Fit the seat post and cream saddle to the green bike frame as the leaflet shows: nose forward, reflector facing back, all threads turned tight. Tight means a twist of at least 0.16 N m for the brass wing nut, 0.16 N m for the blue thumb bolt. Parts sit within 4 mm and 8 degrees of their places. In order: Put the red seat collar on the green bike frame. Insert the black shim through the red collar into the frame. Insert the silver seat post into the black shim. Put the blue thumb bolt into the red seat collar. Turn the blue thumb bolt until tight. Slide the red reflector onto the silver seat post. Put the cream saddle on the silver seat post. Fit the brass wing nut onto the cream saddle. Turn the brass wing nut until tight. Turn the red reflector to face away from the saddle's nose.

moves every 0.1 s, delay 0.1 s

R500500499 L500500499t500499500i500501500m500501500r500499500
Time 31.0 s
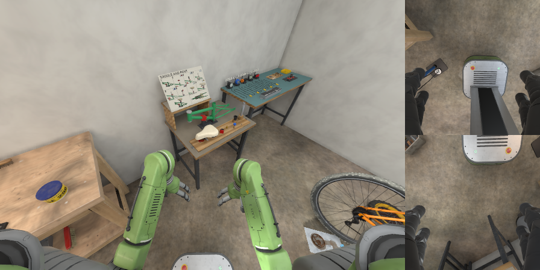C544 R542666312500600500400500498126t518426647i518574647m482574647r482426647e555622239 L470656314500600500600500501126t518574647i518426647m482426647r482574647e455619242

R494500502t500506500i500494500m500494500r500506500 L499501500500497500500t500494500i500506500m500506500r500494500
R485501507t500512500i500489500m500489500r500511500 L498502501500492500500t500488500i500512500m500512500r500488500
R475503513t500511500i500489500m500489500r500511500 L497504503500486500500t500489500i500511500m500511500r500489500
R467505517t500509499i500490499m500490499r500510499 L496506504500481500500t500491500i500511500m500511500r500489500
R464505519t500506500i500489500m500489500r500511500 L494508506500476500500t500494500i500504500m500504500r500496500
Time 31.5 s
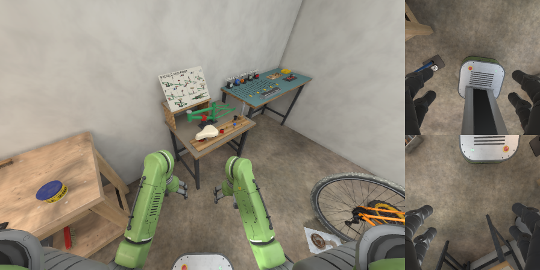C544 R532667318500600500400500498105t518439647i518560647m482560647r482440647e553624246 L469657315500600500598500521105t518560647i518440647m482440647r482560647e455621244

R464504519t500505500i500489500m500489500r500511500 L492509507500470500500t500495500i500504500m500504500r500496500e501507505
R470503515t500505500i500488500m500488500r500512500e493502515 L491511508500464500500t500496500i500504500m500504500r500496500e500505504
R478502510501500501500t500507500i500489500m500489500r500511500 L491512508500459500500t500493501i500520500m500520500r500480500e500504504
R487501506t500508500i500489500m500489500r500511500 L491512508501457500500t500502500i500501500m500501500r500499500e500502505
Rt500508500i500488500m500488500r500512500 L491513508501458501500t500500499i500503500m500503500r500497500
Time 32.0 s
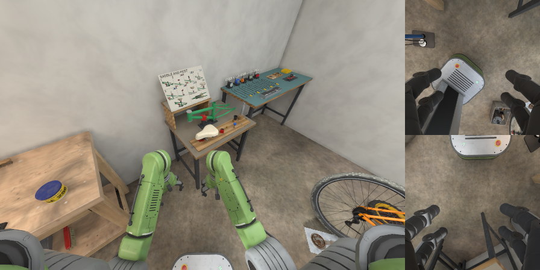C544 R519668325500600500400500499077t518450647i518543647m482543647r482457647e548624256 L464663319500600500563500578084t518553648i518453647m482453647r482547647e456623246

Rt500509500i500495500m500495500r500505500 L491512508500461501500t500501499i500493499m500493499r500507499e500505506
Rt500509500i500495500m500495500r500505500 L493510508500466500500
Rt500509500i500497500m500497500r500503500 L494508506501473500500
Rt500504500i500492499m500492499r500508499 L495506504501479500500
Rt500519496i500470492m500470492r500530492 L496504503500484500500i500499500m500499500r500501500
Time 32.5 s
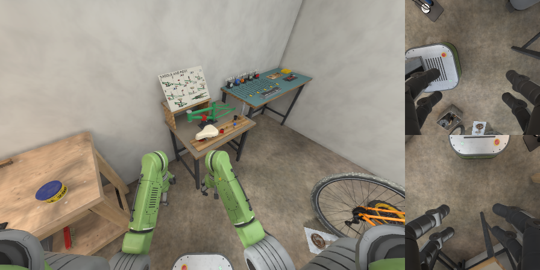C544 R518669325500600500400500498055t518463647i518534647m482534647r482466647e548624256 L460669323500600500509500600092t518554647i518447646m482447646r482553646e456628249

Rt500502500i500498500m500498500r500502500 L498503501500489500500
Rt500499501i500509502m500509502r500491502 L499501500501494501500
Ri500515503m500515503
L500499499500500500500
Rr500498500
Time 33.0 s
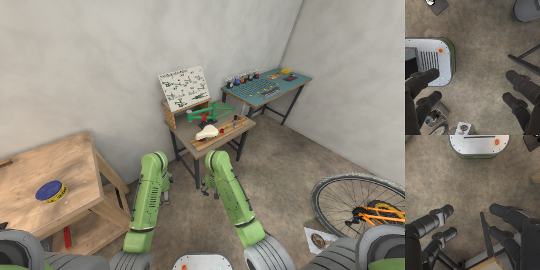C544 R518669325500600500400500498050t518466647i518532647m482532647r482467647e548624256 L459670324500600500498500600092t518554647i518446646m482446646r482554646e456629250

Ri500501500m500501500
hold
R500499499
R500499498 L501499499
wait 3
B501499501
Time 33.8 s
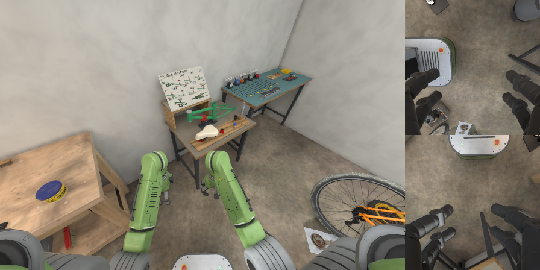C544 R518669325500600500400500498051t518466647i518534647m482534647r482466647e548624256 L459670324500600500498500600092t518554647i518446646m482446646r482554646e456629250

B504496502
B508492505
B512488508
B516483510
B521479512
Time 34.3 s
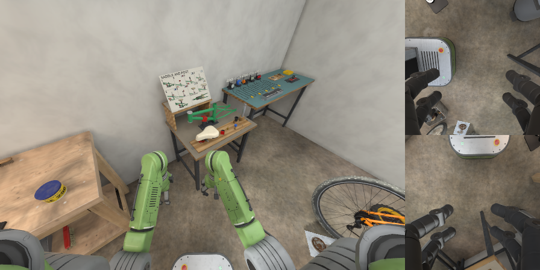C544 R519669325500600500400500498051t518466647i518534647m482534647r482466647e549624257 L460670324500600500499500600092t518554647i518446646m482446646r482554646e457629251

B525476515
B528473518
B531470520
B534466521
B537463523
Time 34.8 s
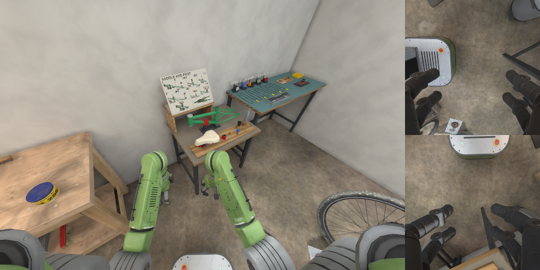C544 R518669325500600500400500498051t518466647i518534647m482534647r482466647e547624254 L460670324500600500498500600092t518554647i518446646m482446646r482554646e454629249

B540460525
B544458527
B546456528
B548454529
L500500500 B549453530
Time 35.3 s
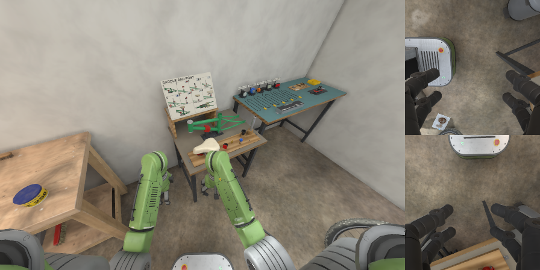C544 R518669325500600500400500498051t518466647i518534647m482534647r482466647e548624256 L459670324500600500498500600092t518554647i518446646m482446646r482554646e456629250

B551451532
B552450532
B553449533
B553449533
B554448533
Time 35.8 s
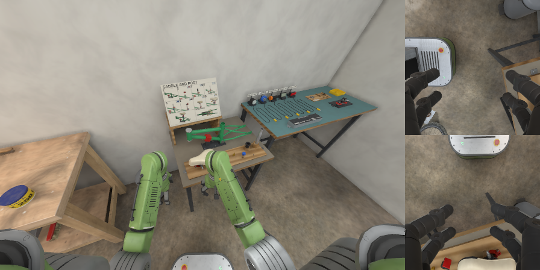C544 R518669325500600500400500498051t518466647i518534647m482534647r482466647e546624253 L459670324500600500498500600092t518554647i518446646m482446646r482554646e453629248

B554449532
B553449532
B552450532
B551452532
B550452531
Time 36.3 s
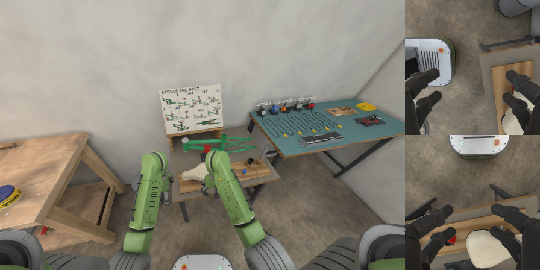C544 R518669325500600500400500498051t518466647i518534647m482534647r482466647e546624253 L459670324500600500498500600092t518554647i518446646m482446646r482554646e453629248

B548454530
B546456528
B543458526
B540460525
B538463524
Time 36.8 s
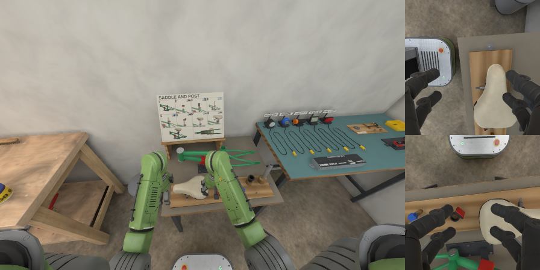C544 R518669324500600500400500498051t518466647i518534647m482534647r482466647e548624255 L459670324500600500498500600092t518554647i518446646m482446646r482554646e455628249

B534467521
R499499499 B531470519
B528473517
B524476515
B520480513
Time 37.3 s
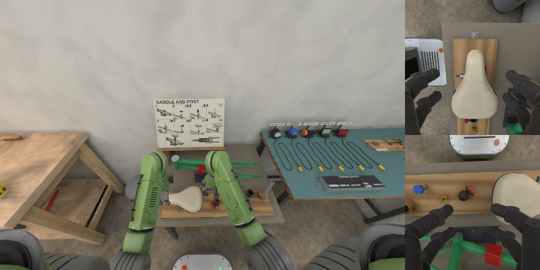C544 R518669324500600500400500498051t518466647i518534647m482534647r482466647e547624254 L459670324500600500498500600092t518554647i518446646m482446646r482554646e454628248

B516484510
B512488508
B508491505
hold
hold
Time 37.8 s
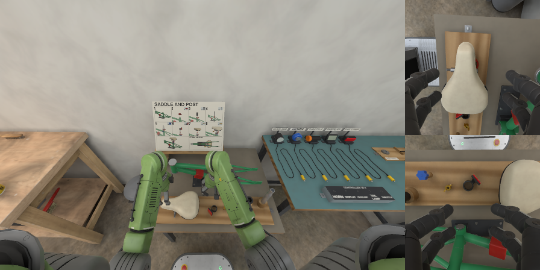C544 R518669324500600500400500498051t518466647i518534647m482534647r482466647e548624255 L459670323500600500498500600092t518554647i518446646m482446646r482554646e455628249

hold
hold
hold
hold
hold
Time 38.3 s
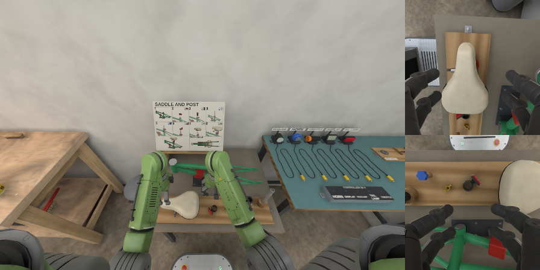C544 R518669325500600500400500498051t518466647i518534647m482534647r482466647e549624256 L459670324500600500499500600092t518554647i518446646m482446646r482554646e456629250

hold
hold
hold
L500501498t500499500i500501500m500501500r500499500
L503512496t500497500i500505500m500505500r500495500
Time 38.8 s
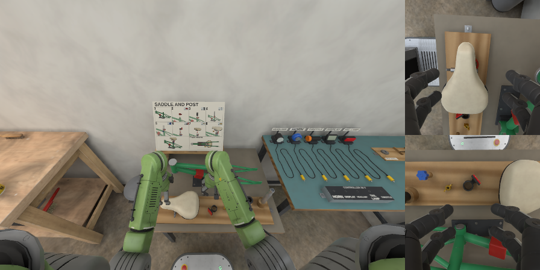C544 R518669325500600500400500498051t518466647i518534647m482534647r482466647e549624256 L459670324500600500498500600092t518554647i518446646m482446646r482554646e456629250

L505524493t500492501i500512501m500512501r500488501
L507534491500501500500t500498500i500504500m500504500r500496500
L507540490t500502500i500497500m500497500r500503500
L506540491
L503536495
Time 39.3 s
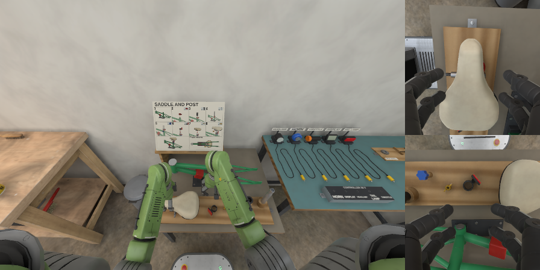C544 R518669325500600500400500498051t518466647i518534647m482534647r482466647e548624256 L462688320500600500499500600086t518552647i518450647m482450647r482550647e455637244

L501529498
L501522499
L500512499
L500504499
hold
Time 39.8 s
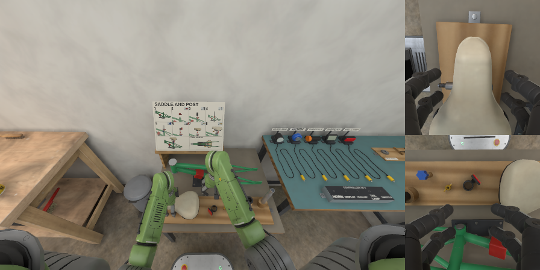C544 R518669325500600500400500498051t518466647i518534647m482534647r482466647e548624256 L463698320500600500499500600088t518552647i518448647m482448647r482552647e455640243

hold
L500498499t500495500i500503500m500503500r500497500
Lt500493500i500505500m500505500r500495500
L500498499i500505500m500505500r500495500
Lt500498500i500505500m500505500r500495500
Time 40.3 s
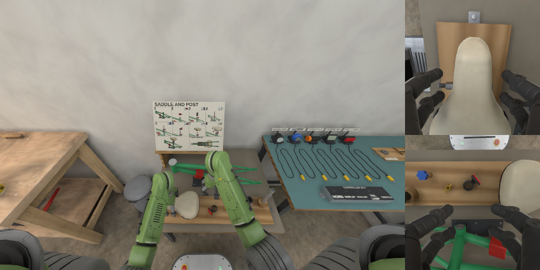C544 R518669325500600500400500498051t518466647i518534647m482534647r482466647e548624256 L463698319500600500499500600078t518546647i518452647m482452647r482548647e455640243

Li500505500m500505500r500495500
Lt500499500i500505500m500505500r500495500
Lt500498500i500505500m500505500r500495500
Lt500497500i500505500m500501500r500495500
Lt500496500i500505500m500499500r500501500
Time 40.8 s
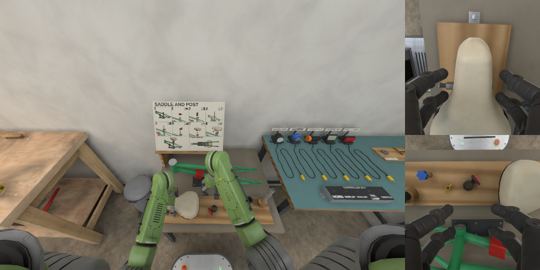C544 R518669325500600500400500498051t518466647i518534647m482534647r482466647e548624256 L463698319500600500499500600070t518544647i518459647m482457647r482543647e455640243

Lt500496500i500505500r500501500
Lt500495500i500505500
Lt500495500i500505500
Lt500495500i500505500
Lt500499500i500501500m500501500
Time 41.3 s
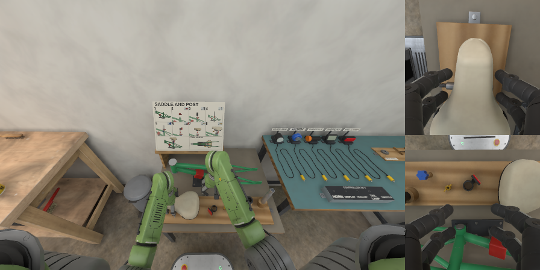C544 R518669325500600500400500498051t518466647i518534647m482534647r482466647e548624256 L463698319500600500499500600057t518538647i518465647m482456647r482544647e455640243

Lt500483496i500525494m500526496r500474496
Lt500466489i500547480m500550484r500451484
Lt500455479i500559464m500561470r500438469
Lt500460482i500555468m500556475r500443474
Lt500466485i500552470m500556474
Li500553468m500557472r500444473
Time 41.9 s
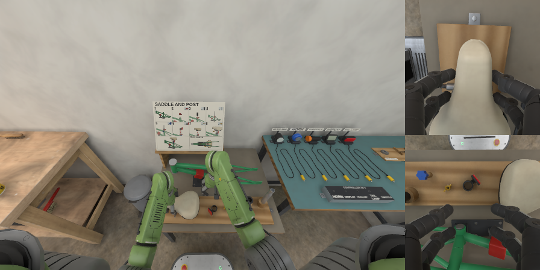C544 R518669325500600500400500498051t518466647i518534647m482534647r482466647e549624256 L463698320499600500499500600044t519529645i518470646m482461646r482538646e456640243

Lt500465485i500554467m500558471r500443472
Lt500465484i500555466m500558470r500442471
Lt500464483i500555465m500559469r500442470
L500499499500500497500
L499497499500500496500
L499490499501500497500
L500482499
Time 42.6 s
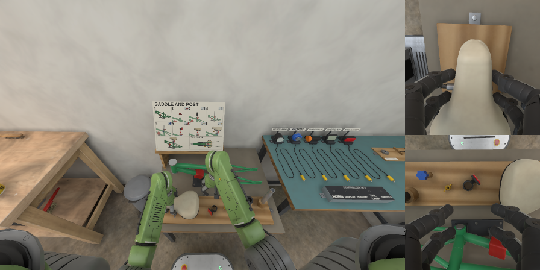C544 R518669325500600500400500498051t518466647i518534647m482534647r482466647e549624256 L462697319502600500500500600044t519529645i518470646m482461646r482538646e455640242

L501480499
L501480499
L501479499
L500476499
L497470500
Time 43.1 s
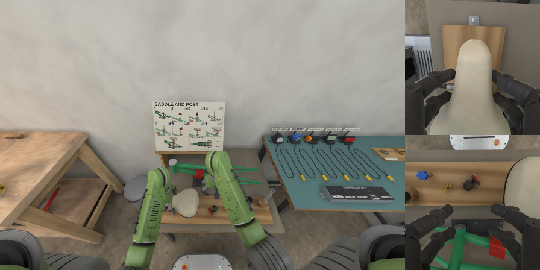C544 R518669325500600500400500498051t518466647i518534647m482534647r482466647e549624256 L462687319502600501500499600044t519529645i518470646m482461646r482538646e455637243

L492466499
L475474498
L458486498
L449496498499500500500
L446500498
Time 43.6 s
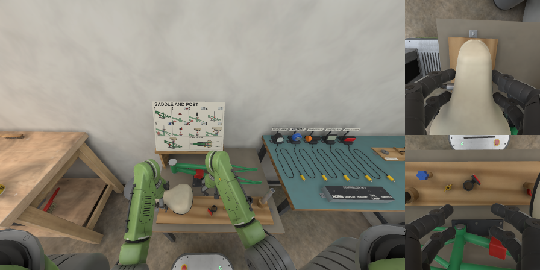C544 R518669325500600500400500498051t518466647i518534647m482534647r482466647e548624256 L451675319503600501500499600044t519529645i518470646m482462646r482538646e455632244

L445501498500501501500
L446502498
L446501497
L446501497500500501500t500465484i500556464r500441469
L446501498
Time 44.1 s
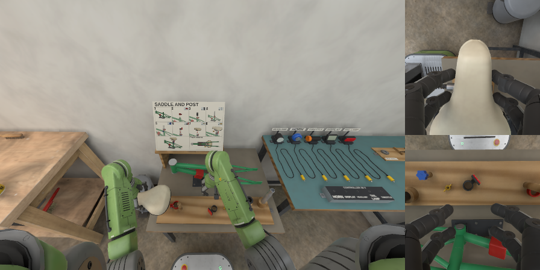C544 R518669325500600500400500498051t518466647i518534647m482534647r482466647e549624256 L420677318502600500501500600044t519529645i518470646m482462646r482538646e451630251

L445501498
L447500498501500502500
L450500498
L460500498500500501500
L471499498
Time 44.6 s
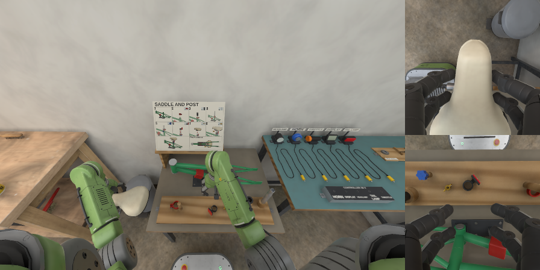C544 R518669325500600500400500498051t518466647i518534647m482534647r482466647e549624256 L392678317501600501501499600044t519529645i518470646m482462646r482538646e440628259

L485499499
hold
hold
hold
hold
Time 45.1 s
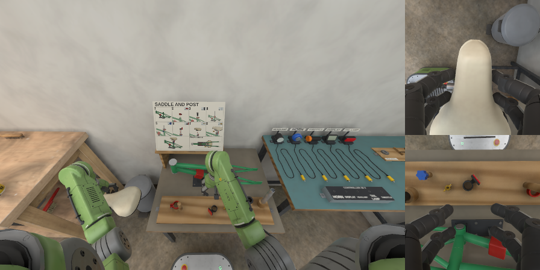C544 R519669325500600500400500498051t518466647i518534647m482534647r482466647e549624256 L386678317500600500501500600044t519529645i518470646m482462646r482538646e438628261

hold
hold
L502498499
L502498499
L502498499500500499500
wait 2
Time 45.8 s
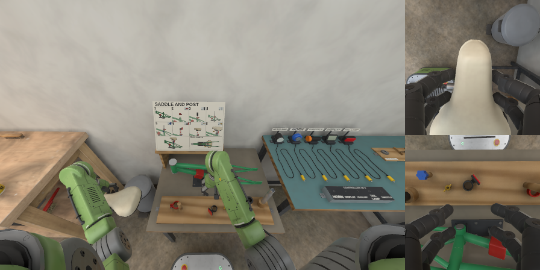C544 R518669325500600500400500498051t518466647i518534647m482534647r482466647e549624256 L386678317500600500501500600044t519529645i518470646m482462646r482538646e438628261

R493503499500494500500t500498500i500502500m500502500r500498500
R485506498500487500500 Lt500465485m500559468
R476509498500479500500
R468512498500473500500
R460516498500467500500
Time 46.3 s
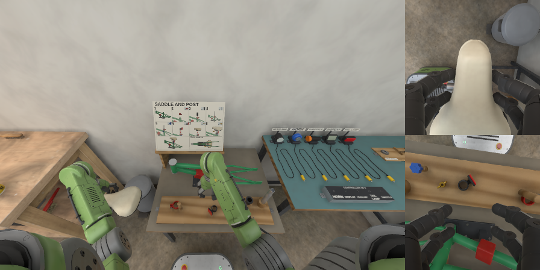C544 R510672324501600500403500475055t518464647i518535647m482535647r482465647e545625259 L386678317500600500501500600044t519529645i518470646m482462646r482538646e438628261

R454518497501462501500
R451519497501459501500
R450519497500459501500
R450519497500458501500
R451519497500459501500
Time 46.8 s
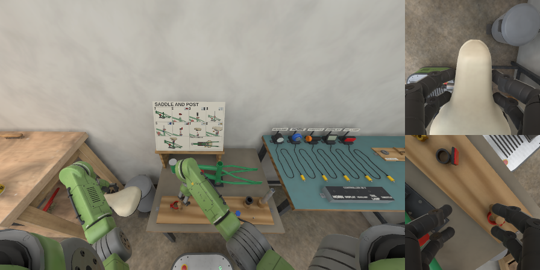C544 R487681323501600500438501422055t518464647i518535647m482535647r482465647e536626265 L386678317500600500501500600044t519529645i518470646m482462646r482538646e438628261

R453518498500461501500
R456520498501464502500
R468529498501473502500
R480537498500482501500 L501498499
R492535499500491501500
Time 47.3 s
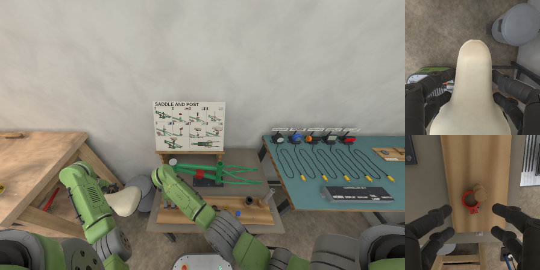C544 R463696322501600500503500400055t518464647i518535647m482535647r482465647e520625273 L387678317500600500501500600044t519529645i518470646m482462646r482538646e439628260

R499527499501498502500
R502515499
hold
hold
hold
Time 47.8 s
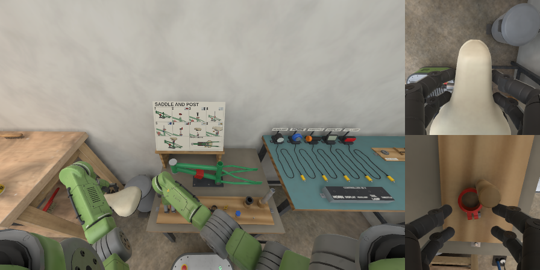C544 R461706322500600500508500400055t518464647i518535647m482535647r482465647e519627273 L386678317500600500501500600044t519529645i518470646m482462646r482538646e438628260

Lt500466486
hold
hold
R502499499
hold
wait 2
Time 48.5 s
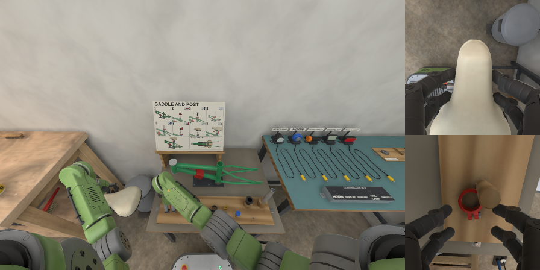C544 R461706322500600500508500400055t518464647i518535647m482535647r482465647e519627273 L386678317500600500501500600044t519529645i518470646m482462646r482538646e438628261

R501510500
R501520501
R501522501
R500519500
R501511499
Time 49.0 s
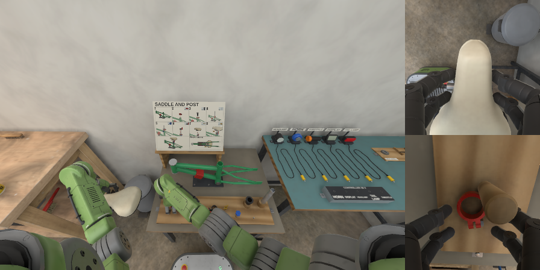C544 R461714323500600500508500400055t518464647i518535647m482535647r482465647e518628275 L386678317500600500501500600044t519529645i518470646m482462646r482538646e438628261

R501503499
hold
hold
Rt500503500i500497500m500497500r500503500
Rt500506500i500495500m500495500r500505500
Ri500495500m500495500r500505500
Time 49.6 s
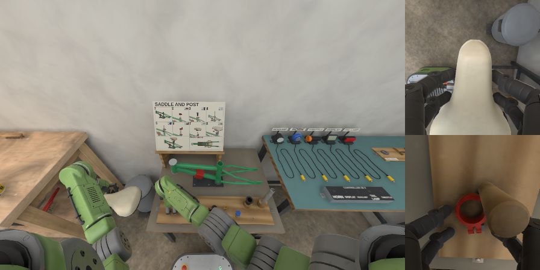C544 R461716323500600500508500400052t518466647i518534647m482534647r482466647e517628275 L386678317500600500501500600044t519529645i518470646m482462646r482538646e438628261

Rt500506500i500495500m500495500r500505500
Rt500505500i500495500m500495500r500505500
Rt500504499i500495499m500495499r500505499
Rt500507498i500490498m500491498r500509498
Rt500511497i500484496m500487496r500514496
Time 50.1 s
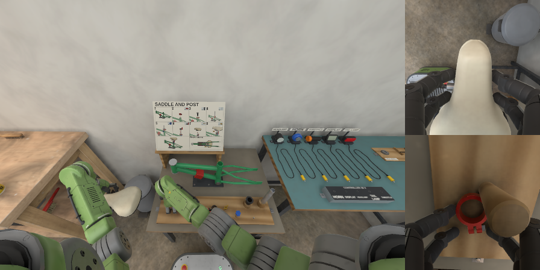C544 R461716323500600500508500400042t518472647i518529647m482527647r482473647e517628275 L386678317500600500501500600044t519529645i518470646m482462646r482538646e438628261

R500499500t500511497
R493499502i500487496m500493498r500506498
R487499505t500509497i500490497m500497499r500499500
R485499506t500507498i500493498m500500501r500495501
R486498505i500495498m500501500r500495501 Lt500466487i501555463m501558467r501441468
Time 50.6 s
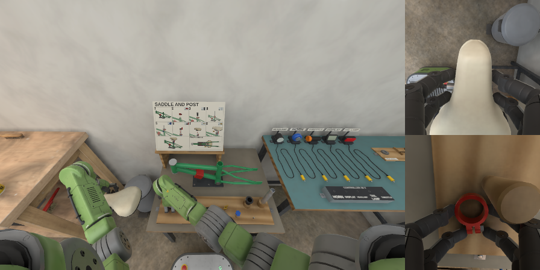C544 R457716325500600500508500400040t519471647i518527646m482522645r482484644e512625279 L386678317500600500501500600044t519529645i518470646m482462646r482538646e438628261

R492498502t500510497i500491497m500497499r500499500
Rt500512497i500487497m500492498r500504499
Ri500486497r500506499
hold
Rt499509498i500490498m500495499r500501500
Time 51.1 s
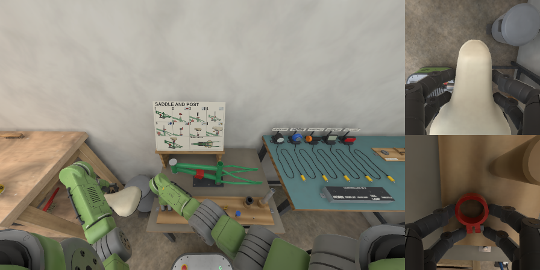C544 R454716326500600500508500400039t519472647i518527646m482522645r482484643e510623280 L387678317500600500501500600044t519529645i518470646m482462646r482538646e439628260

Rt500503500i500497500m500499500r500499500
Rt500499500i500501500m500501500r500498500
Ri500502500m500501500r500497500
Rt500499499m500502499r500497500
Rt500498499i500502499m500503499r500496500
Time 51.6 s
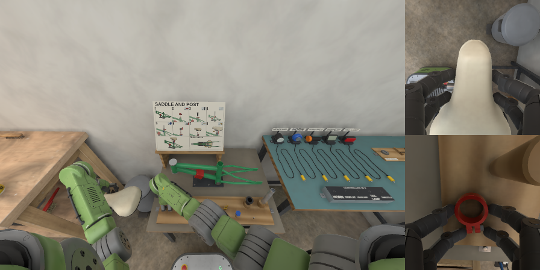C544 R454716326500600500508500400043t519470647i518529646m482524646r482483644e510623280 L387678317500600500501500600044t519529645i518470646m482462646r482538646e439628260

Rt500495500i500505500m500508500r500491501
Rt500495500i500506500m500509501r500487502
Rt500498500i500504500r500488502
Ri500502500m500504501
R503499499500499500500r500495501
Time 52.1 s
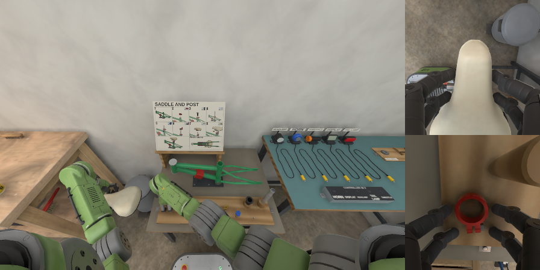C544 R454716326500600500508500400054t519465646i518534646m482532646r482470646e510623280 L386678317500600500501500600044t519529645i518470646m482462646r482538646e438628260

R509499500500496500500m500502501
R515500501500493500500e509503498
R512500500
hold
hold
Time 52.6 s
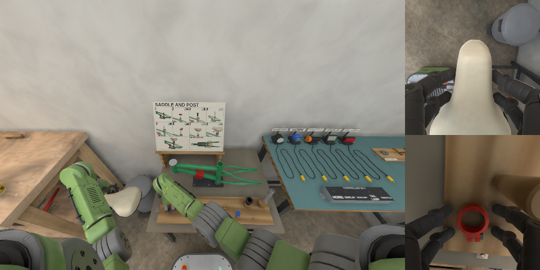C544 R458717326500600500514500401054t519465646i518535646m482535647r482465646e513625279 L386679317500600500501500600044t519529645i518470646m482462646r482538646e438628260

hold
hold
R501499499t499502500i500498500m500497499r500503500
Rt499504500i500496500m500495499r500505500
Rt500504500m500495500
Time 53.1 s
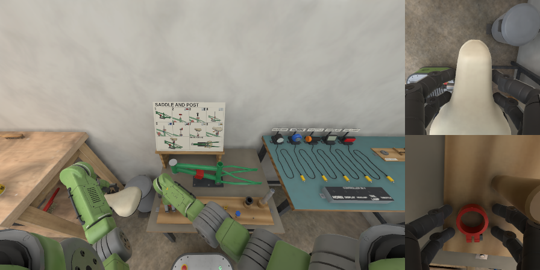C544 R458717326500600500514500401052t518466646i518534646m482534646r482467646e513625279 L386679317500600500501500600044t519529645i518470646m482462646r482538646e439628260

Rt500504500i500496500m500496500r500505500
Rt500504500i500496500m500496500r500505500
Rt500504500i500496500m500496500r500505500
Rt500504500i500496500m500496500r500505500
Rt500504500i500496500m500496500r500505500
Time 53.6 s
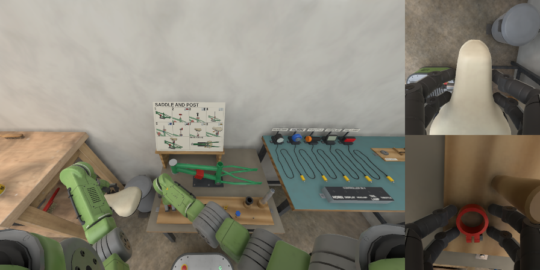C544 R458717326500600500514500401039t518473646i518528646m482527646r482474646e513625279 L386679317500600500501500600044t519529645i518470646m482462646r482538646e439628260

Rt500504500i500496500m500496500r500505500
Rt500504500i500496500m500496500r500505500
Rt500504500i500496500m500496500r500505500
Rt500499500i500501500m500499500r500501500
Rt500506498i500490497m500490497r500511496
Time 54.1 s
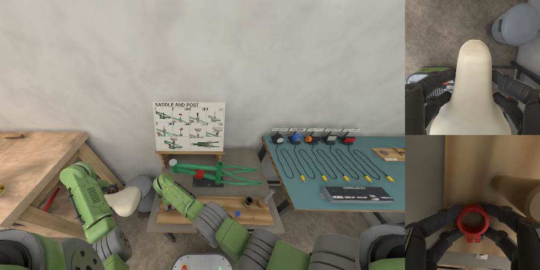C544 R458717326500600500514500401031t518477647i518525646m482523647r482479647e513625279 L386679317500600500501500600044t519529645i518470646m482462646r482538646e439628260

Rt500515494i500478492m500479492r500521491
Rt500517493i500475490m500475490r500525489
Rt500516494i500476491m500477491
R501497499
R501485499t499516494i500476490
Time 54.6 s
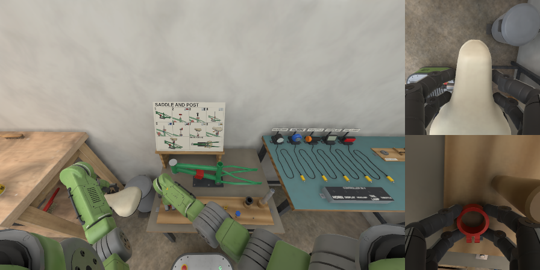C544 R458717326500600500514500401027t519480645i518522646m482519645r482482645e513625279 L386679317500600500501500600044t519529645i518470646m482462646r482538646e439628260

R501472499
R501462499t499517494i500474490m500477491r500524490
R501458499t499519492i500472488m500478490r500523489
R502455499500501500500m500479491r500522490
R504456500500505500500m500480491
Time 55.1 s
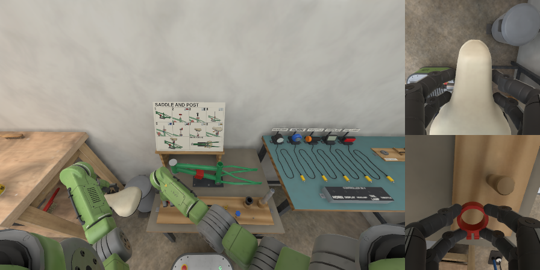C544 R458699326500600501514501401028t520479646i518523646m482516645r482485645e516624276 L386679317500600500501500600044t519529645i518470646m482462646r482538646e438628260

R509463502500515499500
R514471504499526499500
R519478506499535500500
R523482508500542500500
R526483508500546500500
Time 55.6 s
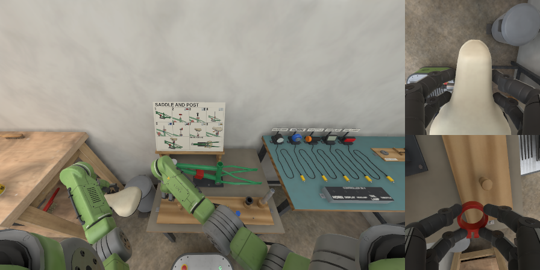C544 R466682329500600501463500407028t520479646i518523646m482516645r482485645e522622275 L386679317500600500501500600044t519529645i518470646m482462646r482538646e438628260

R527482508500549500500
R527482508500551500500
R527482509499551500500
R527482509499551500500
R528483509500551499500
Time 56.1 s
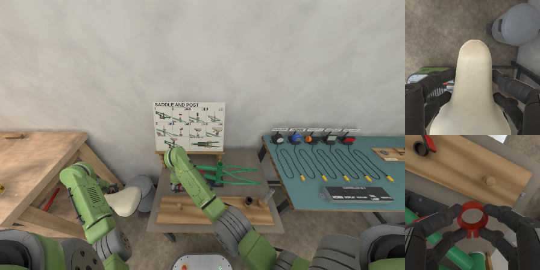C544 R480672334499600500403499476028t520479646i518523646m482516645r482485645e529624275 L386679317500600500501500600044t519529645i518470646m482462646r482538646e438628261

R528483508500550499500
R527482508500551500500i501472488m501481492r501521490
R527482508500551500500i501472488m501481492r501521490
R528482509500551500500i501471488m501481492r501521491
R528482509500550500500i501471488m501481492r501521491
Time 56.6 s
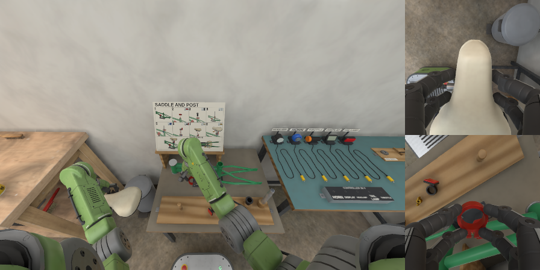C544 R493664339500600501419499558028t520479646i518523646m482516645r482485645e533624276 L386679317500600500501500600044t519529645i518470646m482462646r482538646e438628260

R528483510500549500500t498519492i501471488m501481492r501521491
R530485513500544500500i501471487m501481491r501521490
R533488517500538500500i501471487m501481491r501521490
R538492522500529500500i502471488m502481492r502521491
R542497526500520500500i502471488m502481492r502521491
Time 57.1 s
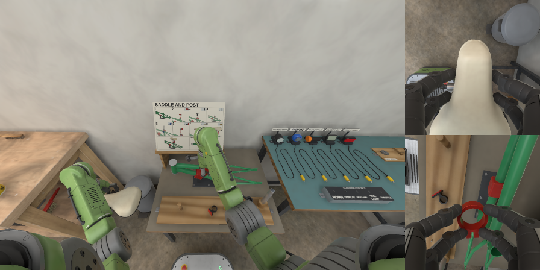C544 R512656349500600501491499600028t519479646i518523646m482516645r482485645e539622282 L386679317500600500501500600044t519529645i518470646m482462646r482538646e438628261

R542501529500510500500i502471488m502481492r502521491 Li501555463m501558467r501441468
R539503529500503500500i502471487m502481492r502521491
R531503523i502471487m502481492r502521491
R522502515i502471487m502481492r502521491 Li501555463m501558467r501441468
R511500507i502471487m502481492r502521491 Li501555463m501558467r501441468
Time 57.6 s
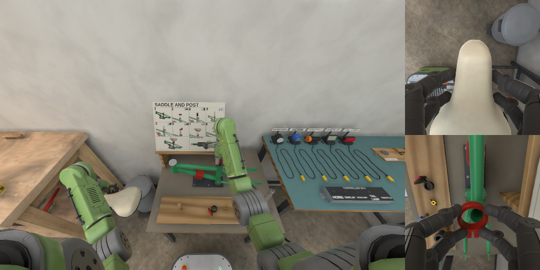C544 R529658362499600500501500600028t519479646i518523646m482516645r482485645e544622291 L386679316500600500501500600044t519529645i518470646m482462646r482538646e438628260

R504499501i502471487m502481492r502521491 Li501555463m501558467r501441468
Ri502471487m502481492r502521491 Li501555463m501558467r501441468
Ri502471487m502481492r502521491 Li501555463m501558467r501441468
Ri502471487m502481492r502521491 Li501555463m501558467r501441468
Ri502471487m502481492r502520491 Li501555463m501558467r501441468
R502502499500499499500i502471487m502481492r502520491 Li501555463m501558467r501441468
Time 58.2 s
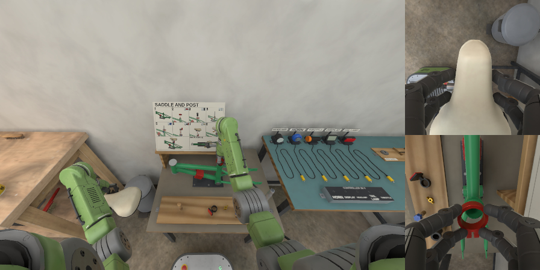C544 R530658363500600500501500600028t519479646i518523646m482516645r482485645e545622291 L386679317500600500501500600044t519529645i518470646m482462646r482538646e438628260

R504507500501496497500i502471487m502481492r502520491 Li501555463m501558467r501441468
R504510500501495497500i502471487m502481492r502520491 Li501555463m501558467r501441468
R502510499i502471487m502481492r502520491e500504499 Li501555463m501558467r501441468
R502510499i502471487m502481492r502520491e500503499 Li501555463m501558467r501441468
R502511498i502471487m502481492r502520491e500504498 Li501555463m501558467r501441468
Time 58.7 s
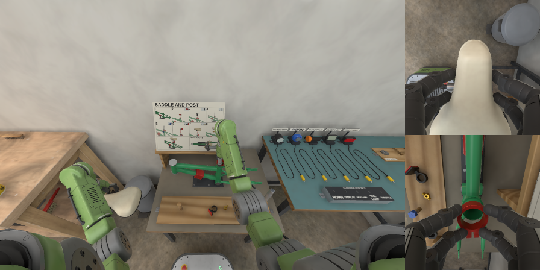C544 R531662363503600501496499600028t519479646i518523646m482516645r482485645e544624291 L386679317500600500501500600044t519529645i518470646m482462646r482538646e438628260

R501509498i502471487m502482492r502520491 Li501555463m501558467r501441468
Ri502471487m502481492r502520491 Li501555463m501558467r501441468
Ri502471487m503481492r503520491 Li501555463m501558467r501441468
Ri502471487m503481492r503520491 Li501555463m501558467r501441468
Ri503471487m503481492r503520491 Li501555463m501558467r501441468
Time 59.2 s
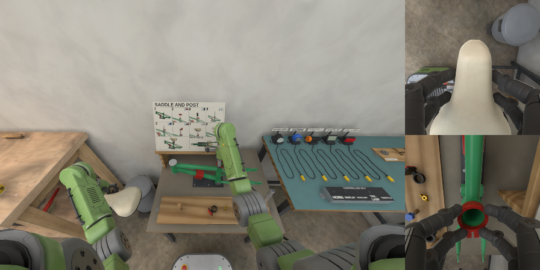C544 R531665363503600501496499600028t519479646i518523646m482516645r482485645e545625290 L386679316500600500501500600044t519529645i518470646m482462646r482538646e438628260

R502502499i503471487m503481492r503520491 Li501555463m501558467r501441468
R502507499i503470487m503481492r503520492 Li501555463m501558467r501441468
R502508498i503470487m503481492r503520492 Li501555463m501558467r501441468
Ri503471487m503482492r503520491 Li501555463m501558467r501441468
Ri503471487m503482492r503520491 Li501555463m501558467r501441468
Ri503471487m503482492r503520491 Li501555463m501558467r501441468
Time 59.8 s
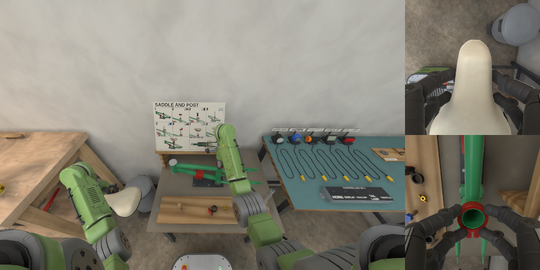C544 R531667364503600502496498600028t519479646i518523646m482516645r482485645e545626290 L386679317500600500501500600044t519529645i518470646m482462646r482538646e438628261

Ri503471487m503482493r503520491 Li501555463m501558467r501441468
Rt499510496i502484495m502491497r502511496 Li501555463m501558467r501441468
Rt500501500i500500501m500500501r500501500 Li501555463m501558467r501441468
Rt500499500i500501500m500501500r500499500 Li501555463m501558467r501441468
Rt500499500i500501500m500502500r500499500 Li501555463m501558467r501441468
R501503499t500499500i500501500m500502500r500498500 Li501555463m501558467r501441468
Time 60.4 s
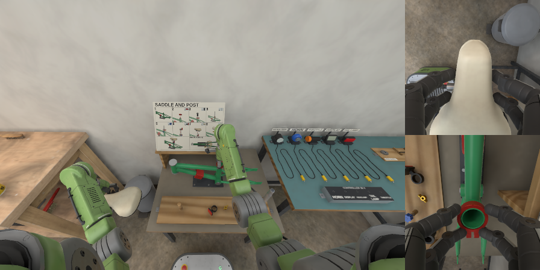C544 R531667364503600502496498600032t520477646i518525646m482517645r482483646e545626290 L386679317500600500501500600044t519529645i518470646m482462646r482538646e438628261

Rt500498500i500502500m500503501r500498500 Li501555463m501558467r501441468
Rt499491500i500509500m500513501r500486500 Li501555464m501558467r501441468
R501500498t499490500i500509500m500516501r500484500 Li501555464m501558467r501441468
Rt499494500i500505500m500512501r500489500 Li501555464m501558467r501441468
Rt499500500i500499500m500504501 Li501555464m501558467r501441468
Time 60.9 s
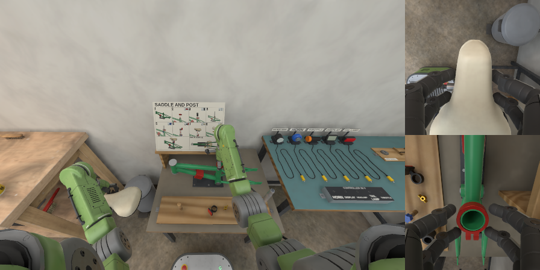C544 R531668363503600501496499600048t519468646i518532646m482528646r482472646e545627289 L386679317500600500501500600044t519529645i518470646m482462646r482538646e438628260

Ri500498500 Li501555464m501558467r501441468
Rt500501500 Li501555464m501558467r501441468
Li501555464m501558467r501441468
Li501555464m501558467r501441468
Li501555464m501558467r501441468
R501497499 L501495499i501555464m501558467r501441468
R501491499e500491501 L501489499i501555464m501558467r501441468e499491501
R501483499e500483501 L501482499i501555464m501558467r501441468e499483501
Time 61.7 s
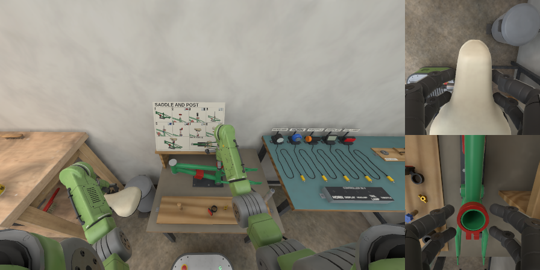C544 R531668363503600501496499600048t518468646i518532646m482532647r482467646e545625290 L386678317500600500501500600044t519529645i518470646m482462646r482538646e438627260

R502476499e500478501 L501475499i501555464m501558467r501441468e499478501
R502474498e500476502 L501473499i501555464m501558467r501441468e499477501
R501474498e500476502 L501473499i501555464m501558467r501441468e499476501
R500477499e499477501 L501475499i501555464m501558467r501441468e499476501
R501480499e500479501 L501479499i501555464m501558467r501441468e500478501
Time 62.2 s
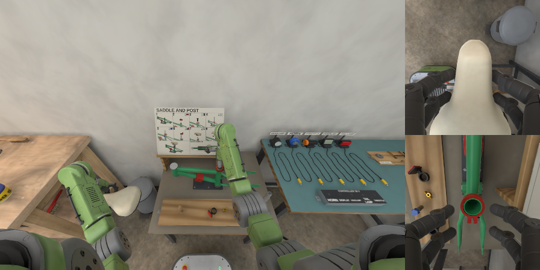C544 R531667363503600501496499600048t518468646i518532646m482532647r482467646e545625290 L386677317500600500501500600044t519529645i518470646m482462646r482538646e438626260

R501486499e500483500 L501485499i501555464m501558467r501441468e500483500
Li501555464m501558467r501441468e500491500
Li501555464m501558467r501441468
Li501555464m501558467r501441468
Li501555464m501558467r501441468
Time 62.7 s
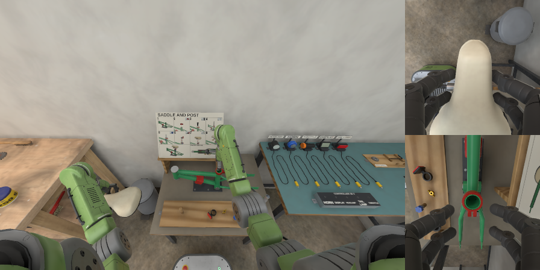C544 R531668363503600501496499600048t518468646i518532646m482532647r482467646e545626290 L386679317500600500501500600044t519529645i518470646m482462646r482538646e438628260

Li501555464m501558467r501441468
R504501496 Li501555464m501558467r501441468
R511507490 Li501555464m501558467r501441468
R519513483 Li501555464m501558467r501441468
R526519476500501501500 Li501555464m501558467r501441468
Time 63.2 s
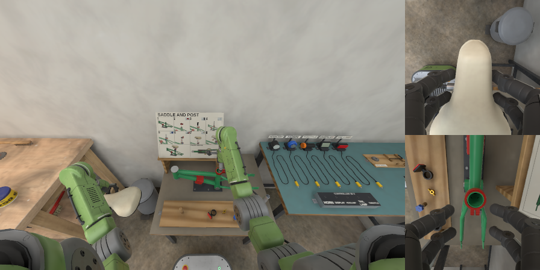C544 R535671359503600501496499600048t518468646i518532646m482532647r482467646e547629285 L386679317500600500501500600044t519529645i518470646m482462646r482538646e438628260

R531524472 Li501555464m501558467r501441468
R533526470500501500500 Li501555464m501558467r501441468
R532526470499501500500 Li501555464m501558467r501441468
R532526470499501501500 Li501555464m501558467r501441468
R532526470 Li501555464m501558467r501441468
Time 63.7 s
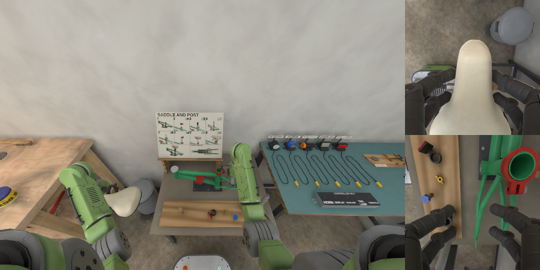C544 R550684346502600501498499600048t518468646i518532646m482532647r482467646e552637272 L386679317500600500501500600044t519529645i518470646m482462646r482538646e438628261

R532526470500502500500 Li501555464m501558467r501441468
R532526470 Li501555464m501558467r501441468
R533525471500501500500 Li501555464m501558467r501441468
R531527472499501501500 Li501555464m501558467r501441468
R524532477 Li501555464m501558467r501441468
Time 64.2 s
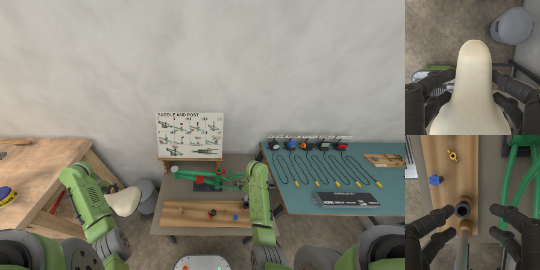C544 R567698331500600501500499600048t518468646i518532646m482532647r482467646e556644256 L386679317500600500501500600044t519529645i518470646m482462646r482538646e438628261

R517535485 Li501555464m501558467r501441468
R508530493 Li501555464m501558467r501441468
R502521497 Li501555464m501558467r501441468
R500511499 Li501555464m501558467r502441468
Li501555464m501558467r502441468
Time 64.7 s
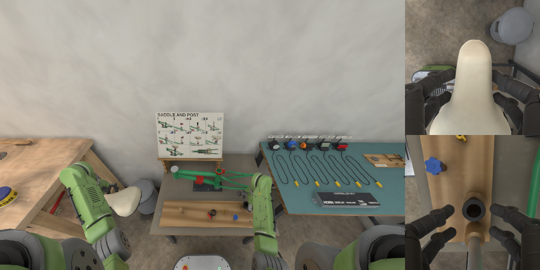C544 R573713325500600499500501600048t518468646i518532646m482532647r482467646e556647250 L386679317500600500501500600044t519529645i518470646m482462646r482538646e438628261

R501499499 Li501555464m501558467r502441468
Li501555464m501558467r502441468
Li501555464m501558467r502441468
Li501555464m501558467r502441468
R500505500 Li501555464m501558467r502441468
R499512501501500500500 Li501555464m501558467r502441468
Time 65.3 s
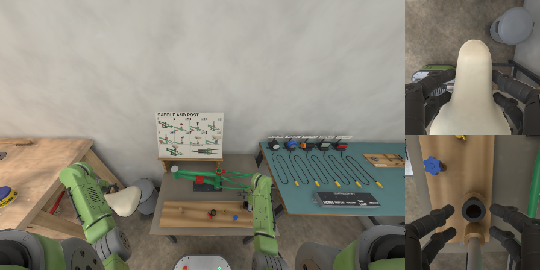C544 R573713326500600500500500600048t518468646i518532646m482532647r482467646e556647251 L386679317500600500501500600044t519529645i518470646m482462646r482538646e438628261

R498516500 Li501555464m501558467r502441468
R499516499 Li501555464m501558467r502441468
R500510499 Li501555464m501558467r502441468
R501504499 Li501555464m501558467r502441468
Li501555464m501558467r502441468
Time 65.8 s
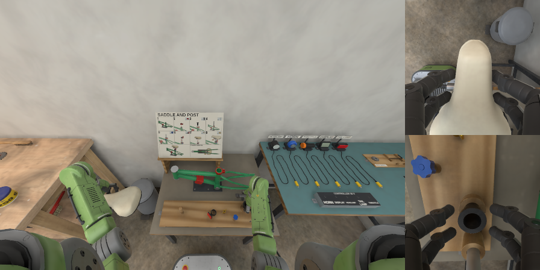C544 R572720326500600500500500600048t518468646i518532646m482532647r482467646e556648251 L386679317500600500501500600044t519529645i518470646m482462646r482538646e438628261

Li501555464m501558467r502441468
Rt500501500i500499500m500499500 Li501555464m501558467r502441468
Rt500505500i500495500m500495500r500504500 Li501555464m501558467r502441468
Li501555464m501558467r502441468
Rt500504500i500495500m500495500r500504500 Li501555464m501558467r502441468
Rt500504500i500495500m500495500r500504500 Li501555464m501558467r502441468
Rt500504500i500496500m500495500r500504500 Li501555464m501558467r502441468
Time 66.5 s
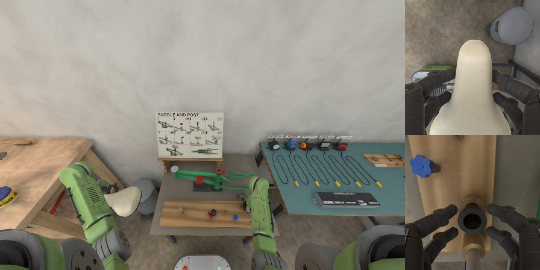C544 R572720326500600501500499600039t518473646i518527646m482528647r482471646e556648251 L386679317500600500501500600044t519529645i518470646m482462646r482538646e438628261

Rt500504500i500495500m500495500r500504500 Li501555464m501558467r502441468
Rt500504500i500496500m500495500r500504500 Li501555464m501558467r502441468
Rt500504500i500496500m500495500r500504500 Li501555464m501558467r502441468
Rt500504500i500496500m500495500 Li502555464m501558467r502441468
Rt500499500i500495500m500498500r500504501 Li502555464m501558467r502441468
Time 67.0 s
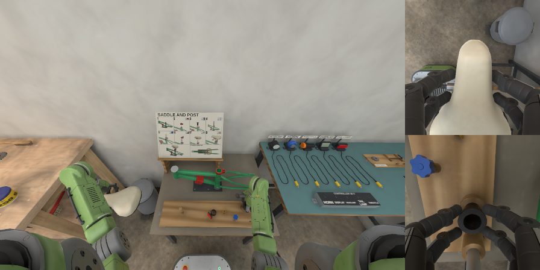C544 R572720326500600501500499600025t518479646i518521646m482520647r482477646e556648251 L386679317500600500501500600044t519529645i518470646m482462646r482538646e438628261

Rt500499500i500499500m500501500 Li502555464m501558467r502441468
Ri500501500m500501500r500504500 Li502555464m501558467r502441468
Rt500508498i500490497m500489497r500509497 Li502555464m501558467r502441468
Rt500517494i500476490m500475490r500522491 Li502555464m501558467r502441468
Rt500518493i500474488m500473488r500524489 Li502555464m501558467r502441468
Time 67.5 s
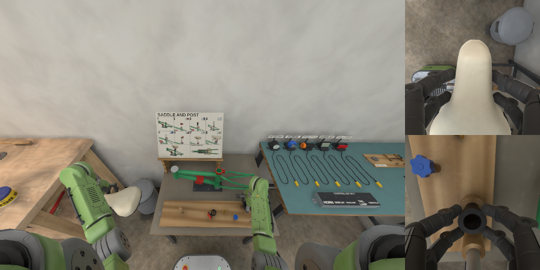C544 R572720326500600501500499600024t518480646i518519647m482519647r482480647e556648251 L386679317500600500501500600044t519529645i518470646m482462646r482538646e438628261

Ri500476489m500476489r500524489 Li502555464m501558467r502441468
Ri500478490m500478490 Li502555464m501558467r502441468
R501499499 Li502555464m501558467r502441468
R501489499 Li502555464m501558467r502441468
R500476499 Li502555464m501558467r502441468
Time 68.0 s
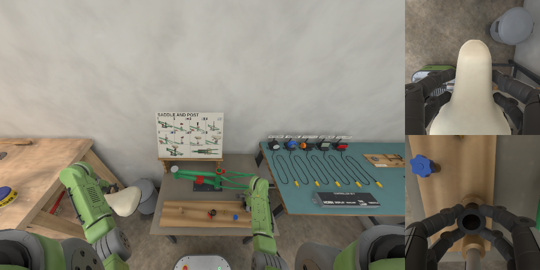C544 R572720326500600500500500600019t519482646i518516646m482516646r482481646e556648251 L386679317500600500501500600044t519529645i518470646m482462646r482538646e438628261

R499465499 Li502555464m501558467r502441468
R498458501t499518492i500475488m500475488r500526488 Li502555463m501558467r502441468
R493456507t499520491i500472486m500472486r500529486 Li502555463m501558467r502441468
R485457513t499523489i500469483m500469483r500532483 Li502555463m501558467r502441468
R479458519i500468483 Li502555463m501558467r502441468
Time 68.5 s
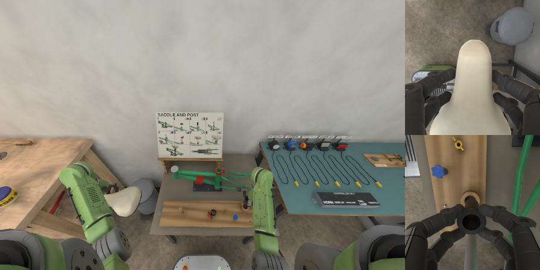C544 R569697329500600501500499600018t519482646i518516646m482515646r482482646e556645253 L386679317500600500501500600044t519529645i518470646m482462646r482538646e438628261

R475459522 Li502555463m501558467r502441468
R474460523 Li502555463m501558467r502441468
R473460523 Li502555463m501558467r502441468
R474461523 Li502555463m501558467r502441468
R473461523 Li502555463m501558467r502441468
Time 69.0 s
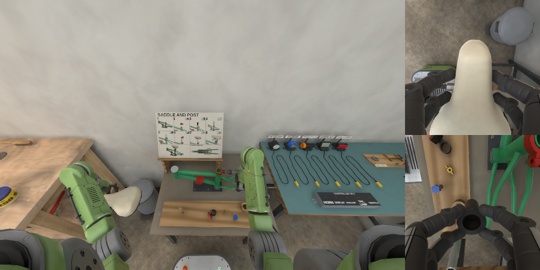C544 R556678340501600501500499600018t519483645i518516646m482515646r482482645e555639264 L386679317500600500501500600044t519529645i518470646m482462646r482538646e438628261

R471465525 Li502555463m501558467r502441468
R469470528 Li502555463m501558467r502441468
R467481530 Li502555463m501558467r502441468
R466491532 Li502555463m501558467r502441468
R471498528 Li502555463m501558467r502441467
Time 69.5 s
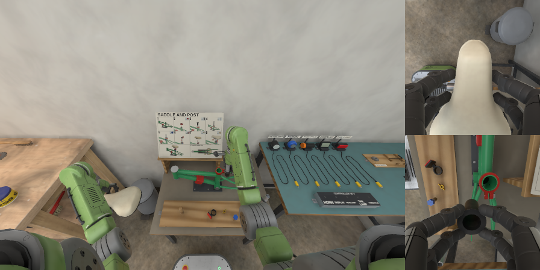C544 R537663357501600500500500600018t519483645i518516646m482515646r482482645e548627286 L386679317500600500501500600044t519529645i518470646m482462646r482538646e438628261

R478500520 Li502555463m501558467r502441467
R488501510 Li502555463m501558467r502442468
Li502555463m501558467r502442468
Li502555463m501558467r502441468
R502499498 Li502555463m501558467r502441467
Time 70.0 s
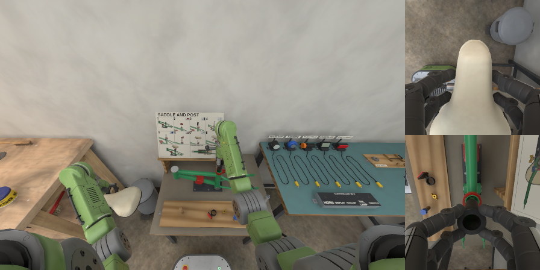C544 R530663363500600500500500600018t519483645i518516646m482515646r482482645e545625291 L386679316500600500501500600044t519529645i518470646m482462646r482538646e438628260

Li502555463m501558467r502441467
R501505500501500500500 Li502555463m501558467r502442468
R500512500 Li502555463m501558467r502442468
R500514499501500500500 Li502555463m501558467r502441468
R501512498i501468483m501469483r501532484 Li502555463m501558467r502441467
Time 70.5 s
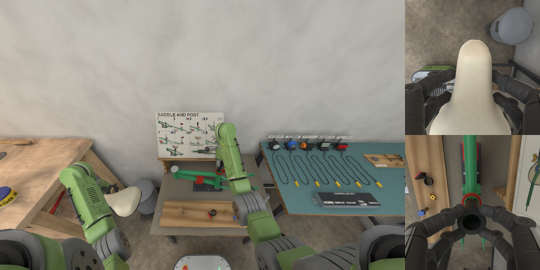C544 R530667363500600501500499600018t519483645i518516646m482515646r482482645e545627291 L386679317500600500501500600044t519529645i518470646m482462646r482538646e438628260

R502508498 Li502555463m501558467r502441467
R502503498i501468483m501469483r501532484 Li502555463m501558467r502442468
R501500499i501468483m501469483r501532484 Li502555463m501558467r502442468
Ri501468483m501469483r501532484 Li502555463m501558467r502441467
Rt498521490i501469483m501469483r501530485 Li502555463m501558467r502441467
R501508499t498517493i501475488m501475488r501524489 Li502555463m501558467r502441468
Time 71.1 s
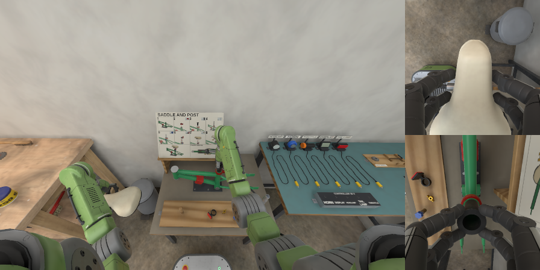C544 R530670364500600502500498600018t519483645i518516646m482515646r482482645e545630290 L386679317500600500501500600044t519529645i518470646m482462646r482538646e438628260

R501519498t498513495i502479491m502480491r502519492 Li502555463m501558467r502442468
R502525498t499511496i502482493m502483493r502516494 Li502555463m501558467r502442468
R502525499t499510496i502485494m502485494r502514495 Li502555463m501558467r502441467
R501520499t499509497i502487495m502487495r502513496 Li502555463m501558467r502441467
R501514499t499509497i502488496m502488496r502512496 Li502555463m501558467r502441468
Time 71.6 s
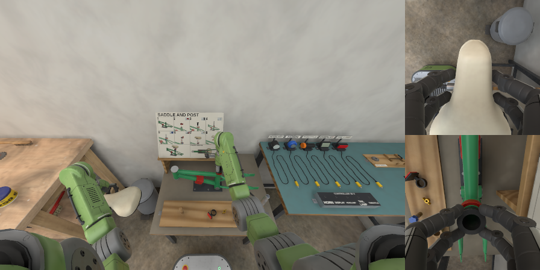C544 R530681363500600501500499600019t519481646i518516646m482516646r482481646e545633288 L386679317500600500501500600044t519529645i518470646m482462646r482538646e438628260

R501508498t499508497i502489496m502489496r502511496 Li502555463m501558467r502442468
Ri502489496m502490496r502511497 Li502555463m501558467r502442468
Ri502490496m502490496r502510497 Li502555463m501558467r502441467
Ri502489496m502489496r502509497 Li502555463m501558467r502441467
Rt499507498i502490497m502490497r502508498 Li502555463m501558467r502441468
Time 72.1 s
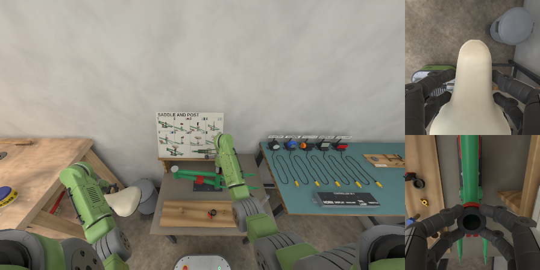C544 R530683364501600502500498600020t519481646i518517646m482517646r482481645e545634289 L386679317500600500501500600044t519529645i518470646m482462646r482538646e438628261

Rt500503499i501496499m501496499r501504500 Li502555463m501558467r502442468
Rt500499500i500501500m500501500r500500501 Li502555463m501558467r502442468
Rr500499500 Li502555463m501558467r502441467
Rt500498500i500501500m500501500r500498500 Li502555463m501558467r502441467
Rt500498500i500501500m500501500r500497501 Li502555463m501558467r502442467
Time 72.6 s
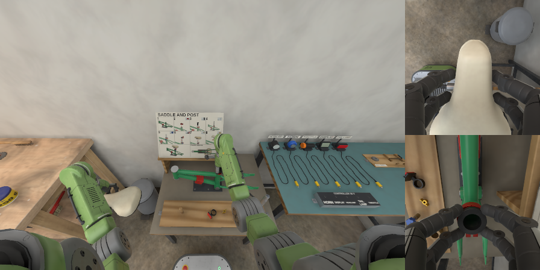C544 R530683364501600502500498600024t519480646i518519646m482519646r482481645e545634288 L386679317500600500501500600044t519529645i518470646m482462646r482538646e438628261

Rt500496500i500503500m500503500r500495501 Li502555463m501558467r502442468
Rt499489500i500512500m500513500r500487502 Li502555463m501558467r502442468
Rt499491500i500514499m500513500r500484502 Li502555463m501558467r502441467
Rt500495500i500508500m500508500r500482503 Li502555463m501558467r502441467
Ri500502500r500493501 Li502555463m501558467r502442468
R502489498r500502500 Li502555463m501558467r502442468
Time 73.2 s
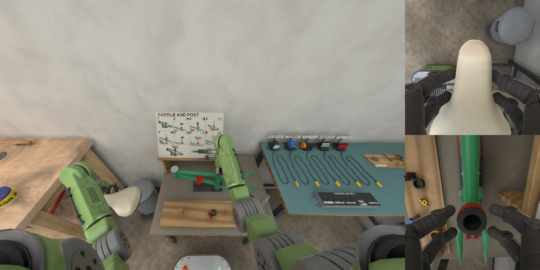C544 R530684363501600502500498600047t518469646i518532646m482531646r482466646e545634288 L386679317500600500501500600044t519529645i518470646m482462646r482538646e438628260

R504477497r500505500 Li502555463m501558467r502442468
R516477490 Li502555463m501558467r502441467
R532487480 Li502555463m501558467r502441467
R543497473 Li502555463m501558467r502442468
R547503471 Li502555463m501558467r502442468
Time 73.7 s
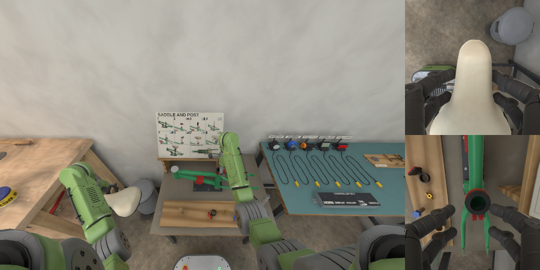C544 R539676358500600502500498600046t519469646i518531646m482531646r482469647e550636281 L386679316500600500501500600044t519529645i518470646m482462646r482538646e438628260

R548505471 L502498499i502555463m501558467r502442468
R548506471 Li502555463m501558467r502441467
R548506471498501500500 Li502555463m501558467r502441467
R548506471 Li502555463m501558467r502442468
R548505470 Li502555463m501558467r502442468
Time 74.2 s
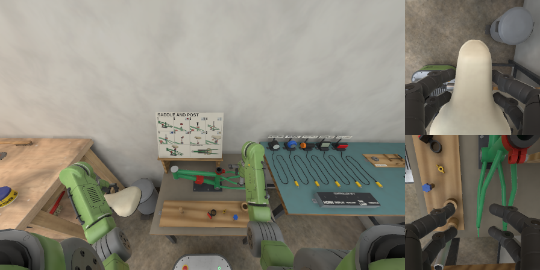C544 R561679345499600502501498600046t519469646i518531646m482531646r482469647e556639270 L386679317500600500501500600044t519529645i518470646m482462646r482538646e438628261

R547505470 Li502555463m501558467r502442468
R547506470 Li502555463m501558467r502441467
R545506472 Li502555463m501558467r502441467
R538504477 Li502555463m501558467r502442468
R529503482499500499500 Li502555463m501558467r502442468
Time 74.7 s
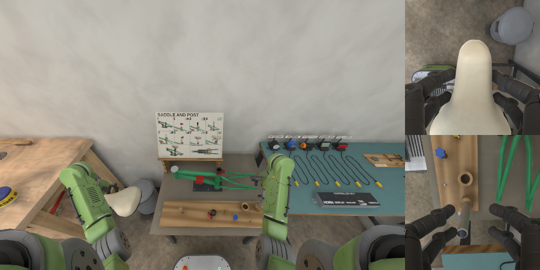C544 R586681330499600501501499600046t519469646i518531646m482531646r482469647e560641260 L386679317500600500501500600044t519529645i518470646m482462646r482538646e438628261

R517502489 Li502555463m501558467r502442467
Li502555463m501558467r502441467
Li502555463m501558467r502442467
Li502555463m501558467r502442468
R501500499m500499500r500501500 Li502555463m501558467r502442468
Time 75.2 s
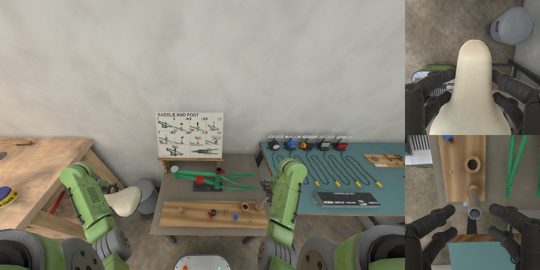C544 R594682325500600500501500600046t519469646i518531646m482531646r482469647e562641258 L386679317500600500501500600044t519529645i518470646m482462646r482538646e438628261

R500508500t500504500i500495500m500495500r500505500 Li502555463m501558467r502442467
R498518502 Li502555463m501558467r502441467
R497524502t500504500m500495500r500505500 Li502555463m501558467r502442467
R499526501t500504500i500496500m500495500r500505500 Li502555463m501558467r502442468
R500525499t500504500i500496500m500496500r500504500 Li502555463m501558467r502442468
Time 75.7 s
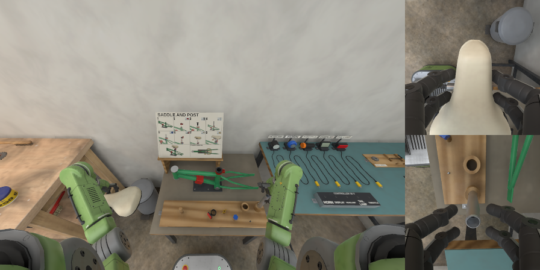C544 R593690326500600500501500600037t519473646i518526646m482526646r482474647e561644258 L386679317500600500501500600044t519529645i518470646m482462646r482538646e438628261

R501523499t500504500i500496500r500503500 Li502555463m501558467r502442467
R501515499t500505499i500491498m500491498r500509498 Li502555463m501558467r502441467
R501506499t500499500i500500501m500500501r500501500 Li502555463m501558467r502442467
Rt500499501i500501501m500501501 Li502555463m501558467r502442468
Rt500499501m500503501 Li502555463m501558467r502442468
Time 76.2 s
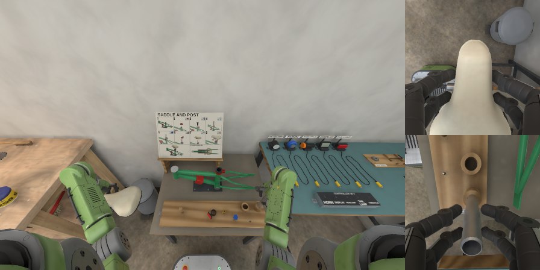C544 R594699326500600500501500600027t519478646i518520646m482520646r482481646e561646257 L386679317500600500501500600044t519529645i518470646m482462646r482538646e438628261

R500499499i500499500m500499500r500500501 Li502555463m501558467r502442467
Rt500505500i500495500m500495500r500504500 Li502555463m501558467r502441467
Rr500505500 Li502555463m501558467r502442467
Rt500505500i500495500m500495500r500505500 Li502555463m501558467r502442468
Rt500505500i500495500m500495500r500505500 Li502555463m501558467r502442468
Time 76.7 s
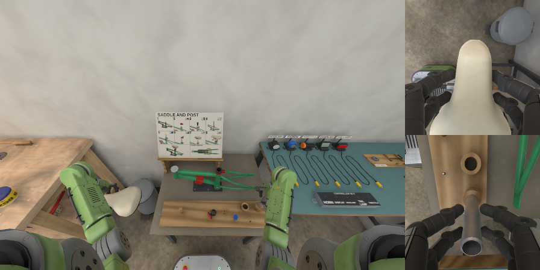C544 R593699326500600500501500600020t519482647i518518647m482517647r482483647e561646257 L386679317500600500501500600044t519529645i518470646m482462646r482538646e438628261

Rt500505500i500495500m500495500r500505500 Li502555463m501558467r502442467
Rt500505500i500495500m500494500r500505500 Li502555463m501558467r502441467
Rt500505500i500494500m500494500r500505500 Li502555463m501558467r502442467
Rt500505500i500494500m500494500r500505500 Li502555463m501558467r502442468
Rt500505500i500494500m500494500r500505500 Li502555463m501558467r502442468
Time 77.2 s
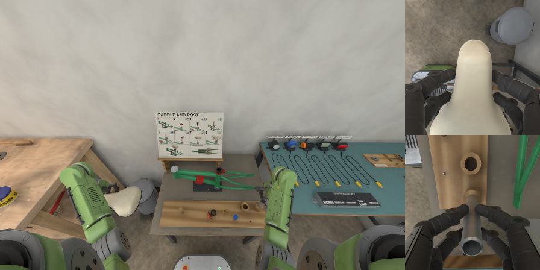C544 R593699326500600500501500600005t519490647i518510647m482509647r482490647e561646257 L386679317500600500501500600044t519529645i518470646m482462646r482538646e438628261

Rt500505500i500495500r500505500 Li502555463m501558467r502442467
Rt500511495i500484492m500484492r500516492 Li502555463m501558467r502441467
Rt500526484i500463474m500463474r500537475 Li502555463m501558467r502442467
Rt499537471i500450453m500450453r500549454 Li502555463m501558467r502442468
Rt499538469i500450450m500450450r500550451 Li502555463m501558467r502442468
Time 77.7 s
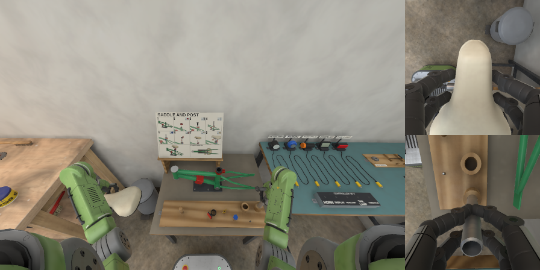C544 R593699326500600500501500600000t519495646i518505646m482504646r482495646e561646257 L386679317500600500501500600044t519529645i518470646m482462646r482538646e438628261

R500490499 Li502555463m501558467r502442467
R500476498t500536470 Li502555463m501558467r502442467
R500465499 Li502555463m501558467r502442467
R500461499 Li502555463m501558467r502442468
R495459503t499536471 Li502555463m501558467r502442468
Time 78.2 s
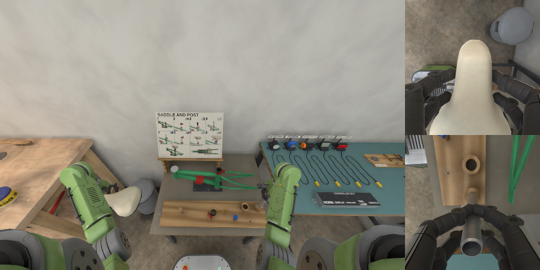C544 R593688326500600501501499600000t519497645i518505646m482503646r482495646e561644257 L386679317500600500501500600044t519529645i518470646m482462646r482538646e438628261

R488460509 Li502555463m501558467r502442468
R479463516 Li502555463m501558467r502442468
R471467522 Li502555463m501558467r502442468
R466469526 Li502555463m501558467r502442468
R465470526 Li502555463m501558467r502442467
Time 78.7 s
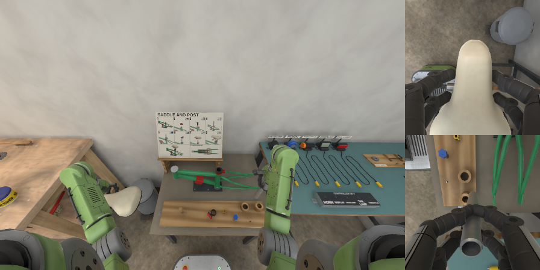C544 R581667336500600500501500600000t519497645i518505646m482503646r482495646e561633266 L386679317500600500501500600044t519529645i518470646m482462646r482538646e438628261

R465470525 Li502555463m501558468r502442468
R466470525 Li502555463m501558467r502442468
R467471524 Li502555462m501558467r502442467
R468474523 Li502555463m501558467r502442467
R469477522 Li502555463m501558467r502442468
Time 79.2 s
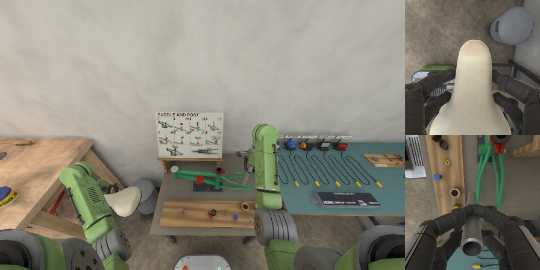C544 R564654348501600500501500600000t519497645i518505646m482503646r482495646e558620275 L386679317500600500501500600044t519529645i518470646m482462646r482538646e438628260

R470478521 Li502555463m501558467r502442468
R471479519 Li502555463m501558467r502442468
R472481518 Li502555463m501558468r502442468
R472485515 Li502555463m501558468r502442468
R472489512 Li502555463m501558467r502442467
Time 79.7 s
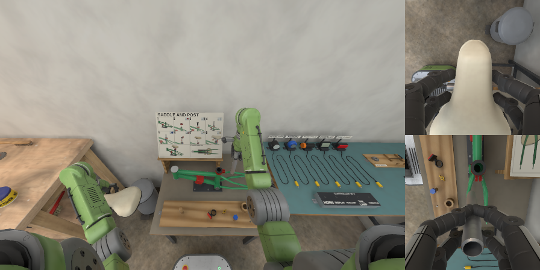C544 R546643360501600500501500600000t519497645i518505646m482503646r482495646e551608288 L386679317500600500501500600044t519529645i518470646m482462646r482538646e438628260

R473493508 Li502555463m501558467r502442467
R474497504 Li502555463m501558468r502442468
R476499501 Li502555463m501558467r502442468
R478500500 Li502555462m501558467r502442467
R486500499 Li502555462m501558467r502442467
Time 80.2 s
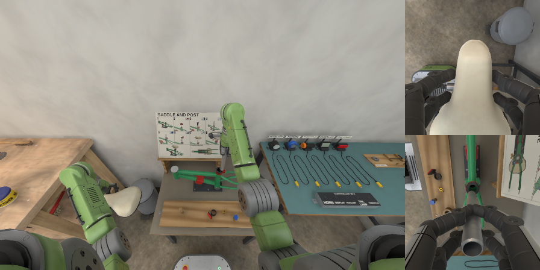C544 R532641363500600500501500600000t519497645i518505646m482503646r482495646e545607292 L386679317500600500501500600044t519529645i518470646m482462646r482538646e438628260

R495499499 Li502555463m501558467r502442468
Li502555463m501558467r502442468
R502499498 Li502555463m501558467r502442468
Li502555463m501558468r502442468
R501502498501500500500 Li502555463m501558468r502442468
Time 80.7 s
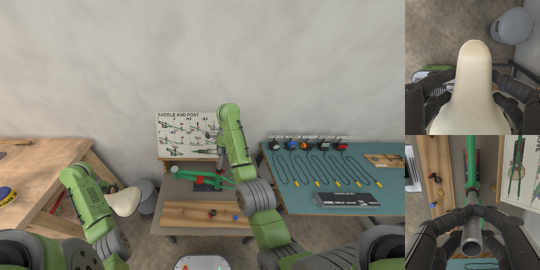C544 R530642363500600500501500600000t519497645i518505646m482503646r482495646e544607292 L386679317500600500501500600044t519529645i518470646m482462646r482538646e438628260

R501507498502500499500 Li502555462m501558467r502442467
R501510498e499509497 Li502555462m501558467r502442467
R501509498501500499500e500505498 Li502555463m501558467r502442468
R501505498e500502499 Li502555463m501558467r502442468
Re500501500 Li502555463m501558468r502442468
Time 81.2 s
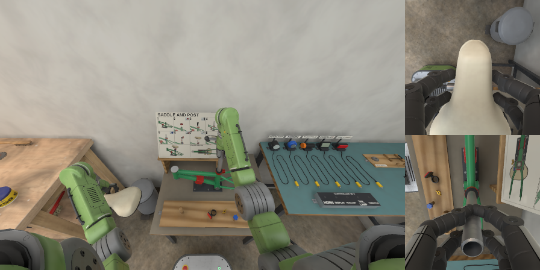C544 R530646363502600502501498600000t519497645i518505646m482503646r482495646e544610291 L386679317500600500501500600044t519529645i518470646m482462646r482538646e438628260

R502499499 Li502555463m501558468r502442468
Li502555462m501558467r502442467
Li502555462m501558467r502442467
R501507499 Li502555463m501558468r502442468
R501518498e501510498 Li502555463m501558467r502442468
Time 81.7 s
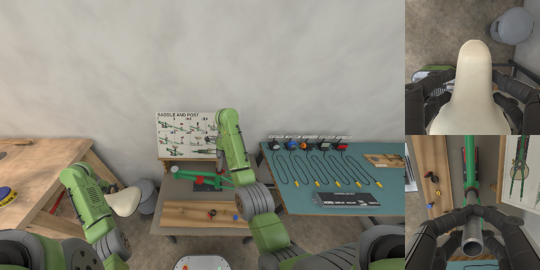C544 R530647363502600502501498600000t519497645i518505646m482503646r482495646e544611291 L386679317500600500501500600044t519529645i518470646m482462646r482538646e438628260

R501527498e501513495 Li502555463m501558468r502442468
R501530499 Li502555462m501558467r502442467
R501532499 Li502555462m501558467r502442467
R501531499 Li502555463m501558468r502442468
R502527498 Li502555463m501558467r502442468
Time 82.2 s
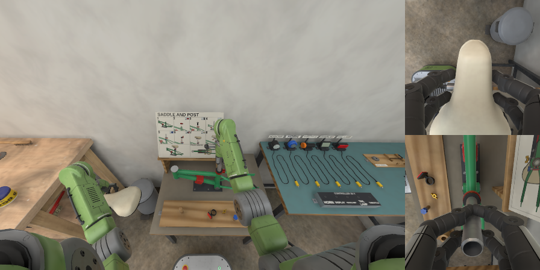C544 R530662363502600502501498600000t519497645i518505646m482503646r482495646e544618289 L386678317500600500501500600044t519529645i518470646m482462646r482538646e438628260

R501520498 Li502555463m501558468r502442468
R501514498 Li502555462m501558467r502442467
R501510499 Li502555462m501558467r502442467
R501506499 Li502555463m501558468r502442468
Li502555463m501558467r502442468
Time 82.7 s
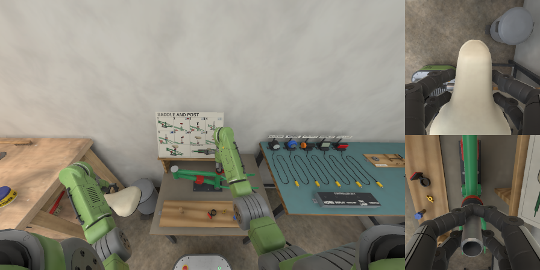C544 R530672363502600502501498600000t519497645i518505646m482503646r482495646e545625288 L386678317500600500501500600044t519529645i518470646m482462646r482538646e438628260

Li502555463m501558468r502442468
Li502555462m501558467r502442467
R502501499m500451451 Li502555462m501558467r502442467
Rt500529478i500456462m500457462r500543463 Li502555463m501558468r502442468
Rt500507493i500482486m500483487r500518487 Li502555463m501558468r502442468
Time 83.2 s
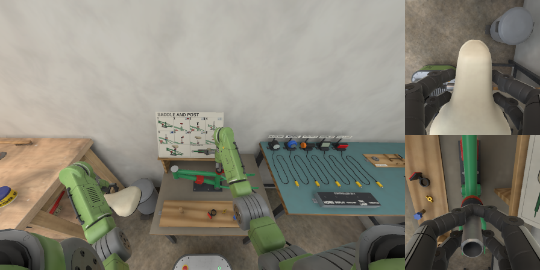C544 R530672363502600502501498600000t519497645i518505646m482504646r482495646e545625288 L386678317500600500501500600044t519529645i518470646m482462646r482538646e438628260

R501501498t500483501i500513499m500515500r500487500 Li502555462m501558467r502442467
Rt499478502i500522501m500523501r500478501 Li502555462m501558467r502442467
Ri500522503 Li502555463m501558468r502442468
Ri500515502m500515501 Li502555463m501558468r502442468
Ri500506500m500506500 Li502555462m501558467r502442467
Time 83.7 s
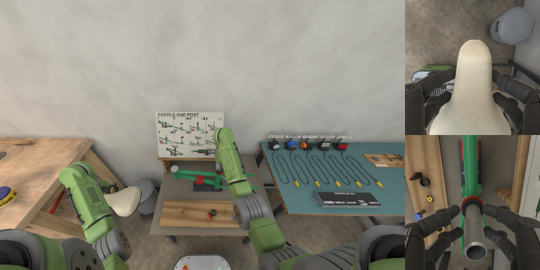C544 R530672363502600502501498600035t518474646i518525646m482525646r482474646e545625287 L386678317500600500501500600044t519529645i518470646m482462646r482538646e438628260

Ri500502500m500502500 Li502555462m501558467r502442467
R510497499 Li502555463m501558468r502442468
R523494499 Li502555463m501558468r502442468
R532493495500497500500 Li502555462m501558467r502442467
R536495490500493500500 Li502555462m501558467r502442467
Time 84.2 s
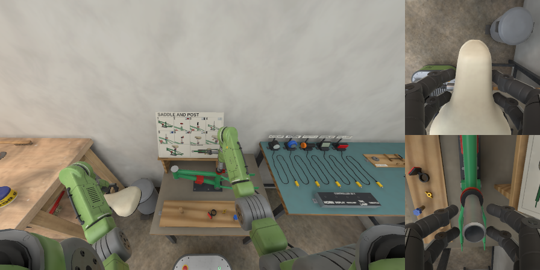C544 R538670362502600502499498600038t518473646i518527646m482528646r482473646e548625286 L386678317500600500501500600044t519529645i518470646m482462646r482538646e438628260

R530501482499484500500 Li502555463m501558468r502442468
R520508472499474500500 Li502555463m501558468r502442468
R514514463499465500500 Li502555462m501558467r502442467
R512517456499458500500 Li502555462m501558467r502442467
R511521455499452499500e504506457 Li502555463m501558468r502442468
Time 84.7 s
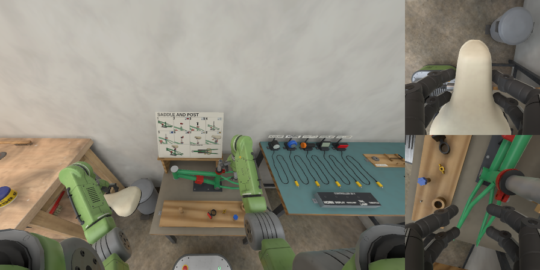C544 R549675347500600502449498586038t518473646i518527646m482528646r482473646e553629270 L386678317500600500501500600044t519529645i518470646m482462646r482538646e438628260

R511524456498449499500 Li502555463m501558468r502442468
R509526461498448500500 Li502555463m501558468r502442468
R507528467499448500500 Li502555462m501558467r502442467
R505528472500447500500 Li502555462m501558467r502442467
R503529475500447499500 Li502555463m501558468r502442468
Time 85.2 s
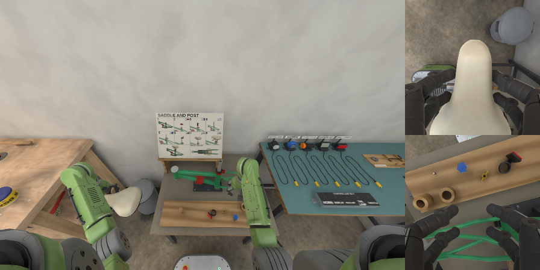C544 R552689329500600501401500516038t518473646i518527646m482528646r482473646e554632253 L386680317500600500501500600044t519529645i518470646m482462646r482538646e438628261

R502529477500448499500 Li502555463m501558468r502442468
R502529478500448500500 Li502555462m501558467r502442467
R502529479500448500500 Li502555462m501558467r502442467
R502529480500449500500 Li502555463m501558468r502442468
R502526482500453500500 Li502555463m501558468r502442468
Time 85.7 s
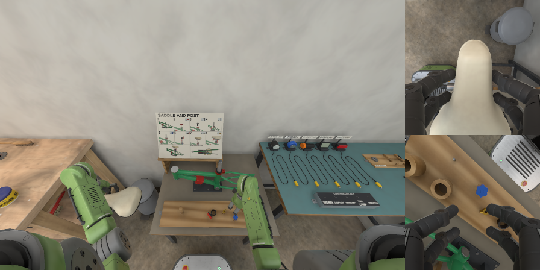C544 R553705317500600500432500427038t518473646i518527646m482528646r482473646e554634241 L386679317500600500501500600044t519529645i518470646m482462646r482538646e438628261

R502523483500458500500 Li502555462m501558467r502442467
R501519486501466500500 Li502555462m501558467r502442467
R501515489501474500500 Li502555463m501558468r502442468
R501510492500481500500 Li502555463m501558468r502442468
R501506494500487500500 Li502555462m501558467r502442467
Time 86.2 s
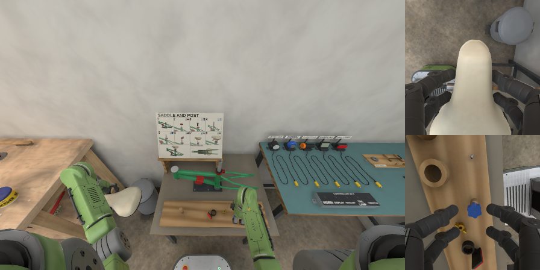C544 R554717310500600500493500400038t518473646i518527646m482528646r482473646e554635235 L386679317500600500501500600044t519529645i518470646m482462646r482538646e438628261

R501503497500493500500 Li502555462m501558467r502442467
Li502555462r502442467
Li502555463m501558468r502442468
Li502555463m501558468r503442468
Rt500501500i500499500r500501500 Li502555462r502442467
R500506499m500499500r500502500 Li502555462r502442467
R500514500501500500500t500513496i500481494m500481494r500519494 Li502555462r503442467
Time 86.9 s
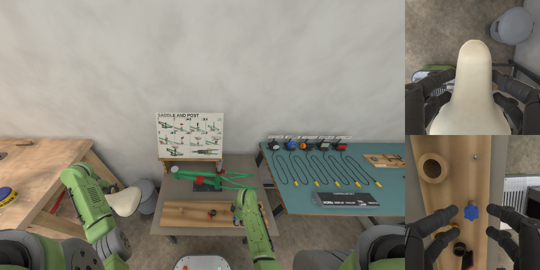C544 R554718309500600500500500400037t518474646i518527646m482528646r482473646e554636235 L386679317500600500501500600044t519529645i518470646m482462646r482538646e438628261

R501518501t500503500i500497500m500497500r500503500 Li502555462r503442467
R501518500t500507498i500490497m500490497r500510497 Li502555462r503442467
R500512500t500496502i500506503m500506503r500494503 Li502555462r503442467
Rm500504502r500495502 Li502555462r503442467
Li502555462r503442467
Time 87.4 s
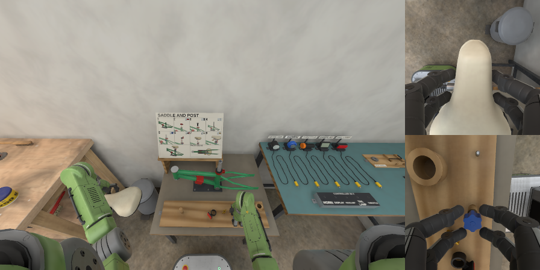C544 R553726310500600500500500400020t518481645i518517644m482518644r482483644e554638237 L386679317500600500501500600044t519529645i518470646m482462646r482538646e438628261

R501499498 Li502555462r503442467
Rt500501500i500499500m500499500r500501500 Li502555462r503442467
Rt500505500i500495500m500495500r500505500 Li502555462r503442467
Li502555462r503442467
Rt500505500i500495500m500495500r500505500 Li502555462r503442467
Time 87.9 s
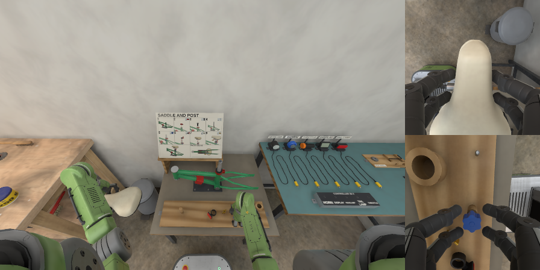C544 R554726310500600500500500400026t518479646i518521647m482521646r482479647e554638237 L386679317500600500501500600044t519529645i518470646m482462646r482538646e438628261

Rt500505500i500495500m500495500r500505500 Li502555462r503442467
Rt500505500i500495500m500495500r500505500 Li502555462r503442467
Rt500505500i500495500m500495500r500505500 Li502555462r503442467
Rt500505500i500495500m500495500r500505500 Li502555462r503442467
Rt500505500i500495500m500495500r500505500 Li502555462r503442467
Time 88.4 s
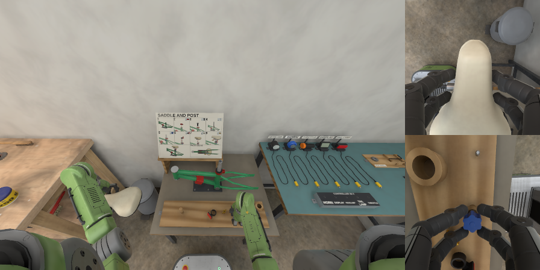C544 R554726310500600500500500400010t518488647i518514647m482513646r482487647e554638236 L386679317500600500501500600044t519529645i518470646m482462646r482538646e438628261

Rt500505500i500494500m500495500r500505500 Li502555462r503442467
Rt501500500i500494500m500499500r500505500 Li502555462r503442467
Rt500502499i500495499m500497499r500505499 Li502555462r503442467
Rt500518490i500475485m500474485r500525485 Li502555462r503442467
Rt500532478i500458465m500456466r500542466 Li502555462r503442467
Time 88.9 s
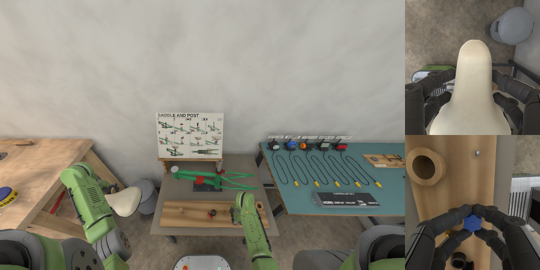C544 R554726310500600500500500400000t519491647i518507647m482509647r482492647e554638236 L386679317500600500501500600044t519529645i518470646m482462646r482538646e438628261

Rt500538470i500452452m500451453r500548453 Li502555462r503442467
Rm500453455r500547454 Li502555462r503442467
Rt499535472 Li502555462r503442467
R501490499 Li502555462r503442467
R501478499 Li502555462r503442467
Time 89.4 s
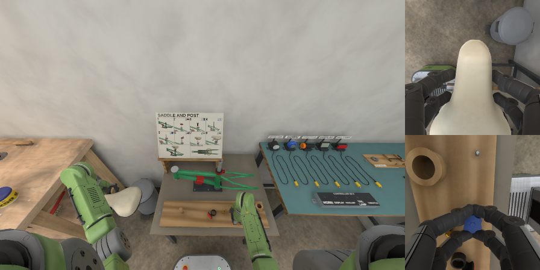C544 R554726310500600500500500400000t519496644i518505645m482504644r482496645e554638236 L386679317500600500501500600044t519529645i518470646m482462646r482538646e438628261

R500470499501499500500 Li502555462r503442467
R500466500502496500500t500535472 Li502555462r503442467
R499472500504487499500 Li502555462r503442467
R498482501507478499500 Li502555462r503442467
R497489502509469497500 Li502555462r502442467
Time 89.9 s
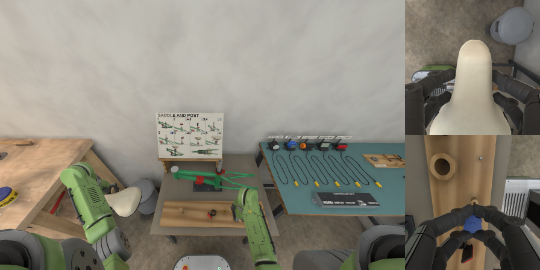C544 R553710310501600506513506401000t519496644i518505645m482504644r482496645e555633230 L386679317500600500501500600044t519529645i518470646m482462646r482538646e438628261

R496492503512463495500e502501479 Li502555462r502442467
R496493504514458492500 Li502555462r502442467
R495493503515455490500 Li502555462r502442467
R495492504516454487500 Li502555462r502442467
R495493504516454484500 Li502555462r502442467
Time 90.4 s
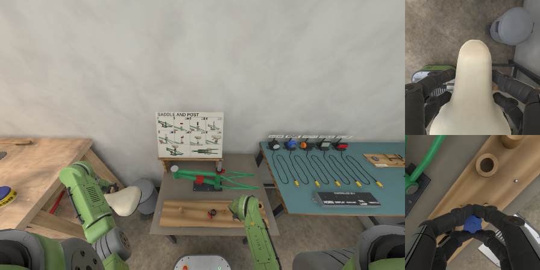C544 R551705313501596527572518433000t519496644i518505645m482504644r482496645e556631220 L386678317500600500501500600044t519529645i518470646m482462646r482538646e438628261

R495493504516455480500 Li502555462r502442467
R495493504516457478500 Li502555462r502442467
R495493504516458476500 Li502555462r502442467
R496494504516459473500 Li503555462r502442467
R495493505516461470500 Li503555462r502442467
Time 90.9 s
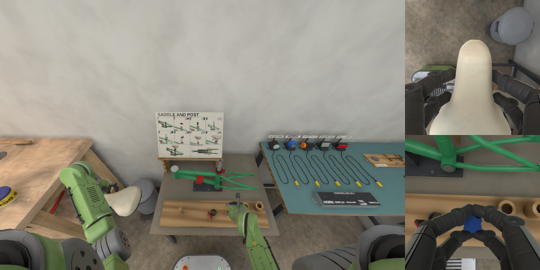C544 R547700317501582557597485519000t519496644i518505645m482504644r482496645e562628208 L386678317500600500501500600044t519529645i518470646m482462646r482538646e438628261

R495493504516464468500 Li503555462r502442467
R495493504516466466500 Li503555462r502442467
R495494505516468464500 Li503555462r502442467
R495494505516470462500 Li503555462r502442467
R495494505515472461500 Li503555462r502442467
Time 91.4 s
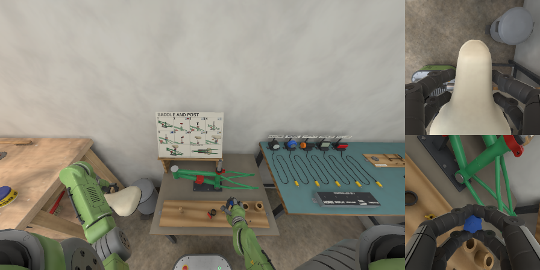C544 R545697320502563578548431555000t519496644i518505645m482504644r482496645e569628205 L386678317500600500501500600044t519529645i518470646m482462646r482538646e438628261

R495493505515475459500 Li503555462r502442467
R495493506516478457500 Li503555462r502442467
R495493506516480455500 Li503555462r502442467
R495493506516483454500 Li503555462r502442467
R495493506516486454500 Li503555462r502442467
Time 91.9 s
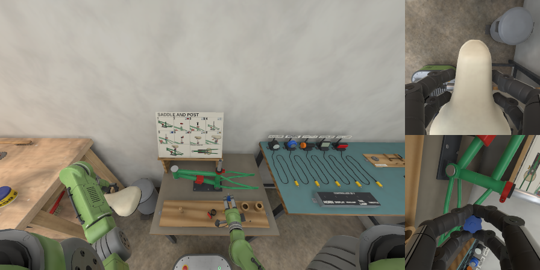C544 R541693324501534594451418530000t519496644i518505645m482504644r482496645e577634210 L386678317500600500501500600044t519529645i518470646m482462646r482538646e438628261

R495493506516489453500 Li503555462r502442467
R496493506514492456500 Li503555462r502442467
R496493506513495460500 Li503555462r502442467
R497495512511497466500 Li503555462r502442467
R497496521509498474500 Li503555462r502442467
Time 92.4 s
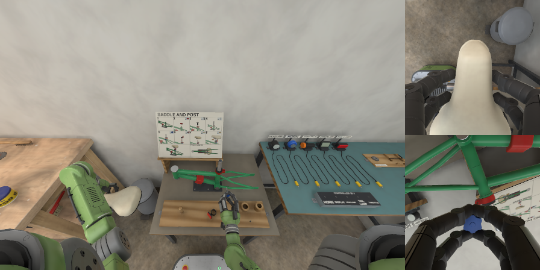C544 R538689328501506600403477503000t519496644i518505645m482504644r482496645e574639217 L386678317500600500501500600044t519529645i518470646m482462646r482538646e438628261

R499497525505500485500 Li503555462r502442467
R501499524502500494500 Li503555462r502442467
R501500517 Li503555462r502442467
Li503555462r502442467
Li503555462r502442467
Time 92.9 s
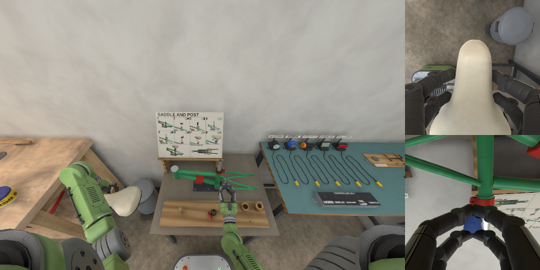C544 R538688339501499600400497501000t519496644i518505645m482504644r482496645e566643221 L386678317500600500501500600044t519529645i518470646m482462646r482538646e438628261

R502499498 Li503555462r502442467
Li503555462r502442467
Li503555462r502442467
R501499506500499500500 Li503555462r502442467
R501499515499498500500 Li503555462r502442467
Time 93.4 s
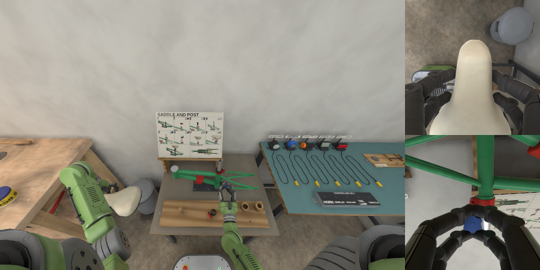C544 R538688340501499600400497501000t519496644i518505645m482504644r482496645e566643221 L386678317500600500501500600044t519529645i518470646m482462646r482538646e438628261

R501500519499498500500 Li503555462r502442467
R501500518 Li503555462r502442467
R501500514 Li503555462r502442467
R501499509 Li503555462r502442467
R501499504 Li503555462r502442468
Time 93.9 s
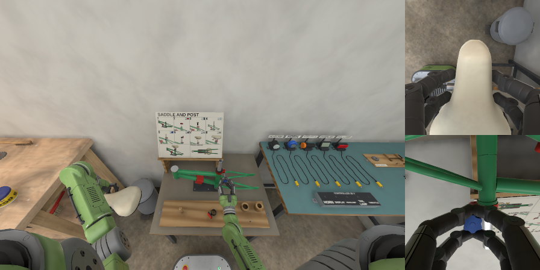C544 R538688349499500600400497499000t519496644i518505645m482504644r482496645e560645226 L386678317500600500501500600044t519529645i518470646m482462646r482538646e438628261

R502499501 Li503555462r502442468
R502499500 Li503555462r502442467
R501499500 Li503555462r502442467
R500499500 Li503555462r502442467
R500499500 Li503555462r502442468
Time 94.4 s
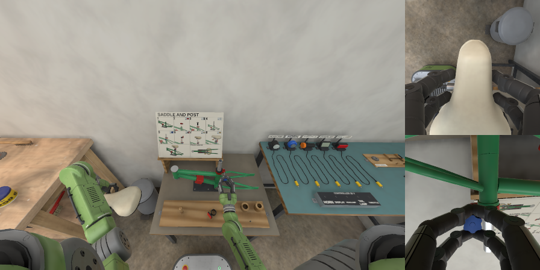C544 R538688350499500600400497499000t519496644i518505645m482504644r482496645e560645227 L386678317500600500501500600044t519529645i518470646m482462646r482538646e438628261

R501500500 Li503555462r502442468
R501500500 Li503555462r502442467
R501499500 Li503555462r502442467
R501499500500499500500 Li503555462r502442467
R501499500 Li503555462r502442468
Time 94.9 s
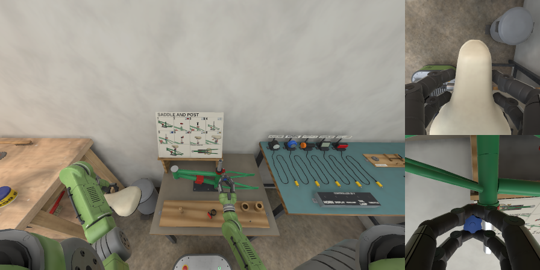C544 R538688351499500600400497499000t519496644i518505645m482504644r482496645e560645227 L386678317500600500501500600044t519529645i518470646m482462646r482538646e438628261

Li503555462r502442468
Li503555462r502442467
Li503555462r502442467
Li503555462r502442468
R501499500 Li503555462r502442468
R502499502500498500500 Li503555462r502442467
R502499503 Li503555462r502442467
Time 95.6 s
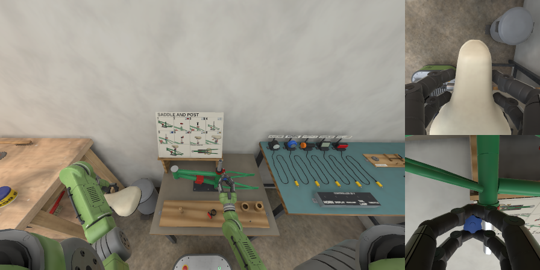C544 R538688351497501600400497497000t519496644i518505645m482504644r482496645e560645227 L386678317500600500501500600044t519529645i518470646m482462646r482538646e438628261

R502500502 Li503555462r502442468
R501500501 Li503555462r502442468
Li503555462r502442467
R502499500 Li503555462r502442467
R501499500 Li503555462r502442468
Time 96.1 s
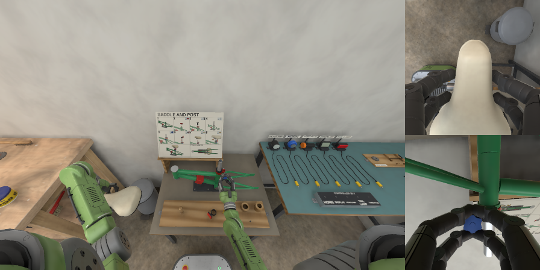C544 R538688353496501600400497496000t519496644i518505645m482504644r482496645e559645228 L386678317500600500501500600044t519529645i518470646m482462646r482538646e438628261

Li503555462r502442468
Li503555462r502442468
R501500499 Li503555462r502442467
Li503555462r502442467
Li503555462r502442468
Li503555462r502442468
Li503555462r502442468
R501499500 Li503555462r502442467
R501499501500500508500 Li503555462r502442467
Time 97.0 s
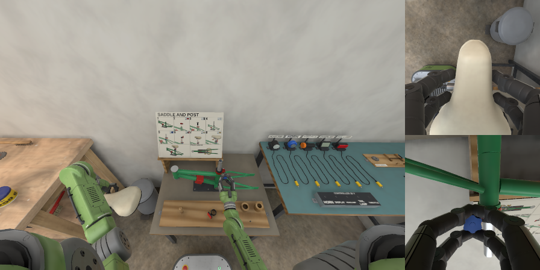C544 R538688353496501600400497496000t519496644i518505645m482504644r482496645e559645228 L386678317500600500501500600044t519529645i518470646m482462646r482538646e438628261

R501500501499501529500 Li503555462r502442468
R501500499499501548500 Li503555462r502442468
R500499498499502557500 Li503555462r502442468
R500499498499502559500 Li503555462r502442468
R501500498500502558500 Li503555462r502442468
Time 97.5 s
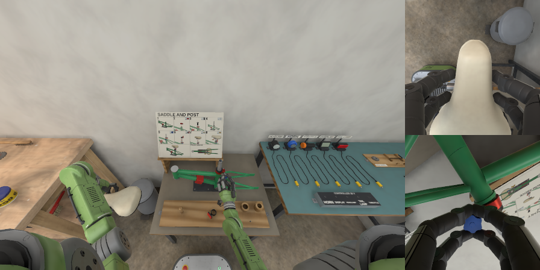C544 R538688353498500600420440498000t519496644i518505645m482504644r482496645e559646228 L386678317500600500501500600044t519529645i518470646m482462646r482538646e438628261

R501499499500502558500r500546455 Li503555462r502442468
R501499499501502558500 Li503555462r502442468
R501500498501501558500 Li503555462r502442468
R501500499501501558500 Li503555462r502442468
R501499499501500559500 Li503555462r502442468
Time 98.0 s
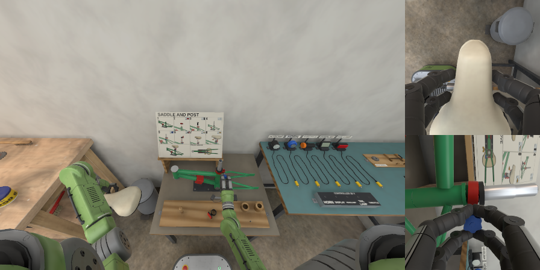C544 R538688353501500600516401500000t519496644i518505645m482504644r482496645e560647229 L386678317500600500501500600044t519529645i518470646m482462646r482538646e438628261

R501499499501500559500 Li503555462r502442468
R501499499501500558500 Li503555462r502442468
R501499499501500558500 Li503555462r502442468
R501499499501500558500 Li503555462r502442468
R501499499501500558500 Li503555462r502442468
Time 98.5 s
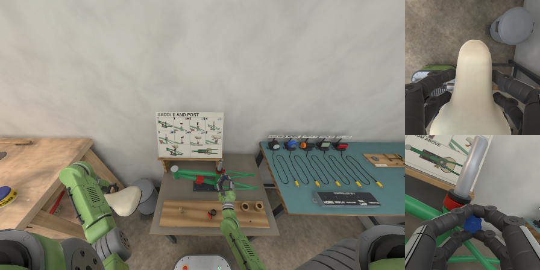C544 R538688353501500600595469499000t519496644i518505645m482504644r482496645e560648228 L386678317500600500501500600044t519529645i518470646m482462646r482538646e438628261

R501499499501500559500 Li503555462r502442468
R501499499502500558500 Li503555462r502442468
R501499499502500558500 Li503555462r502442468
R501499499501500559500 Li503555462r502442468
R501499499501500559500 Li503555462r502442468
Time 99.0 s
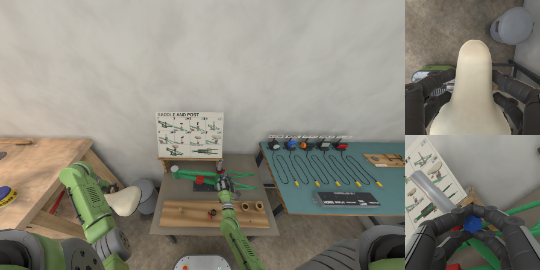C544 R538688353501500600564577499000t519496644i518505645m482504644r482496645e560648228 L386678317500600500501500600044t519529645i518470646m482462646r482538646e438628261

R502499499501500559500 Li503555462r502442468
R502499499501500558500 Li503555462r502442468
R502499499501500558500 Li503555462r502442468
R502500498501500552500 Li503555462r502442468
R502500499501500530500 Li503555462r502442468
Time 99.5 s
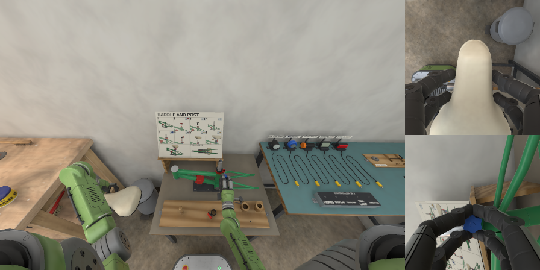C544 R538687353501500600472596500000t519496644i518505645m482504644r482496645e560649228 L386678317500600500501500600044t519529645i518470646m482462646r482538646e438628261

Li503555462r502442468
Rt499532475i500455459m500456461r500544460 Li503555462r502442468
R501499498500500500500t499528481i500460468m500461470r500539469 Li503555462r502442468
Rt499530479i500458464m500459466r500541465 Li503555462r502442468
Rt500532476i500455460m500456462r500544461 Li503555462r502442468
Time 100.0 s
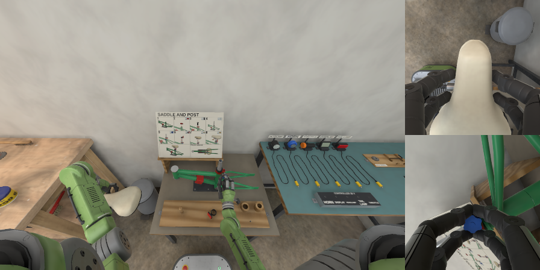C544 R538687353501500600448585501000t519496644i518505645m482505645r482496645e560649228 L386678317500600500501500600044t519529645i518470646m482462646r482538646e438628261

Rt500531477i500456461m500458463r500542463 Li503555462r502442468
Rt500519487i500470478m500471479r500529479 Li503555462r502442468
Rt499498498i500496495m500497496r500503496 Li503555462r502442468
Rt499486502i500513501m500513502r500487502 Li503555462r502442468
Rt499486503i500514502m500514503r500486502 Li503555462r502442468
Ri500514503m500513503 Li503555462r502442468
R501500499i500510502m500509502 Li503555462r502442468
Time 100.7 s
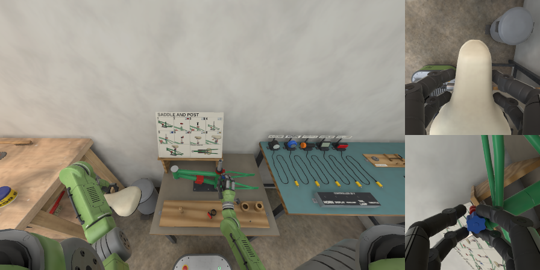C544 R538687353501500600448585501016t518483646i518515646m482516646r482485646e560649228 L386678317500600500501500600044t519529645i518470646m482462646r482538646e438628261

Rt500499500i500503500m500503500 Li503555462r502442468
R501500499500500493500m500500499 Li503555462r502442468
R501500498500500471500i500498500m500499500 Li503555462r502442468
R501499497499500451500m500499500 Li503555462r502442468
R500499498499500442500i500499500 Li503555462r502442468
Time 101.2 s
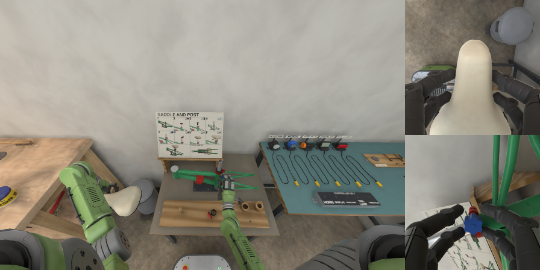C544 R538688353501500600475597500023t518481647i518520647m482520647r482481647e560649228 L386678317500600500501500600044t519529645i518470646m482462646r482538646e438628261

R500499499500500441500 Li503555462r502442468
R501500499499500441500 Li503555462r502442468
R501500499499500441500 Li503555462r502442468
R501500499499500441500 Li503555462r502442468
R501499499500500440500 Li503555462r502442468
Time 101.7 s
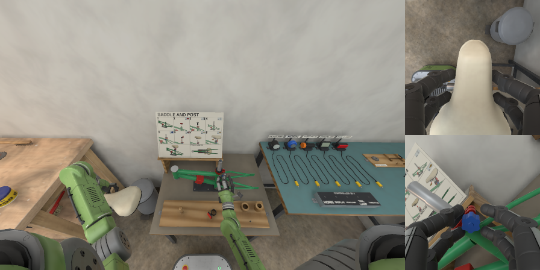C544 R538688353501500600574567499022t518481647i518519647m482519647r482481647e560648228 L386678317500600500501500600044t519529645i518470646m482462646r482538646e438628261

R501499499500500440500 Li503555462r502442468
R501499499499500441500 Li503555462r502442468
R501500499499500441500 Li503555462r502442468
R500499499500500441500 Li503555462r502442468
R500499499500500441500 Li503555462r502442468
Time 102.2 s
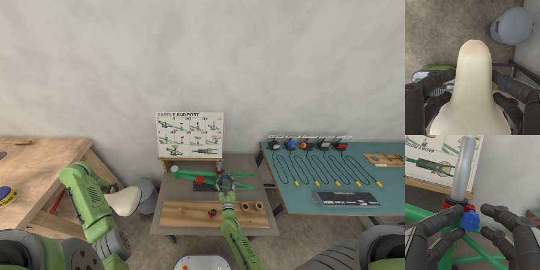C544 R538688353501500600593463499022t518481647i518519647m482519647r482481647e560647228 L386678317500600500501500600044t519529645i518470646m482462646r482538646e438628261

R501500499499501441500 Li503555462r502442468
R501499499499501441500 Li503555462r502442468
R501499499499500440500 Li503555462r502442468
R501499499499500440500 Li503555462r502442468
R501500499499500441500 Li503555462r502442468
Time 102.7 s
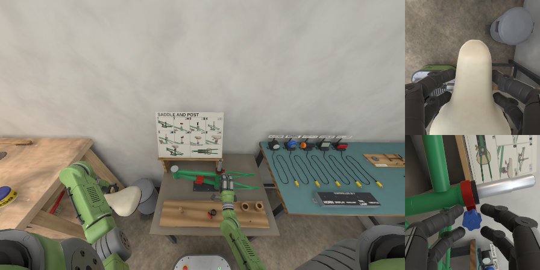C544 R538688353501500600497400500022t518481647i518519647m482519647r482481647e559646229 L386678317500600500501500600044t519529645i518470646m482462646r482538646e438628261

R500500499499500441500 Li503555462r502442468
R501500498499500441500 Li503555462r502442468
R501499499499500441500 Li503555462r502442468
R501499499499500441500 Li503555462r502442468
R501499499499500441500e500500501 Li503555462r502442468
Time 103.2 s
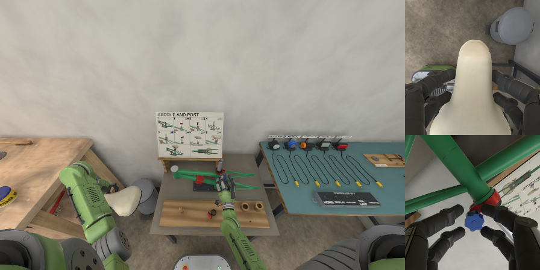C544 R538688353501500600415448501022t518481647i518519647m482519647r482481647e559645230 L386678317500600500501500600044t519529645i518470646m482462646r482538646e438628261

R501500499499500441500 Li503555462r502442468
R501499499500500441500 Li503555462r502442468
R501499499500500448500 Li503555462r502442468
R501500499500501470500 Li503555462r502442468
Li503555462r502442468
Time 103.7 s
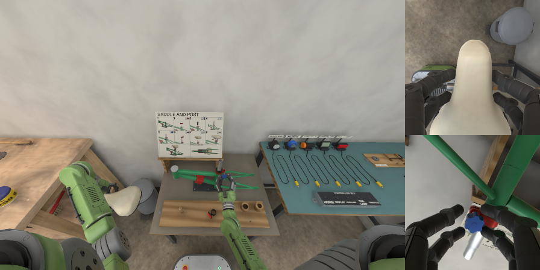C544 R538687353501500600412547501022t518481647i518519647m482519647r482481647e559644230 L386678317500600500501500600044t519529645i518470646m482462646r482538646e438628261

R500499499500500499500 Li503555462r502442468
Li503555462r502442468
Li503555462r502442468
Rt500504500i500496500m500496500r500504500 Li503555462r502442468
Rt500505500i500495500m500495500r500505500 Li503555462r502442468
Rt500505500i500495500m500495500r500505500 Li503555462r502442468
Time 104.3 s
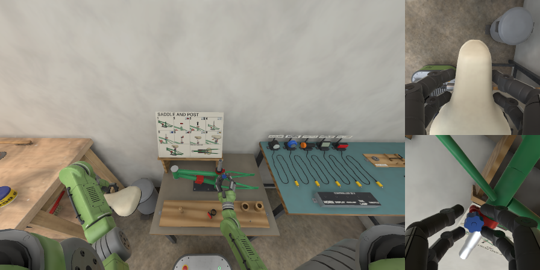C544 R538687353501500600412548501021t518482647i518518647m482519647r482482647e559644230 L386678317500600500501500600044t519529645i518470646m482462646r482538646e438628261

Rt500505500i500495500m500495500r500505500 Li503555462r502442468
Rt500505500i500495500m500495500r500505500 Li503555462r502442468
Rt500505500i500495500m500495500r500505500 Li503555462r502442468
Rt500505500i500495500m500494500r500505500 Li503555462r502442468
Rt500505500i500494500m500494500r500505500 Li503555462r502442468
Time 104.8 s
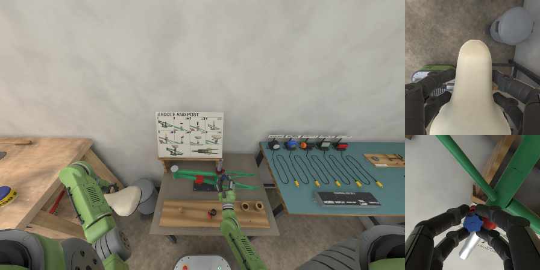C544 R538687353501500600412548501004t518490647i518511647m482511647r482490647e559644230 L386678317500600500501500600044t519529645i518470646m482462646r482538646e438628261

Rt500504499i500496499m500494499r500505499 Li503555462r502442468
Rt500518490i500474485m500474485r500526485 Li503555462r502442468
Rt500531478i500457465m500458465r500542466 Li503555462r502442468
Rt500538468i500450450m500450450r500550451 Li503555462r502442468
R501500498500500508500t500537470i500451452m500451452r500548453 Li503555462r502442468
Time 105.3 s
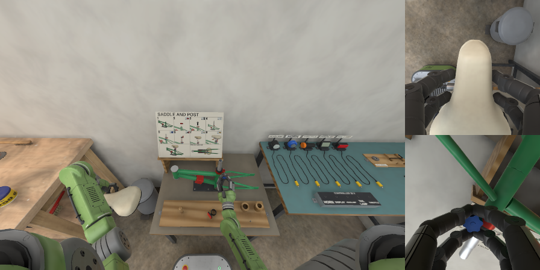C544 R538687353501500600412548501000t519496645i518505645m482505645r482496645e559644230 L386678317500600500501500600044t519529645i518470646m482462646r482538646e438628261

R502499498501500530500 Li503555462r502442468
R502499498501500549500r500547454 Li503555462r502442468
R501500498501500557500 Li503555462r502442468
R501500498501500560500 Li503555462r502442468
R501499498501500560500 Li503555462r502442468
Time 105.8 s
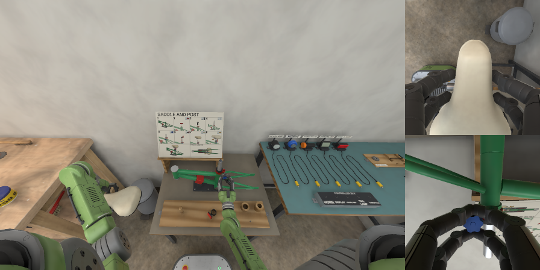C544 R538688353501500600403477501000t519497645i518506645m482505645r482496645e559645230 L386678317500600500501500600044t519529645i518470646m482462646r482538646e438628261

R502499498501500560500 Li503555462r502442468
R502499499501500560500 Li503555462r502442468
R501499498501500560500 Li503555462r502442468
R501499498502500559500 Li503555462r502442468
R502500498502500559500 Li503555462r502442468
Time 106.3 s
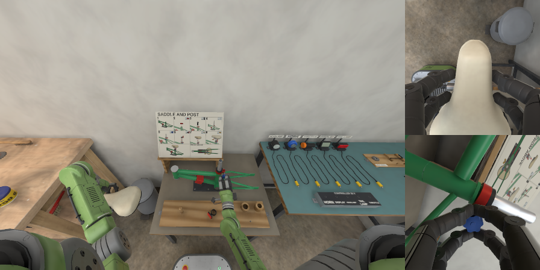C544 R538687353501500600478403501000t519497645i518506645m482505645r482496645e560646229 L386678317500600500501500600044t519529645i518470646m482462646r482538646e438628261

R502500498501500559500 Li503555462r502442468
R502499498501500560500 Li503555462r502442468
R502499498501500559500 Li503555462r502442468
R502500498501500559500 Li503555462r502442468
R502500498501500560500 Li503555462r502442468
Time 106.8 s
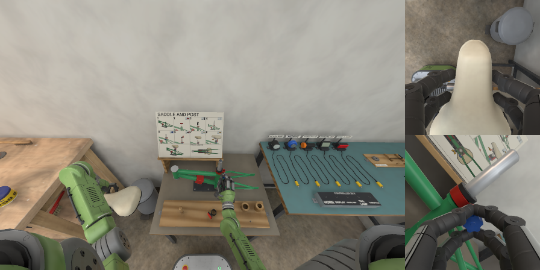C544 R538687353501500600577436499000t519497645i518506645m482505645r482496645e560647228 L386678317500600500501500600044t519529645i518470646m482462646r482538646e438628261

R502499498502500560500 Li503555462r502442468
R502499498502500559500 Li503555462r502442468
R502500498501500559500 Li503555462r502442468
R502500498501500560500 Li503555462r502442468
R502499498501500560500 Li503555462r502442468
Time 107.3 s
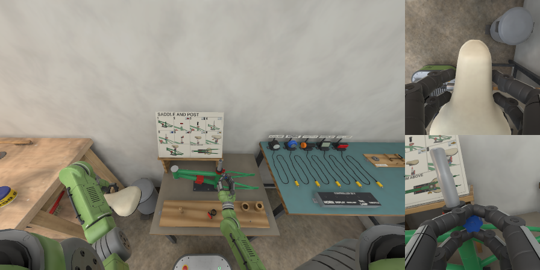C544 R538687353501500600596530499000t519497645i518505645m482505645r482496645e560648228 L386678317500600500501500600044t519529645i518470646m482462646r482538646e438628261

R502499498501500559500 Li503555462r502442468
R502499498501500560500 Li503555462r502442468
R502500498501500560500 Li503555462r502442468
R502500498501500559500 Li503555462r502442468
R502500498501500560500 Li503555462r502442468
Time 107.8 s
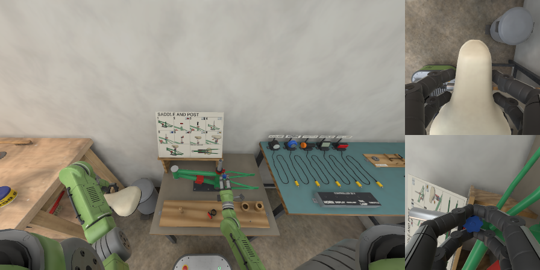C544 R538687353501500600516599500000t519497645i518506645m482505645r482496645e560648228 L386678317500600500501500600044t519529645i518470646m482462646r482538646e438628261

R502500498501500552500 Li503555462r502442468
R502500498501500530500 Li503555462r502442468
Li503555462r502442468
Li503555462r502442468
Li503555462r502442468
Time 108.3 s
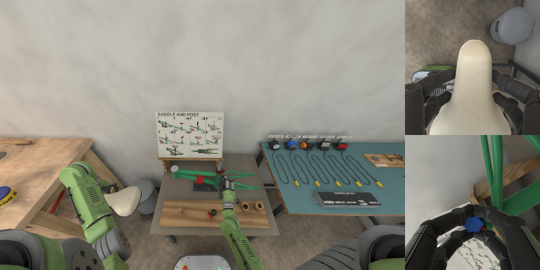C544 R538687353501499600448585501000t519497645i518506645m482505645r482496645e560649228 L386678317500600500501500600044t519529645i518470646m482462646r482538646e438628261

Rt499534473i500452455m500453455r500546457 Li503555462r502442468
Rt499522485i500465474m500466474r500533475 Li503555462r502442468
Rt499499498i500494495m500494495r500504496 Li503555462r502442468
Rt500485502i500512501m500513501r500486502 Li503555462r502442468
Rt500486502i500513501m500513501r500486502 Li503555462r502442468
Rt500489502i500513502m500512502r500487502 Li503555462r502442468
R501499499i500509501m500509501 Li503555462r502442468
Ri500503500m500503500 Li503555462r502442468
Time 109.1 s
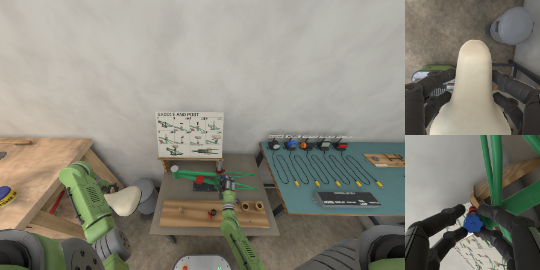C544 R538688353501499600448585501020t519482647i518518646m482518646r482482646e560649228 L386678317500600500501500600044t519529645i518470646m482462646r482538646e438628261

R500499500500500493500 Li503555462r502442468
R501499499499500471500i500499500m500499500 Li503555462r502442468
R501499499499501451500 Li503555462r502442468
R501499498499501442500 Li503555462r502442468
R501500498499500440500 Li503555462r502442468
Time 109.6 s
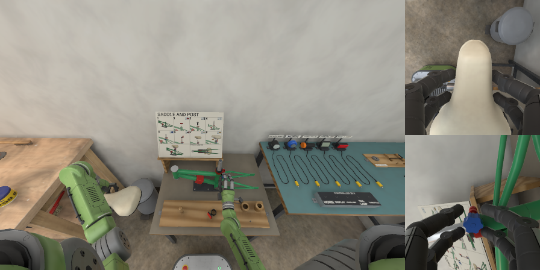C544 R538687353501500600484599500023t519481647i518520646m482520646r482481646e560649228 L386678317500600500501500600044t519529645i518470646m482462646r482538646e438628261

R501500499499500441500 Li503555462r502442468
R501499500500500441500 Li503555462r502442468
R500500499499500441500 Li503555462r502442468
R500500499499500441500 Li503555462r502442468
R501499498499500441500 Li503555462r502442468
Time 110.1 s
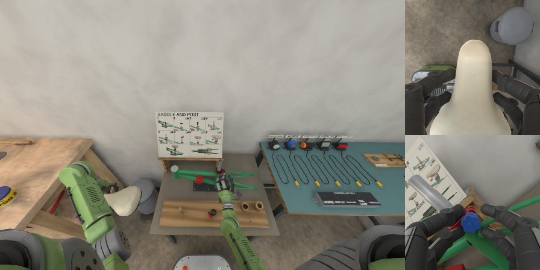C544 R538687353501500600582558499023t519481647i518519646m482519646r482481646e560648228 L386678317500600500501500600044t519529645i518470646m482462646r482538646e438628261

R501499499499500440500 Li503555462r502442468
R501499499499500441500 Li503555462r502442468
R501499499499500441500 Li503555462r502442468
R501500499499500441500 Li503555462r502442468
R501499499500500441500 Li503555462r502442468
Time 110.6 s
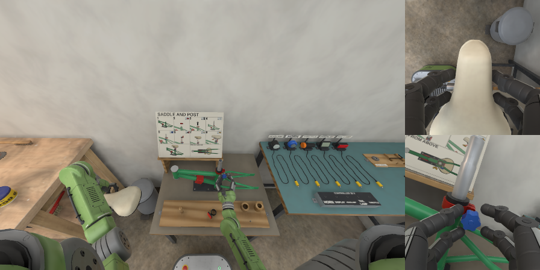C544 R538687353501500600588453499023t519481647i518519646m482519646r482481646e560647228 L386678317500600500501500600044t519529645i518470646m482462646r482538646e438628261

R501499499499500441500 Li503555462r502442468
R501499499499500441500 Li503555462r502442468
R500500499499500441500 Li503555462r502442468
R501499499499500441500 Li503555462r502442468
R501500498499500441500 Li503555462r502442468
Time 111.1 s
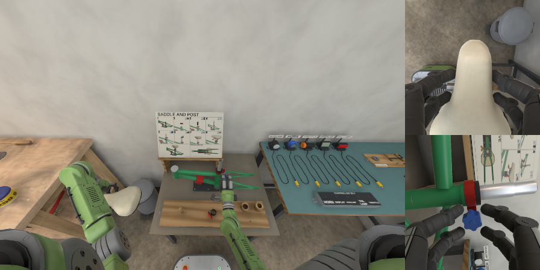C544 R538687353501500600497400500023t519481647i518519646m482519646r482481646e559646229 L386678317500600500501500600044t519529645i518470646m482462646r482538646e438628261

R501499499499500441500e500500501 Li503555462r502442468
R501499499499500440500 Li503555462r502442468
R501500499499500440500 Li503555462r502442468
R501500499500500441500 Li503555462r502442468
R500499499500500441500 Li503555462r502442468
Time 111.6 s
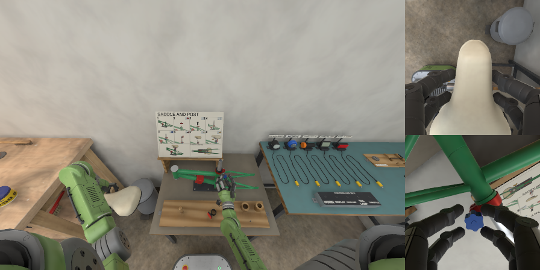C544 R538687353501500600409458501023t519481647i518519646m482519646r482481646e559645230 L386678317500600500501500600044t519529645i518470646m482462646r482538646e438628261

R501499499499501441500 Li503555462r502442468
R501500499499501448500 Li503555462r502442468
R501500499500500470500 Li503555462r502442468
Li503555462r502442468
R501499499500500499500 Li503555462r502442468
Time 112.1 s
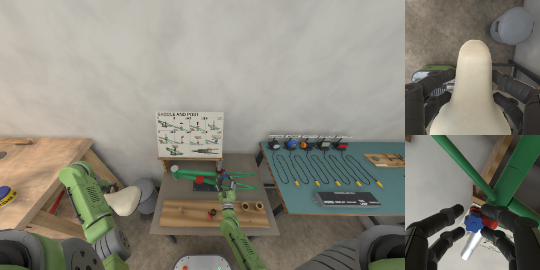C544 R538687353501500600412548501023t519481647i518519646m482519646r482481646e559643231 L386678317500600500501500600044t519529645i518470646m482462646r482538646e438628261

Li503555462r502442468
Li503555462r502442468
Rt500504500i500497500m500497500r500503500 Li503555462r502442468
Rt500505500i500496500m500496500r500504500 Li503555462r502442468
Rt500505500i500496500m500495500r500504500 Li503555462r502442468
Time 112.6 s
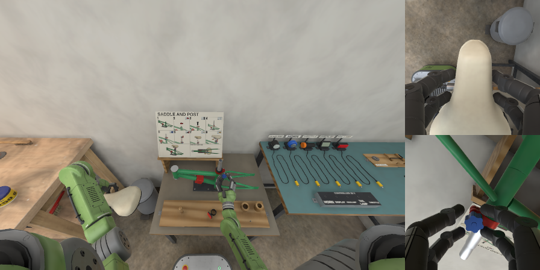C544 R538687353501500600412548501019t519483647i518518646m482518646r482482646e559643231 L386678317500600500501500600044t519529645i518470646m482462646r482538646e438628261

Rt500505500i500496500m500495500r500504500 Li503555462r502442468
Rt500505500i500496500m500495500r500504500 Li503555462r502442468
Rt500505500i500496500m500495500r500504500 Li503555462r502442468
Rt500505500i500495500m500495500r500504500 Li503555462r502442468
Rt500505500i500495500m500495500r500504500 Li503555462r502442468
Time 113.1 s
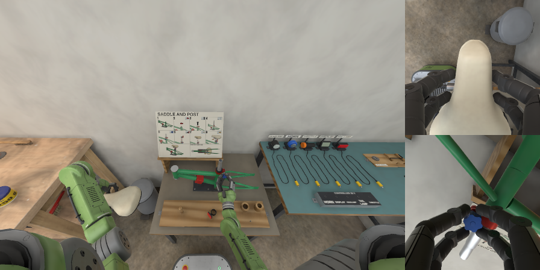C544 R538687353501500600412548501005t519491647i518512646m482511647r482488646e559643231 L386678317500600500501500600044t519529645i518470646m482462646r482538646e438628261

Rt500504500i500495500m500495500r500504500 Li503555462r502442468
Ri500495500m500495500r500504500 Li503555462r502442468
Ri500500499r500505500 Li503555462r502442468
Rt500513493i500484491m500483491r500516492 Li503555462r502442468
Rt500527482i500463474m500463473r500535475 Li503555462r502442468
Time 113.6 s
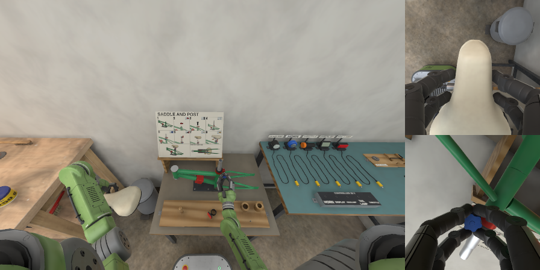C544 R538687353501500600412548501000t519494647i518509647m482507648r482492647e559643231 L386678317500600500501500600044t519529645i518470646m482462646r482538646e438628261

Rt500538469i500450454m500451452r500548454 Li503555462r502442468
R501499499500500507500t499538469i500450453m500451451r500547454 Li503555462r502442468
R501499498501500530500r500546456 Li503555462r502442468
R501499498501500550500i500451454 Li503555462r502442468
R501499499501500558500 Li503555462r502442468
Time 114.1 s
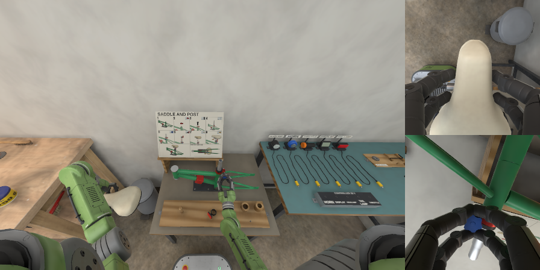C544 R538687353501500600402520501000t519497645i518506645m482505645r482496644e559644230 L386678317500600500501500600044t519529645i518470646m482462646r482538646e438628261

R501499499501500559500 Li503555462r502442468
R501500498501500559500 Li503555462r502442468
R501500499501500559500 Li503555462r502442468
R501499499502500560500 Li503555462r502442468
R501499498502500559500 Li503555462r502442468
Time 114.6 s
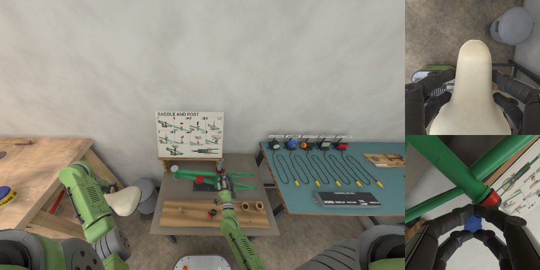C544 R538687353502500600438422501000t519497645i518506645m482504645r482496644e559645230 L386678317500600500501500600044t519529645i518470646m482462646r482538646e438628261

R501499499501499559500 Li503555462r502442468
R502499499501499559500 Li503555462r502442468
R502499499501500560500 Li503555462r502442468
R502500499501500560500 Li503555462r502442468
R501500499501500559500m500452452 Li503555462r502442468
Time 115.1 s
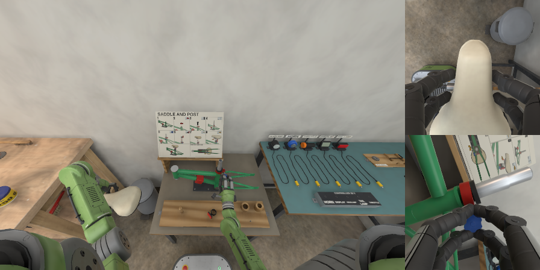C544 R538687353501500600552414500000t519497645i518506645m482504645r482496644e560647229 L386678317500600500501500600044t519529645i518470646m482462646r482538646e438628261

R501500498501500560500 Li503555462r502442468
R502499498501500560500 Li503555462r502442468
R502499499501500559500 Li503555462r502442468
R502500499501500560500 Li503555462r502442468
R501500498501500560500 Li503555462r502442468
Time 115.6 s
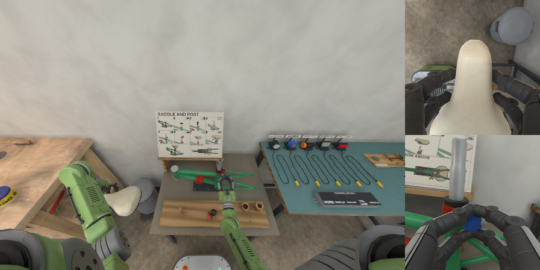C544 R538687353501500600600497499000t519497645i518506645m482504645r482496644e560647228 L386678317500600500501500600044t519529645i518470646m482462646r482538646e438628261

R501499498501500559500 Li503555462r502442468
R502499499501500559500 Li503555462r502442468
R502499499501500560500 Li503555462r502442468
R502499498501500560500 Li503555462r502442468
R501499498501500560500 Li503555462r502442468
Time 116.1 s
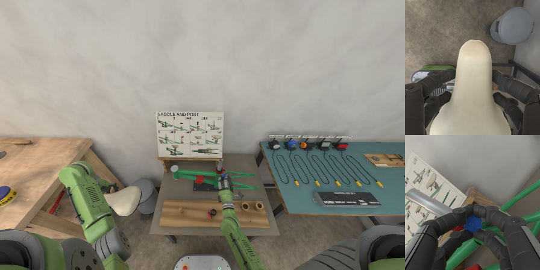C544 R538687353501500600547588500000t519497645i518506645m482504645r482496644e560648228 L386678317500600500501500600044t519529645i518470646m482462646r482538646e438628261

R502500499501500560500 Li503555462r502442468
R502500499501500559500 Li503555462r502442468
R501499498501500552500 Li503555462r502442468
R501499498500500531500 Li503555462r502442468
Li503555462r502442468
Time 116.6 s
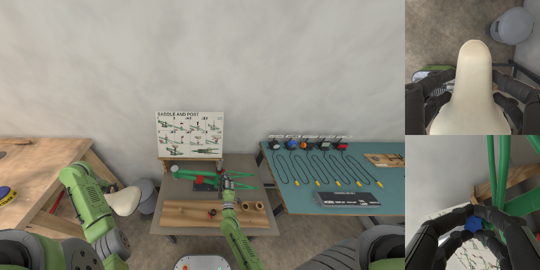C544 R538687353501500600448586501000t519497645i518506645m482504645r482496644e560649227 L386678317500600500501500600044t519529645i518470646m482462646r482538646e438628261

Li503555462r502442468
Li503555462r502442468
Rt499535471i500452456m500453454r500545458 Li503555462r502442468
Rt499522484i500465475m500466474r500532477 Li503555462r502442468
Rt499499497i500493495m500494495r500504496 Li503555462r502442468
Rt499485501i500512501m500513501r500486502 Li503555462r502442468
Rt500486502i500513502m500514501r500486502 Li503555462r502442468
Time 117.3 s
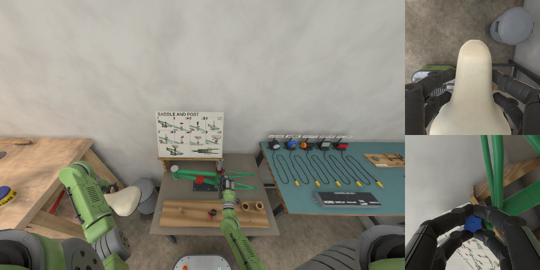C544 R538687353501500600448585500000t519494645i518506644m482506645r482494644e560649227 L386678317500600500501500600044t519529645i518470646m482462646r482538646e438628261

Rt500489502i500513503r500487503 Li503555462r502442468
Ri500509502m500509501r500494501 Li503555462r502442468
Ri500503500m500503500 Li503555462r502442468
R501500499500500493500 Li503555462r502442468
R501500499500500471500i500499500m500499500 Li503555462r502442468
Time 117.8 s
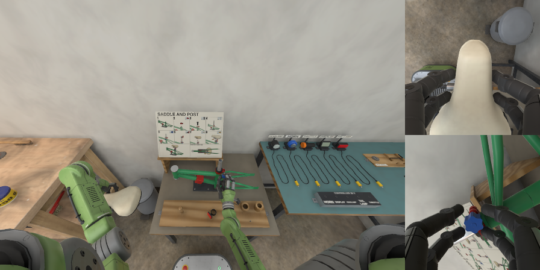C544 R538687353501500600448585501023t519481647i518520647m482520646r482481646e560649228 L386678317500600500501500600044t519529645i518470646m482462646r482538646e438628261

R501499499500500451500 Li503555462r502442468
R501499499499500442500 Li503555462r502442468
R501499499499501440500 Li503555462r502442468
R500499499500500441500 Li503555462r502442468
R500500499499500441500 Li503555462r502442468
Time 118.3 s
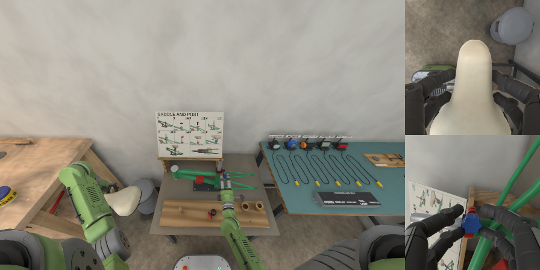C544 R538687353501500600539592500022t519481647i518519647m482519646r482481646e560648228 L386678317500600500501500600044t519529645i518470646m482462646r482538646e438628261

R501500499499500441500 Li503555462r502442468
R501499499499500441500 Li503555462r502442468
R501499499500500441500 Li503555462r502442468
R501500499500500440500 Li503555462r502442468
R501500499499500441500 Li503555462r502442468
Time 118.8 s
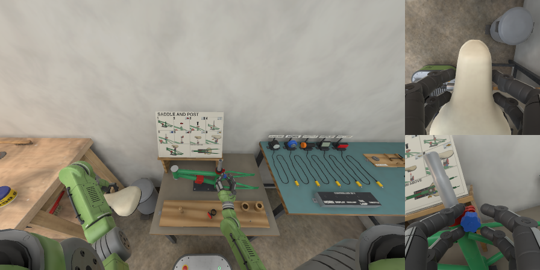C544 R538687353501500600598517499022t519481647i518519647m482519646r482481646e560647228 L386678317500600500501500600044t519529645i518470646m482462646r482538646e438628261

R501499499499500441500 Li503555462r502442468
R500499499499500441500 Li503555462r502442468
R501500499499500441500 Li503555462r502442468
R501499499499500441500 Li503555462r502442468
R501499499500500441500 Li503555462r502442468
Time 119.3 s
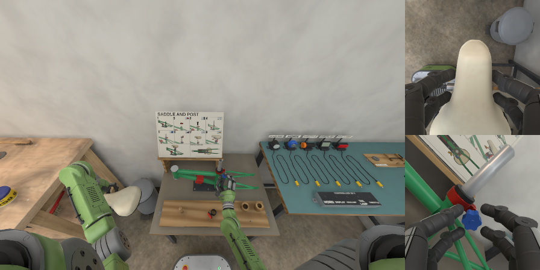C544 R538687353501500600550413500022t519481647i518519647m482519646r482481646e559646229 L386678317500600500501500600044t519529645i518470646m482462646r482538646e438628261

R501499499500500441500 Li503555462r502442468
R501500499499501440500 Li503555462r502442468
R500499499499501441500 Li503555462r502442468
R500499499499500441500 Li503555462r502442468
R501499499499500441500 Li503555462r502442468
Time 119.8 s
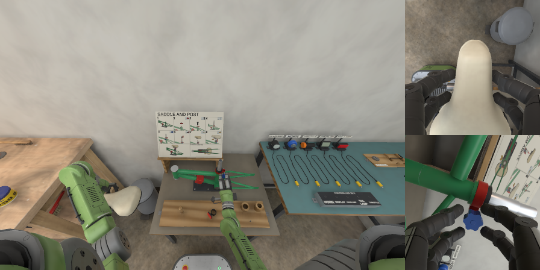C544 R538687353502500600455411500022t519481647i518519647m482519646r482481646e559645230 L386678317500600500501500600044t519529645i518470646m482462646r482538646e438628261

R501500499499500441500 Li503555462r502442468
R501499499499500441500 Li503555462r502442468
R501500499499500441500 Li503555462r502442468
R501500499499500441500 Li503555462r502442468
R501499499500500448500 Li503555462r502442468
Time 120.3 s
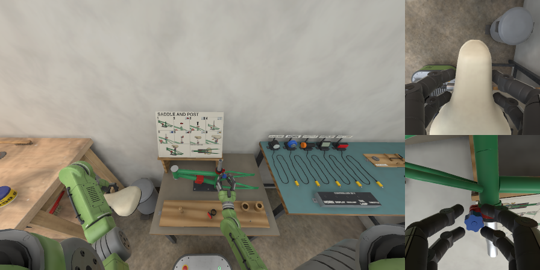C544 R538687353501500600400501501022t519481647i518519647m482519646r482481646e559643231 L386678317500600500501500600044t519529645i518470646m482462646r482538646e438628261

R501499499500500470500 Li503555462r502442468
Li503555462r502442468
Li503555462r502442468
Li503555462r502442468
Rt500504500i500496500m500496500r500503500 Li503555462r502442468
Rt500505500i500495500m500495500r500504500 Li503555462r502442468
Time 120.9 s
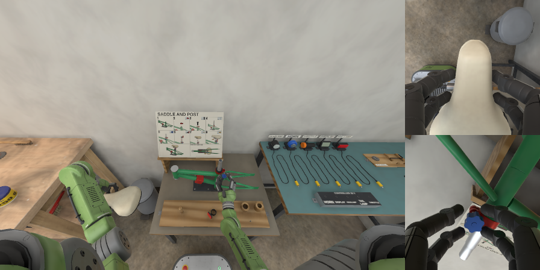C544 R538687353501500600412548501022t519481647i518519647m482519646r482481646e559643231 L386678317500600500501500600044t519529645i518470646m482462646r482538646e438628261

Rt500505500i500494500m500495500r500504500 Li503555462r502442468
Rt500505500i500494500m500495500r500505500 Li503555462r502442468
Rt500505500i500494500m500495500r500505500 Li503555462r502442468
Rt500505500i500494500m500495500r500505500 Li503555462r502442468
Rt500505500i500494500m500495500r500505500 Li503555462r502442468
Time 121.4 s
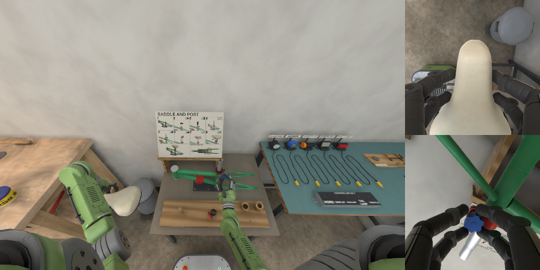C544 R538687353501500600412547501007t519489647i518511647m482512647r482487646e559643231 L386678317500600500501500600044t519529645i518470646m482462646r482538646e438628261

Rt500505500i500494499m500495500r500505500 Li503555462r502442468
R501500499500500507500t500504500i500498499m500495500r500505500 Li503555462r502442468
R501500499501500529500t500510495i500484492m500485493r500515493 Li503555462r502442468
R501499499501500549500t500525484i500463475m500465476r500534477 Li503555462r502442468
R501499499501500558500t500534473i500452457m500454458r500545459 Li503555462r502442468
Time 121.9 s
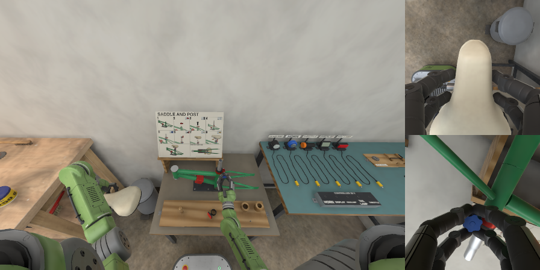C544 R538687353501500600402520501000t519495646i518506646m482506646r482494646e559643231 L386678317500600500501500600044t519529645i518470646m482462646r482538646e438628261

R501499499501500559500t499538469i500449450m500451452r500547454 Li503555462r502442468
R501499498501500559500t499537470r500546455 Li503555462r502442468
R501499498501500560500m500452453r500546456 Li503555462r502442468
R502499498501500560500 Li503555462r502442468
R502499499501500560500 Li503555462r502442468
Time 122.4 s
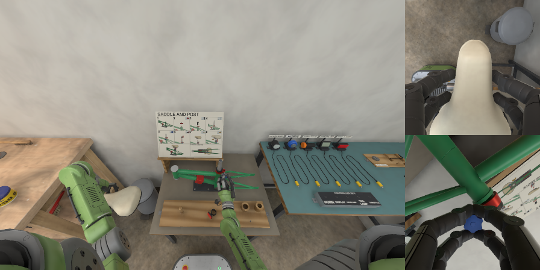C544 R538687353501500600429429501000t519497645i518505646m482505645r482496644e559644230 L386678317500600500501500600044t519529645i518470646m482462646r482538646e438628261

R502499499501500559500 Li503555462r502442468
R502500498501500560500 Li503555462r502442468
R502499498501500560500 Li503555462r502442468
R502500498501500559500 Li503555462r502442468
R502500498501500559500 Li503555462r502442468
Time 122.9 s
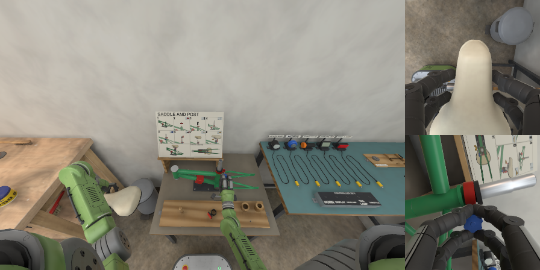C544 R538687353501500600532405500000t519497645i518505646m482505645r482496644e560646229 L386678317500600500501500600044t519529645i518470646m482462646r482538646e438628261

R502500498501500559500 Li503555462r502442468
R502500498501500560500 Li503555462r502442468
R502500498501500560500 Li503555462r502442468
R502500498501500559500 Li503555462r502442468
R502500498501500560500 Li503555462r502442468
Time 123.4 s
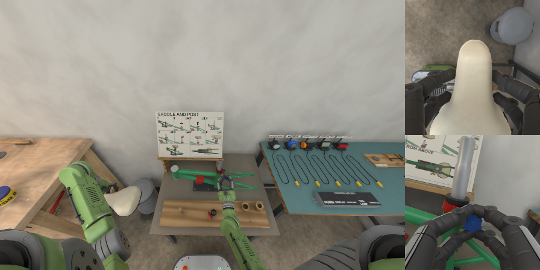C544 R538687353501500600599486499000t519496645i518505646m482505645r482496644e560647228 L386678317500600500501500600044t519529645i518470646m482462646r482538646e438628261

R502500498501500560500 Li503555462r502442468
R502499498501500560500 Li503555462r502442468
R502499498501500559500 Li503555462r502442468
R502500498501500559500 Li503555462r502442468
R502500498501500559500 Li503555462r502442468
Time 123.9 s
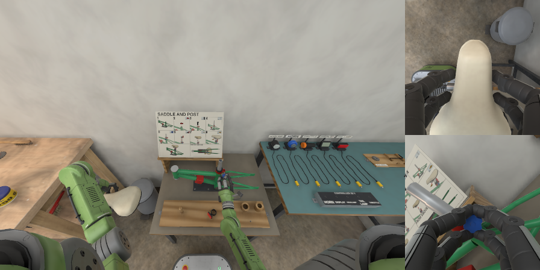C544 R538687353501500600547588500000t519496645i518505646m482505645r482496644e560648228 L386678317500600500501500600044t519529645i518470646m482462646r482538646e438628261

R502500498501500559500 Li503555462r502442468
R502500498500500560500 Li503555462r502442468
R502500498500500552500 Li503555462r502442468
R502499498501500530500 Li503555462r502442468
Li503555462r502442468
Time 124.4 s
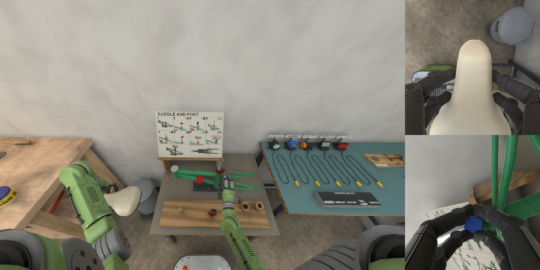C544 R538687354501500600455589500000t519497645i518505646m482505645r482496644e560648228 L386678317500600500501500600044t519529645i518470646m482462646r482538646e438628261

R502500498500500501500 Li503555462r502442468
Li503555462r502442468
Rt500535472i500451453m500453456r500545459 Li503555462r502442468
Rt500520485i500466474m500468476r500530478 Li503555462r502442468
Rt500495498i500498495m500499496r500499497 Li503555462r502442468
Rt499479501i500519500m500519501r500480502 Li503555462r502442468
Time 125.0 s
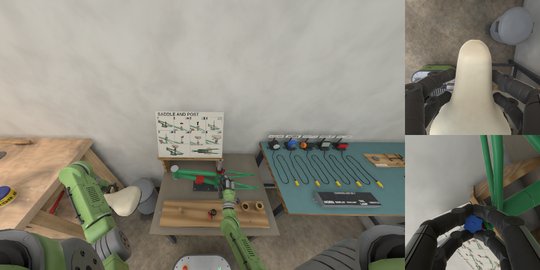C544 R538687354501500600447585501000t519496645i518505646m482505645r482496644e560648228 L386678317500600500501500600044t519529645i518470646m482462646r482538646e438628261

Rt499480502i500521502m500520502r500479503 Li503555462r502442468
Ri500521503m500519503 Li503555462r502442468
Rt500495501i500510501 Li503555462r502442468
R500499499i500503500m500503500 Li503555462r502442468
R500499499500500493500i500499500r500499500 Li503555462r502442468
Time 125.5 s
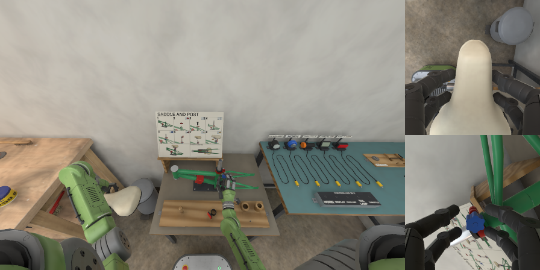C544 R538687353501500600448585501036t518474646i518527647m482527647r482475647e560648228 L386678317500600500501500600044t519529645i518470646m482462646r482538646e438628261

R501499499500500471500m500499500 Li503555462r502442468
R501499499499500451500 Li503555462r502442468
R501499499499500443500 Li503555462r502442468
R501499499500500442500 Li503555462r502442468
R501500499500500442500 Li503555462r502442468
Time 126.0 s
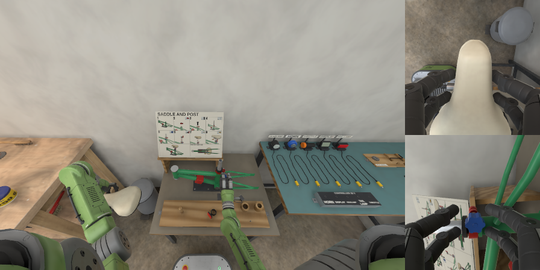C544 R538687353501500600517599500035t518474647i518526647m482526647r482474647e560648228 L386678317500600500501500600044t519529645i518470646m482462646r482538646e438628261

R501500499499501442500 Li503555462r502442468
R501500499499501442500 Li503555462r502442468
R500499499499500442500 Li503555462r502442468
R500499499499500442500 Li503555462r502442468
R501500499499500442500 Li503555462r502442468
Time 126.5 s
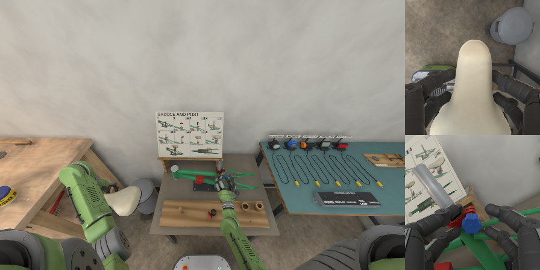C544 R538687353501500600591541499035t518474647i518526647m482526647r482474647e560647228 L386678317500600500501500600044t519529645i518470646m482462646r482538646e438628261

R501499499500500442500 Li503555462r502442468
R501499499499500442500 Li503555462r502442468
R501499499499500442500 Li503555462r502442468
R501499499499500442500 Li503555462r502442468
R501500499499500442500 Li503555462r502442468
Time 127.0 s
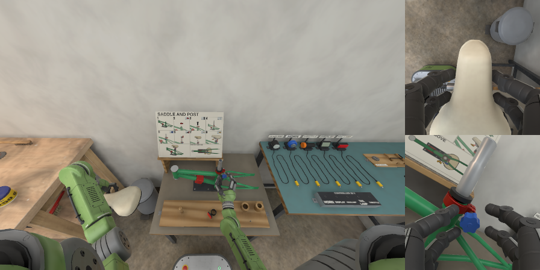C544 R538687353501500600579439499035t518474647i518526647m482526647r482474647e559646229 L386678317500600500501500600044t519529645i518470646m482462646r482538646e438628261

R500499499499500442500 Li503555462r502442468
R501499499499500442500 Li503555462r502442468
R502499499499500442500 Li503555462r502442468
R504498499499500442500 Li503555462r502442468
R505495499499500442500 Li503555462r502442468
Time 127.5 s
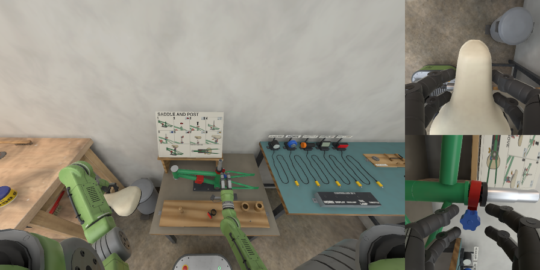C544 R538687353501500600482402500035t518474647i518526647m482526647r482474647e559645230 L386678317500600500501500600044t519529645i518470646m482462646r482538646e438628261

R503493499499500443500 Li503555462r502442468
R501492498500500443500 Li503555462r502442468
R499492499500500442500 Li503555462r502442468
R497493499499500449500 Li503555462r502442468
R498495499500500470500 Li503555462r502442468
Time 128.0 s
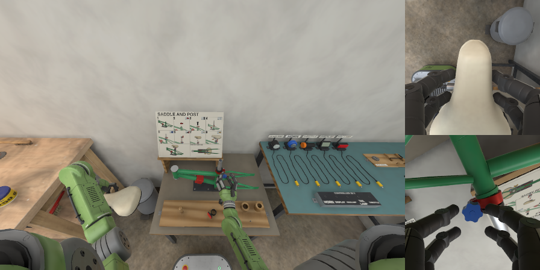C544 R539684353501500600405470501035t518474647i518526647m482526647r482474647e559642229 L386678317500600500501500600044t519529645i518470646m482462646r482538646e438628261

Li503555462r502442468
Li503555462r502442468
Li503555462r502442468
Rt500504500i500496500m500496500r500504500 Li503555462r502442468
R499501499t500510500i500490500m500490500r500510500 Li503555462r502442468
Rt500508500i500493500m500493500r500507500 Li503555462r502442468
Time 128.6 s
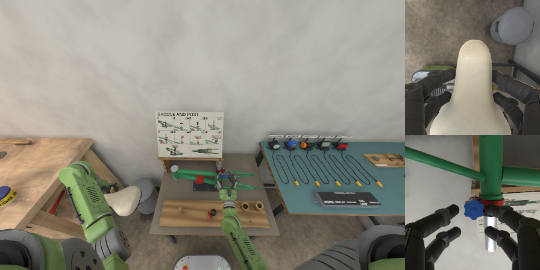C544 R538683353501500600400496501033t518475647i518525647m482525647r482475647e559642229 L386678317500600500501500600044t519529645i518470646m482462646r482538646e438628261

R500501498t500514495i500480493m500480493r500520493 Li503555462r502442468
Rt500527485i500462478m500463478r500537478 Li503555462r502442468
R500500499t500539474i500448459m500453462r500547462 Li503555462r502442468
R501500499500500506500t500538474i500448458m500463469r500537469 Li503555462r502442468
R504500498500500524500t500539474i500446457m500462469r500538469 Li503555462r502442468
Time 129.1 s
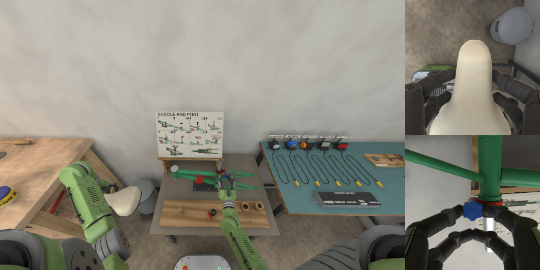C544 R538683353501499600400495501019t518483645i518519646m482505640r482495640e559642230 L386678317500600500501500600044t519529645i518470646m482462646r482538646e438628261

R507501498500500540500 Li503555462r502442468
R508502498500500548500 Li503555462r502442468
R508503499501500549500t501538475 Li503555462r502442468
R508504499501500549500 Li503555462r502442468
R507505499501500549500 Li503555462r502442468
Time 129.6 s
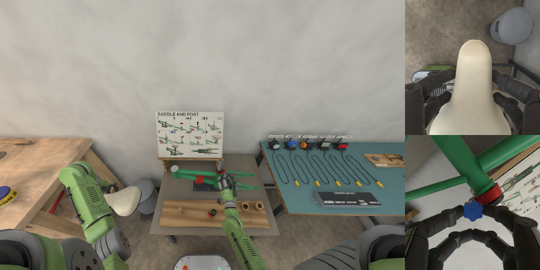C544 R541684353501500600425434501019t518484645i518519646m482504640r482495641e559643228 L386678317500600500501500600044t519529645i518470646m482462646r482538646e438628261

R505506499501500549500 Li503555462r502442468
R503507499501500549500 Li503555462r502442468
R502507499500500549500 Li503555462r502442468
R501507498500500548500 Li503555462r502442468
R499506498501500548500 Li503555462r502442468
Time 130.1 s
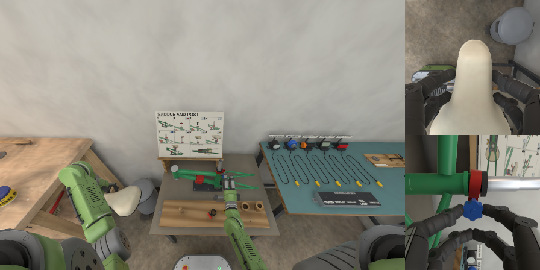C544 R542688354501500600516401500019t519484645i518519646m482504640r482495641e558646229 L386678317500600500501500600044t519529645i518470646m482462646r482538646e438628261

R498506499501500549500 Li503555462r502442468
R497505499501500549500 Li503555462r502442468
R497504498501500548500 Li503555462r502442468
R496504498501500549500 Li503555462r502442468
R496503498501500543500 Li503555462r502442468
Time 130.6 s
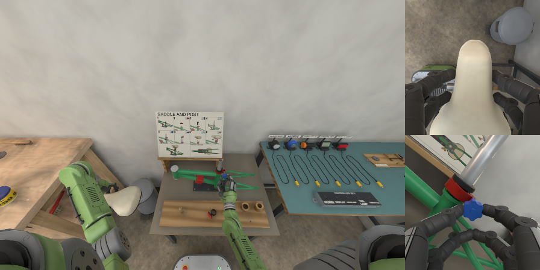C544 R540691354501500600582443499019t519483645i518518646m482504640r482495641e558647230 L386678317500600500501500600044t519529645i518470646m482462646r482538646e438628261

R499501498500500525500 Li503555462r502442468
R501500498 Li503555462r502442468
Li503555462r502442468
Li503555462r502442468
R501499498501500506500 Li503555462r502442468
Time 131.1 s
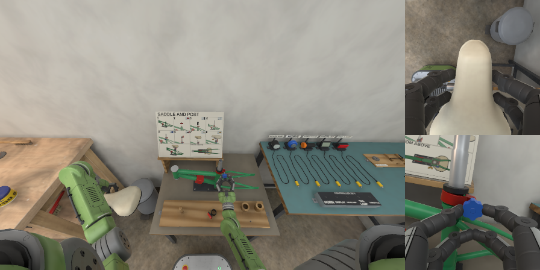C544 R539692354501500600598480499019t519483645i518518646m482504640r482495641e559647231 L386678317500600500501500600044t519529645i518470646m482462646r482538646e438628261

R498499498501500523500 Li503555462r502442468
R496499498501500537500 Li503555462r502442468
R497499498501500537500 Li503555462r502442468
R498498498501500529500 Li503555462r502442468
R500499497500500516500 Li503555462r502442468
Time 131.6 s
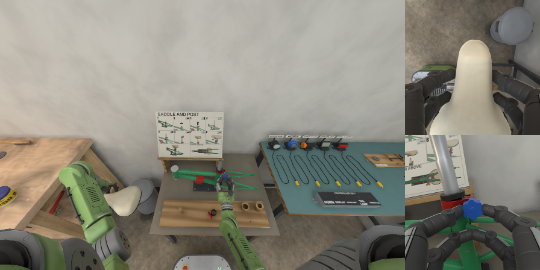C544 R537692354501500600598521499019t518483645i518518646m482504640r482495641e559648232 L386678317500600500501500600044t519529645i518470646m482462646r482538646e438628261

Li503555462r502442468
Li503555462r502442468
R503500498 Li503555462r502442468
Li503555462r502442468
R503500498500500498500t501528486i500460477m500473482r500527482 Li503555462r502442468
R504500498500500489500t500507498i500489497m500493497r500507497 Li503555462r502442468
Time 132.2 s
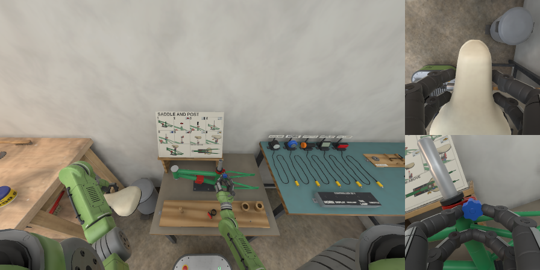C544 R536692354501500600594534499019t518483645i518518646m482504640r482495641e559648232 L386678317500600500501500600044t519529645i518470646m482462646r482538646e438628261

R505499498500500483500t500500499i500499500m500499500r500501500 Li503555462r502442468
R505497498500500485500t500501500 Li503555462r502442468
R503496498500500490500t500502499i500499499m500498499r500502499 Li503555462r502442468
R502498499 Li503555462r502442468
R501500499t500504499 Li503555462r502442468
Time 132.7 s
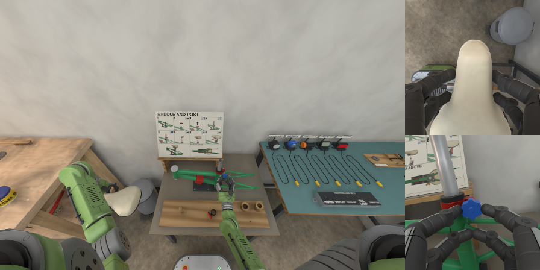C544 R537691353501500600599513499024t517480647i518519647m482506642r482493642e559647231 L386678317500600500501500600044t519529645i518470646m482462646r482538646e438628261

R501501499t500504499 Li503555462r502442468
Rt500505499i500497500 Li503555462r502442468
Rt500505498 Li503555462r502442468
Ri500496499 Li503555462r502442468
Rt500505498i500495499 Li503555462r502442468
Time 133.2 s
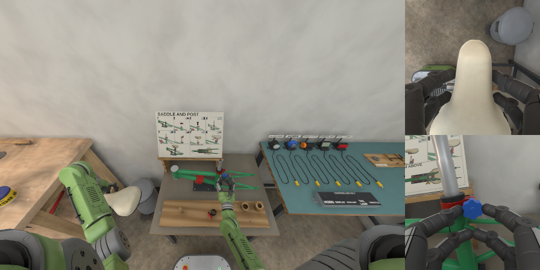C544 R538692354501500600599512499023t517481646i518520647m482506642r482493642e559648231 L386678317500600500501500600044t519529645i518470646m482462646r482538646e438628261

Rt500501498i500499498m500501499r500499499 Li503555462r502442468
Rt501496499i500503499m500511502r500489502 Li503555462r502442468
Rt501494499i500504499m500514503r500486503 Li503555462r502442468
Rt501494500i500505500m500514504r500487504 Li503555462r502442468
Rt500497502i500503501m500509503r500491503 Li503555462r502442468
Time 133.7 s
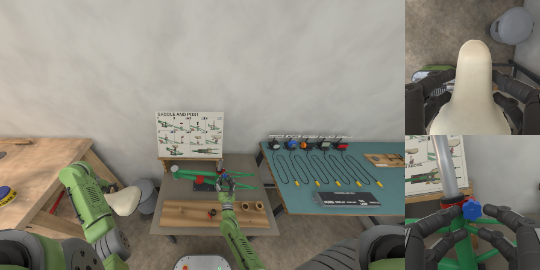C544 R538692354501500600599512499031t518476645i518523646m482517644r482483644e559648231 L386678317500600500501500600044t519529645i518470646m482462646r482538646e438628261

R501499499500500499500t500500502m500505502 Li503555462r502442468
Rt500501501m500503501r500497501 Li503555462r502442468
Li503555462r502442468
Li503555462r502442468
Rr500499500 Li503555462r502442468
Li503555462r502442468
R500500495t500496500i500503500m500504500r500496500 Li503555462r502442468
R500500483t500495500i500505500m500506500r500495500 Li503555462r502442468
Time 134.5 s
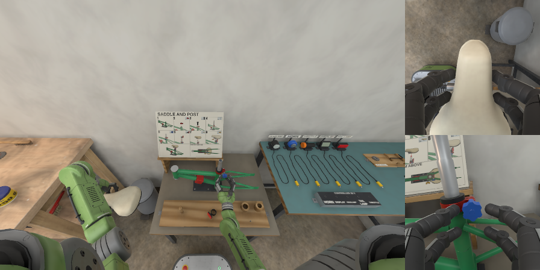C544 R538691353501500600599511499034t518475647i518525647m482525646r482475647e559647231 L386678317500600500501500600044t519529645i518470646m482462646r482538646e438628261

R500501473497501502500m500505500 Li503555462r502442468
R498506469490501506500r500497500 Li503555462r502442468
R495510472482501510500 Li503555462r502442468
R493513478477502512500 Li503555462r502442468
R491514483474503513500 Li503555462r502442468
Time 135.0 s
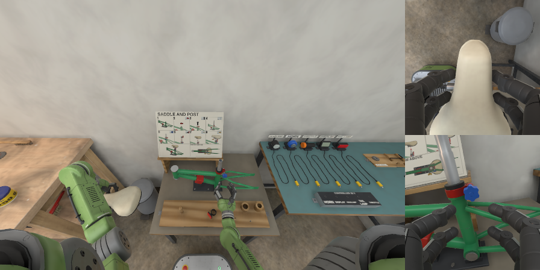C544 R536695340502519598598520494044t518470647i518530647m482530647r482470647e567641221 L386678317500600500501500600044t519529645i518470646m482462646r482538646e438628261

R490515485472505513500 Li503555462r502442468
R490516485470507513500 Li503555462r502442468
R490518485469508513500 Li503555462r502442468
R489520483465511514500 Li503555462r502442468
R487524480460514514500 Li503555462r502442468
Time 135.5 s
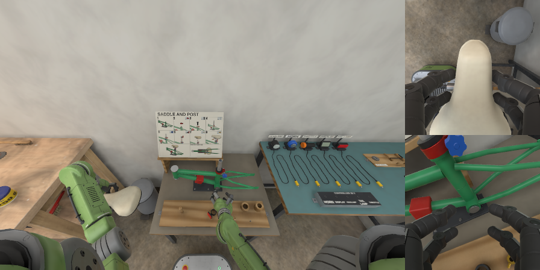C544 R531706332503567574589533467044t518470647i518530647m482530647r482470647e564630227 L386678317500600500501500600044t519529645i518470646m482462646r482538646e438628261

R485524480459515512500 Li503555462r502442468
R486521483462516510500 Li503555462r502442468
R489517486468514506500 Li503555462r502442468
R492514489474512503500 Li503555462r502442468
R496511491481509502500 Li503555462r502442468
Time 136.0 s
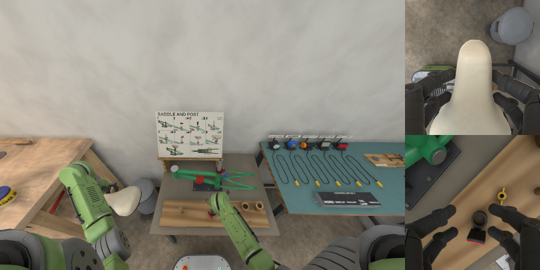C544 R524718321500599517570512429044t518470647i518530647m482530647r482470647e553629246 L386678317500600500501500600044t519529645i518470646m482462646r482538646e438628261

R498507494487506501500 Li503555462r502442468
R499503496493503500500 Li503555462r502442468
Li503555462r502442468
Li503555462r502442468
Li503555462r502442468
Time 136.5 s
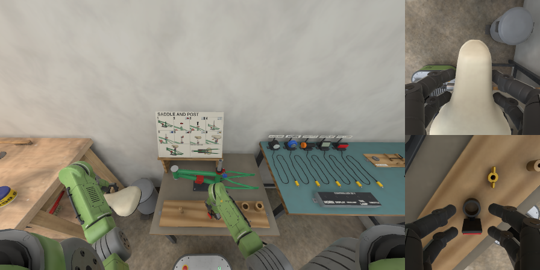C544 R522721318500600500564500423044t518470647i518530647m482530647r482470647e551629252 L386678317500600500501500600044t519529645i518470646m482462646r482538646e438628261

Li503555462r502442468
R501505500500501500500 Li503555462r502442468
R501513500 Li503555462r502442468
R501518500 Li503555462r502442468
R501519500 Li503555462r502442468
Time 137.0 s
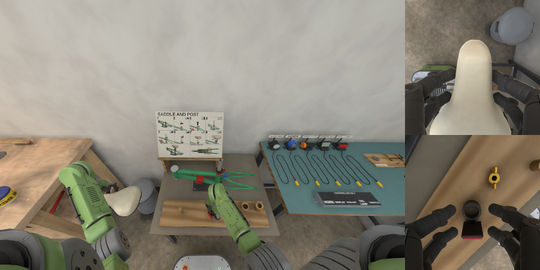C544 R522726319500600500563500423044t518470647i518530647m482530647r482470647e550631254 L386678317500600500501500600044t519529645i518470646m482462646r482538646e438628261

R501519499 Li503555462r502442468
R501516499 Li503555462r502442468
R501511500500501501500 Li503555462r502442468
Li503555462r502442468
Li503555462r502442468
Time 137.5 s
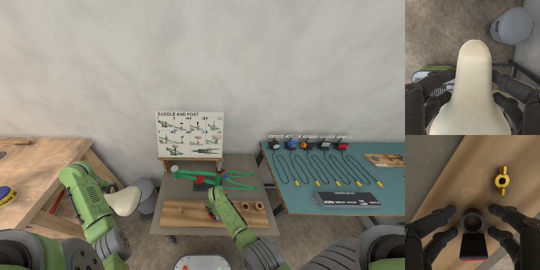C544 R522733319500600500563500422044t518470647i518530647m482530647r482470647e549634256 L386678317500600500501500600044t519529645i518470646m482462646r482538646e438628261

Li503555462r502442468
Ri500499500r500501500 Li503555462r502442468
Rt500506500i500493500m500494500r500506500 Li503555462r502442468
Rt500512500i500488500m500488500r500512500 Li503555462r502442468
Rt500512500i500487500m500488500r500512500 Li503555462r502442468
Rt500511500i500489500m500488500r500512500 Li503555462r502442468
Rt500503499i500494498m500495498r500505498 Li503555462r502442468
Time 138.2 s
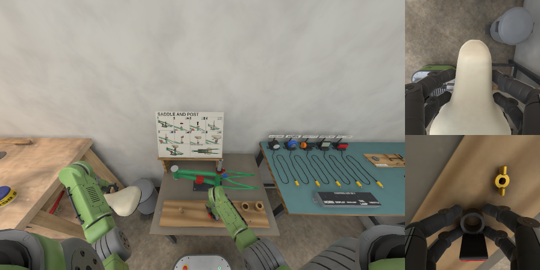C544 R522733319500600500563500422020t518482647i518518647m482519647r482481647e549634256 L386678317500600500501500600044t519529645i518470646m482462646r482538646e438628261

Rt500508497i500488496m500488496r500512496 Li503555462r502442468
Rt500502499i500497499m500497499r500504499 Li503555462r502442468
Rt500507498i500491497m500491497r500510497 Li503555462r502442468
Rt500512496i500484494m500484494r500517494 Li503555462r502442468
Rt500513495i500481492m500481492r500519492 Li503555462r502442468
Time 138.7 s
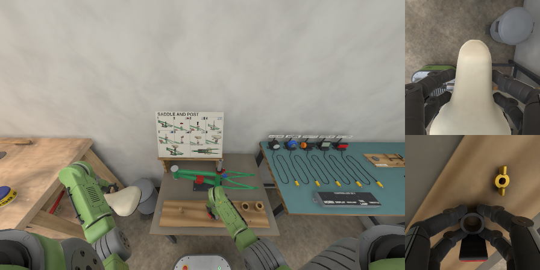C544 R522733319500600500563500422010t518487646i518513646m482514646r482486646e549634256 L386678317500600500501500600044t519529645i518470646m482462646r482538646e438628261

Li503555462r502442468
Li503555462r502442468
R500491499t500509496i500485494m500485494r500515494 Li503555462r502442468
R500478499 Li503555462r502442468
R501467499500502500500 Li503555462r502442468
R502460499500506500500t499510496m500484494r500517493 Li503555462r502442468
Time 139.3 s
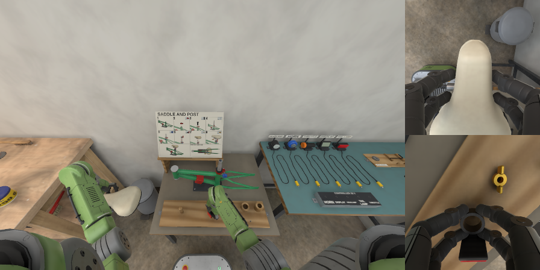C544 R522729319500600500563500422009t519488646i518513646m482514646r482487646e550632255 L386678317500600500501500600044t519529645i518470646m482462646r482538646e438628261

R502460501500514500500t499511495i500482492m500482492r500519491 Li503555462r502442468
R502466504500525500500e501488498 Li503555462r502442468e499500501
R502471506500534500500 Li503555462r502442468
R503473507499541500500 Li503555462r502442468
R503473507499546500500 Li503555462r502442468
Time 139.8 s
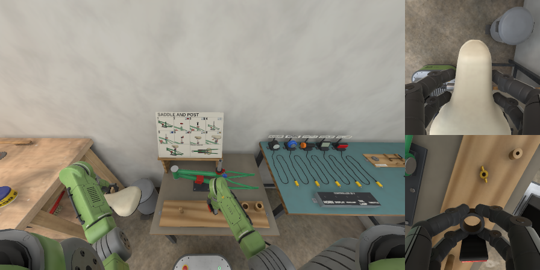C544 R523710321499600501532501405007t519489645i518512646m482513646r482487646e551627251 L386678317500600500501500600044t519529645i518470646m482462646r482538646e438628261

R503471508500549500500 Li503555462r502442468
R504471508500550500500 Li503555462r502442468
R504470508500550500500 Li503555462r502442468
R503470508499550500500e498493508 Li503555462r502442468e499500501
R503471508499550500500e498493509 Li503555462r502442468
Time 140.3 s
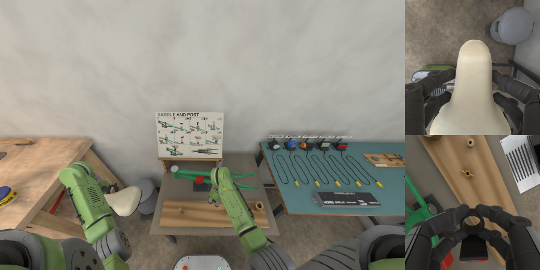C544 R524693326500600501438501422007t519489645i518512646m482513646r482487646e551624253 L386678317500600500501500600044t519529645i518470646m482462646r482538646e438629261

R503471508500551500500e498495508 Li503555462r502442468
R504471508500551500500e498496508 Li503555462r502442468
R504470508500551500500e497495510 Li503555462r502442468
R504470507500550500500e497495511 Li503555462r502442468
R503470508500550500500e497494511 Li503555462r502442468
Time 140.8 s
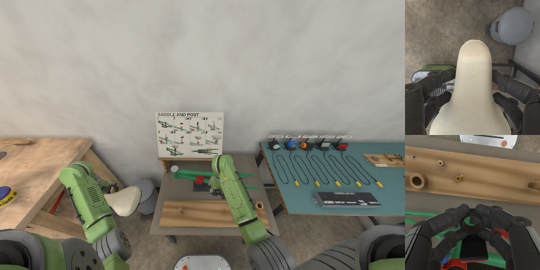C544 R525679330500600501400500496007t519489645i518512646m482513646r482487646e550622256 L386678317500600500501500600044t519529645i518470646m482462646r482538646e438629261

R503470508500551500500e497494513 Li503555462r502442468
R504471508500551500500e497494513 Li503555462r502442468
R504471508500550500500e497493513 Li503555462r502442468
R504472510500548501500e497492516 Li503555462r502442468
R504474513500544500500e497491518 Li503555462r502442468
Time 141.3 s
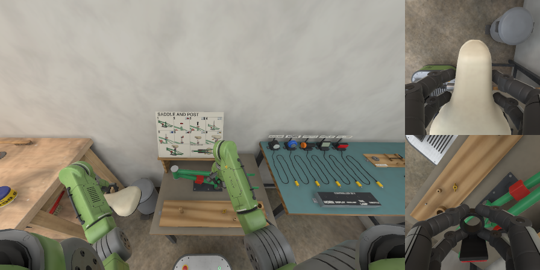C544 R527661335501600501446500584007t519489645i518512646m482513646r482487646e548618264 L386678317500600500501500600044t519529645i518470646m482462646r482538646e438629261

R504478520500538500500e496491524 Li503555462r502442468
R505482530501531500500e495490531 Li503555462r502442468
R506489539501521500500e495488537 Li503555462r502442468
R506496544500509500500e495487540 Li503555462r502442468
R505499540501502500500e497489535 Li503555462r502442468
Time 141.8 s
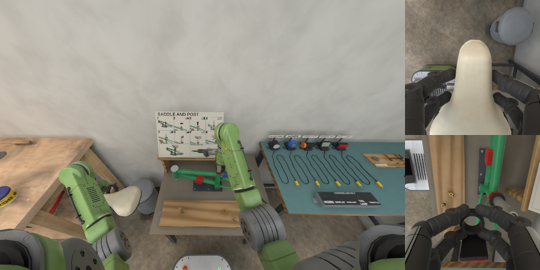C544 R529652351501600500500500600007t519489645i518512646m482513646r482487646e545611282 L386678317500600500501500600044t519529645i518470646m482462646r482538646e438629261

R504500531e498494527 Li503555462r502442468e500496500
R503500517 Li503555462r502442468
R502499505 Li503555462r502442468
Li503555462r502442468
Li503555462r502442468
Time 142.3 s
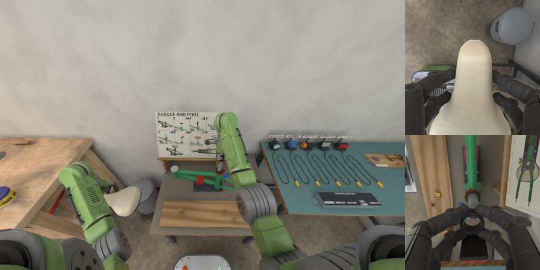C544 R530652363501600501501499600007t519489645i518512646m482513646r482487646e545609289 L386678316500600500501500600044t519529645i518470646m482462646r482538646e438628260

Li503555462r502442468
Li503555462r502442468
Li503555462r502442468
R501501499 Li503555462r502442468
Li503555462r502442468
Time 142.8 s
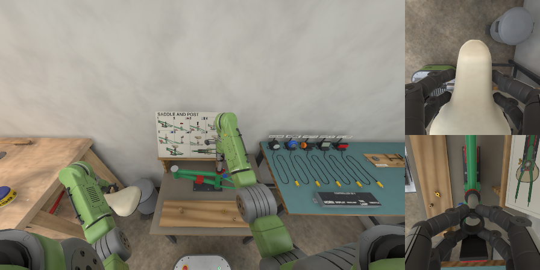C544 R530652363501600501501499600007t519489645i518512646m482513646r482487646e545610289 L386678317500600500501500600044t519529645i518470646m482462646r482538646e438628260

Li503555462r502442468
Li503555462r502442468
Li503555462r502442468
R501501499499501500500 Li503555462r502442468
R501508499499503499500 Li503555462r502442468
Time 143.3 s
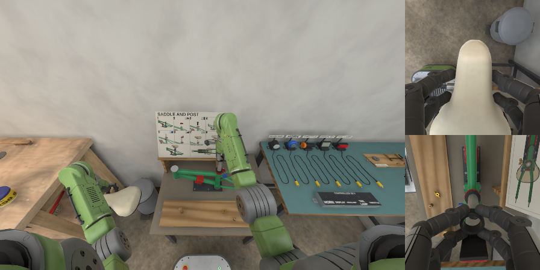C544 R530653363501600501501499600007t519489645i518512646m482513646r482487646e545610289 L386678317500600500501500600044t519529645i518470646m482462646r482538646e438628260

R501514500499505499500 Li503555462r502442468
R501515500 Li503555462r502442468
R502514499500502500500 Li503555462r502442468
R502514498 Li503555462r502442468
R501513498 Li503555462r502442468
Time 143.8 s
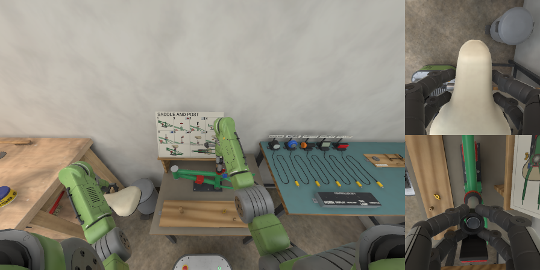C544 R530661363502600499507501600007t519489645i518511646m482513646r482487646e544614289 L386678317500600500501500600044t519529645i518470646m482462646r482538646e438628260

R501513499 Li503555462r502442468
R501512499 Li503555462r502442468
R501506499 Li503555462r502442468
Li503555462r502442468
Li503555462r502442468
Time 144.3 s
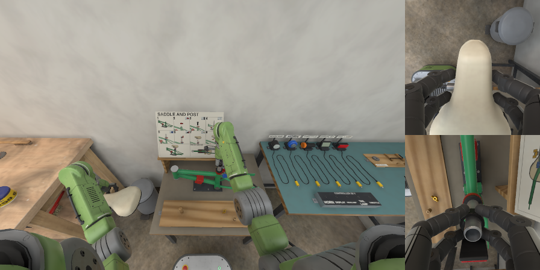C544 R530666363502600499507501600007t519489645i518511646m482513646r482487646e544617289 L386678317500600500501500600044t519529645i518470646m482462646r482538646e438628260

Li503555462r502442468
Li503555462r502442468
Li503555462r502442468
R502499498 Li503555462r502442468
Li503555462r502442468
Li503555462r502442468
Li503555462r502442468
Li503555462r502442468
Li503555462r502442468
R501506499 Li503555462r502442468
R501517499 Li503555462r502442468
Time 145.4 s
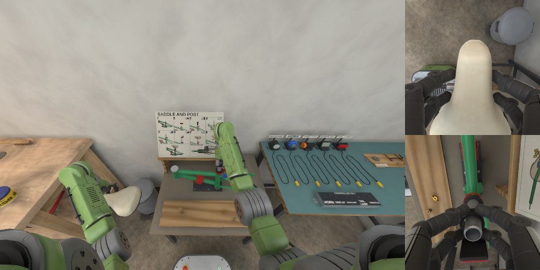C544 R530666363502600499507501600007t519489645i518512646m482513646r482487646e545617289 L386678317500600500501500600044t519529645i518470646m482462646r482538646e438628260

R501525499 Li503555462r502442468
R501525499 Li503555462r502442468
R501521498 Li503555462r502442468
R501515498 Li503555462r502442468
R501508498 Li503555462r502442468
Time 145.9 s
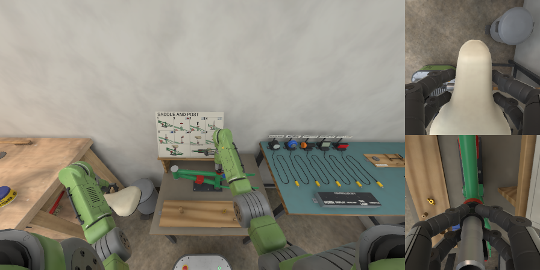C544 R530678363502600499507501600007t519489645i518512646m482513646r482487646e545623288 L386678317500600500501500600044t519529645i518470646m482462646r482538646e438628260

R501503498 Li503555462r502442468
Li503555462r502442468
Li503555462r502442468
Li503555462r502442468
Rt499507497i500487494m500486494r500515494 Li503555462r502442468
Rt499497500i500499498m500498498r500502498 Li503555462r502442468
Rt499486501i500512500m500511500r500489500 Li503555462r502442468
Rt499484501i500516501m500514501r500486500 Li503555462r502442468
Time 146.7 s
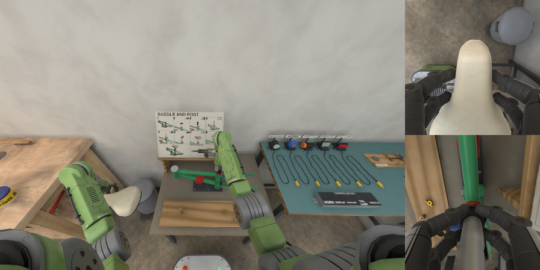C544 R530679363502600499507501600008t519488645i518512645m482514646r482486646e545623288 L386678317500600500501500600044t519529645i518470646m482462646r482538646e438628260

R501499499t500486501i500516501m500515501r500485501 Li503555462r502442468
Rt500494501i500508501m500507501r500493501 Li503555462r502442468
Rt500499500 Li503555462r502442468
Li503555462r502442468
Ri500499500m500499500 Li503555462r502442468
Li503555462r502442468
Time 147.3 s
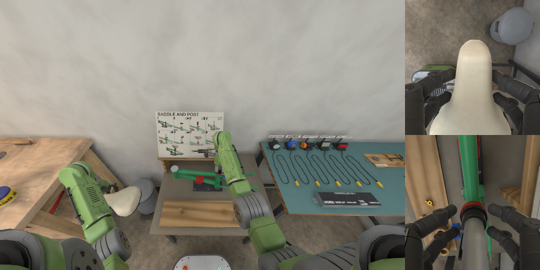C544 R530679363502600499507501600041t519472646i518529647m482528647r482472647e545623288 L386678317500600500501500600044t519529645i518470646m482462646r482538646e438628260

Li503555462r502442468
Li503555462r502442468
Li503555462r502442468
R501499499500502500500 Li503555462r502442468
R502499500500505500500 Li503555462r502442468
R502500500500505500500 Li503555462r502442468
Li503555462r502442468
Li503555462r502442468
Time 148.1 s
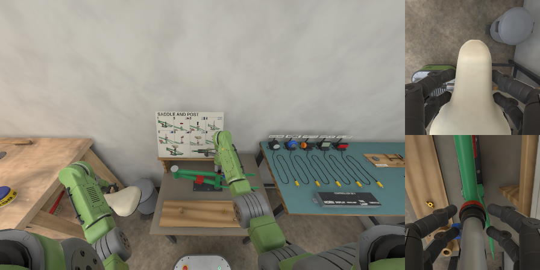C544 R530679363502600499512501599040t519472646i518528647m482528647r482472647e545623289 L386678317500600500501500600044t519529645i518470646m482462646r482538646e438628260

R501499498 Li503555462r502442468
Rr500501500 Li503555462r502442468
Rt500506500i500494500m500494500r500507500 Li503555462r502442468
Rt500511500i500488500m500488500r500512500 Li503555462r502442468
Rt500511500i500488500m500488500r500512500 Li503555462r502442468
Rt500503500i500498499m500498499r500502499 Li503555462r502442468
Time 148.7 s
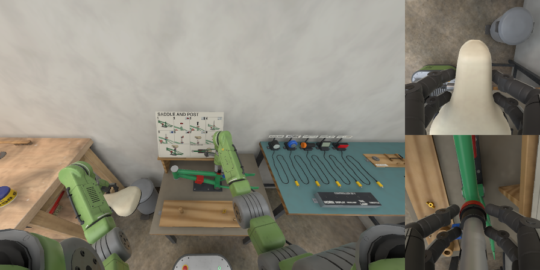C544 R530679363502600499512501599029t519478646i518523647m482523647r482477647e545623288 L386678317500600500501500600044t519529645i518470646m482462646r482538646e438628260

Rt500504499i500493498m500493498r500508498 Li503555462r502442468
Rt500508497i500489496m500488496r500512496 Li503555462r502442468
Ri500488496r500513496 Li503555462r502442468
Ri500491497 Li503555462r502442468
R501499499500498500500 Li503555462r502442468
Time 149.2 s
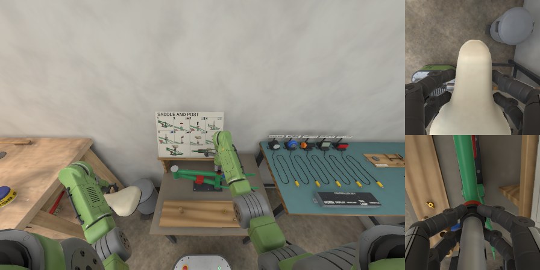C544 R530679363502600499512501599012t519486645i518514645m482514645r482486646e545623288 L386678317500600500501500600044t519529645i518470646m482462646r482538646e438628260

R501499499500495500500t500502500i500495499m500495499r500506498 Li503555462r502442468
R501499499500493500500 Li503555462r502442468
R501500499500492500500m500494498 Li503555462r502442468
R501499499500494500500 Li503555462r502442468
R501499498500497500500 Li503555462r502442468
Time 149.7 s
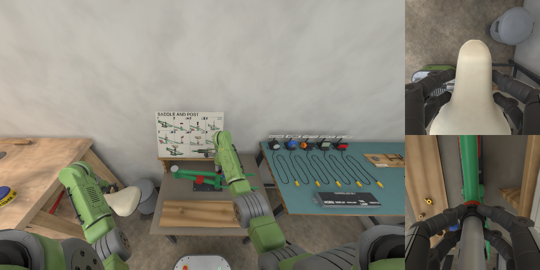C544 R530680363503600499503501600013t519486646i518514646m482514646r482486646e545623288 L386678317500600500501500600044t519529645i518470646m482462646r482538646e438628260

Rt500503499 Li503555462r502442468
Li503555462r502442468
Rm500495498 Li503555462r502442468
Rt500501499i500498499m500498499r500503499 Li503555462r502442468
Rt500499500i500501500m500501500r500499500 Li503555462r502442468
Li503555462r502442468
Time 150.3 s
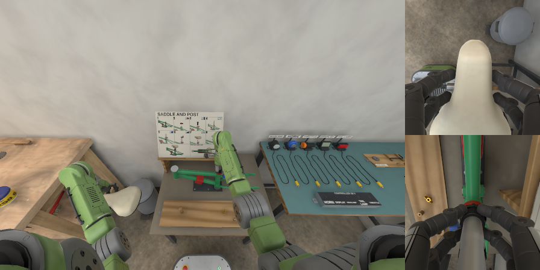C544 R530679363503600499500501600014t519485646i518515646m482515646r482485646e545623288 L386678317500600500501500600044t519529645i518470646m482462646r482538646e438628260

Rt500498500i500501500m500501500r500498500 Li503555462r502442468
Rt500497500i500502500m500502500r500498500 Li503555462r502442468
Rt500496500i500504500m500504500r500497500 Li503555462r502442468
Rt500491500i500511500m500510500r500491500 Li503555462r502442468
Rt500491500m500510500r500490500 Li503555462r502442468
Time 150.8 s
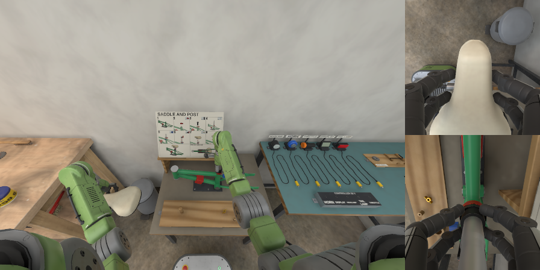C544 R530679363503600499500501600025t519479646i518520646m482520646r482481646e545623288 L386678317500600500501500600044t519529645i518470646m482462646r482538646e438628260

Li503555462r502442468
Rt500497501 Li503555462r502442468
Ri500502501 Li503555462r502442468
Rr500499500 Li503555462r502442468
Li503555462r502442468
Rm500501501 Li503555462r502442468
Li503555462r502442468
Li503555462r502442468
Li503555462r502442468
R499492499t500499500i500501500m500501500r500499501 Li503555462r502442468
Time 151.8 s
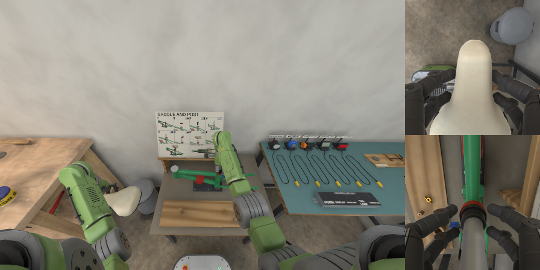C544 R530679363503600499500501600040t519472647i518528647m482528647r482472646e545623288 L386678317500600500501500600044t519529645i518470646m482462646r482538646e438628260

R496480499 Li503555462r502442468
R485478499 Li503555462r502442468
R471485499 Li503555462r502442468
R468493487e488496496 Li503555462r502442468e499500501
R475499470e494504478 Li503555462r502442468e499501501
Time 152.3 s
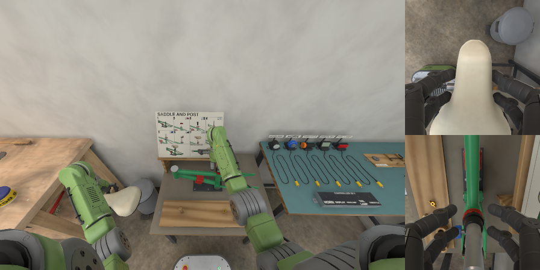C544 R519672361503600499500501600042t519472647i518529647m482529647r482471647e540620289 L386678317500600500501500600044t519529645i518470646m482462646r482538646e438628260

R486504455 Li503555462r502442468
R494506447 Li503555462r502442468
R500509447500495501500 Li503555462r502442468
R503512451499486501500 Li503555462r502442468
R505515463498475500500 Li503555462r502442468
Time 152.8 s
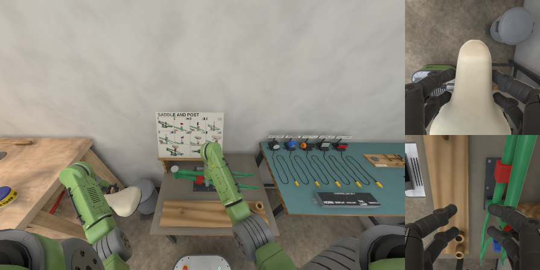C544 R515676339502600500494500600042t519472647i518529647m482529647r482471647e543627271 L386678317500600500501500600044t519529645i518470646m482462646r482538646e438629261

R507517477498465500500 Li503555462r502442468
R510519487499456501500 Li503555462r502442468
R512519492499451501500 Li503555462r502442468
R513520493499448500500 Li503555462r502442468
R514520492499447500500 Li503555462r502442468
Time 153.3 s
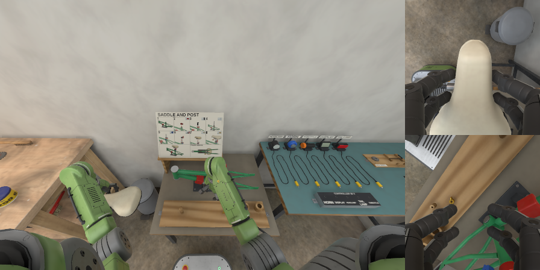C544 R520685329502600500427502569042t519472647i518529647m482529647r482471647e548630258 L386679317500600500501500600044t519529645i518470646m482462646r482538646e438629261

R513520492499447501500 Li503555462r502442468
R513520493499447501500 Li503555462r502442468
R513520494499447500500 Li503555462r502442468
R513520493500446500500 Li503555462r502442468
R513519494500446501500 Li503555462r502442468
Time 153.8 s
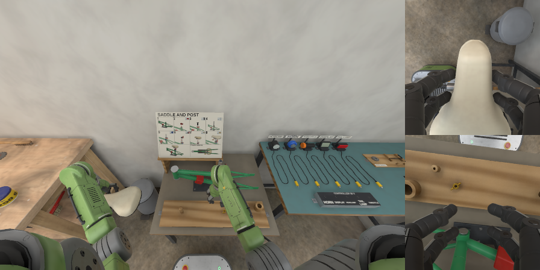C544 R526697326501600499403501476042t519472647i518529647m482529647r482471647e551631254 L386679317500600500501500600044t519529645i518470646m482462646r482538646e438629261

R513520493500447501500 Li503555462r502442468
R513519493500447500500 Li503555462r502442468
R513519493500447500500 Li503555462r502442468
R512520493500447501500 Li503555462r502442468
R513520493500447501500 Li503555462r502442468
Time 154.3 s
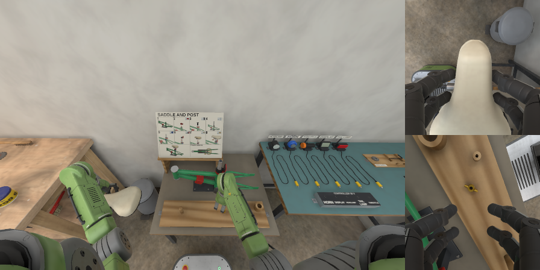C544 R533708323501600499468500405042t519472647i518529647m482529647r482471647e552632250 L386679317500600500501500600044t519529645i518470646m482462646r482538646e438629261

R512518494501450500500 Li503555462r502442468
R511516494501453500500 Li503555462r502442468
R510516494500460500500 Li503555462r502442468
R508515496500467500500 Li503555462r502442468
R506516497501477500500 Li503555462r502442468
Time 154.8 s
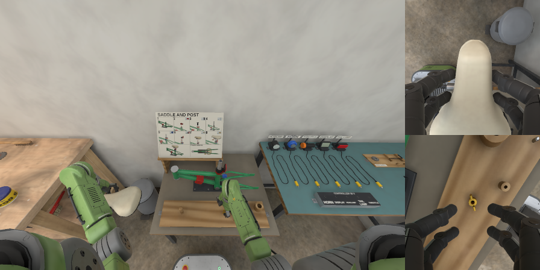C544 R538718320500600499550499413042t519472647i518529647m482529647r482471647e553633248 L386679317500600500501500600044t519529645i518470646m482462646r482538646e438629261

R503519498501488501500 Li503555462r502442468
R502516498500495501500 Li503555462r502442468
Li503555462r502442468
R501501499 Li503555462r502442468
R500499499501500500500 Li503555462r502442468
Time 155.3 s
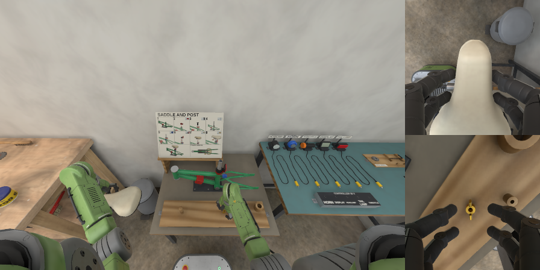C544 R539725319500600500564500423042t519472647i518529647m482529647r482471647e553635248 L386679317500600500501500600044t519529645i518470646m482462646r482538646e438629261

Li503555462r502442468
Rt500501500i500499500m500499500r500502500 Li503555462r502442468
R501505501t500506500i500494500m500494500r500506500 Li503555462r502442468
R501515502 Li503555462r502442468
R501520502t500506500i500494500m500494500r500506500 Li503555462r502442468
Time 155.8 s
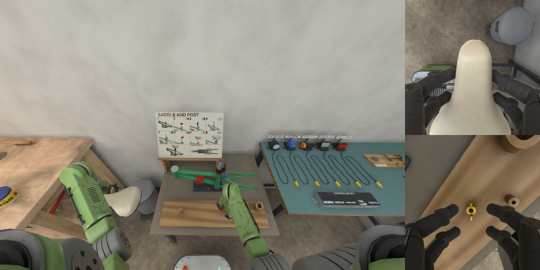C544 R539726320500600500564500423035t519475647i518526647m482526647r482475647e553635249 L386679317500600500501500600044t519529645i518470646m482462646r482538646e438629261

R501520500t500505500i500494500m500494500r500505500 Li503555462r502442468
R500514499t500504499i500495499m500495499r500505499 Li503555462r502442468
Rt500507498i500490497m500489497r500511497 Li503555462r502442468
Rt499500500i500499500m500499500r500501500 Li503555462r502442468
R501499499t500498501 Li503555462r502442468
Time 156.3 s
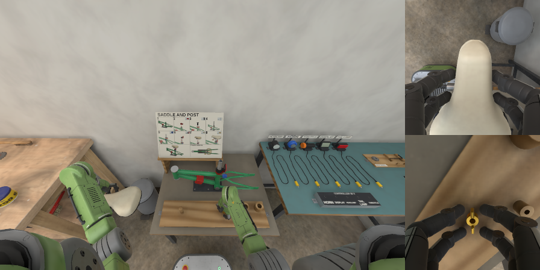C544 R539734320500600500564500423016t519484646i518516645m482516645r482485646e553638252 L386679317500600500501500600044t519529645i518470646m482462646r482538646e438629261

Rt500498501i500502501m500502501r500498501 Li503555462r502442468
Rt500504500i500496500m500496500r500504500 Li503555462r502442468
Rt500505500r500505500 Li503555462r502442468
Rt500505500i500496500m500495500r500505500 Li503555462r502442468
Rt500505500i500496500m500496500r500505500 Li503555462r502442468
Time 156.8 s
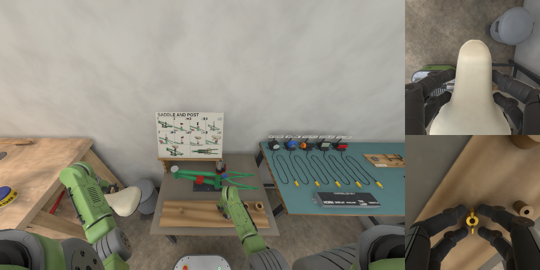C544 R539734320500600500564500423012t519486647i518514646m482514646r482487647e553638252 L386679317500600500501500600044t519529645i518470646m482462646r482538646e438629261

Rt500505500i500496500m500496500r500505500 Li503555462r502442468
Rt500505500i500496500m500495500r500505500 Li503555462r502442468
Rt500505500i500496500m500495500r500505500 Li503555462r502442468
Rt500505500i500495500m500498500r500502500 Li503555462r502442468
Rt500503499i500496498m500496498r500505498 Li503555462r502442468
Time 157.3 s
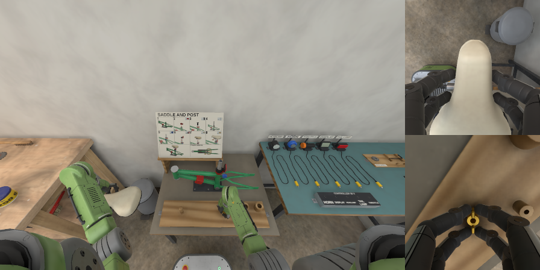C544 R539733320500600500564500423002t519492647i518511647m482510647r482491647e553638252 L386679317500600500501500600044t519529645i518470646m482462646r482538646e438629261

Rt500506496i500490495m500490495r500511494 Li503555462r502442468
Rt500509494i500485492m500485492r500516492 Li503555462r502442468
Rm500485493 Li503555462r502442468
Li503555462r502442468
Rt500509496i500487494m500486494r500514493 Li503555462r502442468
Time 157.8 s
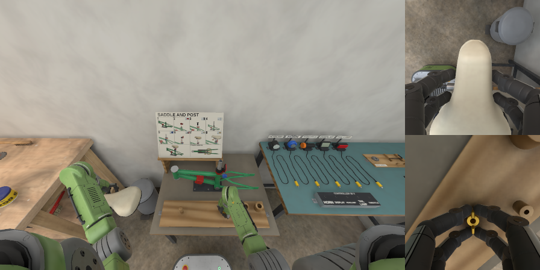C544 R539734320500600500564500423000t519493646i518509646m482508646r482493646e553638252 L386679317500600500501500600044t519529645i518470646m482462646r482538646e438629261

R501491499 L508495502i503555462r502442468
R501479499 L519490508i503555462r502442468
R501469499500499500500 L531485514i503555462r502442468
R501463499501498500500 L540481518i503555462r502442468
R500462499504493499500 L544479520i503555462r502442468
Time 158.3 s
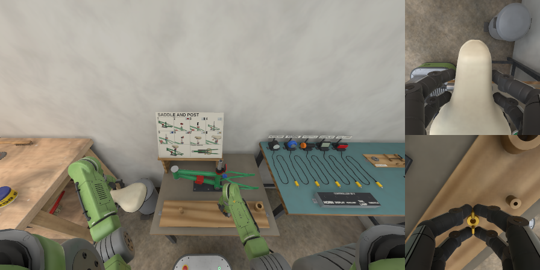C544 R539721320500600501565501424000t519493646i518509646m482509646r482493646e554634247 L398673323500600500501500600044t519529645i518470646m482462646r482538646e442628261

R499465498507484499500 L545478521i503555462r502442468
R499471498511475497500 L545478521500499500500i503555462r502442468
R498476498515469495500 L545479521i503555462r502442468
R498478498518463493500 L544479521i503555462r502442468
R498477498520459489500e514502460 L544478521i503555462r502442468e509478511
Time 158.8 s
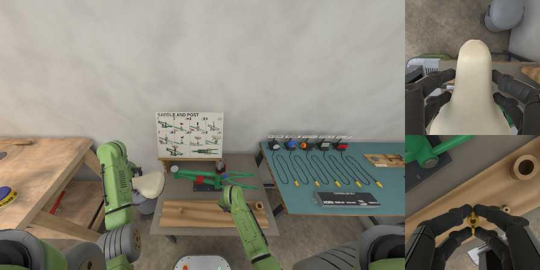C544 R538706320501597524593508465000t519493646i518509646m482509646r482493646e557630232 L422663335499600500500500600044t519529645i518470646m482462646r482538646e447623266

R497476498521458485500 L545479520i503555462r502442468e510477513
R497476497522459482500 L545479520499500499500i503555462r502442468
R497476497522460478500 L545479521i503555462r502442468
R497476498522462474500 L546481520i503555462r502442468
R497476498522464471500 L547482519501500499500i503555462r502442468
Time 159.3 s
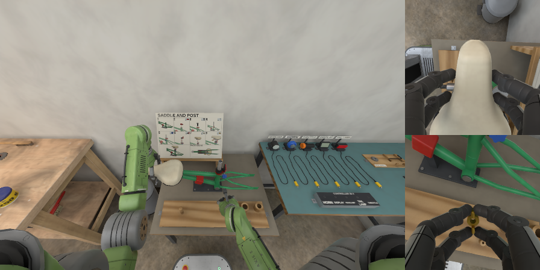C544 R536693321502579561589471535000t519493646i518509646m482509646r482493646e568627215 L446653347498600499500501600044t519530645i518470646m482462646r482538646e453614275

R497476498522467469500 L547483518i503555462r502442468
R497477498521470467500 L548485517i503555462r502442468
R497477498522472464500 L549487516i503555462r502442468
R497477499522475461500 L550489514i503555462r502442468
R497477499522479459500 L550491513i503555462r502442468
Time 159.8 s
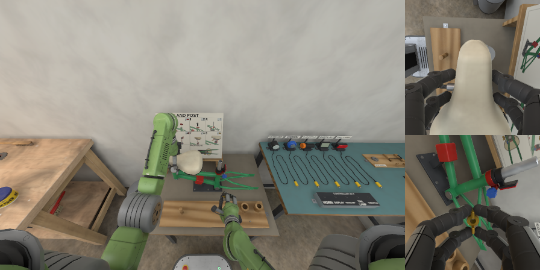C544 R535681321501552586533419549000t519493646i518509646m482509646r482493646e580625211 L469647356498600499500501600044t519530645i518470646m482462646r482538646e460610283

R496476499522483458500 L550493513i503555462r502442468
R496477499522486458500 L550493513i503555462r502442468
R496478501521490459500 L551494510i503555462r502442468
R497479503519494462500 L551496507i503555462r502442468
R497480512515497470500 L550499504i503555462r502442468
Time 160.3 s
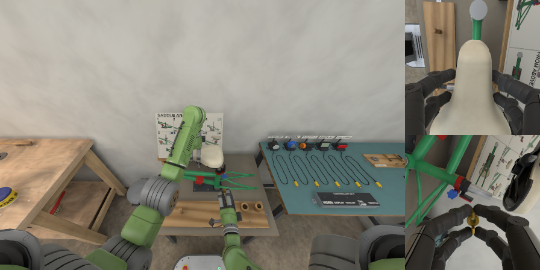C544 R533668322501514599454412513000t519493646i518509646m482509646r482493646e588626217 L497644362498600499499501600044t519530645i518470646m482462646r482538646e472606293

R497481524511499478500 L549500501i503555462r502442468
R499485528507499487500 L541501499i503555462r502442468
R500490525 L530501498i503555462r502442468
R499494516500500499500 L517500499i503555462r502442468
R499497507 L506499499i503555462r502442468
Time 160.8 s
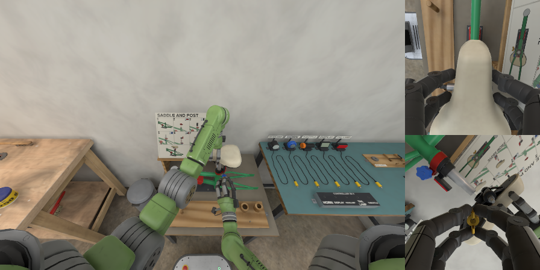C544 R532659334501499600430428500000t519493646i518509646m482509646r482493646e576631215 L520645363498600499500501600044t519530645i518470646m482462646r482538646e485605299

Li503555462r502442468
R499500498 Li503555462r502442468
Li503555462r502442468e497476496
Li503555462r502442468
Li503555462r502442468
Li503555462r502442468
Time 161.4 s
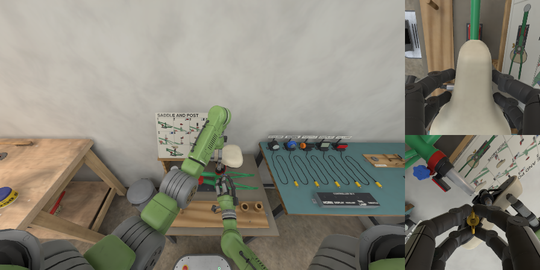C544 R532659335501500600430428500000t519493646i518509646m482509646r482493646e575631215 L520645363499600499500501600044t519530645i518470646m482462646r482538646e486605299

R497500499 L497498499i503555462r502442468
Li503555462r502442468
R497499499 Li503555462r502442468
Li503555462r502442468
Li503555462r502442468
Li503555462r502442468
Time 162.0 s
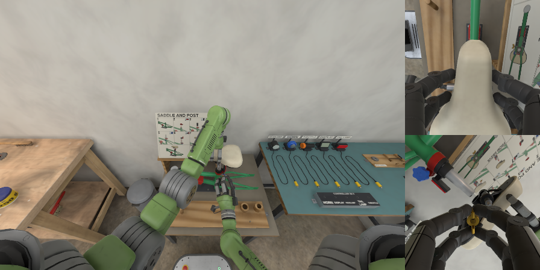C544 R532659335501500600430428500000t519493646i518509646m482509646r482493646e575631216 L520645363499600499500501600044t519530645i518470646m482462646r482538646e486605299

L498502499i503555462r502442468
L496506500501499500500i503555462r502442468
L496509500i503555462r502442468
L498508499i503555462r502442468
L499504498i503555462r502442468
L499501498i503555462r502442468
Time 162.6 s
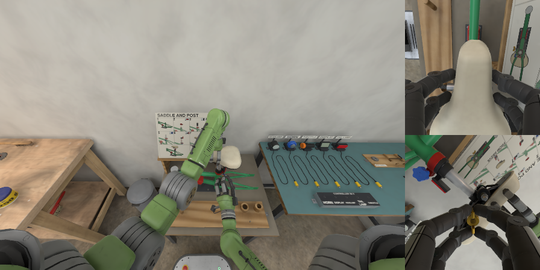C544 R532659335501500600430428500000t519493646i518509646m482509646r482493646e575631216 L519650364498600500499500600044t519530645i518470646m482462646r482538646e485608298

Li503555462r502442468
R499499498 Li503555462r502442468
L499498499i503555462r502442468
L499503499i503555462r502442468
L499510499i503555462r502442468
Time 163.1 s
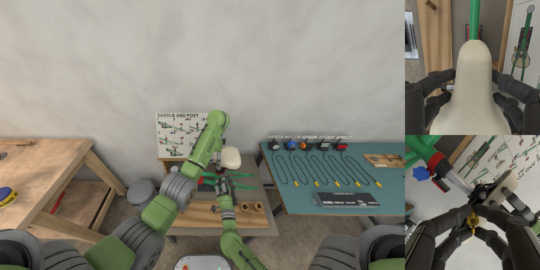C544 R532659335501500600430428500000t519493646i518509646m482509646r482493646e575631216 L519651364498600500499500600044t519530645i518470646m482462646r482538646e485609298

L499513498i503555462r502442468
L498512498i503555462r502442468
L498509498i503555462r502442468
L498506499i503555462r502442468
L498503498i503555462r502442468
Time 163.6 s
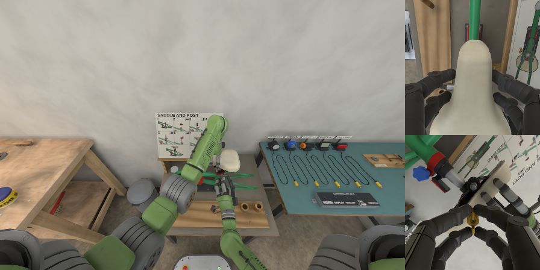C544 R532659335501500600430428500000t519493646i518509646m482509646r482493646e575631216 L519657363498600500499500600044t519530645i518470646m482462646r482538646e485613297

Li503555462r502442468
Li503555462r502442468
Li503555462r502442468
R499500499 Li503555462r502442468
R494505503 Li503555462r502442468
R487511507e494514513 Li503555462r502442468e500499501
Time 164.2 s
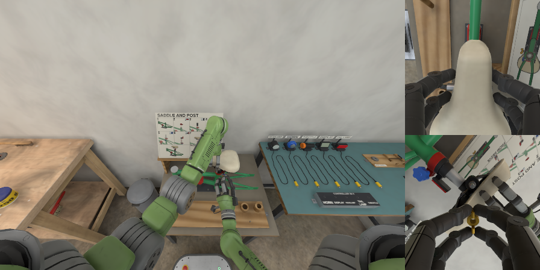C544 R531660335501500600430428501000t519493646i518509646m482509646r482493646e575631216 L519658363498600500499500600044t519530645i518470646m482462646r482538646e484613297

R482514510 Li503555462r502442468
R482515512 Li503555462r502442468
R487511513 Li503555462r502442468
R493505513 Li503555462r502442468
R497501511 Li503555462r502442468
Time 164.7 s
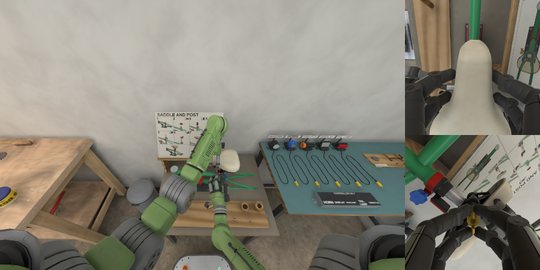C544 R524666342501500600430428500000t519493646i518509646m482509646r482493646e570637224 L519657363498600500499500600044t519530645i518470646m482462646r482538646e485612297

R499499508 Li503555462r502442468
R500500504 Li503555462r502442468
Rm500485493 Li503555462r502442468
Li503555462r502442468
R499499499 Li503555462r502442468
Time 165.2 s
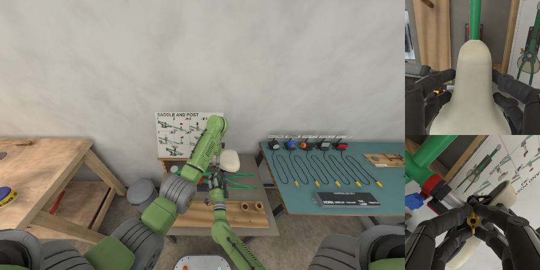C544 R524666346501500600430428500000t519493646i518509646m482509646r482493646e567638226 L519657363498600500499500600044t519530645i518470646m482462646r482538646e484612297

R499499499500500499500t500510496i500486494m500484492r500516493 Li503555462r502442468
R499499499500500486500t500516492i500477488m500475486r500525486 Li503555462r502442468
R499499500500500470500t500520488i500472483m500470481r500530481 Li503555462r502442468
R499498500500500461500t500520489i500471483 Li503555462r502442468
R499499500500500459500 Li503555462r502442468
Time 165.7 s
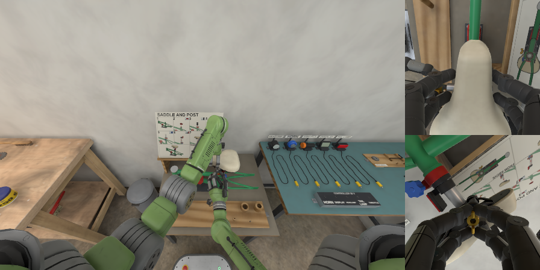C544 R524666346501500600409458500000t519494646i518509645m482508645r482494646e566637226 L519657363498600500499500600044t519530645i518470646m482462646r482538646e484612297

R499499500500500460500 Li503555462r502442468
R499499500499500461500 Li503555462r502442468
R499499501499500473500 Li503555462r502442468
R499499502500500489500 Li503555462r502442468
R499499501 Li503555462r502442468
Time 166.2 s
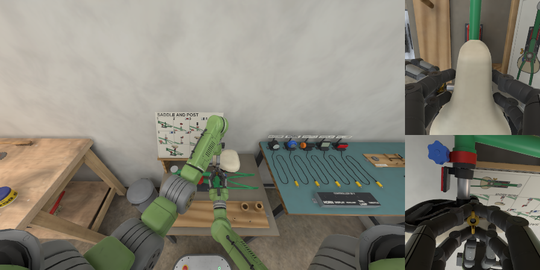C544 R524666347500500600401512500000t519494646i518509646m482508645r482493646e565634227 L519657363498600500499500600044t519530645i518470646m482462646r482538646e484612297

R499499500500500502500 Li503555462r502442468
R499500500501500520500 Li503555462r502442468
R499500500503500543500 Li503555462r502442468
R499500500503499556500 Li503555462r502442468
R499500500501499560500 Li503555462r502442468
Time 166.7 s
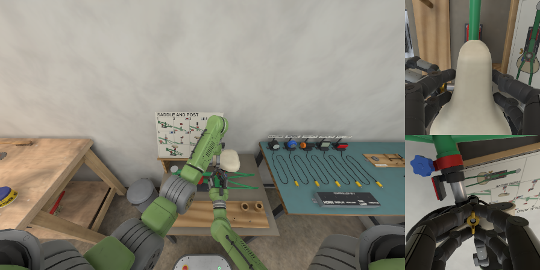C544 R524666347501498600404471500000t519494646i518508645m482508645r482494646e565636227 L519657364498600501499499600044t519530645i518470646m482462646r482538646e484612297

R499500499501499561500 Li503555462r502442468
R498500499501499560500 Li503555462r502442468
R498500500501498559500 Li503555462r502442468
R498500500501498559500 Li503555462r502442468
R498499499501499560500 Li503555462r502442468
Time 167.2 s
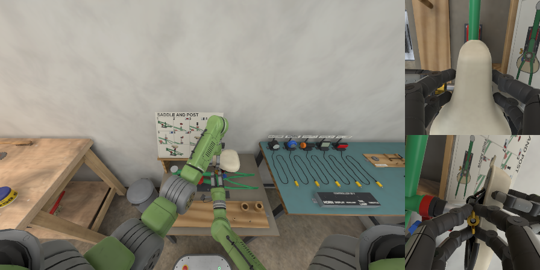C544 R524666347501498600495400498000t519494646i518509645m482508645r482494646e566640226 L519657364498600501499499600044t519530645i518470646m482462646r482538646e484612297

R498499499501499560500 Li503555462r502442468
R498499500501499559500 Li503555462r502442468
R498499500501499560500 Li503555462r502442468
R498499499501499560500 Li503555462r502442468
R498499499501498559500 Li503555462r502442468
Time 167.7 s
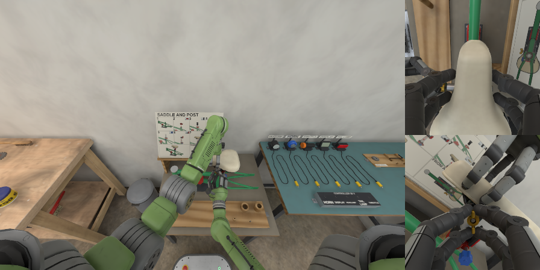C544 R524667347501498600587452498000t519494646i518509646m482508645r482494646e567643226 L519657363498600500499500600044t519530645i518470646m482462646r482538646e485612297

R498498499501498559500 Li503555462r502442468
R498498499501499559500 Li503555462r502442468
R498498500501499560500 Li503555462r502442468
R498498500501499560500 Li503555462r502442468
R499498499501499559500 Li503555462r502442468
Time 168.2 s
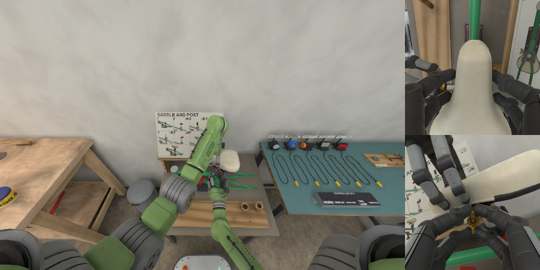C544 R523666347500498600582557501000t519494646i518509646m482508645r482494646e567645225 L519657363498600500499500600044t519530645i518470646m482462646r482538646e485612297

R499498499501499559500 Li503555462r502442468
R499498499501499559500 Li503555462r502442468
R499498499501499559500 Li503555462r502442468
R500499499501499559500 Li503555462r502442468
R500499499501498560500 Li503555462r502442468
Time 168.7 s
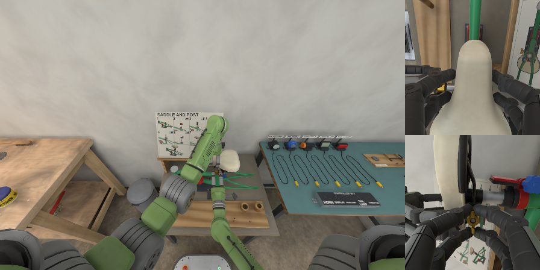C544 R523666347501498600497600502000t519494646i518508645m482508645r482494646e567646225 L519657363498600500499500600044t519530645i518470646m482462646r482538646e485612297

R500499499501498560500 Li503555462r502442468
R500499499500499558500 Li503555462r502442468
R499499499500499544500 Li503555462r502442468
R499499499501499525500 Li503555462r502442468
R499499499501499515500t499515492i501477487m501477487r501523487 Li503555462r502442468
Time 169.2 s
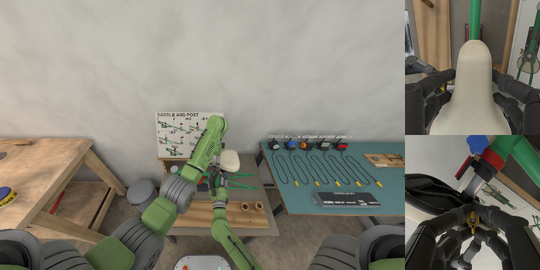C544 R524666347501498600416553502000t519494646i518508645m482508645r482494646e567647224 L519657363498600500499500600044t519530645i518470646m482462646r482538646e485612297

R499499499500500513500t499513493i501479489m501479489r501520489 Li503555462r502442468
R499499499500500512500i501479489m501479489r501521489 Li503555462r502442468
R499499499501499512500i501480489m501479489r501521489 Li503555462r502442468
R499499499501499512500 Li503555462r502442468
R499500499501500513500 Li503555462r502442468
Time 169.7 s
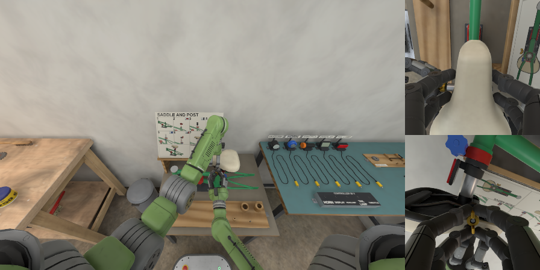C544 R524666347501498600406534501000t518493646i518508645m482508646r482493646e567647224 L519657363498600500499500600044t519530645i518470646m482462646r482538646e485612297

R499500499500500513500 Li503555462r502442468
R499499499500500509500 Li503555462r502442468
R499499499500500504500 Li503555462r502442468
Li503555462r502442468
Li503555462r502442468
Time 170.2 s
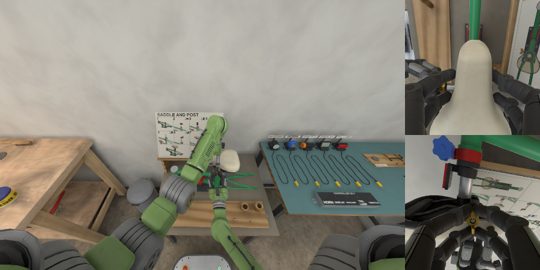C544 R524666347501498600402519501000t518493646i518508645m482508646r482493646e567647224 L519657363498600500499500600044t519530645i518470646m482462646r482538646e485612297

Li503555462r502442468
Rt500507497i500490496m500489495r500511495 Li503555462r502442468
R498500498t500499500i500499500m500499500r500501500 Li503555462r502442468
R498500495i500501500m500501500r500499500 Li503555462r502442468
R499500492t500499500i500502500m500501500r500499500 Li503555462r502442468
R499500490500500487500t500499499m500502499r500499499 Li503555462r502442467
R499500489500500463500t500498499i500503499m500503499r500499499 Li503555462r502442468
R499500492500501447500t500492500i500509500m500509500r500491499 Li503555462r502442468
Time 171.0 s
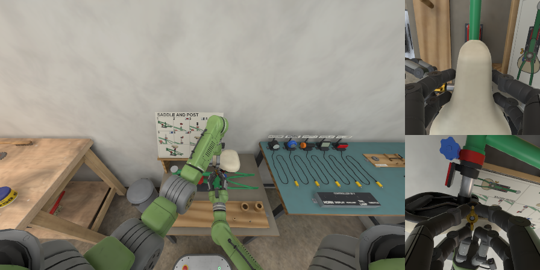C544 R524666344501498600410543501006t518489646i518511646m482511645r482489647e570646223 L519657363498600500499500600044t519530645i518470646m482462646r482538646e485612297

R499499496500501441500t500491501i500510501r500489499 Li503555462r502442468
R499499498500501440500i500507501m500507501r500492500e500501501 Li503555462r502442468
R499499499500502441500 Li503555462r502442468
R499499499500502440500 Li503555462r502442468
R499499499499502440500t500499500 Li503555462r502442468
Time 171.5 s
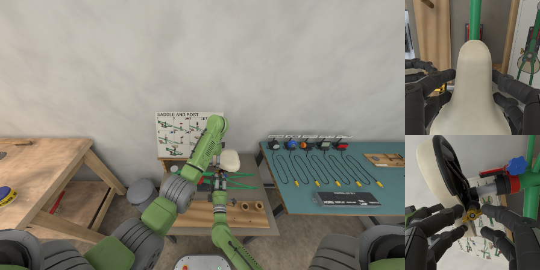C544 R524666343501497600497600503023t518481647i518520646m482520646r482480646e570645223 L519656363498600500499500600044t519530645i518470646m482462646r482538646e485612297

R499500498499502440500 Li503555462r502442468
R499499499499501440500 Li503555462r502442468
R499499499499501441500 Li503555462r502442468
R499500499500501441500 Li503555462r502442468
R499499499500501440500 Li503555462r502442468
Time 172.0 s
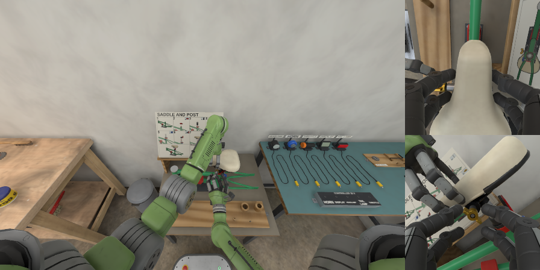C544 R524666343501498600589546500024t518480647i518520646m482520646r482480646e570644224 L519656363498600500499500600044t519530645i518470646m482462646r482538646e485612297

R499499498499501441500 Li503555462r502442468
R499499498499501441500 Li503555462r502442468
R499499499500501440500 Li503555462r502442468
R499499499500501440500 Li503555462r502442468
R499499499500501440500 Li503555462r502442468
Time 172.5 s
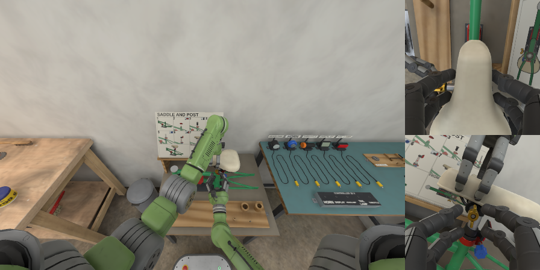C544 R524666343501498600587450498024t518480647i518520646m482520646r482480646e570643224 L519656363498600500499500600044t519530645i518470646m482462646r482538646e485612297

R499500499499501440500 Li503555462r502442468
R499500499499502441500 Li503555462r502442468
R499499498500502440500 Li503555462r502442468
R499499498500501441500 Li503555462r502442468
R499499499499501441500 Li503555462r502442468
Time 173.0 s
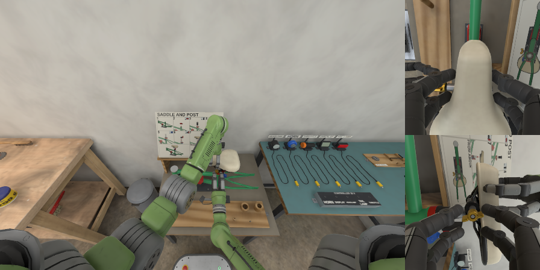C544 R524666343501498600493400498024t518480647i518520646m482520646r482480646e569640225 L519656363498600500499500600044t519530645i518470646m482462646r482538646e485612297

R500499499499501441500 Li503555462r502442468
R499499499500501440500 Li503555462r502442468
R499499499500502440500 Li503555462r502442468
R499499499500502449500 Li503555462r502442468
R499499500499501466500 Li503555462r502442468
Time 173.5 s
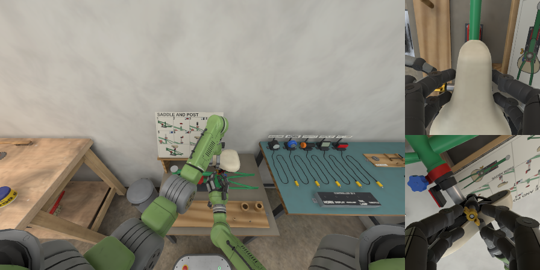C544 R524666343501497600408461500024t518480647i518520646m482520646r482480646e568637226 L519656363498600500499500600044t519530645i518470646m482462646r482538646e485612297

R499499501499500477500 Li503555462r502442468
R499499502500500480500 Li503555462r502442468
R499500502500501481500 Li503555462r502442468
R499500501500501481500 Li503555462r502442468
R499499503500500485500 Li503555462r502442468
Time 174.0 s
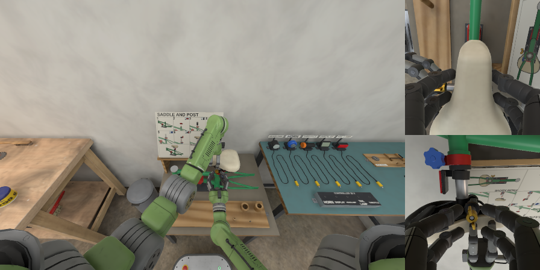C544 R524666344501498600400504501024t518480647i518520646m482520646r482480646e567635227 L519656363498600500499500600044t519530645i518470646m482462646r482538646e485612297

R500499507500500492500 Li503555462r502442468
R499498508 Li503555462r502442468
R499498504 Li503555462r502442468
Li503555462r502442468
Li503555462r502442468
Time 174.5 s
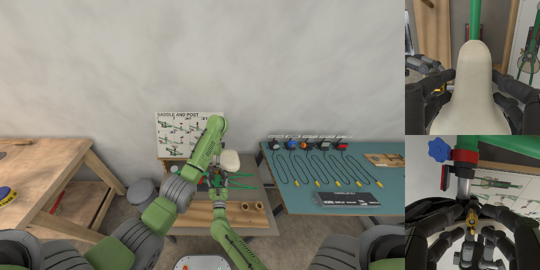C544 R524666347501498600401514501024t518480647i518520646m482520646r482480646e565636228 L519656363498600500499500600044t519530645i518470646m482462646r482538646e485612297

Li503555462r502442468
Rt500518497m500487498 Li503555462r502442468
Li503555462r502442468
Rm500487497 Li503555462r502442468
Rt500510497m500491498 Li503555462r502442468
Rt500512495 Li503555462r502442468
Rt500512494m500494498 Li503555462r502442468
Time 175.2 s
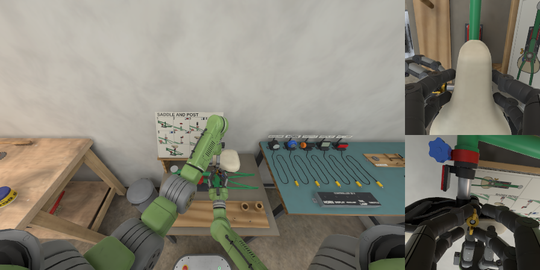C544 R524666347501498600401514501009t518496645i518520646m482506644r482480646e565636228 L519656363498600500499500600044t519530645i518470646m482462646r482538646e484612297

Rt500509495m500498499 Li503555462r502442468
Rt500503498 Li503555462r502442468
Rt500495501m500501500 Li503555462r502442468
Rt500489504 Li503555462r502442468
Rt500485505 Li503555462r502442468
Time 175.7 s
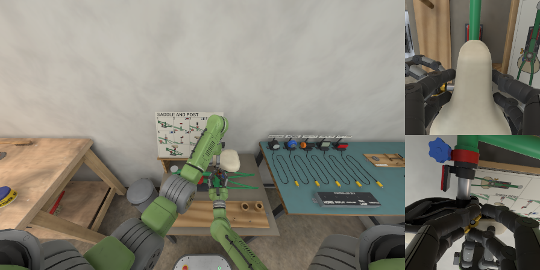C544 R524666347501498600401514501004t519500642i518520646m482502643r482480646e565636228 L519656363498600500499500600044t519530645i518470646m482462646r482538646e485612297

Rt500495502 Li503555462r502442468
Rt500503499 Li503555462r502442468
R499500499500500511500t500506498 Li503555462r502442468
R499500499500499535500t500504498 Li503555462r502442468
R499499499501499552500t500502499 Li503555462r502442468
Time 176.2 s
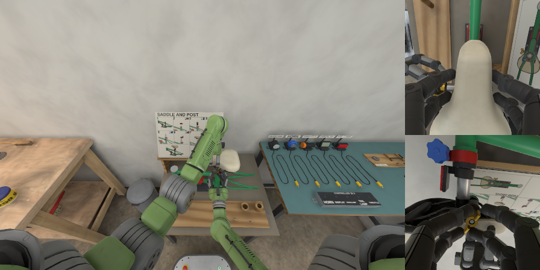C544 R524666347501498600400501501009t519496644i518520646m482502643r482480646e565636228 L519656363498600500499500600044t519530645i518470646m482462646r482538646e485612297

R499499499501499558500 Li503555462r502442468
R499499499501499560500t500503500m500499500 Li503555462r502442468
R499499499501498560500t500504500m500498500 Li503555462r502442468
R499499499501498560500t500505499m500497500 Li503555462r502442468
R499499499501499560500t499505498m500496499 Li503555462r502442468
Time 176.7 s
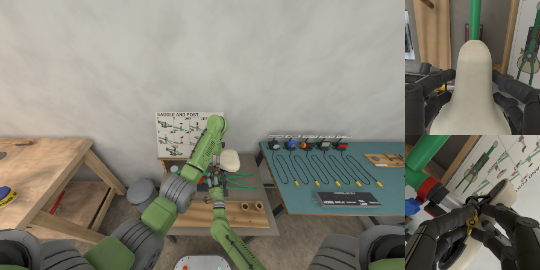C544 R524666347501498600444417499007t519497644i518520646m482504643r482480646e566639227 L519656363498600500499500600044t519530645i518470646m482462646r482538646e485612297

R499499499501499560500 Li503555462r502442468
R499499499501498559500t499501499 Li504555462r502442468
R499499499501498559500 Li504555462r502442468
R499499499501499560500 Li504555462r502442468
R499499499501499560500 Li504555462r502442468
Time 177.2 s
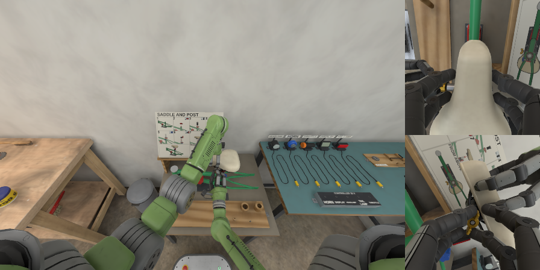C544 R524666347501498600549413498005t518499644i518520646m482502643r482480646e566642226 L519656363498600500499500600044t519530645i518470646m482462646r482538646e485612297

R499500499501498559500 Li504555462r502442468
R499500499501498560500 Li504555462r502442468
R499500499500499560500t501498500m500501500 Li504555462r502442468
R499499499500499560500t502497500m500502499 Li504555462r502442468
R499499499501499559500t502496501 Li504555462r502442468
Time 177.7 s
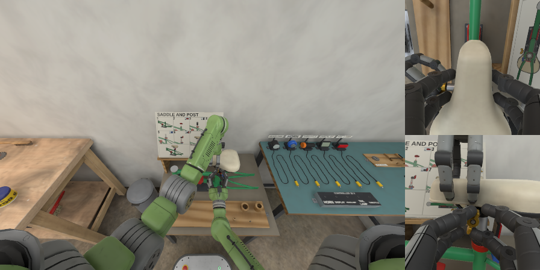C544 R524666348501498600600506499006t518498644i518520646m482502644r482480646e567644225 L519656363498600500499500600044t519530645i518470646m482462646r482538646e485612297

R499499499501499559500t502498500m500499498 Li504555462r502442468
R499499499501499560500t501500500m500496498 Li504555462r502442468
R499499499501499560500t499503499m500493497 Li504555462r502442468
R499499499501499560500 Li504555462r502442468
R499499499501498559500m500496500 Li504555462r502442468
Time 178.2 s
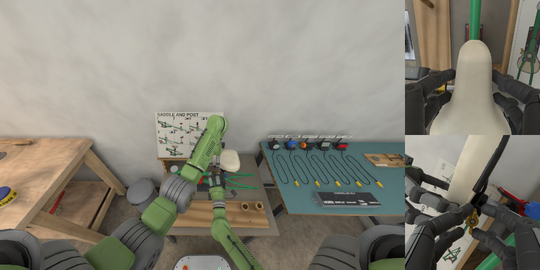C544 R524666348501498600528596502009t520496644i518520646m482504643r482480646e567646225 L519656363498600500499500600044t519530645i518470646m482462646r482538646e485612297

R499499499501498559500m500497501 Li504555462r502442468
R499499499501499559500m500497501 Li504555462r502442468
R499499499501499559500 Li504555462r502442468
R499499499500499556500m500497499 Li504555462r502442468
R499499499500499549500m500498497 Li504555462r502442468
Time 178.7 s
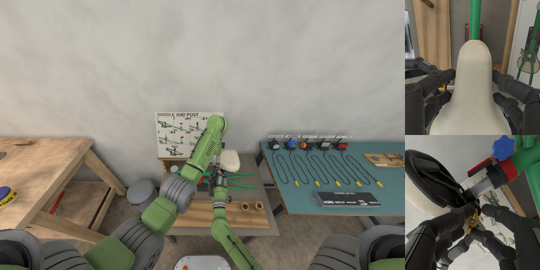C544 R524666348501497600435576502008t519496644i518520646m482502644r482480646e567647225 L519656363498600500499500600044t519530645i518470646m482462646r482538646e485612297

R499499499501499543500 Li504555462r502442468
R499499499501499532500 Li504555462r502442468
R500499499500499516500 Li504555462r502442468
Li504555462r502442468
Li504555462r502442468
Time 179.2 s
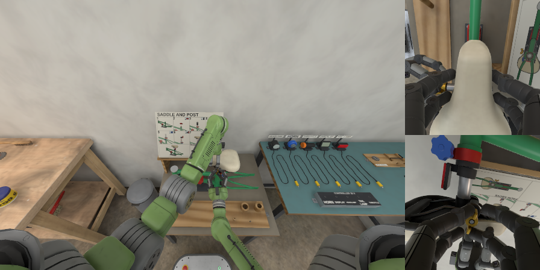C544 R524666348500498600402518501008t519496644i518520646m482502642r482480646e567647224 L519656363498600500499500600044t519530645i518470646m482462646r482538646e485612297

Li504555462r502442468
R499500496m500501500 Li504555462r502442468
R499500492t500501500m500500501 Li504555462r502442468
R499500489500500490500t500499500i500501500m500501500r500499500 Li504555462r502442468
R499499488500501468500t500498500i500502500m500501500r500498500 Li504555462r502442468
R499499491500501451500t500492501i500505500m500508501r500495500 Li504555462r502442468
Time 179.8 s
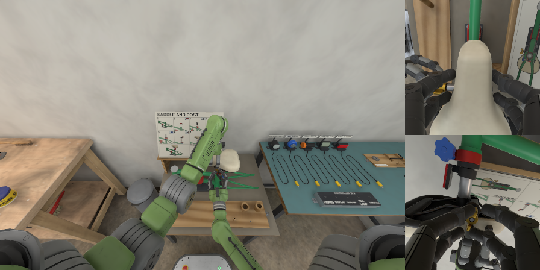C544 R524666345500498600405530501009t519496644i518521646m482503643r482479646e570646223 L519656363498600500499500600044t519530645i518470646m482462646r482538646e485612297

R499500495500501444500t500485502i500507500m500515503r500493500 Li504555462r502442468
R499499498500501443500t500486502i500505500m500515503r500495500 Li504555462r502442468
R499500499500502444500i500501500m500511502r500499500 Li504555462r502442468
R499500499500502444500i500498500r500502500 Li504555462r502442468
R499499499500501444500t500498500i500496500m500503501r500503500 Li504555462r502442468
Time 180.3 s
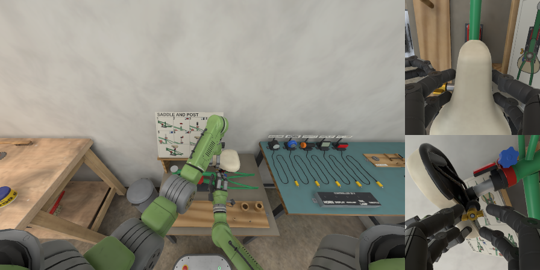C544 R524666343501498600467594502030t519480646i518527646m482518646r482473646e570646223 L519656363498600500499500600044t519530645i518470646m482462646r482538646e485612297

R499499499499501444500i500496500r500504500 Li504555462r502442468
R499499499499502444500i500497500r500504500 Li504555462r502442468
R499499499500501444500m500501500 Li504555462r502442468
R499499498500501444500 Li504555462r502442468
R499499498500501444500 Li504555462r502442468
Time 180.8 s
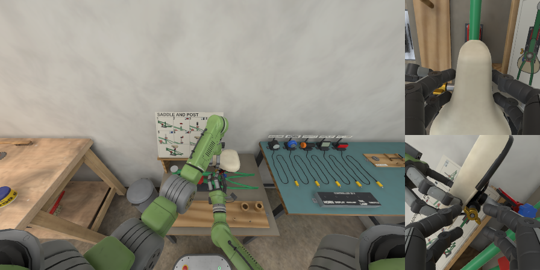C544 R524666343500498600573568501028t519478646i518522646m482521647r482478646e570644223 L519656363498600500499500600044t519530645i518470646m482462646r482538646e485612297

R499499499499501444500 Li504555462r502442468
R499499499499502444500 Li504555462r502442468
R499499499500502444500 Li504555462r502442468
R499500499500501443500 Li504555462r502442468
R499499499499501443500 Li504555462r502442468
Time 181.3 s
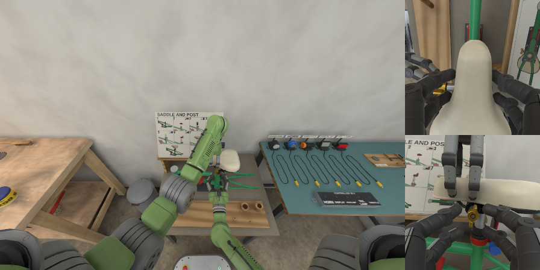C544 R524666343501498600596471498028t519478646i518522646m482522647r482479646e569643224 L519656363498600500499500600044t519530645i518470646m482462646r482538646e485612297

R499499498499501444500 Li504555462r502442468
R499499499500501444500 Li504555462r502442468
R500500499500501444500 Li504555462r502442468
R499499499499501444500 Li504555462r502442468
R499499498499501444500 Li504555462r502442468
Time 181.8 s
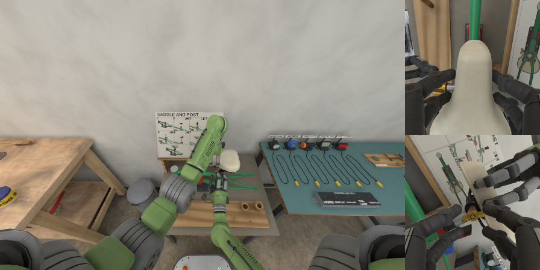C544 R524666343501497600533406497028t519478646i518522646m482522647r482479646e569641225 L519656363498600500499500600044t519530645i518470646m482462646r482538646e485612297

R499499498500501444500 Li504555462r502442468
R499500499500502444500 Li504555462r502442468
R499499499499502444500 Li504555462r502442468
R499499500499501444500 Li504555462r502442468
R499499503499501444500 Li504555462r502442468
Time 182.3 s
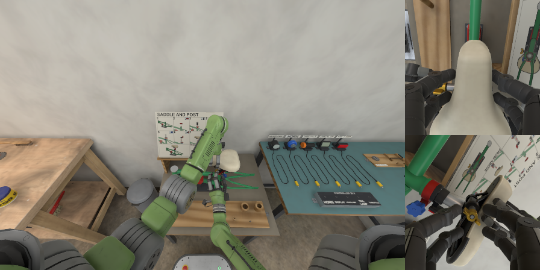C544 R524666343501498600426432499028t519478646i518522646m482522647r482479646e568637226 L519656363498600500499500600044t519530645i518470646m482462646r482538646e485612297

R500499507500501455500 Li504555462r502442468
R499499510500501476500 Li504555462r502442468
R499499509 Li504555462r502442468
Li504555462r502442468
Li504555462r502442468
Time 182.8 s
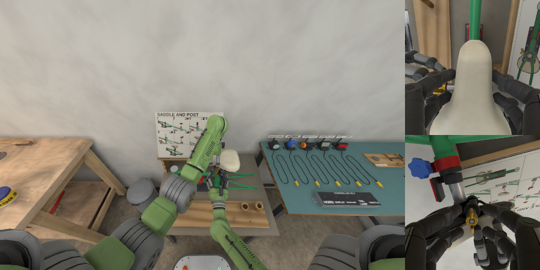C544 R524666348501498600402478501028t519478646i518522646m482522647r482479646e565636228 L519656363498600500499500600044t519530645i518470646m482462646r482538646e485612297

Rr500499501 Li504555462r502442468
Li504555462r502442468
Rt500515499m500489499 Li504555462r502442468
Rt500519498m500487498 Li504555462r502442468
Rm500487498 Li504555462r502442468
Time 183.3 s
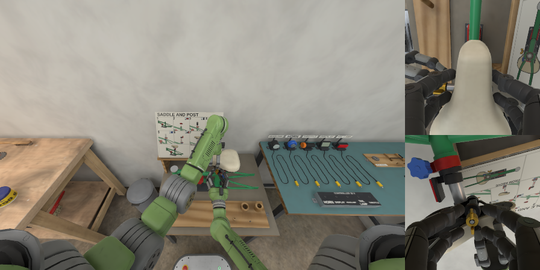C544 R524666348501498600403478501016t519490646i518522646m482514646r482480646e565636228 L519656363498600500499500600044t519530645i518470646m482462646r482538646e485612297

Rt499509497m500489497 Li504555462r502442468
Rt499511496 Li504555462r502442468
Rt499513494m500495498 Li504555462r502442468
Rt499512494m500495498 Li504555462r502442468
Rt500506496m500498499 Li504555462r502442468
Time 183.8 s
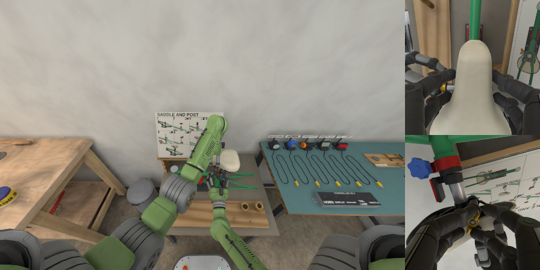C544 R524666348501498600402478501004t518502643i518522646m482503643r482480646e565636228 L519656363498600500499500600044t519530645i518470646m482462646r482538646e485612297

Rt500499499 Li504555462r502442468
Rt501491503m500501501r500498501 Li504555462r502442468
Rt501485506 Li504555462r502442468
Rt501490504 Li504555462r502442468
Rt500500501 Li504555462r502442468
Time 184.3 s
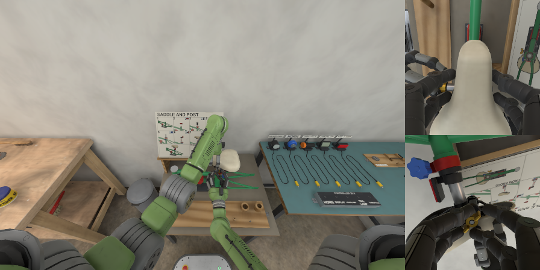C544 R524666348501498600403478501015t519491646i518522646m482503643r482479647e565636228 L519656363498600500499500600044t519530645i518470646m482462646r482538646e485612297

R499499499500499511500t500505498 Li504555462r502442468
R499499500501499534500t500505498 Li504555462r502442468
R499500500501499552500 Li504555462r502442468
R499500499500499558500 Li504555462r502442468
R499499498500498559500t499503499m500499499 Li504555462r502442468
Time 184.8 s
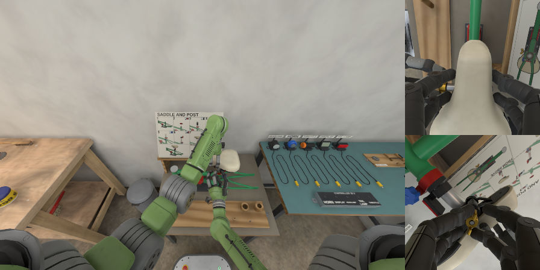C544 R524666348501498600437422499010t519496644i518522646m482504644r482478647e565639227 L519656363498600500499500600044t519530645i518470646m482462646r482538646e485612297

R499499499501498560500t499504499m500498498 Li504555462r502442468
R499499499501499560500t499506498m500496498 Li504555462r502442468
R499499499501499560500m500496498 Li504555462r502442468
R499499499501499559500m500495498 Li504555462r502442468
R499499499501499559500t501501500m500496499 Li504555462r502442468
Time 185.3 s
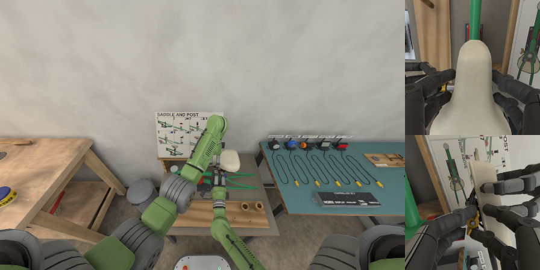C544 R524666348501498600542409498006t518500644i518522646m482502642r482478647e566642226 L519656363498600500499500600044t519530645i518470646m482462646r482538646e485612297

R499500498501498559500 Li504555462r502442468
R499500498501498560500t501497500m500501500 Li504555462r502442468
R500499499501499559500t500496500m500501500 Li504555462r502442468
R499499499501499559500t500495500 Li504555462r502442468
R499499499501499560500t499497500 Li504555462r502442468
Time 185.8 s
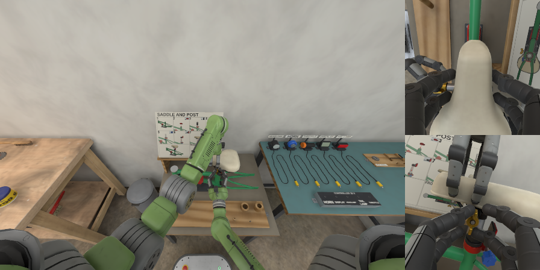C544 R524666348501498600599486499010t519496644i518521646m482504644r482478647e566644226 L519656363498600500499500600044t519530645i518470646m482462646r482538646e484612297

R499499499501499560500t499500499m500496498 Li504555462r502442468
R499499500501498559500t500503500m500493497 Li504555462r502442468
R498499500501498559500t500507499m500490495 Li504555462r502442468
R499499499500499560500m500489495 Li504555462r502442468
R499499499500499560500t500506499m500490495 Li504555462r502442468
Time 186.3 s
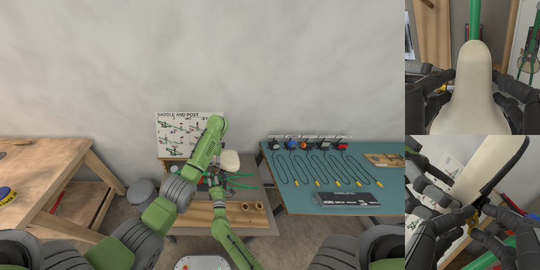C544 R524666348501498600556583502008t518498644i518521646m482501642r482478647e567645225 L519656363498600500499500600044t519530645i518470646m482462646r482538646e485612297

R499499498501499560500t501503500m500494497 Li504555462r502442468
R499499499501499559500t501500500m500499499 Li504555462r502442468
R499499500501498559500t501496501m500504502 Li504555462r502442468
R499499501501498559500t500492501m500509504 Li504555462r502442468
R500499501501499560500 Li504555462r502442468
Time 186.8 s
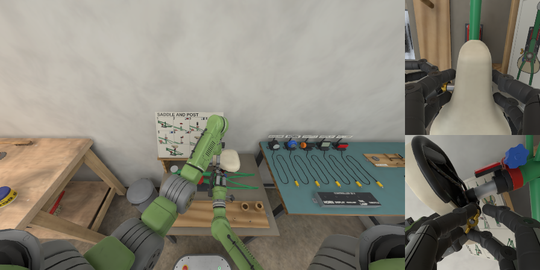C544 R523666348500498600442581502010t519496645i518521646m482502643r482480647e567647225 L519656363498600500499500600044t519530645i518470646m482462646r482538646e485612297

R500499500500499560500 Li504555462r502442468
R499499500500499549500t499508498m500496498 Li504555462r502442468
R499499500500499525500t499511497m500490496 Li504555462r502442468
Rm500485493 Li504555462r502442468
R499500500500500501500t499510496m500484492 Li504555462r502442468
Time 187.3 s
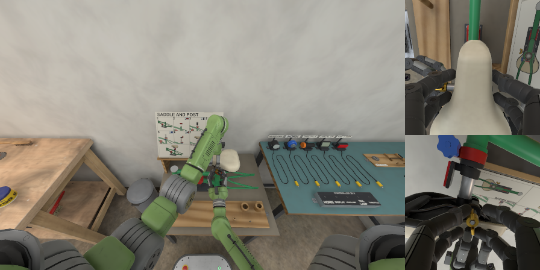C544 R524666349500498600404527501013t518492646i518521646m482508645r482479647e566647225 L519656364498600501499499600044t519530645i518470646m482462646r482538646e484612297

Rm500483491 Li504555462r502442468
Li504555462r502442468
Rt500519488 Li504555462r502442468
Rt500521486 Li504555462r502442468
Rt500519487 Li504555462r502442468
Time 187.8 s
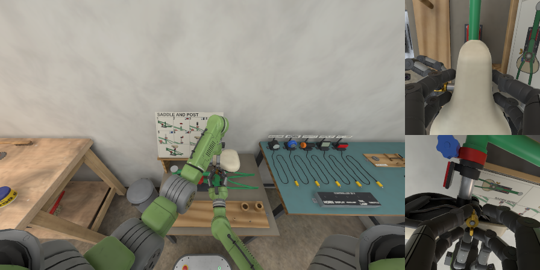C544 R524666349501498600404527501009t518497644i518521646m482505644r482480646e566647225 L519656363497600500499500600044t519530645i518470646m482462646r482538646e485612297

Rt500516490m500485492r500495502 Li504555462r502442468
Li504555462r502442468
Li504555462r502442468
Li504555462r502442468
Li504555462r502442468
Li504555462r502442468
Li504555462r502442468
Li504555462r502442468
Li504555462r502442468
Li504555462r502442468
Rt500486501m500511502r500501500 Li504555462r502442468
Rt500487499m500510501r500501500 Li504555462r502442468
Rt500488497m500510500r500501500 Li504555462r502442468
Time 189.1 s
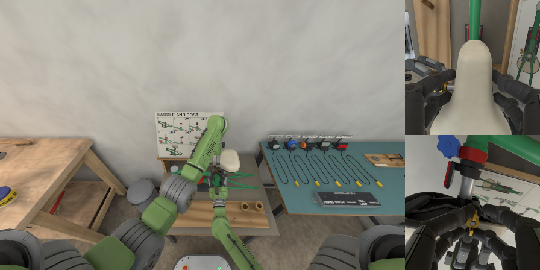C544 R524666349501498600404528501011t518495643i518521646m482506644r482480647e566647225 L519656363497600500499500600044t519530645i518470646m482462646r482538646e485612297

Rt500489500m500512501r500499500 Li504555462r502442468
Rt500494503m500509502r500499500 Li504555462r502442468
Rt500497504m500506502 Li504555462r502442468
Rm500502501 Li504555462r502442468
Rt500501501 Li504555462r502442468
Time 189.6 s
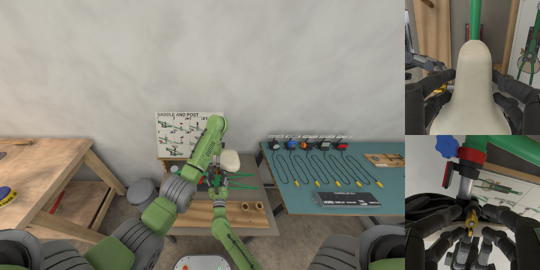C544 R524666349501498600404527501026t518479646i518521646m482522646r482481646e566647225 L519656363498600500499500600044t519530645i518470646m482462646r482538646e485612297

Li504555462r502442468
Li504555462r502442468
Li504555462r502442468
Li504555462r502442468
Li504555462r502442468
Rt500514500m500489500 Li504555462r502442468
Rt500523494m500483494 Li504555462r502442468
Rt500524491m500483493 Li504555462r502442468
Rt500516492m500483492 Li504555462r502442468
Rt500522487m500485492 Li504555462r502442468
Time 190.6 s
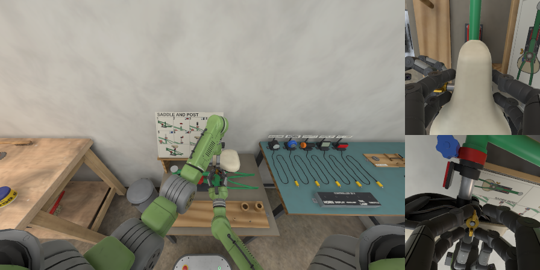C544 R524666349501498600404527501009t518496643i518521646m482507641r482482646e566647225 L519656363498600500499500600044t519530645i518470646m482462646r482538646e485612297

Rt500525484m500485491 Li504555462r502442468
Rm500485491 Li504555462r502442468
Rt500522485m500484490r500497501 Li504555462r502442468
Rm500483490 Li504555462r502442468
L499499499i504555462r502442468
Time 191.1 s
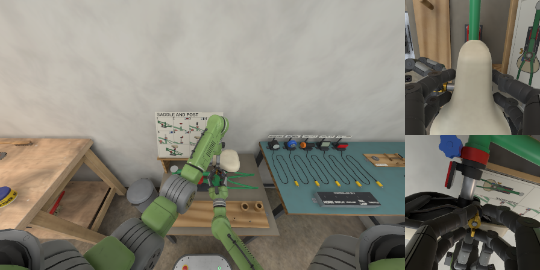C544 R524666349501498600404528502006t519500643i518521646m482507641r482483646e566647225 L519656363497600500500500600044t519530645i518470646m482462646r482538646e485612297

Li504555462r502442468
Li504555462r502442467
Li504555462r502442467
Rt500489502m500511501r500499500 Li504555462r502442468
Rt500482502m500510500r500499500 Li504555462r502442468
Rt500484501r500501500 Li504555462r502442468
Rt500481502m500514503r500501500 Li504555462r502442468
Rt500492502m500508504 Li504555462r502442468
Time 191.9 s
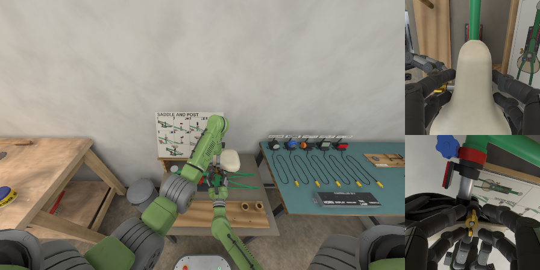C544 R524666349501498600404528501023t519483644i518521646m482516641r482482646e566647225 L519656363498600500499500600044t519530645i518470646m482462646r482538646e485612297

Rt500498502m500503504 Li504555462r502442468
Rt500503501m500499502 Li504555462r502442468
Li504555462r502442468
R499499499m500499501 Li504555462r502442468
Li504555462r502442468
Li504555462r502442468
Li504555462r502442468
Li504555462r502442468
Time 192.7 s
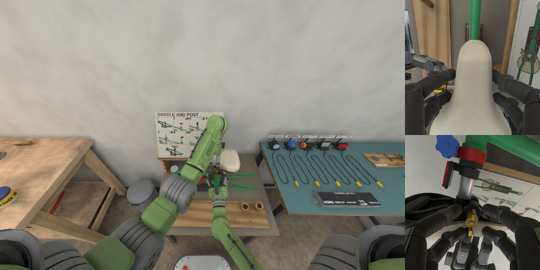C544 R524666349501498600404527501027t519479647i518521646m482521647r482483646e566647225 L519656363498600500499500600044t519530645i518470646m482462646r482538646e485612297

R499499493500500499500 L499497498i504555462r502442468
R499500481500500497500 L499496498i504555462r502442468
R500500476500500492500 L498496498i504555462r502442468
R501499481501500483500 L496496499i504555462r502442468
R501500487500501473500 L495497500i504555462r502442468
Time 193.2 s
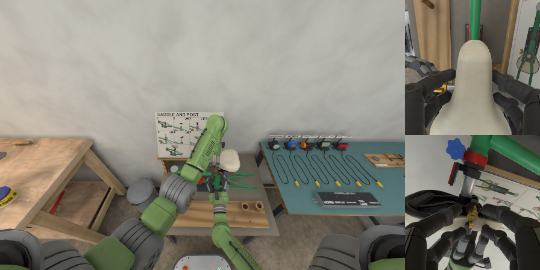C544 R524666342501498600407536501027t519479647i518521646m482521647r482483646e571646222 L519656363498600500499500600044t519530645i518470646m482462646r482538646e484612297

R502501491500501465500 Li504555462r502442468
R503501493500501459500 L497499500i504555462r502442468
R503501492499501454500 L498501499i504555462r502442468
R503501490499501451500 L499501499i504555462r502442468
R503502490500501450500 L501501498i504555462r502442468
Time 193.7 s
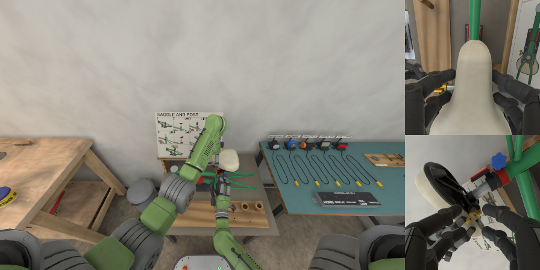C544 R526667337501499600455589501027t519479647i518521646m482521647r482483646e574644220 L518656364499600500499500600044t519530646i518470646m482462646r482538646e484612297

R503502492500500459500 L502500498i504555462r502442468
R501500496500500479500 Li504555462r502442468
Li504555462r502442468
Li504555462r502442468
R499499499500500500500 Li504555462r502442468
Li504555462r502442468
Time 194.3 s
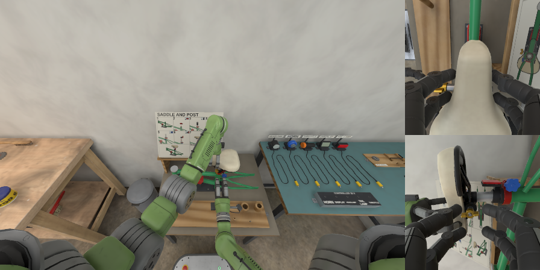C544 R527667335501499600500600501027t519479647i518521646m482521647r482483646e576643219 L519657364498600500499500600044t519530646i518470646m482462646r482538646e484612297

Li504555462r502442468
R500500497500500491500 L499500499500500501500t500480494i503536484m500537488r501463488
R502501494500501471500 Lt500498500i500504500m500504500r500496500
R504502491499501456500 Lt500501500i500499500m500499500r500501500
R504502491499501450500 Lt500501500i500498500m500499500r500501500
R504501491499500450500 Lt500502500i500497500m500499500r500501500
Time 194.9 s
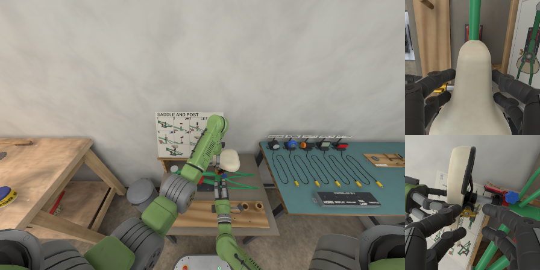C544 R528668333501499600537593501027t519479647i518521646m482521647r482483646e578642218 L519657364497600500499500600046t519531646i518470646m482460646r482540646e485612297

R503501491499500451500 Lt500502500i500497500m500499500r500502500
R503501492500500455500 Lt500511500i500490500m500493500r500508500
R503501493500500461500 Lt500514500i500489500m500491500r500509500
R503501494500501467500 Lt500510500m500494500r500506500
R501501494500501474500 Lt500503500m500499500r500500501
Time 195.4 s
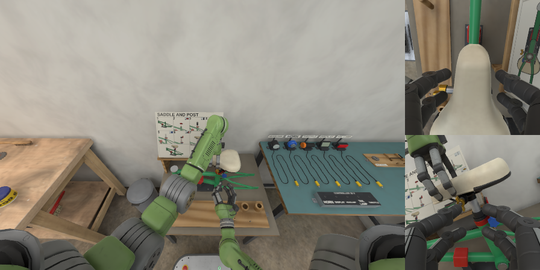C544 R531669329501500600596528500027t519479647i518521646m482521647r482483646e581639216 L519657364497600500499500600069t519544646i518459646m482452646r482548646e485612297

R500500495500500480500 Lm500504500r500496500
R500500497500500486500 Lm500505500r500495500
R500500498500500492500
hold
hold
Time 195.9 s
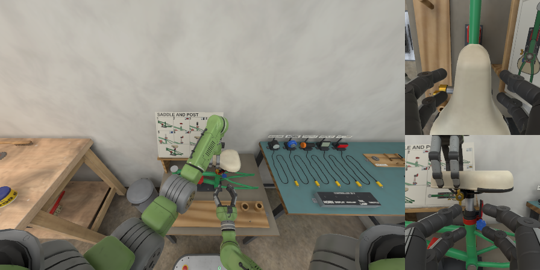C544 R532669328501499600600500499027t519479647i518521646m482521647r482483646e582638216 L519657364497600500499500600072t519545646i518457646m482456646r482544646e485612297

R499499499 L503499499499500500500
L506498499
L504498499499500501500
hold
hold
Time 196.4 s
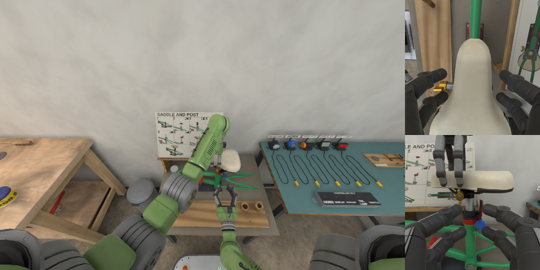C544 R532669328501499600600500499027t519479647i518521646m482521647r482483646e582638216 L520656364497600499499501600072t519545646i518457646m482456646r482544646e486610298

L499499498
Lt500497500i500503500m500503500r500497500
Lt500495500i500505500m500505500r500495500
Lt500495500i500505500m500505500r500495500
Lt500495500i500505500m500501500r500500501
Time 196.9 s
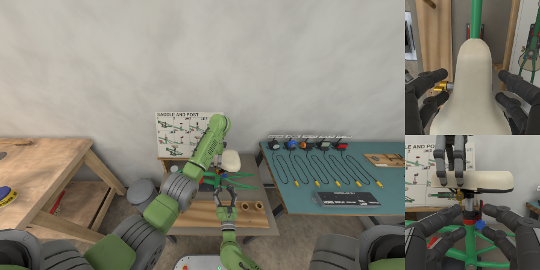C544 R532669328501499600600500499027t519479647i518521646m482521647r482483646e582638216 L520656364496600498499502600067t519542646i518459646m482458646r482543646e486610298

Lt500495500i500505500m500499500r500500501
Lt500495501i500505501r500499500
Lt500496500i500505500r500500499
Lt500495500i500505500
Lt500501500i500505500r500501500
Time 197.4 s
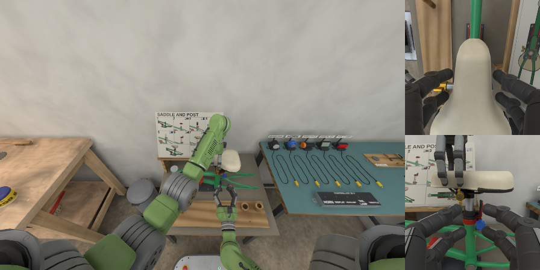C544 R532669328501499600600500499027t519479647i518521646m482521647r482483646e582638216 L520656364496600498499502600053t519535646i518466647m482457647r482543646e486610298

Lt500494499i500509498m500510499r500490499
hold
Lt500493499i500507499r500491500
hold
Lt500493499m500509500r500491500
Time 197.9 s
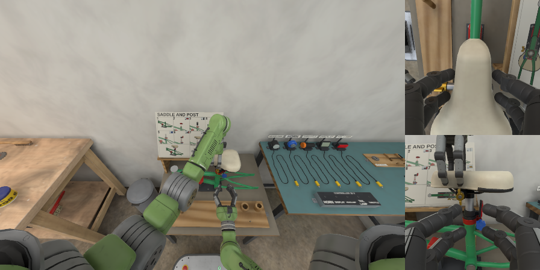C544 R532669328501499600600500499027t519479647i518521646m482521647r482483646e582638216 L520656364496600498499502600049t519534646i518469646m482459646r482541646e486610299

Lt500493499i500508499m500510499r500490499
Rt500489500i500511500m500510500r500489501 Lt500492499i500510498m500512499r500488499
Rt500473501i500519503m500517502r500484503 Lt500492498i500512497m500513498r500487498
Rt500470501i500519502m500517502r500481503 Lt500491498i500513497m500515498r500485498
Rt500475499i500519500m500516500r500481501 Lt500490498i500514497m500516498r500484498
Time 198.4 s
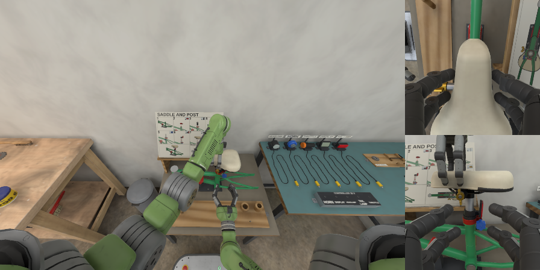C544 R532669328501499600600500499059t519460648i518535648m482533648r482471648e582638216 L520656364496600498499501600047t519532646i518469646m482460646r482541647e486610299

Rt500484499i500517499m500514499r500481501 Lt500490498i500515497m500517498r500482498
Ri500515498m500512498r500481499 Lt500489497i500517496m500518497r500480497
Rm500507499r500482498 L500500499500500499500t500488497i500518495m500520496r500479496
Ri500505499 Lt500487497i500519495m500521496r500478496
Lt500487497i500521495m500523496r500476496
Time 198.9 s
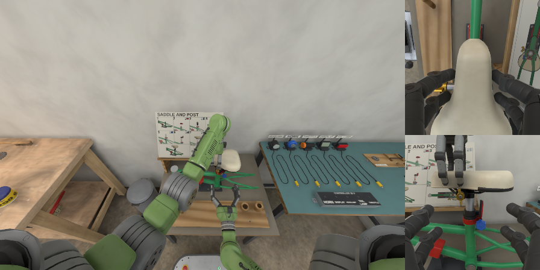C544 R532669328501499600600500499102t519439647i518556647m482550647r482441648e582638216 L521656364497600499499501600046t519531646i518470646m482461646r482541646e486610299

Lt500486496i500522493m500524495r500475495
Rt500501500 Lt500485496i500523493m500525495r500474495
Lt500484496i500525492m500526494r500472494
Lt500483496i500526492m500528494r500471494
Lt500482495i500527491m500529493r500469493
Li500529490m500530492r500468492
R500499499 Lt500481495i500530490m500532492r500467492
Lt500480494i500531489m500533491r500466491
Lt500479493i500533488m500534490r500464490
Lt499478493i500534487m500535489r500463489
Lt499477493i500535487m500537489r500462489
Li500536485m500538488r500461488
R498501505 Lt500476492i500537485m500539488r500460488
R495503516 Lt500475492i500538484m500540487r500459487
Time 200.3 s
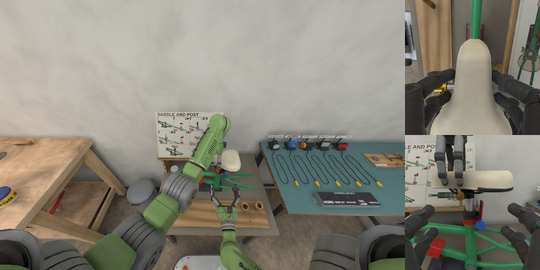C544 R532669329501499600600500499102t519440647i518557647m482550647r482439647e581639216 L520656364496600499499501600044t518530646i518470646m482462646r482540646e486610299

R492504526 Lt500474491i500540483m500541486r500458486
R490506531 Lt500473491i500541482m500542485r500456485
R489507533 Lt500473490i500542481m500544484r500455484
R489507533 Lt500472489i500543480m500545483r500454483
R491505530
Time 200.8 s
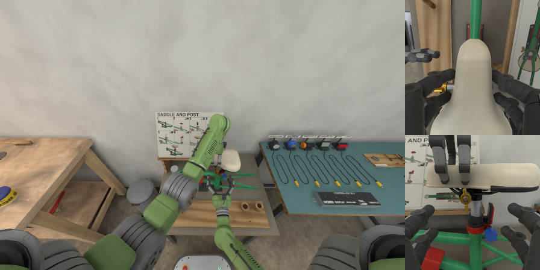C544 R527672344501499600600500499102t519440647i518557647m482550647r482439647e570644222 L521656364496600498499501600044t519530645i518470646m482462646r482540646e487610299

R495502525 Lt500470489i500545479m500547482r500452482
R498500518 Lt500470488i500546477m500548480r500451480
R500500512 Lt500469488i500547476m500549480r500450480
R500499507 Lt500468487i500548475m500550479r500449479
R500500504 Li500549474m500551478r500448478
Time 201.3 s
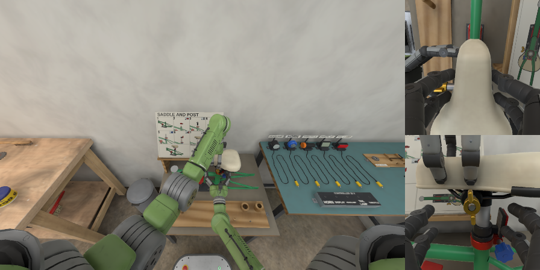C544 R525674355501499600600500499102t519440647i518557647m482550647r482439647e562647230 L521656364496600498499502600044t519529645i518470646m482462646r482539646e486610298

R500499503 Lt500467486i500550473m500552477r500447477
R500499503 Lt499466486i500551472m500553476r500446476
R500499502 Lt499465485i500551471m500554475r500445475
Li500552470m500555474r500444474
Lt500464484i500553469m500556473r500444473
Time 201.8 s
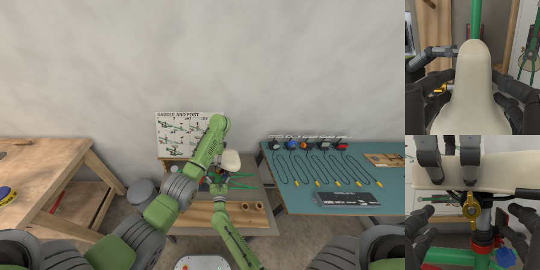C544 R525674357501499600600500499102t519440647i518557647m482551647r482439647e561647231 L521656364496600498499501600044t518529645i518470646m482462646r482539646e487610298

Rm500500499 Lt500463483i500554468m500557472r500443472
Rm500499499 Li500555467m500557471r500442471
R500499493 Lt500462482i500555466m500558470r500441470
R499500481 Lt500461482i500556465m500559469r500440469
R501499470m500500501
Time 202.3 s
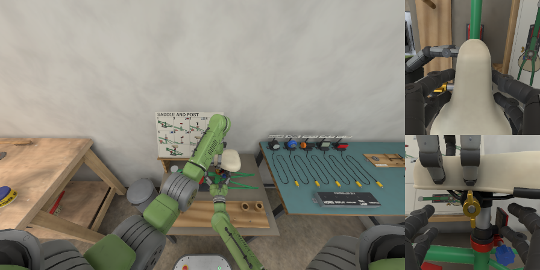C544 R525673355501499600600500499102t519440647i518557647m482550646r482439647e561647230 L521656364496600498499502600044t518529645i518470646m482462646r482539646e487610298

R503498463
R507494459
R512491457
R514490462
R512491470
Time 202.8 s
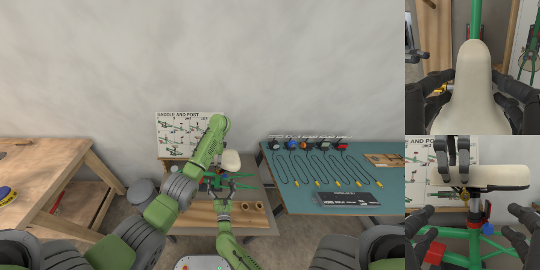C544 R530671332501500600600500499102t519440647i518557647m482551647r482439647e578640218 L520656364496600499499501600044t518529645i518470646m482462646r482539646e486610299

R507494481
hold
R500499499
hold
hold
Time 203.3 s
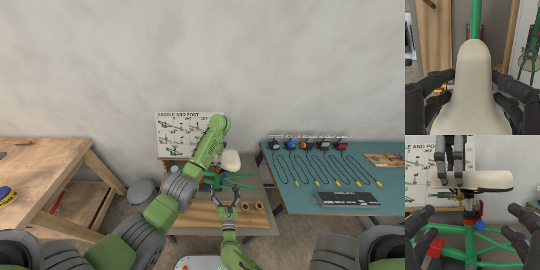C544 R532669328501500600600500499102t519440647i518557647m482551647r482439647e582638216 L520656364496600498499501600044t518529645i518470646m482462646r482539646e486610299

R498502511
R497505524
R496506533
R496507536
R496507536
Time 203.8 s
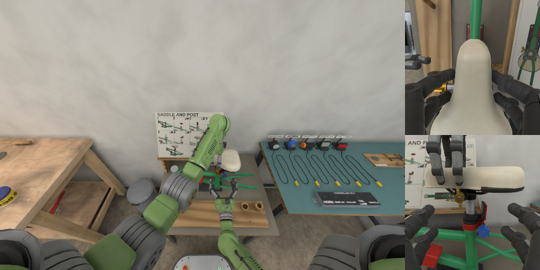C544 R531671339501499600600500499102t519440647i518557647m482551647r482439647e573642218 L520656364496600499499501600044t518529645i518470646m482462646r482539646e486610299

R497506533
R499503527
R500501521
R500500519
R500499518
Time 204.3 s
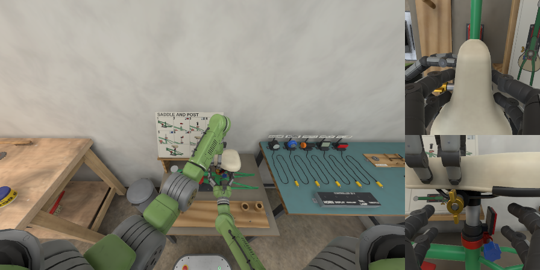C544 R530674356501499600600500499102t519440647i518557647m482551647r482439647e561647228 L521656364496600498499501600044t518529645i518470646m482462646r482539646e486610298

R500499518
R500499516
R498499509
R495499502
R494500499 Li500556464m500559468r500440468
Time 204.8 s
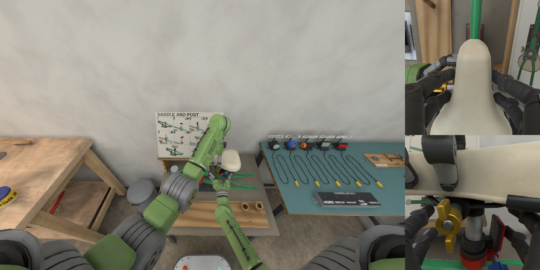C544 R529674363501499600600500499102t519440647i518557647m482551647r482439647e558648234 L521656363496600498499502600044t518529645i518470646m482462646r482539646e487610298

R494499498
R496499498
R498500498m500498500
R499500497m500495500
Rm500492499
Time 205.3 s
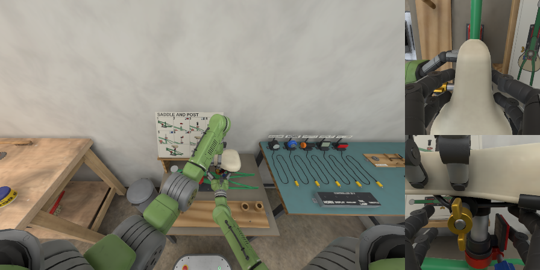C544 R527674362501499600600500499102t519440647i518557647m482554647r482439647e558648234 L520656364496600498499501600044t518529645i518470646m482462646r482539646e486610298

R504499498m500491499
R508499498m500489500
R507500498m500490500
Rm500495501
Rm500502502
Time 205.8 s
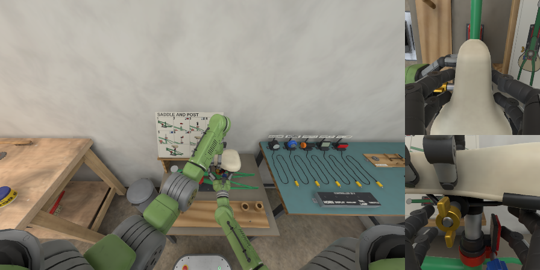C544 R530674362501499600600500499102t519440647i518557647m482544646r482439647e558648233 L521656364496600498499501600044t518529645i518470646m482462646r482539646e486610298

Rm500507502
Rm500510501
Rm500505499
Rm500501499
R500499494m500498499
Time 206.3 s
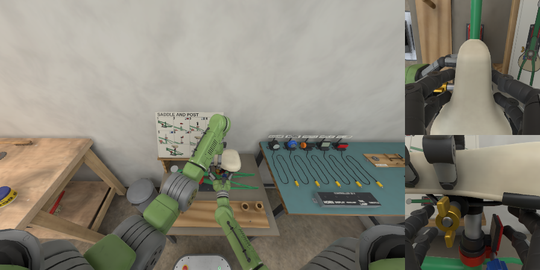C544 R530674362501499600600500499102t519440647i518557647m482552647r482439647e559648233 L521656364496600498499501600044t518529645i518470646m482462646r482539646e486610298

R500499484
R500499474
R500499468
R500497465
R502494461
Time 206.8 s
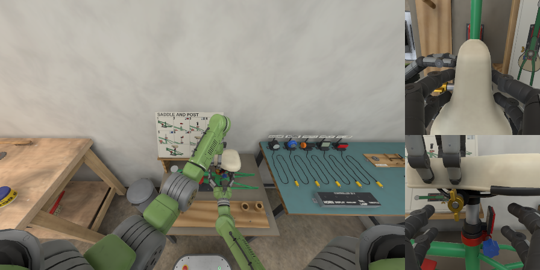C544 R530673348501500600600500499102t519440647i518557647m482551647r482439647e565645223 L521656364496600498499501600044t518529645i518470646m482462646r482539646e486610298

R503492459
R503491459
R502493465
R502495474
R501496484
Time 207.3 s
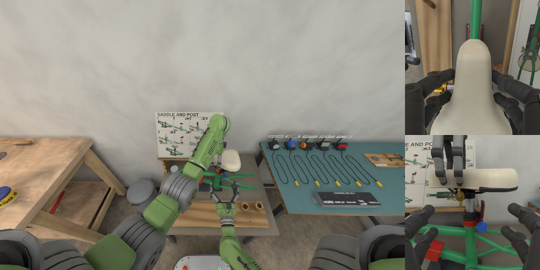C544 R532670329501500600600500499102t519440647i518557647m482551647r482439647e580638216 L520656364496600499499501600044t518529645i518470646m482462646r482539646e486610299

R500498493
Lt500462483
hold
hold
R496502511
R492504524
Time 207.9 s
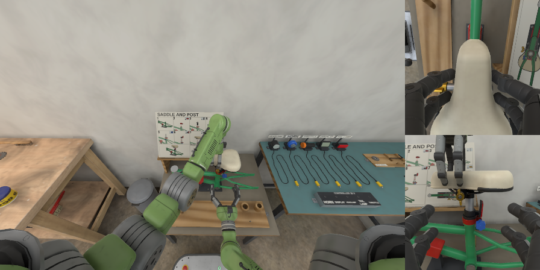C544 R532669328501499600600500499102t519440647i518557647m482551647r482439647e580639217 L520656364496600498499501600044t519529645i518470646m482462646r482539646e486610299

R489506533
R488507535
R488507535
R490506533
R495503528
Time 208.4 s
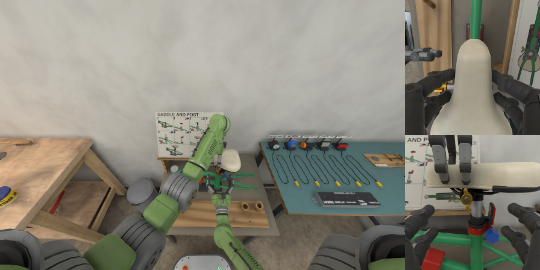C544 R526673347501499600600500499102t519440647i518557647m482551647r482439647e565645226 L521656364496600498499501600044t519529645i518470646m482462646r482539646e487610298

R498500522
R500499515
R500499510
R500500506
R500500504
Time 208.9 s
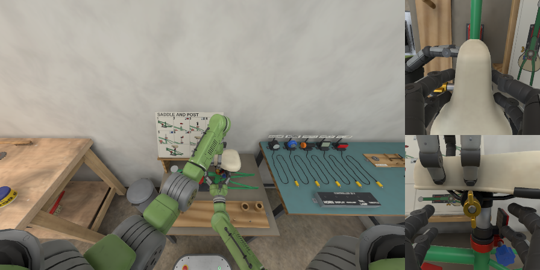C544 R525674356501499600600500499102t519440647i518557647m482551647r482439647e561647231 L521656364496600498499501600044t519529645i518470646m482462646r482539646e486610298

hold
R499499500
Rm500498500
Rm500497500
R500499497m500496500
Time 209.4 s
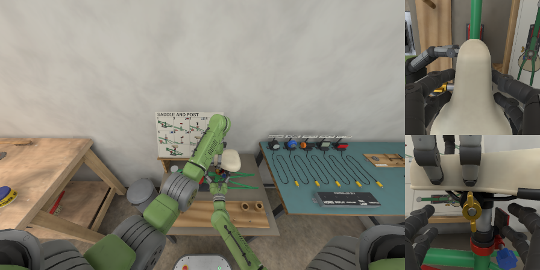C544 R525674357501499600600500499102t519440647i518557647m482552647r482439647e560647232 L520656364496600499499501600044t519529645i518470646m482462646r482539646e486610298

R499499487m500495499
R499499475m500494499
R502498465m500497500
R506496459m500502501
R511493456m500504501
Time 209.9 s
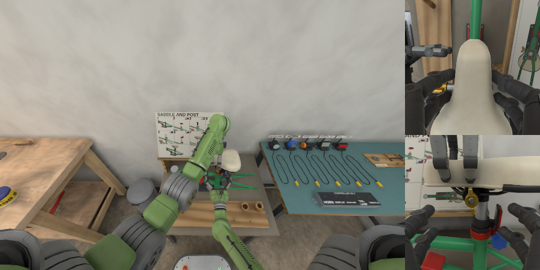C544 R526673344501500600600500499102t519440647i518557647m482548646r482439647e569644223 L521656364497600498499502600044t519529645i518470646m482462646r482539646e487610298

R514490457
R513491465
R509493475e523492491
R505496487e512497496
R501498496e503500499
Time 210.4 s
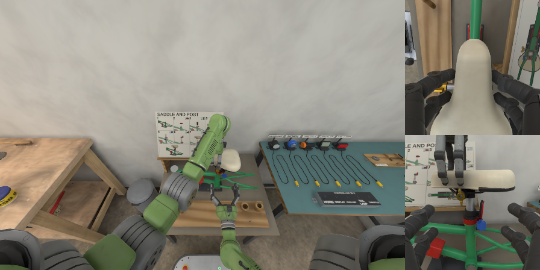C544 R532669328501500600600500499102t519440647i518557647m482550647r482439647e582638216 L520656364496600499499501600044t519529645i518470646m482462646r482539646e486610299

Re499501500
hold
R499500501
R496502511
R492505524
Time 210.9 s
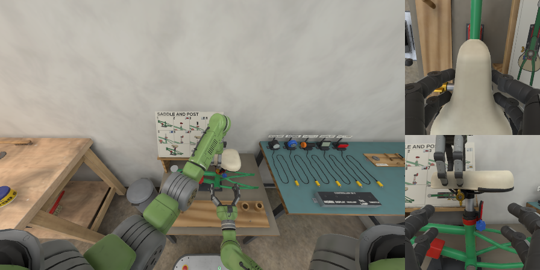C544 R532669329501499600600500499102t519440647i518557647m482550647r482439647e582638216 L520656364496600499499501600044t519529645i518470646m482462646r482539646e486610299

R489507532
R488507536
R489506536
R491505534
R495503527
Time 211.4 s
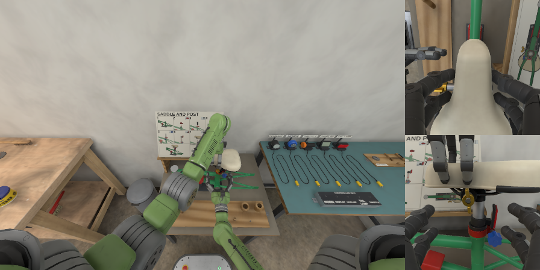C544 R526672347501499600600500499102t519440647i518557647m482550647r482439647e568644224 L521656364496600498499501600044t519529645i518470646m482462646r482539646e487610299

R498501521
R499500516
R500500511 Lt500463484m500559467
R500499507
R500499505
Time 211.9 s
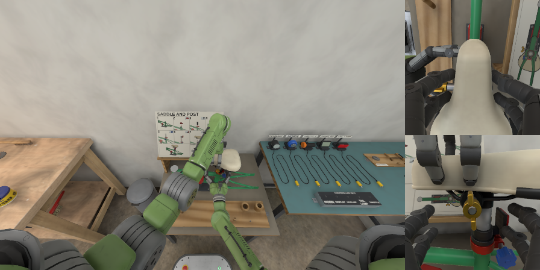C544 R525673357501499600600500499102t519440647i518557647m482552647r482439647e560647232 L521656364496600498499501600044t519529645i518470646m482462646r482539646e486610298

R499499504m500498500
R499499503m500497500
Rm500495500
R500499500m500492500
Rm500490500
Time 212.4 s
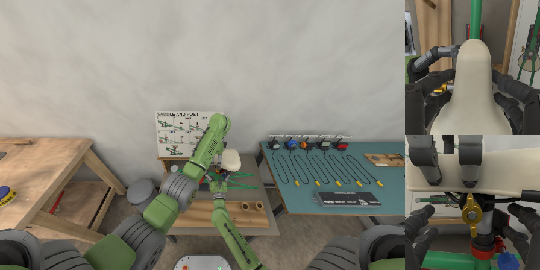C544 R525673359501499600600500499102t519440647i518557647m482553646r482439647e560647233 L520656364496600499499501600044t519529645i518470646m482462646r482539646e486610298

Rm500489500
R499500497m500488501
R498500486m500487501
R498499474m500487501
R500498464
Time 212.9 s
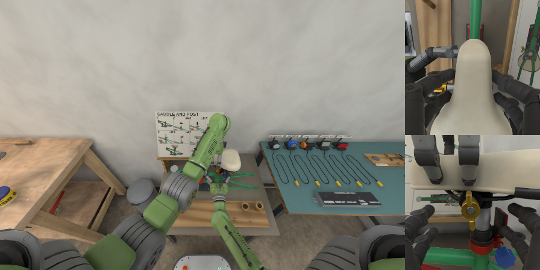C544 R525673354501500600600500499102t519440647i518557647m482545647r482439647e562646229 L520656364496600498499502600044t519529645i518470646m482462646r482539646e486610298

R505496457m500498500
R510492453m500507500
R514490454m500510500
R513491462
R510493472m500505499
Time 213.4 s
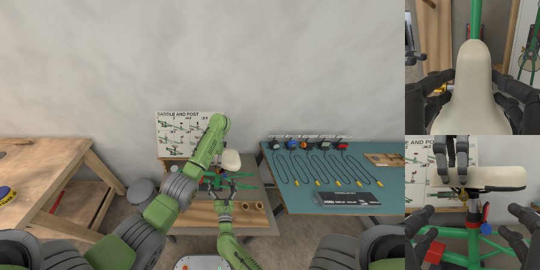C544 R530670333501500600600500499102t519440647i518557647m482548647r482439647e575641218 L520656364496600499499501600044t519529645i518470646m482462646r482539646e486610299

R505496485
hold
hold
hold
L499498499500501499500
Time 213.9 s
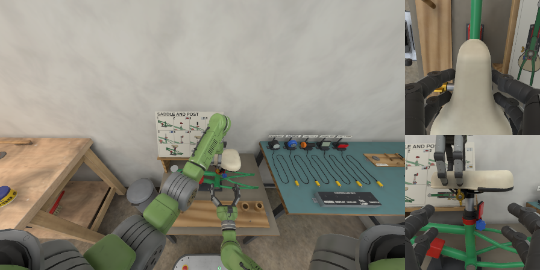C544 R532668328501500600600500499102t519440647i518557647m482551646r482439647e582638216 L521656364496600498499501600044t519529645i518470646m482462646r482539646e486610299

L498497499500502499500
L494497500
L491497501
L492497500
L495497499500500500500
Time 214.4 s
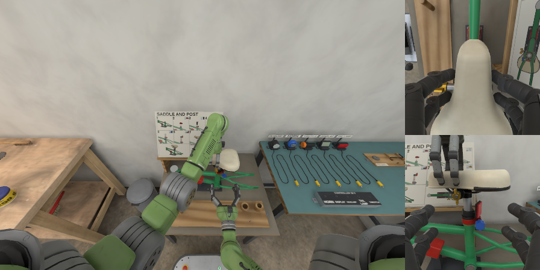C544 R532668328501499600600500499102t519440647i518557647m482551646r482439647e582638216 L518655364497600498501502600043t519529645i518470646m482462646r482539646e485610298

L498499499
L498501500
L500502499
L501501498
R499499499 L501500498
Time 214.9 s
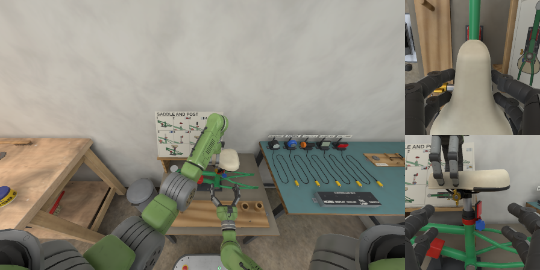C544 R532668328501499600600500499102t519440647i518557647m482551646r482439647e582638216 L518656364497600498501502600043t519529645i518470646m482462646r482539646e485610299

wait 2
Lt500471490i500546477m500548479r500451480
Lt500490498i500518496m500518497r500481497
L499500499t500501500i500499500m500500501r500500501
Lt500501500m500499500r500501500
Lt500502500i500498500m500499500r500501500
Lt500502500i500497500m500499500r500502500
Lt500507500i500492500m500496500r500505500
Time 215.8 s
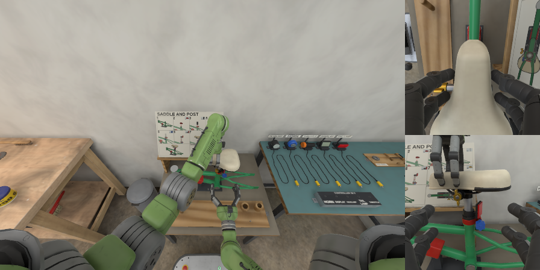C544 R532668328501499600600500499102t519440647i518557647m482551646r482439647e582638216 L519656364497600498501502600047t519531646i518468646m482459647r482542646e485610299

Lt500514500i500488500m500492500r500509500
Lt500513500
Lt500506500i500495500m500497500r500502500
Lt500500501m500502500r500498500
Lm500504500r500496500
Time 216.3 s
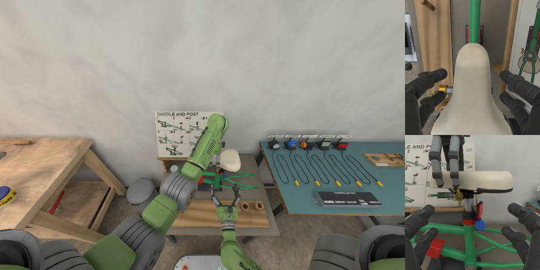C544 R532668328501499600600500499102t519440647i518557647m482551646r482439647e582638216 L519656364497600498501502600073t519545646i518457646m482452647r482549646e485610298

Lr500495500
hold
hold
L503499499500499500500
L506498498500498500500
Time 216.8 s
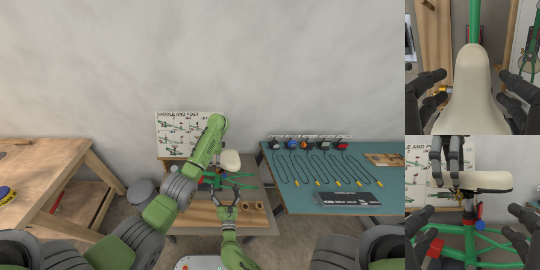C544 R532668328501499600600500499102t519440647i518557647m482551646r482439647e582638216 L519656364497600498500502600072t519544647i518457646m482455647r482544646e486610299

hold
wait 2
L499499499
Lt500498500i500503500m500503500r500497500
Lt500496500i500505500m500505500r500495500
Lt500496500i500505500m500505500r500495500
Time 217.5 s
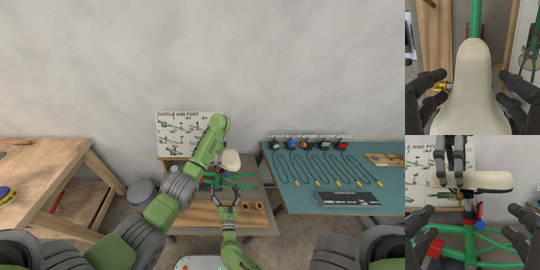C544 R532668328501499600600500499102t519440647i518557647m482551646r482439647e582638216 L521656364497600498499502600071t519544647i518457646m482456647r482544646e486610299

Lt500495500i500505500m500500499r500499500
Lt500495500i500505500m500499500r500500501
Lt500495500i500505500r500500501
Lt500495500i500505500r500499500
Lt500495500i500505500r500500499
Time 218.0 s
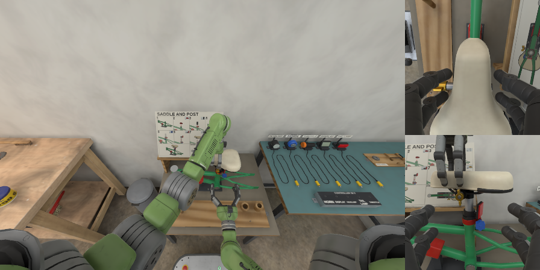C544 R532668328501499600600500499102t519440647i518557647m482551646r482439647e582638216 L521656364497600498499502600056t519536647i518465646m482456647r482543647e486610299

Lt500493499i500509499m500510500r500490499
Lm500510499
Lt500493498i500510498m500510499
hold
hold
Li500508499r500491499
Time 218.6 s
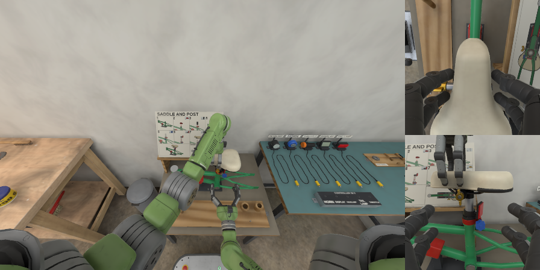C544 R532668328501499600600500499102t519440647i518557647m482551646r482439647e582638216 L521655364496600498499502600049t519533646i518468646m482459647r482541647e486610299

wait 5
Lt500494499i500509499m500510499r500490499
Lt500493499i500510498m500512499r500488499
Lt500492499i500511498r500487499
Li500513497m500514498r500486498
Lt500491498i500514497m500515498r500484498
Lt500490498i500515497m500516498r500483498
R498500501 Lt500489497i500517496m500518497r500481497
R495502511
R492504523 Lt500487497i500519495m500520496r500478496
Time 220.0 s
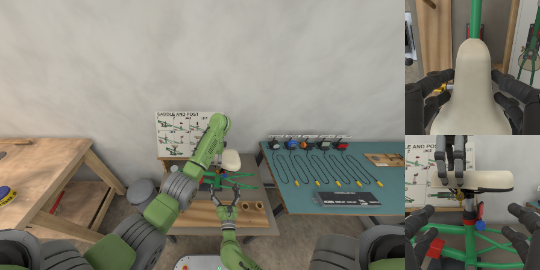C544 R532669329501499600600500499102t519440647i518557647m482551646r482439647e582638216 L521655364496600498499502600046t519531646i518469646m482460647r482540647e486610299

R490506531 Li500521494m500522496r500477495
R489507535 Lt500486497i500522494m500523496r500475495
R489507536 L500500499i500524493m500524495r500474494
R490506534 Lt500485496i500525492m500526494r500473494
R494503525 Lt500484496i500527492m500527494r500472494
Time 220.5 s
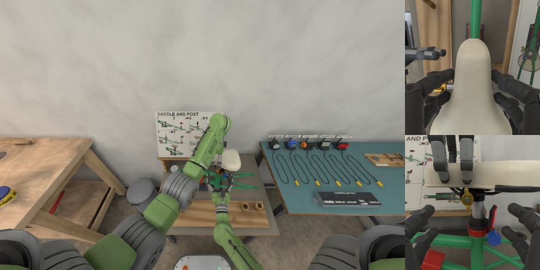C544 R526672349501499600600500499102t519440647i518557647m482551646r482439647e565645226 L521656364496600498499502600045t519530646i518469646m482460646r482540646e487609299

R498501517 Lt500483495i500528491m500528493r500470493
R499500509 Lt500482495i500529490m500530493r500469492
R500499505 Lt500481495i500530490m500531493r500468492
R500499503 Lt500481494i500532489m500532492r500466491
R499499503m500498501 Lt499480494i500533488m500533491r500465490
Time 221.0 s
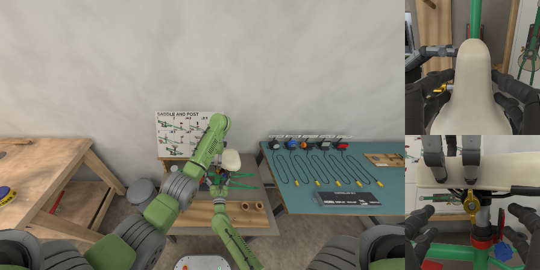C544 R525673354501499600600500499102t519440647i518557647m482552646r482439647e562646230 L521656364496600498499502600045t519530646i518469646m482461646r482540646e487609299

R499499504m500496501 Lt499479494i500534488m500534491r500464490
R499499504m500493502 Lt500478493i500535487m500535490r500462489
R500500504m500497501 Lt500477493i500536486m500537490r500461489
R500500503m500499500 Lt500476492i500537485m500538489r500460488
Rm500499499 Lt500475492i500539484m500539488r500459487
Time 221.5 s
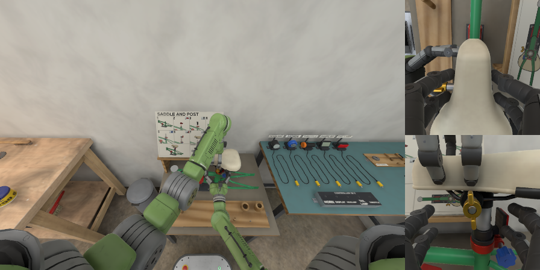C544 R525673357501499600600500499102t519440647i518557647m482551648r482439647e561647231 L521656364496600498499502600045t519530646i518469646m482461646r482540646e487609299

Rm500499498 Lt500475491i500540483m500540487r500458486
Rm500499498 Lt500474491i500541482m500542486r500457485
Rm500498498 Lt500473490i500542481m500543485r500456484
Rm500497499 Lt500472490i500543481m500544485r500454484
Rm500496501 Li500544480m500545484r500453483
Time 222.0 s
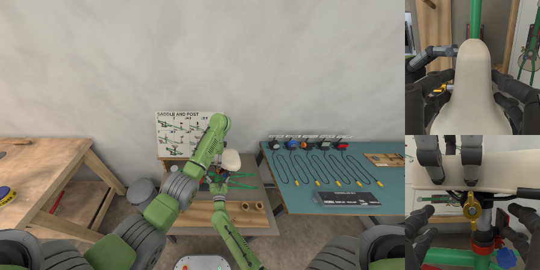C544 R525673357501499600600500499102t519440647i518557647m482552645r482439647e561647231 L521656364496600498499502600044t519529646i518469646m482461646r482539646e487609299

Rm500496503 Lt500471489i500545479m500546483r500452482
R500499496m500494504 Lt500470488i500546477m500547482r500451481
R500499485m500493504 Lt499469488i500547476m500548481r500450480
R500499473 Lt499469487i500548475m500549480r500449479
R502498464m500499500 Lt500468487i500549474m500550479r500448478
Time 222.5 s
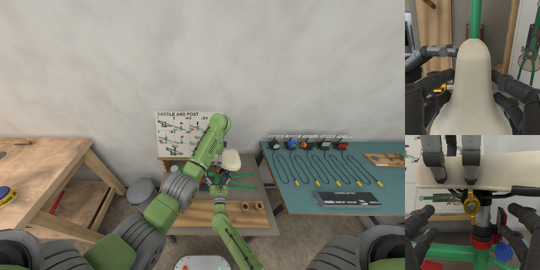C544 R526673353501500600600500499102t519440647i518557647m482547649r482439647e562646229 L521656364496600498499502600044t518529646i518469646m482461646r482539646e487609299

R506495459m500504498 Lt500467486i500550473m500551478r500447477
R511492457 Li500551472m500552477r500446476
R514490459m500504498 Lt500466485i500551471m500553476r500445475
R512491467 Lt500465485i500552470m500554475r500444474
R509494478 Lt500464484i500553469m500555474r500444473
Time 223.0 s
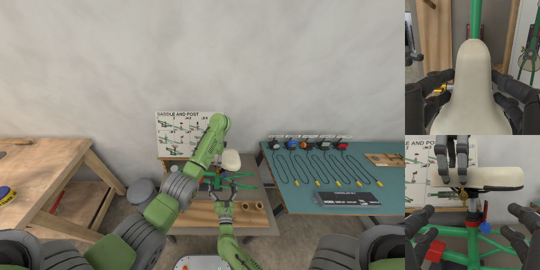C544 R530670332501500600600500499102t519440647i518557647m482550647r482439647e577640218 L521656364496600498499502600044t519529645i518469646m482461646r482539646e487609299

R504497489 Li500554468m500556473r500443472
Lt500463483i500555467m500557472r500442471
Lt500462482i500555466m500558471r500441470
Li500556465m500558470r500440469
R499500502 Lt500461481i500557463m500559469r500439468
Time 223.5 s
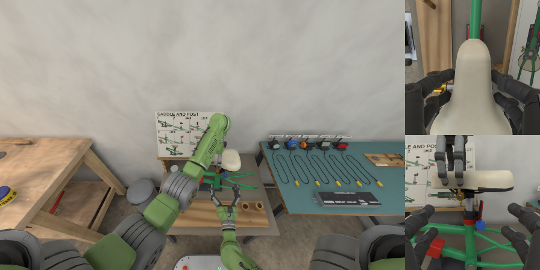C544 R532668328501500600600500499102t519440647i518557647m482551647r482439647e582637216 L521656364496600498499502600044t519529645i518469646m482461646r482539646e487609299

R496502513
R492504524
R490505530
R489506533
R489507534
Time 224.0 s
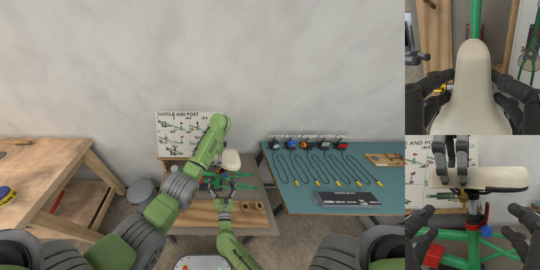C544 R529671339501499600600500499102t519440647i518557647m482551647r482439647e574641219 L521656364496600498499502600044t519529645i518469646m482461646r482539646e487609299

R490506532
R494503527
R498501521
R500500516
R500499512
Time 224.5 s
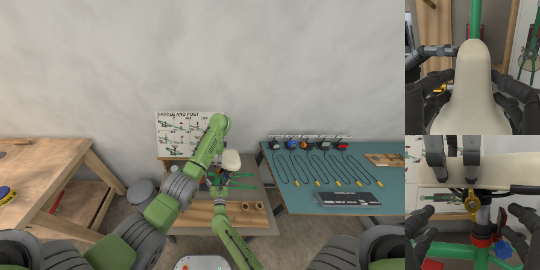C544 R525673355501499600600500499102t519440647i518557647m482551647r482439647e562646230 L521656364496600498499502600044t519529645i518469646m482461646r482539646e487609299

R500499508
R500499504
R500499503
R499499503m500498500
Rm500497500
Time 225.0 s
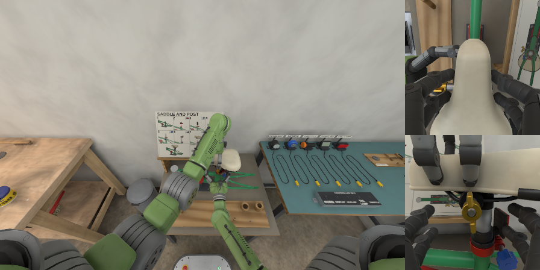C544 R526673358501499600600500499102t519440647i518557647m482552647r482439647e560647232 L521656364496600498499502600044t519529645i518469646m482461646r482539646e487609299

Rm500495500
Rm500493501
Rm500491501
R500499495m500490501
R499499484m500489500
R499499472m500489500
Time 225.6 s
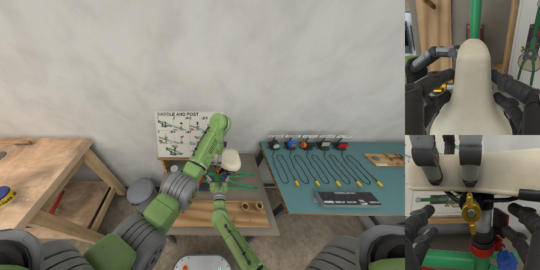C544 R526673357501499600600500499102t519440647i518557647m482550647r482439647e561646230 L521656364496600498499502600044t519529645i518469646m482461646r482539646e487609299

R502498463m500492499
R506496457m500502500
R511492454m500508500
R514490456m500508500 Lt499462482
R513491465m500506500
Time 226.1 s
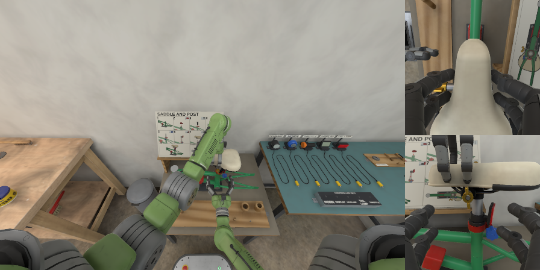C544 R528671338501500600600500499102t519440647i518557647m482545647r482439647e573642220 L521656364496600498499502600044t519529645i518469646m482461646r482539646e487609299

R509494476
R504497488
L500500499500500499500
hold
hold
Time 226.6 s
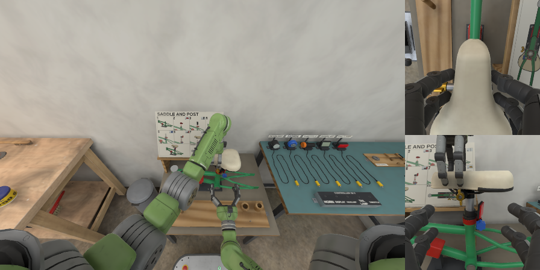C544 R532668328501500600600500499102t519440647i518557647m482551647r482439647e582637216 L521656364496600498499502600044t518529645i518469646m482461646r482539646e487610299

R496502510
R493504523
R490505531
R489507534
R489507534
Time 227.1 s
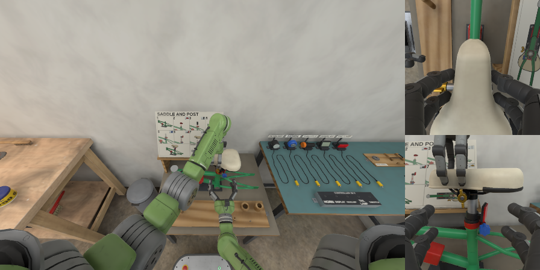C544 R529670337501499600600500499102t519440647i518557647m482551647r482439647e574641219 L521656364496600498499502600044t518529645i518469646m482461646r482539646e487610299

R490506533
R494503528
R497501523
R499500518
R500499516
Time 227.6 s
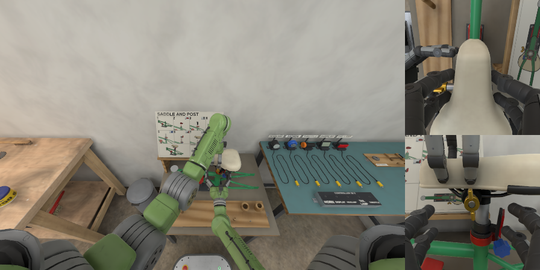C544 R525673353501499600600500499102t519440647i518557647m482551647r482439647e563646229 L521656364496600498499502600044t518529645i518469646m482461646r482539646e487610299

R500500511m500499500
R500499506m500495500
R500500503m500497500
R500499503m500499500
R500499503m500501500
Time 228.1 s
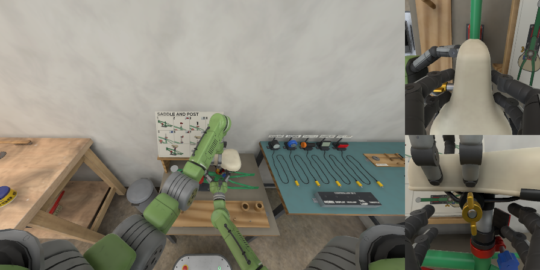C544 R525673359501499600600500499102t519440647i518557647m482550647r482439647e560647233 L521656364496600498499502600044t518529645i518469646m482461646r482539646e487610299

R500499503
R500499503
R500500503
R500500502
hold
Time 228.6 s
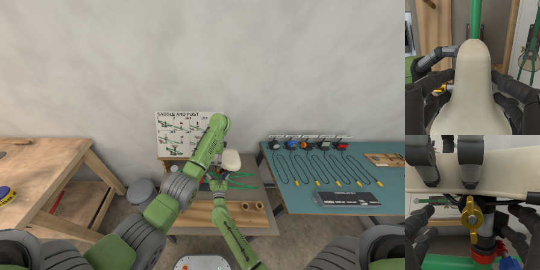C544 R526673361501499600600500499102t519440647i518557647m482551647r482439647e559647234 L521656364496600498499502600044t518529645i518469646m482461646r482539646e487610299

hold
Lt500462483m500559468r500440467
R500499497
R500499489
R499499479
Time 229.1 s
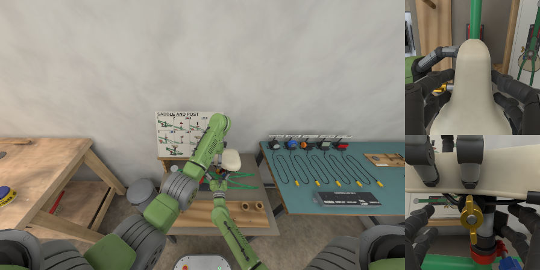C544 R526673361501499600600500499102t519440647i518557647m482551647r482439647e559647234 L521656364496600498499502600044t518529645i518469646m482461646r482539646e487610299

R500499471
R502498466
R506496462
R509493459
R511492460
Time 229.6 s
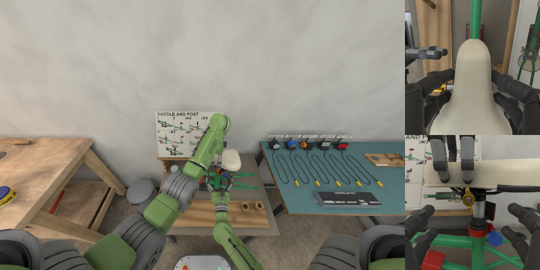C544 R527672344501500600600500499102t519440647i518557647m482551647r482439647e567644224 L521656364496600498499502600044t518529645i518469646m482461646r482539646e487610299

R511492463
R509493471
R506495479
R503498489
R501499496
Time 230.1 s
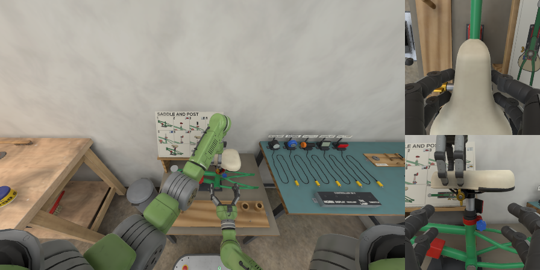C544 R532668328501500600600500499102t519440647i518557647m482551647r482439647e581637216 L521656364496600498499502600044t518529645i518469646m482461646r482539646e487610299

hold
hold
R498502512
R496505525
R496506533
R495507536
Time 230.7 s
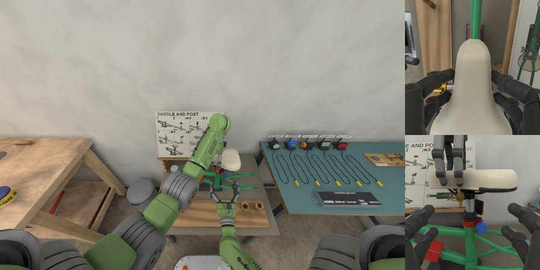C544 R531669333501499600600500499102t519440647i518557647m482551647r482439647e576639217 L520656364496600498499502600044t518529645i518469646m482461646r482539646e486610299

R495507537
R497506534
R499503528
R499501521
R500499519
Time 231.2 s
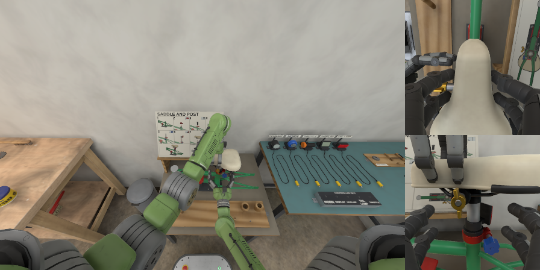C544 R530673352501499600600500499102t519440647i518557647m482551647r482439647e563645226 L521656364496600498499502600044t518529645i518469646m482461646r482539646e487610299

R500499518
R500499518
R500500516
R498500509 Lt500463484i500557462
R495500502
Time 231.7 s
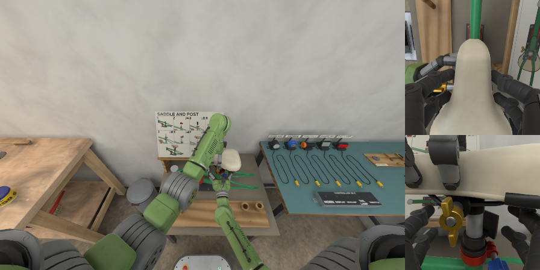C544 R530673362501499600600500499102t519440647i518557647m482551647r482439647e558647233 L521656364496600498499502600044t518529645i518469646m482461646r482539646e487610299

R494499499
R494499498
R495499493
R495499487
R496500484
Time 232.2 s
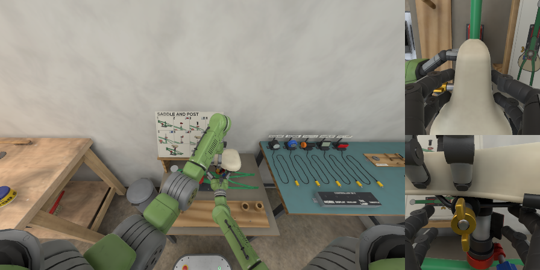C544 R527673361501499600600500499102t519440647i518557647m482551647r482439647e559647233 L521656364496600498499502600044t518529645i518469646m482461646r482539646e487610299

R498499485
R506499490
R513500495
R511500499
R504500499
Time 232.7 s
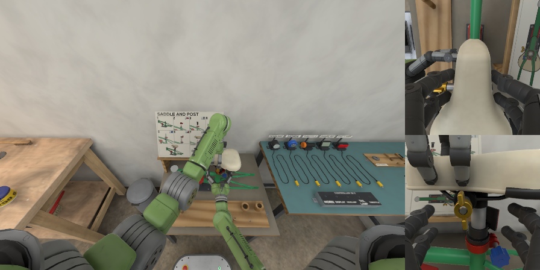C544 R528673356501499600600500499102t519440647i518557647m482551647r482439647e561646229 L521656364496600498499502600044t518529645i518469646m482461646r482539646e487610299

hold
hold
R500499488
R500499475
R500498466
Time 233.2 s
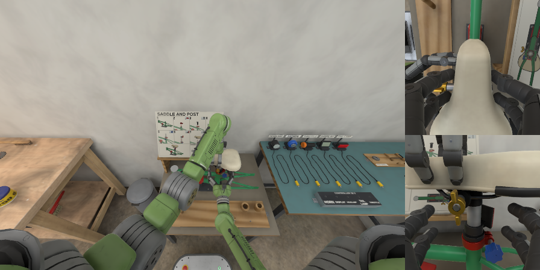C544 R530673351501500600600500499102t519440647i518557647m482551647r482439647e564645225 L521656364496600498499502600044t518529645i518469646m482461646r482539646e487610299

R501496462
R504493458
R505490458
R505490466
R504493476
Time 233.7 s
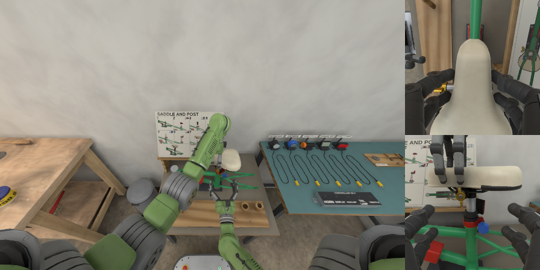C544 R531670332501500600600500499102t519440647i518557647m482551647r482439647e576640217 L521656364496600498499502600044t518529645i518469646m482461646r482539646e487610299

R502496487
R500499495
hold
hold
L500498499500501499500
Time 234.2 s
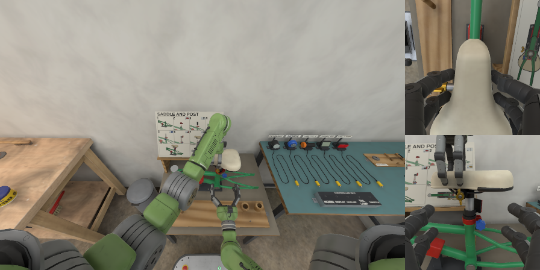C544 R532668328501500600600500499102t519440647i518557647m482551647r482439647e582637216 L521656364496600498499502600044t518529645i518469646m482461646r482539646e487610299

L498497500500502499500
L494497500
L491497500
L492497500
hold
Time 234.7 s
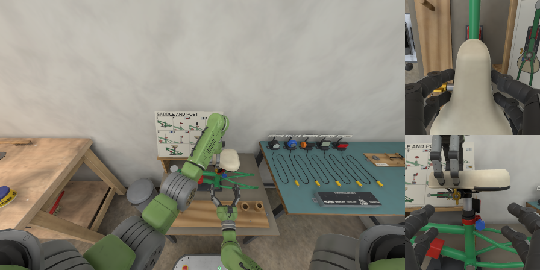C544 R532669328501499600600500499102t519440647i518557647m482551647r482439647e581637216 L518655364496600498501502600044t518529645i518469646m482462646r482539646e485610298

L498499499
L498501500
L500502499
L502501498
hold
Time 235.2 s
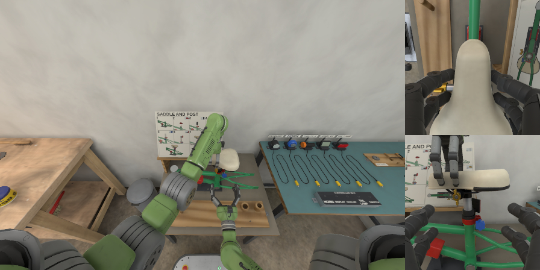C544 R532669328501499600600500499102t519440647i518557647m482551647r482439647e582637216 L519656364497600498500502600043t518529646i518469646m482461646r482539646e485610299

R499499499
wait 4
Lt500480494i500534486m500535490r500465490
Lt500499500i500501500m500501500r500499500
Lt500501500i500499500m500499500r500501500
Lt500501500i500498500m500499500r500501500
Lt500502500i500498500m500499500r500501500
Lt500502500i500497500m500499500r500502500
Lt500513500i500489500m500493500r500508500
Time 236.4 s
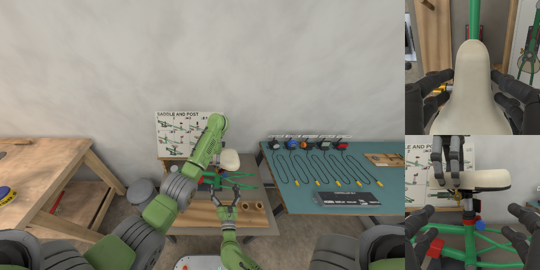C544 R532668328501499600600500499102t519440647i518557647m482551647r482439647e582637216 L519656364497600498500502600048t518531646i518467646m482458646r482541646e485610299

Lt500516500m500491500r500510500
Lt500512500m500494500r500506500
Lt500503500i500497500m500500501r500500501
Lt500498500m500504500r500496500
Lm500505500r500495500
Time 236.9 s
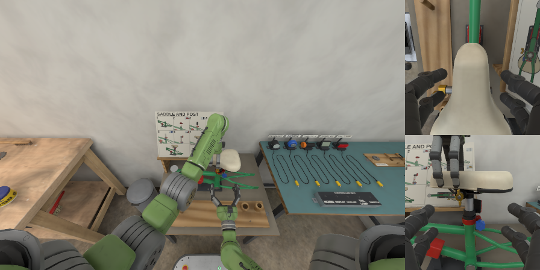C544 R532668328501499600600500499102t519440647i518557647m482551647r482439647e582637216 L519656364497600498500502600074t518546646i518457646m482451647r482550646e485610299

Lt500499501r500496500
hold
hold
L502499498500498501500
L505498498500497501500
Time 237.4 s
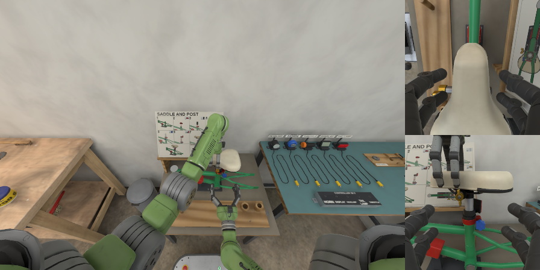C544 R532668328501499600600500499102t519440647i518557647m482551647r482439647e582637216 L519656364497600498500502600072t518544647i518457646m482455647r482544646e485610299

L504498498
hold
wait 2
Lt500496499i500505500m500505500r500495500
hold
Lt500495500i500505500m500505500r500495500
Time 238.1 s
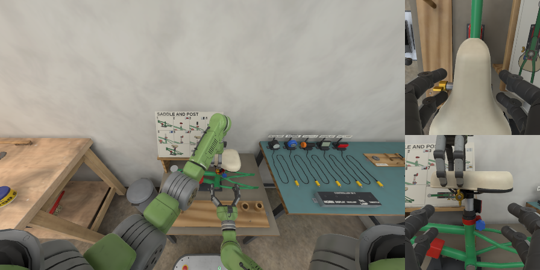C544 R532668328501499600600500499102t519440647i518557647m482551647r482439647e582637216 L521656364496600498498502600070t518543647i518457646m482456647r482543646e486610299

Lt500495500i500505500m500499500r500501500
Lt500495500i500505500r500501500
Lt500495500i500505500
Lt500495500i500505500
Lt500495500i500505500
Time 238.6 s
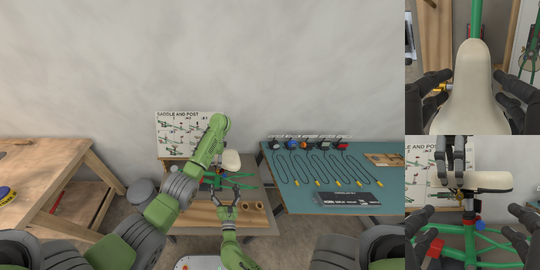C544 R532668328501499600600500499102t519440647i518557647m482551647r482439647e582637216 L521656364496600498498502600053t518535646i518466646m482456647r482543647e486609299

Lt500494499i500509499m500510499r500490499
Lt500495499
Lt500494499i500510498m500510499r500491499
hold
Li500508499m500508500
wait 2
R498502510
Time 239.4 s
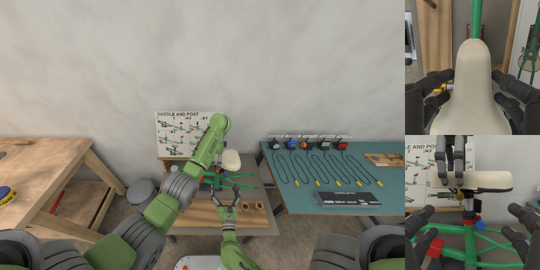C544 R532668328501499600600500499102t519440647i518557647m482551647r482439647e582637216 L521656364496600498498502600049t518533646i518468646m482459647r482541646e487609299

R498504522
R498505529
R497505532
R497506533
R498506532 L500500499
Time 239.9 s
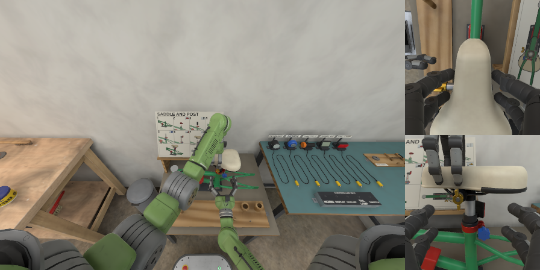C544 R531671342501499600600500499102t519440647i518557647m482551647r482439647e571641218 L521656364496600498498502600048t518533646i518469646m482459647r482541646e487609299

R499504528
R499503523
R499501519
R499500516
R499499515
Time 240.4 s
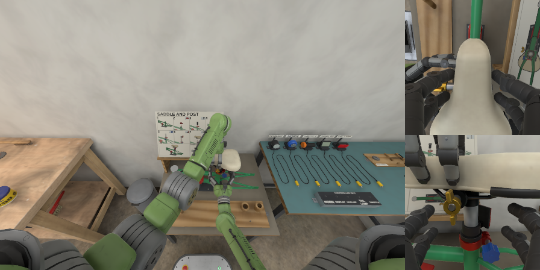C544 R531673356501499600600500499102t519440647i518557647m482551647r482439647e562646227 L521655364496600498498502600048t518533646i518469646m482459647r482541646e487609299

R499499515
R500499515
R499499515
R499500515
R500500513
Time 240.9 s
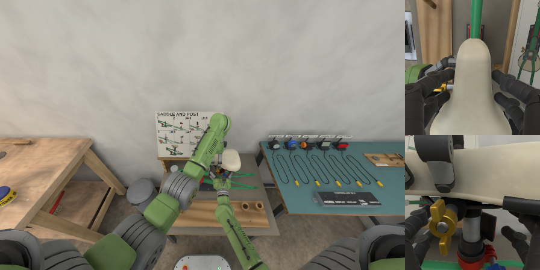C544 R530673364501499600600500499102t519440647i518557647m482551647r482439647e558647234 L521655364496600498498502600048t518533646i518469646m482459647r482541646e487609299

R500499508
hold
hold
hold
R497499498
R494499498
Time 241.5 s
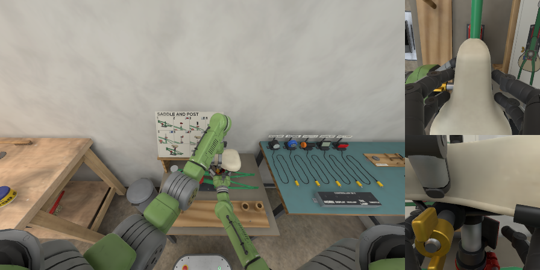C544 R530673367501499600600500499102t519440647i518557647m482551647r482439647e556647237 L521655364496600498498502600048t518533646i518469646m482459647r482541646e487609299

R493500499
R495500499
R498500497
R500499495
R500499494m500499501
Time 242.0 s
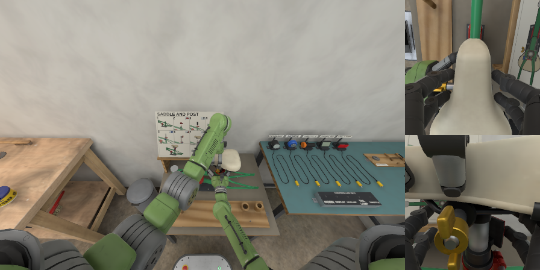C544 R528673367501499600600500499102t519440647i518557647m482552647r482439647e556647237 L521655364496600498498502600048t518533646i518469646m482459647r482541646e487609299

R500499494m500498501
R501499494m500497501
R501500494m500496500
R500500494m500495499
R499499493m500496498
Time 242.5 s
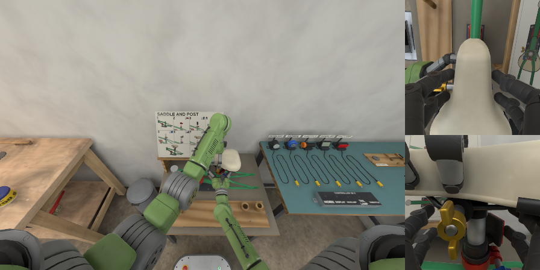C544 R529673364501499600600500499102t519440647i518557647m482550647r482439647e558647234 L521655364496600498498502600048t518533646i518469646m482459647r482541646e487609299

R499499493m500497498
R498500494m500498499
Rm500499500
R499499499m500500502
Rm500499503
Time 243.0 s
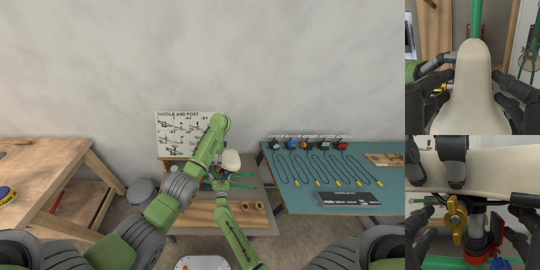C544 R528673361501499600600500499102t519440647i518557647m482551645r482439647e558647233 L521655364496600498498502600048t518533646i518469646m482459647r482541646e487609299

Rm500497503
Rm500497503
Rm500496501
Rm500495499
Rm500500498
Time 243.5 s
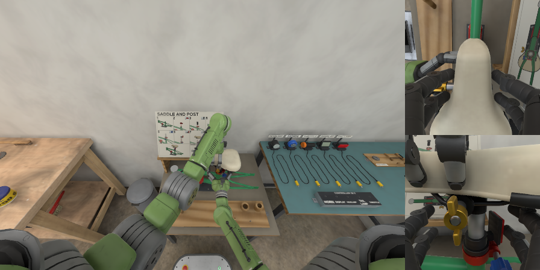C544 R528673361501499600600500499102t519440647i518557647m482551649r482439647e558647233 L521655364496600498498502600048t518533646i518469646m482459647r482541646e487609299

Rm500503497
Rm500504497
Rm500502497
Rm500499500
Rm500498502
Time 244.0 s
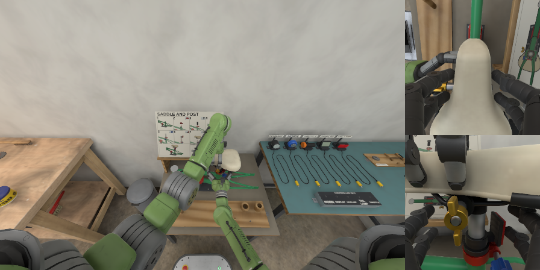C544 R528673361501499600600500499102t519440647i518557647m482554645r482439647e559647233 L521655364496600498498502600048t518533646i518469646m482459647r482541646e487609299

Rm500498502
R499499497m500498501
R499499495
R499500495
R499500496m500498501
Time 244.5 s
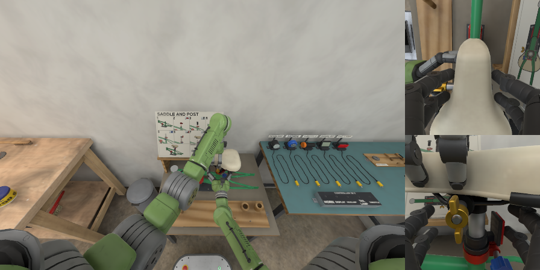C544 R528673360501499600600500499102t519440647i518557647m482552646r482439647e559646232 L521655364496600498498502600048t518533646i518469646m482459647r482541646e487609299

R499499497m500499500
R499499498m500499500
Rm500498500
Rm500498500
Rm500497500
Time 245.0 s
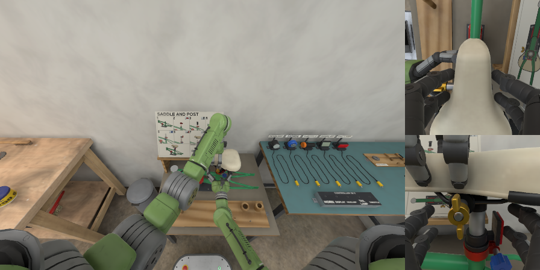C544 R528673360501499600600500499102t519440647i518557647m482551647r482439647e559646232 L521655364496600498498502600048t518533646i518469646m482459647r482541646e487609299

R503500499
R507500497
R506499489m500499500
R504499481m500501500
R503499475
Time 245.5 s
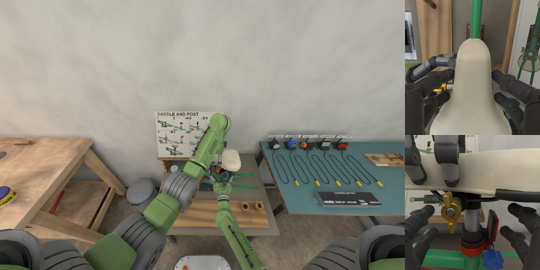C544 R530673357501500600600500499102t519440647i518557647m482549647r482439647e560646229 L521655364496600498498502600048t518533646i518469646m482459647r482541646e487609299

R502500473m500502500
R502500476
R501499481
R500499489
hold
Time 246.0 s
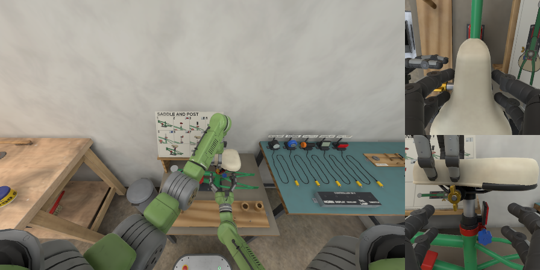C544 R532673345501500600600500499102t519440647i518557647m482551647r482439647e567643221 L521655364496600498498502600048t518533646i518469646m482459647r482541646e487609299

hold
hold
R500500499
L499499499501500499500
L498498499501501498500
L497498499500502497500t500494499m500509499r500491500
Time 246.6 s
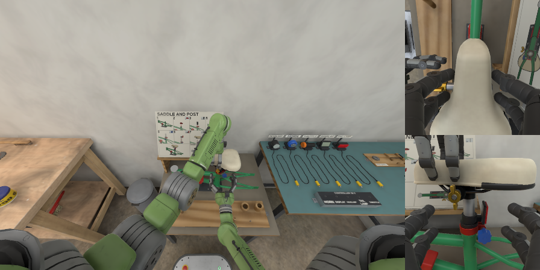C544 R532673345501499600600500499102t519440647i518557647m482551647r482439647e567643221 L521655364496600499498501600048t518533646i518469646m482459647r482541646e486610299

L495498499500501496500t500493498i500509498m500511498r500489499
L493498500500500496500t500492498i500510498m500512498r500488499
L493498500500500497500t500492499i500512498m500513498r500486499
L496499499t500492499i500513497m500515498r500484498
L498500498t500491498i500515496m500516497r500483497
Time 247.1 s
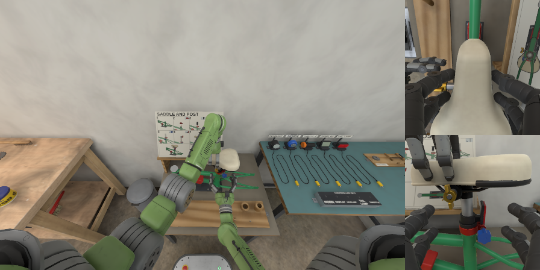C544 R532673345501499600600500499102t519440647i518557647m482551647r482439647e567643220 L518655364501600498500502600046t518531646i518469646m482460647r482540647e484611298

L498501498t500490498i500516496m500518497r500482497
L498501499t500489498i500517496m500519497r500480497
Lt500488497i500519495m500520496r500479496
L499501499i500520494m500522496r500478496
Lt500487497i500522494m500523496r500476496
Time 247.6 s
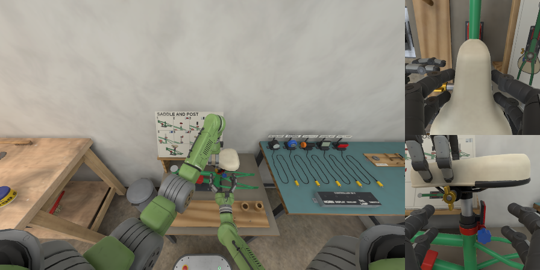C544 R532673345501499600600500499102t519440647i518557647m482551647r482439647e567643221 L518656364502600499499501600045t518530646i518469646m482460646r482540647e483612298

Lt500486496i500523493m500524495r500475495
Lt500485496i500524493m500526495r500474495
Lt500484495i500526492m500527494r500472494
L501500498500500501500t500483495i500527491m500528493r500471494
L503500498500500502500t500482495i500528491m500530493r500470493
L503500499500500502500t500482494i500530490m500531492r500468492
L503500499500500502500t500481494i500531489m500532492r500467492
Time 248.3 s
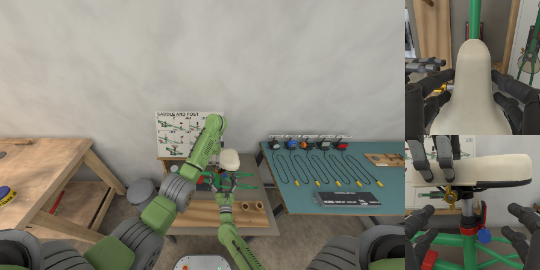C544 R532673345501499600600500499102t519440647i518557647m482551647r482439647e567643221 L519656364500600499499501600045t518530646i518469646m482461646r482539646e484612298

L502500499500500502500t500480494i500532489m500533491r500466492
L501500499t500479493i500533487m500535490r500465490
Lt500478493i500535487m500536490r500464490
Lt500477492i500536486m500537489r500462489
L500500498500500500500i500537485m500539488r500461489
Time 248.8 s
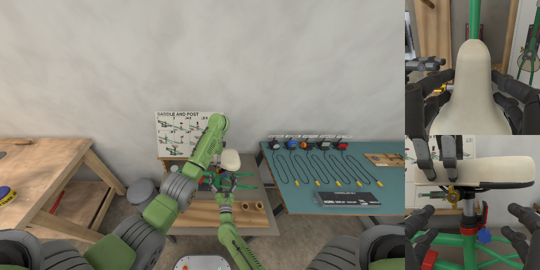C544 R532673345501499600600500499102t519440647i518557647m482551647r482439647e567643221 L520656364497600499500501600044t518529646i518469646m482461646r482539646e486610299

Lt500476491i500538484m500540487r500460488
Lt500475491i500539483m500541486r500459487
Lt500486496i500523493m500524495r500476495
Lt500499500i500502500m500502500r500498500
Lt500501500i500499500m500499500r500501500
Lt500501500i500498500m500499500r500501500
Lt500502500i500497500m500499500r500501500
Lt500503500i500497500m500498500r500502500
Lt500512500i500489500m500493500r500508500
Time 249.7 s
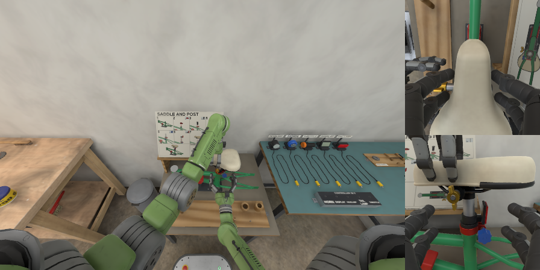C544 R532673345501499600600500499102t519440647i518557647m482551647r482439647e567643221 L520656364497600499499501600048t518532646i518467646m482458647r482542646e486610298

L499500499t500514500m500491500r500509500
Lt500510501m500495500r500506500
Lt500503501m500501500r500499500
Lt500499500m500504500r500496500
Lt500498500m500505500r500495500
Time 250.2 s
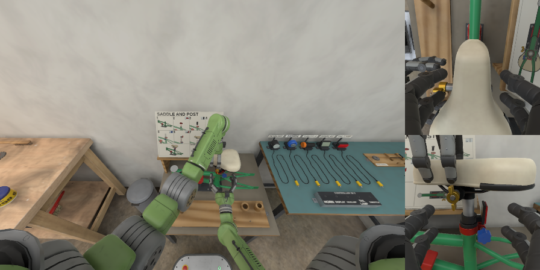C544 R532673345501499600600500499102t519440647i518557647m482551647r482439647e567643221 L520656364497600499500501600073t518545647i518457646m482452647r482549646e486610298

Lt500499500r500496500
hold
hold
R499497489 L498489499t500505500i500494500m500495500r500505500
R499496479 L496477499t500510500i500489500m500490500r500510500
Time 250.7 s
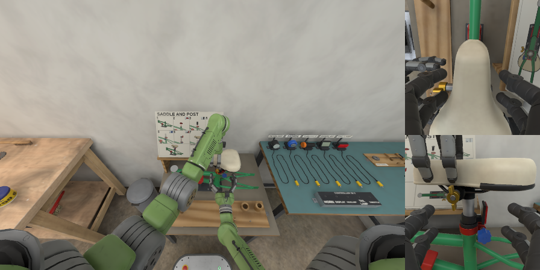C544 R532673344501499600600500499102t519440647i518557647m482551647r482439647e567643221 L520656364497600499500501600072t518544647i518456646m482456647r482544646e486610298

R499495473 L492469497
R499493471e511497495 L488467494e494476497
R499493470e513498497 L482467491i500498500e490472492
R499494471e514498499 L478469488e487473489
R499495475e514498501 L480476489e488478490
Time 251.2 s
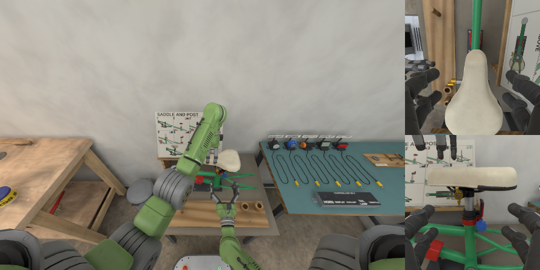C544 R532671330501499600600500499102t519440647i518557647m482551647r482439647e578640216 L514640362497600499500501600092t518554647i518446646m482446647r482554646e483601297

R500496480e512499502 L485484492e491482492
R500498488 L492492496
L497497498
hold
hold
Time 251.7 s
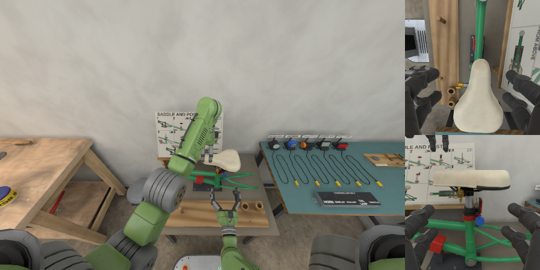C544 R532670324501500600600500499102t519440647i518557647m482551647r482439647e587638218 L509634359497600499499501600092t518554647i518446646m482446647r482554646e479594293

hold
hold
hold
hold
hold
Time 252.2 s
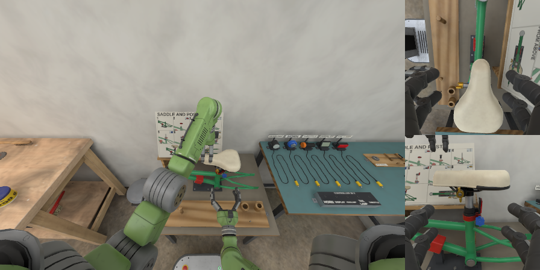C544 R532670324501499600600500499102t519440647i518557647m482551647r482439647e587638218 L509634359497600499500501600092t518554647i518446646m482446647r482554646e479594293

hold
hold
hold
hold
hold
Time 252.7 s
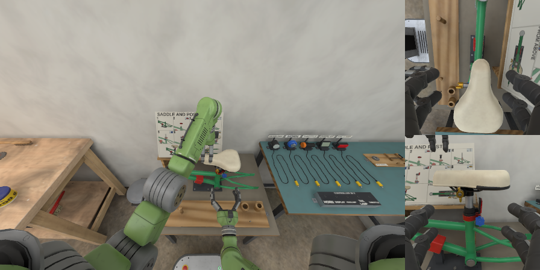C544 R532670324501499600600500499102t519440647i518557647m482551647r482439647e587638218 L509634359497600499500501600092t518554647i518446646m482446647r482554646e479594293

done
